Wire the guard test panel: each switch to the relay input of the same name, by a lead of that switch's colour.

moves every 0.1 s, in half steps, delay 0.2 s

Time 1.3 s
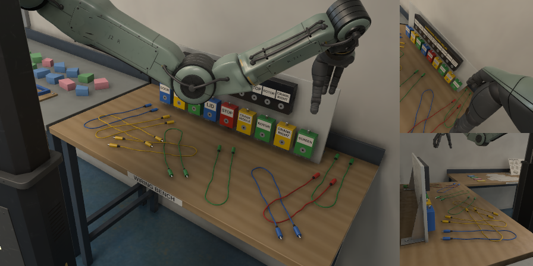C530 R587590467500600500534500594115t519487648i527625649m505626650r484626645e506573447

hold
Rm500498500
Ri497500500m500477498r500488501
Ri495500500m501448482r500451492
Ri493500499m502436455r502430465
Rm502455450r503442438
Rm502481466r503474446
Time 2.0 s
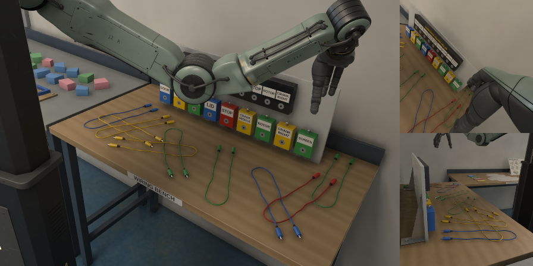C530 R587590467500600500534500594105t519487648i524625649m505597646r484605646e506573447

Rm501496487
Rm500499493r500500492
Ri500501500m500500494
R493510508502504501500t500503501i500497500r500500499
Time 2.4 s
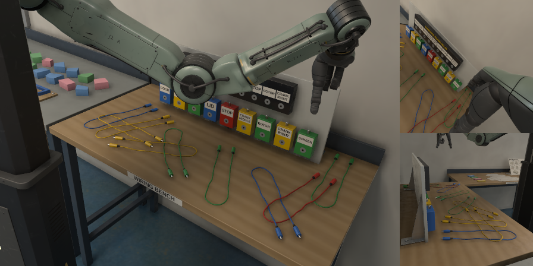C530 R587590467500600500534500594081t520487647i520621650m508552596r486548582e506573447

R481526518500512503500t500507501i500493500
R469546532502520504500t500510501i500491500
R459562544503526505500t500511500i500491500
R450576554505532507500t500510500i500490500
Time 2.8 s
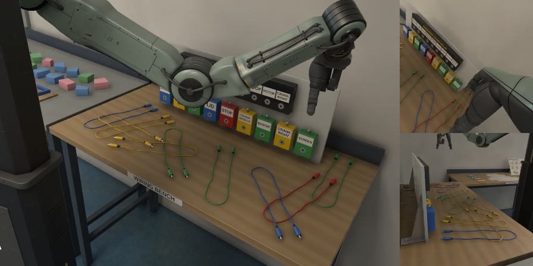C530 R585593469499600500538500592075t520490648i520617650m508553590r486548580e504577448

R444584560506536508500t500510500i500490498
R440588562509538508500t500510500i500490492
R440590562509538508500t500510495i501490486
R440592562508538507500t501511488i502491484
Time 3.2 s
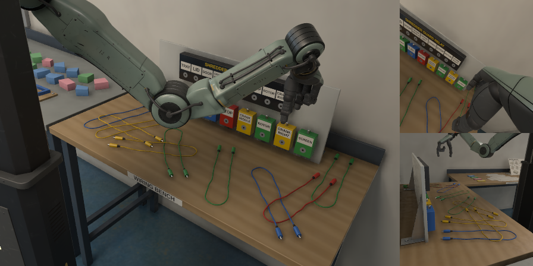C530 R574609480494600505560500580055t520504649i520603650m508552590r486548580e490597455

R440590562509540505500t501510484i502491489
R440590562509540505500t501507486i501496495
R440590562510538504500t501504491i500497498
R440590562510538504500t501504496i500498500
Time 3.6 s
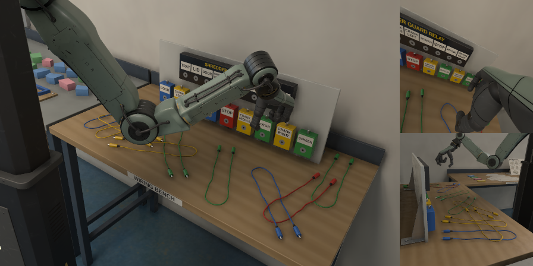C530 R561630494492599513581499558033t521519638i522589632m508552590r486548580e468614462

R439590563509538502500t500504499i500498500
R440588562510538501500
R441588560510536501500t500502500
R447580554510534501500t500500499i500499500
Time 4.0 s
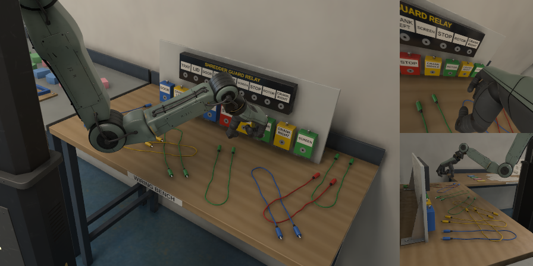C530 R548650509495597522595498532026t522525629i522586631m508552590r486548580e444624466

R452570548508530499500t501502499i501497499m500500499r500500499
R461558541507524498500i500499500m501500500r501500500
R468548533507520498500i500501500m500500501
R479530521506514500500m500500501
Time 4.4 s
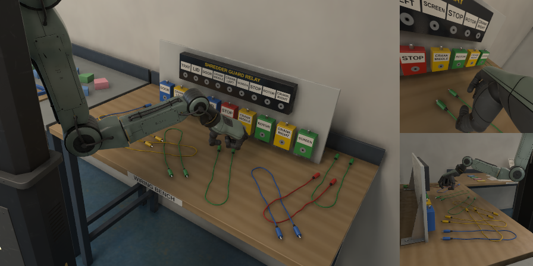C530 R536667521501596530600497506023t522526628i523584630m508553589r486548580e427627465

Rr499500500
Rr499500500
Rt500499501
hold
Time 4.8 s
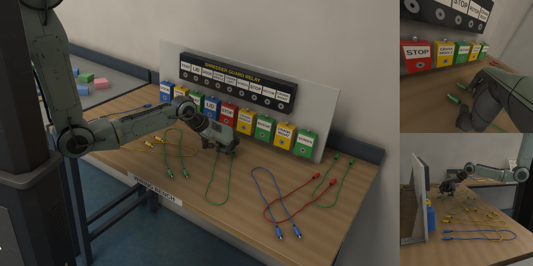C530 R531674527505594532600496495022t523528628i523585630m508552590r487548580e423628464

hold
R501516520500510500500t500502500i500498500
R502534537500520500500t500505500i501495500
R501540533498514499500
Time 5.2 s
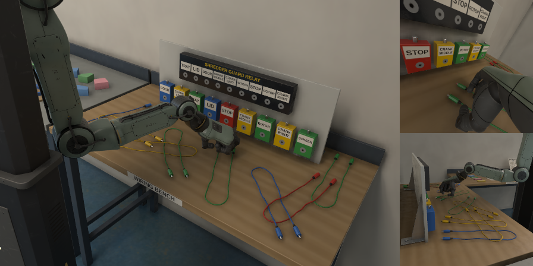C530 R532674526505594533600496495022t522527629i523585630m508552590r486548580e423628464

R501536520500506500500i501495500
R501522508t500502500i500496500
hold
Rt500501501
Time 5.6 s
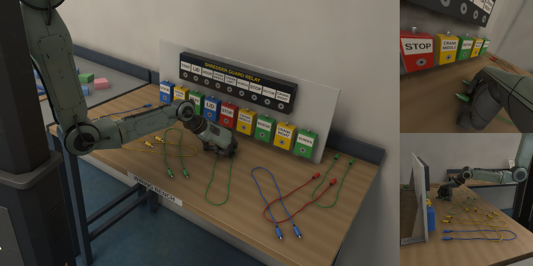C530 R532681533508594532599496485015t522532628i524580630m508552590r486548580e426627466

R502512501497500500500t499501501
Ri501496499m500500499r500500499
R500510500t500507499i502491497m500499496r500500497
Rt501512497i503486494r500500496
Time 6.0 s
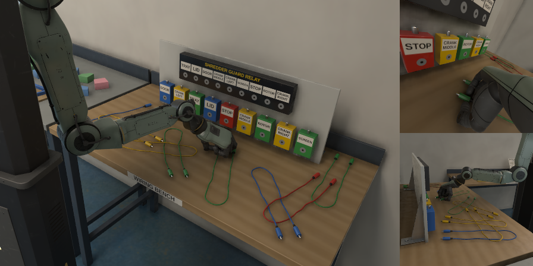C530 R532682533508594532599497485012t523534627i523577630m508552590r486548580e426627467

R501508498t501519493i503482491m500500496r500500496
Rt501516494i502486493m500500496r500500497
R501504496t501516494i502486493m500500496r500500497
Rt501516493i503484492m500500496r500501497
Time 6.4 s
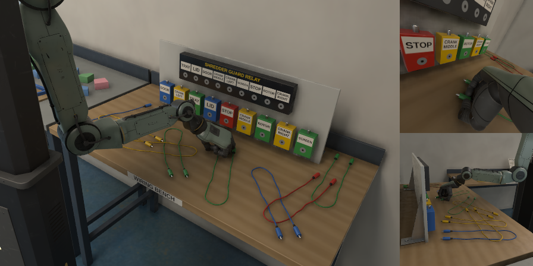C530 R532682533508595531599497485000t523541625i525568627m508552586r486548576e426627467

Rt501517492i501482490m500500496r500501497
R500508497500500500500t502517491m500500496r500501497
hold
R500504497m500501497r500501497
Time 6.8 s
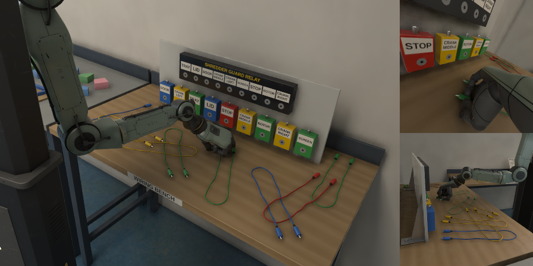C530 R532682533508595531599496485000t522543627i527568629m508552581r486549572e426627467

R500488497
R504468498500504500500
R528452495503514500500t502515492i502484490m500501499r500502499
R553448494503524500500t502511495i501487493m500501498r500502498
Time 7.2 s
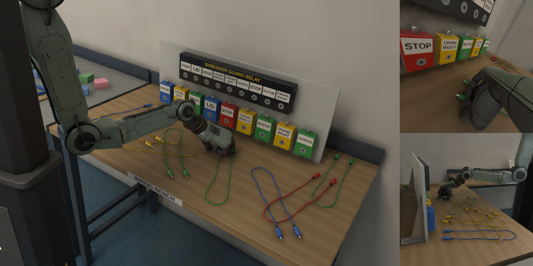C530 R532681533508595531599497485000t522543627i526568629m508553577r486550568e426627467

R576448492503534503500t502507497i501491495m500501498
R587454492503540503500t502506497i502492495
R590474491504542501500t501509496i502490494
R583496493506540500500t501511495i502488493m500500501r500500501
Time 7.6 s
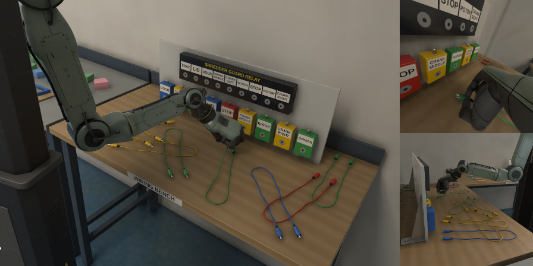C530 R543670531513594532594498467000t523543627i525568630m508554575r486552566e434626472

R567512503504530498500t502513493i503486491
R549522514501518498500t502515492i503484490
R533522523t503517491i504482489
R522516527498502499500
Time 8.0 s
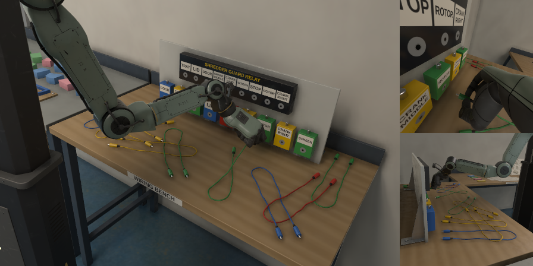C530 R562668531522593531582500442000t523543627i525568630m508554575r486552567e450620481

R510508516t502519491i503480488
Rt502518491i504482489
Rt502516492i503484490
Rt501512494i502487492m500500499r500500499
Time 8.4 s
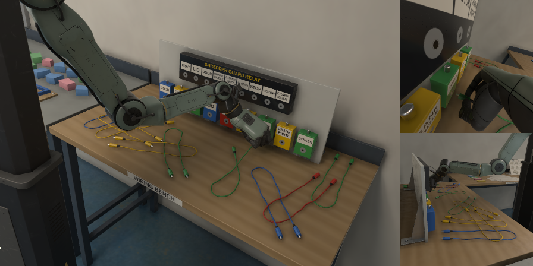C530 R567671535523593529579500439000t523543627i525568630m508554575r486552567e456617486

Rt501508496i502490494
Rt501508497
Rm500500501
R500500500
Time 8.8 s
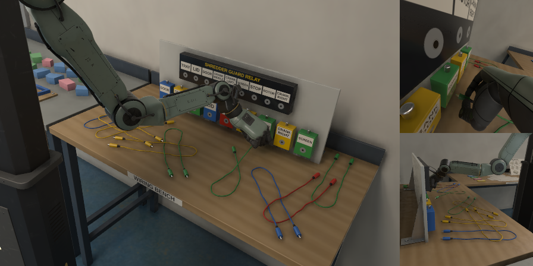C530 R567671535523593530579499439000t523542628i524568630m508554575r486552566e456617486

hold
R505494507502498501500
R509490514
R508492512
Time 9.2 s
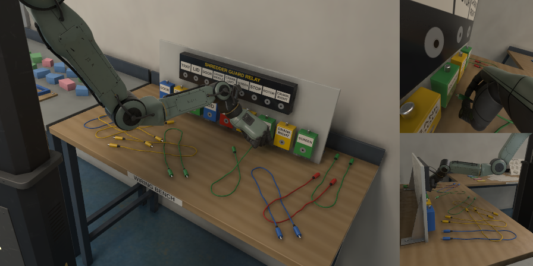C530 R567671535523593530579499439000t523542628i525567630m508554575r486552566e456617486

R505498510
R505500507
R505500507
Rt502511495i502489493r500500501
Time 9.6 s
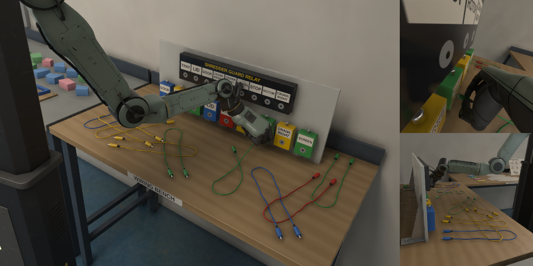C530 R569670537522593530580500440000t523542628i525567630m508554575r486552566e458615488

Rt502513494i502487492
Rt503515492i503485490
Rt504517491i504483489
R502498504t504520489i505480486
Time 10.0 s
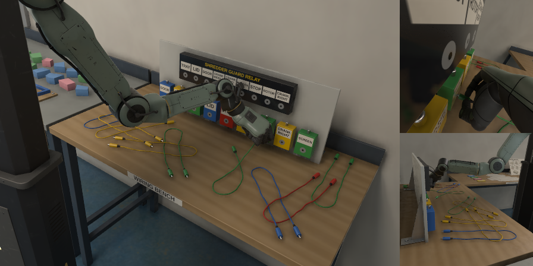C530 R569670538523593530580500440000t522542628i525567630m508554575r486552567e458615488

R503498505503504497500
R503498508507506495500
R505498510508508494500
R508496515509510492500
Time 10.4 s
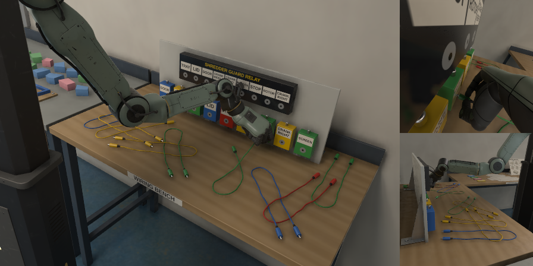C530 R569670538524592531579500439000t522542628i525567630m508554575r486552567e458615488

R513494519509510492500
R514494520507508492500
R517492523507508492500
R517492526509508492500t505519490i504481487
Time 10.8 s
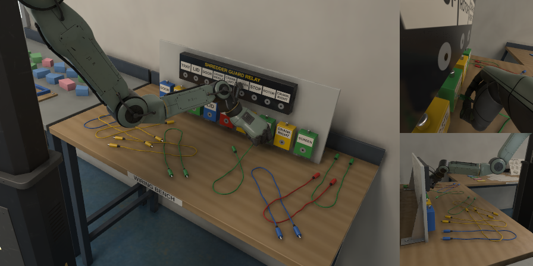C530 R570670539530589535575501434000t520543627i525568631m508554575r486552567e457616488

R517492523
R514492518503502497500
R506496508
R505498504
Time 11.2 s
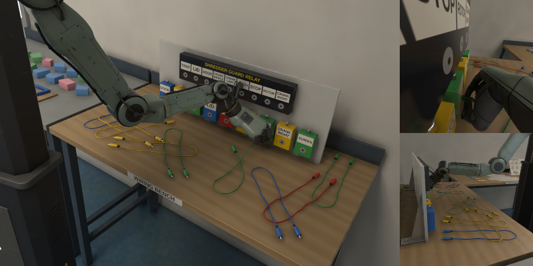C530 R571669541536586537571501430000t518543627i525568631m508554575r486552567e457615489

R503498503
hold
hold
R502500501t503510495i501489494
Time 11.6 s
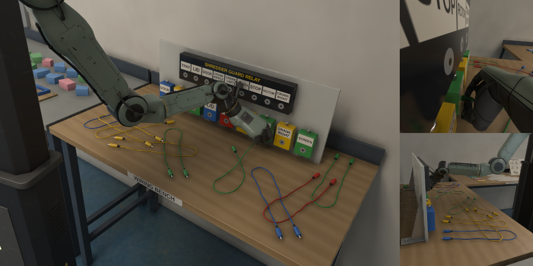C530 R571669541536585537571501429000t518543627i525568631m508554575r486552567e457615489

R498500499t500501500i500499500
Rt500499500i501500500
R497502497i501501500
R497500497t500499500
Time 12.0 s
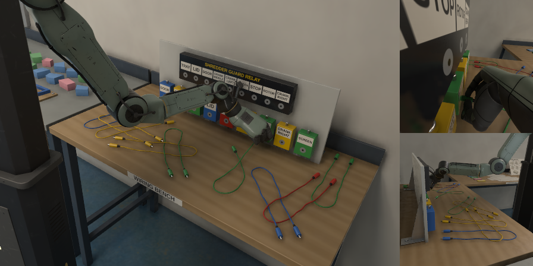C530 R571669541537585537571501430000t518543627i525569631m508554575r486552567e456616489

R498496496t500498500i500501500
R491480486t500494500i499505499m500500501r500500501
R480464477t502491502i498510499m500499506r500498505
R458464466497492503500t503489503i498512499m500499507r500496508
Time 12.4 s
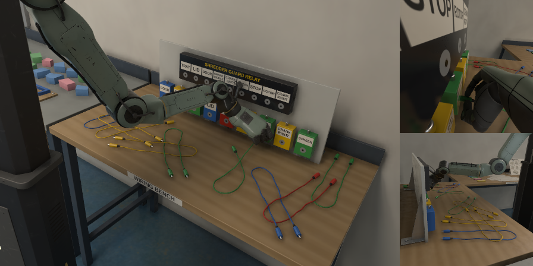C530 R570668540536585537571501429002t518541627i525570631m508554575r486552567e456616488

R434472463492480506500t503489502i498511500m500500507r500497508
R410488482484462510500t502494500i499506500m500500507r500499506
R394502505477446514500t501498499m500499506r500500504
R385508519471436515500m500499505r500500503
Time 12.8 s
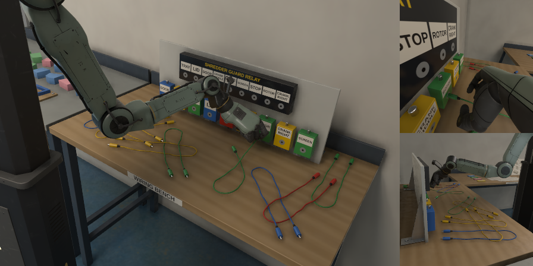C530 R559661533530588537578500438022t521528630i523584630m508553584r486549576e447621481

R381510523468434512500
R377510522466432508500
R374510522466432502500
R373512524467432498500
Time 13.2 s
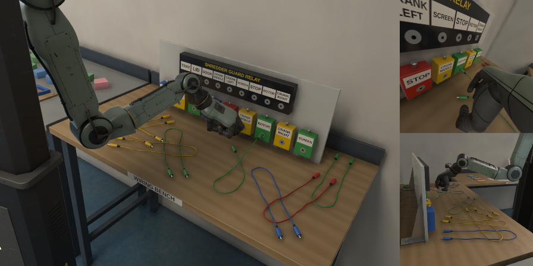C530 R532663536506597524598498480022t522527629i523585630m508552590r486549579e433626473

R373512524467432495500
R375516524467432492500
R378520523470434489500
R389524520477442487500
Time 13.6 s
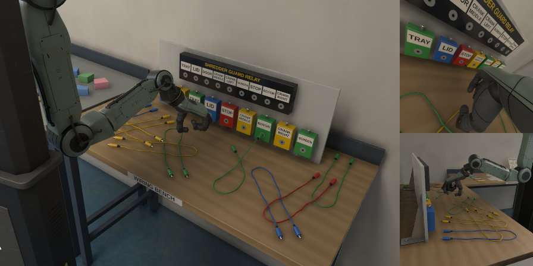C530 R504665540504600500595496532022t522527629i523585630m508552590r486549579e421628464

R405530517482450487500
R424532513485460490500
R443528511489470491500
R468518509495482496500
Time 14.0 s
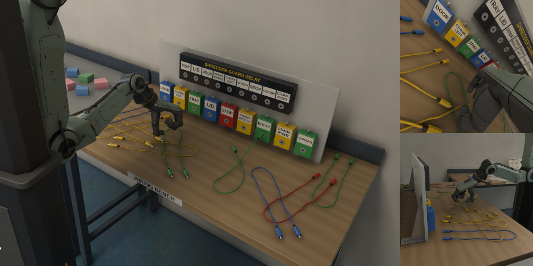C530 R482671544518597486573496568022t522527629i523585630m508552590r486549579e413628453

hold
hold
R500500500500500500500
hold
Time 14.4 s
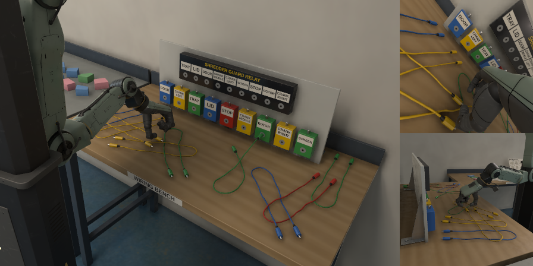C530 R476674545523596485565497576022t522527629i523585630m508552590r486549579e412627449

hold
R495510503t500502500i500499500
R489518506t500505500i500495500
R489520506
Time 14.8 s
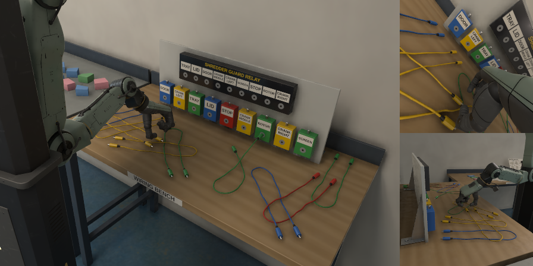C530 R476674545523596485565496576022t522527629i523585630m508552590r486549579e412627449

R490520505500498500500i500495500
R493520505t500502500i500495500
R495518503i500495500
R496512502t501502500i501495500
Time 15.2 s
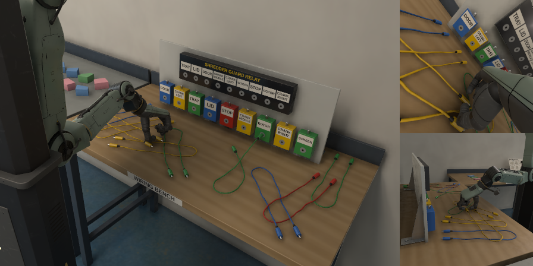C530 R474679546523596485564497576015t522532629i523579631m508552590r486549579e412627449

Rt502503500i501495500
Rt502504500i500495500
Rt502504500i500495500
Rt502503500i500495500
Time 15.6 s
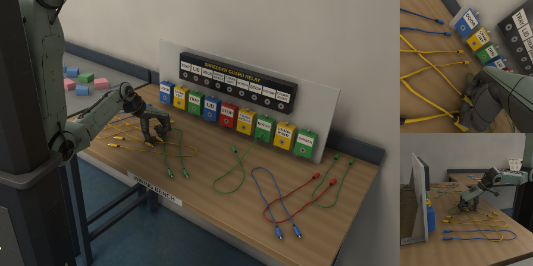C530 R473680547523596484564497577008t520535629i524573631m508552590r486549579e413627450

Rt502503500i501495500
Ri501495500
Rt502499501i500499500
Rt502505498i501494496m500500498r500500499
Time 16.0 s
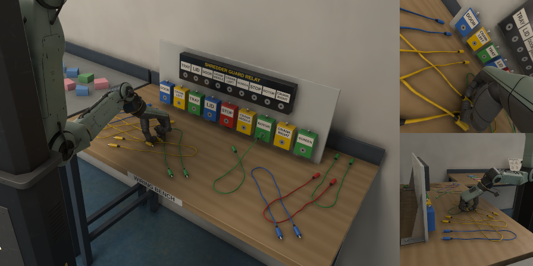C530 R473680547523596485564497577001t521540628i525568631m508552590r486549579e413627450

R501500498t502512494i502489492m500499496r500500496
R503482500t502511495i502489494
R510464501502498501500t502513494i502487493m500500496r500500496
R537468503500488503500m500500496r500500497
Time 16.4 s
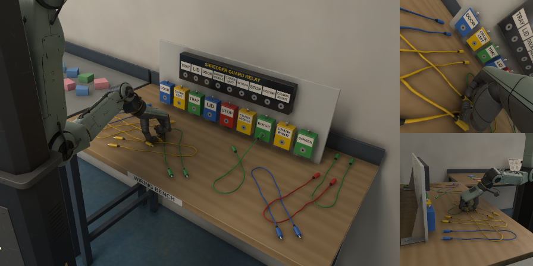C530 R473680547523596485564497577000t521540628i525567631m508552587r486549577e413627449

R567484506500478506500t502509496i502491495m500500496r500500497
R581496505502474507500m500500496r500501497
R581502502503472505500t502511495i502490494m500500496r500501497
R581502499505470504500t502513494i502488493m500500496r500501497
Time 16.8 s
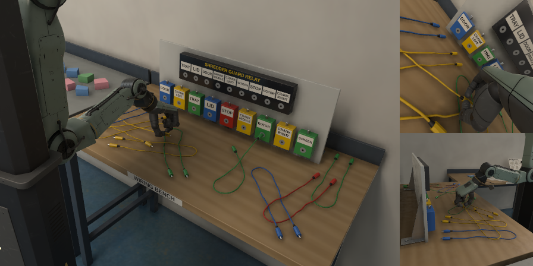C530 R483674548521597488555498584000t521540629i525566631m508552582r486549573e413628453

R585502497503470505500t502516492i503486491m500501497r500501497
R592504498505468507500t502517491i503485491
R592506501505466507500t503519490i504483490m500502499r500501498
R585506500503470505500m500501499r500501499
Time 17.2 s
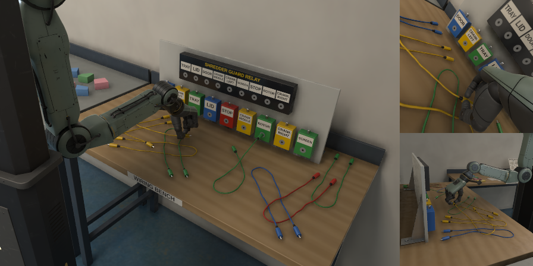C530 R502675548518598495534498594000t521540629i525566631m508552577r486550569e420628463

R565510499503476505500i503482489m500501499
R535524499503486503500t503519490
R511528499
R500516500
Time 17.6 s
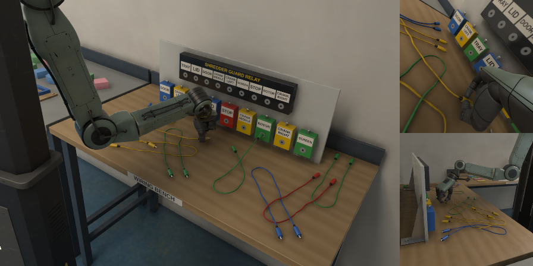C530 R519678548514599502514496599001t522540629i525566632m508554576r486551568e436625472

R498510499498500499500t502517491i502484489
Rt503519490i503482488
hold
Rt502512495i502489494
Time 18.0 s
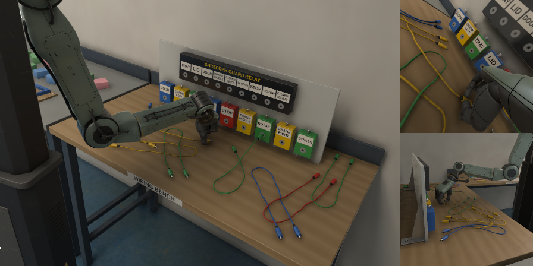C530 R519680548514599502513496599001t521540629i526566632m508554576r486551568e438625473

Rt501502499i501498499
Rt500499500i500501500
R497510500i499501500
Rt500498500i500501500
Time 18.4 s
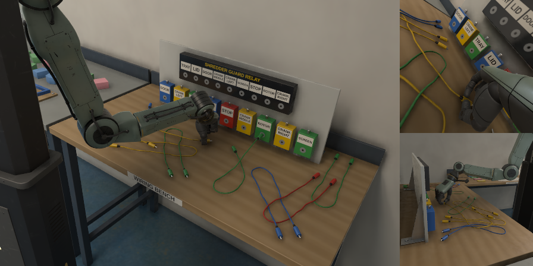C530 R520680548514599502513496599001t521540628i526566632m508554576r486551568e438625473

Ri500501500
Rt501495501i500505500
Rt501492501i498512499m500499505r500498505
Rt501490502i498516499m500498509r500499506
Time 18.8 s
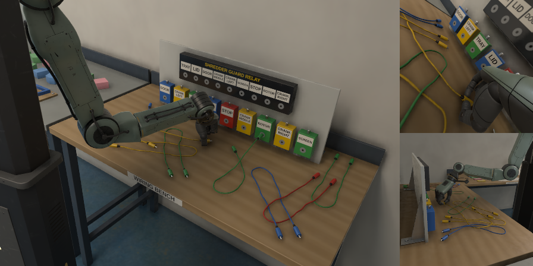C530 R519681548514599502513496599004t521538628i526568631m508554576r486551568e438625473

Rt500491501i497518498m500498509r500499506
Rt500492500i498509500m500500507r500499506
Rt500493499i498502500m500501505r500499506
Ri500498501r500499504
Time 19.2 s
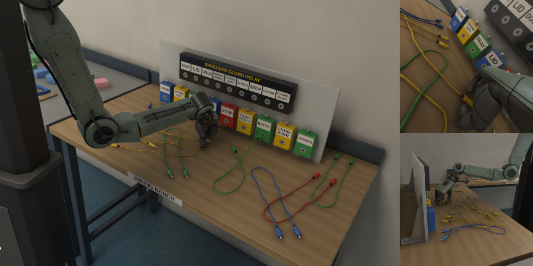C530 R519681548514599502513496599023t522527629i523587629m508552585r486550574e438625473

hold
R500498500t500502500i500499500r500500501
R500496500t501503500
R500488500t501504500
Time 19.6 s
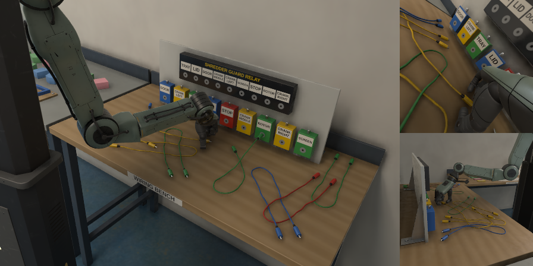C530 R519681548514599502513496599028t522522628i523586630m508553589r486548579e438625473

R500466500t500503500
R498452499500510503500
R497452497502534507500
R495462496502552510500
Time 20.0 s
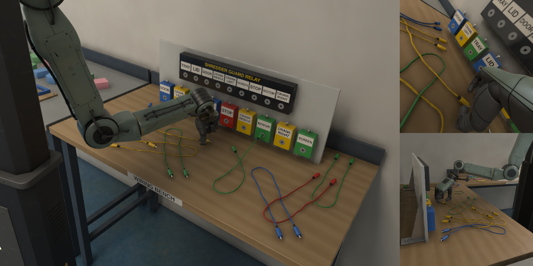C530 R519676548514599502514496599024t522526628i522586630m508553589r486549580e438625473

R494474498503558508500
R494486498503558508500
R494492498506556508500
R495496496508558507500
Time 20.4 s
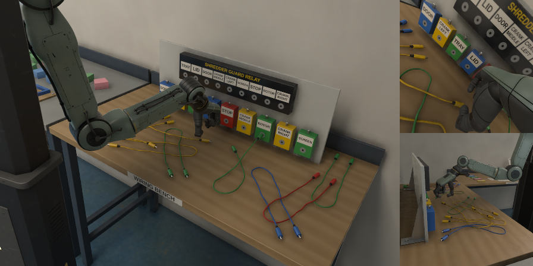C530 R518668547508600500551496586023t522527628i522586630m508553589r486549580e433626471

R495500496508558507500
R491502498508558507500
R491502498509558505500
R494500498507558504500
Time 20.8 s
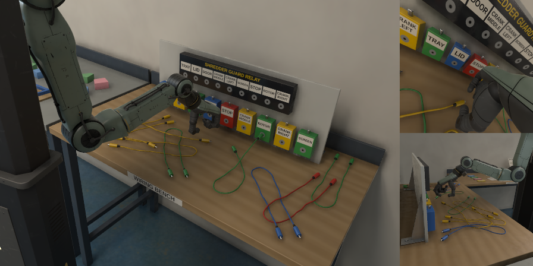C530 R517668546502600503584496555023t522527628i522586630m508553589r486549580e428627470

R494500498509558502500
R493502499510558501500
R491502498510560501500
R491500498510562501500
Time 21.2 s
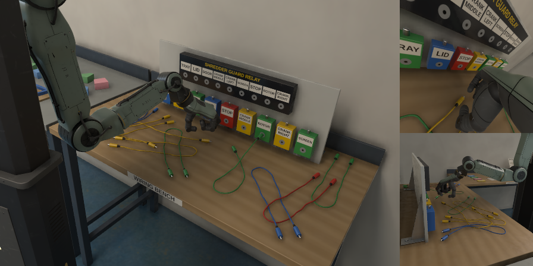C530 R515668546503600509599496513023t522527628i522586630m508553589r486549580e426627470

R493498499511562499500
R493500499510564498500
R490500499510568498500
R490504499510570495500
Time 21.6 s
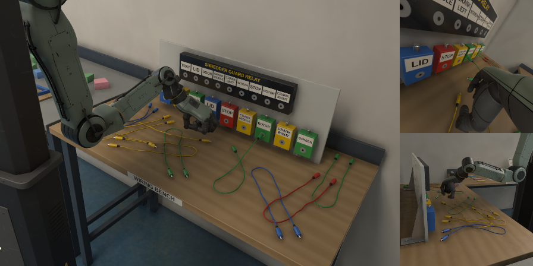C530 R513668546509598516594497465023t522527628i522586630m508553589r486549580e427626474

R492510501508570494500
R490516502507566492500
R493524502504560493500
R494526500502552494500
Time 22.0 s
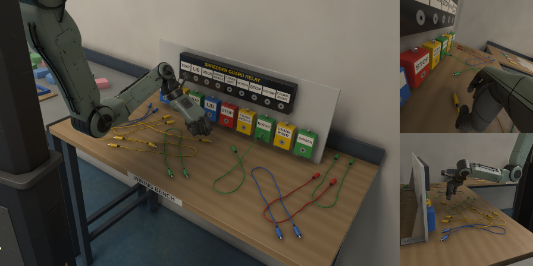C530 R512669545523596515562497422023t522527628i522586630m508553589r486549580e431624484

R496524502503542497500
R497516500501526498500
hold
R498500499500502500500
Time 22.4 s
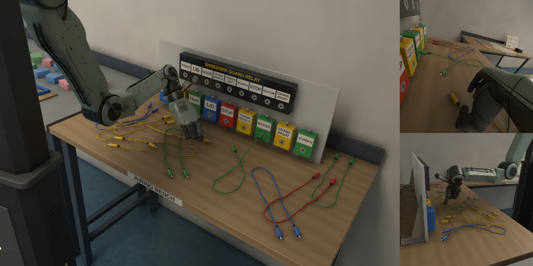C530 R511674545532595507530497405023t522527628i522586630m508553589r486549580e436620494

hold
hold
R503504503
R519516506500504500500t500503500i500496500
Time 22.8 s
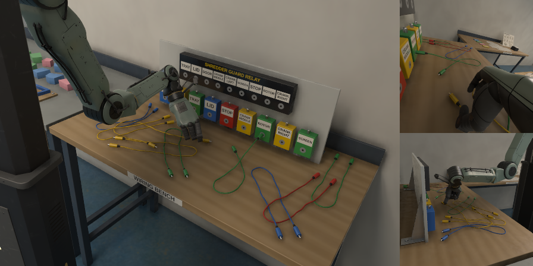C530 R511674545532594506528496404023t522527628i522586630m508553589r486549580e437619496

R532528509500506500500t500504500
R529534509502506501500t500504500i500495500
R519532506t500503500i500495500
R509518502t500502500i500495500
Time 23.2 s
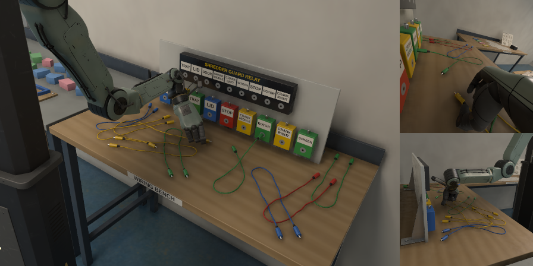C530 R516679546532595505525496403019t522530628i523582630m508553589r486549580e440617499

R501508498t500501501i500497500
Rt500502501
Rt500503501
R503508497497500500500t500501500i500497499
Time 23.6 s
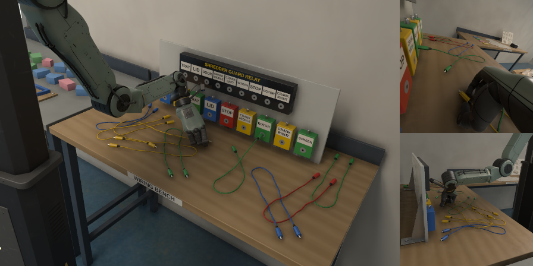C530 R517681547532595506524498403013t522533627i523577630m508553589r486549580e443616501

R502506494t501508498i502490496m500499498r500500497
R501506493496502499500t502515495i503483492m500500496r500500496
Rt502519493i503482491m500500496
Ri502487494m500500496r500500497
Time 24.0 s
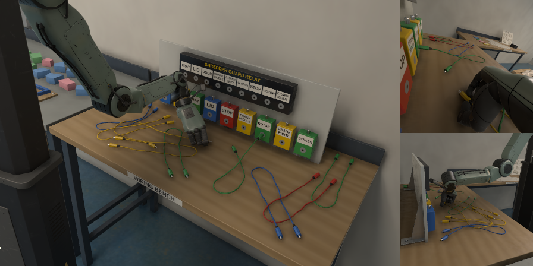C530 R518682547532595505524497403004t523538626i525570628m508552588r486549578e443616501

Rt502516494i503485493m500500496r500500497
Ri503484492m500500496r500500497
Rt502516493i504483491m500500496r500501497
R501500498m500500496r500501497
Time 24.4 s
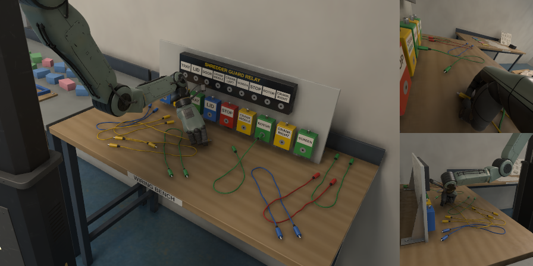C530 R518682547533594504523496403000t523542626i525569628m508553582r486549574e443615502

R501482496
R506460487500498500500m500501497r500501497
R523456459500490500500t501513493i503487492m500501497r500501497
R541464429500484500500t501509495i502490494r500501497
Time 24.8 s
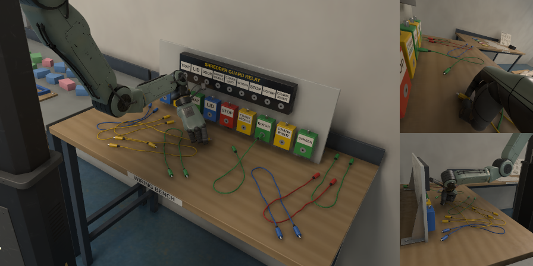C530 R518679546532595504524496403000t523542627i525568629m508553578r486550570e443616501

R555474404501480498500t501511494i502489493m500501499r500501498
R561478391501476498500t502513493i501487492r500501499
R564482388501474498500t502515492i503485491
R570482394501474498500t502517490i502484489
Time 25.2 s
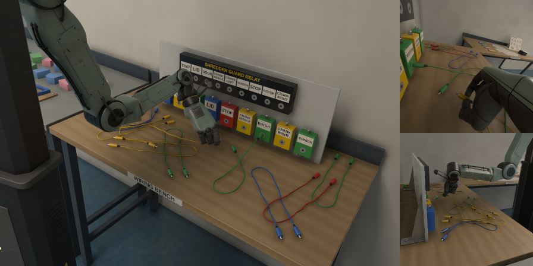C530 R528671529531595509536497407000t523542627i525568629m508554575r486551567e440621489

R585480412501470498500
R602478438501466498500t502520490i504481489
R615482481501466498500
R619490519501466498500
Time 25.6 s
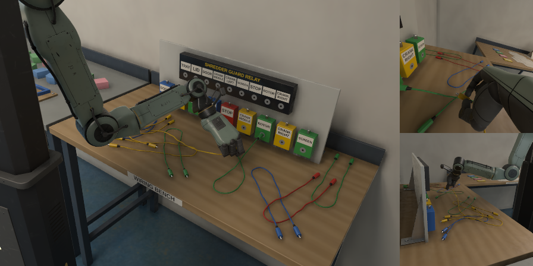C530 R545667509527595517556499417000t523542627i526567629m508555575r486552567e437625475

R616496538501468498500
R603504543501472498500
R583514541501478498500
R563522540501484498500
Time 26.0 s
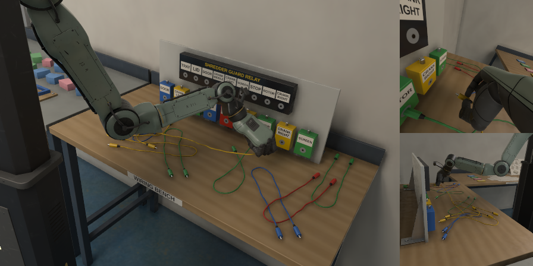C530 R570665513522595524575500434000t522542628i525567630m508555575r486552567e452620478

R544520538
R528516535
R514508523
R503502508
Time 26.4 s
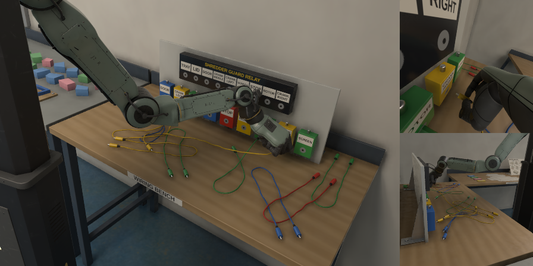C530 R583670521519595526581500441000t522542628i525567630m508555575r486552567e466612483

Rt503519489i504482488
Rt502514492i503486491m500500499
Rt502510495i502490494r500501499
Rt502509496i502491495
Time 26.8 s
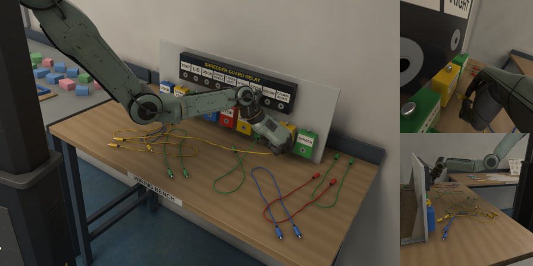C530 R584670523520594527581500441000t522542628i525567630m508555575r486552567e468611485

Rt501509496r500500501
Rm500500501
hold
R502498501500498500500
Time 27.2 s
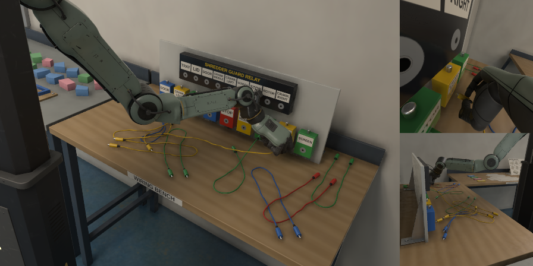C530 R584671523520594527581500441000t523542628i525567630m508555574r486552567e468611485

R505492510500494500500
R507490514500492500500
R506494511
R506498508
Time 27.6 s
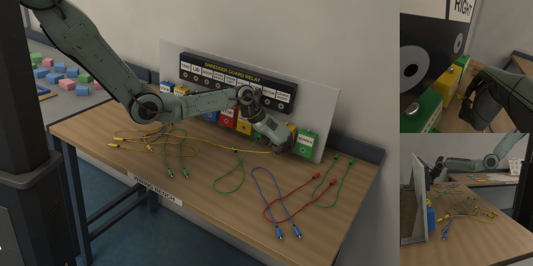C530 R585669524519594527583500444000t523542628i525567631m508555575r486552567e469610485

R505498507
R505498507t502511495i502489494
Rt502513494i502487492
Rt503515492i503485490
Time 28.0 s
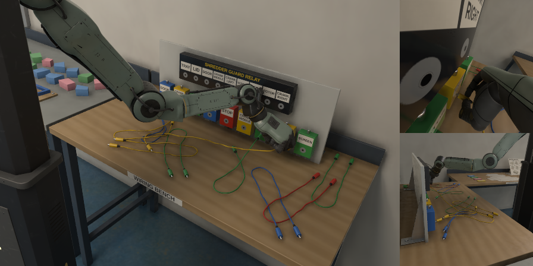C530 R586669525518594527583500445000t523542628i525567631m508555575r486552567e470609486

Rt503517491i504483489
R500500503t503519489i504482487
Rt503520489i504481487
R502500504503502497500
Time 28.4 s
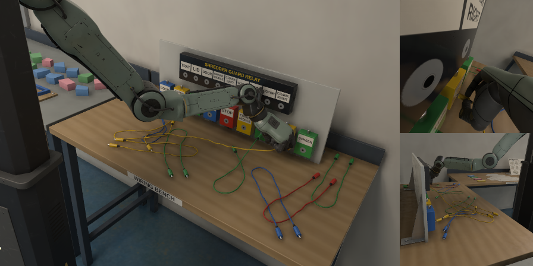C530 R586669526518594527583500445000t522542628i525567631m508555575r486552567e471609486

R502498504507506495500
R502498507511508494500
R505496512511510491500
R508494515511510491500
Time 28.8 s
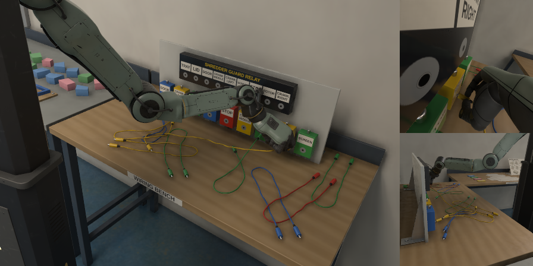C530 R586669526521593530581500442000t522542628i525567631m508555575r486552567e470609486

R511494518511510491500
R513494519511510491500
R513494522511510491500
R513492522509506492500
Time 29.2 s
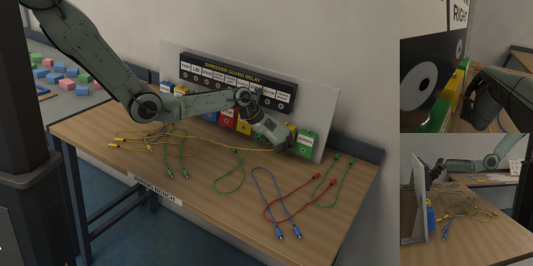C530 R587669528529589535577500436000t520543628i525568631m508555575r486552567e468610486

R513492519504502495500
R511494515
R506496508
R506498505
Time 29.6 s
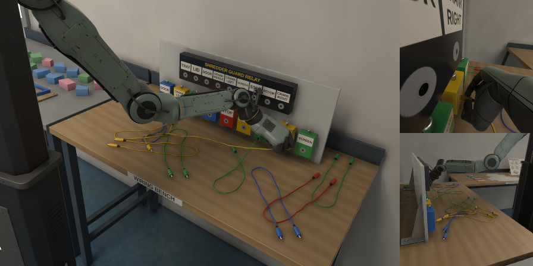C530 R588669529534586537574500433000t518543627i525568631m508555575r486552567e468611486

hold
hold
R502498504t503510495i501489494
R500500500t499500500i500499500
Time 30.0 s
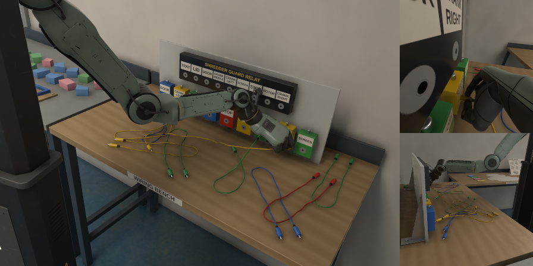C530 R588669529534586538574500433000t518543627i525568631m508555575r486552567e467611486

R498500499t500499500i501500500
R497500497t500499500i501501500
R497500497t500499500i500501500
R497496497t500499500i500501500
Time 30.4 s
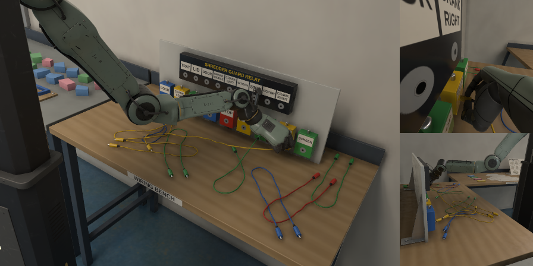C530 R587669528534586538574500433001t518542628i525569632m508555575r486552567e466611486

R491482489t500495500i499505499m500500501r500500501
R483468480500498500500t502493501i499508499m500499506r500498505
R467464468499494502500t503495501m500497509r500499506
R450468466496488502500t503499501i499503500m500498509r500499506
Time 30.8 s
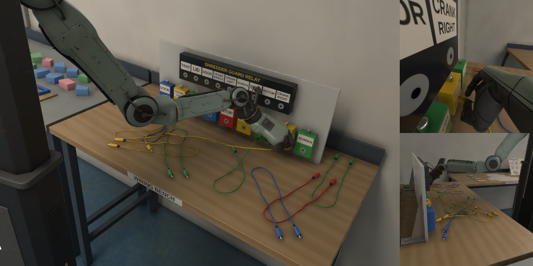C530 R586666527534586538574500433006t518539628i525572631m508554576r486552568e465613485

R429486502490468505500m499500507r500499506
R416504541485450508500t501500500m499501505r500498505
R412512561482442505500t501500500r500498504
R412514564480442504500m500500502
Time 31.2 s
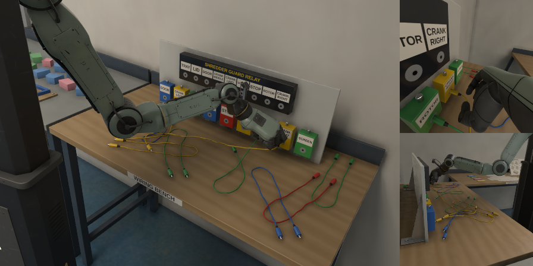C530 R573661524525589538585499447010t521536629i523577631m508552587r486550576e455619478

R419514562482446503500
R432512560485450502500
R447512554487456502500
R459514547489466501500
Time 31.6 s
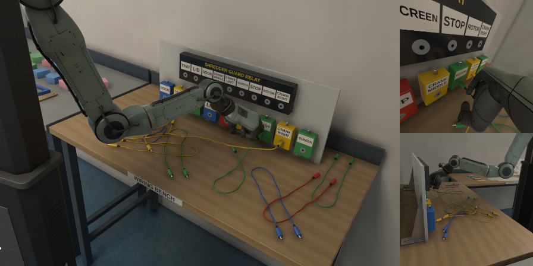C530 R553664537508595531599496487010t522536629i523577631m508552589r486548579e445623476

R478532528494480500500
R492548509
R501554493
R502548483
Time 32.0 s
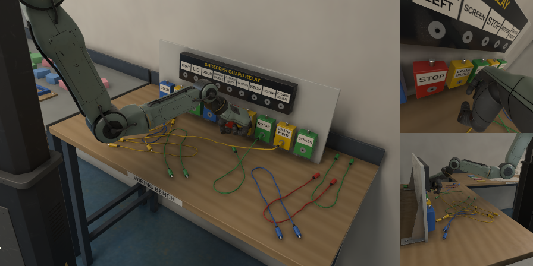C530 R546670545502597526600496508010t522536629i523577631m508552589r486548579e443623477

R503530466
R504514453
R503506452
R500504460
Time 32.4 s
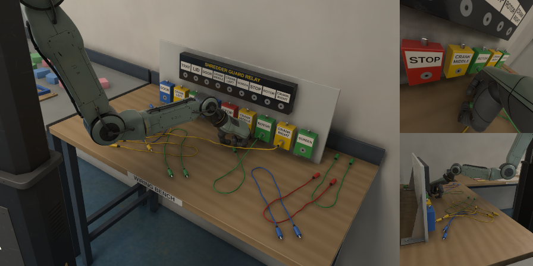C530 R547678540502596526600496508010t522536629i523577631m508552589r486548579e442624475

R503500479
hold
R500500500
hold
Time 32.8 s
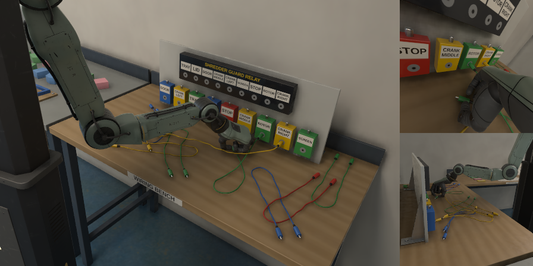C530 R547679533502596527600496508010t522536629i523577631m508552589r486548579e440625472

hold
hold
R500508500t500503500i500496500
R499516502499500502500t500504500i500495500
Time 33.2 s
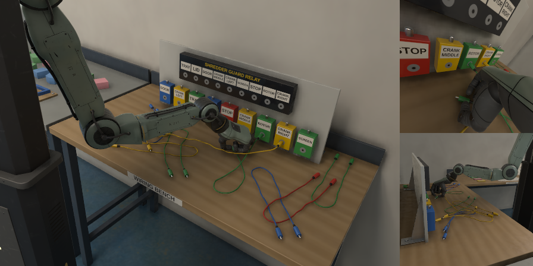C530 R547679533502596526600496508010t522536629i523577631m508552589r486548579e440625472

R499512502t500504500i501495500
R500504500i501494500
Ri501495500
Rt500501500i501494500
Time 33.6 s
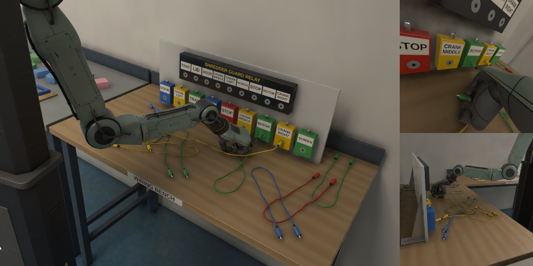C530 R547681533501597526600497508003t522540629i524572631m508552589r486548579e440625472

Rt500502499i500496498
R498498499t501512494i502488493m500500497r500501497
R492480491t503520489i504481488m500500496r500500496
R488458484500504500500t503522488i504480487m500500496
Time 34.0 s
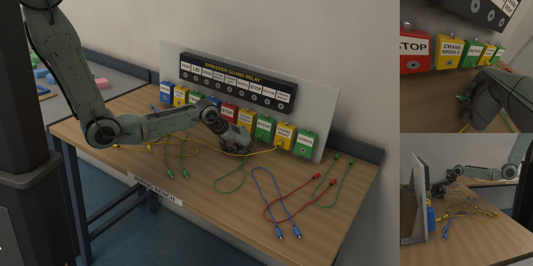C530 R547681533501597526600497508001t522540629i525568631m508552589r486548579e440625472

R492432491500516500500m500500496r500500497
R502412501500530500500m500500496r500500497
R521398503500546500500i504480487m500500496r500501497
R541390499500556503500m500500496r500501497
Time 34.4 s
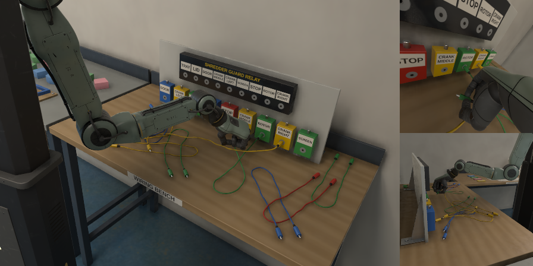C530 R545670531503597526600497499000t523542628i525567631m508553584r486549575e438625471

R551394494499558504500
R551404494499554504500m500500497r500501497
R542416494500548503500m500501497r500501497
R535430496500540503500
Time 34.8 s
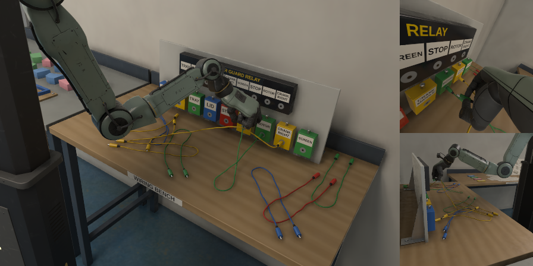C530 R554647530512597523591498459000t522542628i524567631m508553579r486550571e447622479

R532454506499528502500m500501498r500501498
R526478515499516502500
R516494512500508500500
hold
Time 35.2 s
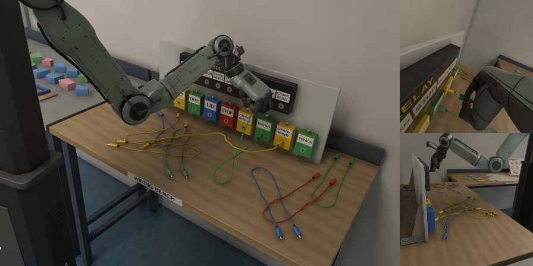C530 R562634530516597520578500437000t522543628i524567631m508554576r486551568e460614489

R500500500
hold
hold
hold
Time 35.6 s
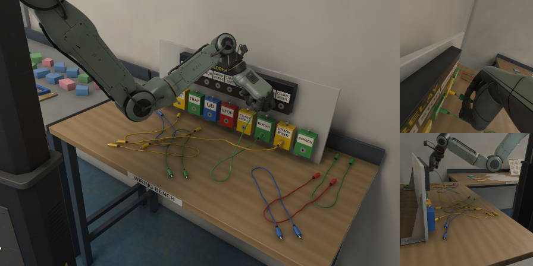C530 R563634531517597520576500435000t522543628i524567631m508554576r486551567e462612491

R511498518500498500500
R520496531500496500500
R520496531
R514498523
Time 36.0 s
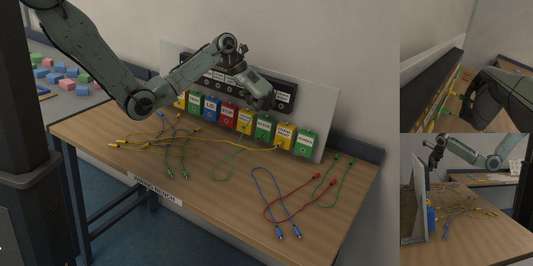C530 R565634533517597520577500436000t522543628i524567631m508554576r486551567e463611492

R511498515501500498500
R508498512
R505500510
R503500508
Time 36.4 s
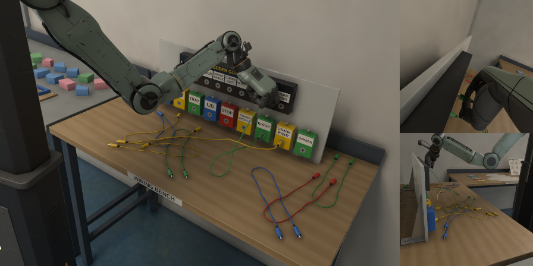C530 R568634538517597520577500436000t522543628i524567631m508554576r486551567e466608495

hold
R503498505
hold
hold
hold
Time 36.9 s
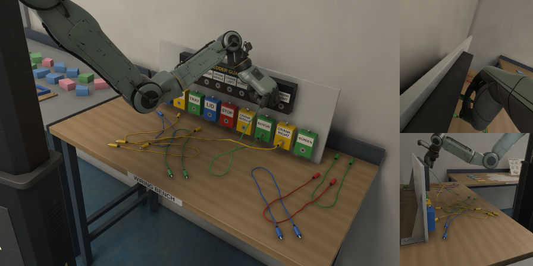C530 R569634538517596520577500436000t522543628i524567631m508554576r486551567e467607496

R505500510500506500500
R507500514500514500500
R510500516500514500500
R511500518500510500500
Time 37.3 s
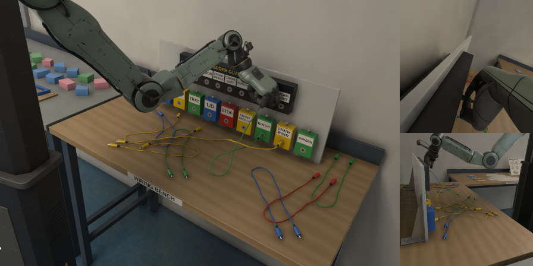C530 R569634539517596520575500434000t521543628i524567631m508554576r486551567e467607497

R513500522500508500500
R513500519500508500500
R510498516
R510498516501500498500
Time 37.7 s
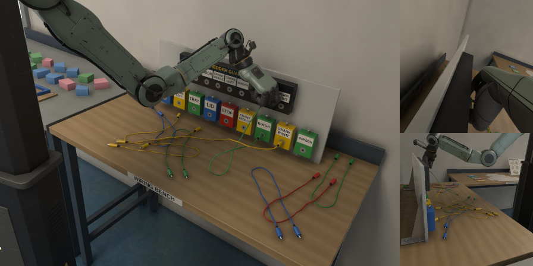C530 R570634541519597518569500428000t518543627i524568632m508554576r486551567e469604500

R508500512507492492500
R506502508513482485500
R505502504517478483500
R503502503518478486500
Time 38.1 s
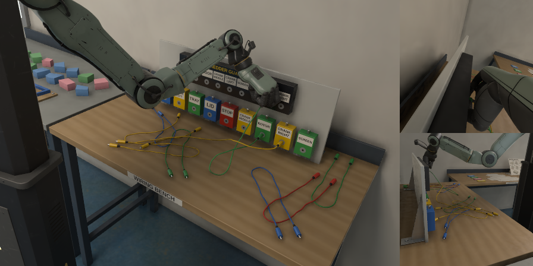C530 R570634541522595522571500430000t518543627i524568632m508554576r486551567e468605499

R502502504511486491500
hold
hold
hold
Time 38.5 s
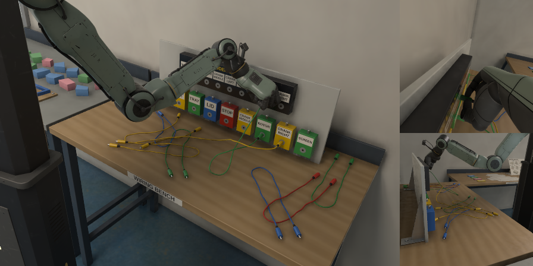C530 R570634541526590534579500439000t520543627i524568632m508554576r486551567e462612491

R502500504t503511495i503487493
R500500500t500501500i500498500
R498500499t500499500i499500500
R498500499i498501500
Rt500499499i500501499
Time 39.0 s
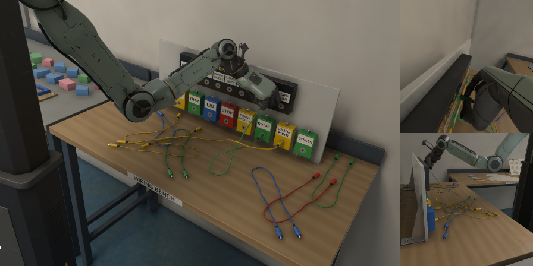C530 R570634540526590534579500439000t520543628i526568632m508554576r486551567e462612491

R497496497i500501499
R489482488t500495500i500504499
R482468478t501492501i499510499m500499506r500498505
R464466468499500502500t502489501i499512499m500499507r500497508
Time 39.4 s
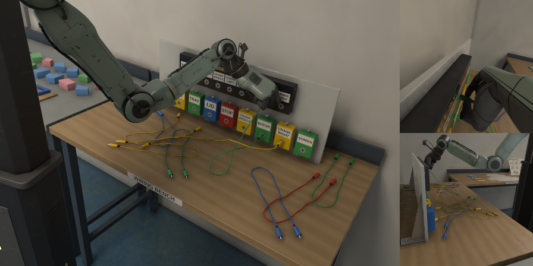C530 R570634540526590534579500439002t520541627i524570632m508554576r486551567e461613490

R443476471497502500500t502489501i499511499m500500507r500498509
R421504502496502499500i499507500m500500507r500499507
R407532536494502500500t500497500i499503500m500500506
R404550551493502502500m500499505
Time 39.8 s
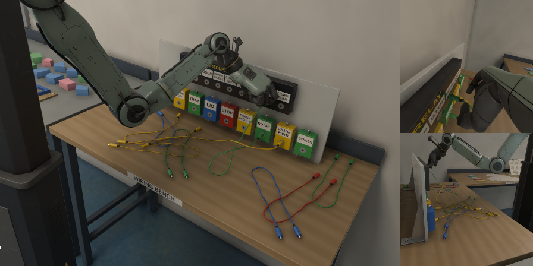C530 R562627534527590534579499439019t522530628i523582630m508553583r486548575e457616487

R408562550493502502500r500500501
R414572544495502503500m500500501
R417576539496504505500
R419578538
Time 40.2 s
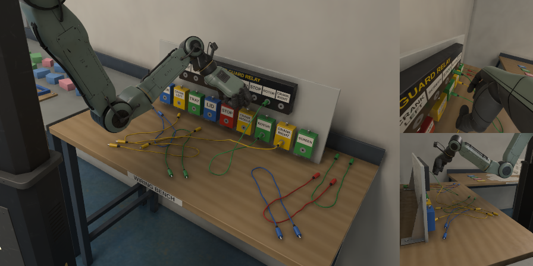C530 R542637543528592529578496438023t522527628i522585630m508552589r486548579e443621487

R422582538497502503500
R426580536496502505500
R428574533496502505500
R437566530
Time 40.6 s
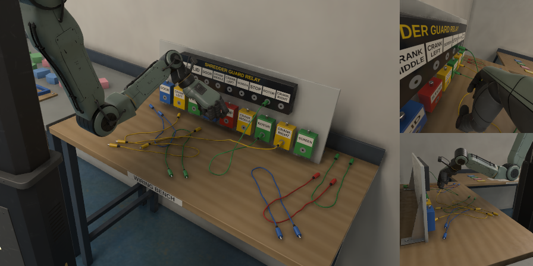C530 R523654552527593526576496436023t522527628i522585630m508552589r486548579e434623485

R446556525499502504500
R456546520
R466536515497500503500
R482520508
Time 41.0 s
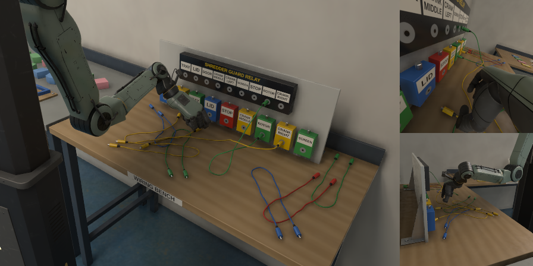C530 R509669558525594523575496434023t522527628i522585630m508552589r486548579e430624486

hold
R500500500
hold
hold
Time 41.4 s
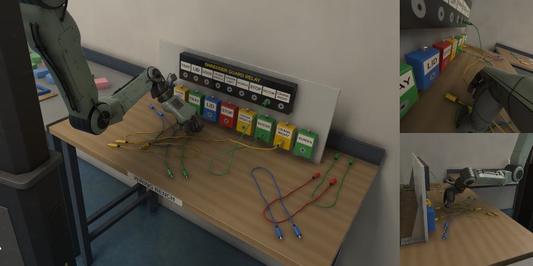C530 R504675560524595522575496434023t522527628i522585630m508552589r486548579e429624487

R512508513t501503500i501496500
R524516527502498501500t501505500i501495500
R526518528i500495500
R521518521i500495500
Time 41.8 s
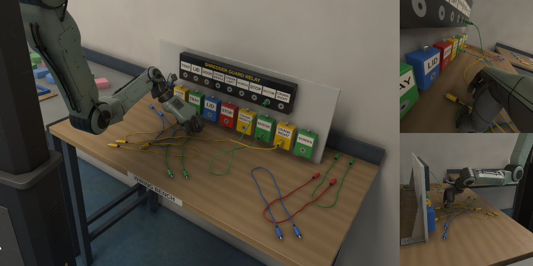C530 R505675561524595522575496434022t522527628i523584630m508552589r486548579e430623488

R512518516t500502500i501495500
R505518507t500502500i501495500
R500510503t500503500i501495500
Rt499503500i500495500
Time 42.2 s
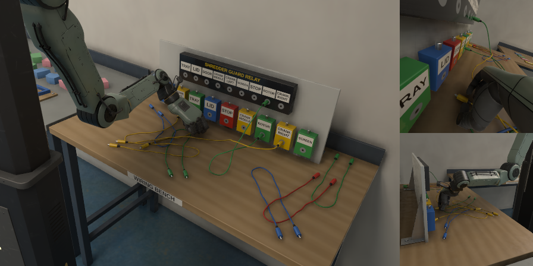C530 R510680566523595522576497435014t523532628i523577631m508552589r486548579e433621493

R500500500t499504500i500495500
Rt500504500i500495500
Rt500504500i500495500
R500500500t500503500i500495500
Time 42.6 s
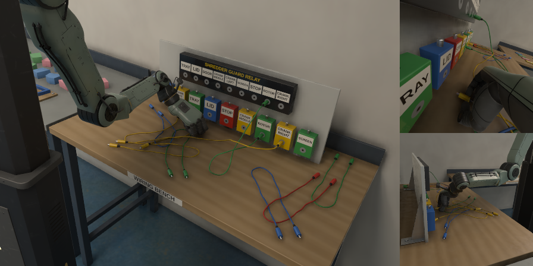C530 R510681567523595523576497435007t522536629i524571631m508552589r486548579e433621494

Rt500503500i500500499
Rt501506497i501493496m500500499r500500499
Rt502514492i503486491m500500496r500500497
R498498499t503519489i504480488r500500496
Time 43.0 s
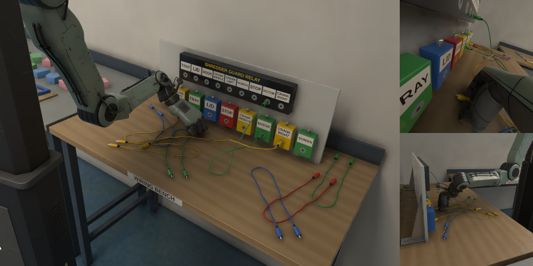C530 R510681567523595523576497435002t522539629i524568631m508552589r486548579e433621494

R489490485i504482488m500500496r500500496
R484480470t502520490i504480488m500500496r500500497
R499468456501498498500m500500496r500500497
R522462450503498500500m500500496r500501497
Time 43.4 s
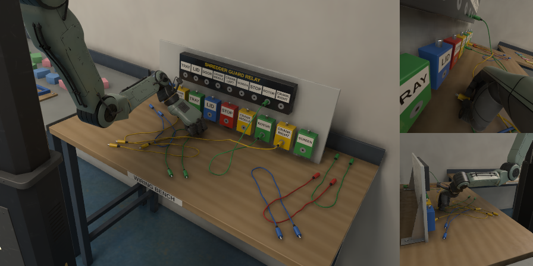C530 R509680565523595523576497435000t523541628i525566630m508553585r486548575e432622492

R559458451503498500500
R586456456504496498500i504480486m500500496r500501497
R599458457504496498500
R599464457504498498500m500501497r500501497
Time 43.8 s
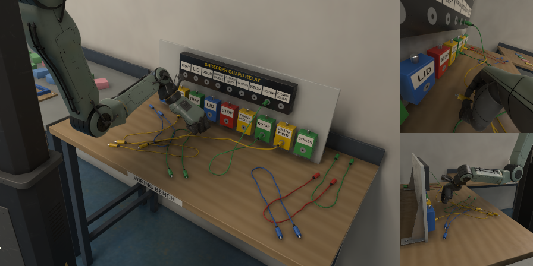C530 R514672555523594525577498436000t523541628i525566631m508553580r486549572e431624484

R592480459504498498500
R586500463504496498500
R571516480m500501499r500502499
R555524501
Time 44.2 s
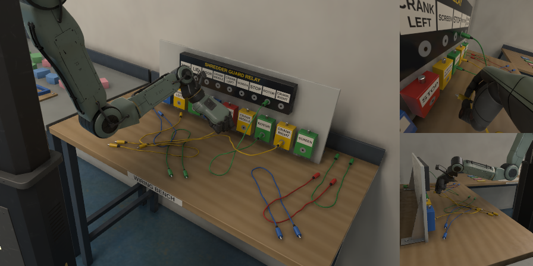C530 R536665546522593529579500438000t523541628i525566631m508553577r486550568e438623483

R538522517
R524516524
R511508518
hold
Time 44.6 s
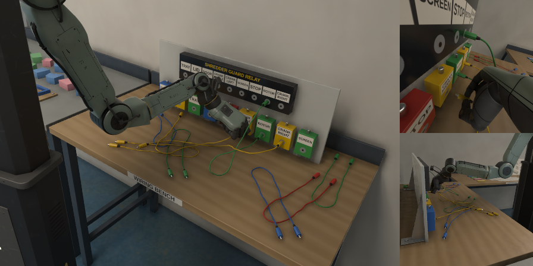C530 R549669545522593530579501439000t523541628i525566631m508554576r486552567e445620486

hold
hold
hold
hold
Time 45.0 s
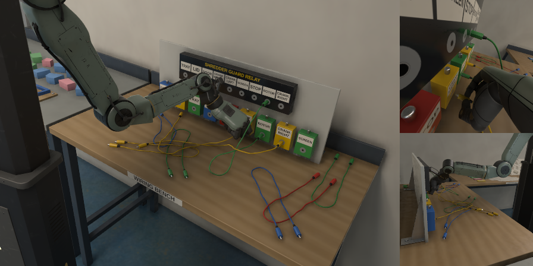C530 R551670547523593530579500439000t523541628i525566631m508554576r486552567e447619488

R503498508
R507496514
R508496512
R508498509
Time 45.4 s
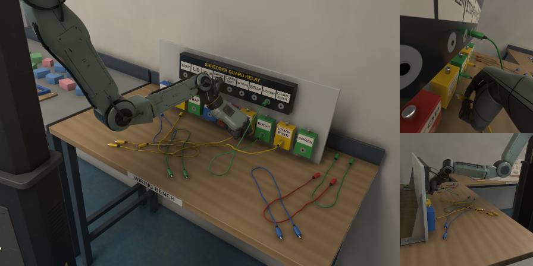C530 R551670548523593530579500439000t523541628i525566631m508554576r486552567e448619488

R505500507
R503498508
R502498507501500498500
hold
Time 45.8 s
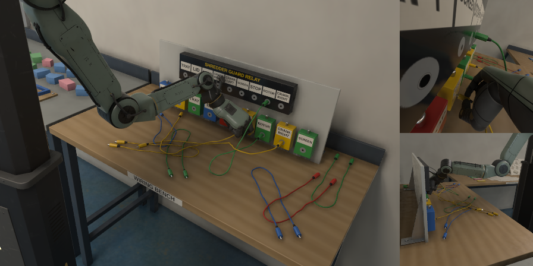C530 R552670550523593530579500439000t522542628i525566631m508554576r486552567e449618490

hold
hold
R500498506503502497500
R502498507508506494500
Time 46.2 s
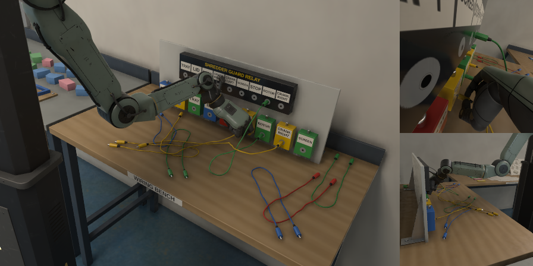C530 R553670550523592530579500439000t522542628i525566631m508554576r486552567e449618490

R504496511509508492500
R507496514509508492500
R510494519509508492500
R513494522509510492500
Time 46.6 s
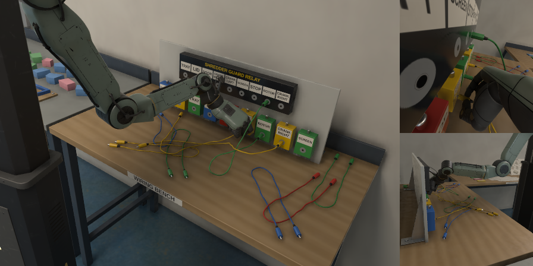C530 R553670550528590533576500435000t521542628i525566631m508554576r486552567e448618490

R513494525509510489500
R513494525508508491500
R514494523505504494500
R511492521
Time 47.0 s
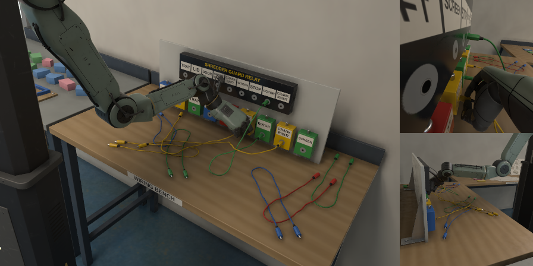C530 R554669552536586536571500429000t518542627i525567631m508554576r486552567e448618491

R507496514
R505498510
R503500508
hold
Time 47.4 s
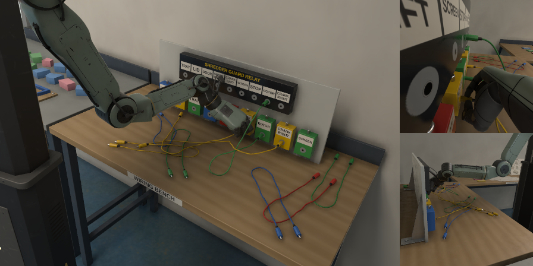C530 R555669552538585537570500428000t517543627i525567632m508554576r486552567e448618491

hold
R502500504t504510495i502488493
R499500502t500501500i500499500
R497500500t500499500i500501500
hold
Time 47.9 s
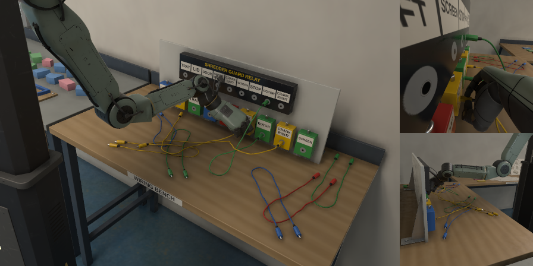C530 R554669552538585537570500429000t517542627i526567632m508554576r486552567e447619490

R498502499t500498500i500500499
R497496497i500501500
R489482488t500494500i499505499m500500501r500500501
R483464477t502492501i498511499m500499506r500498505
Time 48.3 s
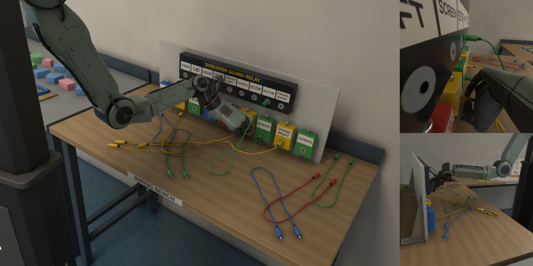C530 R554669552538585537570500429002t517541628i525569632m508554576r486552567e447619490

R472448462t504490501i498512499m500499507r500499506
R466434457497500500500t504489501i498511499m500500507r500499506
R477410466494500500500m500500507r500499506
R494388479492502501500t501497500m500499506r500498505
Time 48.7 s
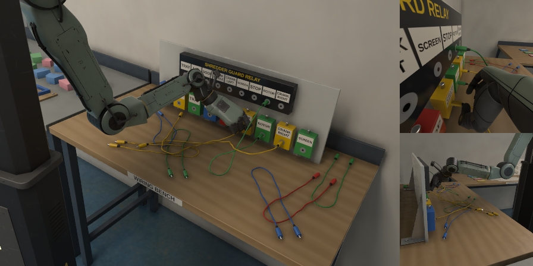C530 R549659546538585537570500429017t520531628i523581631m508553582r486551573e443621485

R518386476490502502500t501501500m500499504r500498504
R543400460490500505500
R568428440490500505500m500500501
R585456425492500506500
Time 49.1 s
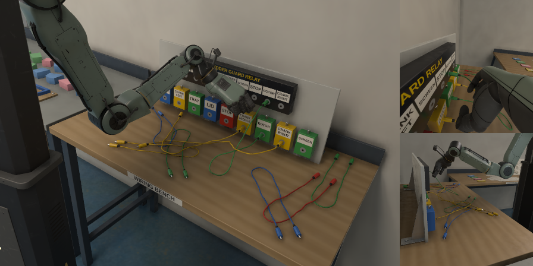C530 R550636539538587532570496428023t522527629i522585630m508552589r486548579e444621485

R593478419495500506500
R594490420495500506500
R596496422493500505500
R594498420495500503500
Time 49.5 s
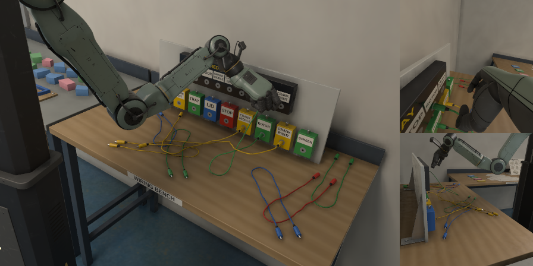C530 R568628522533590527570496429022t522527629i522585630m508553589r486548579e457616486

R594500420496500505500
R593500422496502505500
R585500428495502503500
R574500437496500502500
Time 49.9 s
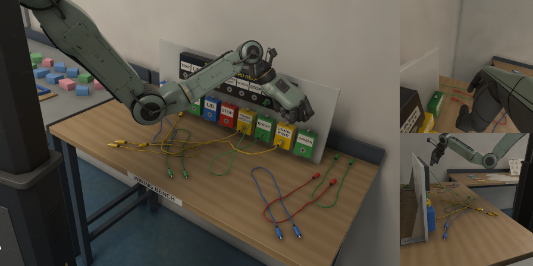C530 R589628505528593524571497429022t522527629i522585630m508553589r486548579e472609482

R561500449496500502500
R548500460
R527500478500500500500
R508500494500500500500
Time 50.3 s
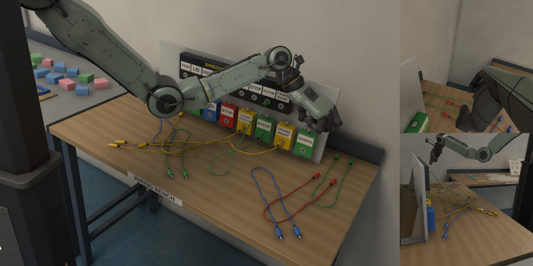C530 R605628491525594521571497429022t522527629i522585630m508553589r486548579e484600478

hold
hold
hold
hold
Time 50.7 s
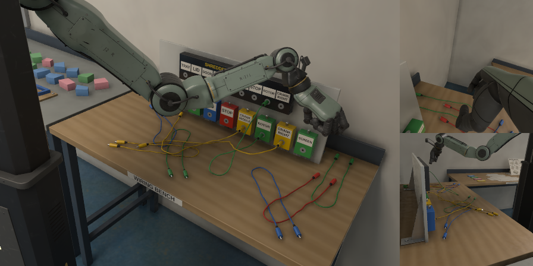C530 R607628489525594521571497429022t522527629i522585630m508553589r486548579e487598477

R500504500
R499512502e499512502
R499524502e500526500
R500536500e500538500
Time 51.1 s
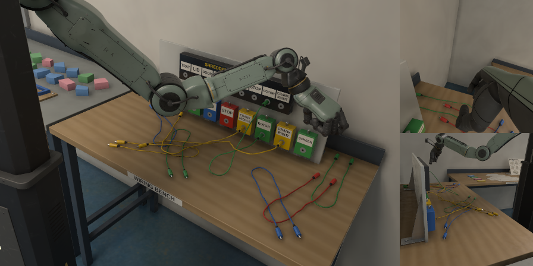C530 R607629489525594521571497429022t522527629i522585630m508553589r486548579e487598477

R500544500e500542500
R500550500e497544500
R500548500e497542500
R500542500e500540500
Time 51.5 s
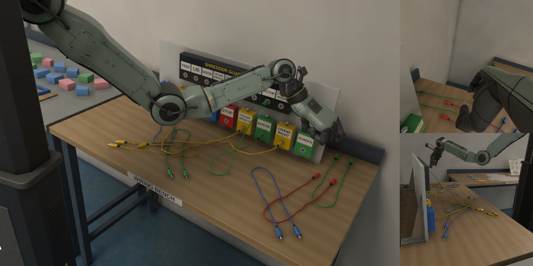C530 R607637490525594521571497429022t522527629i522585630m508553589r486548579e487606477

R500538500e500540500
R500538500e500540500
R500540500e500540500
R498540499e500540500
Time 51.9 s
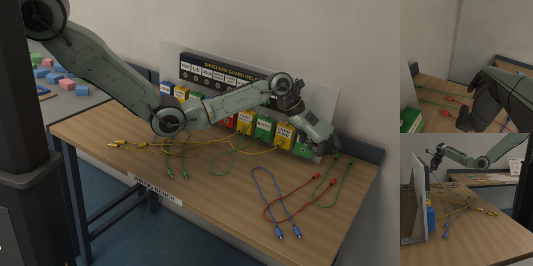C530 R607647490525594521571497429022t522527629i522585630m508553589r486548579e487615477

R497538500e500540500
R499536502e500540500
R500540500e500540500
R500540500e500540500
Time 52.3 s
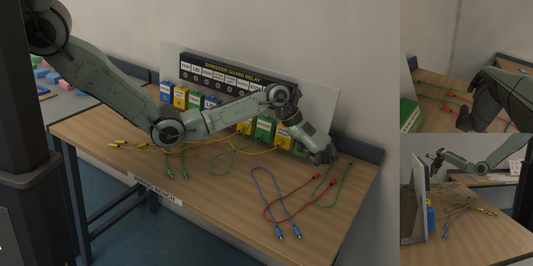C530 R607656490525594521571497429022t522527629i522585630m508553589r486548579e487624477

R500540500e500540500
R500532500e502538501
R500522500e503534500
R500510500e502518501
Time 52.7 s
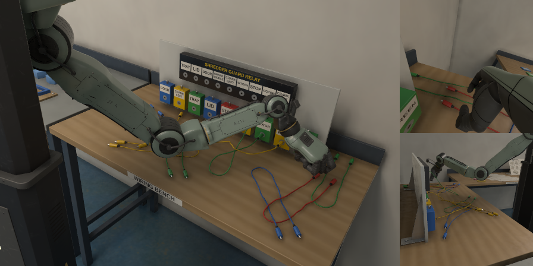C530 R607665490525594521571497429022t522527629i522585630m508553589r486548579e487633477

hold
hold
hold
hold
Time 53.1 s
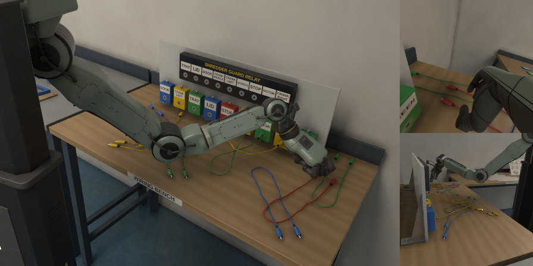C530 R607667490525594521571497429022t522527629i522585630m508553589r486548579e487637477

R500514500
R498528499
R498534499
R500532500
R500518500
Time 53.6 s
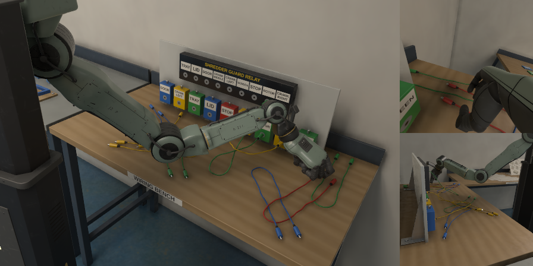C530 R607670489525594521571497429022t522527629i522585630m508553589r486548579e486638477

hold
hold
hold
hold
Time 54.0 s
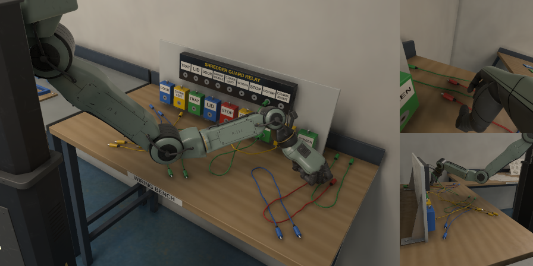C530 R607674489525594521571497429022t522527629i522585630m508553589r486548579e486639476

R514510515498500499500t500503500i500497500
R527518527t500505500i500495500
R529520531
R523520525t500503500i501495500
R517518517i501495500
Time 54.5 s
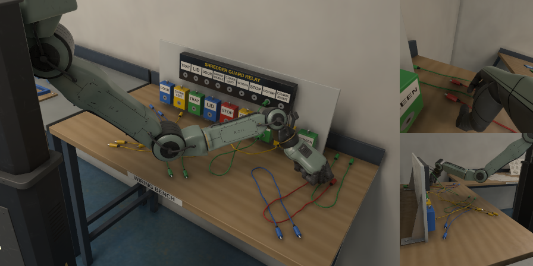C530 R610676492526594521571496429019t522530629i523582630m508553589r486548579e488636478

R511516512t500501500i501495500
R505512507t500502500i500495500
Rt500503500i500495500
Rt500504500i500495500
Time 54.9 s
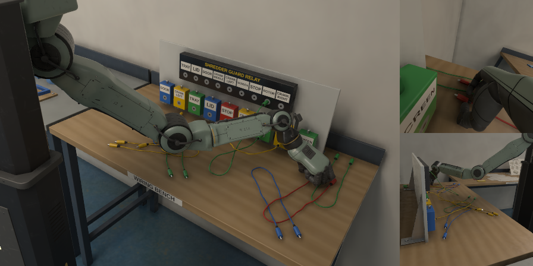C530 R614681497525595520571496429012t522533629i524576630m508553589r486548579e492631481

Rt500504500i501495500
Rt500504500i501495500
Rt500503500i501495500
Rt500503500i500498500
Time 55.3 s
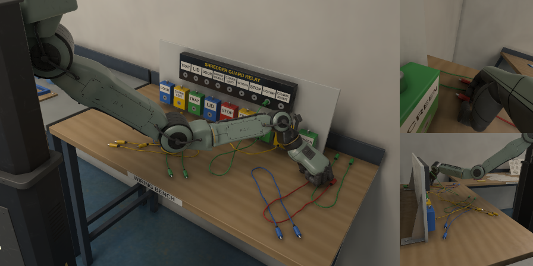C530 R614681497526594521571496429005t523537629i524570630m508553589r486548579e492631481

Rt500502498i500497498
Rt501510494i502490493m500500497r500501497
R497500497t502518491i504483489m500500496r500500496
R487490481t502519491i504482489m500500496
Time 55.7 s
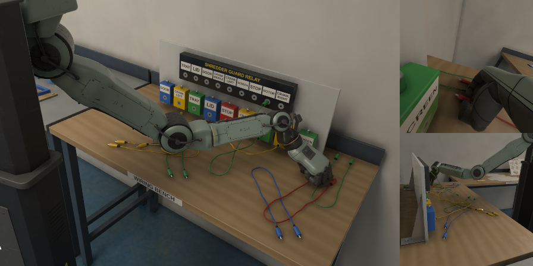C530 R614681497526594521571496429002t523539629i525567631m508553589r486548579e492631481

R474480466m500500496r500500497
R461466468t502514494i503486493m500500496r500500497
R452452479t502513494i503487493m500500496r500501497
R445432505502498501500t502516492i503485491m500500496r500501497
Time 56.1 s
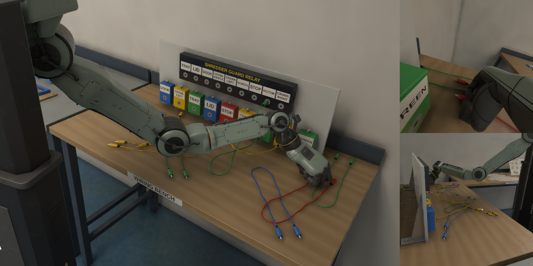C530 R611679493526594520571496429000t522541628i525566630m508553584r486548575e489635479

R441414536502496501500t503518491i504483489m500500496r500501497
R440402553502496501500t503520490i504481488m500500497r500501497
R437402556503496503500t503520489m500501497r500501497
R436404558
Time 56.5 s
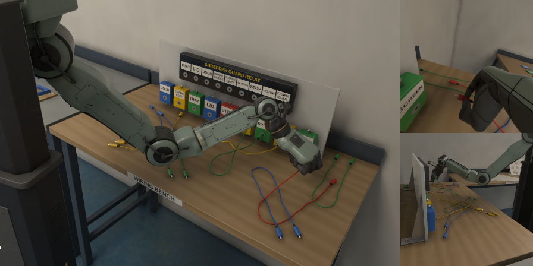C530 R599664494526594522572496430000t522541628i525566630m508553579r486549571e482642478

R434406559500496503500i504481487r500501498
R428414564502496501500
R421424569502496501500
R413442575500494500500
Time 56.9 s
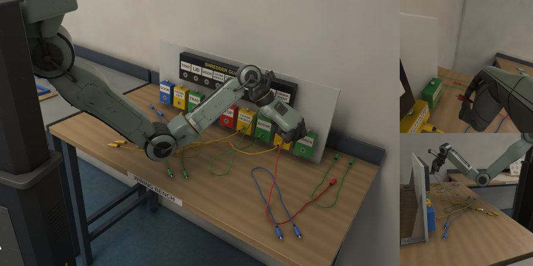C530 R585643506525594524573497432000t522541628i525566630m508554576r486551568e480641485

R407460581498496499500
R403486583497496497500
R402508584498496496500
R407532581500496497500
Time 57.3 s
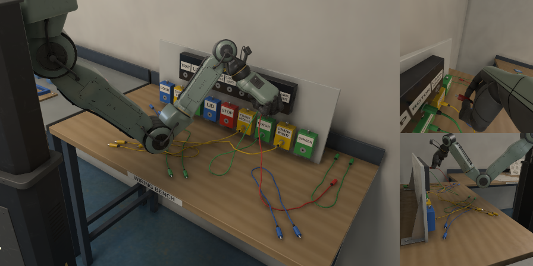C530 R566630522526593524575496434000t522541628i525566630m508554576r486551567e475642495

R414558573500496500500
R423580566503496503500
R436594558505496504500t503518491i504483489m500500499r500501500
R449598549503496505500t502515493i503486491
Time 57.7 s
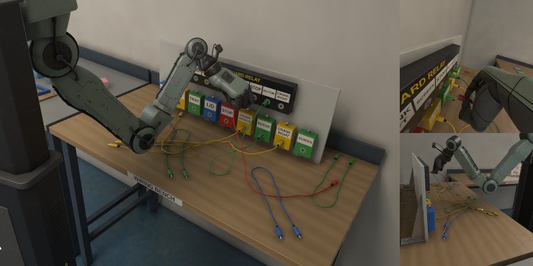C530 R546637539528593524577493436000t522541628i525566630m508554576r486551567e460649500

R457598540503496505500t502510495i502490494m500501499r500501499
R471586536505496504500t502511495i502489493
R487572536t502514494i503487492
R502550534503498503500t502516492i503485490r500500501
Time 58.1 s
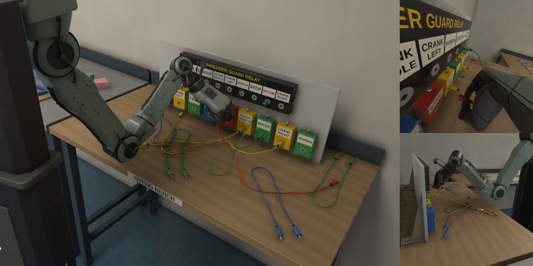C530 R533658551525593527578497438000t522540628i525566630m508554575r486552567e447656496

R516528533t503518491i504483489
R516510522t503520489i504481487m500499501
R506502508
Rt503518491i504483489
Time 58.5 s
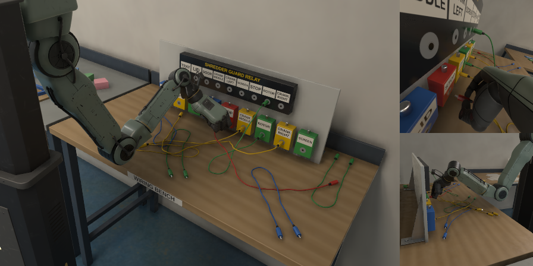C530 R533670558523593529579500439001t522540628i525566630m508555575r486552567e445656496

Rt502514494i502487492m500501499r500500499
Rt502509496i502491495m500501498
Rm500500499
hold
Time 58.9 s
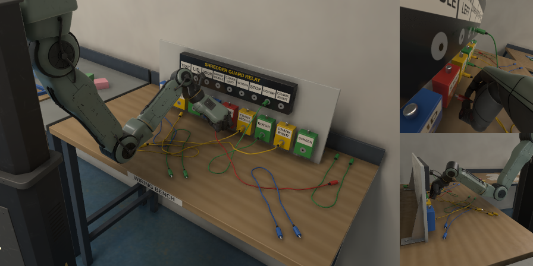C530 R534670560523593530579500439000t522541628i526566631m508554576r486552567e446656497

Rm500500501r500500501
hold
R500496503504510495500
R503492505509520492500
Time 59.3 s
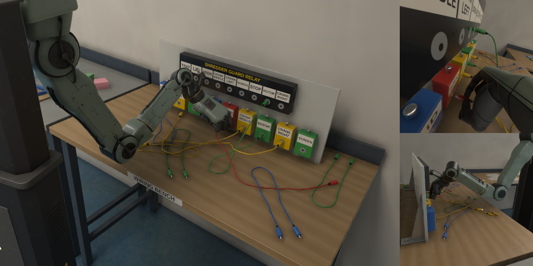C530 R534671560523593530579500439001t522540628i526566631m508554575r486552567e446656497

R505492507508518494500
R505496507
R505500507
R505500507
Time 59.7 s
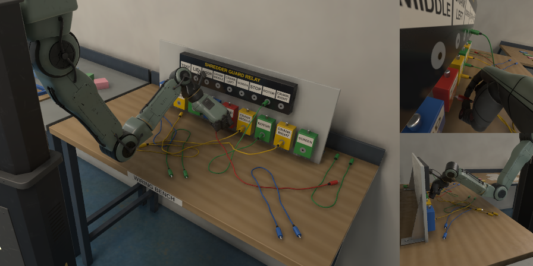C530 R535669560530590531573500431001t522540628i526566631m508555575r486552567e446655499

R505498507t503510495i501490493
Rt504513494i501488492
Rt504515493i502486491
Rt504517492i503484490
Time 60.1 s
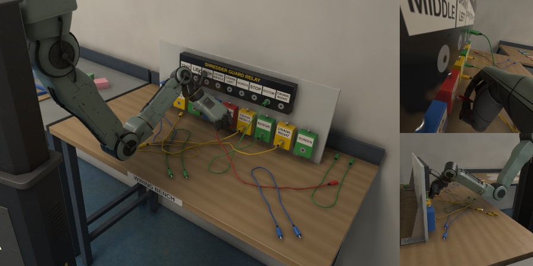C530 R536669561530590531572500431001t521540628i526566631m508555575r486552567e446654499

Rt504520490i504482487
R502498504501502498500t504520489i503480486
R502498504504504495500
R505498507507504492500t505520489
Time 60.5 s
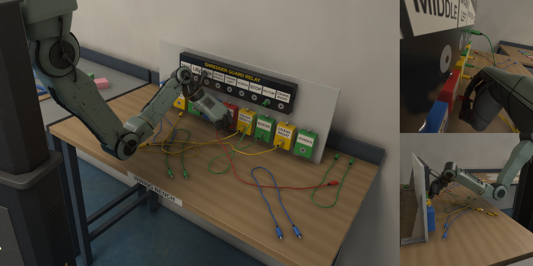C530 R536669562530590531572500431000t522541628i526566631m508555575r486552567e447654500

R506496511507506492500
R508496515507506492500
R511494518508506494500
R513494519508504494500
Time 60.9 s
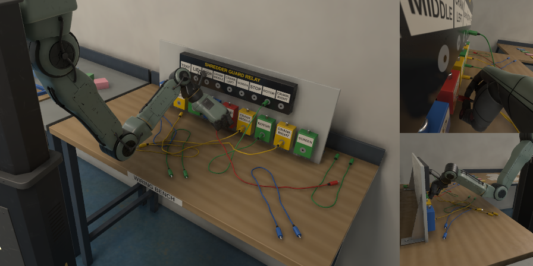C530 R536669562535588533569499428000t521541628i525566631m508555575r486552567e445655499

R514494520507504492500
R511494518505504494500t505521489i504478486
R511492518
R508494512
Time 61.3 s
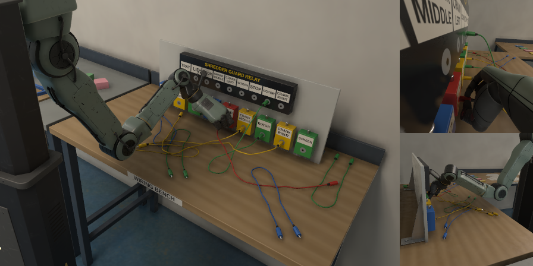C530 R538669564540585535566500425000t519541628i525566631m508555575r486552567e445655500

R503498505
R503500503
hold
R502500504
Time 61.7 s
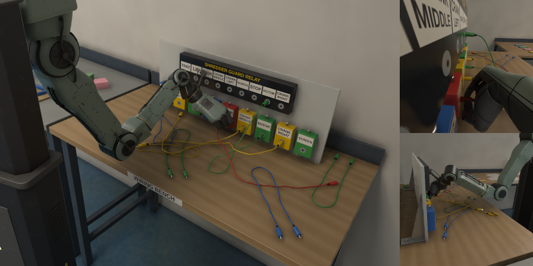C530 R538668565541583536566500425000t517542628i525566632m508555575r486552567e445655500

Rt508522489i505477484
hold
R500498503t507517492i503483488m500499502r500499502
R500500500t506503498i501499495m500498508r500497506
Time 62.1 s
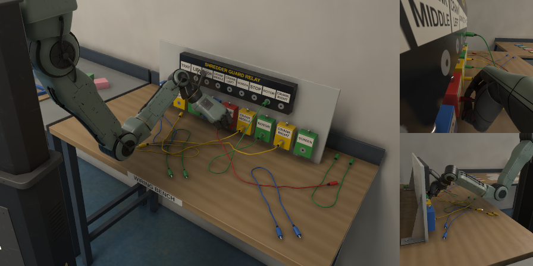C530 R538668564541583536566500425000t517542628i525566632m508555575r486552567e445655499

R498500499t505490501i498515498m500500509r500498507
R498498499t505488500i498519499m500499511r500497509
R498496496t502485501i497518500m500500507r500499506
R498496496t500492500i498507500r500499505
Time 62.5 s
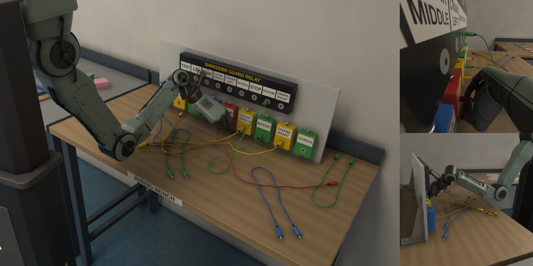C530 R538669564541583536566500425002t521540628i525570629m508553582r486550573e445655499

R494486492i499501500r500500502
R487470481
R482454463
R481446446498500499500
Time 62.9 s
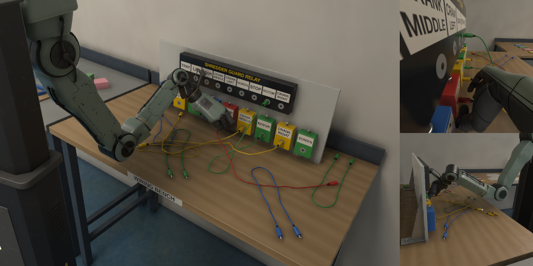C530 R537667563541583536566500425023t522527628i522586630m508553589r486548580e444655499

R503432442496500499500
R535414445493500502500t500501500
R556408448493500502500
R566410446493500502500
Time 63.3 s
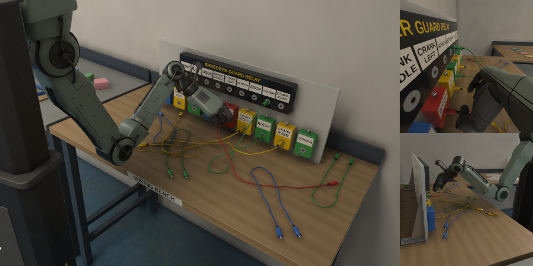C530 R535654553542583536566499425023t522527628i522586630m508553589r486548580e444657496

R571420440493500502500
R579434434495500503500
R588458428496500505500
R591480423496500505500
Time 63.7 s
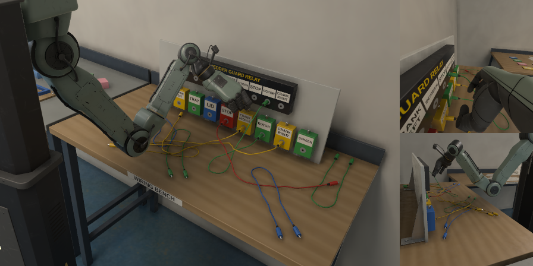C530 R548635540540586532567496426022t522528628i522586630m508553589r486548580e458649500

R593502422498500506500
R591518423498500506500
R587536425496500505500
R583552430497500503500
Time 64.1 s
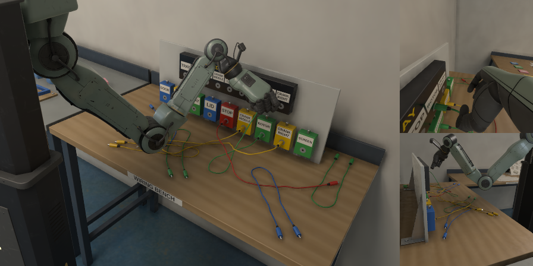C530 R568630523536589529567498426022t522528628i522586630m508553589r486548580e473643495

R579564431497500503500
R577572434496500502500
R574576437496498502500
R573578439496498502500
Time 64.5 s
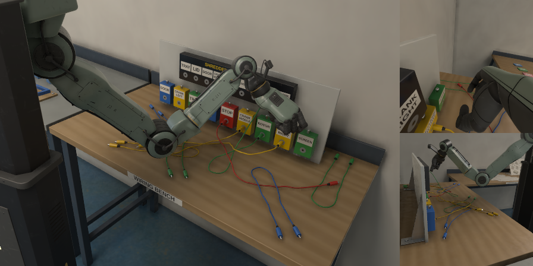C530 R587640507531591527568499426022t522528628i522586630m508553589r486548580e481640485

R568578440494500500500
R566578443494500500500
R561570449
R552562456497500500500
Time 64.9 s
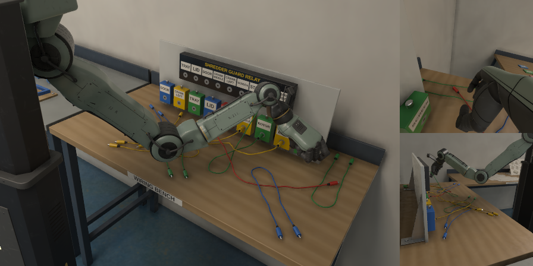C530 R604657493528593524569498427022t522528628i522586630m508553589r486548580e486638478

R542550465497500500500
R532542472497500500500
R519528485
R507510495
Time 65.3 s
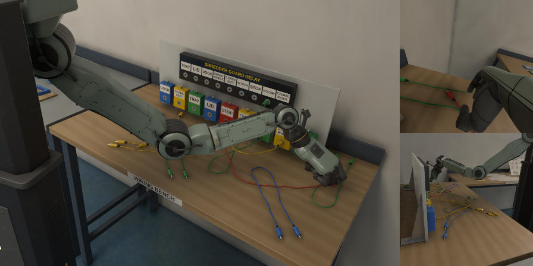C530 R616670482527594522569497428022t522528628i522586630m508553589r486548580e493632474

hold
hold
hold
hold
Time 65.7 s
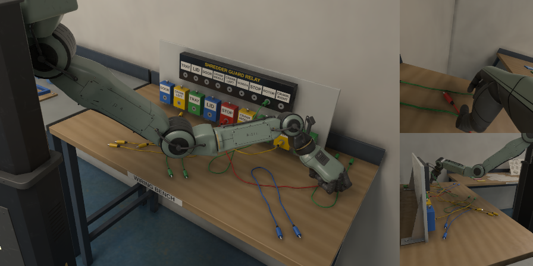C530 R618674480527594522569497428022t522528628i522586630m508553589r486548580e494630473

R514512518498506499500t500502500i500498500
R526522534498510499500t500504500i500495500
R526522537500510500500t500504500
R522520530500508500500t500503500i500495500
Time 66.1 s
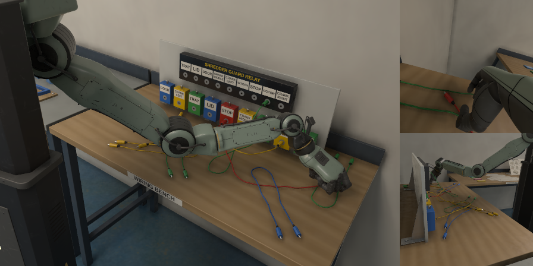C530 R619675481527594521568496427022t522528628i522585630m508553589r486548580e496629474

R515520519i500495500
R509518514498502499500t500502500
R505510507t500502500i500495500
Rt501503501i501495501
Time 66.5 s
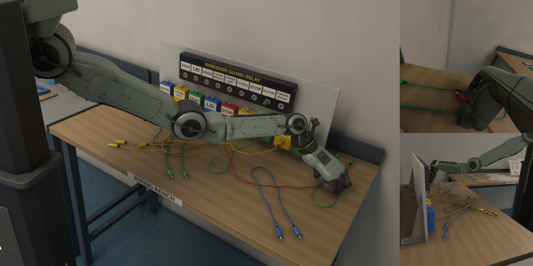C530 R625680487528594519564496423014t522532628i523579630m508553589r486548580e502618479

Rt501503501i501495500
Rt501503501i501495500
Rt500504500i500495500
Rt500504500i500495500
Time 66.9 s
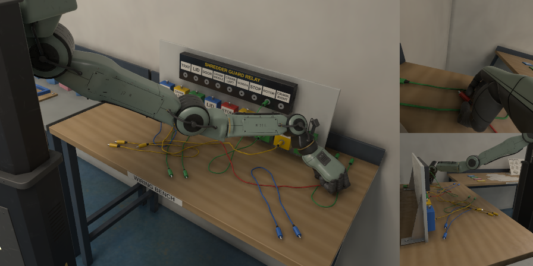C530 R625681488529594518563496423008t522535628i524573631m508553589r486548580e504615480

R498504499500500500500t500504500i500499500
Rt500504498i501495497r500500499
Rt501512494i502487493m500500497r500500497
R498502496t502519490i504481488m500500496r500500496
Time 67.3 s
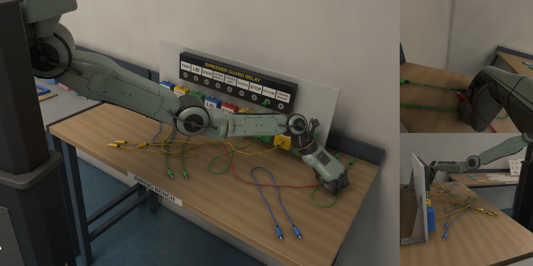C530 R625681489529594519563496423004t522538629i524569631m508553589r486548580e503615480

R490494484t502520490i504481488m500500496r500500496
R480488472m500500496r500500497
R470480471t503520490m500500496r500500497
R463472478500498500500i504481487m500500496r500501497
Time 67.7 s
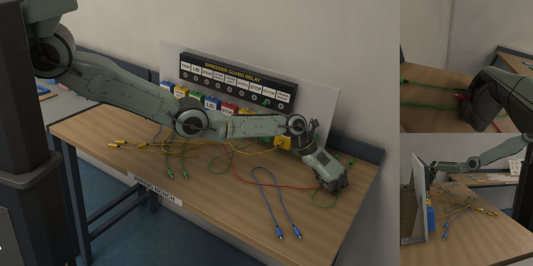C530 R624681487529594518563496423000t522541627i525566630m508553585r486548576e502618479

R461470484m500500496r500501497
R454464497502496501500m500500496r500501497
R447454515502494501500
R442448526499492502500m500501497r500501497
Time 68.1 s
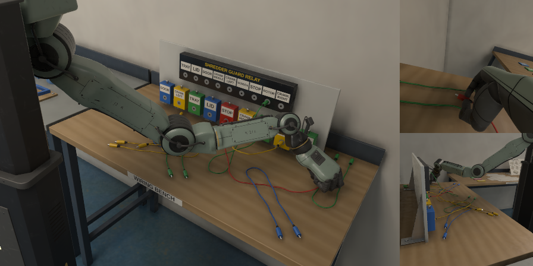C530 R617675482529594519564496423000t522541628i525566631m508553580r486549572e493631475

R436440534499490502500
R427432540500490503500
R420428542500490503500r500502499
R418424545500488503500
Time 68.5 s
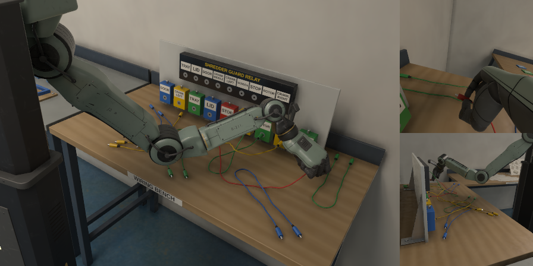C530 R604664486528594520568496427000t522541628i525566631m508554576r486550568e484640476

R417424546500488503500
R415426548499488504500
R417428552499490504500
R417432561499490502500
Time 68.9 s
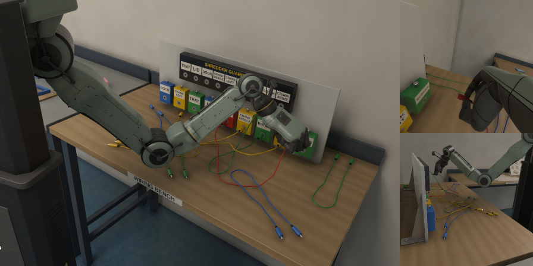C530 R585647496526594523574496433000t522541628i525566631m508554576r486552567e478645479

R421446574499490502500
R426462587497492500500
R435480595496494499500
R444496594494496500500
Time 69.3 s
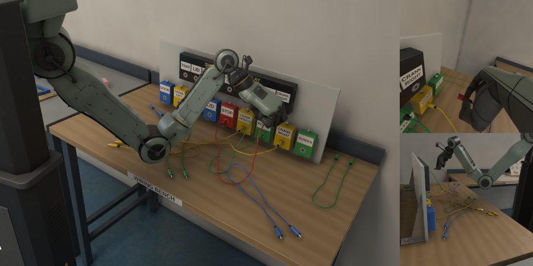C530 R567633509524594523579496438000t522541628i525566631m508554576r486552567e474645487

R453506584494498500500
R463514572496498499500
R480518557
R497518543500498500500
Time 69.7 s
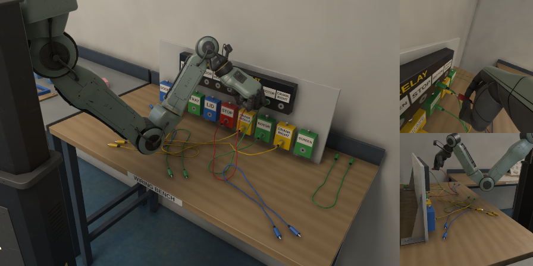C530 R554631529524595520580492441000t522541628i525566631m508554576r486552567e468645498

R504512525
R502504510
hold
hold
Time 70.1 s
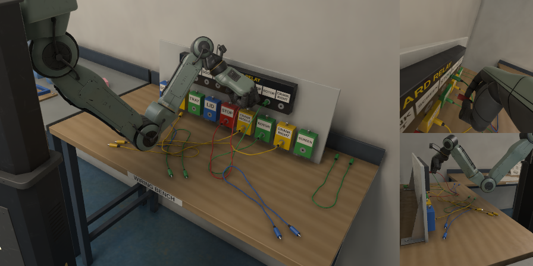C530 R552635538525595519581491442000t522541628i525566631m508554576r486552567e465645502

R500500500
hold
hold
hold
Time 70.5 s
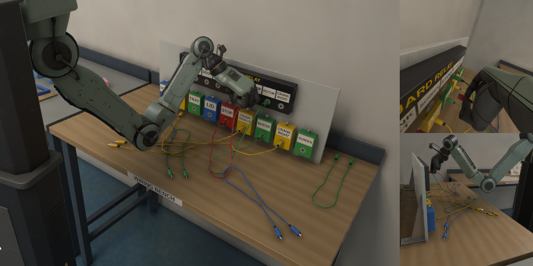C530 R552635538525595520581491442000t522541628i525566631m508554576r486552567e465645502

hold
R512494513
R523488525501502498500
R522492527
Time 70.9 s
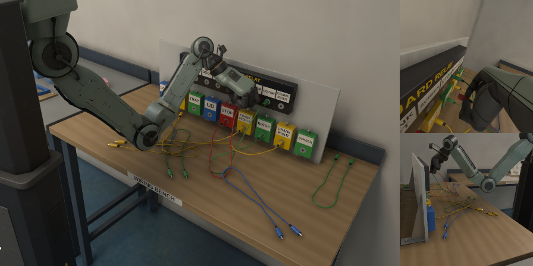C530 R552635538525595520581491442000t522541628i525566631m508554576r486552567e465645502

R514498520
R511498515
R508498512
R506500508
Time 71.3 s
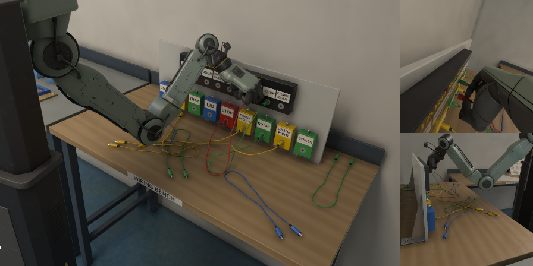C530 R556634544525595520580491441000t522541628i525566631m508554576r486552567e468641505

R505500507
hold
hold
R505500510500508500500
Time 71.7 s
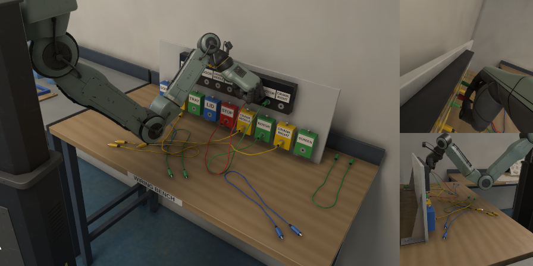C530 R558633545525595520580491441000t522541628i525566631m508554576r486552567e468640506

R508500515500514500500
R511500518500514500500
R513500519500512500500
R516500522500510500500
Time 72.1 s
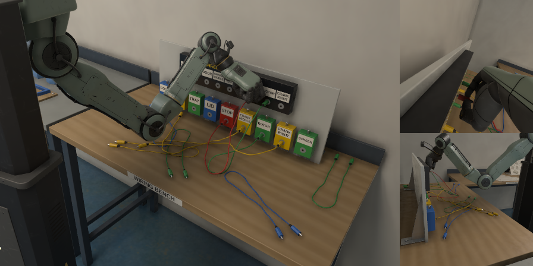C530 R558633546526595518577491437000t521541628i525566631m508554576r486552567e469639508

R514500520500508500500
R511498518
R509496514501500498500
R508498509505492494500
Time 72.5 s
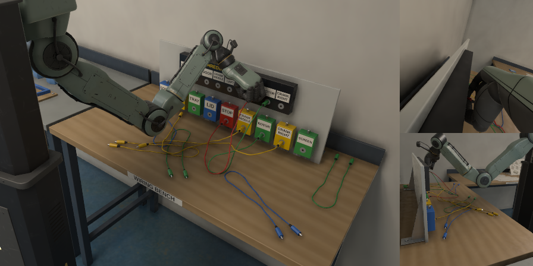C530 R560634548527595516571491431000t517542627i525567632m508554576r486552567e470636511

R505500507511486488500
R503500503513484488500
R502500501512484489500
R503500503508490494500
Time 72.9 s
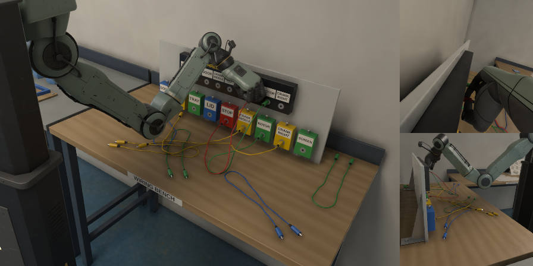C530 R560634548531593521574491434000t518542627i525566632m508554576r486552567e468639508

R502500504
hold
hold
R500500503t502510496i502489494
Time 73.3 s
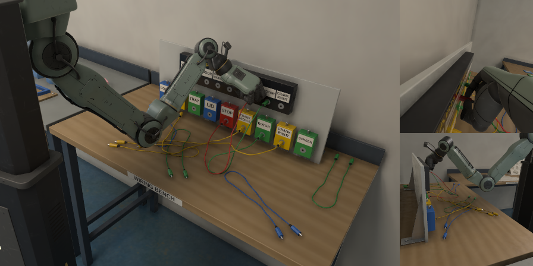C530 R560634548533590529579491439000t519542627i525566632m508554576r486552567e466643504

R498500499498500499500t500501500i500499500
R497500497t500499500i500501500
R497500497
R498500496t500499499i500501499
R497496495t500498500
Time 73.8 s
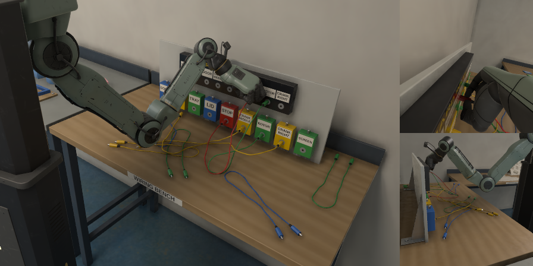C530 R560633548534590529578490439001t519541628i524568632m508554576r486552567e466643504

R489480488t500494500i499505499m500500501r500500501
R484466475t502491501i499510499m500499506r500498505
R484464451502500501500t502491501i498511500m500498509r500499506
R493472430500500503500t502495501i499507500m500498509r500499506
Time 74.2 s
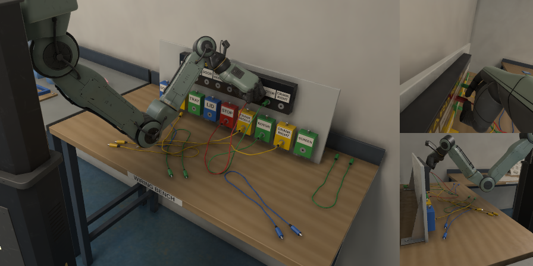C530 R558630546534590529578490439007t519537628i524571631m508554577r486552568e466644504

R526492416499500507500t502499501m499500507r500499506
R562510408499500510500t501502500r500498505
R578522406499502510500m500501503r500498504
R576528404499502507500
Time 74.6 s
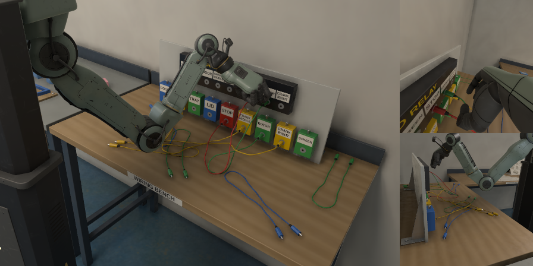C530 R560627530531591529579493439017t522530629i523580631m508552588r486550576e469644498

R572536409498500506500m500500501
R568544413497500503500
R567554415497502503500
R566562416497502503500
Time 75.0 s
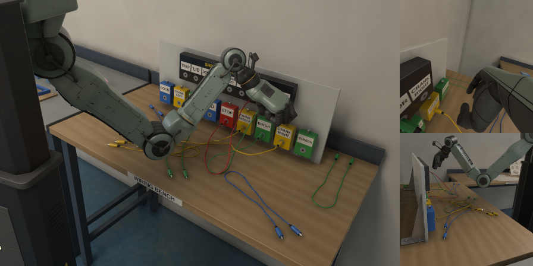C530 R577634509525593528579497439015t522532628i523580631m508553590r486548579e478643487

R564566418496502502500
R561568418496500502500
R560566420496500502500
R563566419494502500500
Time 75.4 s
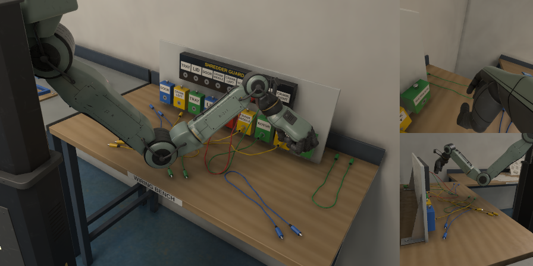C530 R591648490522594525579499438015t522532628i523580631m508553590r486548579e481643476

R560566422
R556564427497502500500
R551556433496502502500
R545548443
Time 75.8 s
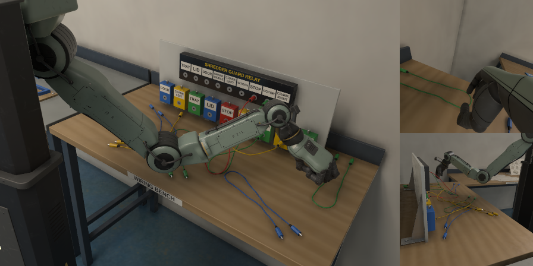C530 R605663472520595523578499438015t522532628i523580631m508553590r486548579e486640468

R537540455496500499500
R526530467
R515516483
hold
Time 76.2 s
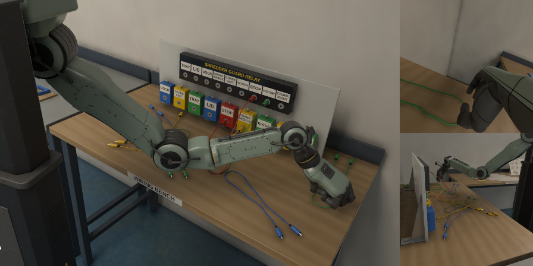C530 R614673460518596521578499438015t522532628i523580631m508553590r486548579e492635462

hold
R499500502
hold
hold
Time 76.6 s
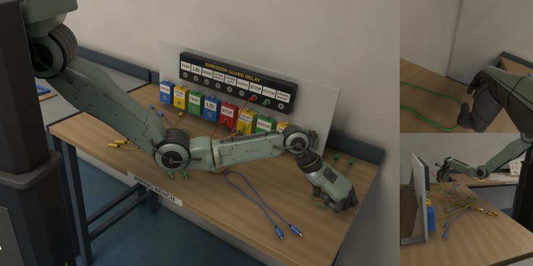C530 R615674458519596520578498438015t522532628i523580631m508553590r486548579e493633461

R509508511500498500500t500503500i500496499
R518518522500494500500t500505500i501495499
R523524525500494500500
R521526524500496500500i500498500
R514522518500496500500t500501499i500497499m500500499
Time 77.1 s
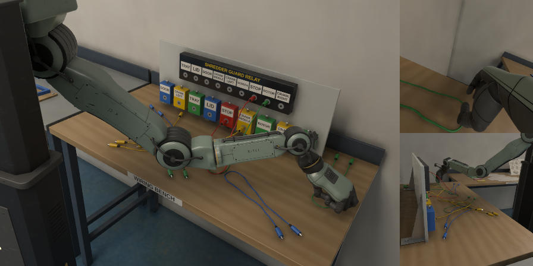C530 R617676461518596521580498439011t522535628i523577630m508553589r486548579e494632462

R506520511t500497500i500499500m500500501
R502510504t500500501m500500501
Rt501504499i501496498m500500499r500500499
Rt501509497i501491496m500499496r500500496
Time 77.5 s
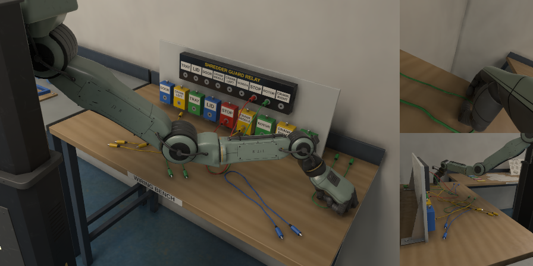C530 R620681465517596521581498442007t522537627i524575630m508552589r486548579e497628463

R500506500t501510496i502490496
Rt499496503i499505503m500500502r500500502
Rt499494504i499504504
Rt499497503i499500503
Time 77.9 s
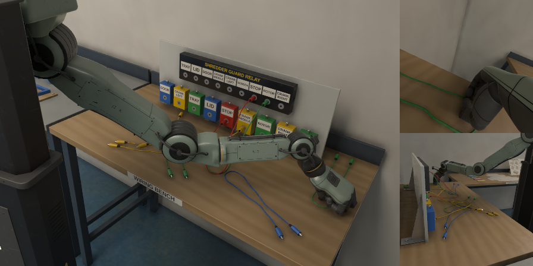C530 R620682465517596521581498442000t523545625i525567627m508551586r486548576e497628463

Rt499503502
Rt500504501i501495500
Rt500504501i501495500
Rt500503500i501495500
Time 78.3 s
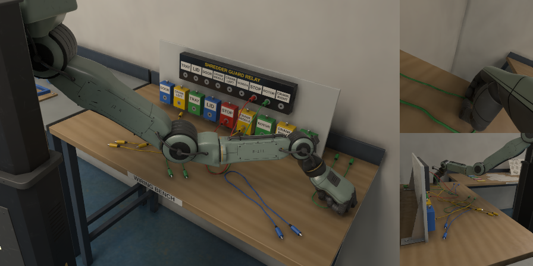C530 R621681465518596521581498442000t522542628i524569631m508552590r486548580e497628463

Rt499503501i500495500
Ri500495499
Rt500503501
Rt500499500i500499499
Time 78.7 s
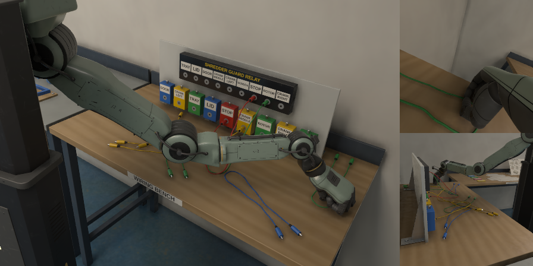C530 R620681465518596521581498442000t522547628i525563631m508552590r486548580e497628463

Rt500502499i501497498m500500499r500500499
Rt500504498i501495497m500500497r500500497
Rt500506497i501493496m500500496r500500496
Rm500500496
R498502499m500500496r500500497
R497498495m500500496r500500497
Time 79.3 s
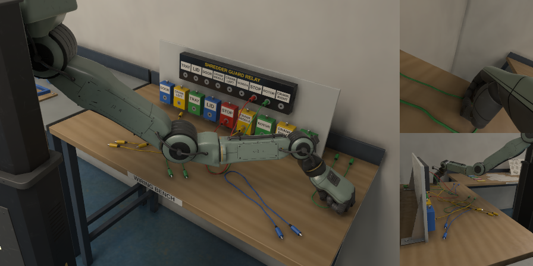C530 R621681465518596521581498442000t523547628i525563631m508552586r486548576e497628463

R492494491m500500496r500501497
R485488487t500505498i501494497m500500496r500501497
R481488486t500503499i501496498m500500496r500501497
R481492486t500502499i501497498m500501498r500501498
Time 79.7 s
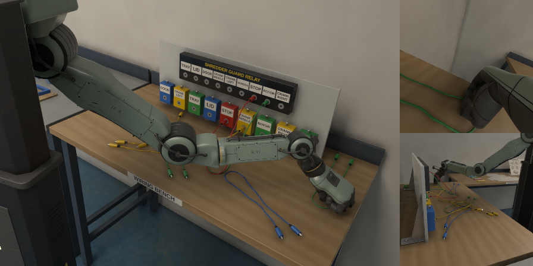C530 R619681463517596521581498442000t522547628i525563631m508552581r486549573e496629463

R489496491m500501500
Rr500501500
Rm500500502r500500501
hold
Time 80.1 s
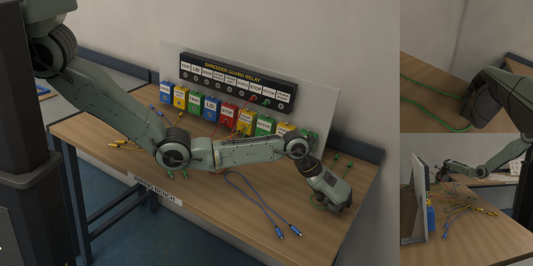C530 R616679461518596521581498442000t523546629i525563631m508553579r486550570e493633461

hold
R481496488500506500500r500500501
R462494474500512500500
R445492460500516500500t500503499i500496498
R433488452500520500500m500500499r500500499
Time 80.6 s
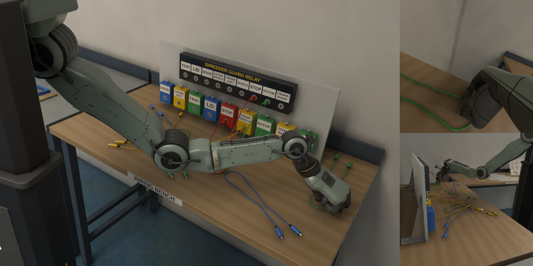C530 R613679459518596521579498439000t523546629i525563631m508553580r486550572e492634461

R426490451502522501500t500504498i501495497m500500498r500500498
R421494457499522502500t500505498m500501497r500501497
R416496469499520502500i501494496m500501497
R414498477500520503500t500506497r500501498
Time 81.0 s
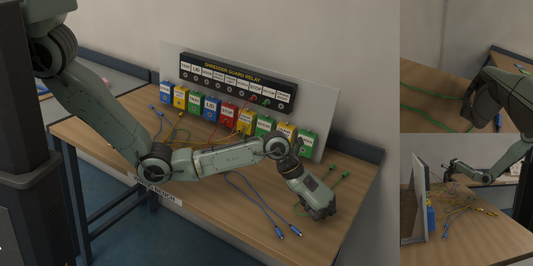C530 R599676449522596518569498428000t523546629i525563631m508553579r486550570e481645459

R411500483500520503500
R410500487499518502500m500500499
R410502493499518502500
R409506500500518503500
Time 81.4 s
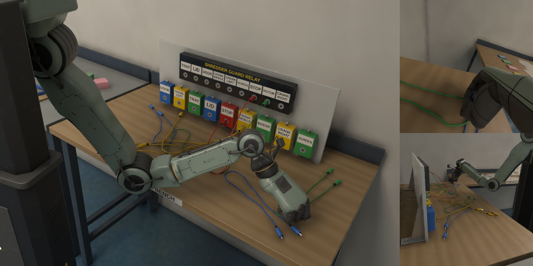C530 R579676444524596514557498418000t522547629i525563631m508554577r486551568e467654459

R411510507500518503500
R412510513500516500500
R410512517500516500500
R412512518500516503500
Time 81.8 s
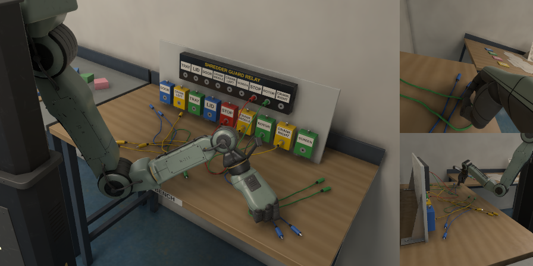C530 R560677444526596511546498411000t522547629i525563631m508554576r486551568e452661461

R419512516500514503500
R429512514500512503500
R443510514500510503500
R457506510500508500500
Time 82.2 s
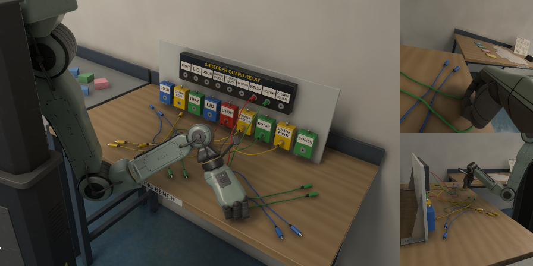C530 R541680448527596508535498407000t522547629i525563631m508554576r486551568e436665462

R478504504
R493502502500500503500t500505498
Rt500503498i501496497
Rt500502499i501497498m500499502r500499501
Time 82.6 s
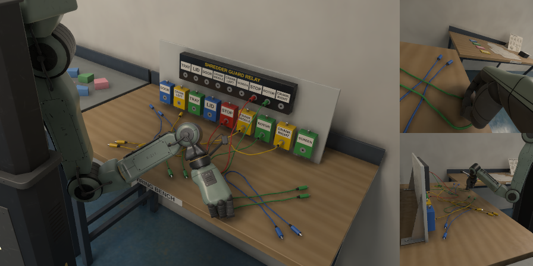C530 R533681450527596507531498405000t522547629i525563631m508554576r486551568e428666462

Rm500500502r500499502
Rt500499500i500501499m500499504r500499504
Rt499490501i498512500m500500507r500499506
Rt499483502i497520499m500498509r500499507
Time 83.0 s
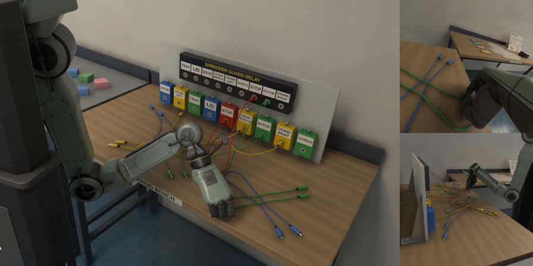C530 R533681450526596507531498405000t523546629i525563631m508554578r486550569e429666462

Rt500483501i498519500m500500507r500499507
Rm500500505r500499505
Rt500494499
Rt500499499
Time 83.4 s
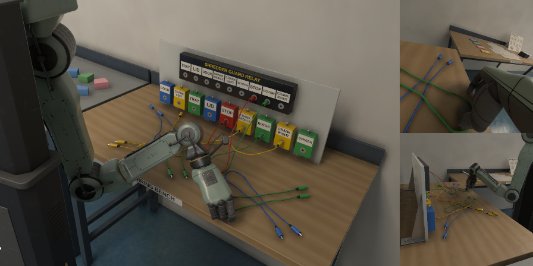C530 R533681450526596507531498405019t522530630i523583631m508552587r486549578e429666462

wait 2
R500498500
R502482501
R507460504
R531452514501494498500
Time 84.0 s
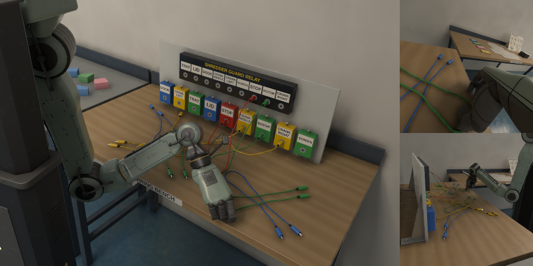C530 R533681450526596507531498405022t522527629i523585631m508552589r486548580e429666462

R558454525501488498500
R583464536501484498500
R602476545500480497500
R609488548500476497500
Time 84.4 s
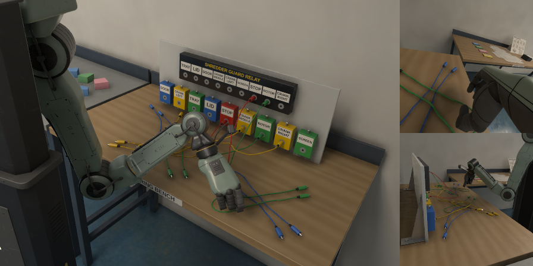C530 R540671453527596509536498407022t522528629i523585631m508552589r486548580e439665464

R612494548501476496500
R608500547501476496500
R604508546501478496500
R592516541502480494500
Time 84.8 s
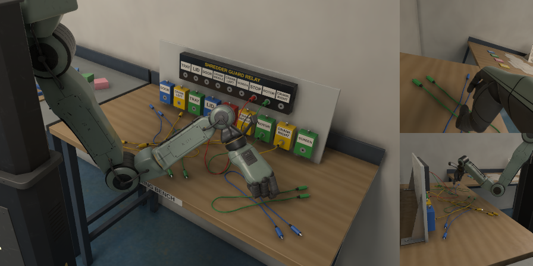C530 R564668463526596513551498414022t522527629i523585631m508552589r486548580e457659467

R577524536502482494500
R561526527501486496500
R548522521501490496500
R529514512
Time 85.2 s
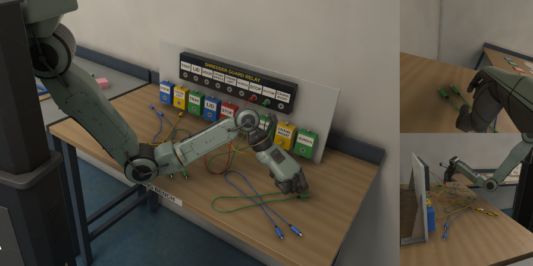C530 R585671473525595518564498423022t522527629i523585631m508552589r486548580e469652469

R509506505
hold
hold
hold
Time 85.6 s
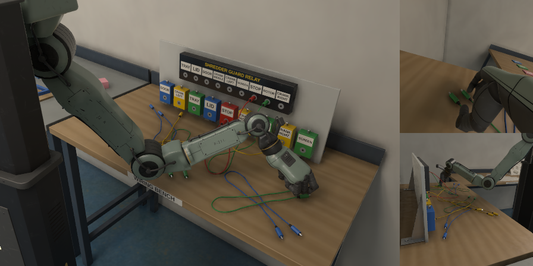C530 R592674476526595519567497426022t522527629i523585631m508552589r486548580e473650470

R512510511497498503500t500501500i500499500
R521518519495496503500t500505500i500495500
R521520519495496503500
R517518515497498503500i500495500
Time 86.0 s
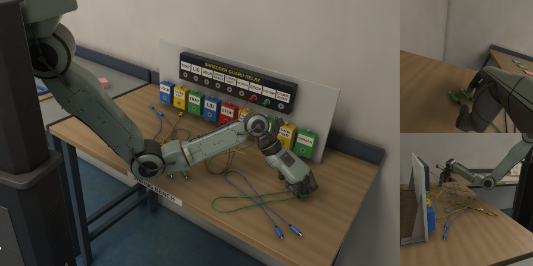C530 R592675476525595519567497426022t522528629i523585631m508552589r486548580e474649471

R511518509499500502500t500502500i501495500
R506518505i501495500
R503512503t500502500i501495500
Rt500503500i500495500
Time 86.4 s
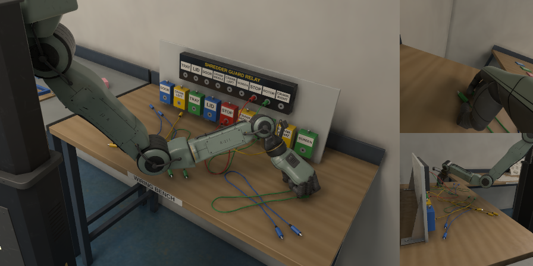C530 R596680480522596517569496427014t522533629i523578631m508552589r486548580e477646473

Rt500504500i500495500
Rt500504500i500495500
Rt500504500i501495500
Rt500501500i500499500
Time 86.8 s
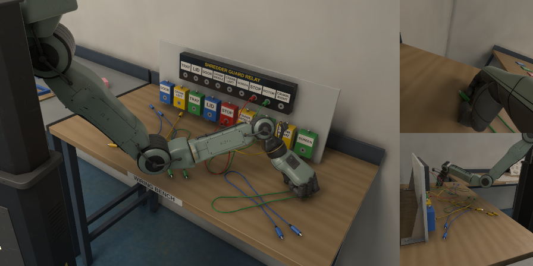C530 R597681480523596516569496428007t522536629i524572631m508552589r486548580e477646473

Rt500506497i501493496m500500499r500500499
Rt502513493i503486492m500500496r500500496
Rt502519490i504482488
R500496500t502514493i502487492m500500496r500500496
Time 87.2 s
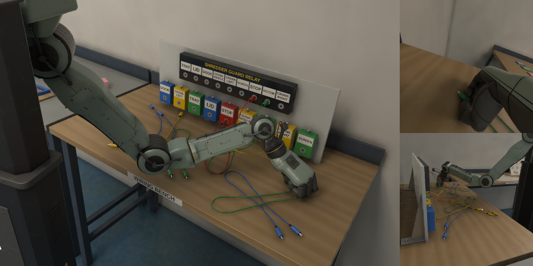C530 R597681480523596516569496427003t522539628i524569630m508552589r486548579e477646473

R500476503t502512496i501488494m500500496r500500497
R499454510500498500500t502507498i500492497m500500496r500500497
R500446537503492500500m500500496r500501497
R499450568507484498500t503508497m500500496r500501497
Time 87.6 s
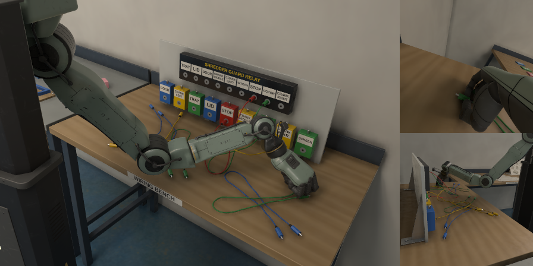C530 R597679480523596516569496427000t521541627i527566630m508553583r486549574e478646473

R500454585508480497500m500500496r500501497
R500464591508480497500r500501497
R505490582507484498500m500501498r500501497
R511516566506488500500r500501498
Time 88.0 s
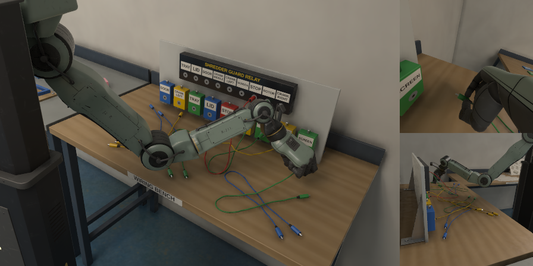C530 R596668493522595523576498435000t522541628i525566630m508553578r486550570e479644477

R517520550t502510496i502490494m500501499r500501499
R519514536t503512494i503488492
R512508516t503515493i503486491
Rt502516492i501484490
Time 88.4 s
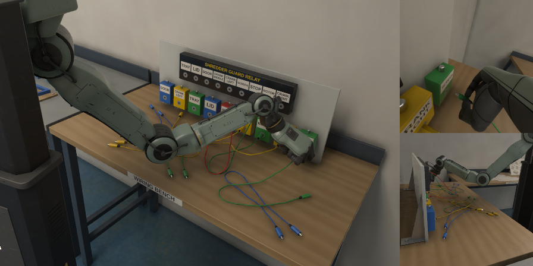C530 R599669509520594528581500442000t522541628i525566630m508554576r486551568e481641482

R498500499t503516492i499485491
Rt503512494i501489493m500501498r500501499
Rt503508496i501492495
Ri500492495m500500499
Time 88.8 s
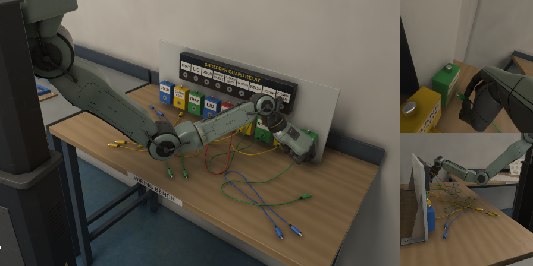C530 R600670511521594528581500442000t522541628i526566630m508554576r486551567e483640483

Rm500500501
hold
hold
hold
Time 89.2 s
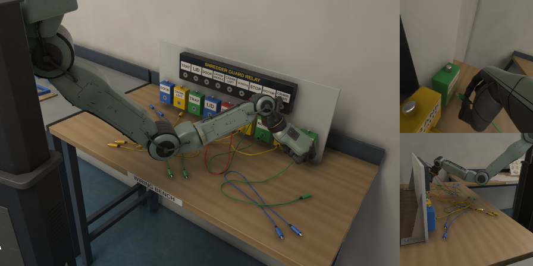C530 R600670511521594528581500442001t523541628i526566630m508554574r486552567e482640483

hold
hold
hold
R506498505499494502500
R511496509497490503500
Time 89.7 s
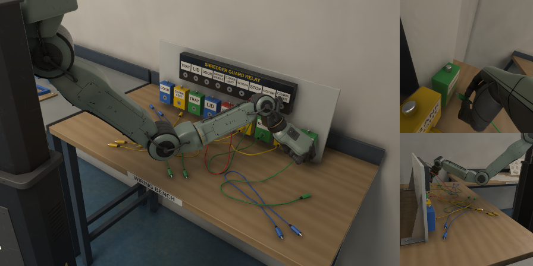C530 R600670511521594528581500442001t524540628i525566630m508555575r486552567e482640483

R511496509
R506500508
R503500508
R503498508t501509496m500499500r500500501
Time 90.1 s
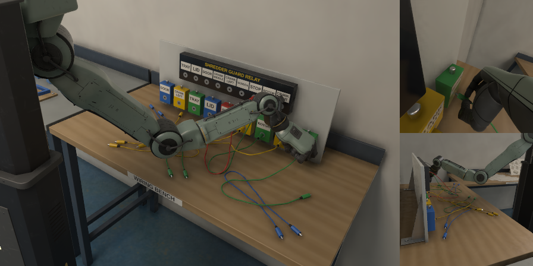C530 R602670513518594528584500445001t524540628i525566630m508555575r486552567e485638483

Rt502512495i502489494
Rt502514494i502487492
Rt503516493i503486491
Rt503517491i501482487
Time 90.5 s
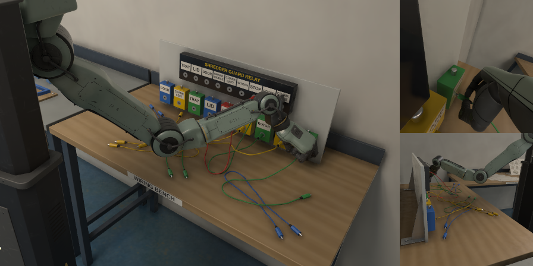C530 R603670513518594528584500445000t523541628i525566630m508554575r486552567e485637483

Rt504518490i501480485
R499498504501500498500i504481487
R502500504505504497500
R502500507508510494500
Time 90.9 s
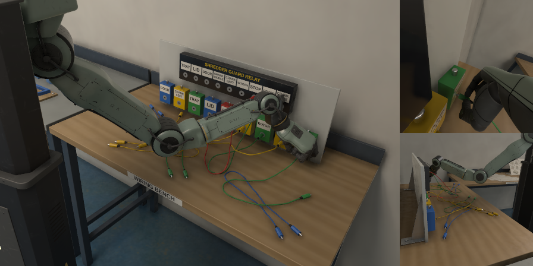C530 R603670513518594528584500445000t522542628i525566631m508554575r486552567e485637484

R504498511509512492500
R507496514509510492500
R511494518511510491500
R514492520511510491500
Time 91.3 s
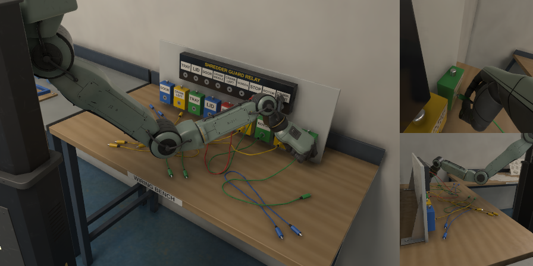C530 R603670514524592532580500440000t522542628i525566631m508554575r486552567e484639484

R514492523511510491500
R513492522509510492500t504519490
R511492518
hold
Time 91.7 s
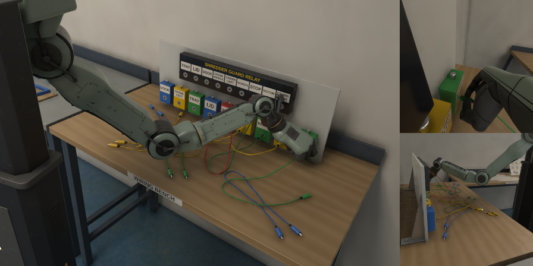C530 R604669516531588536575500434000t520542628i525566631m508554575r486552567e482640484

R503496505
R502498501
R502498501
hold
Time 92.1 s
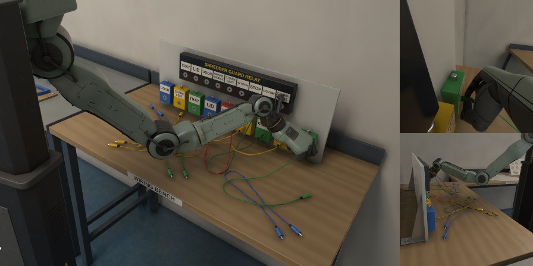C530 R605669517534586538574500433000t519542628i525567631m508554575r486552567e482640484

hold
R499498502t504512494i503488492
R499498502500500500500t501502499i501498499
R498498499t499499500i499500500
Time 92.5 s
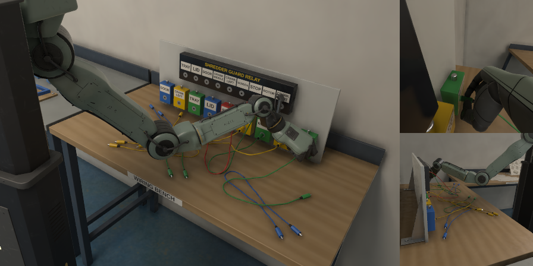C530 R605669517534586538574500433000t519542628i525567631m508554575r486552567e482640484

Rt499499500i498501500
R498498499t499499500
R497494497t500499500i500501500
R489480488t500496500i499504499
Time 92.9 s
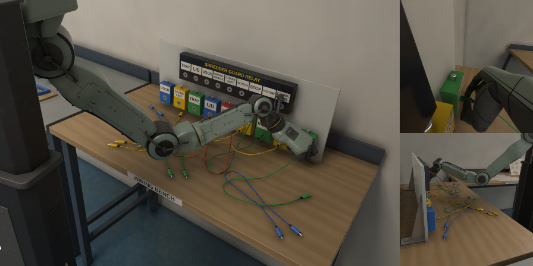C530 R605669517534586537574500433001t519541628i525568632m508554575r486552567e481640484

R481468476t501492500i498510498m500499506r500498505
R473466452499502502500t502490501i498512499m500498509r500499506
R467476431496508505500t502489501i498511500m500498509r500499506
R472498411491518508500i499508500m500500507r500499506
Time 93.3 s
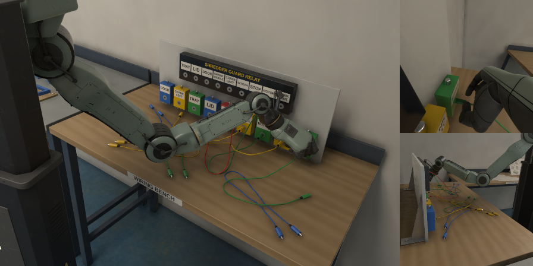C530 R602664513534586537574500433010t520535628i524575630m508553579r486551570e480642483

R478522398485530511500t501497500m500501505r500498505
R483530395484534515500t501500500r500498504
R484534398484534515500m500500502
R486532410487530515500t500501500r500500502
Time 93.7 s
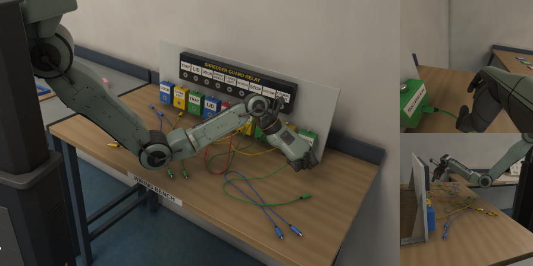C530 R596665492533591525562499421023t522526629i522585630m508552588r486549578e477645478

R488532423489526512500r500500501
R492528437491520511500
R494524452495516509500
R496512475496510505500
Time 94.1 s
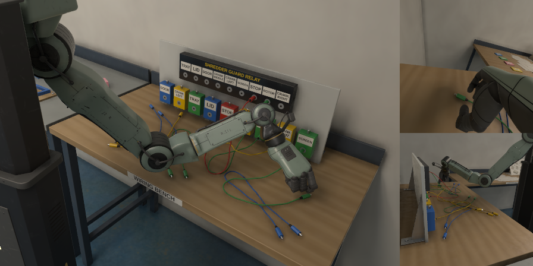C530 R592672472528595511544497410022t522527629i522585630m508552589r486549580e479645474

hold
hold
hold
hold
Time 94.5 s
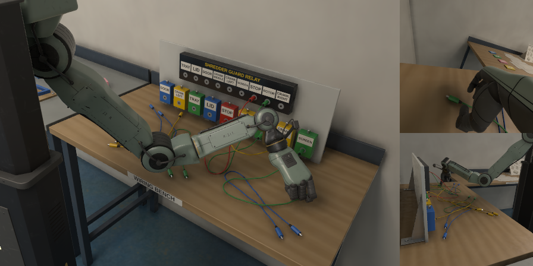C530 R592674467526596507539496408022t522527629i522585630m508552589r486548580e480644473

R512510505502494501500t500502500i500498500
R523518510502488501500t500505500i500495500
R522520509500488500500
R517520507500490500500i500495500
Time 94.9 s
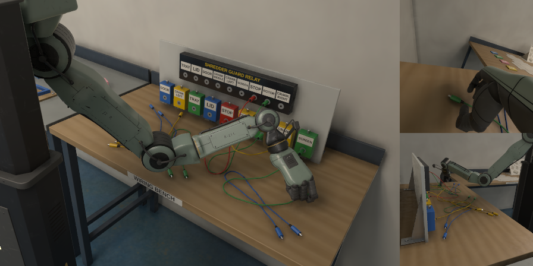C530 R593676468525597508542497409021t522528629i522584630m508552589r486548580e481644473

R512520505i500495500
R506518502t500501500i500495500
R502510501t500502500i500495500
Rt500503500i500495500
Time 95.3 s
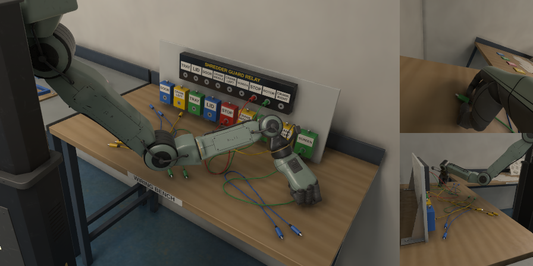C530 R597680469524597509547497412013t522533629i523578630m508552589r486548580e482642473

Rt500504500i500495500
Rt500504500i501495500
Rt500504500i501495500
Rt500503500i501495500
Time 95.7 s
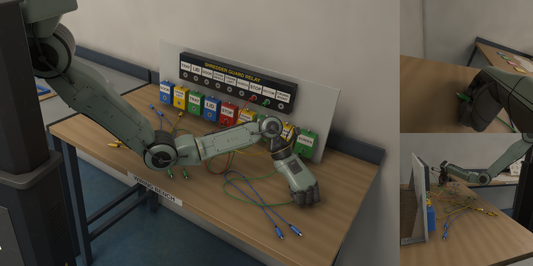C530 R597681470524597510547497412007t522536629i524572631m508552589r486548580e482643473

Rt500503500i500495500
Rt500502498i500497498
Rt501510494i502490493m500500497r500500497
R500498500t503518490i504483488m500499496r500500496
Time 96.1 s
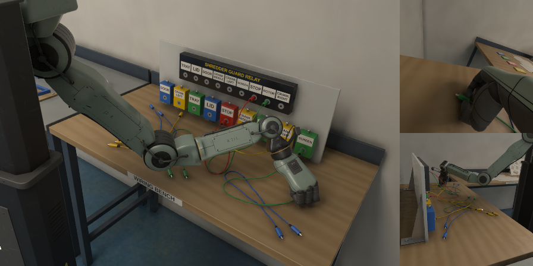C530 R597681470524597510547497412002t522539629i524567631m508552589r486548580e482643473

R502474501t503519490i504482489m500500496
R502452501t503520490i504481489m500500496r500500497
R500464500m500500496r500500497
Rm500500496r500500497
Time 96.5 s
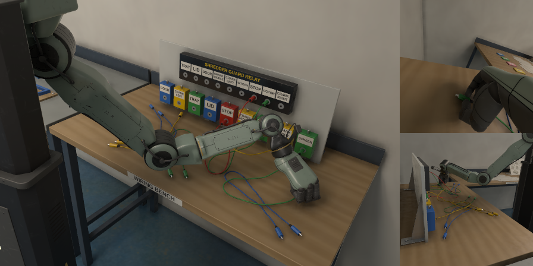C530 R597677470524597510547497412000t522540627i525565629m508552585r486548576e482642473

Rm500500496r500501497
R500500500m500500496r500501497
hold
R500490500m500501497r500501497e500492500
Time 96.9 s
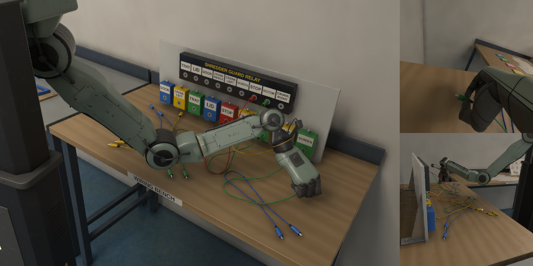C530 R597675470524597510547497412000t522540628i525565630m508552580r486549572e483641473

R500478500e500478500
R500464500e500464500
R497452500m500501499r500502498e500458500
R497446500e502456501
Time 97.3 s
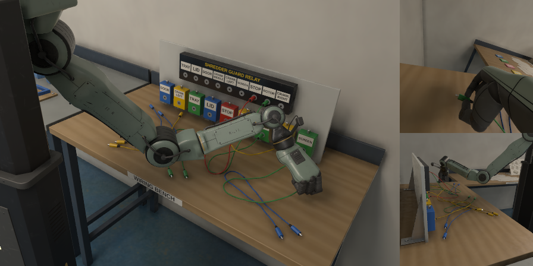C530 R597671470524597509547497412000t522540628i525565630m508553576r486550569e483639473

R500452500e502456501
R500458500e502458501
R500460500e500460500
R500460500e500460500
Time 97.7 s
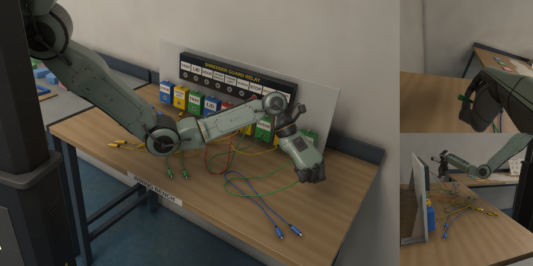C530 R597660470524597510547497412000t522540628i525565630m508554576r486552567e484630473

R500462500e500460500
R500462500e500460500
R500464500e500460500
R500474500e497464500
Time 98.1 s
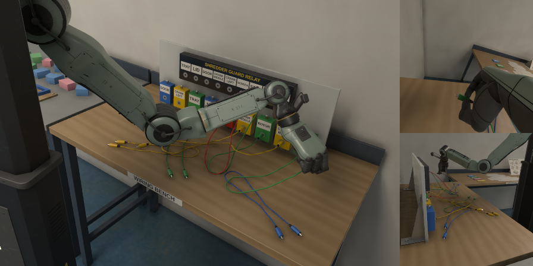C530 R597651470524597510547497412000t522540628i525565630m508554576r486552567e484620473

R500488500e497480500
hold
hold
hold
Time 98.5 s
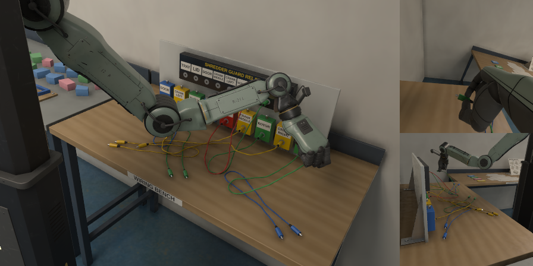C530 R597646470524597510547497412000t522540628i525565630m508554576r486552567e483613473

hold
R483490517500496500500
R467482535500494500500
R452476554500490500500
R441470570498486499500
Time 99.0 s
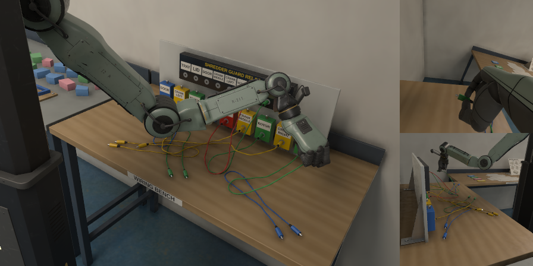C530 R596646471524597510548497412000t522540628i525565630m508554576r486552567e482614474

R430466580498486499500
R423462587500484500500
R422462591500482500500
R422464594500482500500
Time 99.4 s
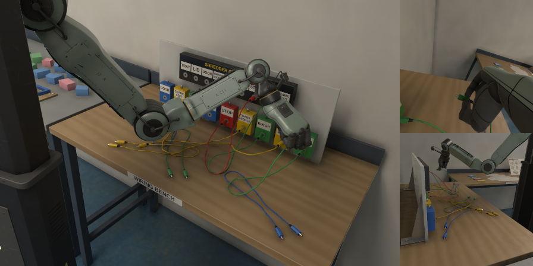C530 R583639486524596511556496417000t522540628i525565630m508554576r486552567e473620478

R423468597499484502500
R424476598499484502500
R424484601500484500500
R426492603498484499500
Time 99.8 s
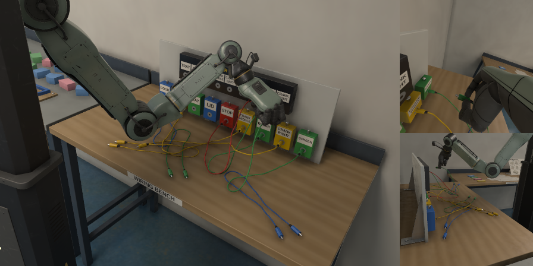C530 R566631506524596514566495425000t522540628i525565630m508554576r486552567e464624485

R430498598498484499500
R438504592498486499500
R448512577497488500500
R459518565499490502500
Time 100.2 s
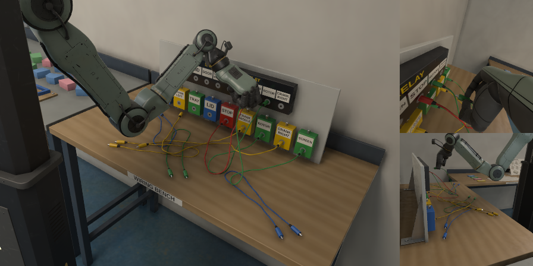C530 R549629528524596515574492433000t522541628i525565631m508554576r486552567e456626492

R479520551500494500500t503520490i504481486
R497518537500496500500
R503510521
hold
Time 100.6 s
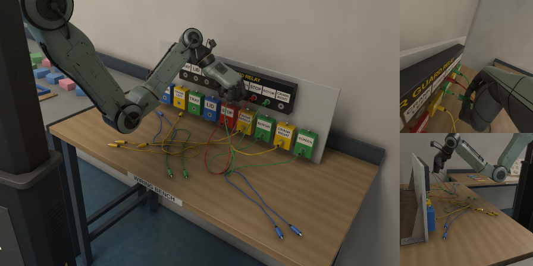C530 R541633543523596515579491439000t522541628i525565631m508554576r486552567e451626496

hold
hold
hold
hold
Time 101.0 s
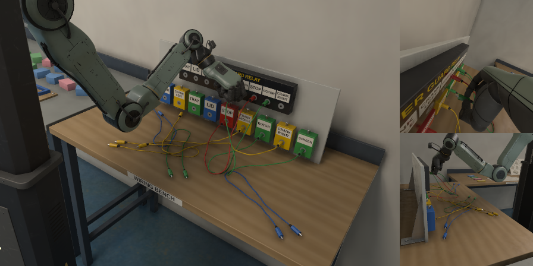C530 R541634546523596515579491440000t522541628i525566631m508554576r486552567e451626497

hold
R514498515503502500500
R525498530504504498500
R525498530501504498500
R517500523
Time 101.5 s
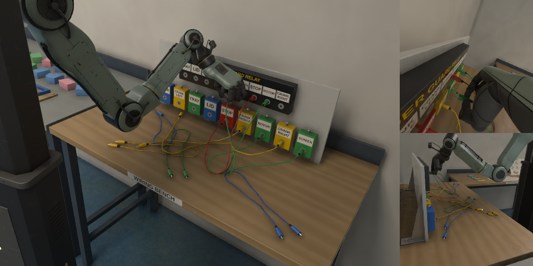C530 R542634547523596516579492439000t522541628i525566631m508554576r486552567e452625498

R510498516
R506498511
R506498508
R505500507
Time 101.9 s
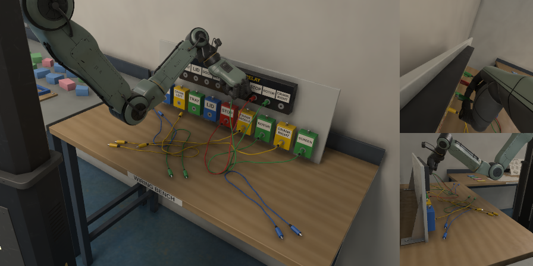C530 R546634553524596516578491438000t522541628i525566631m508554576r486552567e455622502

hold
hold
hold
hold
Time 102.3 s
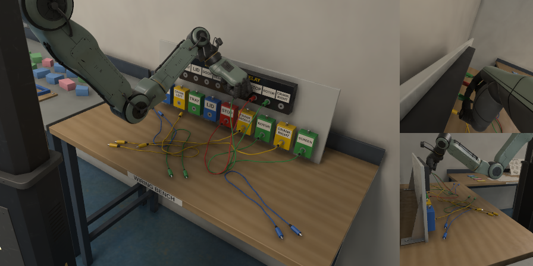C530 R547634554524596516578491438000t522541628i525566631m508554576r486552567e456621503

R503500508500508500500
R507500514500514500500
R510500516500514500500
R511500518500512500500t505519491i504480485
R514500518500510500500
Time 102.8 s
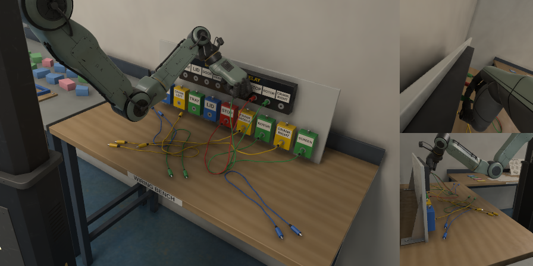C530 R548634554525596515574491433000t521541628i525566631m508554576r486552567e457620505

R514498520500508500500t505519490i504480486
R514498520
R513498519501500498500
R511500512508490494500
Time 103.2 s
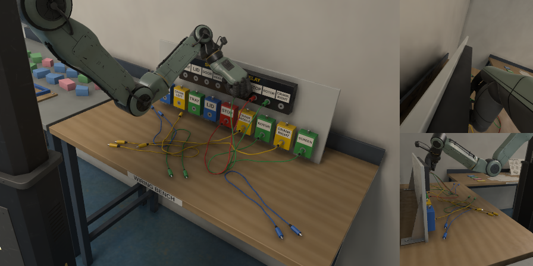C530 R548634556526596513568492428000t518542627i525566632m508554576r486552567e459617508

R508502507513480488500
R505502504516478485500
R503502503516478485500
R503502503511486491500
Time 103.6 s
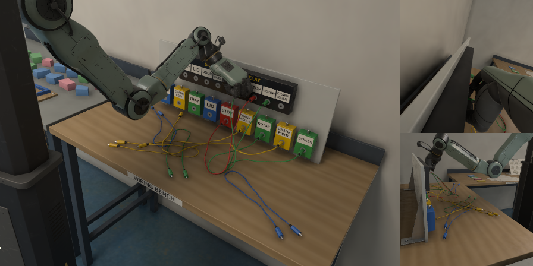C530 R549634556529594520573492432000t517542627i525566632m508554576r486552567e456620505

hold
hold
R502500504t504514493i503484489
R500500500t501505498i501494497
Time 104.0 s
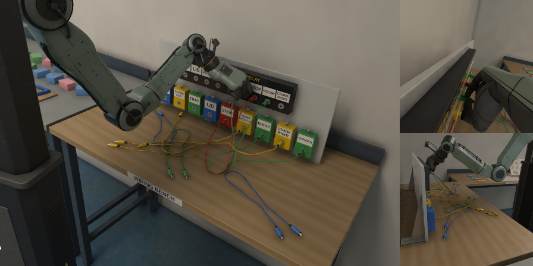C530 R549634556532590530579492439000t518542627i525566632m508554576r486552567e452625498

R498500499t500499500i499500500
Ri500501500
R498500499t500499500i500501500
R497496495t500499500
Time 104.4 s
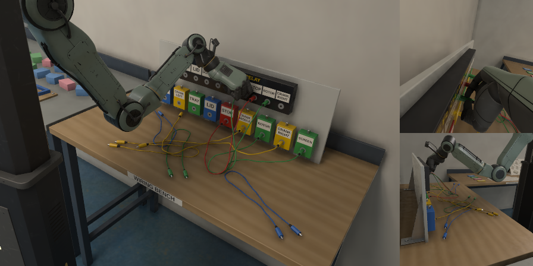C530 R549634556533589531579492439001t518541627i524567632m508554576r486552567e452625498

R491480486t500497500i499503499
R484466475t501493501i498509498m500499504r500498504
R477464453500504503500t502490502i498512499m500499507r500498506
R476474428500508503500t503489502i499512500m499501508r500499506
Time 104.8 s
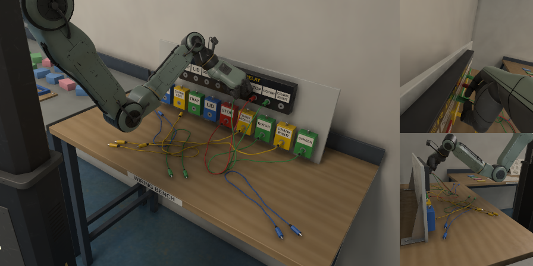C530 R547631554533589531579492439004t518539627i524570631m508554576r486552567e451626497

R491496407500520503500t503491500i499509500m499500507r500499507
R510516392499530504500m500500506r500499506
R521526385499536507500t501499500m500499505r500498505
R525528384500538506500
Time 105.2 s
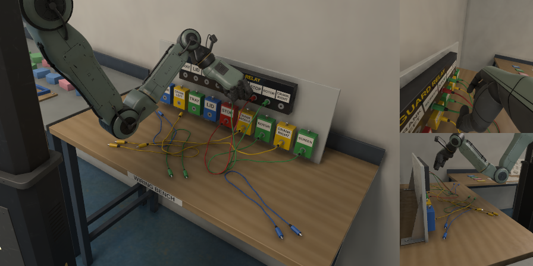C530 R544627537534590528572494431023t521526629i523584631m508553585r486550576e449629492

R525530386499538504500t500502500
R524534388499536504500
R527540391499538504500
R529546392499538504500
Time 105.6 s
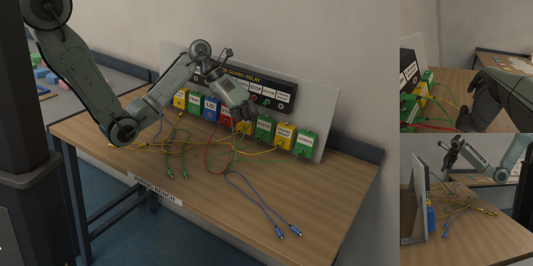C530 R550634511537591518550497414023t522527629i522585631m508553589r486548579e450630484

R533550396499538504500
R535554400497540503500
R535556403497540503500
R536560404497540503500
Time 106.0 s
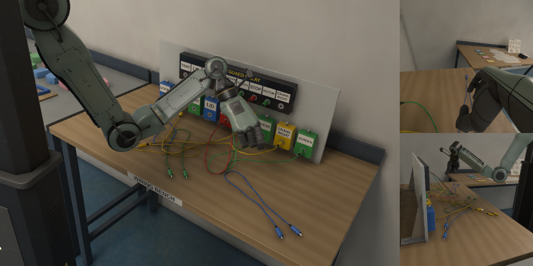C530 R557644486537593508524499403023t522527628i522585631m508553589r486548579e453631478

R539560404497540503500
R538560405497540503500
R538558408499538504500
R535556411500536503500
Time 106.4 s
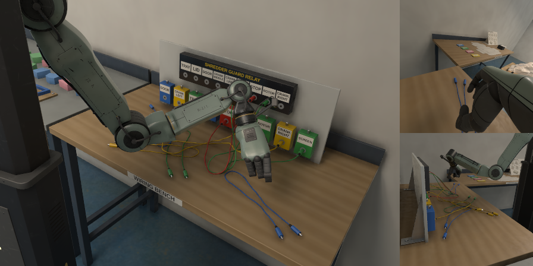C530 R565658464535594495493498400023t522527628i522585631m508553589r486548579e461628475

R532550421499532502500
R528542434499528502500
R523534446500524503500
R519526458502518501500
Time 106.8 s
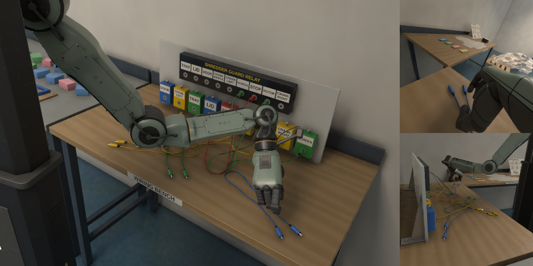C530 R572670445530594486467497406023t522527628i522585631m508553589r486548579e474621470

R510514477
R501502493498502499500
hold
hold
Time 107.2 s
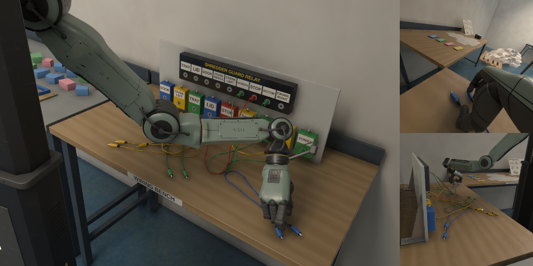C530 R575675437528595484457497410023t522527628i522585631m508553589r486548579e484614467

hold
hold
R514508493500502500500t500503500i500496500
R525516487500504500500t500505500i500495500
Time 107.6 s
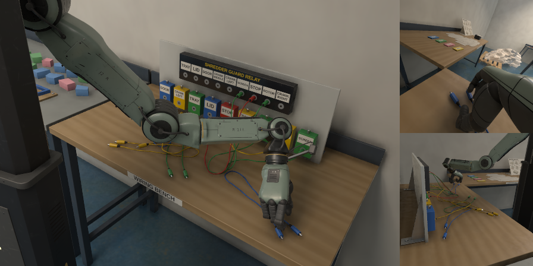C530 R575675437528594483457497410023t522527628i522585631m508553589r486548579e483614468

R526518486502506501500i500495500
R519520487i500495500
R512518492500502500500t500502500i501495500
R505518497t500502500i501495500
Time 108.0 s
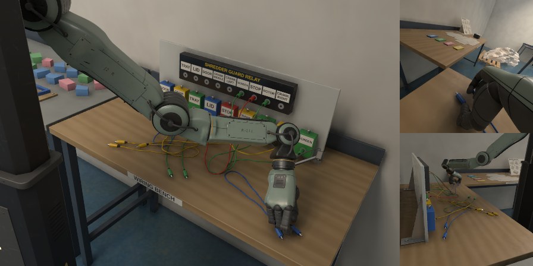C530 R580678435527595482454497411016t522532628i523580631m508553589r486548579e490608467

R503510500t500503500i501495500
Rt500503500i500495500
Rt500503501i500495500
Rt500503501i500495500
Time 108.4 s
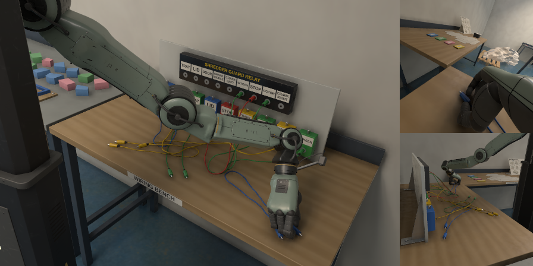C530 R581681434527595482454497411010t522535628i524574631m508553589r486548579e495603467

Rt500503500i501495499
Rt500499500i500499500
Rt500507497i501493496m500500499r500501499
Rt502515493i503486491m500500496r500500497
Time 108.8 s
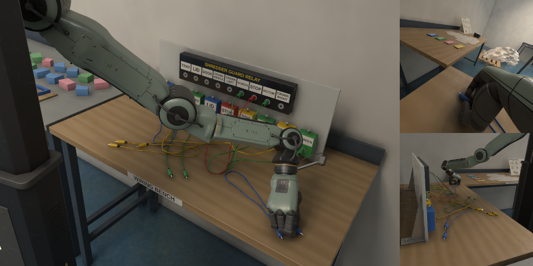C530 R581681434527595482454497411004t522537629i524569631m508552589r486548579e495603467

Rt502520490i504482488r500500496
R500496500t502514494i502487493m500500496
R499476502t502511496i501489495m500500496r500500497
R495458506500498500500t502507498i499493497m500500496r500500497
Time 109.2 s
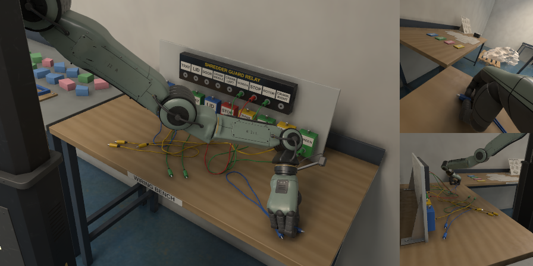C530 R581681434527595482454497411000t521541627i526566629m508553585r486548576e495603467

R481464515500494500500t503509496i498492496m500500496r500501497
R469478526500488500500t503511495i502490494m500500496r500501497
R464486529498488499500t504514494i503488493r500501497
R464486529498488499500t503516492i503485490m500500497r500501497
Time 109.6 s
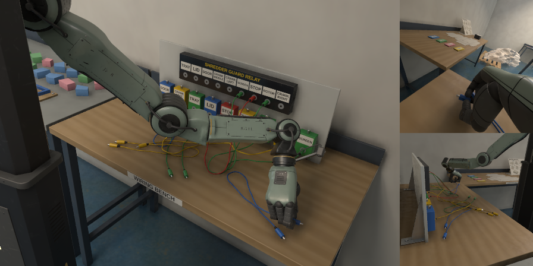C530 R578674437527595484457497410000t522541628i525566630m508553580r486549572e489609467

R454488537500484500500t503518491i501483488m500501497r500501497
R445490545500480500500t504519490i499482488r500501498
R439492551500480500500r500502498
R431492557501478498500
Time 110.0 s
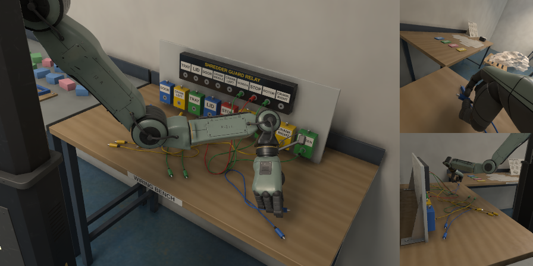C530 R569671444530595487468497405000t522541628i527566630m508553576r486550568e475620469

R422492564501472498500
R415490572500470500500
R409488577500468500500
R406488580500466500500
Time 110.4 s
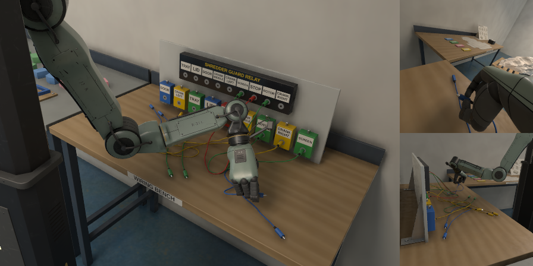C530 R553669458533594493486498401000t522541628i525566631m508554576r486552567e456631470

R405490581503466500500
R408490584503468500500
R414488589500470500500
R421488596500470500500
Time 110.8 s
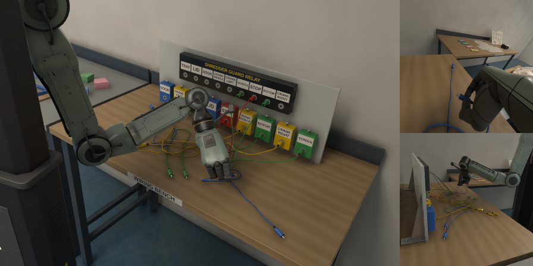C530 R532666476534594502512498401000t522541628i525566631m508554576r486552567e434637468

R429490602500472500500
R435492608500474500500
R440492610501476498500
R443496613501476498500
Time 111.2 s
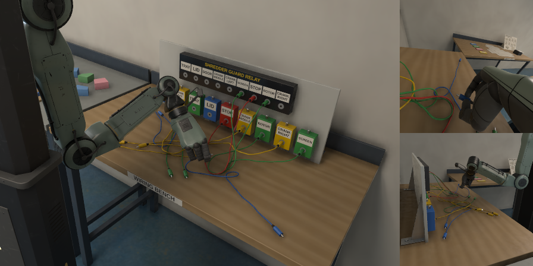C530 R515663498534594508533496406000t522541628i525566631m508554576r486552567e422639465

R446498615501474498500
R452498618501474498500
R461500620500474500500
R480502623502472501500
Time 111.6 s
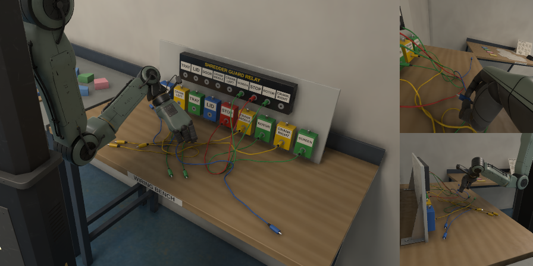C530 R503662523535593514549495413000t522541628i525566631m508554576r486552567e422639468

R506504623505468504500
R534508613506466505500
R556514597505466507500
R566518579503470505500
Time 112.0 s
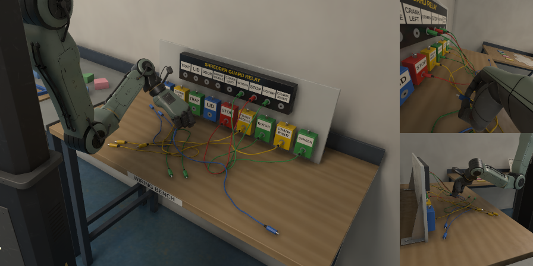C530 R501663550530593522567496426000t524541628i525566631m508554576r486552567e426637480

R562522563505478504500
R549522551504486501500
R535518542503494500500
R523512528
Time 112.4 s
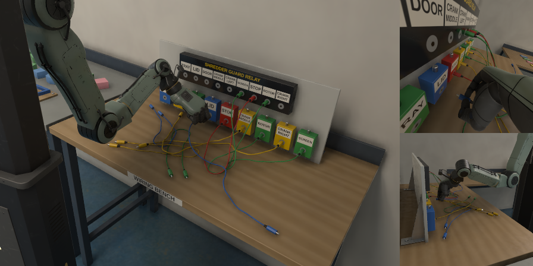C530 R513667566521594528580500440000t524541628i525566631m508554576r486552567e433633490

hold
R503500503t502517490i504483488
Rt501513493i503487491m500501499
Rt500509496i502491494m500501498r500501499
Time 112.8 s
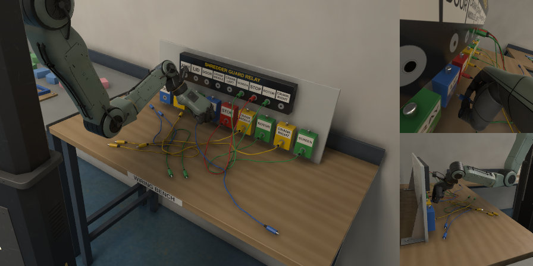C530 R517669571521593529581500442000t524541628i525566631m508554576r486552567e436631495

Rt500507496i501492495m500501499r500500499
hold
Ri502492495m500500501r500499501
hold
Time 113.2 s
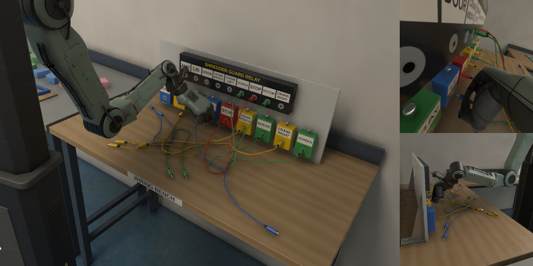C530 R517669571521593529581500442000t524541628i525566631m508555574r486552566e436631495

hold
R503500505501500498500
R508500512503502497500
R509500514
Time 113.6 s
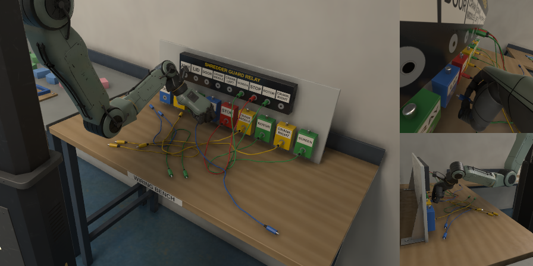C530 R517669571521593529581500442000t524541628i525566630m508555575r486552567e436631495

R508502509
R506500508
R505498507
R502498507t501509496i502490494
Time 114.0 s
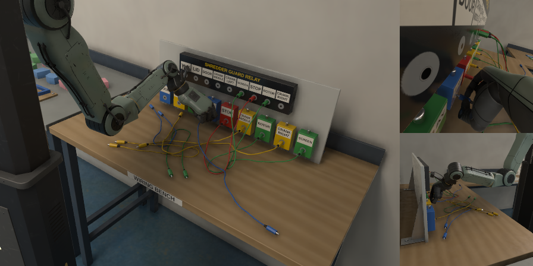C530 R519670573522593530581500441000t524541628i525566630m508555575r486552567e437630497

Rt501512495i502488493
R500498506501500498500t502514493i502486491
Rt502515492i501484488
Rt503518490i503481486
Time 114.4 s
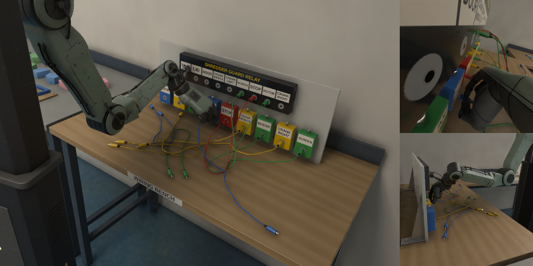C530 R520670574522593530580500440000t523541628i527567631m508555575r486552567e438630498

Ri504482487
R500500503504504498500
R502498504507508495500
R503496508508508494500
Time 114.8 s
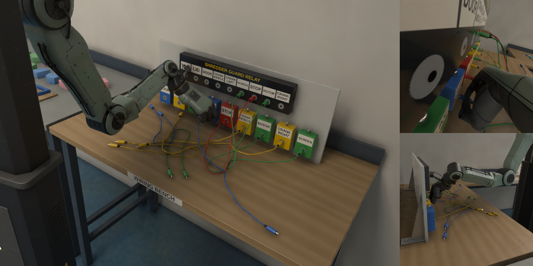C530 R520669574523592531580500440000t523541628i525566630m508555575r486552567e438630498

R506496511508508494500
R508494515508508494500
R511494518509510492500
R514494520509510492500
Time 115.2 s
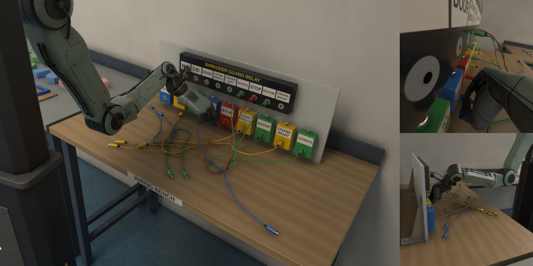C530 R520670575529590534576500435000t522542628i525566631m508555575r486552567e437630497

R513492522508508491500
R513492519
hold
R506494508
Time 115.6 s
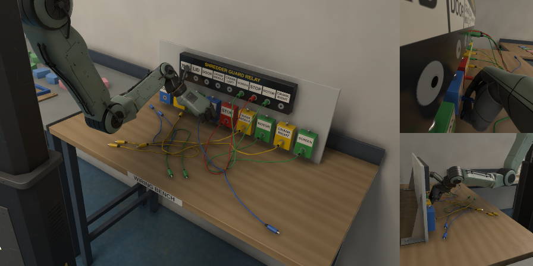C530 R521669577536586536572500430000t519542627i525567631m508555575r486552567e437629499

R503496503
R503498503
hold
hold
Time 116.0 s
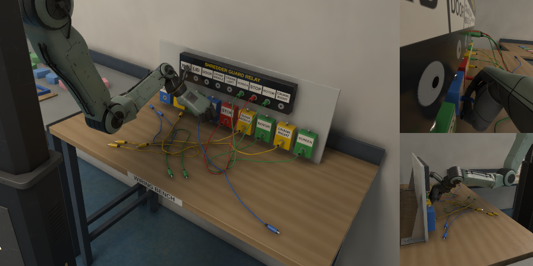C530 R521669577536586537572500430000t520542627i525567631m508555575r486552567e437630499

R502498501t503510495i502489493
R498500499500500500500t500501500i500499500
Rt500499500i500501500
R497500497
Rt500499500i500501500
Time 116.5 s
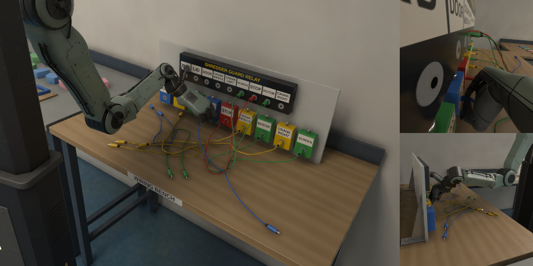C530 R521669577536586537572500431000t520541627i525567631m508555575r486552567e437630498

R497496497t500499500i500501500
R491480486t500495500i500504499
R479464476500498500500t501491501i499511499m500499506r500498505
R455470476497494503500t501489501i498512499m500499507r500499506
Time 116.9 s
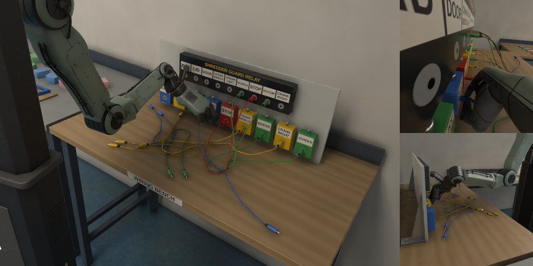C530 R521668576536586537572500430003t520540627i525569631m508555575r486552567e436630498

R431488487493490505500t502489501i498512500m500500507r500499506
R416512522489484506500t502494500m500500507r500499507
R410532554485480508500t501498500m500499506
R413540562482480508500t501501500m500499505r500499504
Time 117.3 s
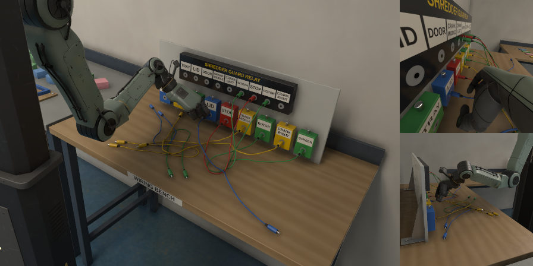C530 R509663572532588536576499435022t521527628i523583630m508554583r486550574e432633492

R424536553485482508500t500501500m500499503r500499502
R439530539489486506500
R454524528493490505500r500500501
R474514517497494503500
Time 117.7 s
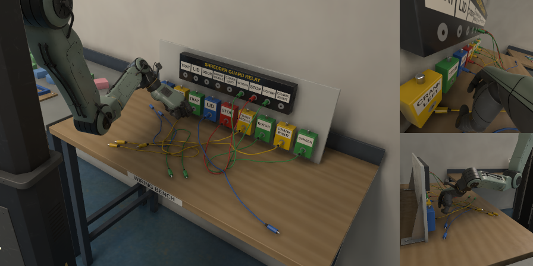C530 R490672584522593529584496446023t522527628i522585630m508552589r486548579e427631498

hold
hold
hold
R500500500
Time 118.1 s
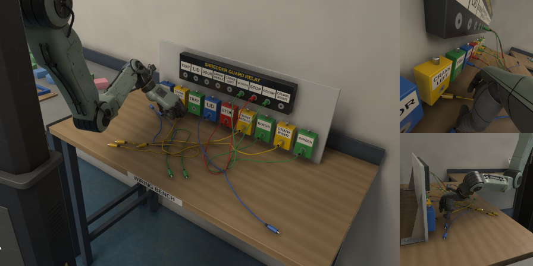C530 R485674588520594528586496449022t522527628i522585630m508552589r486549580e426631500

hold
hold
hold
R513508519t500501500i500498500
R524516537t500505500i501495500
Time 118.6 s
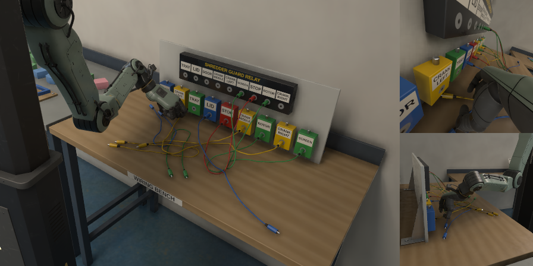C530 R485674588520594528586497449022t522527628i522585630m508552589r486549580e426631500

R525520541
R522520533i501495500
R516518522t500502500i500495500
R508516512i500495500
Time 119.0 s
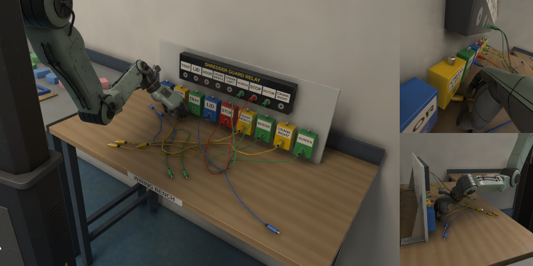C530 R490678595520594528586497449016t522531628i523581630m508552589r486549580e428627507

R505510507t500502500i500495500
Rt500503500i501495500
Rt500504500i501495500
Rt500504500i501495500
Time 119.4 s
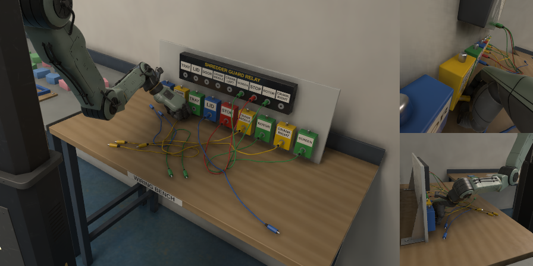C530 R492681597520594528586497449011t522534628i524575630m508552589r486549580e430625511

Rt500504500i500495500
Rt500503500i500495500
Rt500503500i501495500
Rt500502499i501497498
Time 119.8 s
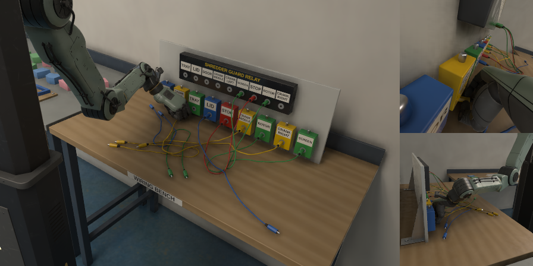C530 R492681597520594528586497449003t522538629i524569631m508552589r486549580e430625510

Rt501510494i502490493m500500497r500500497
R498500496t502518490i503484489m500500496r500500496
R489494479t502520489i503483489m500500496
R481482462t502521489i504481489m500500496r500500497
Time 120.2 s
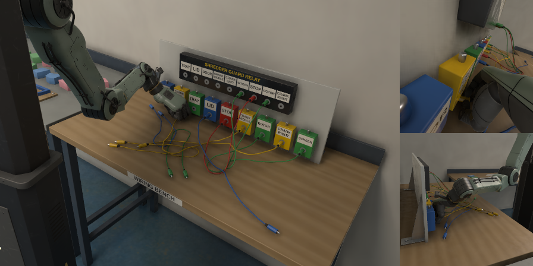C530 R492681597520594528586497449000t523540628i525566629m508552588r486549578e430625510

R490454451500502500500m500500496r500500497
R508428446500506500500m500500496r500500497
R531416437499508502500m500500496r500501497
R551414430497510503500m500500496r500501497
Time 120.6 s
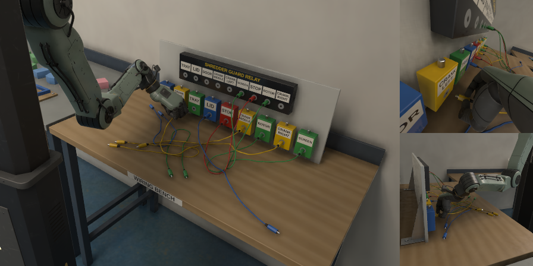C530 R489674589520594528586497449000t523541628i525566630m508552582r486549574e428629503

R564412431497512503500
R570410436499512502500i504481488m500501497r500501497
R569412443499512502500
R562420448497510503500
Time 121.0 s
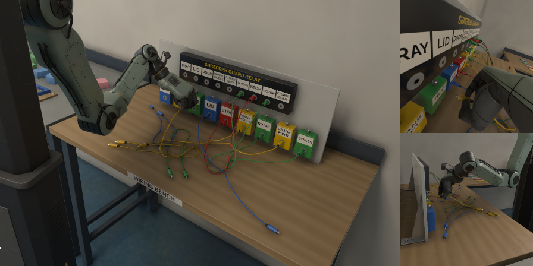C530 R501654573520594526582498442000t523541628i525566630m508552578r486550570e431631498

R554430457497510503500m500501499r500501498
R546444466499508502500
R539464483499506502500
R531482498499506502500
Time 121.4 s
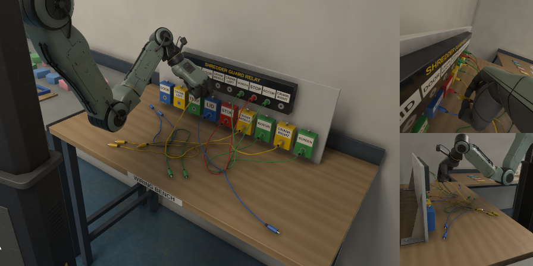C530 R514638563520595524577500437000t523541628i525566630m508554576r486551568e439629500

R519492503
R506500502498500499500
hold
hold
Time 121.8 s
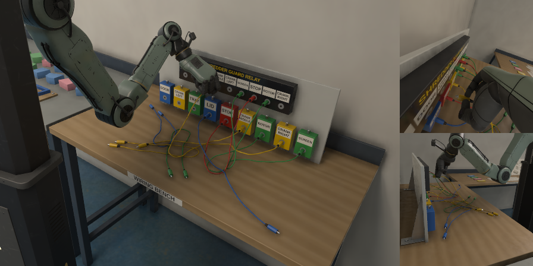C530 R519634562519595523575500434000t523541628i525566630m508554576r486551567e443626503

hold
hold
R514498518
R525496532503500500500
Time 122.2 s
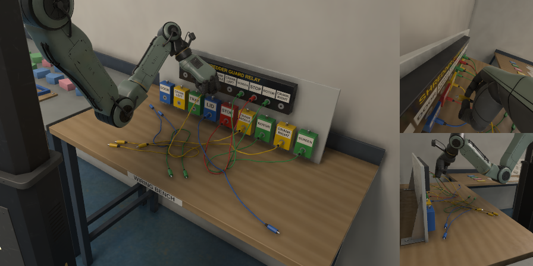C530 R519634562520595523576500435000t523541628i525566630m508554576r486551567e443626503

R523496531
R517500523
R511500515
R508498509
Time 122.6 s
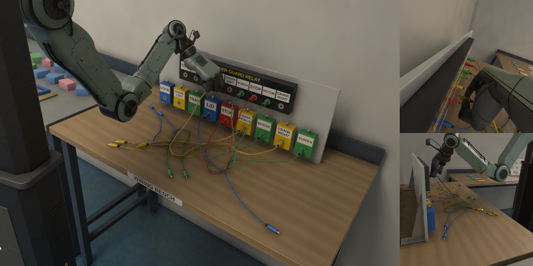C530 R523634568520595524576500435000t523541628i525566630m508554576r486551567e446623507

R506498508
R503500508
R502500507
hold
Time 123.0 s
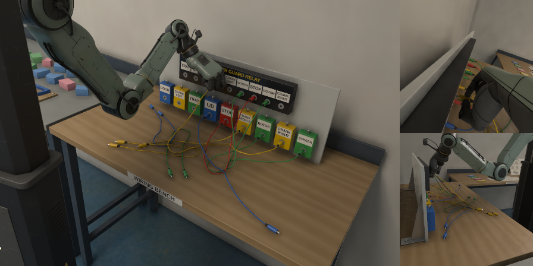C530 R525634569520595524575500434000t523541628i525566630m508554576r486551567e447621509

hold
R505502510500508500500
R508502515500516500500
R510500519498514499500
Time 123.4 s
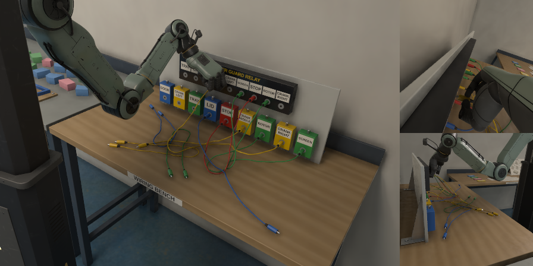C530 R525634569520595524575501434000t522541628i525566630m508554576r486551567e447621509

R513500519498510499500
R513502519500508500500
R513500519500508500500
R511498518
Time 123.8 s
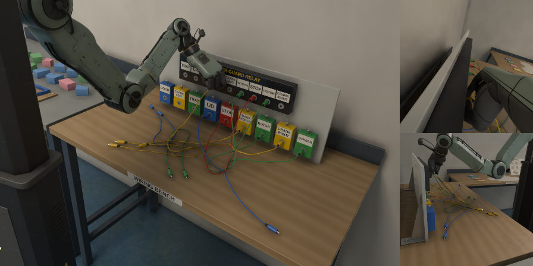C530 R526634572523595521568500427000t519542627i525566631m508554576r486551567e449618513

R510498516501500498500
R509500511507490495500
R506502505511478491500
R503502503513474488500
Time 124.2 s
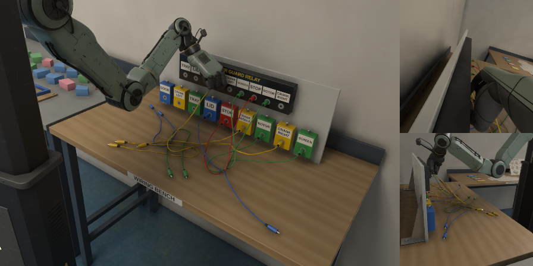C530 R527634572524595521567500425000t516542627i525566631m508554576r486551567e450617515

R502502501512476489500
R503500503507486492500
hold
hold
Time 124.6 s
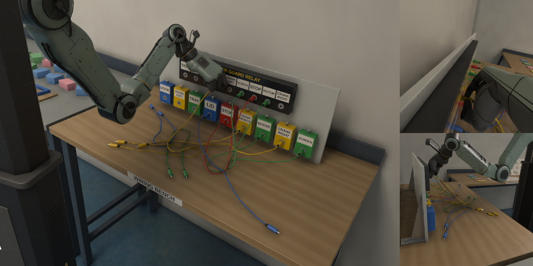C530 R527634572526590534578501438000t519542627i525566631m508554576r486551567e445624506

R500500503t503514493i503484490
R500500500500500500500t501505498i501494497
R498500499t500499500i499500500
Ri499501500
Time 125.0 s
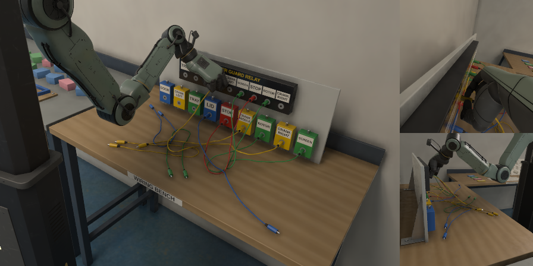C530 R527634572527590534579500438000t519542627i525566632m508554576r486551567e445625505

R497500497t500499500
R495494496t500499500i500501500
R491480486t500497499i500503499
R480464474500498500500t501493501i500509499m500499504r500499504
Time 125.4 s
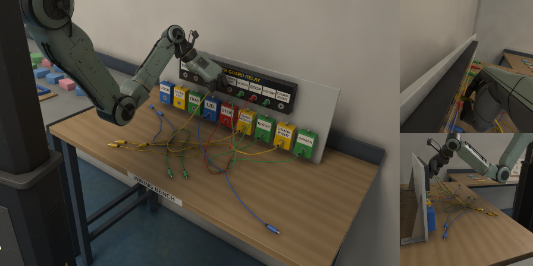C530 R527634572527590534579500438002t519540628i524568632m508554576r486551567e445625504

R459466456499488502500t502490502i499512499m500498508r500499506
R441478443497472500500t502489502i498511499m500498509r500499506
R428496445496450499500t501491501i498509500m500500508r500499507
R423512454493432499500t501496500i499505500m500500506r500499506
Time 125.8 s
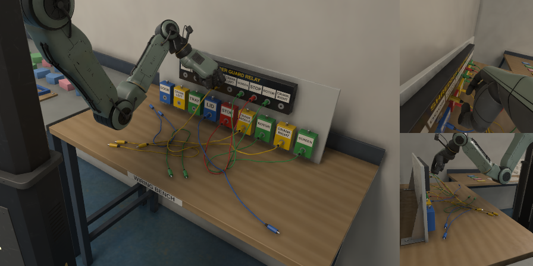C530 R520627565524590535583500444015t521532629i524579631m508552581r486550572e443627501

R419524458491422498500r500499505
R420528461493420496500t501501500m500500502
R424532465494422498500
R427536468494422498500t500501500
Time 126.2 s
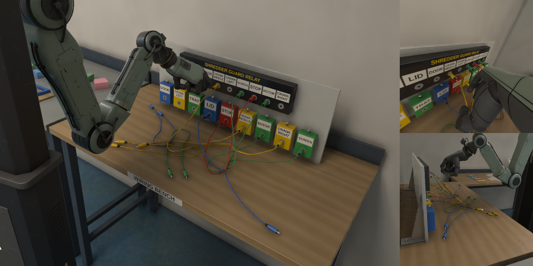C530 R502630554506592538600496493024t522526629i522585631m508552589r486549579e431636481

R436542470497424497500
R442546473497428497500
R449548474497430497500
R456552474497432497500
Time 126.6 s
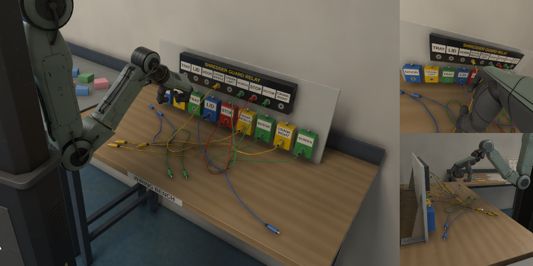C530 R486639547488594532587494549023t522527629i522585631m508552589r486549579e420639463

R460554476497432497500
R463558478497430497500
R466562481497428497500
R471566488497424497500
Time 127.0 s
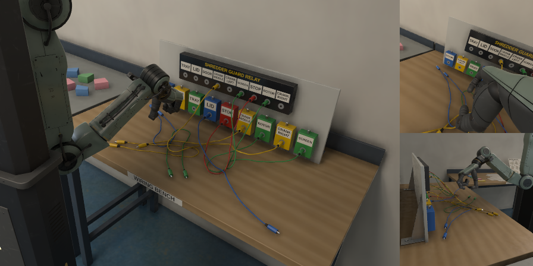C530 R475650541477595520549494587023t522527629i522585631m508552589r486549579e415639459

R478566494497424497500
R484562500497430500500
R490556502497438500500
R493544502498450499500
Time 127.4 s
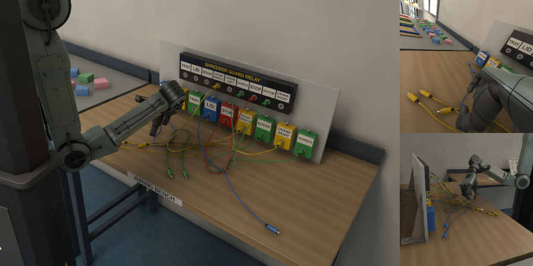C530 R469665538473596503494495600023t522527629i522585631m508552589r486549579e420639462

R496534502498462499500
R499520502498478499500
hold
hold
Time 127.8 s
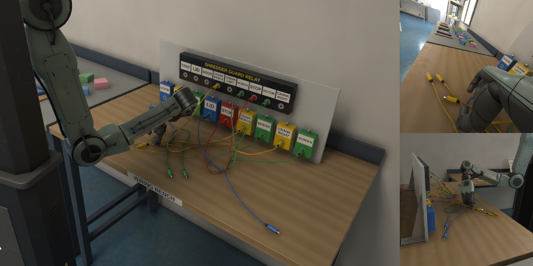C530 R467674538474596493460496592023t522527629i522585631m508552589r486549579e429638468

hold
hold
R484508494500496500500t500503500i500497500
R469518486500492500500t500505500i500495500
R469520486500492500500i500495500
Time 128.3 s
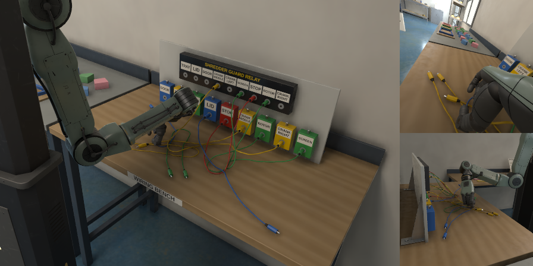C530 R468674538475596492459497591023t522527629i522585631m508552589r486549579e430638469

R474520490t500503500i501495500
R484520494500498500500i501495500
R493518496t500502500i501495500
R497512497t500503500i500495500
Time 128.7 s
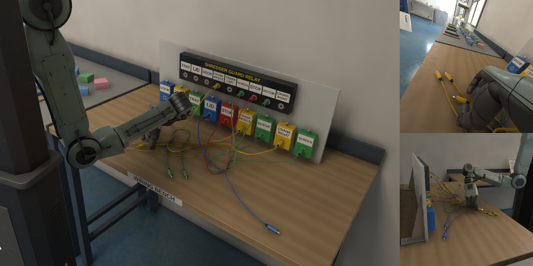C530 R461678535475596491455497589015t522532629i523580631m508552589r486549579e425639466

Rt500504500i500495500
Rt500504499i500495500
Rt500504499i501495500
Ri501495500
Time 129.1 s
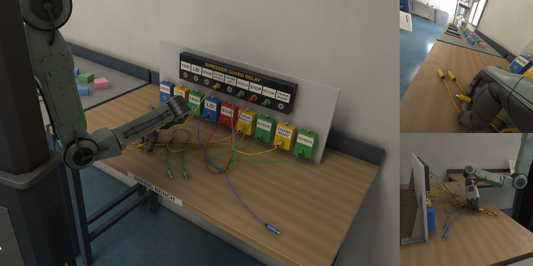C530 R460681535475596491454497589009t522535629i524574631m508552589r486549579e424639465

Rt500503500i501495500
Rt500497500i500495500
Rt500497500i500495500
Rt500503499i500497498
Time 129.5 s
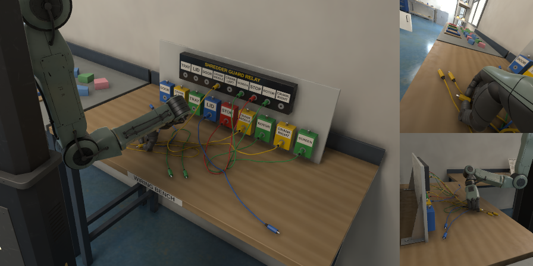C530 R460681534475596491454497589002t522539629i525569631m508552589r486549579e424639465

R500498500t500506499m500500498r500500499
R500486500i500498498r500500498
R500474500t500505499i500497499m500500497r500500497
R500470500t501505498i501496498
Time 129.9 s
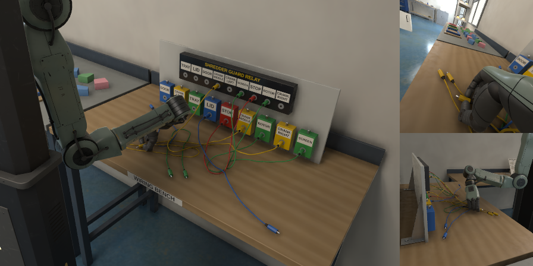C530 R460681534475596491454497589001t522539629i525566630m508552589r486549579e424639465

R500472500t501506498i501495498m500500498r500500498
R500484500t501507497i501494497m500500498
Ri501493497r500501498
Rt501508497m500500498
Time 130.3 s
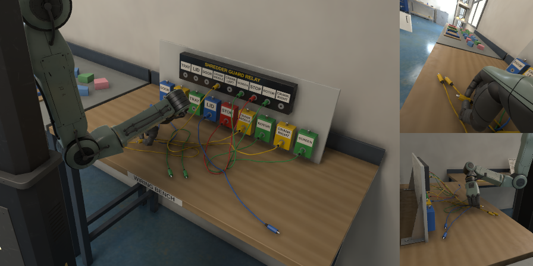C530 R460675534476597491454497589000t522540629i525566630m508552586r486549576e424639466

Ri502492496
Rt501509496i502491495r500500499
hold
Rt501510496i501490495m500500499
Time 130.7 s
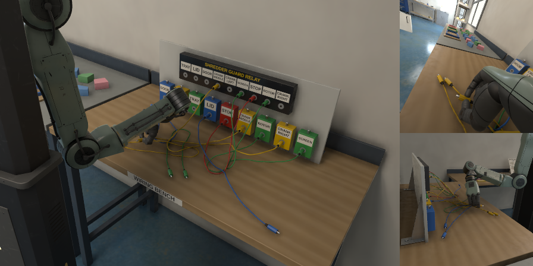C530 R460674534475596491454497589000t522541629i525566631m508553584r486550574e425639466

hold
Rt501511495i502489493m500500499r500500499
hold
Rt502512494i503488492m500500499
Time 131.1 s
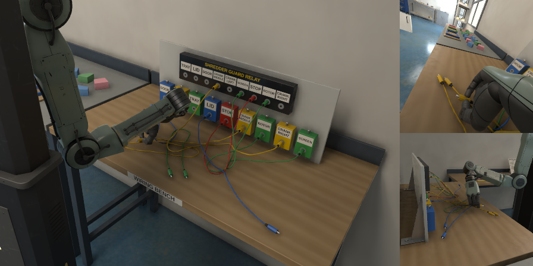C530 R460674534475596491454497589000t522541629i525566631m508553583r486550574e425639466

hold
Rt501513494i501487492m500500498r500501499
Rt502514493
hold
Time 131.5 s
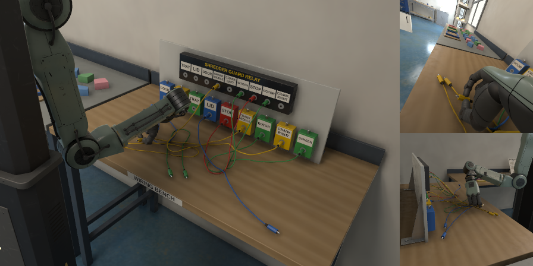C530 R460674534475596491454497589000t522541629i531565630m508553582r486550573e425639466

Rt503515493i502485491r500500499
hold
Rt502516492i503484490m500501499r500500499
hold
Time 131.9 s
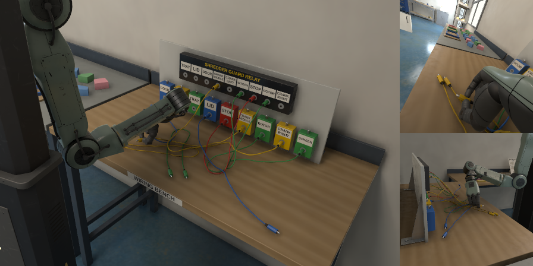C530 R460674534475596491454497589000t522541629i525566631m508553580r486550572e425639466

Rt502517492i503483489m500501499r500500499
hold
Rt503518491i503482488m500500499r500500499
hold
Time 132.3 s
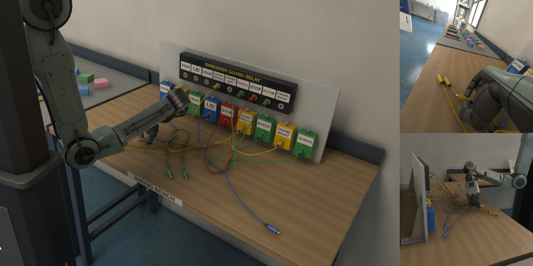C530 R460674534475596491454497589000t522541629i526566631m508554579r486550571e425639466

Rt503519490i504481486m500500499r500501499
hold
hold
Rt503521489i505480485m500500499r500500499
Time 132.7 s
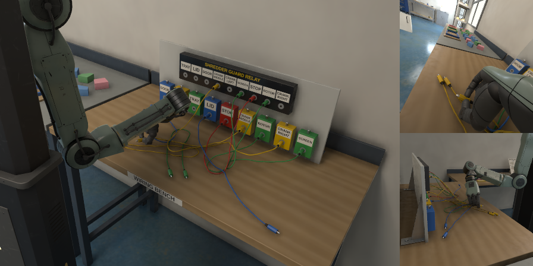C530 R460674534475596491454497589000t522541629i525566632m508554578r486551569e425639466

hold
R505498494500504500500
R523492480500514500500i505479484m500500499r500500499
R543488463500528500500
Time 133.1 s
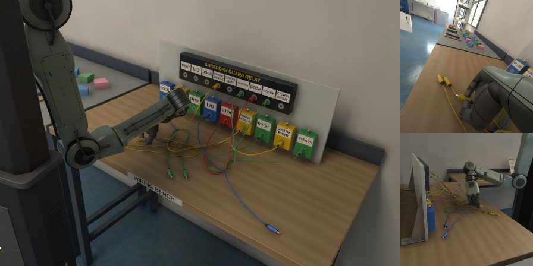C530 R460674534475596491454497589000t522541629i525566632m508554577r486551568e425639466

R562488445499542502500
R576488431499552502500
R585490425497556503500
R587494422496560502500
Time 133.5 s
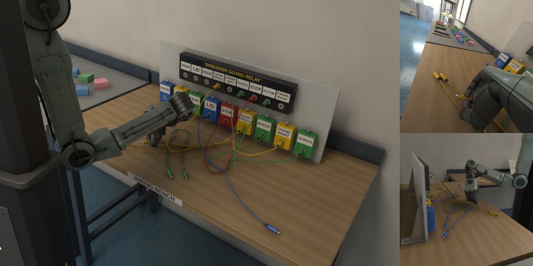C530 R469672527473596496474496596000t522541629i525566631m508554576r486551568e423639463

R592494416496564502500t503523487i505478485m500500499
R595494413497564500500
R598492413497564500500
R598492413496566502500
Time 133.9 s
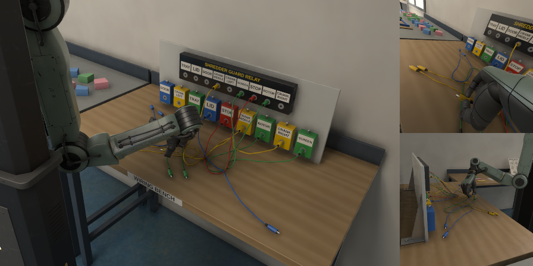C530 R488670510472596508520497598000t522541629i525566632m508554576r486551568e421639461

R600490417497568503500
R597482429499570502500
R598460458496572502500
R596440491495570503500
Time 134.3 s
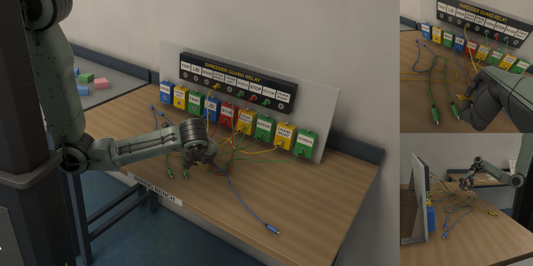C530 R510668491477595521565499576000t522542629i525566632m508554575r486551568e425639460

R588428519495564503500
R579422537495558503500
R577418549495558503500
R578416553496560505500
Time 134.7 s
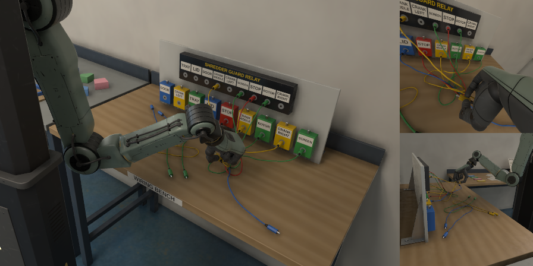C530 R531657488486595529594504533000t522542629i525566632m508554575r486551568e434638460

R584422558498560506500
R588434564498560506500
R585450570499558504500
R580468573497554503500
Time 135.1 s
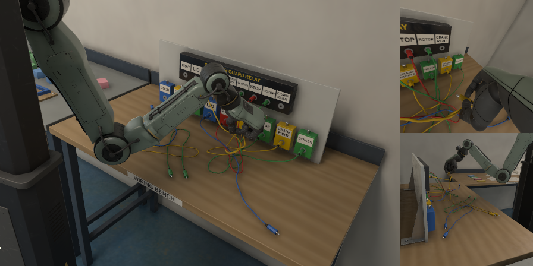C530 R550639499495595530599509488000t522542629i525566632m508554575r486551568e453632467

R565486571497546503500
R551502563497538503500
R537512549499526502500
R528516538500514500500
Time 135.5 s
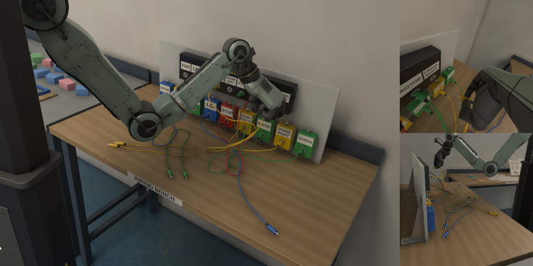C530 R567631515504596529585512449000t522542629i525566632m508554575r486551568e471621482

R516512522
hold
R497500500
hold
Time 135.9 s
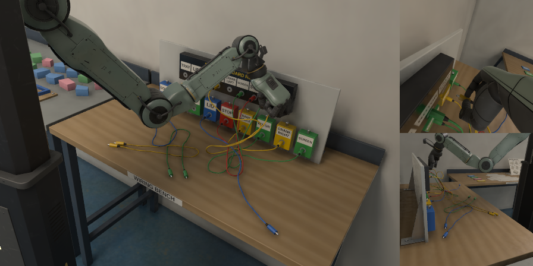C530 R574634523506596527578513438000t522542629i525566632m508554575r486551567e476615489

hold
hold
hold
R514498515
R525496530501498498500
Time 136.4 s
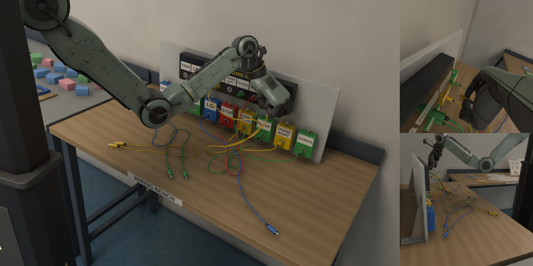C530 R574634523507596528578512438000t522542629i525566632m508554575r486551567e475616489

R523496531
R517498523
R511498515
R508498509
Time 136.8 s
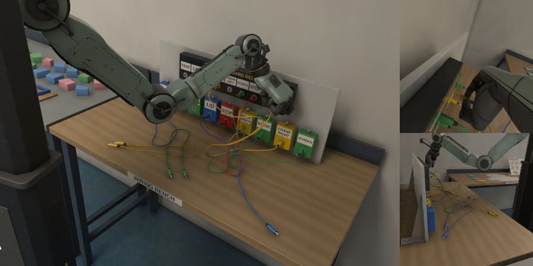C530 R578634528507596528578512439000t522542629i525566632m508554575r486551567e478613492

R505498507
R505498507
hold
hold
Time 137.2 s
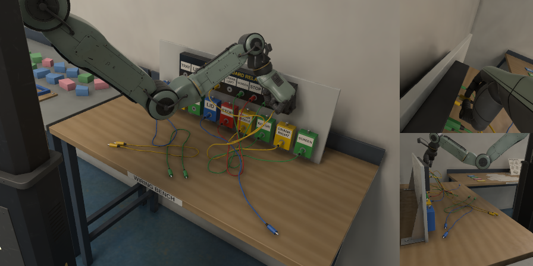C530 R580634530507596528578512439000t522542629i525566632m508554575r486551567e480611493

R502498504
hold
R503498505500502500500
R505498510500508500500
R507498514498514499500
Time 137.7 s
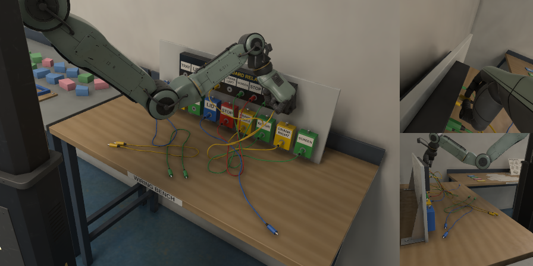C530 R580634531507596528578512439000t522542629i525566632m508554575r486551567e480610493

R508500515498514499500
R511500518500510500500
R512500516500508500500
R513498519501508498500
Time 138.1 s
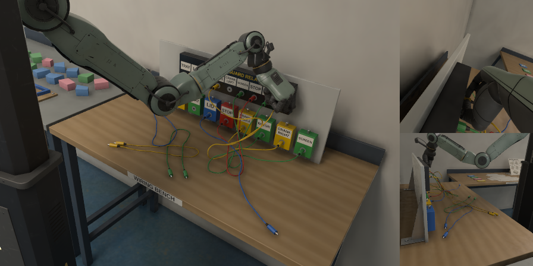C530 R581633532509596527572512432000t520542629i524566632m508554575r486551567e481609496

R511498518
hold
R509500511507494492500
R506502508515488486500
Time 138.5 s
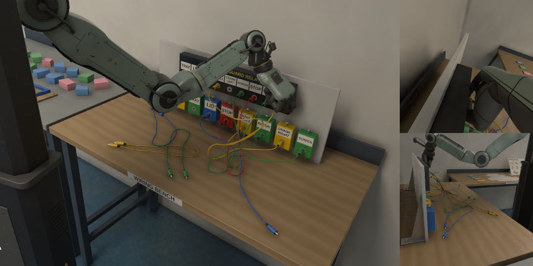C530 R581633533511596527569512429000t517542628i524566633m508554575r486551567e482607497

R505502504519484485500
R503502503519484485500
hold
R503500505504496495500
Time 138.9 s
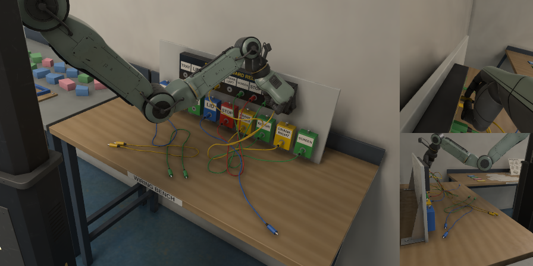C530 R582634533516591538577513437000t518542628i524566633m508554575r486551567e477613492

hold
R503500508500500500500
hold
hold
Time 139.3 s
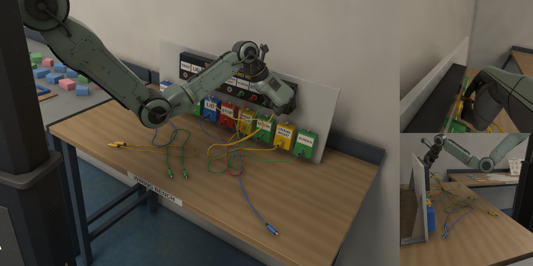C530 R582634533518589541578512439000t519542628i524566633m508554575r486551567e475616490

R502500504t503512495i503488493
R500500500500500500500t500501500i500499500
R498500499t500499500i499500500
R498500499i498501500
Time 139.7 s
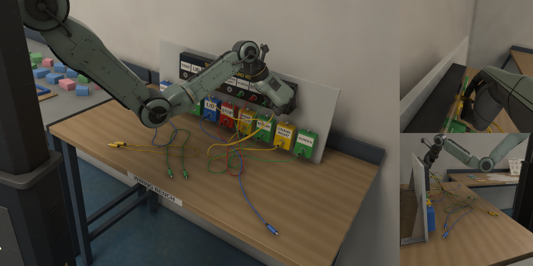C530 R581634533518589541578512439000t519542629i526566633m508554575r486551567e475616490

Rt500499499
R495496496t500499499i500501499
R489480485t500495500i499505499m500500501r500500501
R480464474t502492501i499511498m500499506r500498506
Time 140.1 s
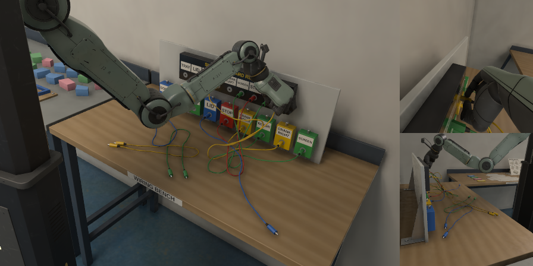C530 R581633532518589541578512439001t519541628i524568633m508554575r486551567e475616489

R460466454498494499500t503490501i499512498m500498509r500499506
R438480437497484497500t503490501i499510499m500498509r500499507
R421504433498470496500t501491500i499508500m500500507r500499506
R411524435497460495500t500496500i499504500m500501505r500499505
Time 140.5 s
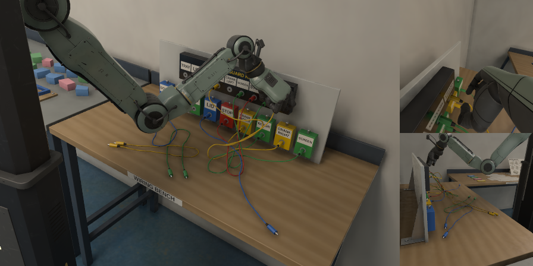C530 R575627525517590541580511442015t521531629i523580631m508552583r487550573e472619487

R407538436497454495500r500499503
R404546440498450493500t501502500
R406558444498448493500r500500501
R406570446500448494500
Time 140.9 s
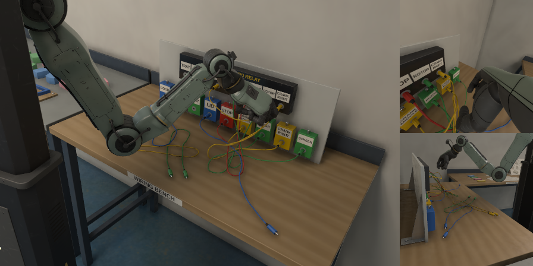C530 R554633510509590543595506469024t522526629i522585631m508552589r487548579e456631473

R409576452501448496500
R415580457500448497500
R419582458500448497500
R421584460501448498500
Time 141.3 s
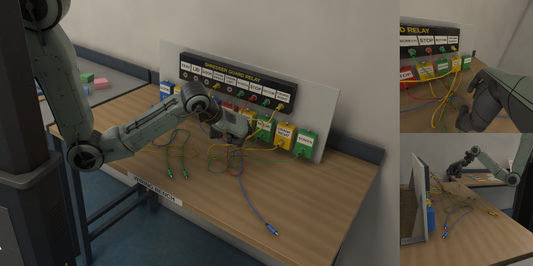C530 R533648499496590543600501508023t523527629i522585631m508553589r487549580e432638462

R425578464501452498500
R434568469501458498500
R446556474501466498500
R456546480501472498500
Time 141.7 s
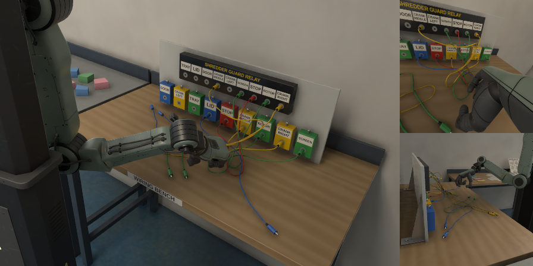C530 R515666491482590540590498544022t523527629i522585631m508553589r487549580e419639460

R471530488500480500500
R490512494
hold
hold
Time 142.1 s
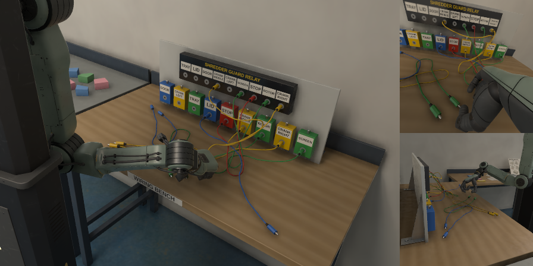C530 R507674487476590537580496560022t523527629i522585631m508553589r487549580e416639460

hold
R487508515500502500500t500502500i501497500
R473518527498504499500t500505500i501495500
R472520529498504499500i501495500
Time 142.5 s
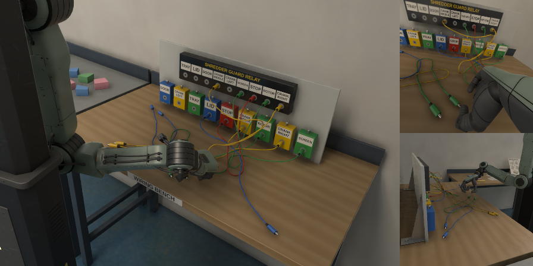C530 R507674487476590537580496560022t523527629i522585631m508553589r487549580e416639460

R477520523500504500500i500495500
R488520514t499502500i500495500
R496518507t499502500i500495500
R497512503t500503500i501495500
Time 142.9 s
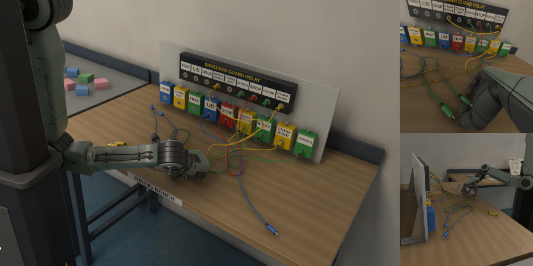C530 R501679493477590537582497557014t523532629i523578631m508553589r487549580e408639461

Rt500503500i501495500
Rt500504500i501495500
Rt500504500i501495500
Rt500504500i501495500
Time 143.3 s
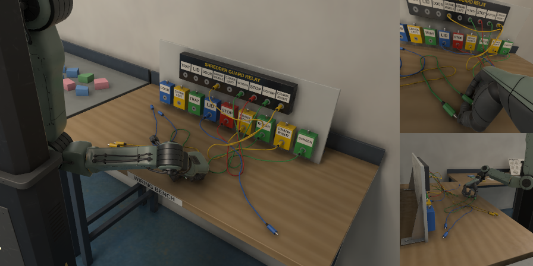C530 R501681493477590537582497557008t522535629i524572631m508553589r487549580e407639461

Rt500499499i500499499
Rt500505497i500494496m500500499r500500498
Rt501512495i502489493m500500496r500500496
Rt501512495
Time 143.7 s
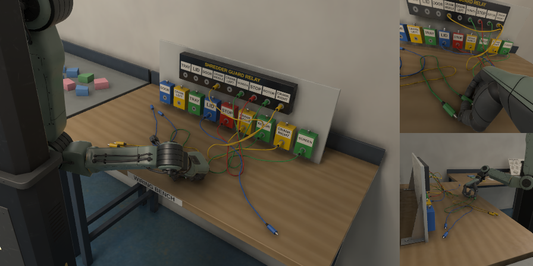C530 R501681493477590537582497557004t523537628i525569631m508553589r487549580e407639461

R500496500t501507498i501493497m500500496r500500496
R501480498t501505499m500500496r500500497
R505464497498494499500i501494497m500500496r500500497
R523470480495476496500t500507498i501493497m500500496r500501497
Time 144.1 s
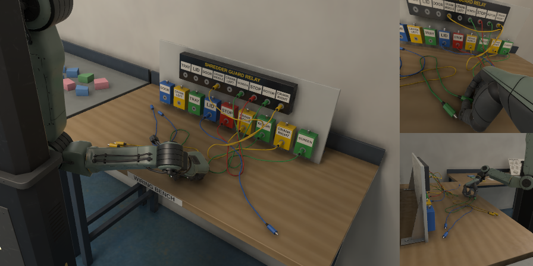C530 R501680493477590537582497557000t523540628i525566630m508553584r487549575e407639462

R543486463494458495500t501509497i502491496m500500496r500501497
R558498455492448493500t501511496i502489495m500500496r500501497
R567502455491444492500t501512494i502488493r500501497
R571500464494446492500t501514493i502486491m500501498
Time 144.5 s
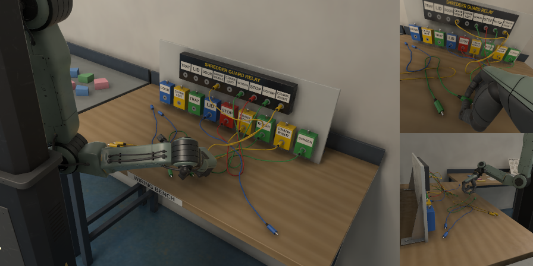C530 R507675487474592529567496574000t523541628i525566631m508553579r487550571e419639460

R576500477495448490500t502515492i503485490r500501498
R577502485494452489500t502516491i503484489m500501499r500501499
R573504493495460490500
R558510498498468493500t502516492
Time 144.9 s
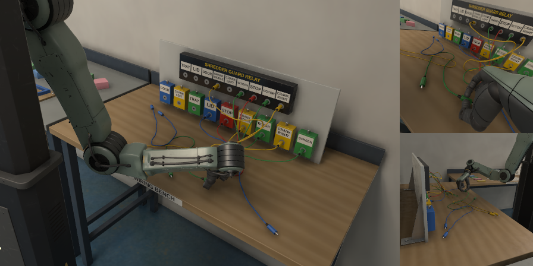C530 R523676480472595513531496595000t522541628i526566631m508554576r486551568e447634455

R537522500500480494500
R518524500500492494500
hold
R500502500498500499500t502517492i502483490
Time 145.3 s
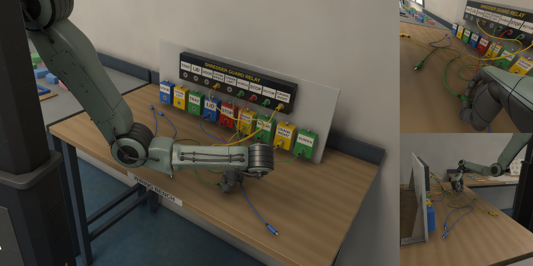C530 R535680479474596506510496599000t522541628i527566631m508554576r486551568e466626454

Rt502515493i502485491
R500502500t501511495i501488494m500500499r500501499
Rt501509496i502490495
Rt501510496
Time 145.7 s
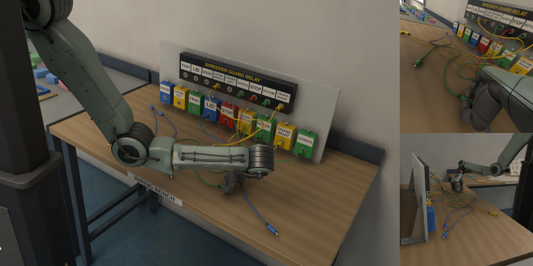C530 R535681479474597505510497599000t522541628i525566631m508554576r486551567e467626454

Rt501506497i501495496m500500502r500499502
Rt500497500i499507498m500498508r500498506
R500504500t500489501i498518499m500499509r500497510
Rt500486501i498519500m499500507r500499508
Rm499500507r500499506
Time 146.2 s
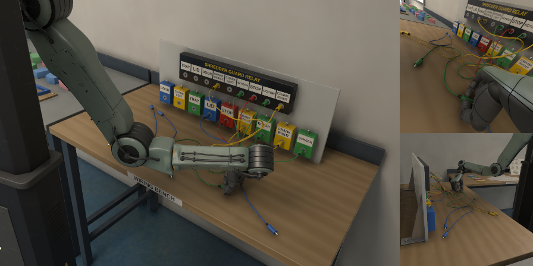C530 R535681479475597505510497599002t522540628i524569630m508552580r487550571e466626454

Rt500493500r500499504
Rt500496500i500501500m500500504
hold
hold
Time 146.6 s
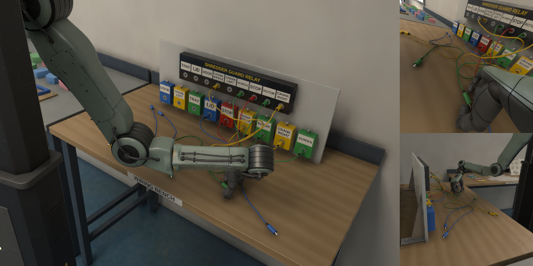C530 R535681479475597505510497599023t522527629i523586630m508552589r487548579e466626455

R500498500
hold
R500494500t500501500
R497476500t500502500
R494456500500502500500
R475452507500514503500
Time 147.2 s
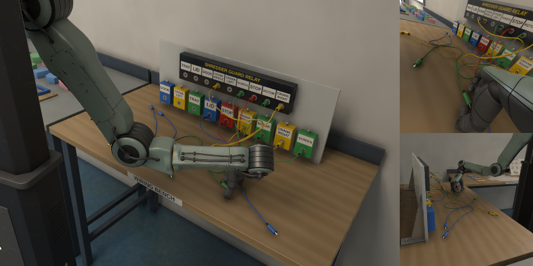C530 R535680479475597505510497599025t522525629i523586630m508553590r487548580e466626454

R450456515503526505500
R434464517503534508500
R418478518505540512500
R403494519507544517500
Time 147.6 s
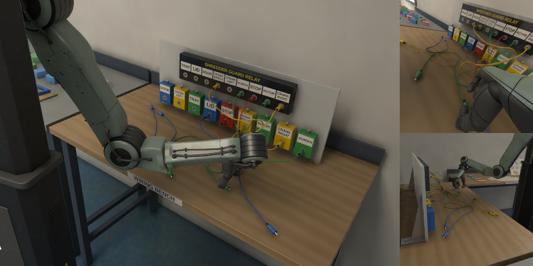C530 R530671480474596509520497598023t522527629i523586630m508553590r487548580e459630455

R401510519508542518500
R405524517510538516500
R417530515509534514500
R436530513508526512500
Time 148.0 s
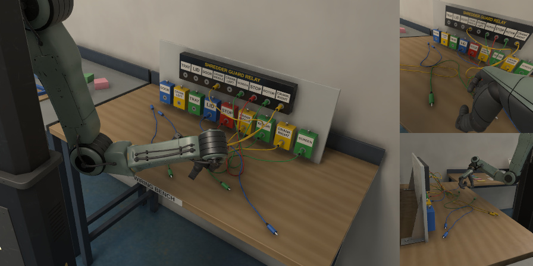C530 R510668485469593522550497586023t522527629i523586630m508553590r487548580e434638457

R459522507505516507500
hold
hold
hold
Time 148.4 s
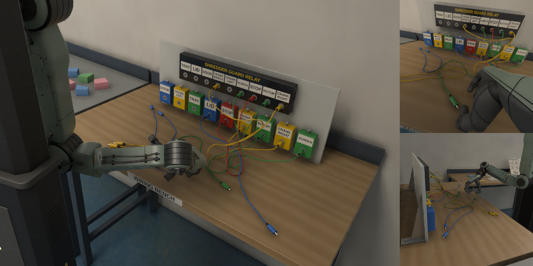C530 R495674488468589533567497574023t522527629i523586630m508553590r487548580e414639461

hold
hold
R482510514502502501500t500502500i500498500
R471520527t500504500i500495500
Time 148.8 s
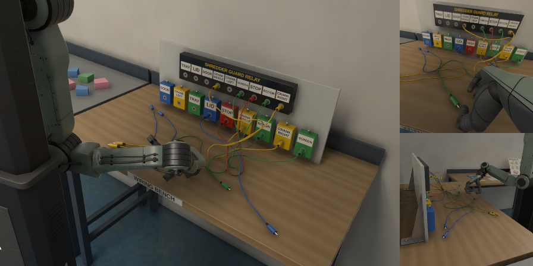C530 R495674488468589533567497574023t522527629i523586630m508553590r487548580e413639461

R471522527500502500500t500504500
R476520521500502500500t500503500i501495500
R485520514t500502500i501495500
R495520506t500502500i501495500
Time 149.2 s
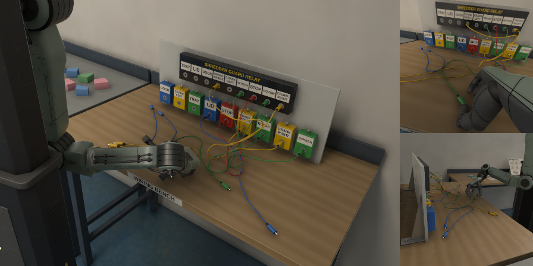C530 R490678492467588534568497573018t522530629i523582630m508553590r487548580e407639462

R499512502t500503500i500495500
Rt500503500i500495500
Rt499503500i500495500
Rt499504500i500495500
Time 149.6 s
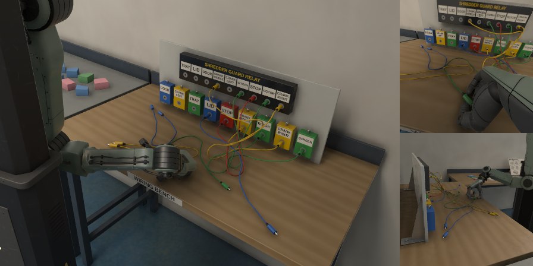C530 R488681494467588534568497573012t523533628i524576630m508553590r487548580e405638462

Ri500495500
Rt499504500i501495500
Rt499502499i500497498m500500499
Rt500508497i502492495m500500497r500500497
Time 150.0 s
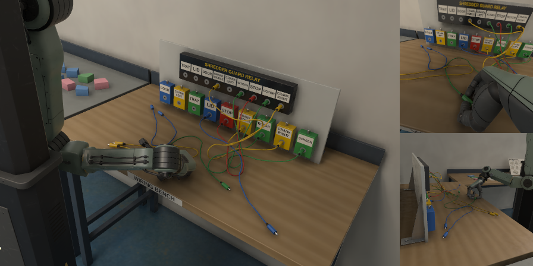C530 R488681494468588534568497573006t523537628i524570631m508553590r487548580e405638462

Rt501514494i503487492m500500496r500500496
R500496500m500500496
R501476498t501510497i501491496m500500496r500500496
R508460491498496499500t501506498i499494497m500500496
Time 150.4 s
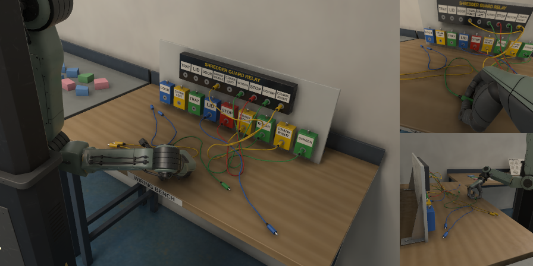C530 R488681494468588534568497573000t523540627i526567629m508553587r487548577e405638462

R529470464494486495500i500493497m500500496r500500497
R554490436491478489500t501508496i501491495m500500496r500501497
R574502419489472485500t502510495i502489494m500500496r500501497
R585504415489468482500t502512494i502488493m500500497r500501497
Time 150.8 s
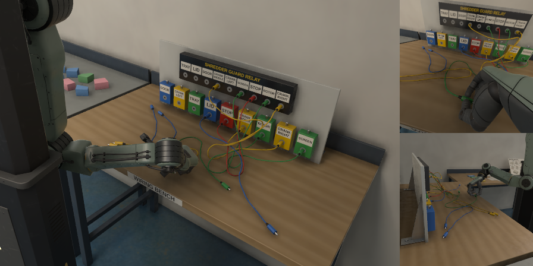C530 R491675491468590531565497576000t522541628i525567630m508553582r487548573e409639462

R587504425490470484500t502514493i503487492m500501497r500501497
R587504438492472488500t502515492i503485491
R579504452492476491500r500501498
R570506466494480492500t503517492i502483490r500502499
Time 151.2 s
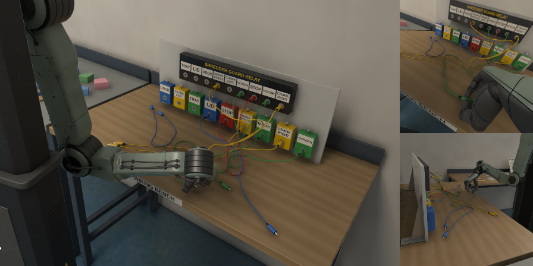C530 R509676473474595518546495589000t522541628i525567630m508553577r487550569e432638456

R547518480497486495500
R525524490498492496500
R508518497
Rt503515492i503485491
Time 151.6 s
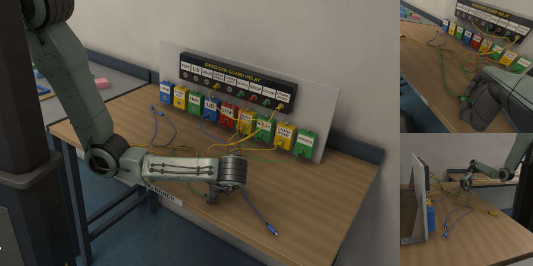C530 R524679464477597511531496595000t522541628i525566631m508554576r487552567e450633451

Rt502513494i502488493m500501499
Rt502514493i503487492
Rt502515493i503486492
R500504500t501508497i501493497
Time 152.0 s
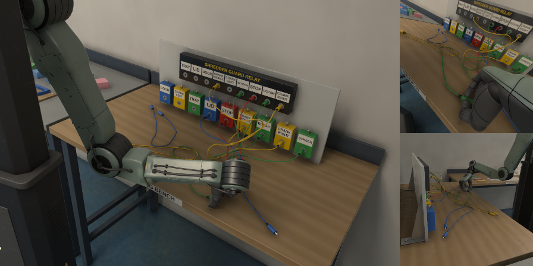C530 R525681463478597511530496595000t523541628i525566631m508554576r487552567e452632450

Rt500499500i500499500m500499501
Ri500501500
Rt500499500
Rt500499500i500501500
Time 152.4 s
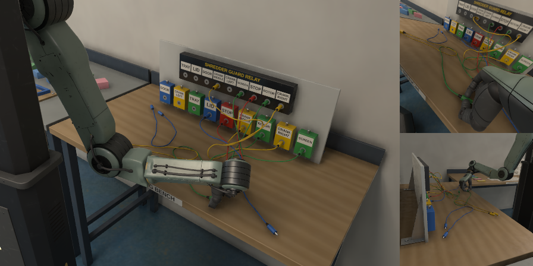C530 R525681463478597511530496595000t523541628i525566631m508554575r487552567e452633450

Rt500498500i500502500
Rt500494501i499506500m500500501r500499501
Rt499490502i498513500m500499506r500498506
Rt499489502i498514500m500500507r500497508
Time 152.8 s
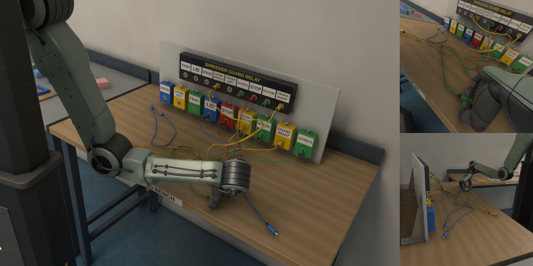C530 R526681463478597510530497595003t523539628i525568630m508554576r487552567e452633450

Rt499487501i499512500m500500507r500498508
Rt498488501i499506500m500500507r500499506
Rt499491500m500499506
Rt499494500r500500502
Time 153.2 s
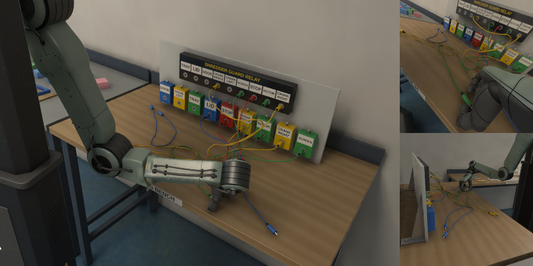C530 R526681464478597510530497595021t523528629i523583630m508553583r487549575e452633450

Rt499497500r500500501
R498500499
R498498499t500499500
R500490500t501501500
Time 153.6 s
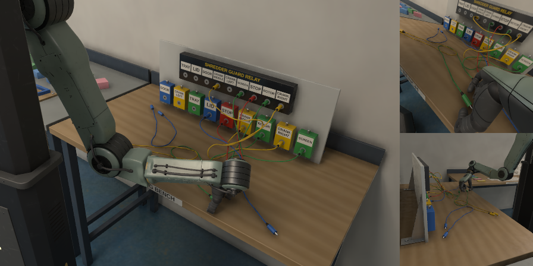C530 R526681463478597510530497595029t522520628i522586631m508552589r487549579e452633450

R500478500t500503500
R500468500t500505500
R500464500t500505500
R500474500t500504500
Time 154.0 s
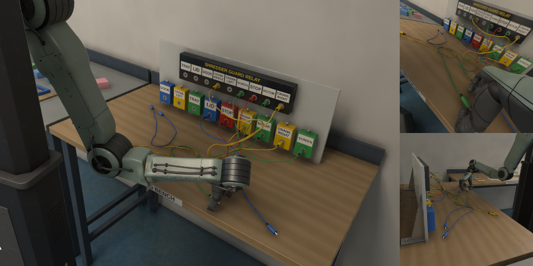C530 R526678463478597511530497595028t522522628i522586631m508552589r487549579e452633450

R500490500
hold
hold
R500498500
R500490500e500490500
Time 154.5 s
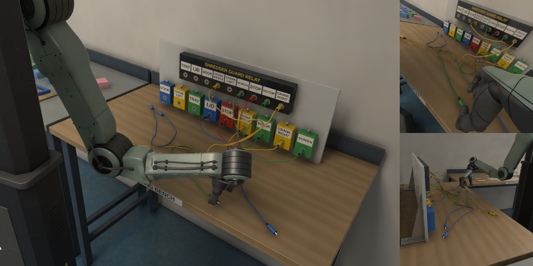C530 R526673463478597511530497595023t522527629i522586631m508552589r487549579e452632450

R500474500e500474500
R499460502e500462500
R499452502e500458500
R500450500e501458498
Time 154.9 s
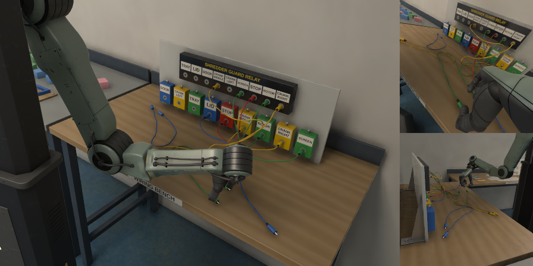C530 R526669463478597511530497595023t522527629i522586631m508552589r487549579e452630450

R500454500e501460498
R500460500e500460500
R500462500e500460500
R500462500e500460500
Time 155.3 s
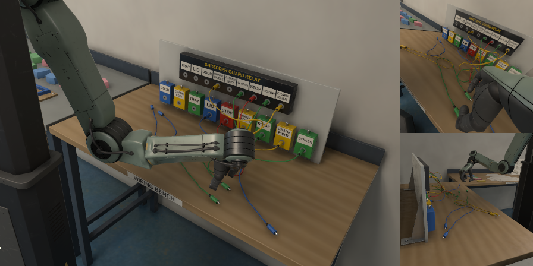C530 R526658463478597511530497595023t522527629i522586631m508552589r487549579e452620450

R500466500e500460500
R500478500e497466500
hold
hold
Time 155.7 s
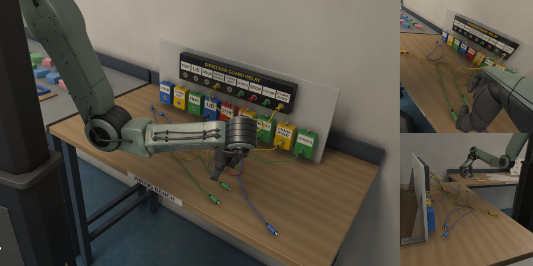C530 R526650463478597511530497595023t522527629i522586631m508552589r487549579e452611450

hold
hold
R500502503500514500500
R500504506500530500500
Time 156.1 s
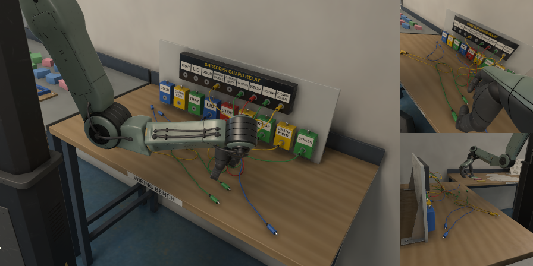C530 R526650463478597511530497595023t522527629i522586631m508552589r487549579e452609450

R501506508499544502500
R502510510499556502500
R502514513500566500500
R501514514500574500500
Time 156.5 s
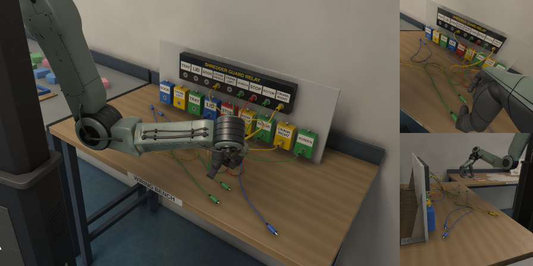C530 R526652465480597516554498584023t522527629i522586631m508552589r487549579e446612452

R501514514499576502500
R501514514500574500500
R501512514500566500500
R502510513500560500500
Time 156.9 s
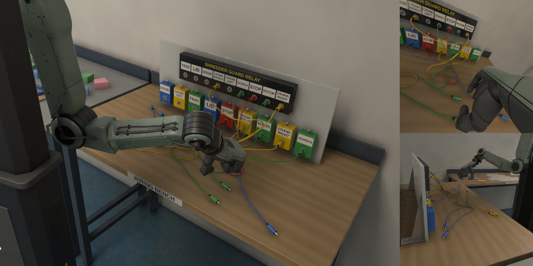C530 R527655468490597524591499542023t522527629i522586631m508552589r487549579e428616457

R502510513500556500500
R501510511500552500500
R499510510500548500500
R499510510500546500500
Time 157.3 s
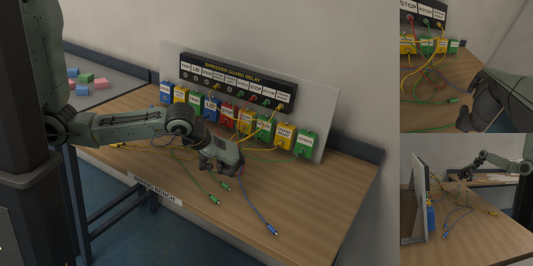C530 R528657471501596526600500498023t522527629i522586631m508552589r487549579e414616461

R499508513501546498500
R499508513501546498500
R498510511500546500500
R498512511500546500500
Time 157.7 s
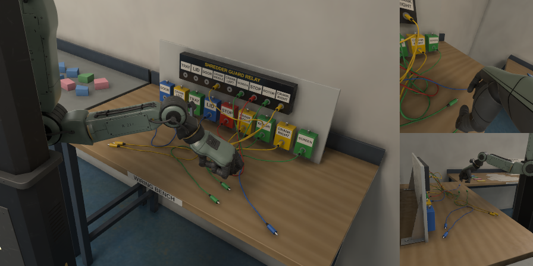C530 R528659473510596525593500463023t522527629i522586631m508552589r487549579e408616460

R499510510500548497500
R499508510500548497500
R499510513501550498500
R498512514501554498500
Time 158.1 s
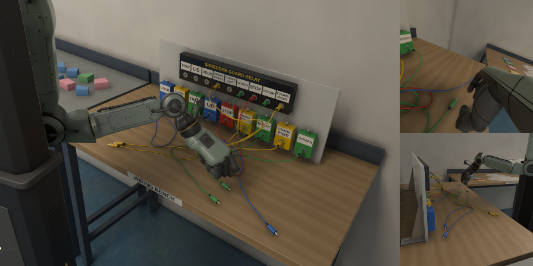C530 R528661475520596520573499432023t522527629i522586631m508552589r487549579e409616458

R497514516500558500500
R497516516500564500500
R498518517498568499500
R498522520498572499500
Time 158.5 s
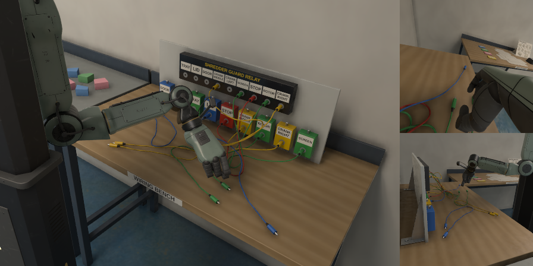C530 R528664478528596510538498407023t522527629i522586631m508552589r487549579e418616461

R498524520500572500500
R500526518500566500500
R500526516500558500500
R498524511502548501500
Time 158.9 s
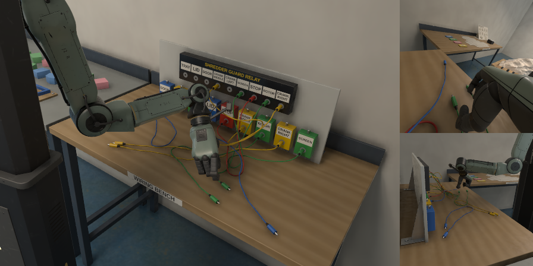C530 R528669481531595492485497401023t522527629i522586631m508552589r487549579e435614471

R499520510502538501500
R500512506499524502500
hold
R500502500502502501500
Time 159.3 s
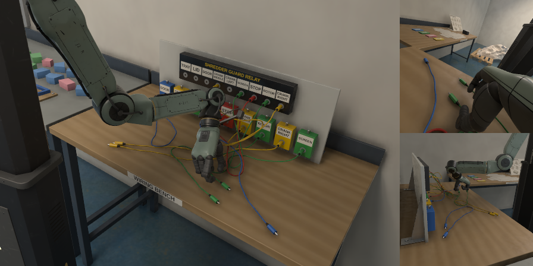C530 R527674484528594481453497412023t522527629i522586631m508552589r487549579e449609479

hold
hold
R514508491i500499500
R526518483500502500500t500503500i500496500
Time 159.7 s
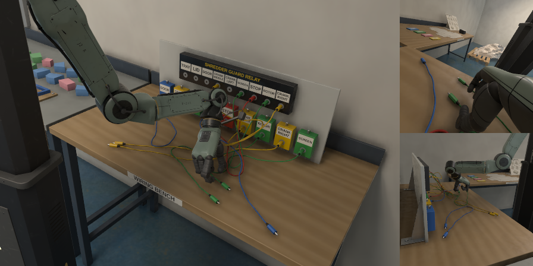C530 R527674484527594481450496413023t522527629i522586631m508552589r487549579e451608480

R526520483500504500500t500504500i500495500
R522520487t500504500i500495500
R514520491t500503500i500495500
R507518495t500502500i501495500
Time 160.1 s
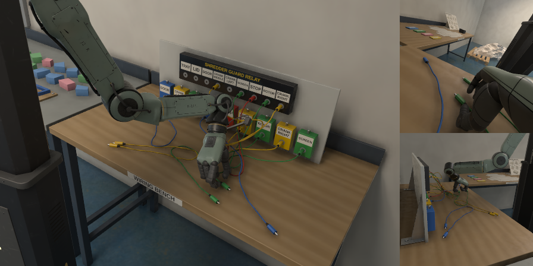C530 R532678480526595480449496414018t522530629i523581631m508552589r487549579e455607481

R501510498t500502500i501495500
R500502500t500503500i501495500
Rt500503500i500495500
Rt500504500i500495500
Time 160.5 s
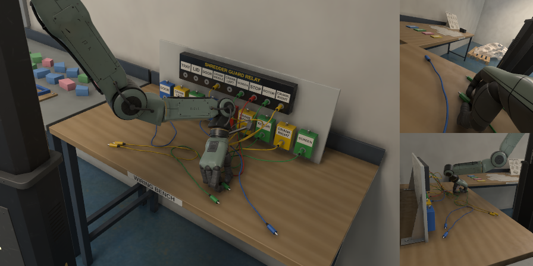C530 R534681479526594480449496414012t522533629i524575631m508552589r487549579e458605481

Rt500504500i501495500
Rt500504500i501495500
Rt500504500i501495500
Rt501506497i501493496m500500499r500500499
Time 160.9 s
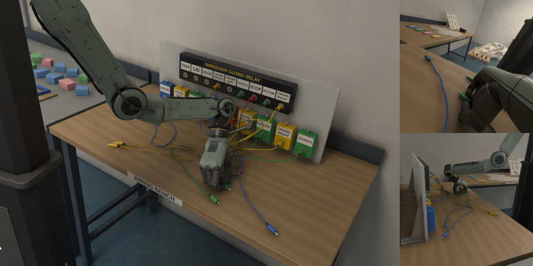C530 R534681479526595481449496414005t522537629i525570631m508552589r487549579e457605481

Rt501514493i502487491m500500496r500500496
R500498500t503520489i504482487
R499476502t503518491m500500496r500500496
R495458506501496498500i504482490m500500496r500500497
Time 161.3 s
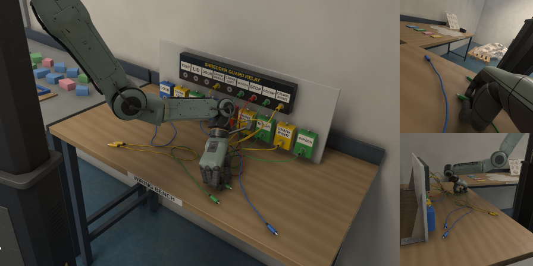C530 R534681479526595480449496414000t522541627i525566629m508552587r487549577e457605481

R480452525501484496500t502514494i503485492m500500496r500500497
R463456545501472493500t502517492i503484490m500500496r500501497
R447458563501460493500t502519490i504482488m500500496r500501497
R431460578502452491500t503520489i504481487m500500496r500501497
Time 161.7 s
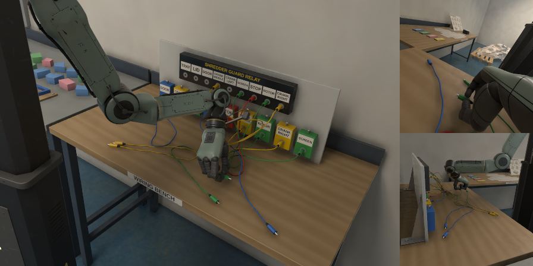C530 R531672483530594484456498410000t522541628i525566631m508552582r487549573e452608480

R422468589502452491500r500501497
R419480592501454496500m500501498
R417490592501456498500r500501498
R417498592500458500500
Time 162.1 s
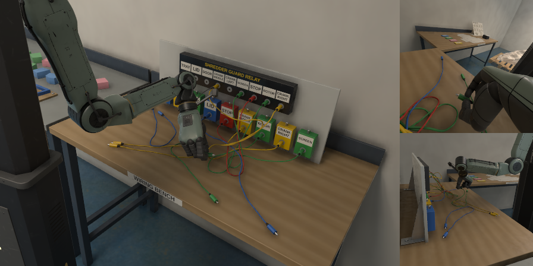C530 R516664501539592497489501401000t522541628i525566630m508553577r487550569e433614475

R415502590499458502500
R411502589499458502500
R414498592500458503500
R418496593499460504500
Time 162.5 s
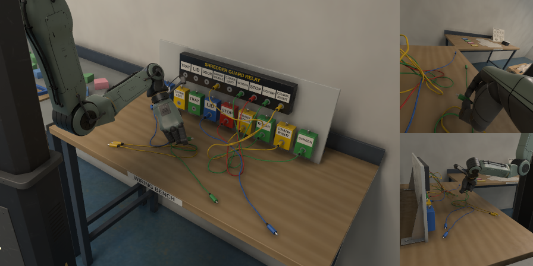C530 R497663522538592508521500402000t522541628i525566630m508553576r487551567e424615472

R434496602496460505500
R456496613496458505500
R486498621498458506500
R520502619496460507500
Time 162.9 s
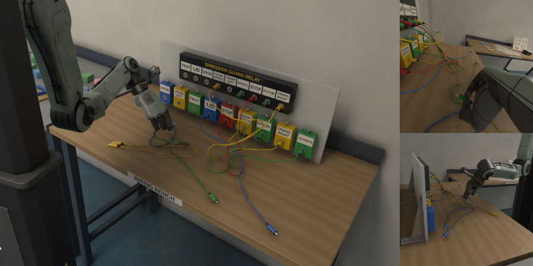C530 R481662544533593516549497413000t522541628i525566630m508553576r487551567e421615475

R548506606498462509500
R565512589499464507500
R568516574500470506500
R560518559502478504500
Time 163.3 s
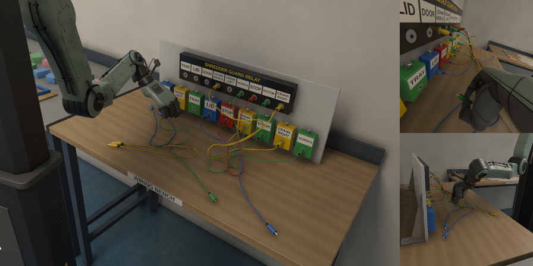C530 R487664568523595521572498431000t522541628i525566630m508553576r487551567e425612490

R544518547502486501500
R531516538502494501500
R519510524
R506504511
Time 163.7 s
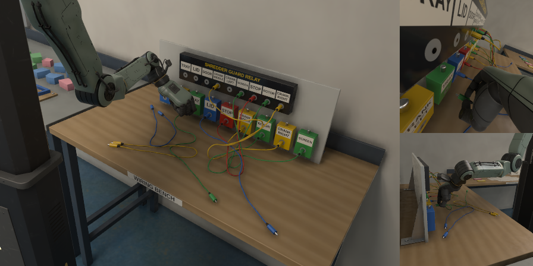C530 R498668580517596524581500442000t522541628i525566630m508553576r487551567e431607500

Rt503517491i504483489m500501499r500501500
Rt503513494i503487492m500501498r500501499
R500500500t502509496i502491495m500501498
Rt502508496
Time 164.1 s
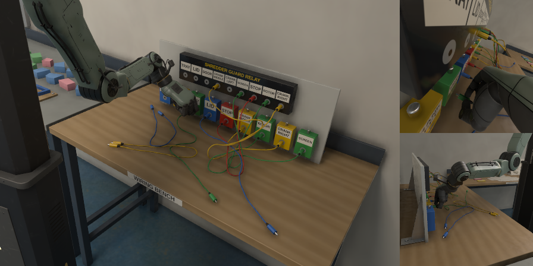C530 R500669583517596524581501442000t522541628i525566630m508554576r487552567e433605503

hold
Rm500500501r500500501
hold
R503498503497498500500
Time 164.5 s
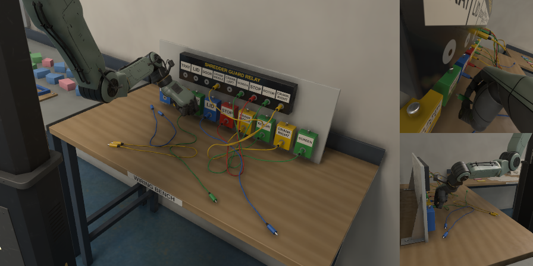C530 R500669583517596524582501442001t523541628i525566631m508555574r487552566e433605503

R512498508496494502500
R513500509496494502500
R509500508
R506498508
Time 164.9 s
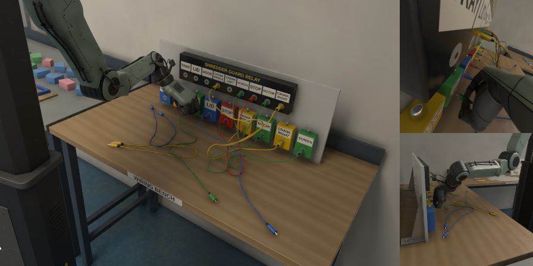C530 R501669584515596523583500444001t523541628i525566631m508555575r487552567e434605504

R505500507
R502500507500500500500t501509496i501490494
Rt502512495i502488493m500499500
R502500504t502514494i503487492
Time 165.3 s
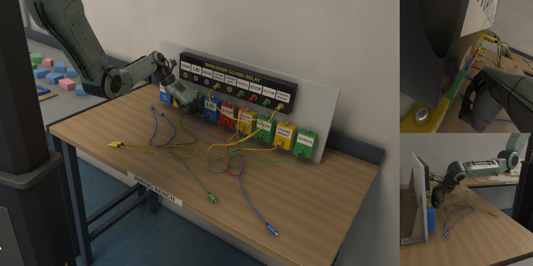C530 R502669585515596522583500445001t523541628i525566631m508555575r487552567e435603506

Rt503516492i504485490
Rt503518490i504482488
R502500504504502498500t503520489i504481487
R502500504507506495500t504522489i505479487
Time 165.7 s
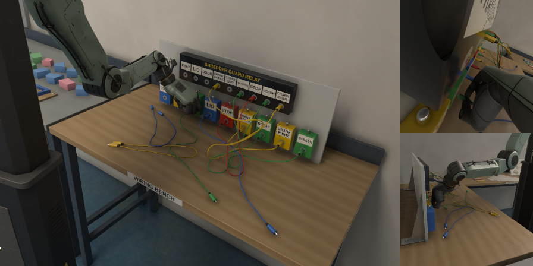C530 R503669585515596522583500445000t522541628i525566631m508554575r487552567e435603507

R502500507508510494500
R505498512509510492500
R510498516511510491500
R511498518512510492500
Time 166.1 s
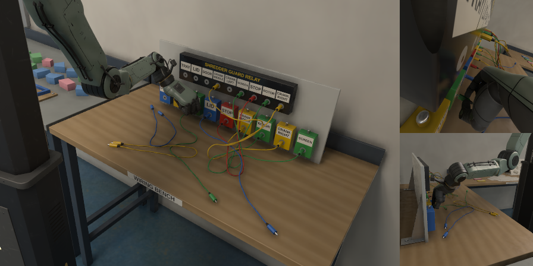C530 R503669586520595526580500440000t522541629i525566632m508554575r487552567e434603506

R513496522512510492500
R516496525511510491500
R516494525508508494500t505521488i505479485
R514494520
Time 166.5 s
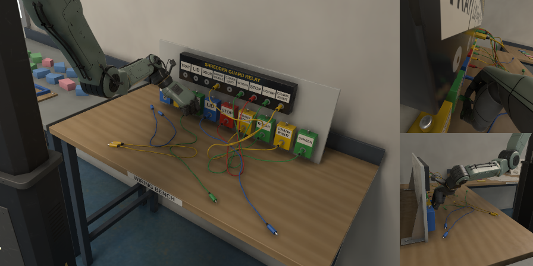C530 R504669587527591531575500434000t520542628i525566632m508554575r487552567e434603507

R511496515
R506498508
R506500505
hold
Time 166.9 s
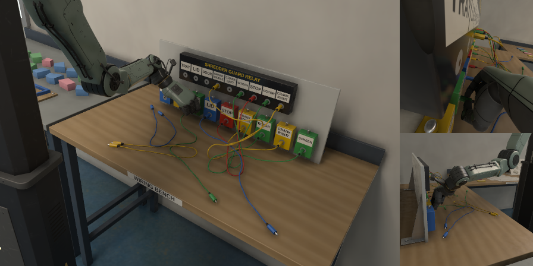C530 R504669588530590533574500433000t518542628i524566632m508554575r487552567e434603508

hold
R503500503t505515493i504484490
R500500500t501504498i501495497
R498500499t500499500i500501500
R497500497
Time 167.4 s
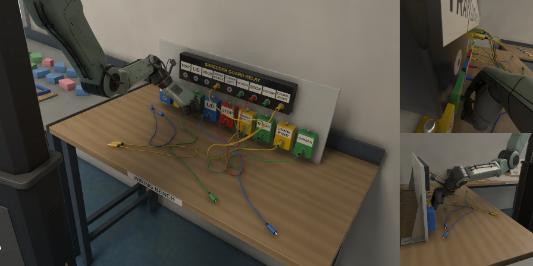C530 R504669588530590533574500433000t518542628i524566632m508554575r487552567e434603508

R497498497t500499500i500501500
R497494495t500499500i500501500
R491480486t500496500i500503500
R479464476498498499500t501493501i499508499m500499505r500498504
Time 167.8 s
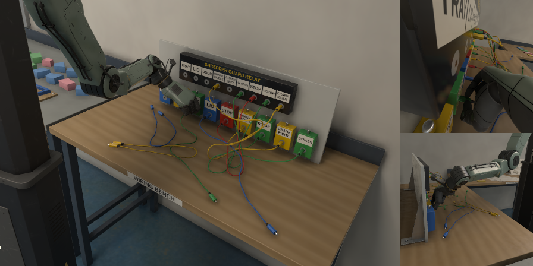C530 R504668588530590533574500432001t518541628i524568632m508554575r487552567e433604507

R456464472496486499500t503490502i499511499m500498508r500499506
R435474477496472499500t503490502i499511499m500498509r500499506
R428496500494448500500t502490500i499510499m500500508r500499506
R431518521492428501500t501495499m500501506r500499505
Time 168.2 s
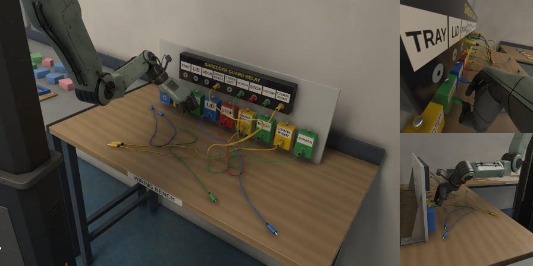C530 R498662583528590533577499436011t519534629i524576631m508552580r487550571e429608499

R438530525490422499500t501499499r500498505
R445534523493422499500r500499503
R454534518494430500500t501502500m500500501
R461534514496438499500t500501500
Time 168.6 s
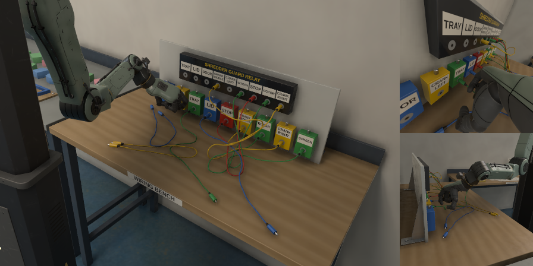C530 R483665586512592536598496479024t522525629i523585631m508552589r487549578e423613484

R472532510497450500500
R483530504499462502500
R493518502502478501500
hold
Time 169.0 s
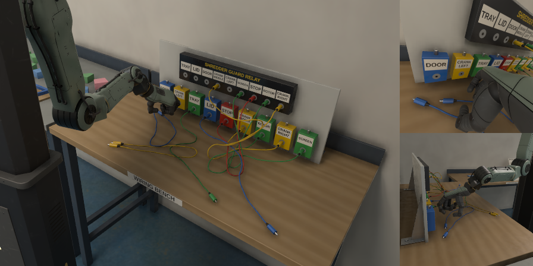C530 R473672589495594533597496525023t522527629i523586631m508552589r487549579e422615476

hold
R500500500500500500500
R500500500
hold
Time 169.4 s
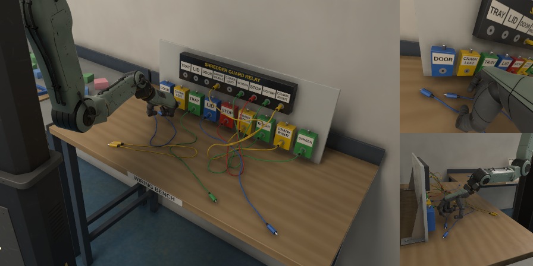C530 R472674589491594533594496535023t522527629i523586631m508552589r487549579e422615475

hold
R496508520t500503500i500496500
R491518540t500505500i500495500
R491520543i500495500
R494518534i501495500
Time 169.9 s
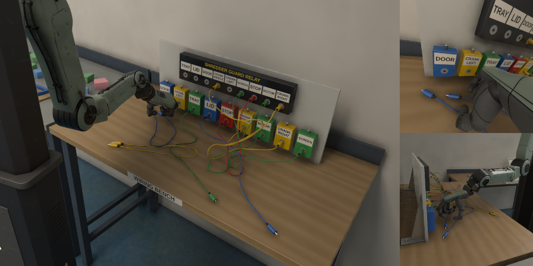C530 R472676592491594533594496535020t522529629i523583631m508552589r487549579e422615476

R497518521t500502500i501495500
R501518511t500502500i501495500
R500510506t500503500i500495500
R502504501t500503500i500495500
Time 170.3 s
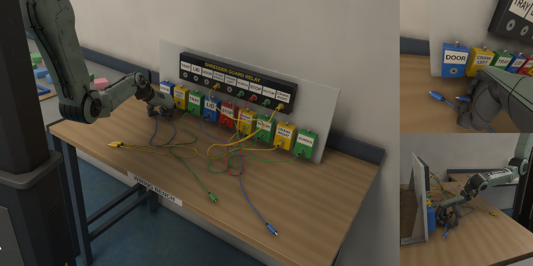C530 R471680598491594533594497535013t522533629i524577631m508552589r487549579e424613484

Rt500504500i500495500
R500502500t500504500i501495500
Rt500504500i501495500
Rt500504500i501495500
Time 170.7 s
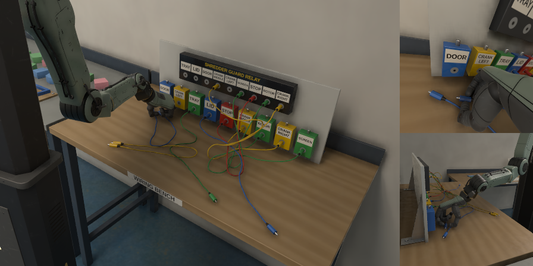C530 R471681599491594533594497535006t523536629i524571631m508552589r487549579e424613485

Ri500498500
Rt500504498i501495498m500500499
Rt501513494i502487493m500500497r500500497
R498500499t502520489i504480487m500500496r500500496
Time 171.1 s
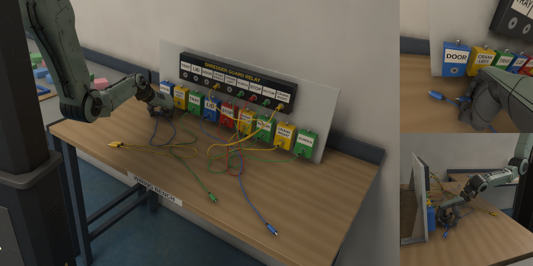C530 R471681599491594533594496535002t523539629i525567631m508552589r487549579e424613485

R489492485t502522488i504480487m500500496
R481482467500502500500t502522488m500500496r500500497
R483468453500510500500i504480487m500500496r500500497
R497452446501520498500m500500496r500500497
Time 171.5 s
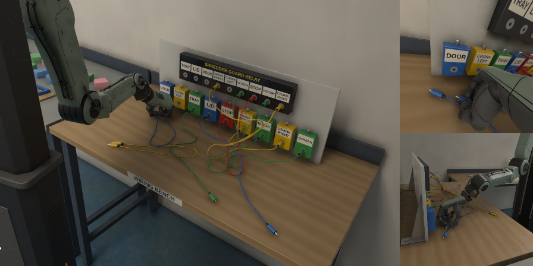C530 R469680596491594533594497534000t524540628i525565630m508553585r487549576e424614483

R525432453500534497500m500500496r500501497
R554416463498548496500m500500496r500501497
R569410467497554497500
R572410467497556497500m500501497r500501497
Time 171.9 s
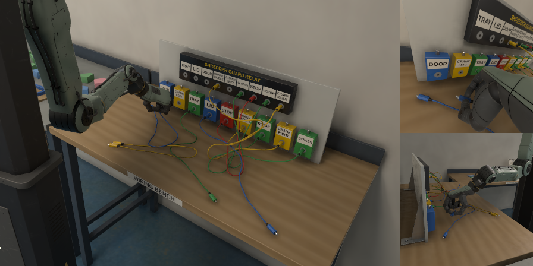C530 R472667585500594535599495515000t524540629i525565631m508553580r487549572e421615474

R570410466495556496500
R569410464495556496500
R567418466495554496500r500501499
R567430469494548498500
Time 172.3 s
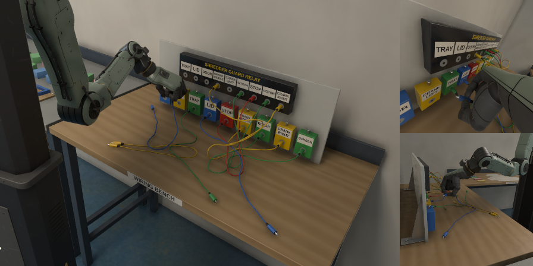C530 R488647577515594530596493473000t524540629i525565631m508554576r487550568e423614482

R563450470496542499500
R558468474499538502500
R547488488499526502500
R536502502500514500500
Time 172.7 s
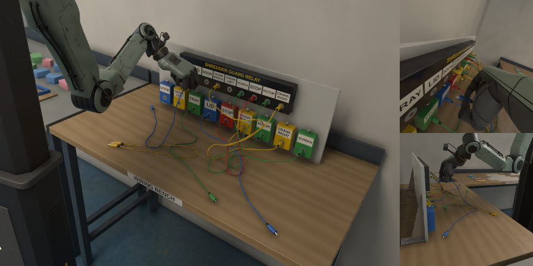C530 R502634570525595521581491443000t524540629i525565631m508554576r487551568e430610494

R519506506498506499500
hold
R500498500500500500500
hold
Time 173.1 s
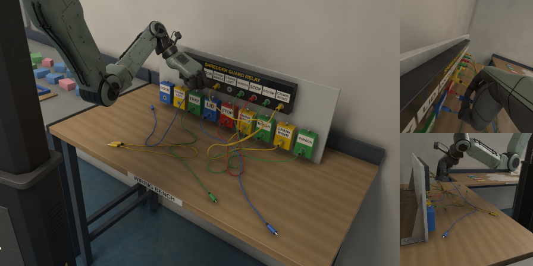C530 R509634570527595518575491435000t524540629i525565631m508554576r487551568e434607500

hold
hold
hold
R511498518501500498500
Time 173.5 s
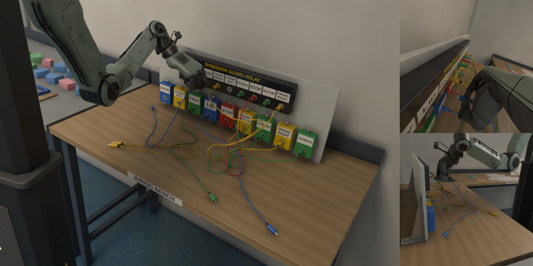C530 R509634570527595518575491435000t524540629i525565631m508554576r487551568e434606500

R523496534503500497500
R523496534
R516500525
R511500515
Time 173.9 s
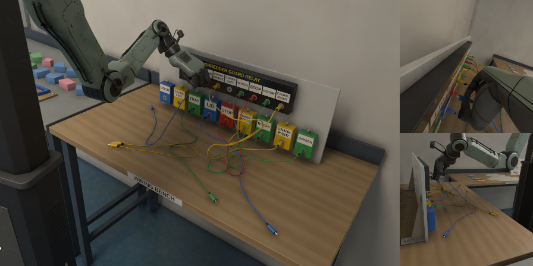C530 R512633574528594519575491435000t524540629i525565631m508554576r487551568e436605503

R508498509
R505498507
R503498508
hold
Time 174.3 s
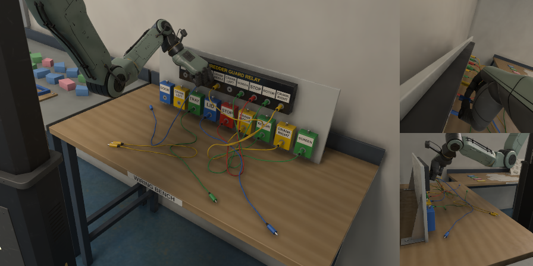C530 R514634577528594519575491435000t523541628i525566631m508554576r487551568e438602507

hold
R502500504
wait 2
R503500508500508500500
R507500514500514500500
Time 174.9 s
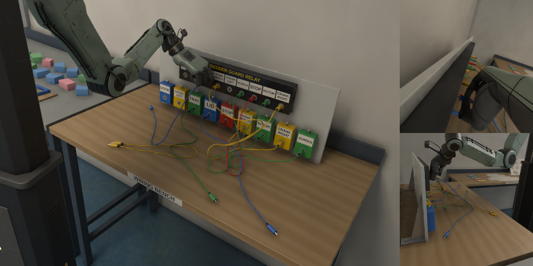C530 R514633578528594519575491435000t523541628i525566631m508554576r487551568e438602508

R510500516500514500500
R512500516500510500500t503520489i504479485
R512500516500508500500
R513500519503508500500
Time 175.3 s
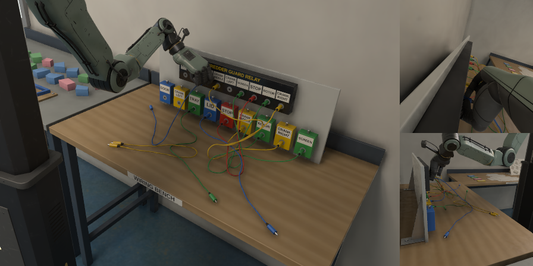C530 R515633579529594517570491429000t521541628i525566632m508554576r487551568e440599511

R511498518
hold
R509500511504490495500
R508502507509478489500
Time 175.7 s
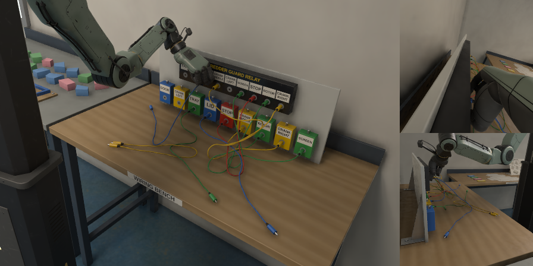C530 R516633580530594516566491425000t519542628i525566632m508554576r487551568e441597514

R503502503512472489500
R502500501511474491500
R500500503505484494500
R500500506503494497500
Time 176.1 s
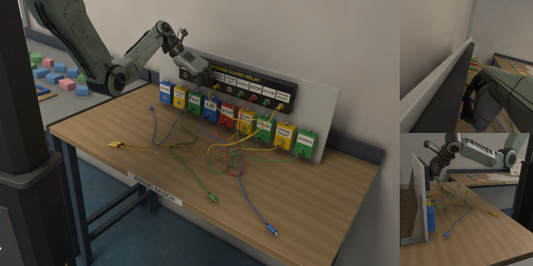C530 R516634580532591525575492434000t519542628i525566632m508554576r487551568e438603506

hold
hold
R500500503t502511495i502488493
R500500500500500500500t500500499i500499500
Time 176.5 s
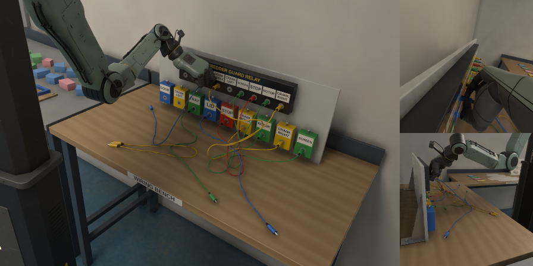C530 R516634580533590530579492439000t520542628i525566632m508554576r487551568e436605502

R498500499t500499500i500501500
R497502497
R497502497t500499500i500501500
R497496497i500501500
R491480486t500494500i500505499m500500501r500500501
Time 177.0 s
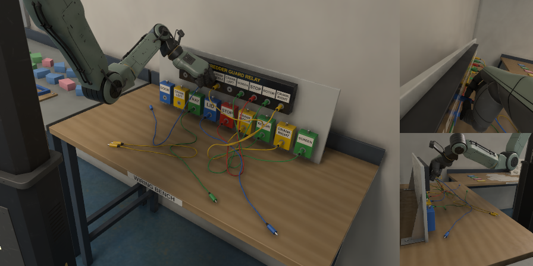C530 R516634580533590530579492439001t520540628i525568632m508554576r487551568e436605502

R480464474500498500500t501492501i498512498m500499506r500498506
R462466458500488500500t502490501i498512499m500500507r500499506
R448476447499476502500t502490501i498511499m500500507r500499507
R444494448499458502500t501492501i499507500m500500507r500499506
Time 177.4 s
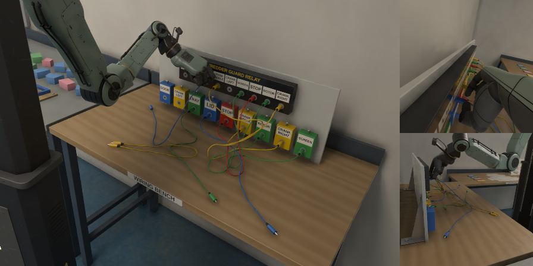C530 R514629577533590530579492439009t520535628i525574631m508553578r487551570e435607500

R442510457499442504500t500497500m500499506r500499505
R440518463499434504500r500499503
R440518466497430503500t500502500
R438520467497428503500
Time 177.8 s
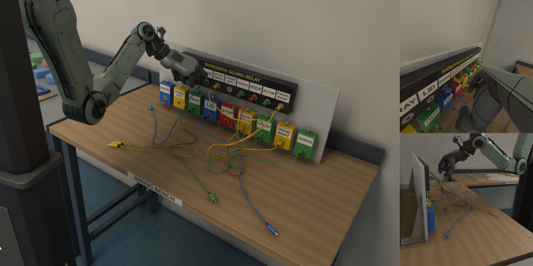C530 R501628566520590538594493466025t522525629i523585631m508553588r487549578e426614480

R441522470497432503500t501501500
R447524472497436503500m500500501
R450528475497438503500
R453532477497440503500
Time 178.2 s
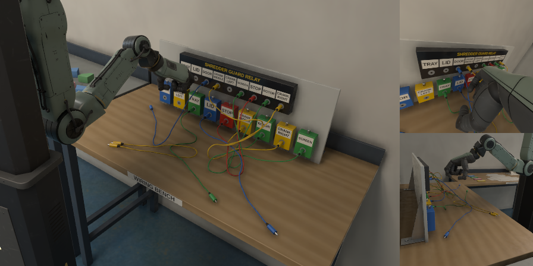C530 R486632559497592540598495519023t522527629i522585631m508552589r487548579e417616460

R455536479496442502500
R455540479496442502500
R455544479496440502500
R456550477497438500500
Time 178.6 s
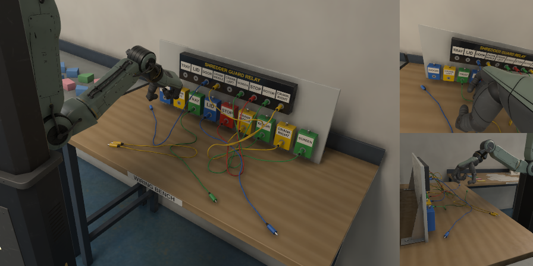C530 R475639554479593531579497561023t523527629i522585631m508552590r487548579e411616453

R453558477498436499500
R450564478498434499500
R448568478498432499500
R448572478500428497500
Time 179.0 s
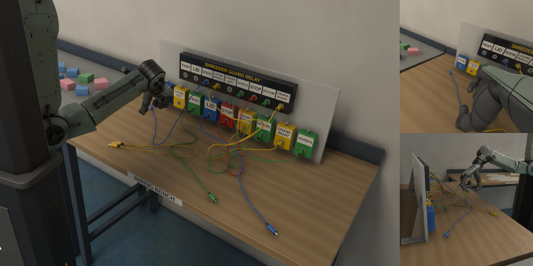C530 R464650548469594517542498591023t523527629i522585631m508552590r487548579e410616454

R452570482501430498500
R456564483500438500500
R464554487500448500500
R471544488500458500500
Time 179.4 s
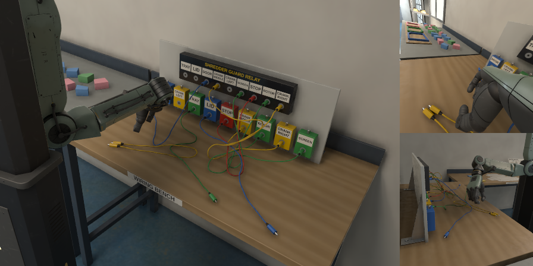C530 R452665543467594500490497599023t523527629i522585631m508552590r487548579e414616458

R483526493500474500500
hold
hold
hold
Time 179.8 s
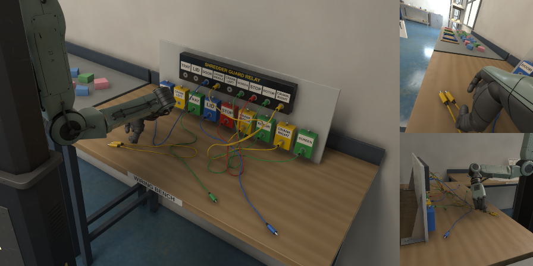C530 R446674540469594490459496591023t523527629i522585631m508552590r487548579e418616461

R500500500
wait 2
R484506497
R471514493
R474522493
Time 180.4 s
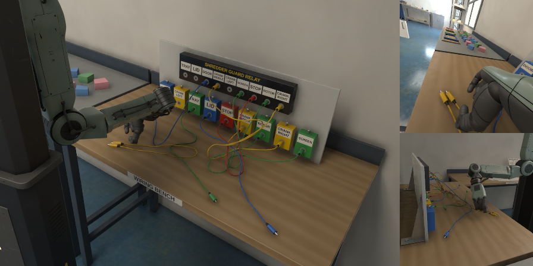C530 R446675540469594489459496591023t523527629i522585631m508552590r487548579e418616461

R483526495
R493520499
R499512502
R499506507
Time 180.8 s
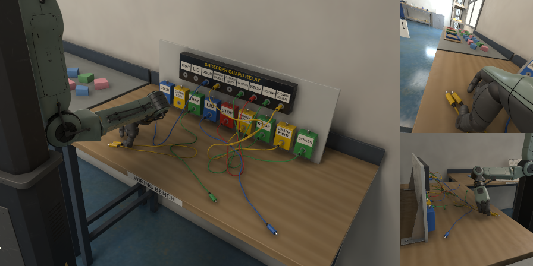C530 R440679538469594489459497591023t523527629i522585631m508552590r487548579e415616459

R498502511
R495500517
R496500523t499501500
R499500528
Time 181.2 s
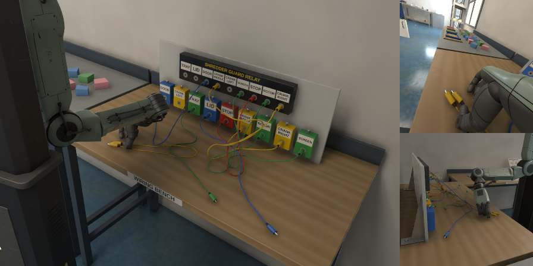C530 R440681540469594489459497591023t523527629i522585631m508552590r487548579e416616459

R502500531
R502500531
R503498530t500501499
R505490512t500501499
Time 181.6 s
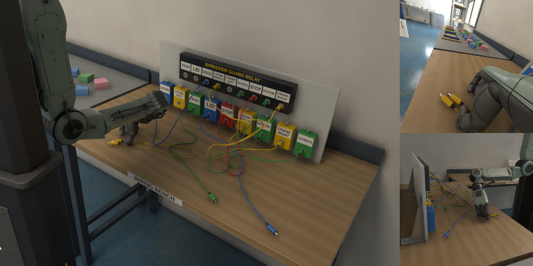C530 R440681546469594489459497591023t522527629i522585631m508552590r487548579e419616462

R510480495
R520472486501504498500
R529470485501506498500t500499501
R521482492500506500500
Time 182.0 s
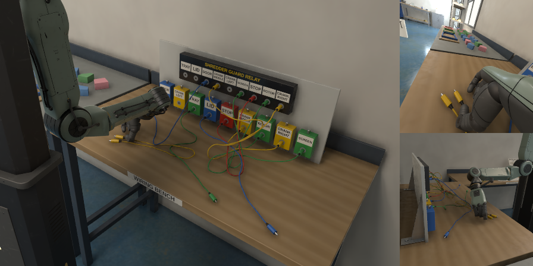C530 R441678549469594489459497591022t522528628i522585631m508552590r487548579e420616464

R507494498
R502500501
hold
hold
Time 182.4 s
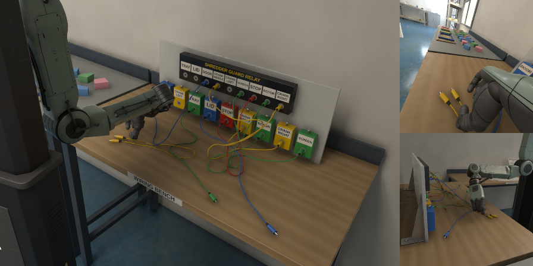C530 R445674547469595491462496593022t522527629i522585631m508552590r487548579e420616463

R490504499500504500500t500502500i500498500
R482508500500508500500t500505500i500495500
R474510499500512500500
R472512499500514500500i501495500
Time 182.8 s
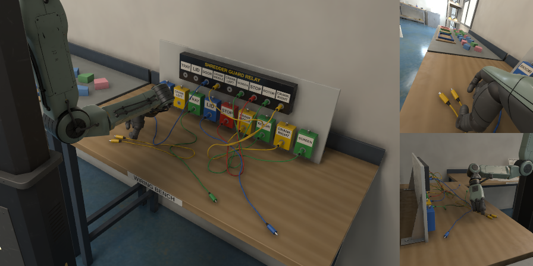C530 R444675547469595491463496593022t522528629i522585631m508552590r487548579e419616463

R473512500500512500500i501495500
R479510500502510501500t500501500
R487512499502506501500t500502500
R493514499t500503500
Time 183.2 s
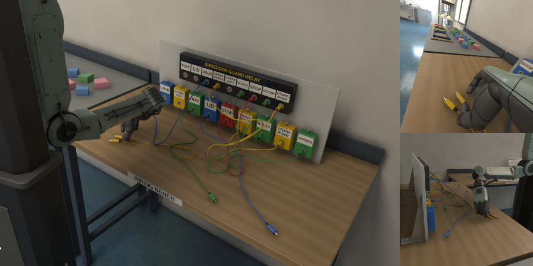C530 R439677547468595494472497596014t522532629i523578631m508552590r487548579e415616458

R494514500t500502499i500497499m500500499
R496514499t500500499i499500500m499500500
Rt500500499i500499500
R498504499t500501500i500501500
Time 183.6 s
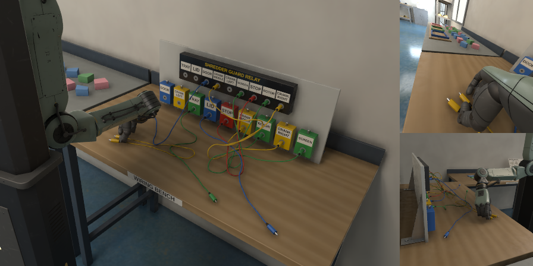C530 R436680547467594495475496597010t522535629i524576631m508552590r487548579e413616456

Rt500501501
hold
Ri500499500
R497504500t500503501i500495500
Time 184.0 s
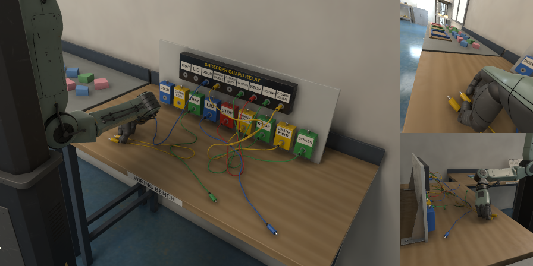C530 R436681547467594495475496597008t522537628i524576630m507552590r487548579e413616456

Rt500504501
R498504499501502498500i500495500
Rt501500499i501497498
R498504499500500500500t501509495i502489494m501500497r500500498
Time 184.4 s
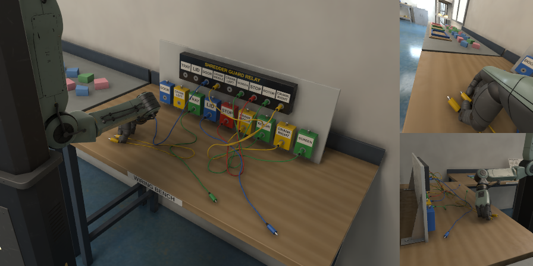C530 R436681547467594495475496597004t522539628i524573631m507552590r487548579e413616456

Rt502517491i503482490m501500496r500500496
Rt503519490i504482490
R500500500t503519491i500483490m500500496r500500496
R500488500t504520490m500500496r500500497
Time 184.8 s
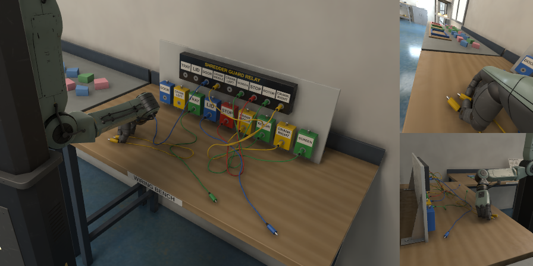C530 R436681547468595495475496597000t522542627i528568629m508552587r487548577e413616456

R500474500i503481489m500500496r500500497
R500470500t503517492i504484491m500500496r500501497
R500472500t502512494i502487493m500500496r500501497
R500482500t502508496i502491495m500500496r500501497
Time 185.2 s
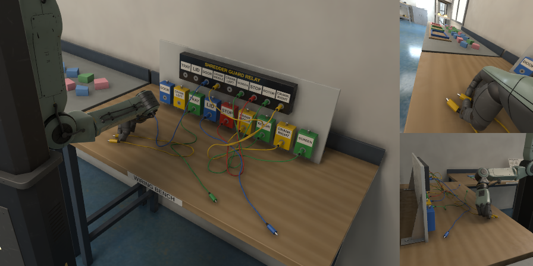C530 R436678547468595495475496597000t522543628i525568630m508552582r487548573e413616455

Rm500500497r500501497
Rm500501498
hold
Rm500502499r500502499
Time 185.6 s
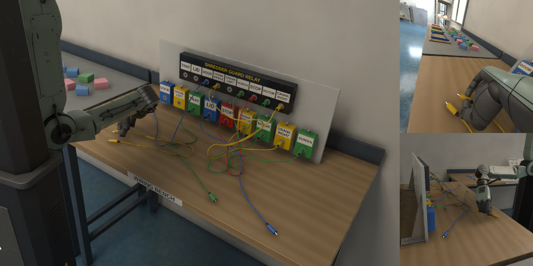C530 R436675547468595495475496597000t522543628i525568630m508552577r487550569e413616455

hold
hold
R509488511497514500500
R521476521497528500500
R530468529497542500500t501510496i502490495
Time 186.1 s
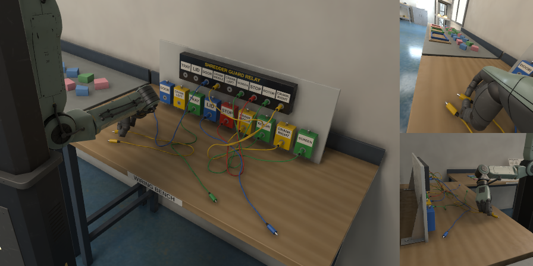C530 R436674547468595496477497597000t523543628i525568630m508554576r487552567e413616455

R536464537497554500500t501512494i502488493
R540468543497558500500t501514493i502486492
R541474541497560500500t502516491i503484490
R538482539497558500500t503518490i504482489
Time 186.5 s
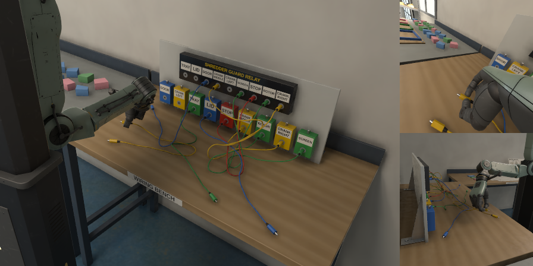C530 R443667555467594504511499599000t522543628i524568630m508554576r487552567e412616453

R532490533498554499500t503520489i504481488
R530496532500552497500
R529500528500552497500
R527500527500550497500i504481487
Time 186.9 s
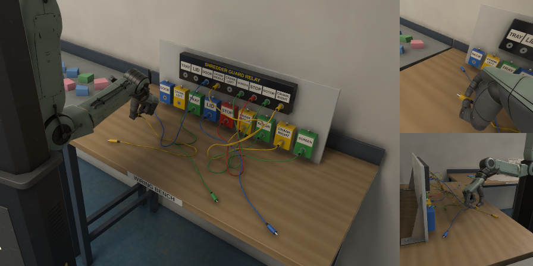C530 R452664564471594516552502585000t522543628i525568631m508554576r487552567e412616453

R526500528500550497500
R526502528500550497500
R526502528500550497500
R526500528498550499500
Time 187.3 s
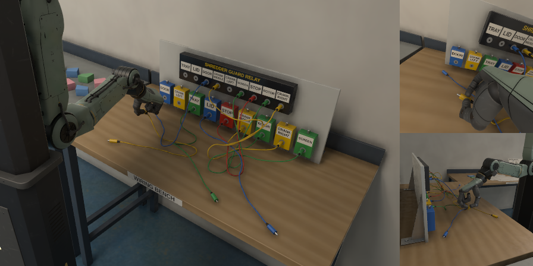C530 R458664570480595525581501559000t522543628i524568631m508554576r487552567e414616454

R526500528498554499500
R528500532498558499500
R531498535498562499500
R534498538498566499500
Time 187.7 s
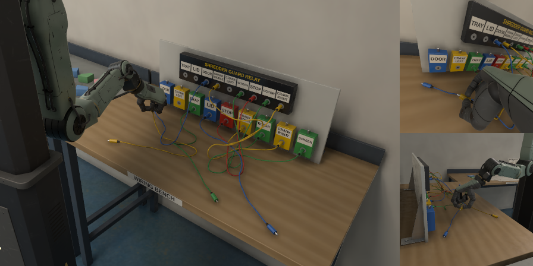C530 R465664577493595530598501522000t522543628i524568631m508554576r487552567e418616464

R535500539496568499500
R536506535496566499500
R538510533497560500500
R536516532499548502500
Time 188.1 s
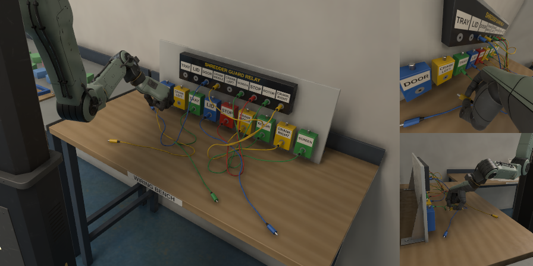C530 R473664585509595529596500472000t522543628i524568631m508554576r487552567e421613485

R535518533499534502500
R530518532499518502500
R523514528
R511506515
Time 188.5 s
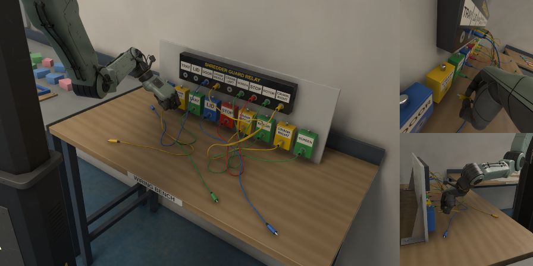C530 R481668592517596524582500443000t522544628i524568631m508554576r487552567e426604507

R503500503500500500500
hold
hold
hold
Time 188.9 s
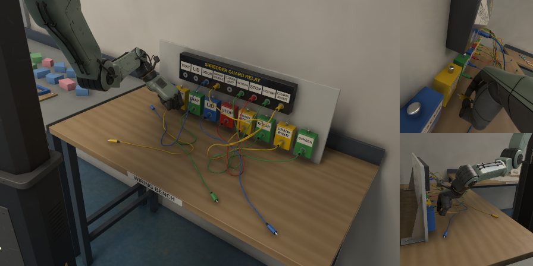C530 R484669595517596523581500442000t522544628i524568631m508554576r487552567e428601513

hold
R506498511
R510496519499498502500
R510496516
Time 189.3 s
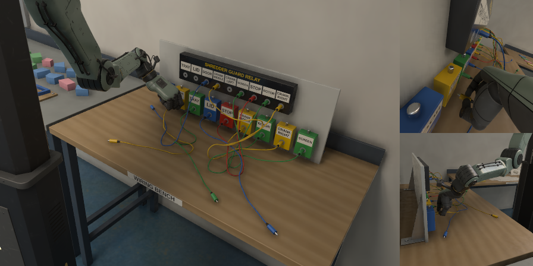C530 R484669595517596523581500442000t522544628i524568631m508554576r487552567e428601513

R506498511
R505500507
R503500505
R503500505
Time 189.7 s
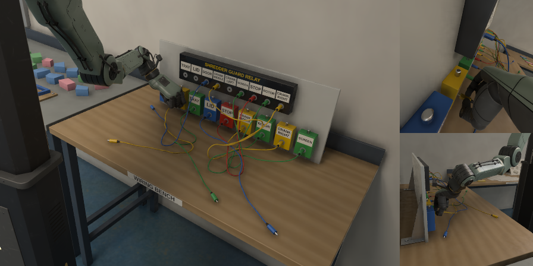C530 R486669598516596523582500442000t522544628i524568631m508554576r487552567e430598517

hold
hold
hold
R499500504500504500500
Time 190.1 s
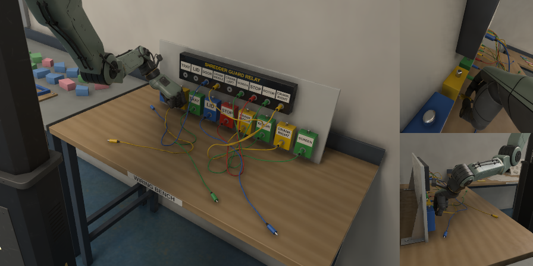C530 R486669598516596523582500442000t522544628i524568631m508554576r487552567e430597518

R500500506500508500500
R503500508500508500500
R505498510500508500500
R507498514502508501500
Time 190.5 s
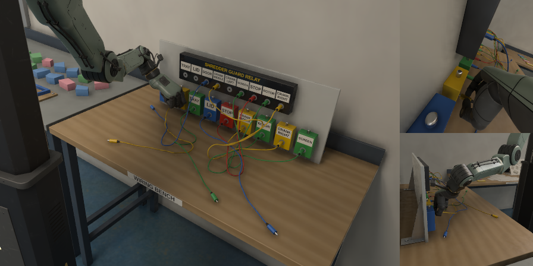C530 R486669599517596522579500439000t522544628i524568631m508554576r487552567e430596519

R510498516502508501500
R510498519500510500500
R510498519500510500500
R510494516
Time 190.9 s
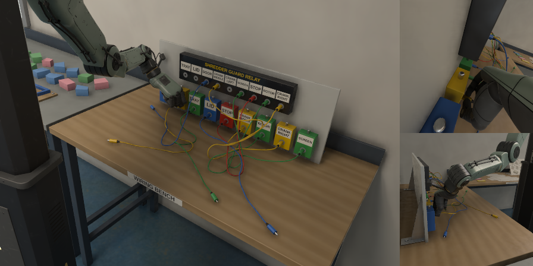C530 R487669600518596521575500434000t521544628i524569631m508554576r487552567e432593524

hold
R505498510
R502500504
hold
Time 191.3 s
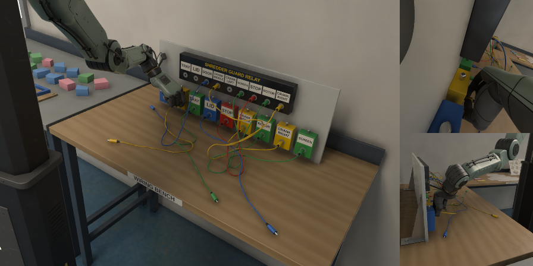C530 R487669601519596521573500432000t518545627i524569631m508554576r487552567e432590527

R503500503
hold
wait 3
R502500501t504512494i503486492
R500500500t501503499i501496499
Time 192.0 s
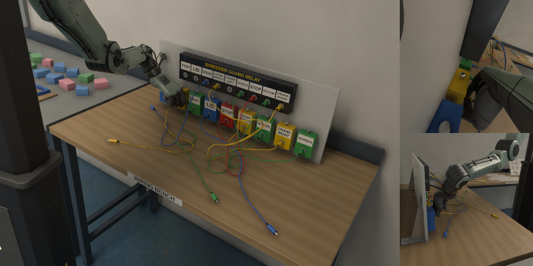C530 R487669600519596521573500432000t519544627i524569631m508554576r487552567e432591526

R498500499500500500500t500499500i499500500
R498500499i499501500
Rt500499500
R497496497t500499500i500501500
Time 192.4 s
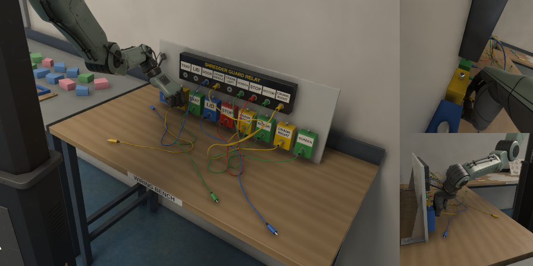C530 R487669600519596521573500432000t519543628i524570632m508554576r487552567e432591526

R491482489t500496500i500504500
R482468479t501492501i499509499m500499505r500498504
R464464471501496498500t502489502i499510499m500498509r500497507
R447466472501490498500t502488502i498510499m500498509r500497508
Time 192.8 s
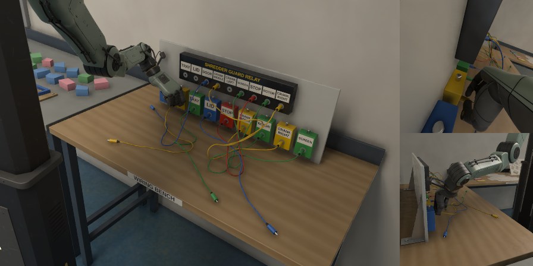C530 R486666599519596521573500432004t519541628i524573632m508554576r487552567e431593523

R429476504500478497500t502492502i499507500m500500507r500499507
R416488544500466494500t501496499m500500505r500500505
R417494561500464494500t501499499r500500503
R426494557501466496500r500500502
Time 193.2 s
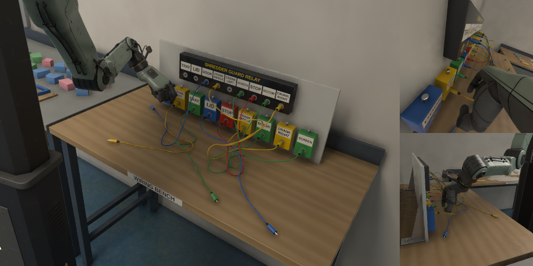C530 R472659597518595524581500442021t521528630i522585631m508552587r487549577e425601513

R438494546503472497500m500500501
R451496534503478497500
R473496519501486498500
R490500505
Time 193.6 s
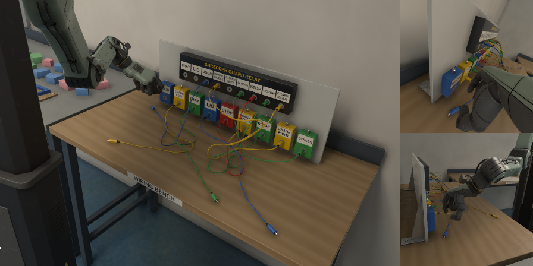C530 R457658609515595529593496463022t522528629i522585631m508552589r487549579e418601515

hold
hold
hold
R500508500e500508500
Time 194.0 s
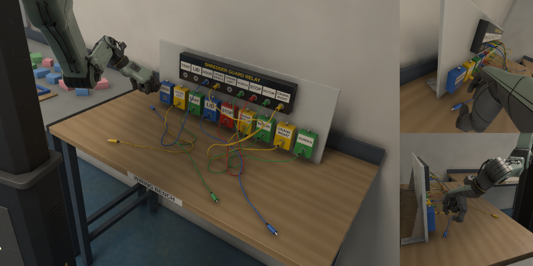C530 R454658611514594529594496467022t522528629i522585631m508552589r487549580e416601515

R500524500e500524500
R500538500e500538500
R500548500e500542500
R500550500e500542500
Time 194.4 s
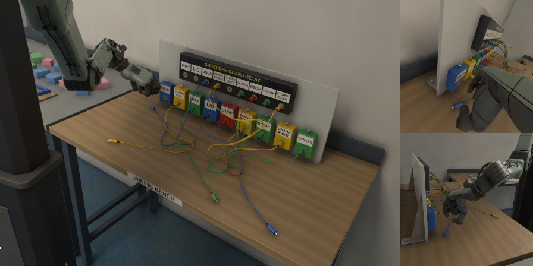C530 R454662611514594529594496467022t522528629i522585631m508552589r487549580e416603515

R500544500e500542500
R500532500e501542498
R500516500e501530498
hold
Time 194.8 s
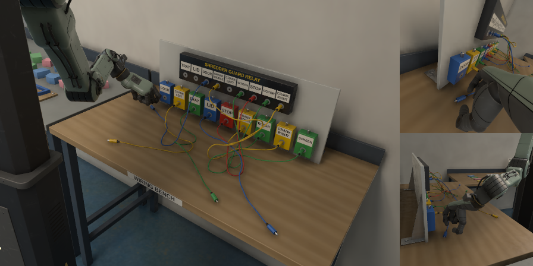C530 R454673611514594529594496467022t522528629i522585631m508552589r487549580e416612515

hold
hold
hold
R511512515
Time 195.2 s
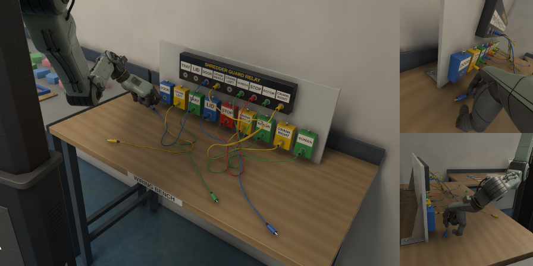C530 R454673611514594530594496467022t522528629i522585631m508552589r487549580e416616515

R522522527502500501500
R519526524
R509526514
R503520505500500500500
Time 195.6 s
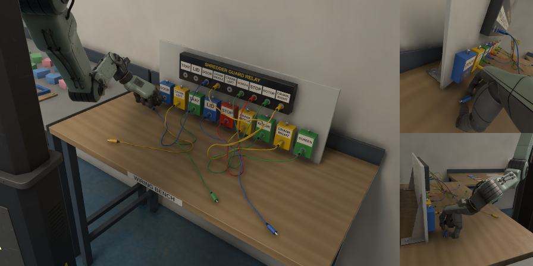C530 R457677615514594530594497466022t522528629i522585631m508552589r487549580e417614518

R500512500
R494506492
R486502488
R479500484
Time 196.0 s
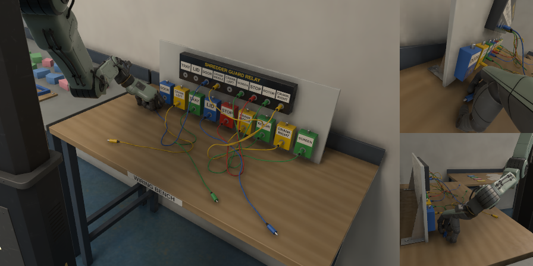C530 R458681616514594530594497466022t522528629i522585631m508552589r487549580e418612521

R476500482
R475500480
R477498480500498500500
R493488483500488500500
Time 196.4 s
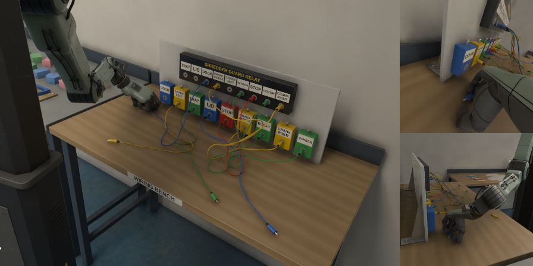C530 R453681612514594530594497466022t522528629i522585631m508552589r487549580e416615517

R509478484500476500500
R517480480500460500500
R520488475500446500500
R522492472500442500500
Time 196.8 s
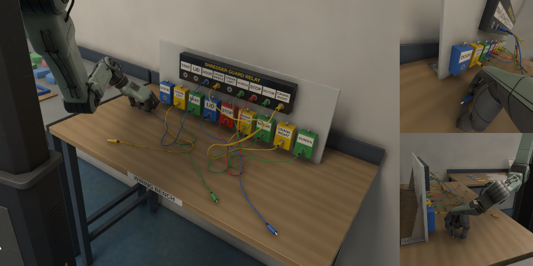C530 R452677608509594532598497480022t522528629i522585631m508552589r487549580e416620509

R521492473500442500500
R518492476503444500500
R517494478503448500500
R517494480501458498500
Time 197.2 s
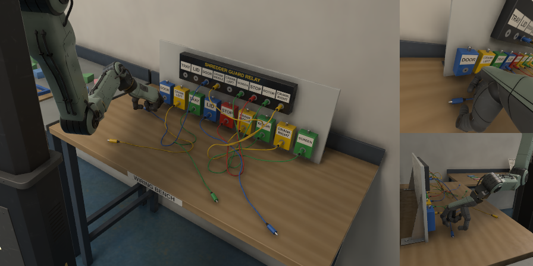C530 R456676602495595532597497524022t522528629i522585631m508552589r487549580e420627490

R509496489501476498500
hold
hold
hold
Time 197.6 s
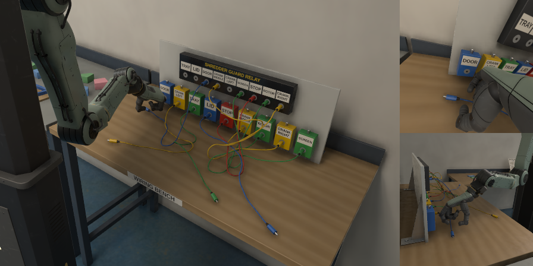C530 R458674599487594531588496548022t522528629i522585631m508552589r487549580e421630480

hold
R499500502i500499500
R493508517499496502500t500504500i500496500
R484516534499494502500t500505500i501495500
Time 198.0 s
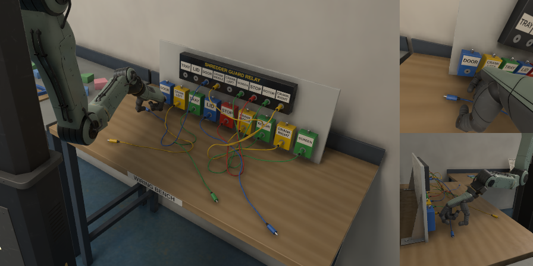C530 R458674599487594531588496548022t522528629i522585631m508552589r487549580e421630480

R482518535500494500500i501495500
R488520526500494500500i501495500
R493520517t500501500i500495500
R498518509t500502500i500495500
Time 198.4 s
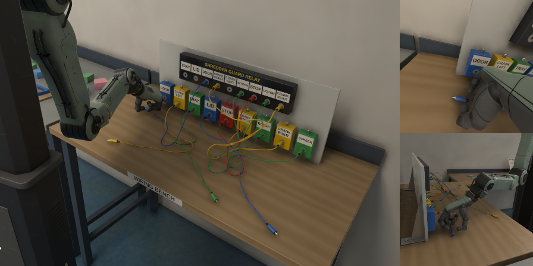C530 R455678605486595529586497551015t522532629i523580631m508552589r487549580e422629485

R499510504t500503500i500495500
Rt500504500i501495500
Rt500504500i501495500
Rt500504500i501495500
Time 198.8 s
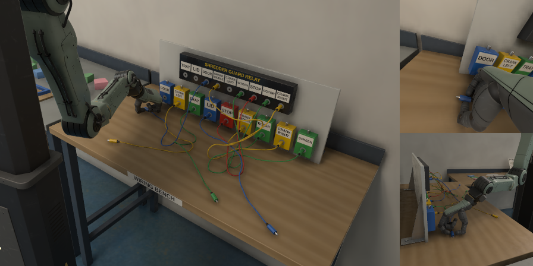C530 R454681607485594529585497552009t522535629i524573631m508552589r487549580e422628487

Ri501495500
Rt500503500i500495500
Rt500499499i500499499
Rt501507496i501493495m500500498r500500498
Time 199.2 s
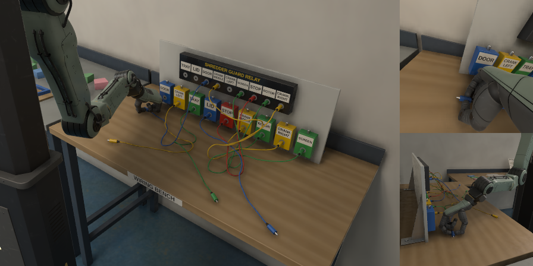C530 R454681607485594529585497552002t522539629i525568631m508552589r487549580e422628487

Rt502516492i503486491m500499496r500500496
R498498496t503521489i504482489
R489488482m500500496r500500497
R478476467500504500500t501517492i504483490m500500496r500500497
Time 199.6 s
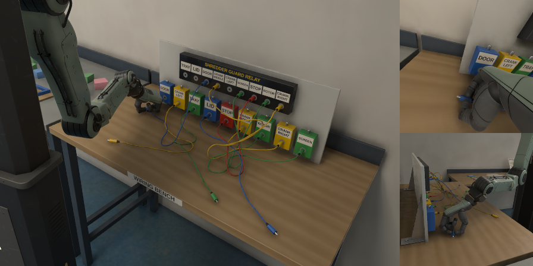C530 R454681607485594529585497552000t523541628i525566630m508552587r487549577e422628487

R482462466498522499500t500512495i503487493m500500496r500500497
R496452475498544499500t500510495i503488493m500500496r500500497
R511448488499562502500t500513494i503486492m500500496r500501497
R524450500497572503500t501516491i502484489m500500496r500501497
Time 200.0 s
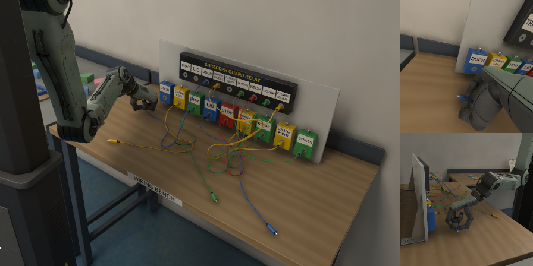C530 R451674601489595531591497541000t523541628i525566631m508552582r487549573e420629482

R527458505496578502500t502519490i501483489m500501497r500501497
R527470505496580502500t502520489i504480487r500501497
R527484505496578502500m500502499
R524498506496572502500m500501499r500502499
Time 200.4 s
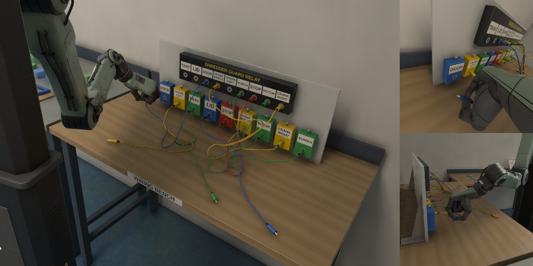C530 R457665600505595531599499487000t523541628i525566631m508552577r487550569e419626494

R525512511497560503500
R527524518497546503500
R529522525497528503500
R526514528
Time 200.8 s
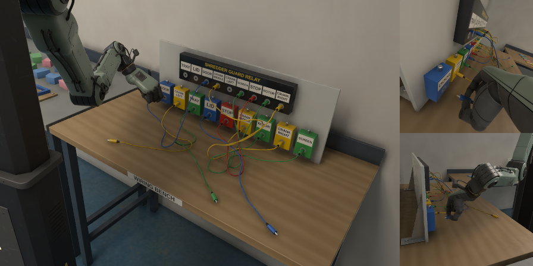C530 R463666602517595524581500441000t523541628i525566631m508554576r487552567e420616515

R515508519
hold
Rt502519490i504481487
Rt501515493i503485490m500501499r499500499
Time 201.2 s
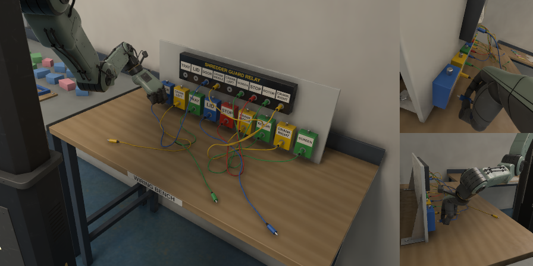C530 R467669607518596522576500435000t523541628i525566631m508554576r487552568e423608526

Rt501510495i503489493m500501498r499501498
Rt500508496i501490494r500500499
Rm499500500
Rt501509496i499491494m500500501
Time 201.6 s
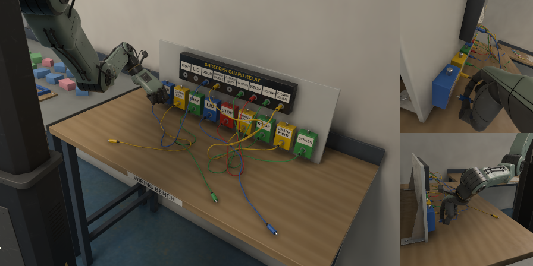C530 R467669607518596522576500435000t523541629i529565631m508555574r486553566e423608526

hold
R502498504
R508496512501496498500
R512496516503494497500
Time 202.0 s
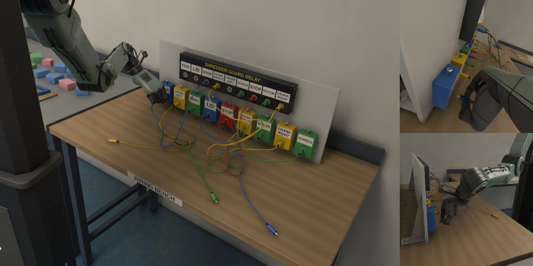C530 R467669607518596522576500435000t522540629i526565631m508555575r486552566e423608525

R509498514
R505498510
R505500507
R505500507t502511495i502489493r500500501
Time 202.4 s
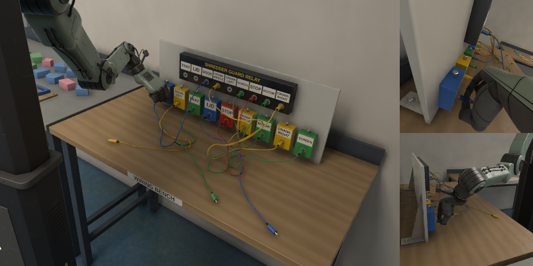C530 R469669610519595523578500437000t522540629i526565631m508555575r486552566e423607527

Rt503513493i502487491
Rt503515493i501485490
Rt504518491i500483488
Rt505519490i504481487
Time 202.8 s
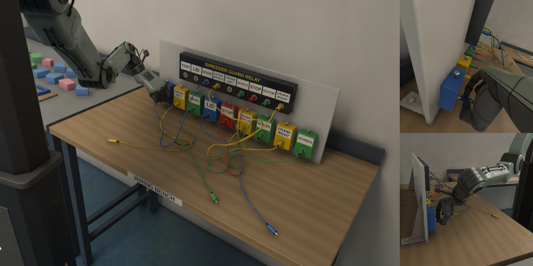C530 R470669610519595524578500437000t521541628i526565631m508555575r486552567e424606528

Rt505520490i504480486
hold
hold
Rt504517491i504482487
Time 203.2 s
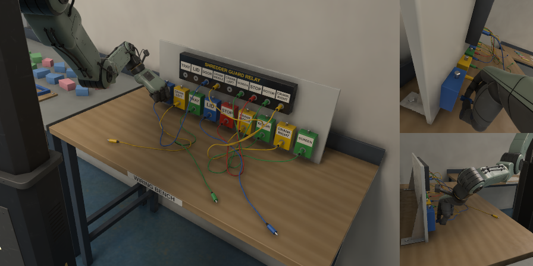C530 R470669610519595524578500437000t522541628i525566631m508555575r486552567e424606528

Rt503513494i503486490r500500499
Rt502509496i502490493m500500499
hold
Rt503512495i503487492m500499500
R502500501500504500500t502508497i502490494m500500501
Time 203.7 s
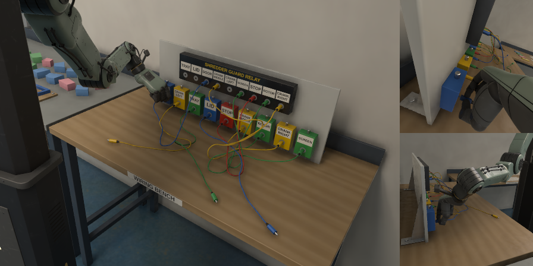C530 R470669610519595524578500437000t522541628i525566631m508555575r486552566e424606528

R502500504500508500500m500500501r500500501
R503498508500508500500
R506498511500508500500t503511495i503488492
R508498512500508500500t503513494i503486491
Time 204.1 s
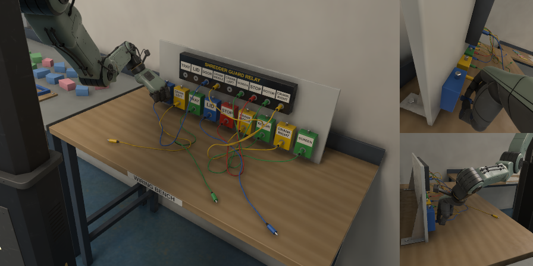C530 R470669611520595523576500435000t522541628i525566631m508554575r486552566e424604530

R510498516500508500500t504515493i502484489
R507496519500506500500t505517492i500482487
R507496514500506500500t506519490i504481486
R506494511i505479485
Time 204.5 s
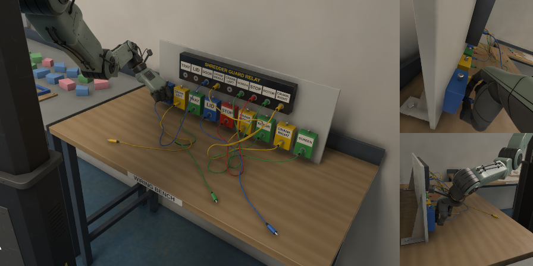C530 R471669612521595521572500430000t520541628i526566631m508554575r486552567e425599535

R505496507t507519490
R502498501
R500498500
R500498500500500500500
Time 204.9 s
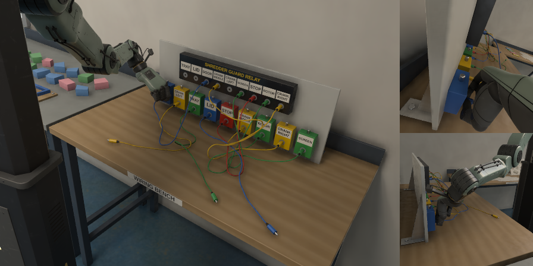C530 R471669612522595521570500428000t520542628i525566631m508554575r486552567e425597536

hold
hold
R500500500t504514493i503485490
R498500499t501504498i501495497
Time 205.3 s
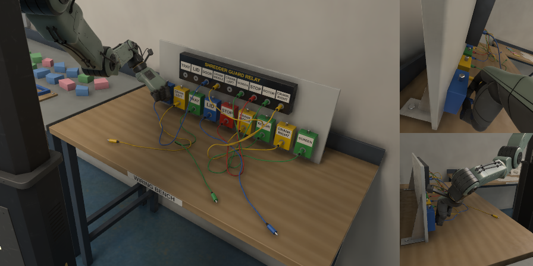C530 R471669612522595521570500429000t520542628i525566631m508554575r486552567e425598535

Rt500499500i499500500
R497500497i499501500
R497498497t500499500i500501500
R495496496t500499500i500501500
R491480486t500496500i500503499
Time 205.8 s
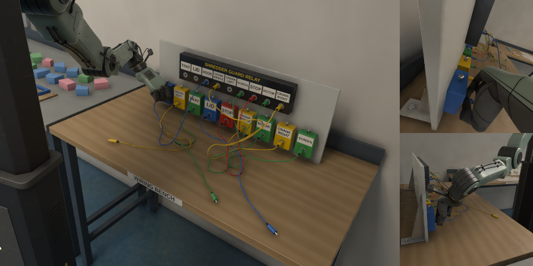C530 R471669612522595521570500429001t521540628i524567632m508554575r486552567e425599535

R483466474t501493501i499509499m500499505r500498504
R479468457501500498500t501490502i498512499m500499507r500499506
R479480442503502497500t501490502i498512500m500500507r500499506
R483488434505504497500t501491501i499509500m499500507r500499506
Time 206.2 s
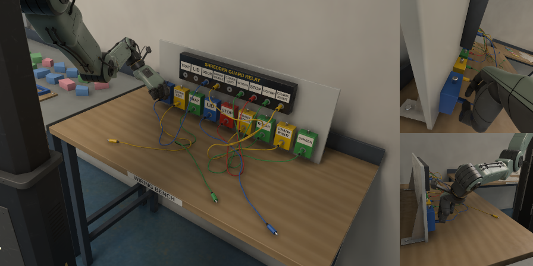C530 R469664609522595521570500429007t521536628i524572631m508554577r486552568e423603531

R494496422508506494500t501496499m499499506r500498505
R503506409511508491500t501499498m500499505r500498505
R508514397512510492500t500502499
R515514386514512491500m500500502
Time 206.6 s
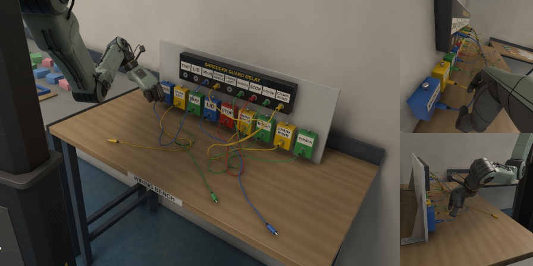C530 R465661595525594525568502427024t522526630i522585631m508553586r486550576e421616515

R521512377514516491500
R527512375509518492500
R537512376507520492500
R549510381505524494500
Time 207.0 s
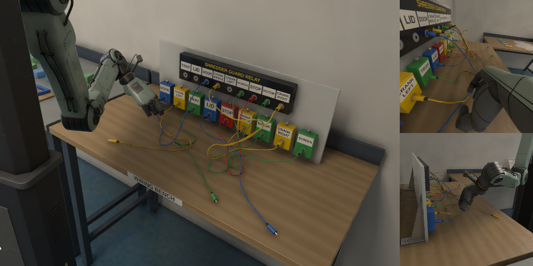C530 R468663571533589533562506422023t522527629i522585631m508552590r486548579e420627490

R558506386503528497500
R565504390498530499500
R570504394497530500500
R574504395497532500500
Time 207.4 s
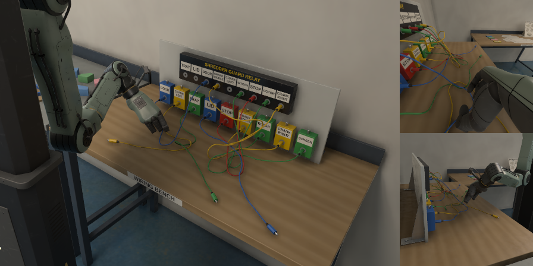C530 R479665544541586531548508413023t522527629i522585631m508553590r486548579e419631470

R576504396494534500500
R579502399493534502500
R580502400495534503500
R580502400495536503500
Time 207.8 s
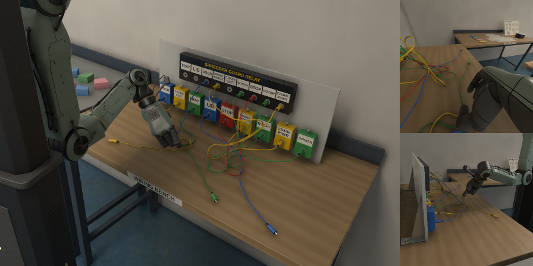C530 R495665520546587519526507404023t522527629i522585631m508553590r486548579e418632463

R580502400495536503500
R583502400496536505500
R583502400496536505500
R583502400495536506500
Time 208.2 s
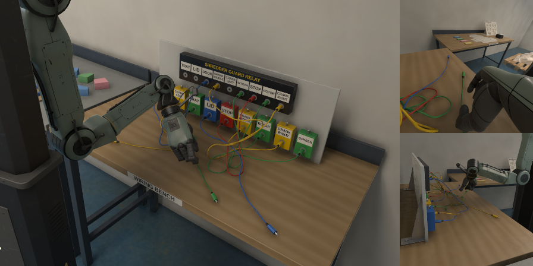C530 R513666497546589504500505400022t522527629i522585631m508553590r486548579e423631466

R583504400495536506500
R586504400498536506500
R584506401498536506500
R578508406498536509500
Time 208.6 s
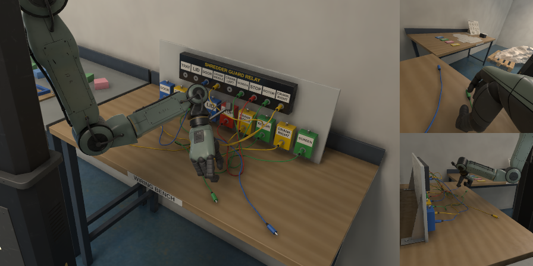C530 R530667475540591491474502404022t522527629i522585631m508553590r486548579e437629471

R572512412498534509500
R564516421499530507500
R557518433500526506500
R547518443502522504500
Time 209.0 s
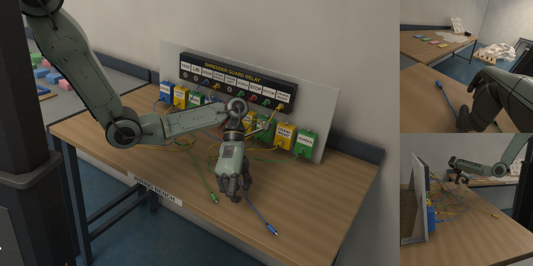C530 R547669454531593480449499414022t522527629i522585631m508553590r486548579e459622471

R538516454500518503500
R524510470499512502500
R508502491500504500500
hold
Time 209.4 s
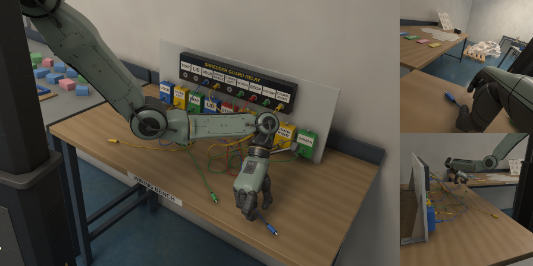C530 R558674440523594476435497424022t522527629i522585631m508553590r486548579e477612469

hold
hold
hold
R512512489502504501500i500499500
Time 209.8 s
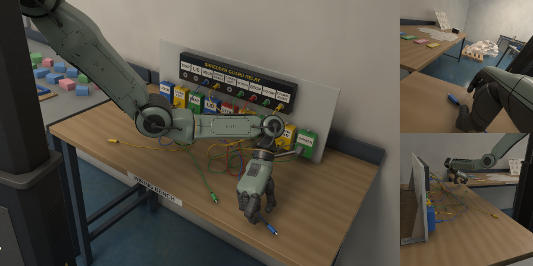C530 R559674439523594476434497425022t522527629i522585631m508553590r486548579e479611468

R523520480502510501500t500504500i500495500
R523520480500510500500t500505500
R518520486500506500500i501495500
R511520491i501495500
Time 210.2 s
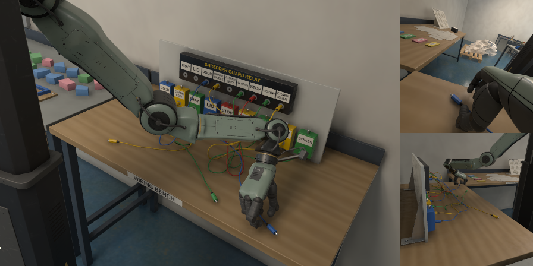C530 R561676437521595475431497428021t522528629i523584631m508553590r486548579e484607467

R505516494t500502500i501495500
R500510497t500502500i501495500
Rt500503500i500495500
Rt500503500i500495500
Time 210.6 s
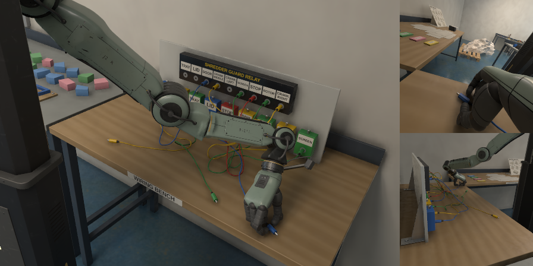C530 R564681435520595475429496430013t522533629i524577631m508553590r486548579e490600467

Rt499504500i500495500
Rt500504500i501495500
Ri501495500
Rt500503500i501494500
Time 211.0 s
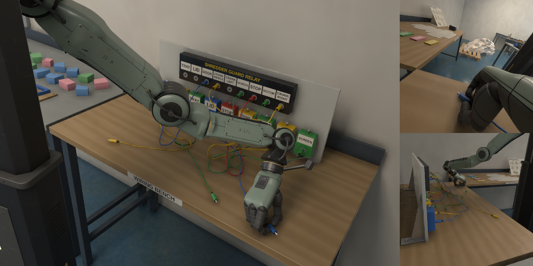C530 R564681435521595475429497430006t523536629i524571631m508552590r486548579e490600467

Rt500506497i501493496m500500498r500500499
R500502500t501514493i502487491m500499496r500500496
R500498500t503520489i504482487
R500474500t502515493i503486491m500500496r500500496
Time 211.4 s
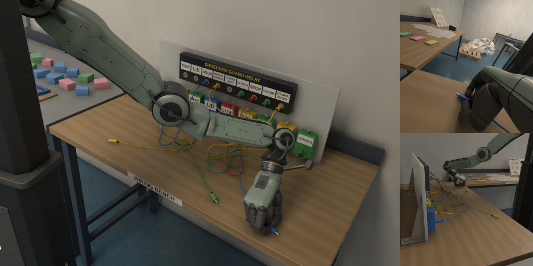C530 R564681435521595475429497430002t522539629i525567632m508552589r486548579e490600467

R500454500t503512495i503488494m500500496r500500497
R499464502500502500500t503510497i502490496m500500496r500500497
R497488500t503512495i499489494m500500496r500501497
Rm500500496r500501497
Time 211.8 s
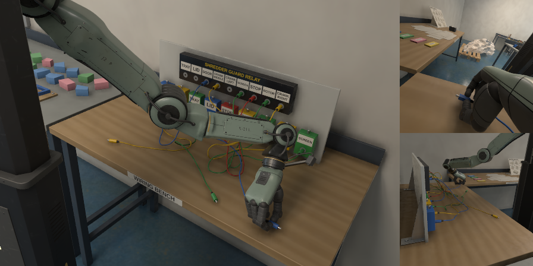C530 R564676434521595475429497430000t521540628i528565630m508552584r486548574e488603466

Rt503509496i499492495m500500496r500501497
Rm500500497r500501497
R500492500m500501498e500492500
R500478500m500501498r500501498e500478500
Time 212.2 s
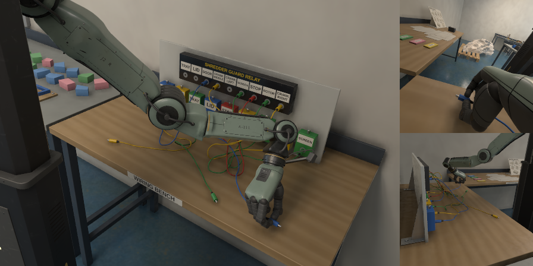C530 R564675434520595475428497430000t522540628i525565631m508552579r486549570e488603466

R500464500e499466502
R499454502e497464500
R499452502e496464499
R500458500e498462499
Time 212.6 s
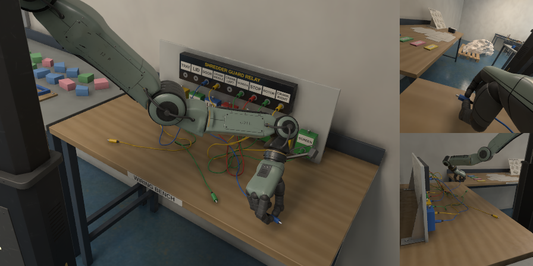C530 R564670434520595475428497430000t522540628i525566631m508553576r486551568e488599466

R498462499e500462500
R500462500e500462500
R500464500e500462500
R500468500e500460500
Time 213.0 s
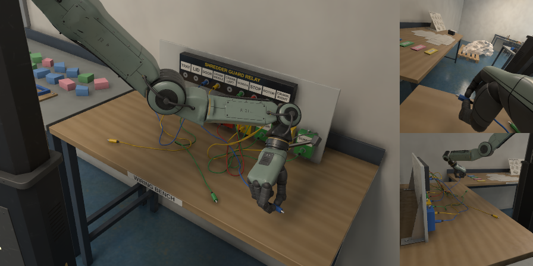C530 R564660435520595475428497430000t522540628i525566631m508553576r486551567e487590466

R500478500e503460500
Re503478500
hold
hold
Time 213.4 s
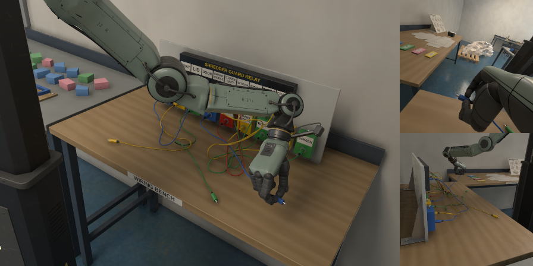C530 R564653435520595475428497430000t522540628i525566631m508553576r486551567e488582466

hold
hold
hold
R487494521500492500500
R476490545500482500500
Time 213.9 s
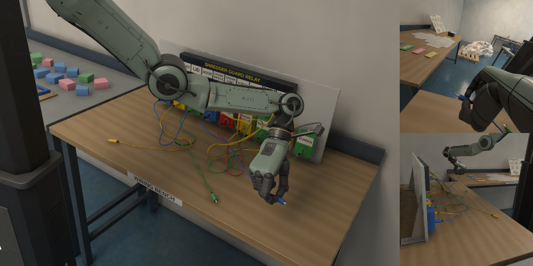C530 R564653435520595475428497430000t522540628i525566631m508553576r486551567e488581466

R466486563498476499500t503510495i502490494m500501500r500501500
R461482575498472499500t503512494i502489493
R456482584497466500500t503515493i503487491
R452482594497462500500t503517492i503485490
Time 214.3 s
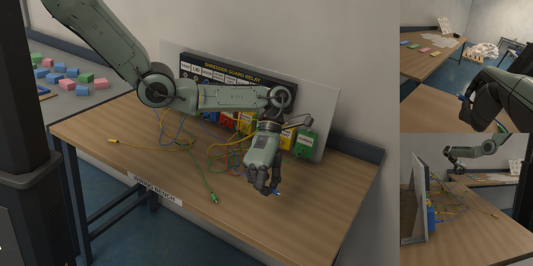C530 R560651443523595477437497422000t522540628i525565631m508553576r486551567e478590470

R446480604498460499500t504520490i504482488
R443478610498458499500t504520489i504481487
R442476614498456499500
R442476614498456499500
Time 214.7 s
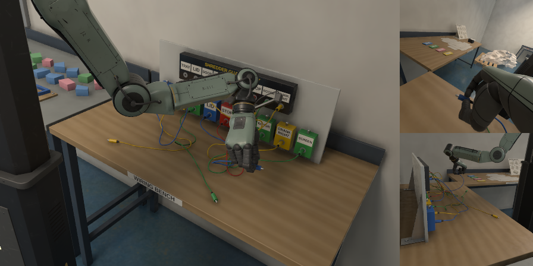C530 R549647464530594483461496408000t523541628i525566631m508554576r486552567e459600475

R442478614498456499500
R443476613500456500500
R443476613500458500500
R442476614500458500500
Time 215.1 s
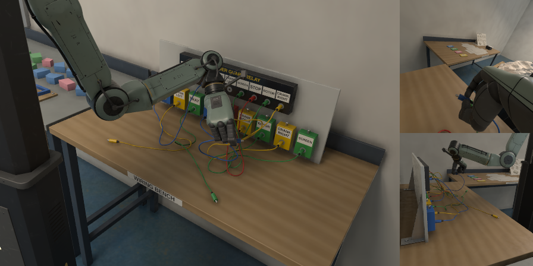C530 R537641490535593493494495400000t523541628i525566631m508554576r486552567e444605478

R444476616499458502500
R443476613499460502500
R443476613500460503500
R444478616500460503500
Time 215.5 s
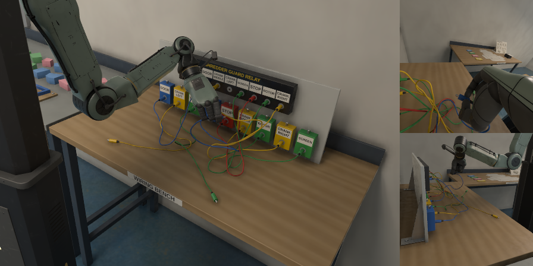C530 R524636515536593503525493404000t523541628i525566631m508554576r486552567e435607481

R442480617499460504500
R442486617497460503500
R446492615497462503500
R449500610497464503500
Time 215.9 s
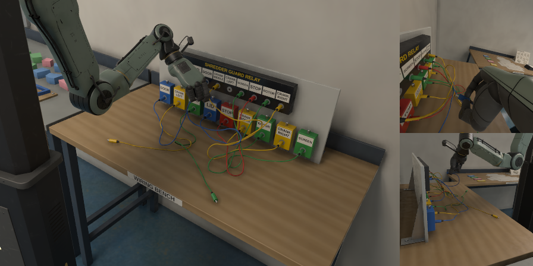C530 R511631541532594512553492415000t523541628i525566631m508554576r486552567e432606487

R452506599497468503500
R460512585499472502500
R475514568500478503500
R492516552500486503500
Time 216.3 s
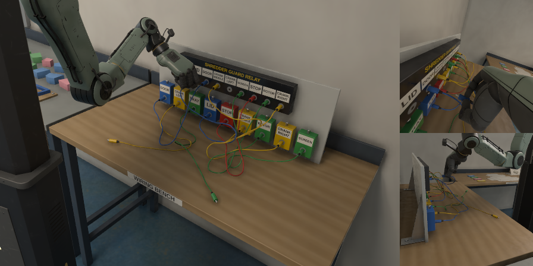C530 R500630565527595516573491433000t523541628i525566631m508554576r486552567e430603495

R502514537
hold
R502500504t504519490i504482487
Rt504515493i503486490m500501499r500501499
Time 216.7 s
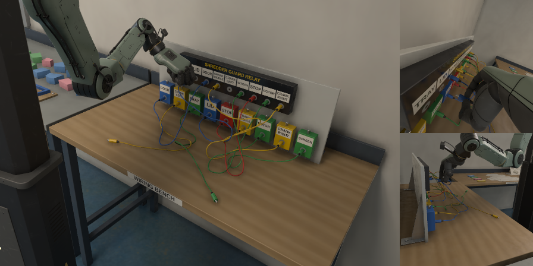C530 R496634577524595518580491441000t523541628i525566631m508554576r486552567e430601501

R498500499500498500500t503510495i502489493m500501498r500501498
Rt503508496i502491494m500500499r500500499
R500500500
Rm500499501r500500501
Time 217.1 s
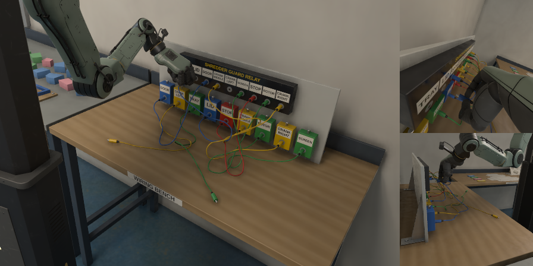C530 R496634577524595519581491442000t523541628i525566631m508555575r486553566e430601501

hold
R508498507
R523496523
R530496532
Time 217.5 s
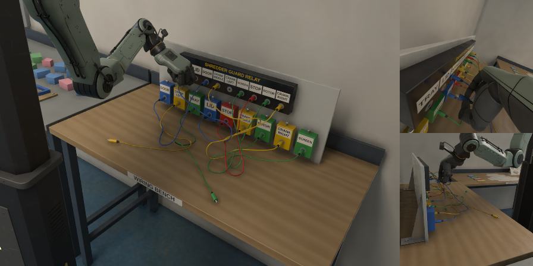C530 R497634577524595519581491442000t523540628i525565631m508554575r486552567e430601501

R525498530
R514500520
R508498512
R506498508
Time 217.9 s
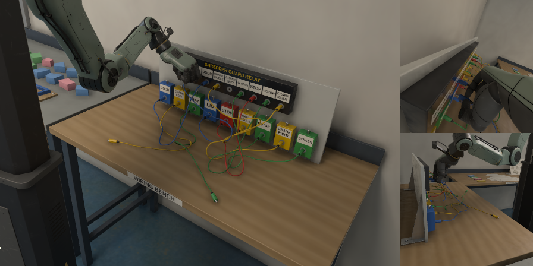C530 R502634583524595518581491442000t523540628i525565631m508554575r486552567e433598507

R505498507
R505498507t502511495i502489493r500499501
Rt503513494i503488492
Rt503515493i503486491
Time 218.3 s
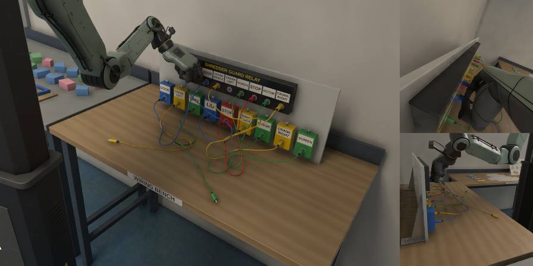C530 R503633585524595519581491442000t523540628i525565631m508554575r486552567e434596509

Rt504517491i504484489
Rt504519490i504482487
R503500505500504500500t504520490
R506500511500510500500
R510500516500514500500i504481487
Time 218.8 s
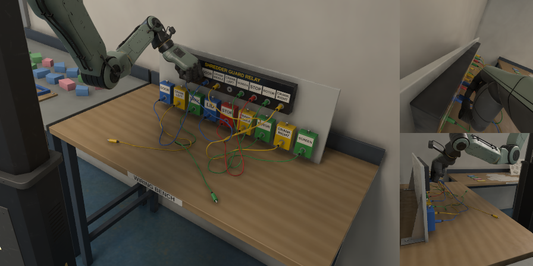C530 R503633585524595519581491442000t523540628i525565631m508554575r486552568e434596509

R513500519500512500500
R515498519500510500500
R517498523503510500500t503520489
R517498520502508501500
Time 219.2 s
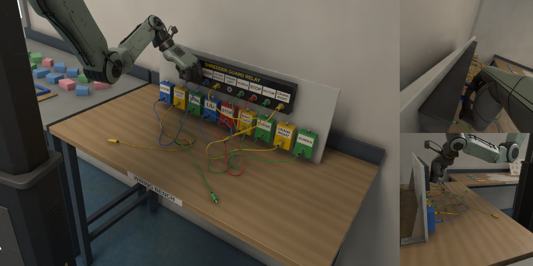C530 R504634586525595516576491435000t522541628i525566631m508554575r486551568e435593513

R512496516500504500500
R508496512503498497500
R506500508511492491500
R505500504516488488500
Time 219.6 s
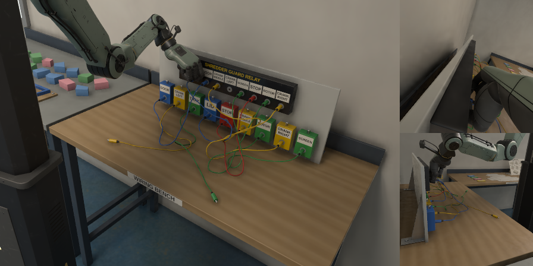C530 R505634588526595515572491432000t517542627i525566632m508554575r486551568e437591517

R503500500516486488500
R503500500512488489500
R503500503508494494500
hold
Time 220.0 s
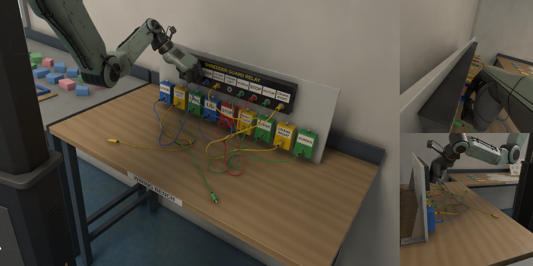C530 R505634588531591526577492437000t519542628i525566632m508554575r486551568e434597509

hold
R502498501t503511495i502488493
R501498498t500501500i500499500
R500500497t500499500i500501500
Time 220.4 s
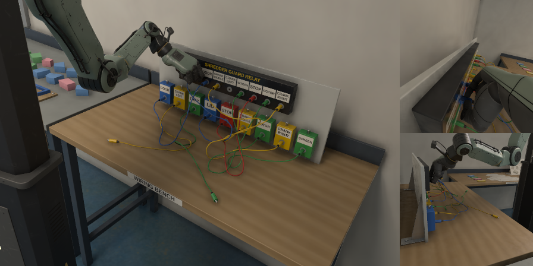C530 R505634588533590530579492439000t519542628i525566632m508554575r486551568e432598506

R498500496
Rt500499500i500501500
R498496496t500499500i500501500
R491480486t500495500i500505500
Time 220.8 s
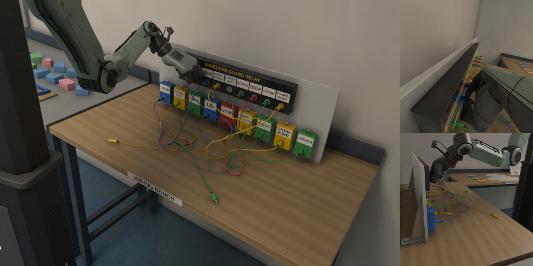C530 R505633587533589531579492439001t519540628i524567632m508554575r486551568e432599505

R481464473500502500500t502491500i499510499m500499506r500498505
R474466445500506500500t502490501i498512499m500498509r500497508
R475478419502512501500t502490501i498512499m500498509r500497508
R488502396503524503500i499508499m500500507r500499506
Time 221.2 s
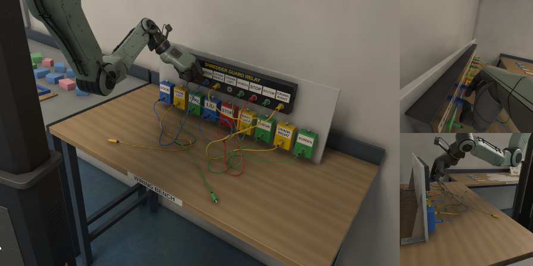C530 R503629584533589530578492438009t519535628i524573632m508553577r486551569e431600503

R505520382503536505500t501497500m500501505r500500504
R514532379505540507500t501501500m500501504
R516538379505542504500t501502500
R516542379503544503500r500500501
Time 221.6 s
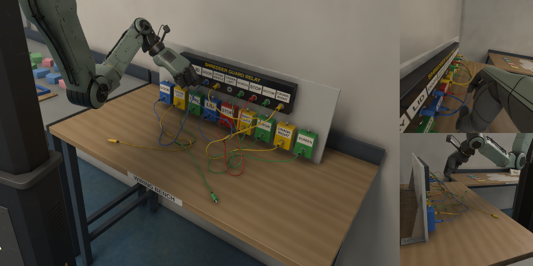C530 R500628562536589527567495426024t521525629i522585630m508552587r486548578e428605490

R517546381504544501500
R521554385504544501500
R526558389503546503500
R527562393502546501500
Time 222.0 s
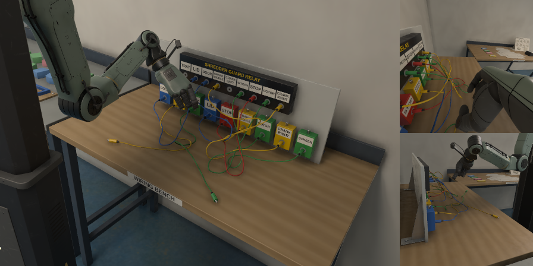C530 R504637535541589518540501408023t522527629i522585630m508553589r486548580e426608478

R529566395499548502500
R530566396500550503500
R530564399500552503500
R528562399499554504500
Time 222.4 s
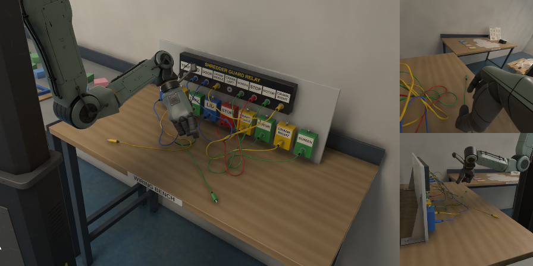C530 R510651511544590505506503400023t522527629i522585630m508553589r486548580e426609471

R528560402498554506500
R524554412498554509500
R518546425498550511500
R512536438498542511500
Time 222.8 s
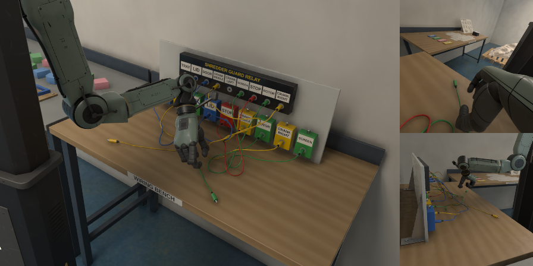C530 R516665487540591488466503406023t522527629i522585630m508553589r486548580e432608472

R508526454498534511500
R504512474498520506500
R501502493499506502500
hold
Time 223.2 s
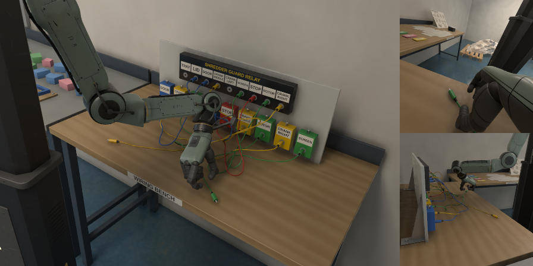C530 R518674473526594476437497422023t522527629i522585630m508553589r486548580e445605475

hold
hold
hold
R515508486500508500500t500503500i500497500
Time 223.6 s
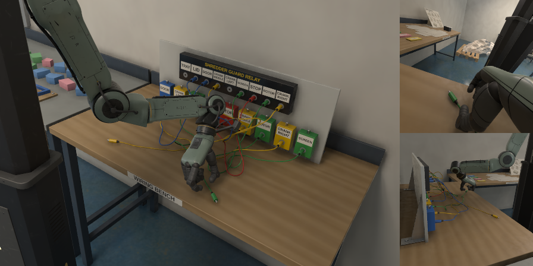C530 R518675472524594475435497424023t522527629i522585630m508553589r486548580e446605475

R525516474502516501500t500505500i501495500
R525518474502516501500
R521518479500512500500t500503500i501495500
R512518486500506500500i500495501
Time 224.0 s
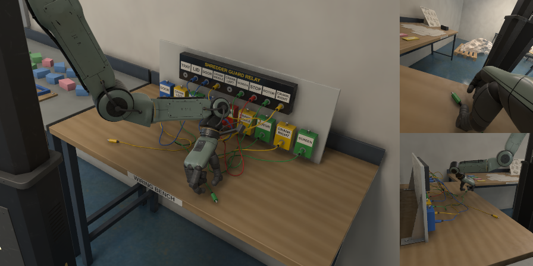C530 R521676469522594474430497428019t522530629i523582630m508553589r486548580e451603475

R505518494t500502500
R501510498t500503500i500495500
Rt500503500i501494500
Rt500504500i501494500
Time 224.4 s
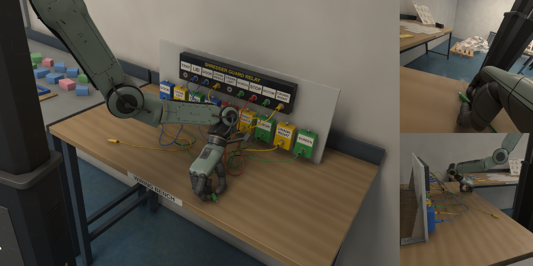C530 R524681465521594473426496432012t522533629i523576631m508553589r486548580e457601476

Rt500504500i501495500
Ri501494500
Rt500499499i500499499
Rt500506496i501493495m500500498r500500498
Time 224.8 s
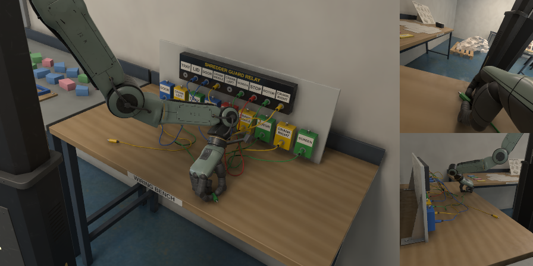C530 R524681466521594473427497432005t523537629i524570631m508553589r486548580e457601476

Rt502515492i503486490m500500496r500500496
Rt502520490i503483489
R500496500t502516493i502486492m500500496r500500496
R500478500t502514494i500487494m500500496r500500497
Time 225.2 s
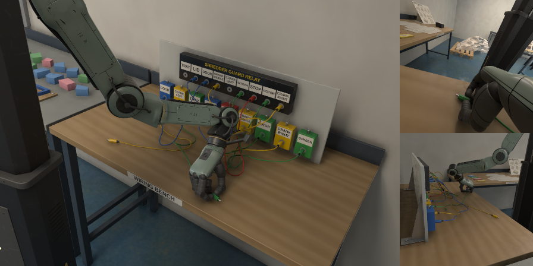C530 R524681466521594473427497432000t523540627i526566629m508553587r486548578e457601476

R499458507501496498500t502509497i501491496m500500496r500500497
R493452529501478493500t502507497i502492496m500500496r500501497
R486454549499460489500t502510495i502490494m500500496r500501497
R478452571499450486500t501512494i501488493m500500496r500501497
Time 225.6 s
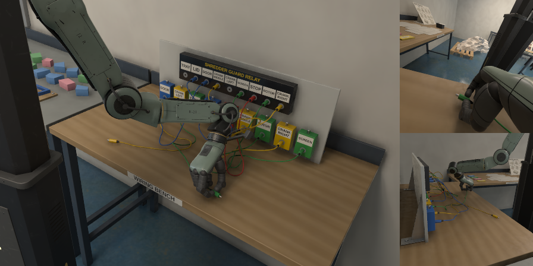C530 R524676466522594474427497431000t522540628i525566630m508553582r486548573e454602475

R470446591501442487500t502514493i502486491m500500497r500501497
R465444603501438490500t502516492i503485490m500501498
R461444604499442492500t503518491i504483489m500501498r500501498
R460446606500446494500t502519490i503482488r500502499
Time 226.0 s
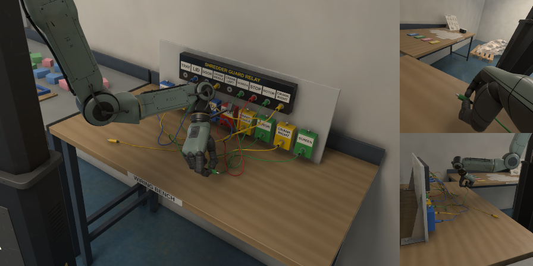C530 R521665482538591485457503410000t523541628i525566630m508553577r486550569e437607473

R459446607498446496500t503521489i504480487
R459446607497448497500
R459446607498450499500
R459448607498452499500
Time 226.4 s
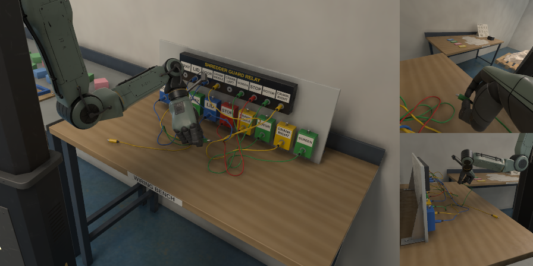C530 R512652506545589502498503400000t523541628i525566631m508554575r486552568e427609471

R457448609497454500500
R458450612496456502500
R459454613495456503500
R459460616493458505500
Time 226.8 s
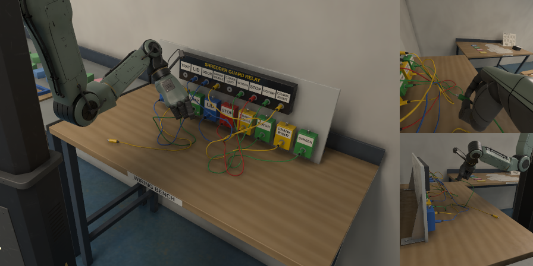C530 R503640530542589515534500406000t523541628i525565631m508554575r486552568e425609475

R459466619492460503500
R462476616490464505500
R465488613489466506500
R470500601490470505500
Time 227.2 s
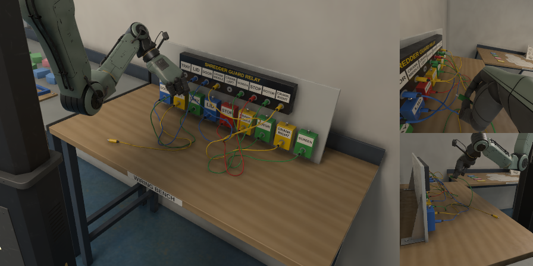C530 R493631556534591522561496421000t523541628i525565631m508554575r486552568e426606487

R477510586492474503500
R487514569493480502500
R500516551496488502500
R506514532
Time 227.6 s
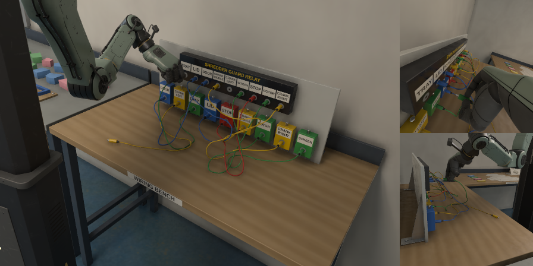C530 R486631578526594520577492437000t523541628i525565631m508554575r486552568e426602501

R505506512502498501500
Rt502519490i504481487
Rt502515493i503484491m500501499r500500499
Rt501511495i502488493m500501498r500501498
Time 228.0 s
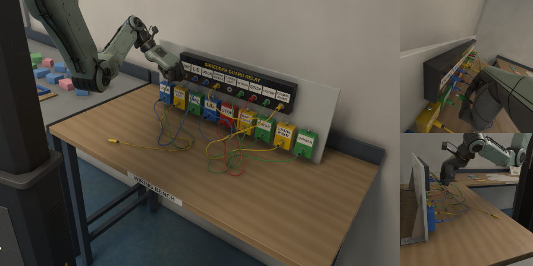C530 R487634585524595519581491442000t523541628i525565631m508554575r486552568e427599506

Rt501509496i501490494m500501499r500500499
Ri502490494
Rm500500501
hold
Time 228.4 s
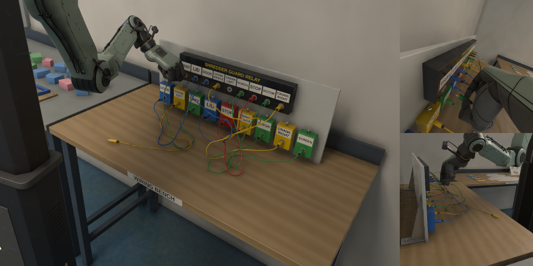C530 R486634585524595520581492442000t522541629i525565631m508555574r486553566e427599506

R500500500
R509498514
R520496528498500499500
R522496530
R517498523
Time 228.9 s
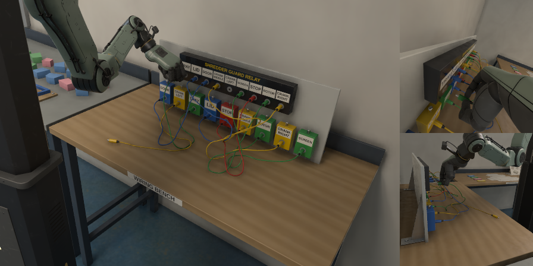C530 R487634586524595520581492442000t522541629i525565631m508555575r486552566e427598507

R512498516
R506498511
R505498507
R505500507
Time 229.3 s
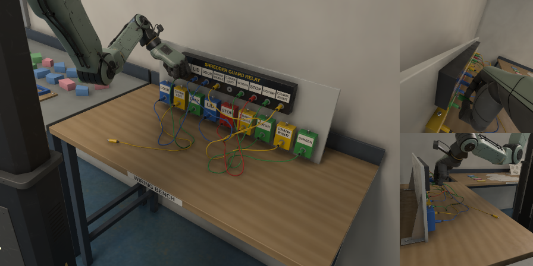C530 R491633592525595519581491442000t522541629i525565631m508555575r486552566e430595513

Rt502511495i502489493m500499501r500500501
Rt503513494i503487491
Rt503515493i504485490
Rt503517491i504483488
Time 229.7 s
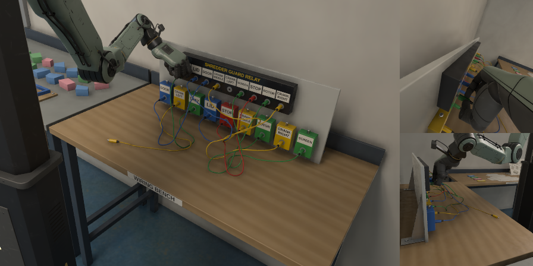C530 R492633593525595519581491442000t522541629i525565631m508554575r486552567e430594514

R502500504t503521489i504480486
R503500508501506498500i505480485
R507500514501514498500
R510498516500514500500t504521488
R513498519500510500500
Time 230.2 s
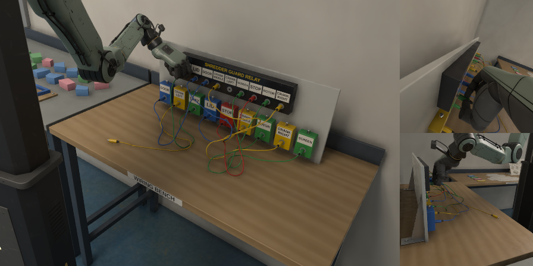C530 R492633593525595519580491440000t522541629i525565632m508554576r486552567e430594515

R516498522502508501500
R516498522502508501500
R514496520501506498500t505521489i505479485
hold
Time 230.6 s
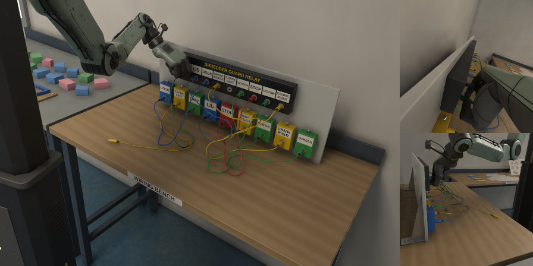C530 R493634595527595517574491434000t520541628i525566632m508554576r486552567e432590520

R508498512507496495500
R506500508514488491500
R505500504515484489500
R503500503513486488500
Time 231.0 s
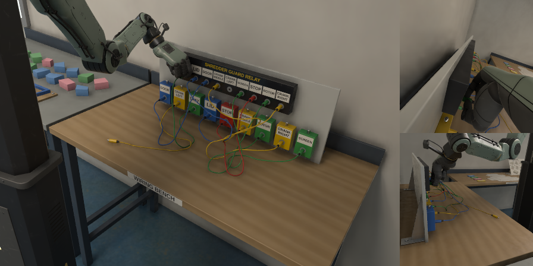C530 R494633595529594518573491433000t518542628i525566632m508554576r486552567e432590520

R502500504508492491500
hold
hold
R500498503t503512494i503487492
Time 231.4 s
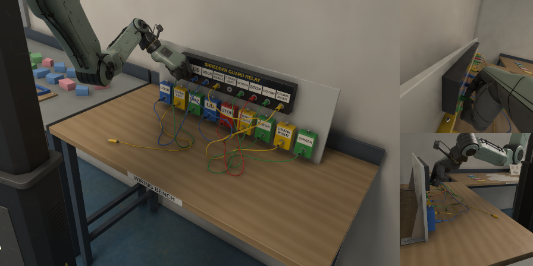C530 R494634595533590529579491439000t519542628i525566632m508554576r486552567e429596511

R498500499t500501500i500499500
R497500497t500499500i500501500
R497500497
R497500497t500499500i500500499
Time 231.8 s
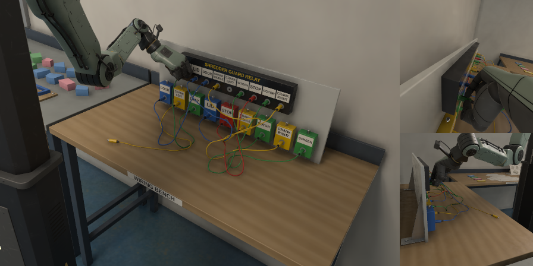C530 R494633595533590529579491439000t519541628i524567632m508554576r486552567e429596511

R497496495t500499500i500501500
R491480486t500495499i500504499
R481464476500498500500t501492500i499511499m500499506r500498505
R469466459500490500500t502490501i499512499m500499507r500496508
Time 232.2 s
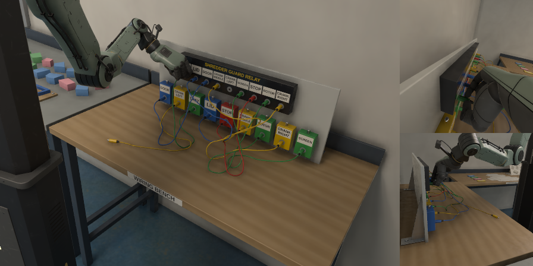C530 R493633594533590529579491439002t519540628i524568632m508554576r486552567e428597510

R460476443499480502500t502490501i498511499m500500507r500497508
R458492445500464503500t502492501i499508499m500500507r500499506
R460508452500448506500t501496500m500500506r500500504
R463516454499438507500t501499500m500500505r500500503
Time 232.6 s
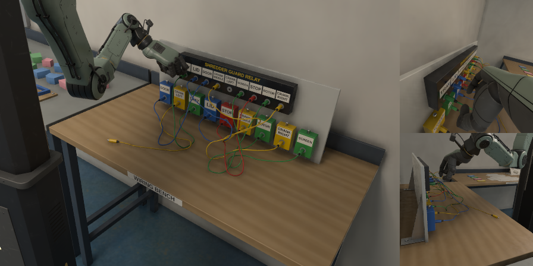C530 R486626585529590533586491449020t521528629i523582631m508553583r486548576e425602500

R462518453499432507500t500502500
R457520452498430506500m500500501r500500501
R457518455498432506500
R462518458498438506500
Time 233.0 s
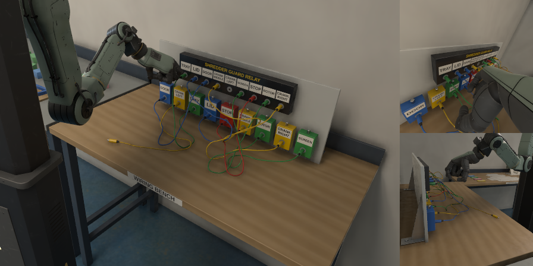C530 R476630574505591540600496496024t522526629i523585630m508553589r486548579e421609474

R465520464496442505500
R468522467496442505500
R468522467496444505500
R468528467495444503500
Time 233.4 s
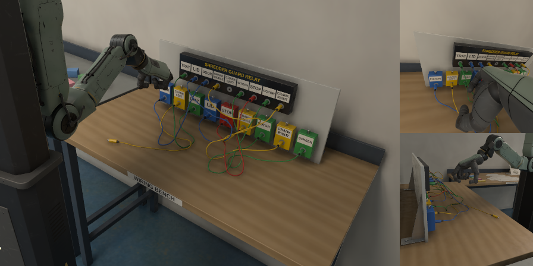C530 R466634565484592535591500542023t522527629i523585630m508553589r486548579e415610456

R468536469496444502500
R470540471496444502500
R468548472497444500500
R467556474498442499500
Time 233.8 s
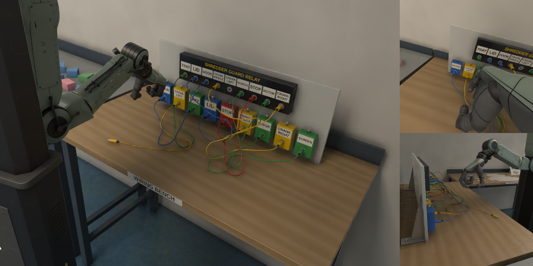C530 R458641558470593521564503576023t522527629i523585630m508553589r486548579e411610452

R467562471500440497500
R467568471503440497500
R464572471504440498500
R464572471507440498500
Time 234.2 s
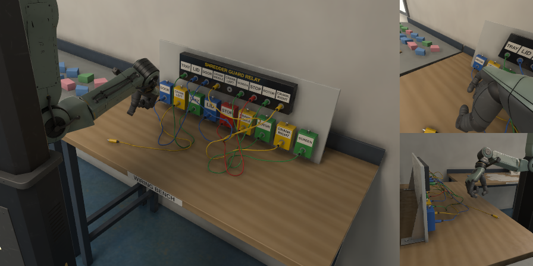C530 R451653551465594506524503597023t522527629i523585630m508553589r486548579e410610453

R466570472507444498500
R470560476504452498500
R477548480503462500500
R486528488503476500500
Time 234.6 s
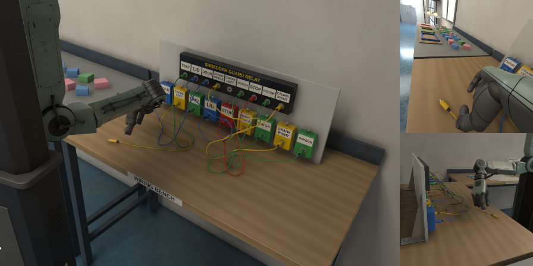C530 R442669544466594495481498598023t522527629i523585630m508553589r486548579e413610456

hold
hold
hold
hold
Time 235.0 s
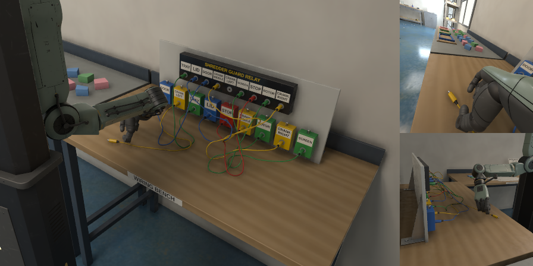C530 R440674542467594492466497594023t522527629i523585630m508553589r486548579e415610458

R481510494500504500500t500502500i500497500
R462518488499508502500t500505500i500495500
R459520486499508502500
R470518489500506500500i501495500
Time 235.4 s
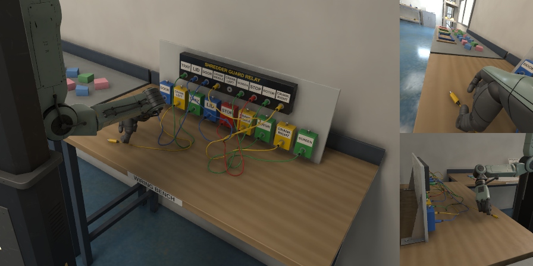C530 R437676541467594492468497595021t522528629i523584630m508553589r486548579e414610457

R481520494i501495500
R491520498t500502499i501495500
R497512500t500503499i500495500
Rt500503500i500495500
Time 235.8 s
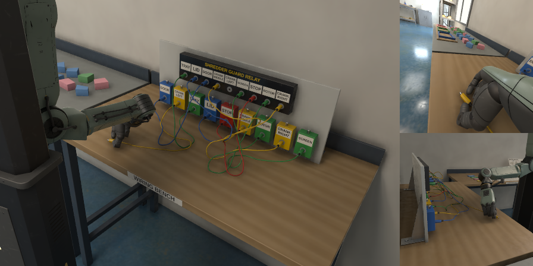C530 R431680539466594493472497596013t522532629i524577630m508553589r486548579e410610452

Rt500503500i500495500
Rt500503500i501495500
Rt500504500i501495500
Rt500501500i500498500
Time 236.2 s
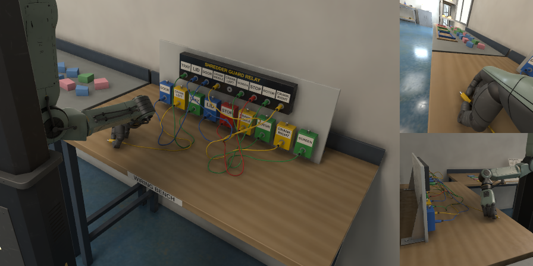C530 R431681539466594493472497596007t522536628i524571631m508553589r486548579e410610452

Rt500506497i501494496m500500499r500500499
Rt501514494i502487492m500500496r500500496
Rt502519490i504482488
R500496500t502513494i502488493m500500496r500500496
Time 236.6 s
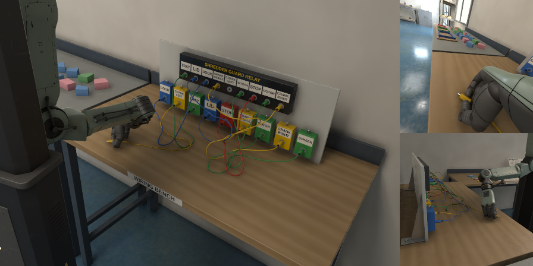C530 R431681539466594493472497596001t522539627i525567629m508553589r486548579e410610452

R503476500500502500500t502511496i502489495m500500496r500500497
R511454502499506502500t501507498i501492497m500500496r500500497
R540442506495520503500m500500496r500501497
R571438510490536505500m500500496r500501497
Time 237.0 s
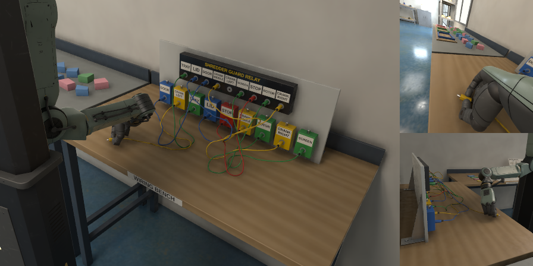C530 R432677539466594493473497596000t522541627i525567630m508553583r486548574e409610451

R594432511489552506500t502509496i502490494m500500496r500501497
R605426507489564504500t502512495i503488493m500500497r500501497
R606424503490570502500t502514494i503486492m500501497
R602424499493574502500t502516492i502484490r500501498
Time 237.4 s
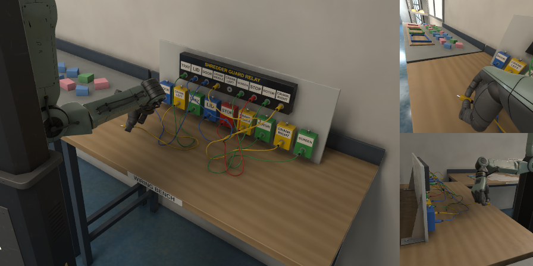C530 R448663541461592499505503600000t522541627i525566630m508553578r486550570e410610453

R598426498496576499500t503518490i501483488r500502499
R593432497497576497500t504519490i504482487
R588442500498574496500
R584450505497572495500
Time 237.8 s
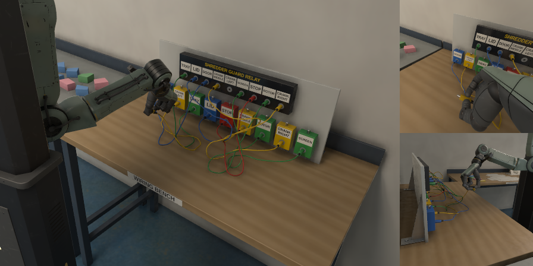C530 R471646542464592517558508581000t522542628i525566631m508554576r486552567e410610455

R584458510497570495500
R585464516497570495500
R585470519497570495500
R589474520494572495500
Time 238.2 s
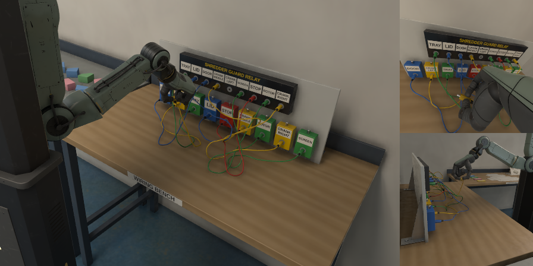C530 R490636543480593531592507539000t523542628i525566631m508554576r486552568e413610457

R591480521494572495500
R589490523494572498500
R585500524494568498500
R577506522494560498500
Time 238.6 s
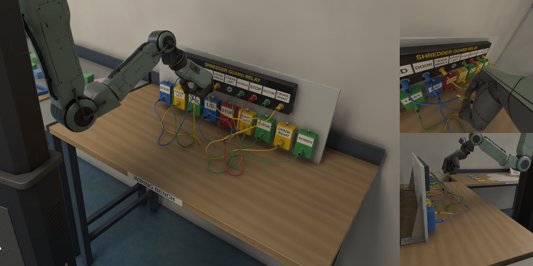C530 R511631547500594533599505485000t523542628i525566631m508554576r486552568e425610468

R562512520496550499500
R547516523497532500500
R531516522498516499500
R515510513498508499500
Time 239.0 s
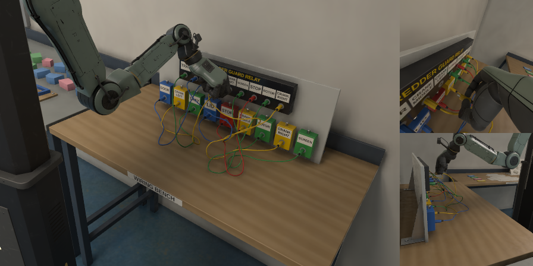C530 R527633552513595528584504445000t523542628i525566631m508554576r486552568e438605485

hold
Rt501514493i503485490r500500499
Rt500510495i502489493m500501498r500501498
Rt500507497i501492495m500501499r500500499
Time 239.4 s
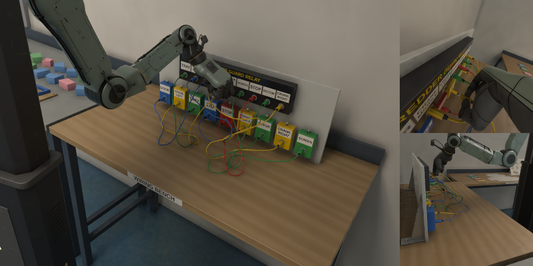C530 R530634554515595526581504441000t523542628i525566631m508554576r486552568e442603490

Ri502492495
hold
hold
hold
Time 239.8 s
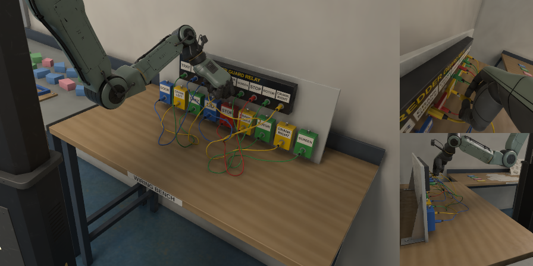C530 R530634554515595526581504441000t523541628i525566631m508555574r486552566e442603490

R513498519500502500500
R524496537500506500500
R523496534t501508496i501491494m500499501r500500501
R517500523t501507497i501492495
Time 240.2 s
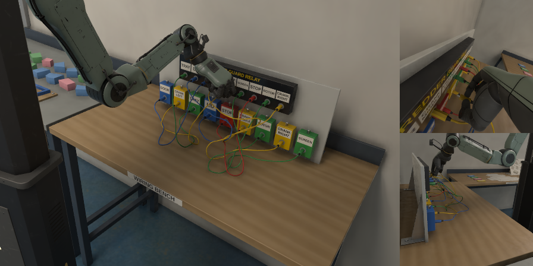C530 R532634557515595526580504440000t523541628i526566631m508555574r486552566e443602492

R511498515
R506498511
R505498507
R503498508t501512495i502487493
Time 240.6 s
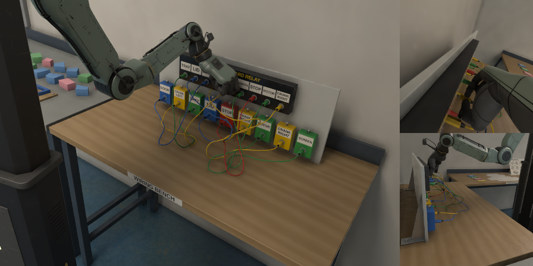C530 R536634562515596525579504439000t523541628i525566631m508554575r486552567e447599497

Rt501514494i502485492
Rt502516493i502483490
Rt503517491i502481487
Rt504519489i503479485
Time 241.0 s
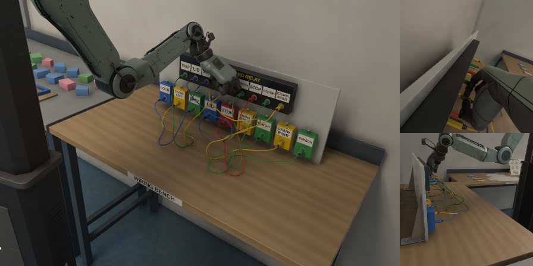C530 R536634562515595526579504439000t522542628i527567632m508554575r486552567e448598498

Rt504520489
R502502504500504500500
R503502508500510500500
R505500512500514500500
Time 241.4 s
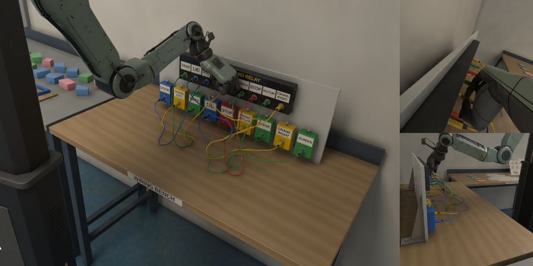C530 R536634563516595526579504439000t522542628i525566631m508554575r486552567e448598498

R508500515500512500500
R511500518500510500500
R513500519500508500500
R513498519500506500500
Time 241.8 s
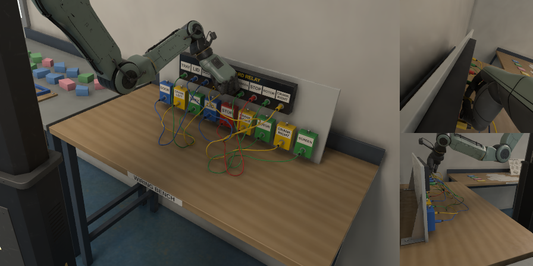C530 R537634564518595524573504432000t521542628i525566631m508554575r486552567e449596501

R512498516500504500500
R509498514503498497500
R506502508508490491500t506520489
R505502504513484488500
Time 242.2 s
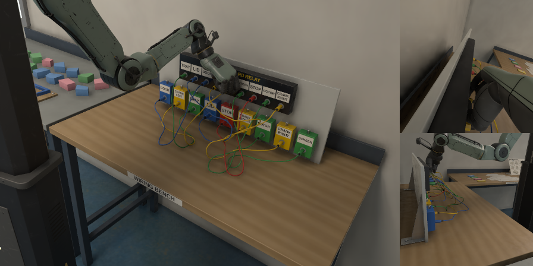C530 R538634565519595523570504429000t519543628i525567632m508554575r486552567e451594504

R503502503516482488500
R502502501512486489500
R500500503505492494500
hold
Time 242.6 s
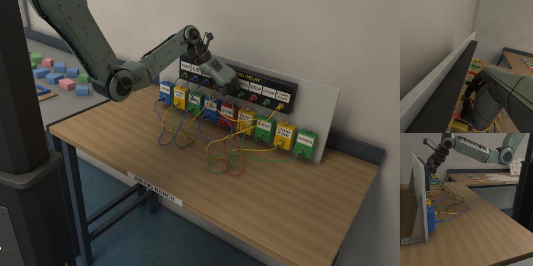C530 R538634565523591535578504438000t520542628i525566632m508554575r486552567e446599496

R500500506501500498500
hold
hold
R500500503t502512495i502487493
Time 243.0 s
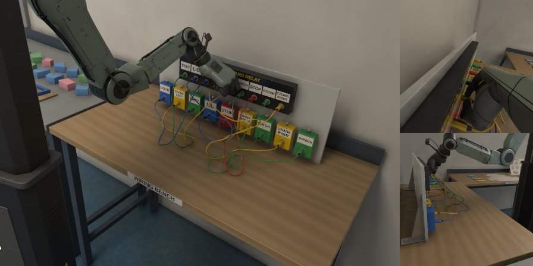C530 R538634565524590536579503439000t520543628i525567632m508554575r486552567e444601494

R498500499t500501500i500499500
R497500497t500499500i500501500
R497502497
R497502497t500499499i500500499
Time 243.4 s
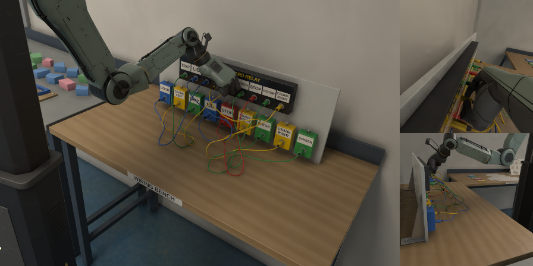C530 R538634564524590537579503439000t520542628i524567632m508554575r486552567e444601494

R497496495t500499500i500501500
R491480486t500495500i500504500
R481466476t501492500i499511498m500499506r500498505
R467462455499494502500t502490500i499511498m500499507r500496508
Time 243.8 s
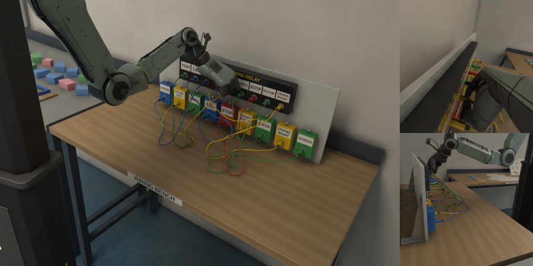C530 R537633563524590537579503439002t520540628i524569632m508554575r486552567e444601493

R455470436496484502500t502489501i499511499m500501508r500497508
R446484426496464502500t501492501i499507500m500500507r500499506
R440498423494448500500t500496500m500499506r500500504
R440502423493442499500t501500500m500499504r500500503
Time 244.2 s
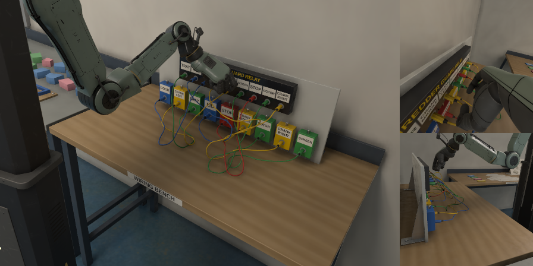C530 R529626553520591537585503447021t522528629i523582630m508554584r486548576e438605485

R443502426492442501500t500501500m500500502
R446502434493448499500t500501500r500500501
R454502443494456498500
R463502454496464499500m500500501
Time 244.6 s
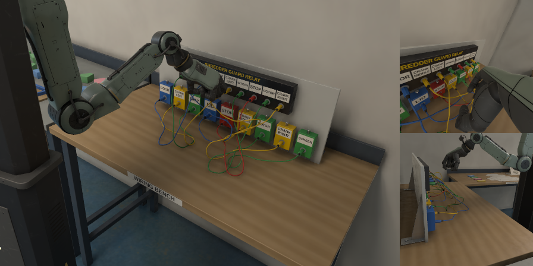C530 R515626536504593537599501488023t522527629i523585630m508553589r486548579e424610466

R472502465497472500500
R483502477497482500500
R492502491497492500500
hold
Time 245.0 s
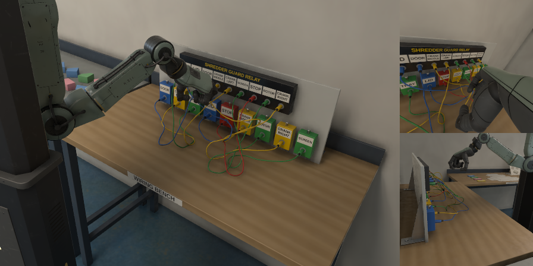C530 R507626526496594535599500513023t522527629i523585630m508553590r486548579e413610458

hold
hold
hold
hold
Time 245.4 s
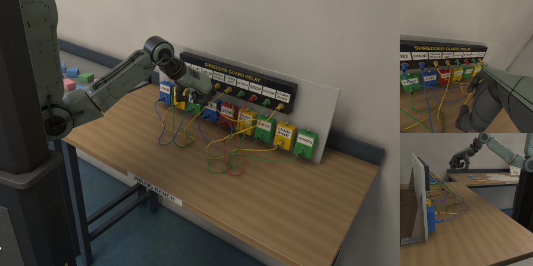C530 R506627526495594534599500515023t522527629i523585630m508553590r486548579e412610458

hold
hold
hold
hold
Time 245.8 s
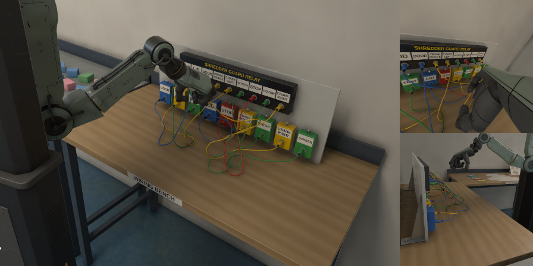C530 R506627525495594534599500515023t522527629i523585630m508553590r486548579e413610458

hold
hold
hold
hold
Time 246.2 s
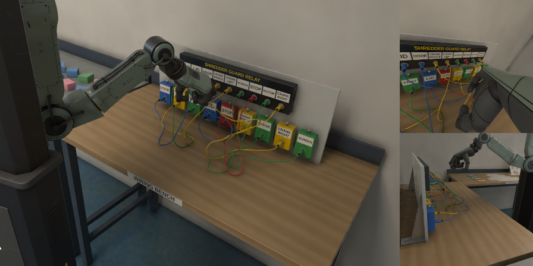C530 R506627526495594534599500515023t522527629i523585630m508553590r486548579e413610458

done
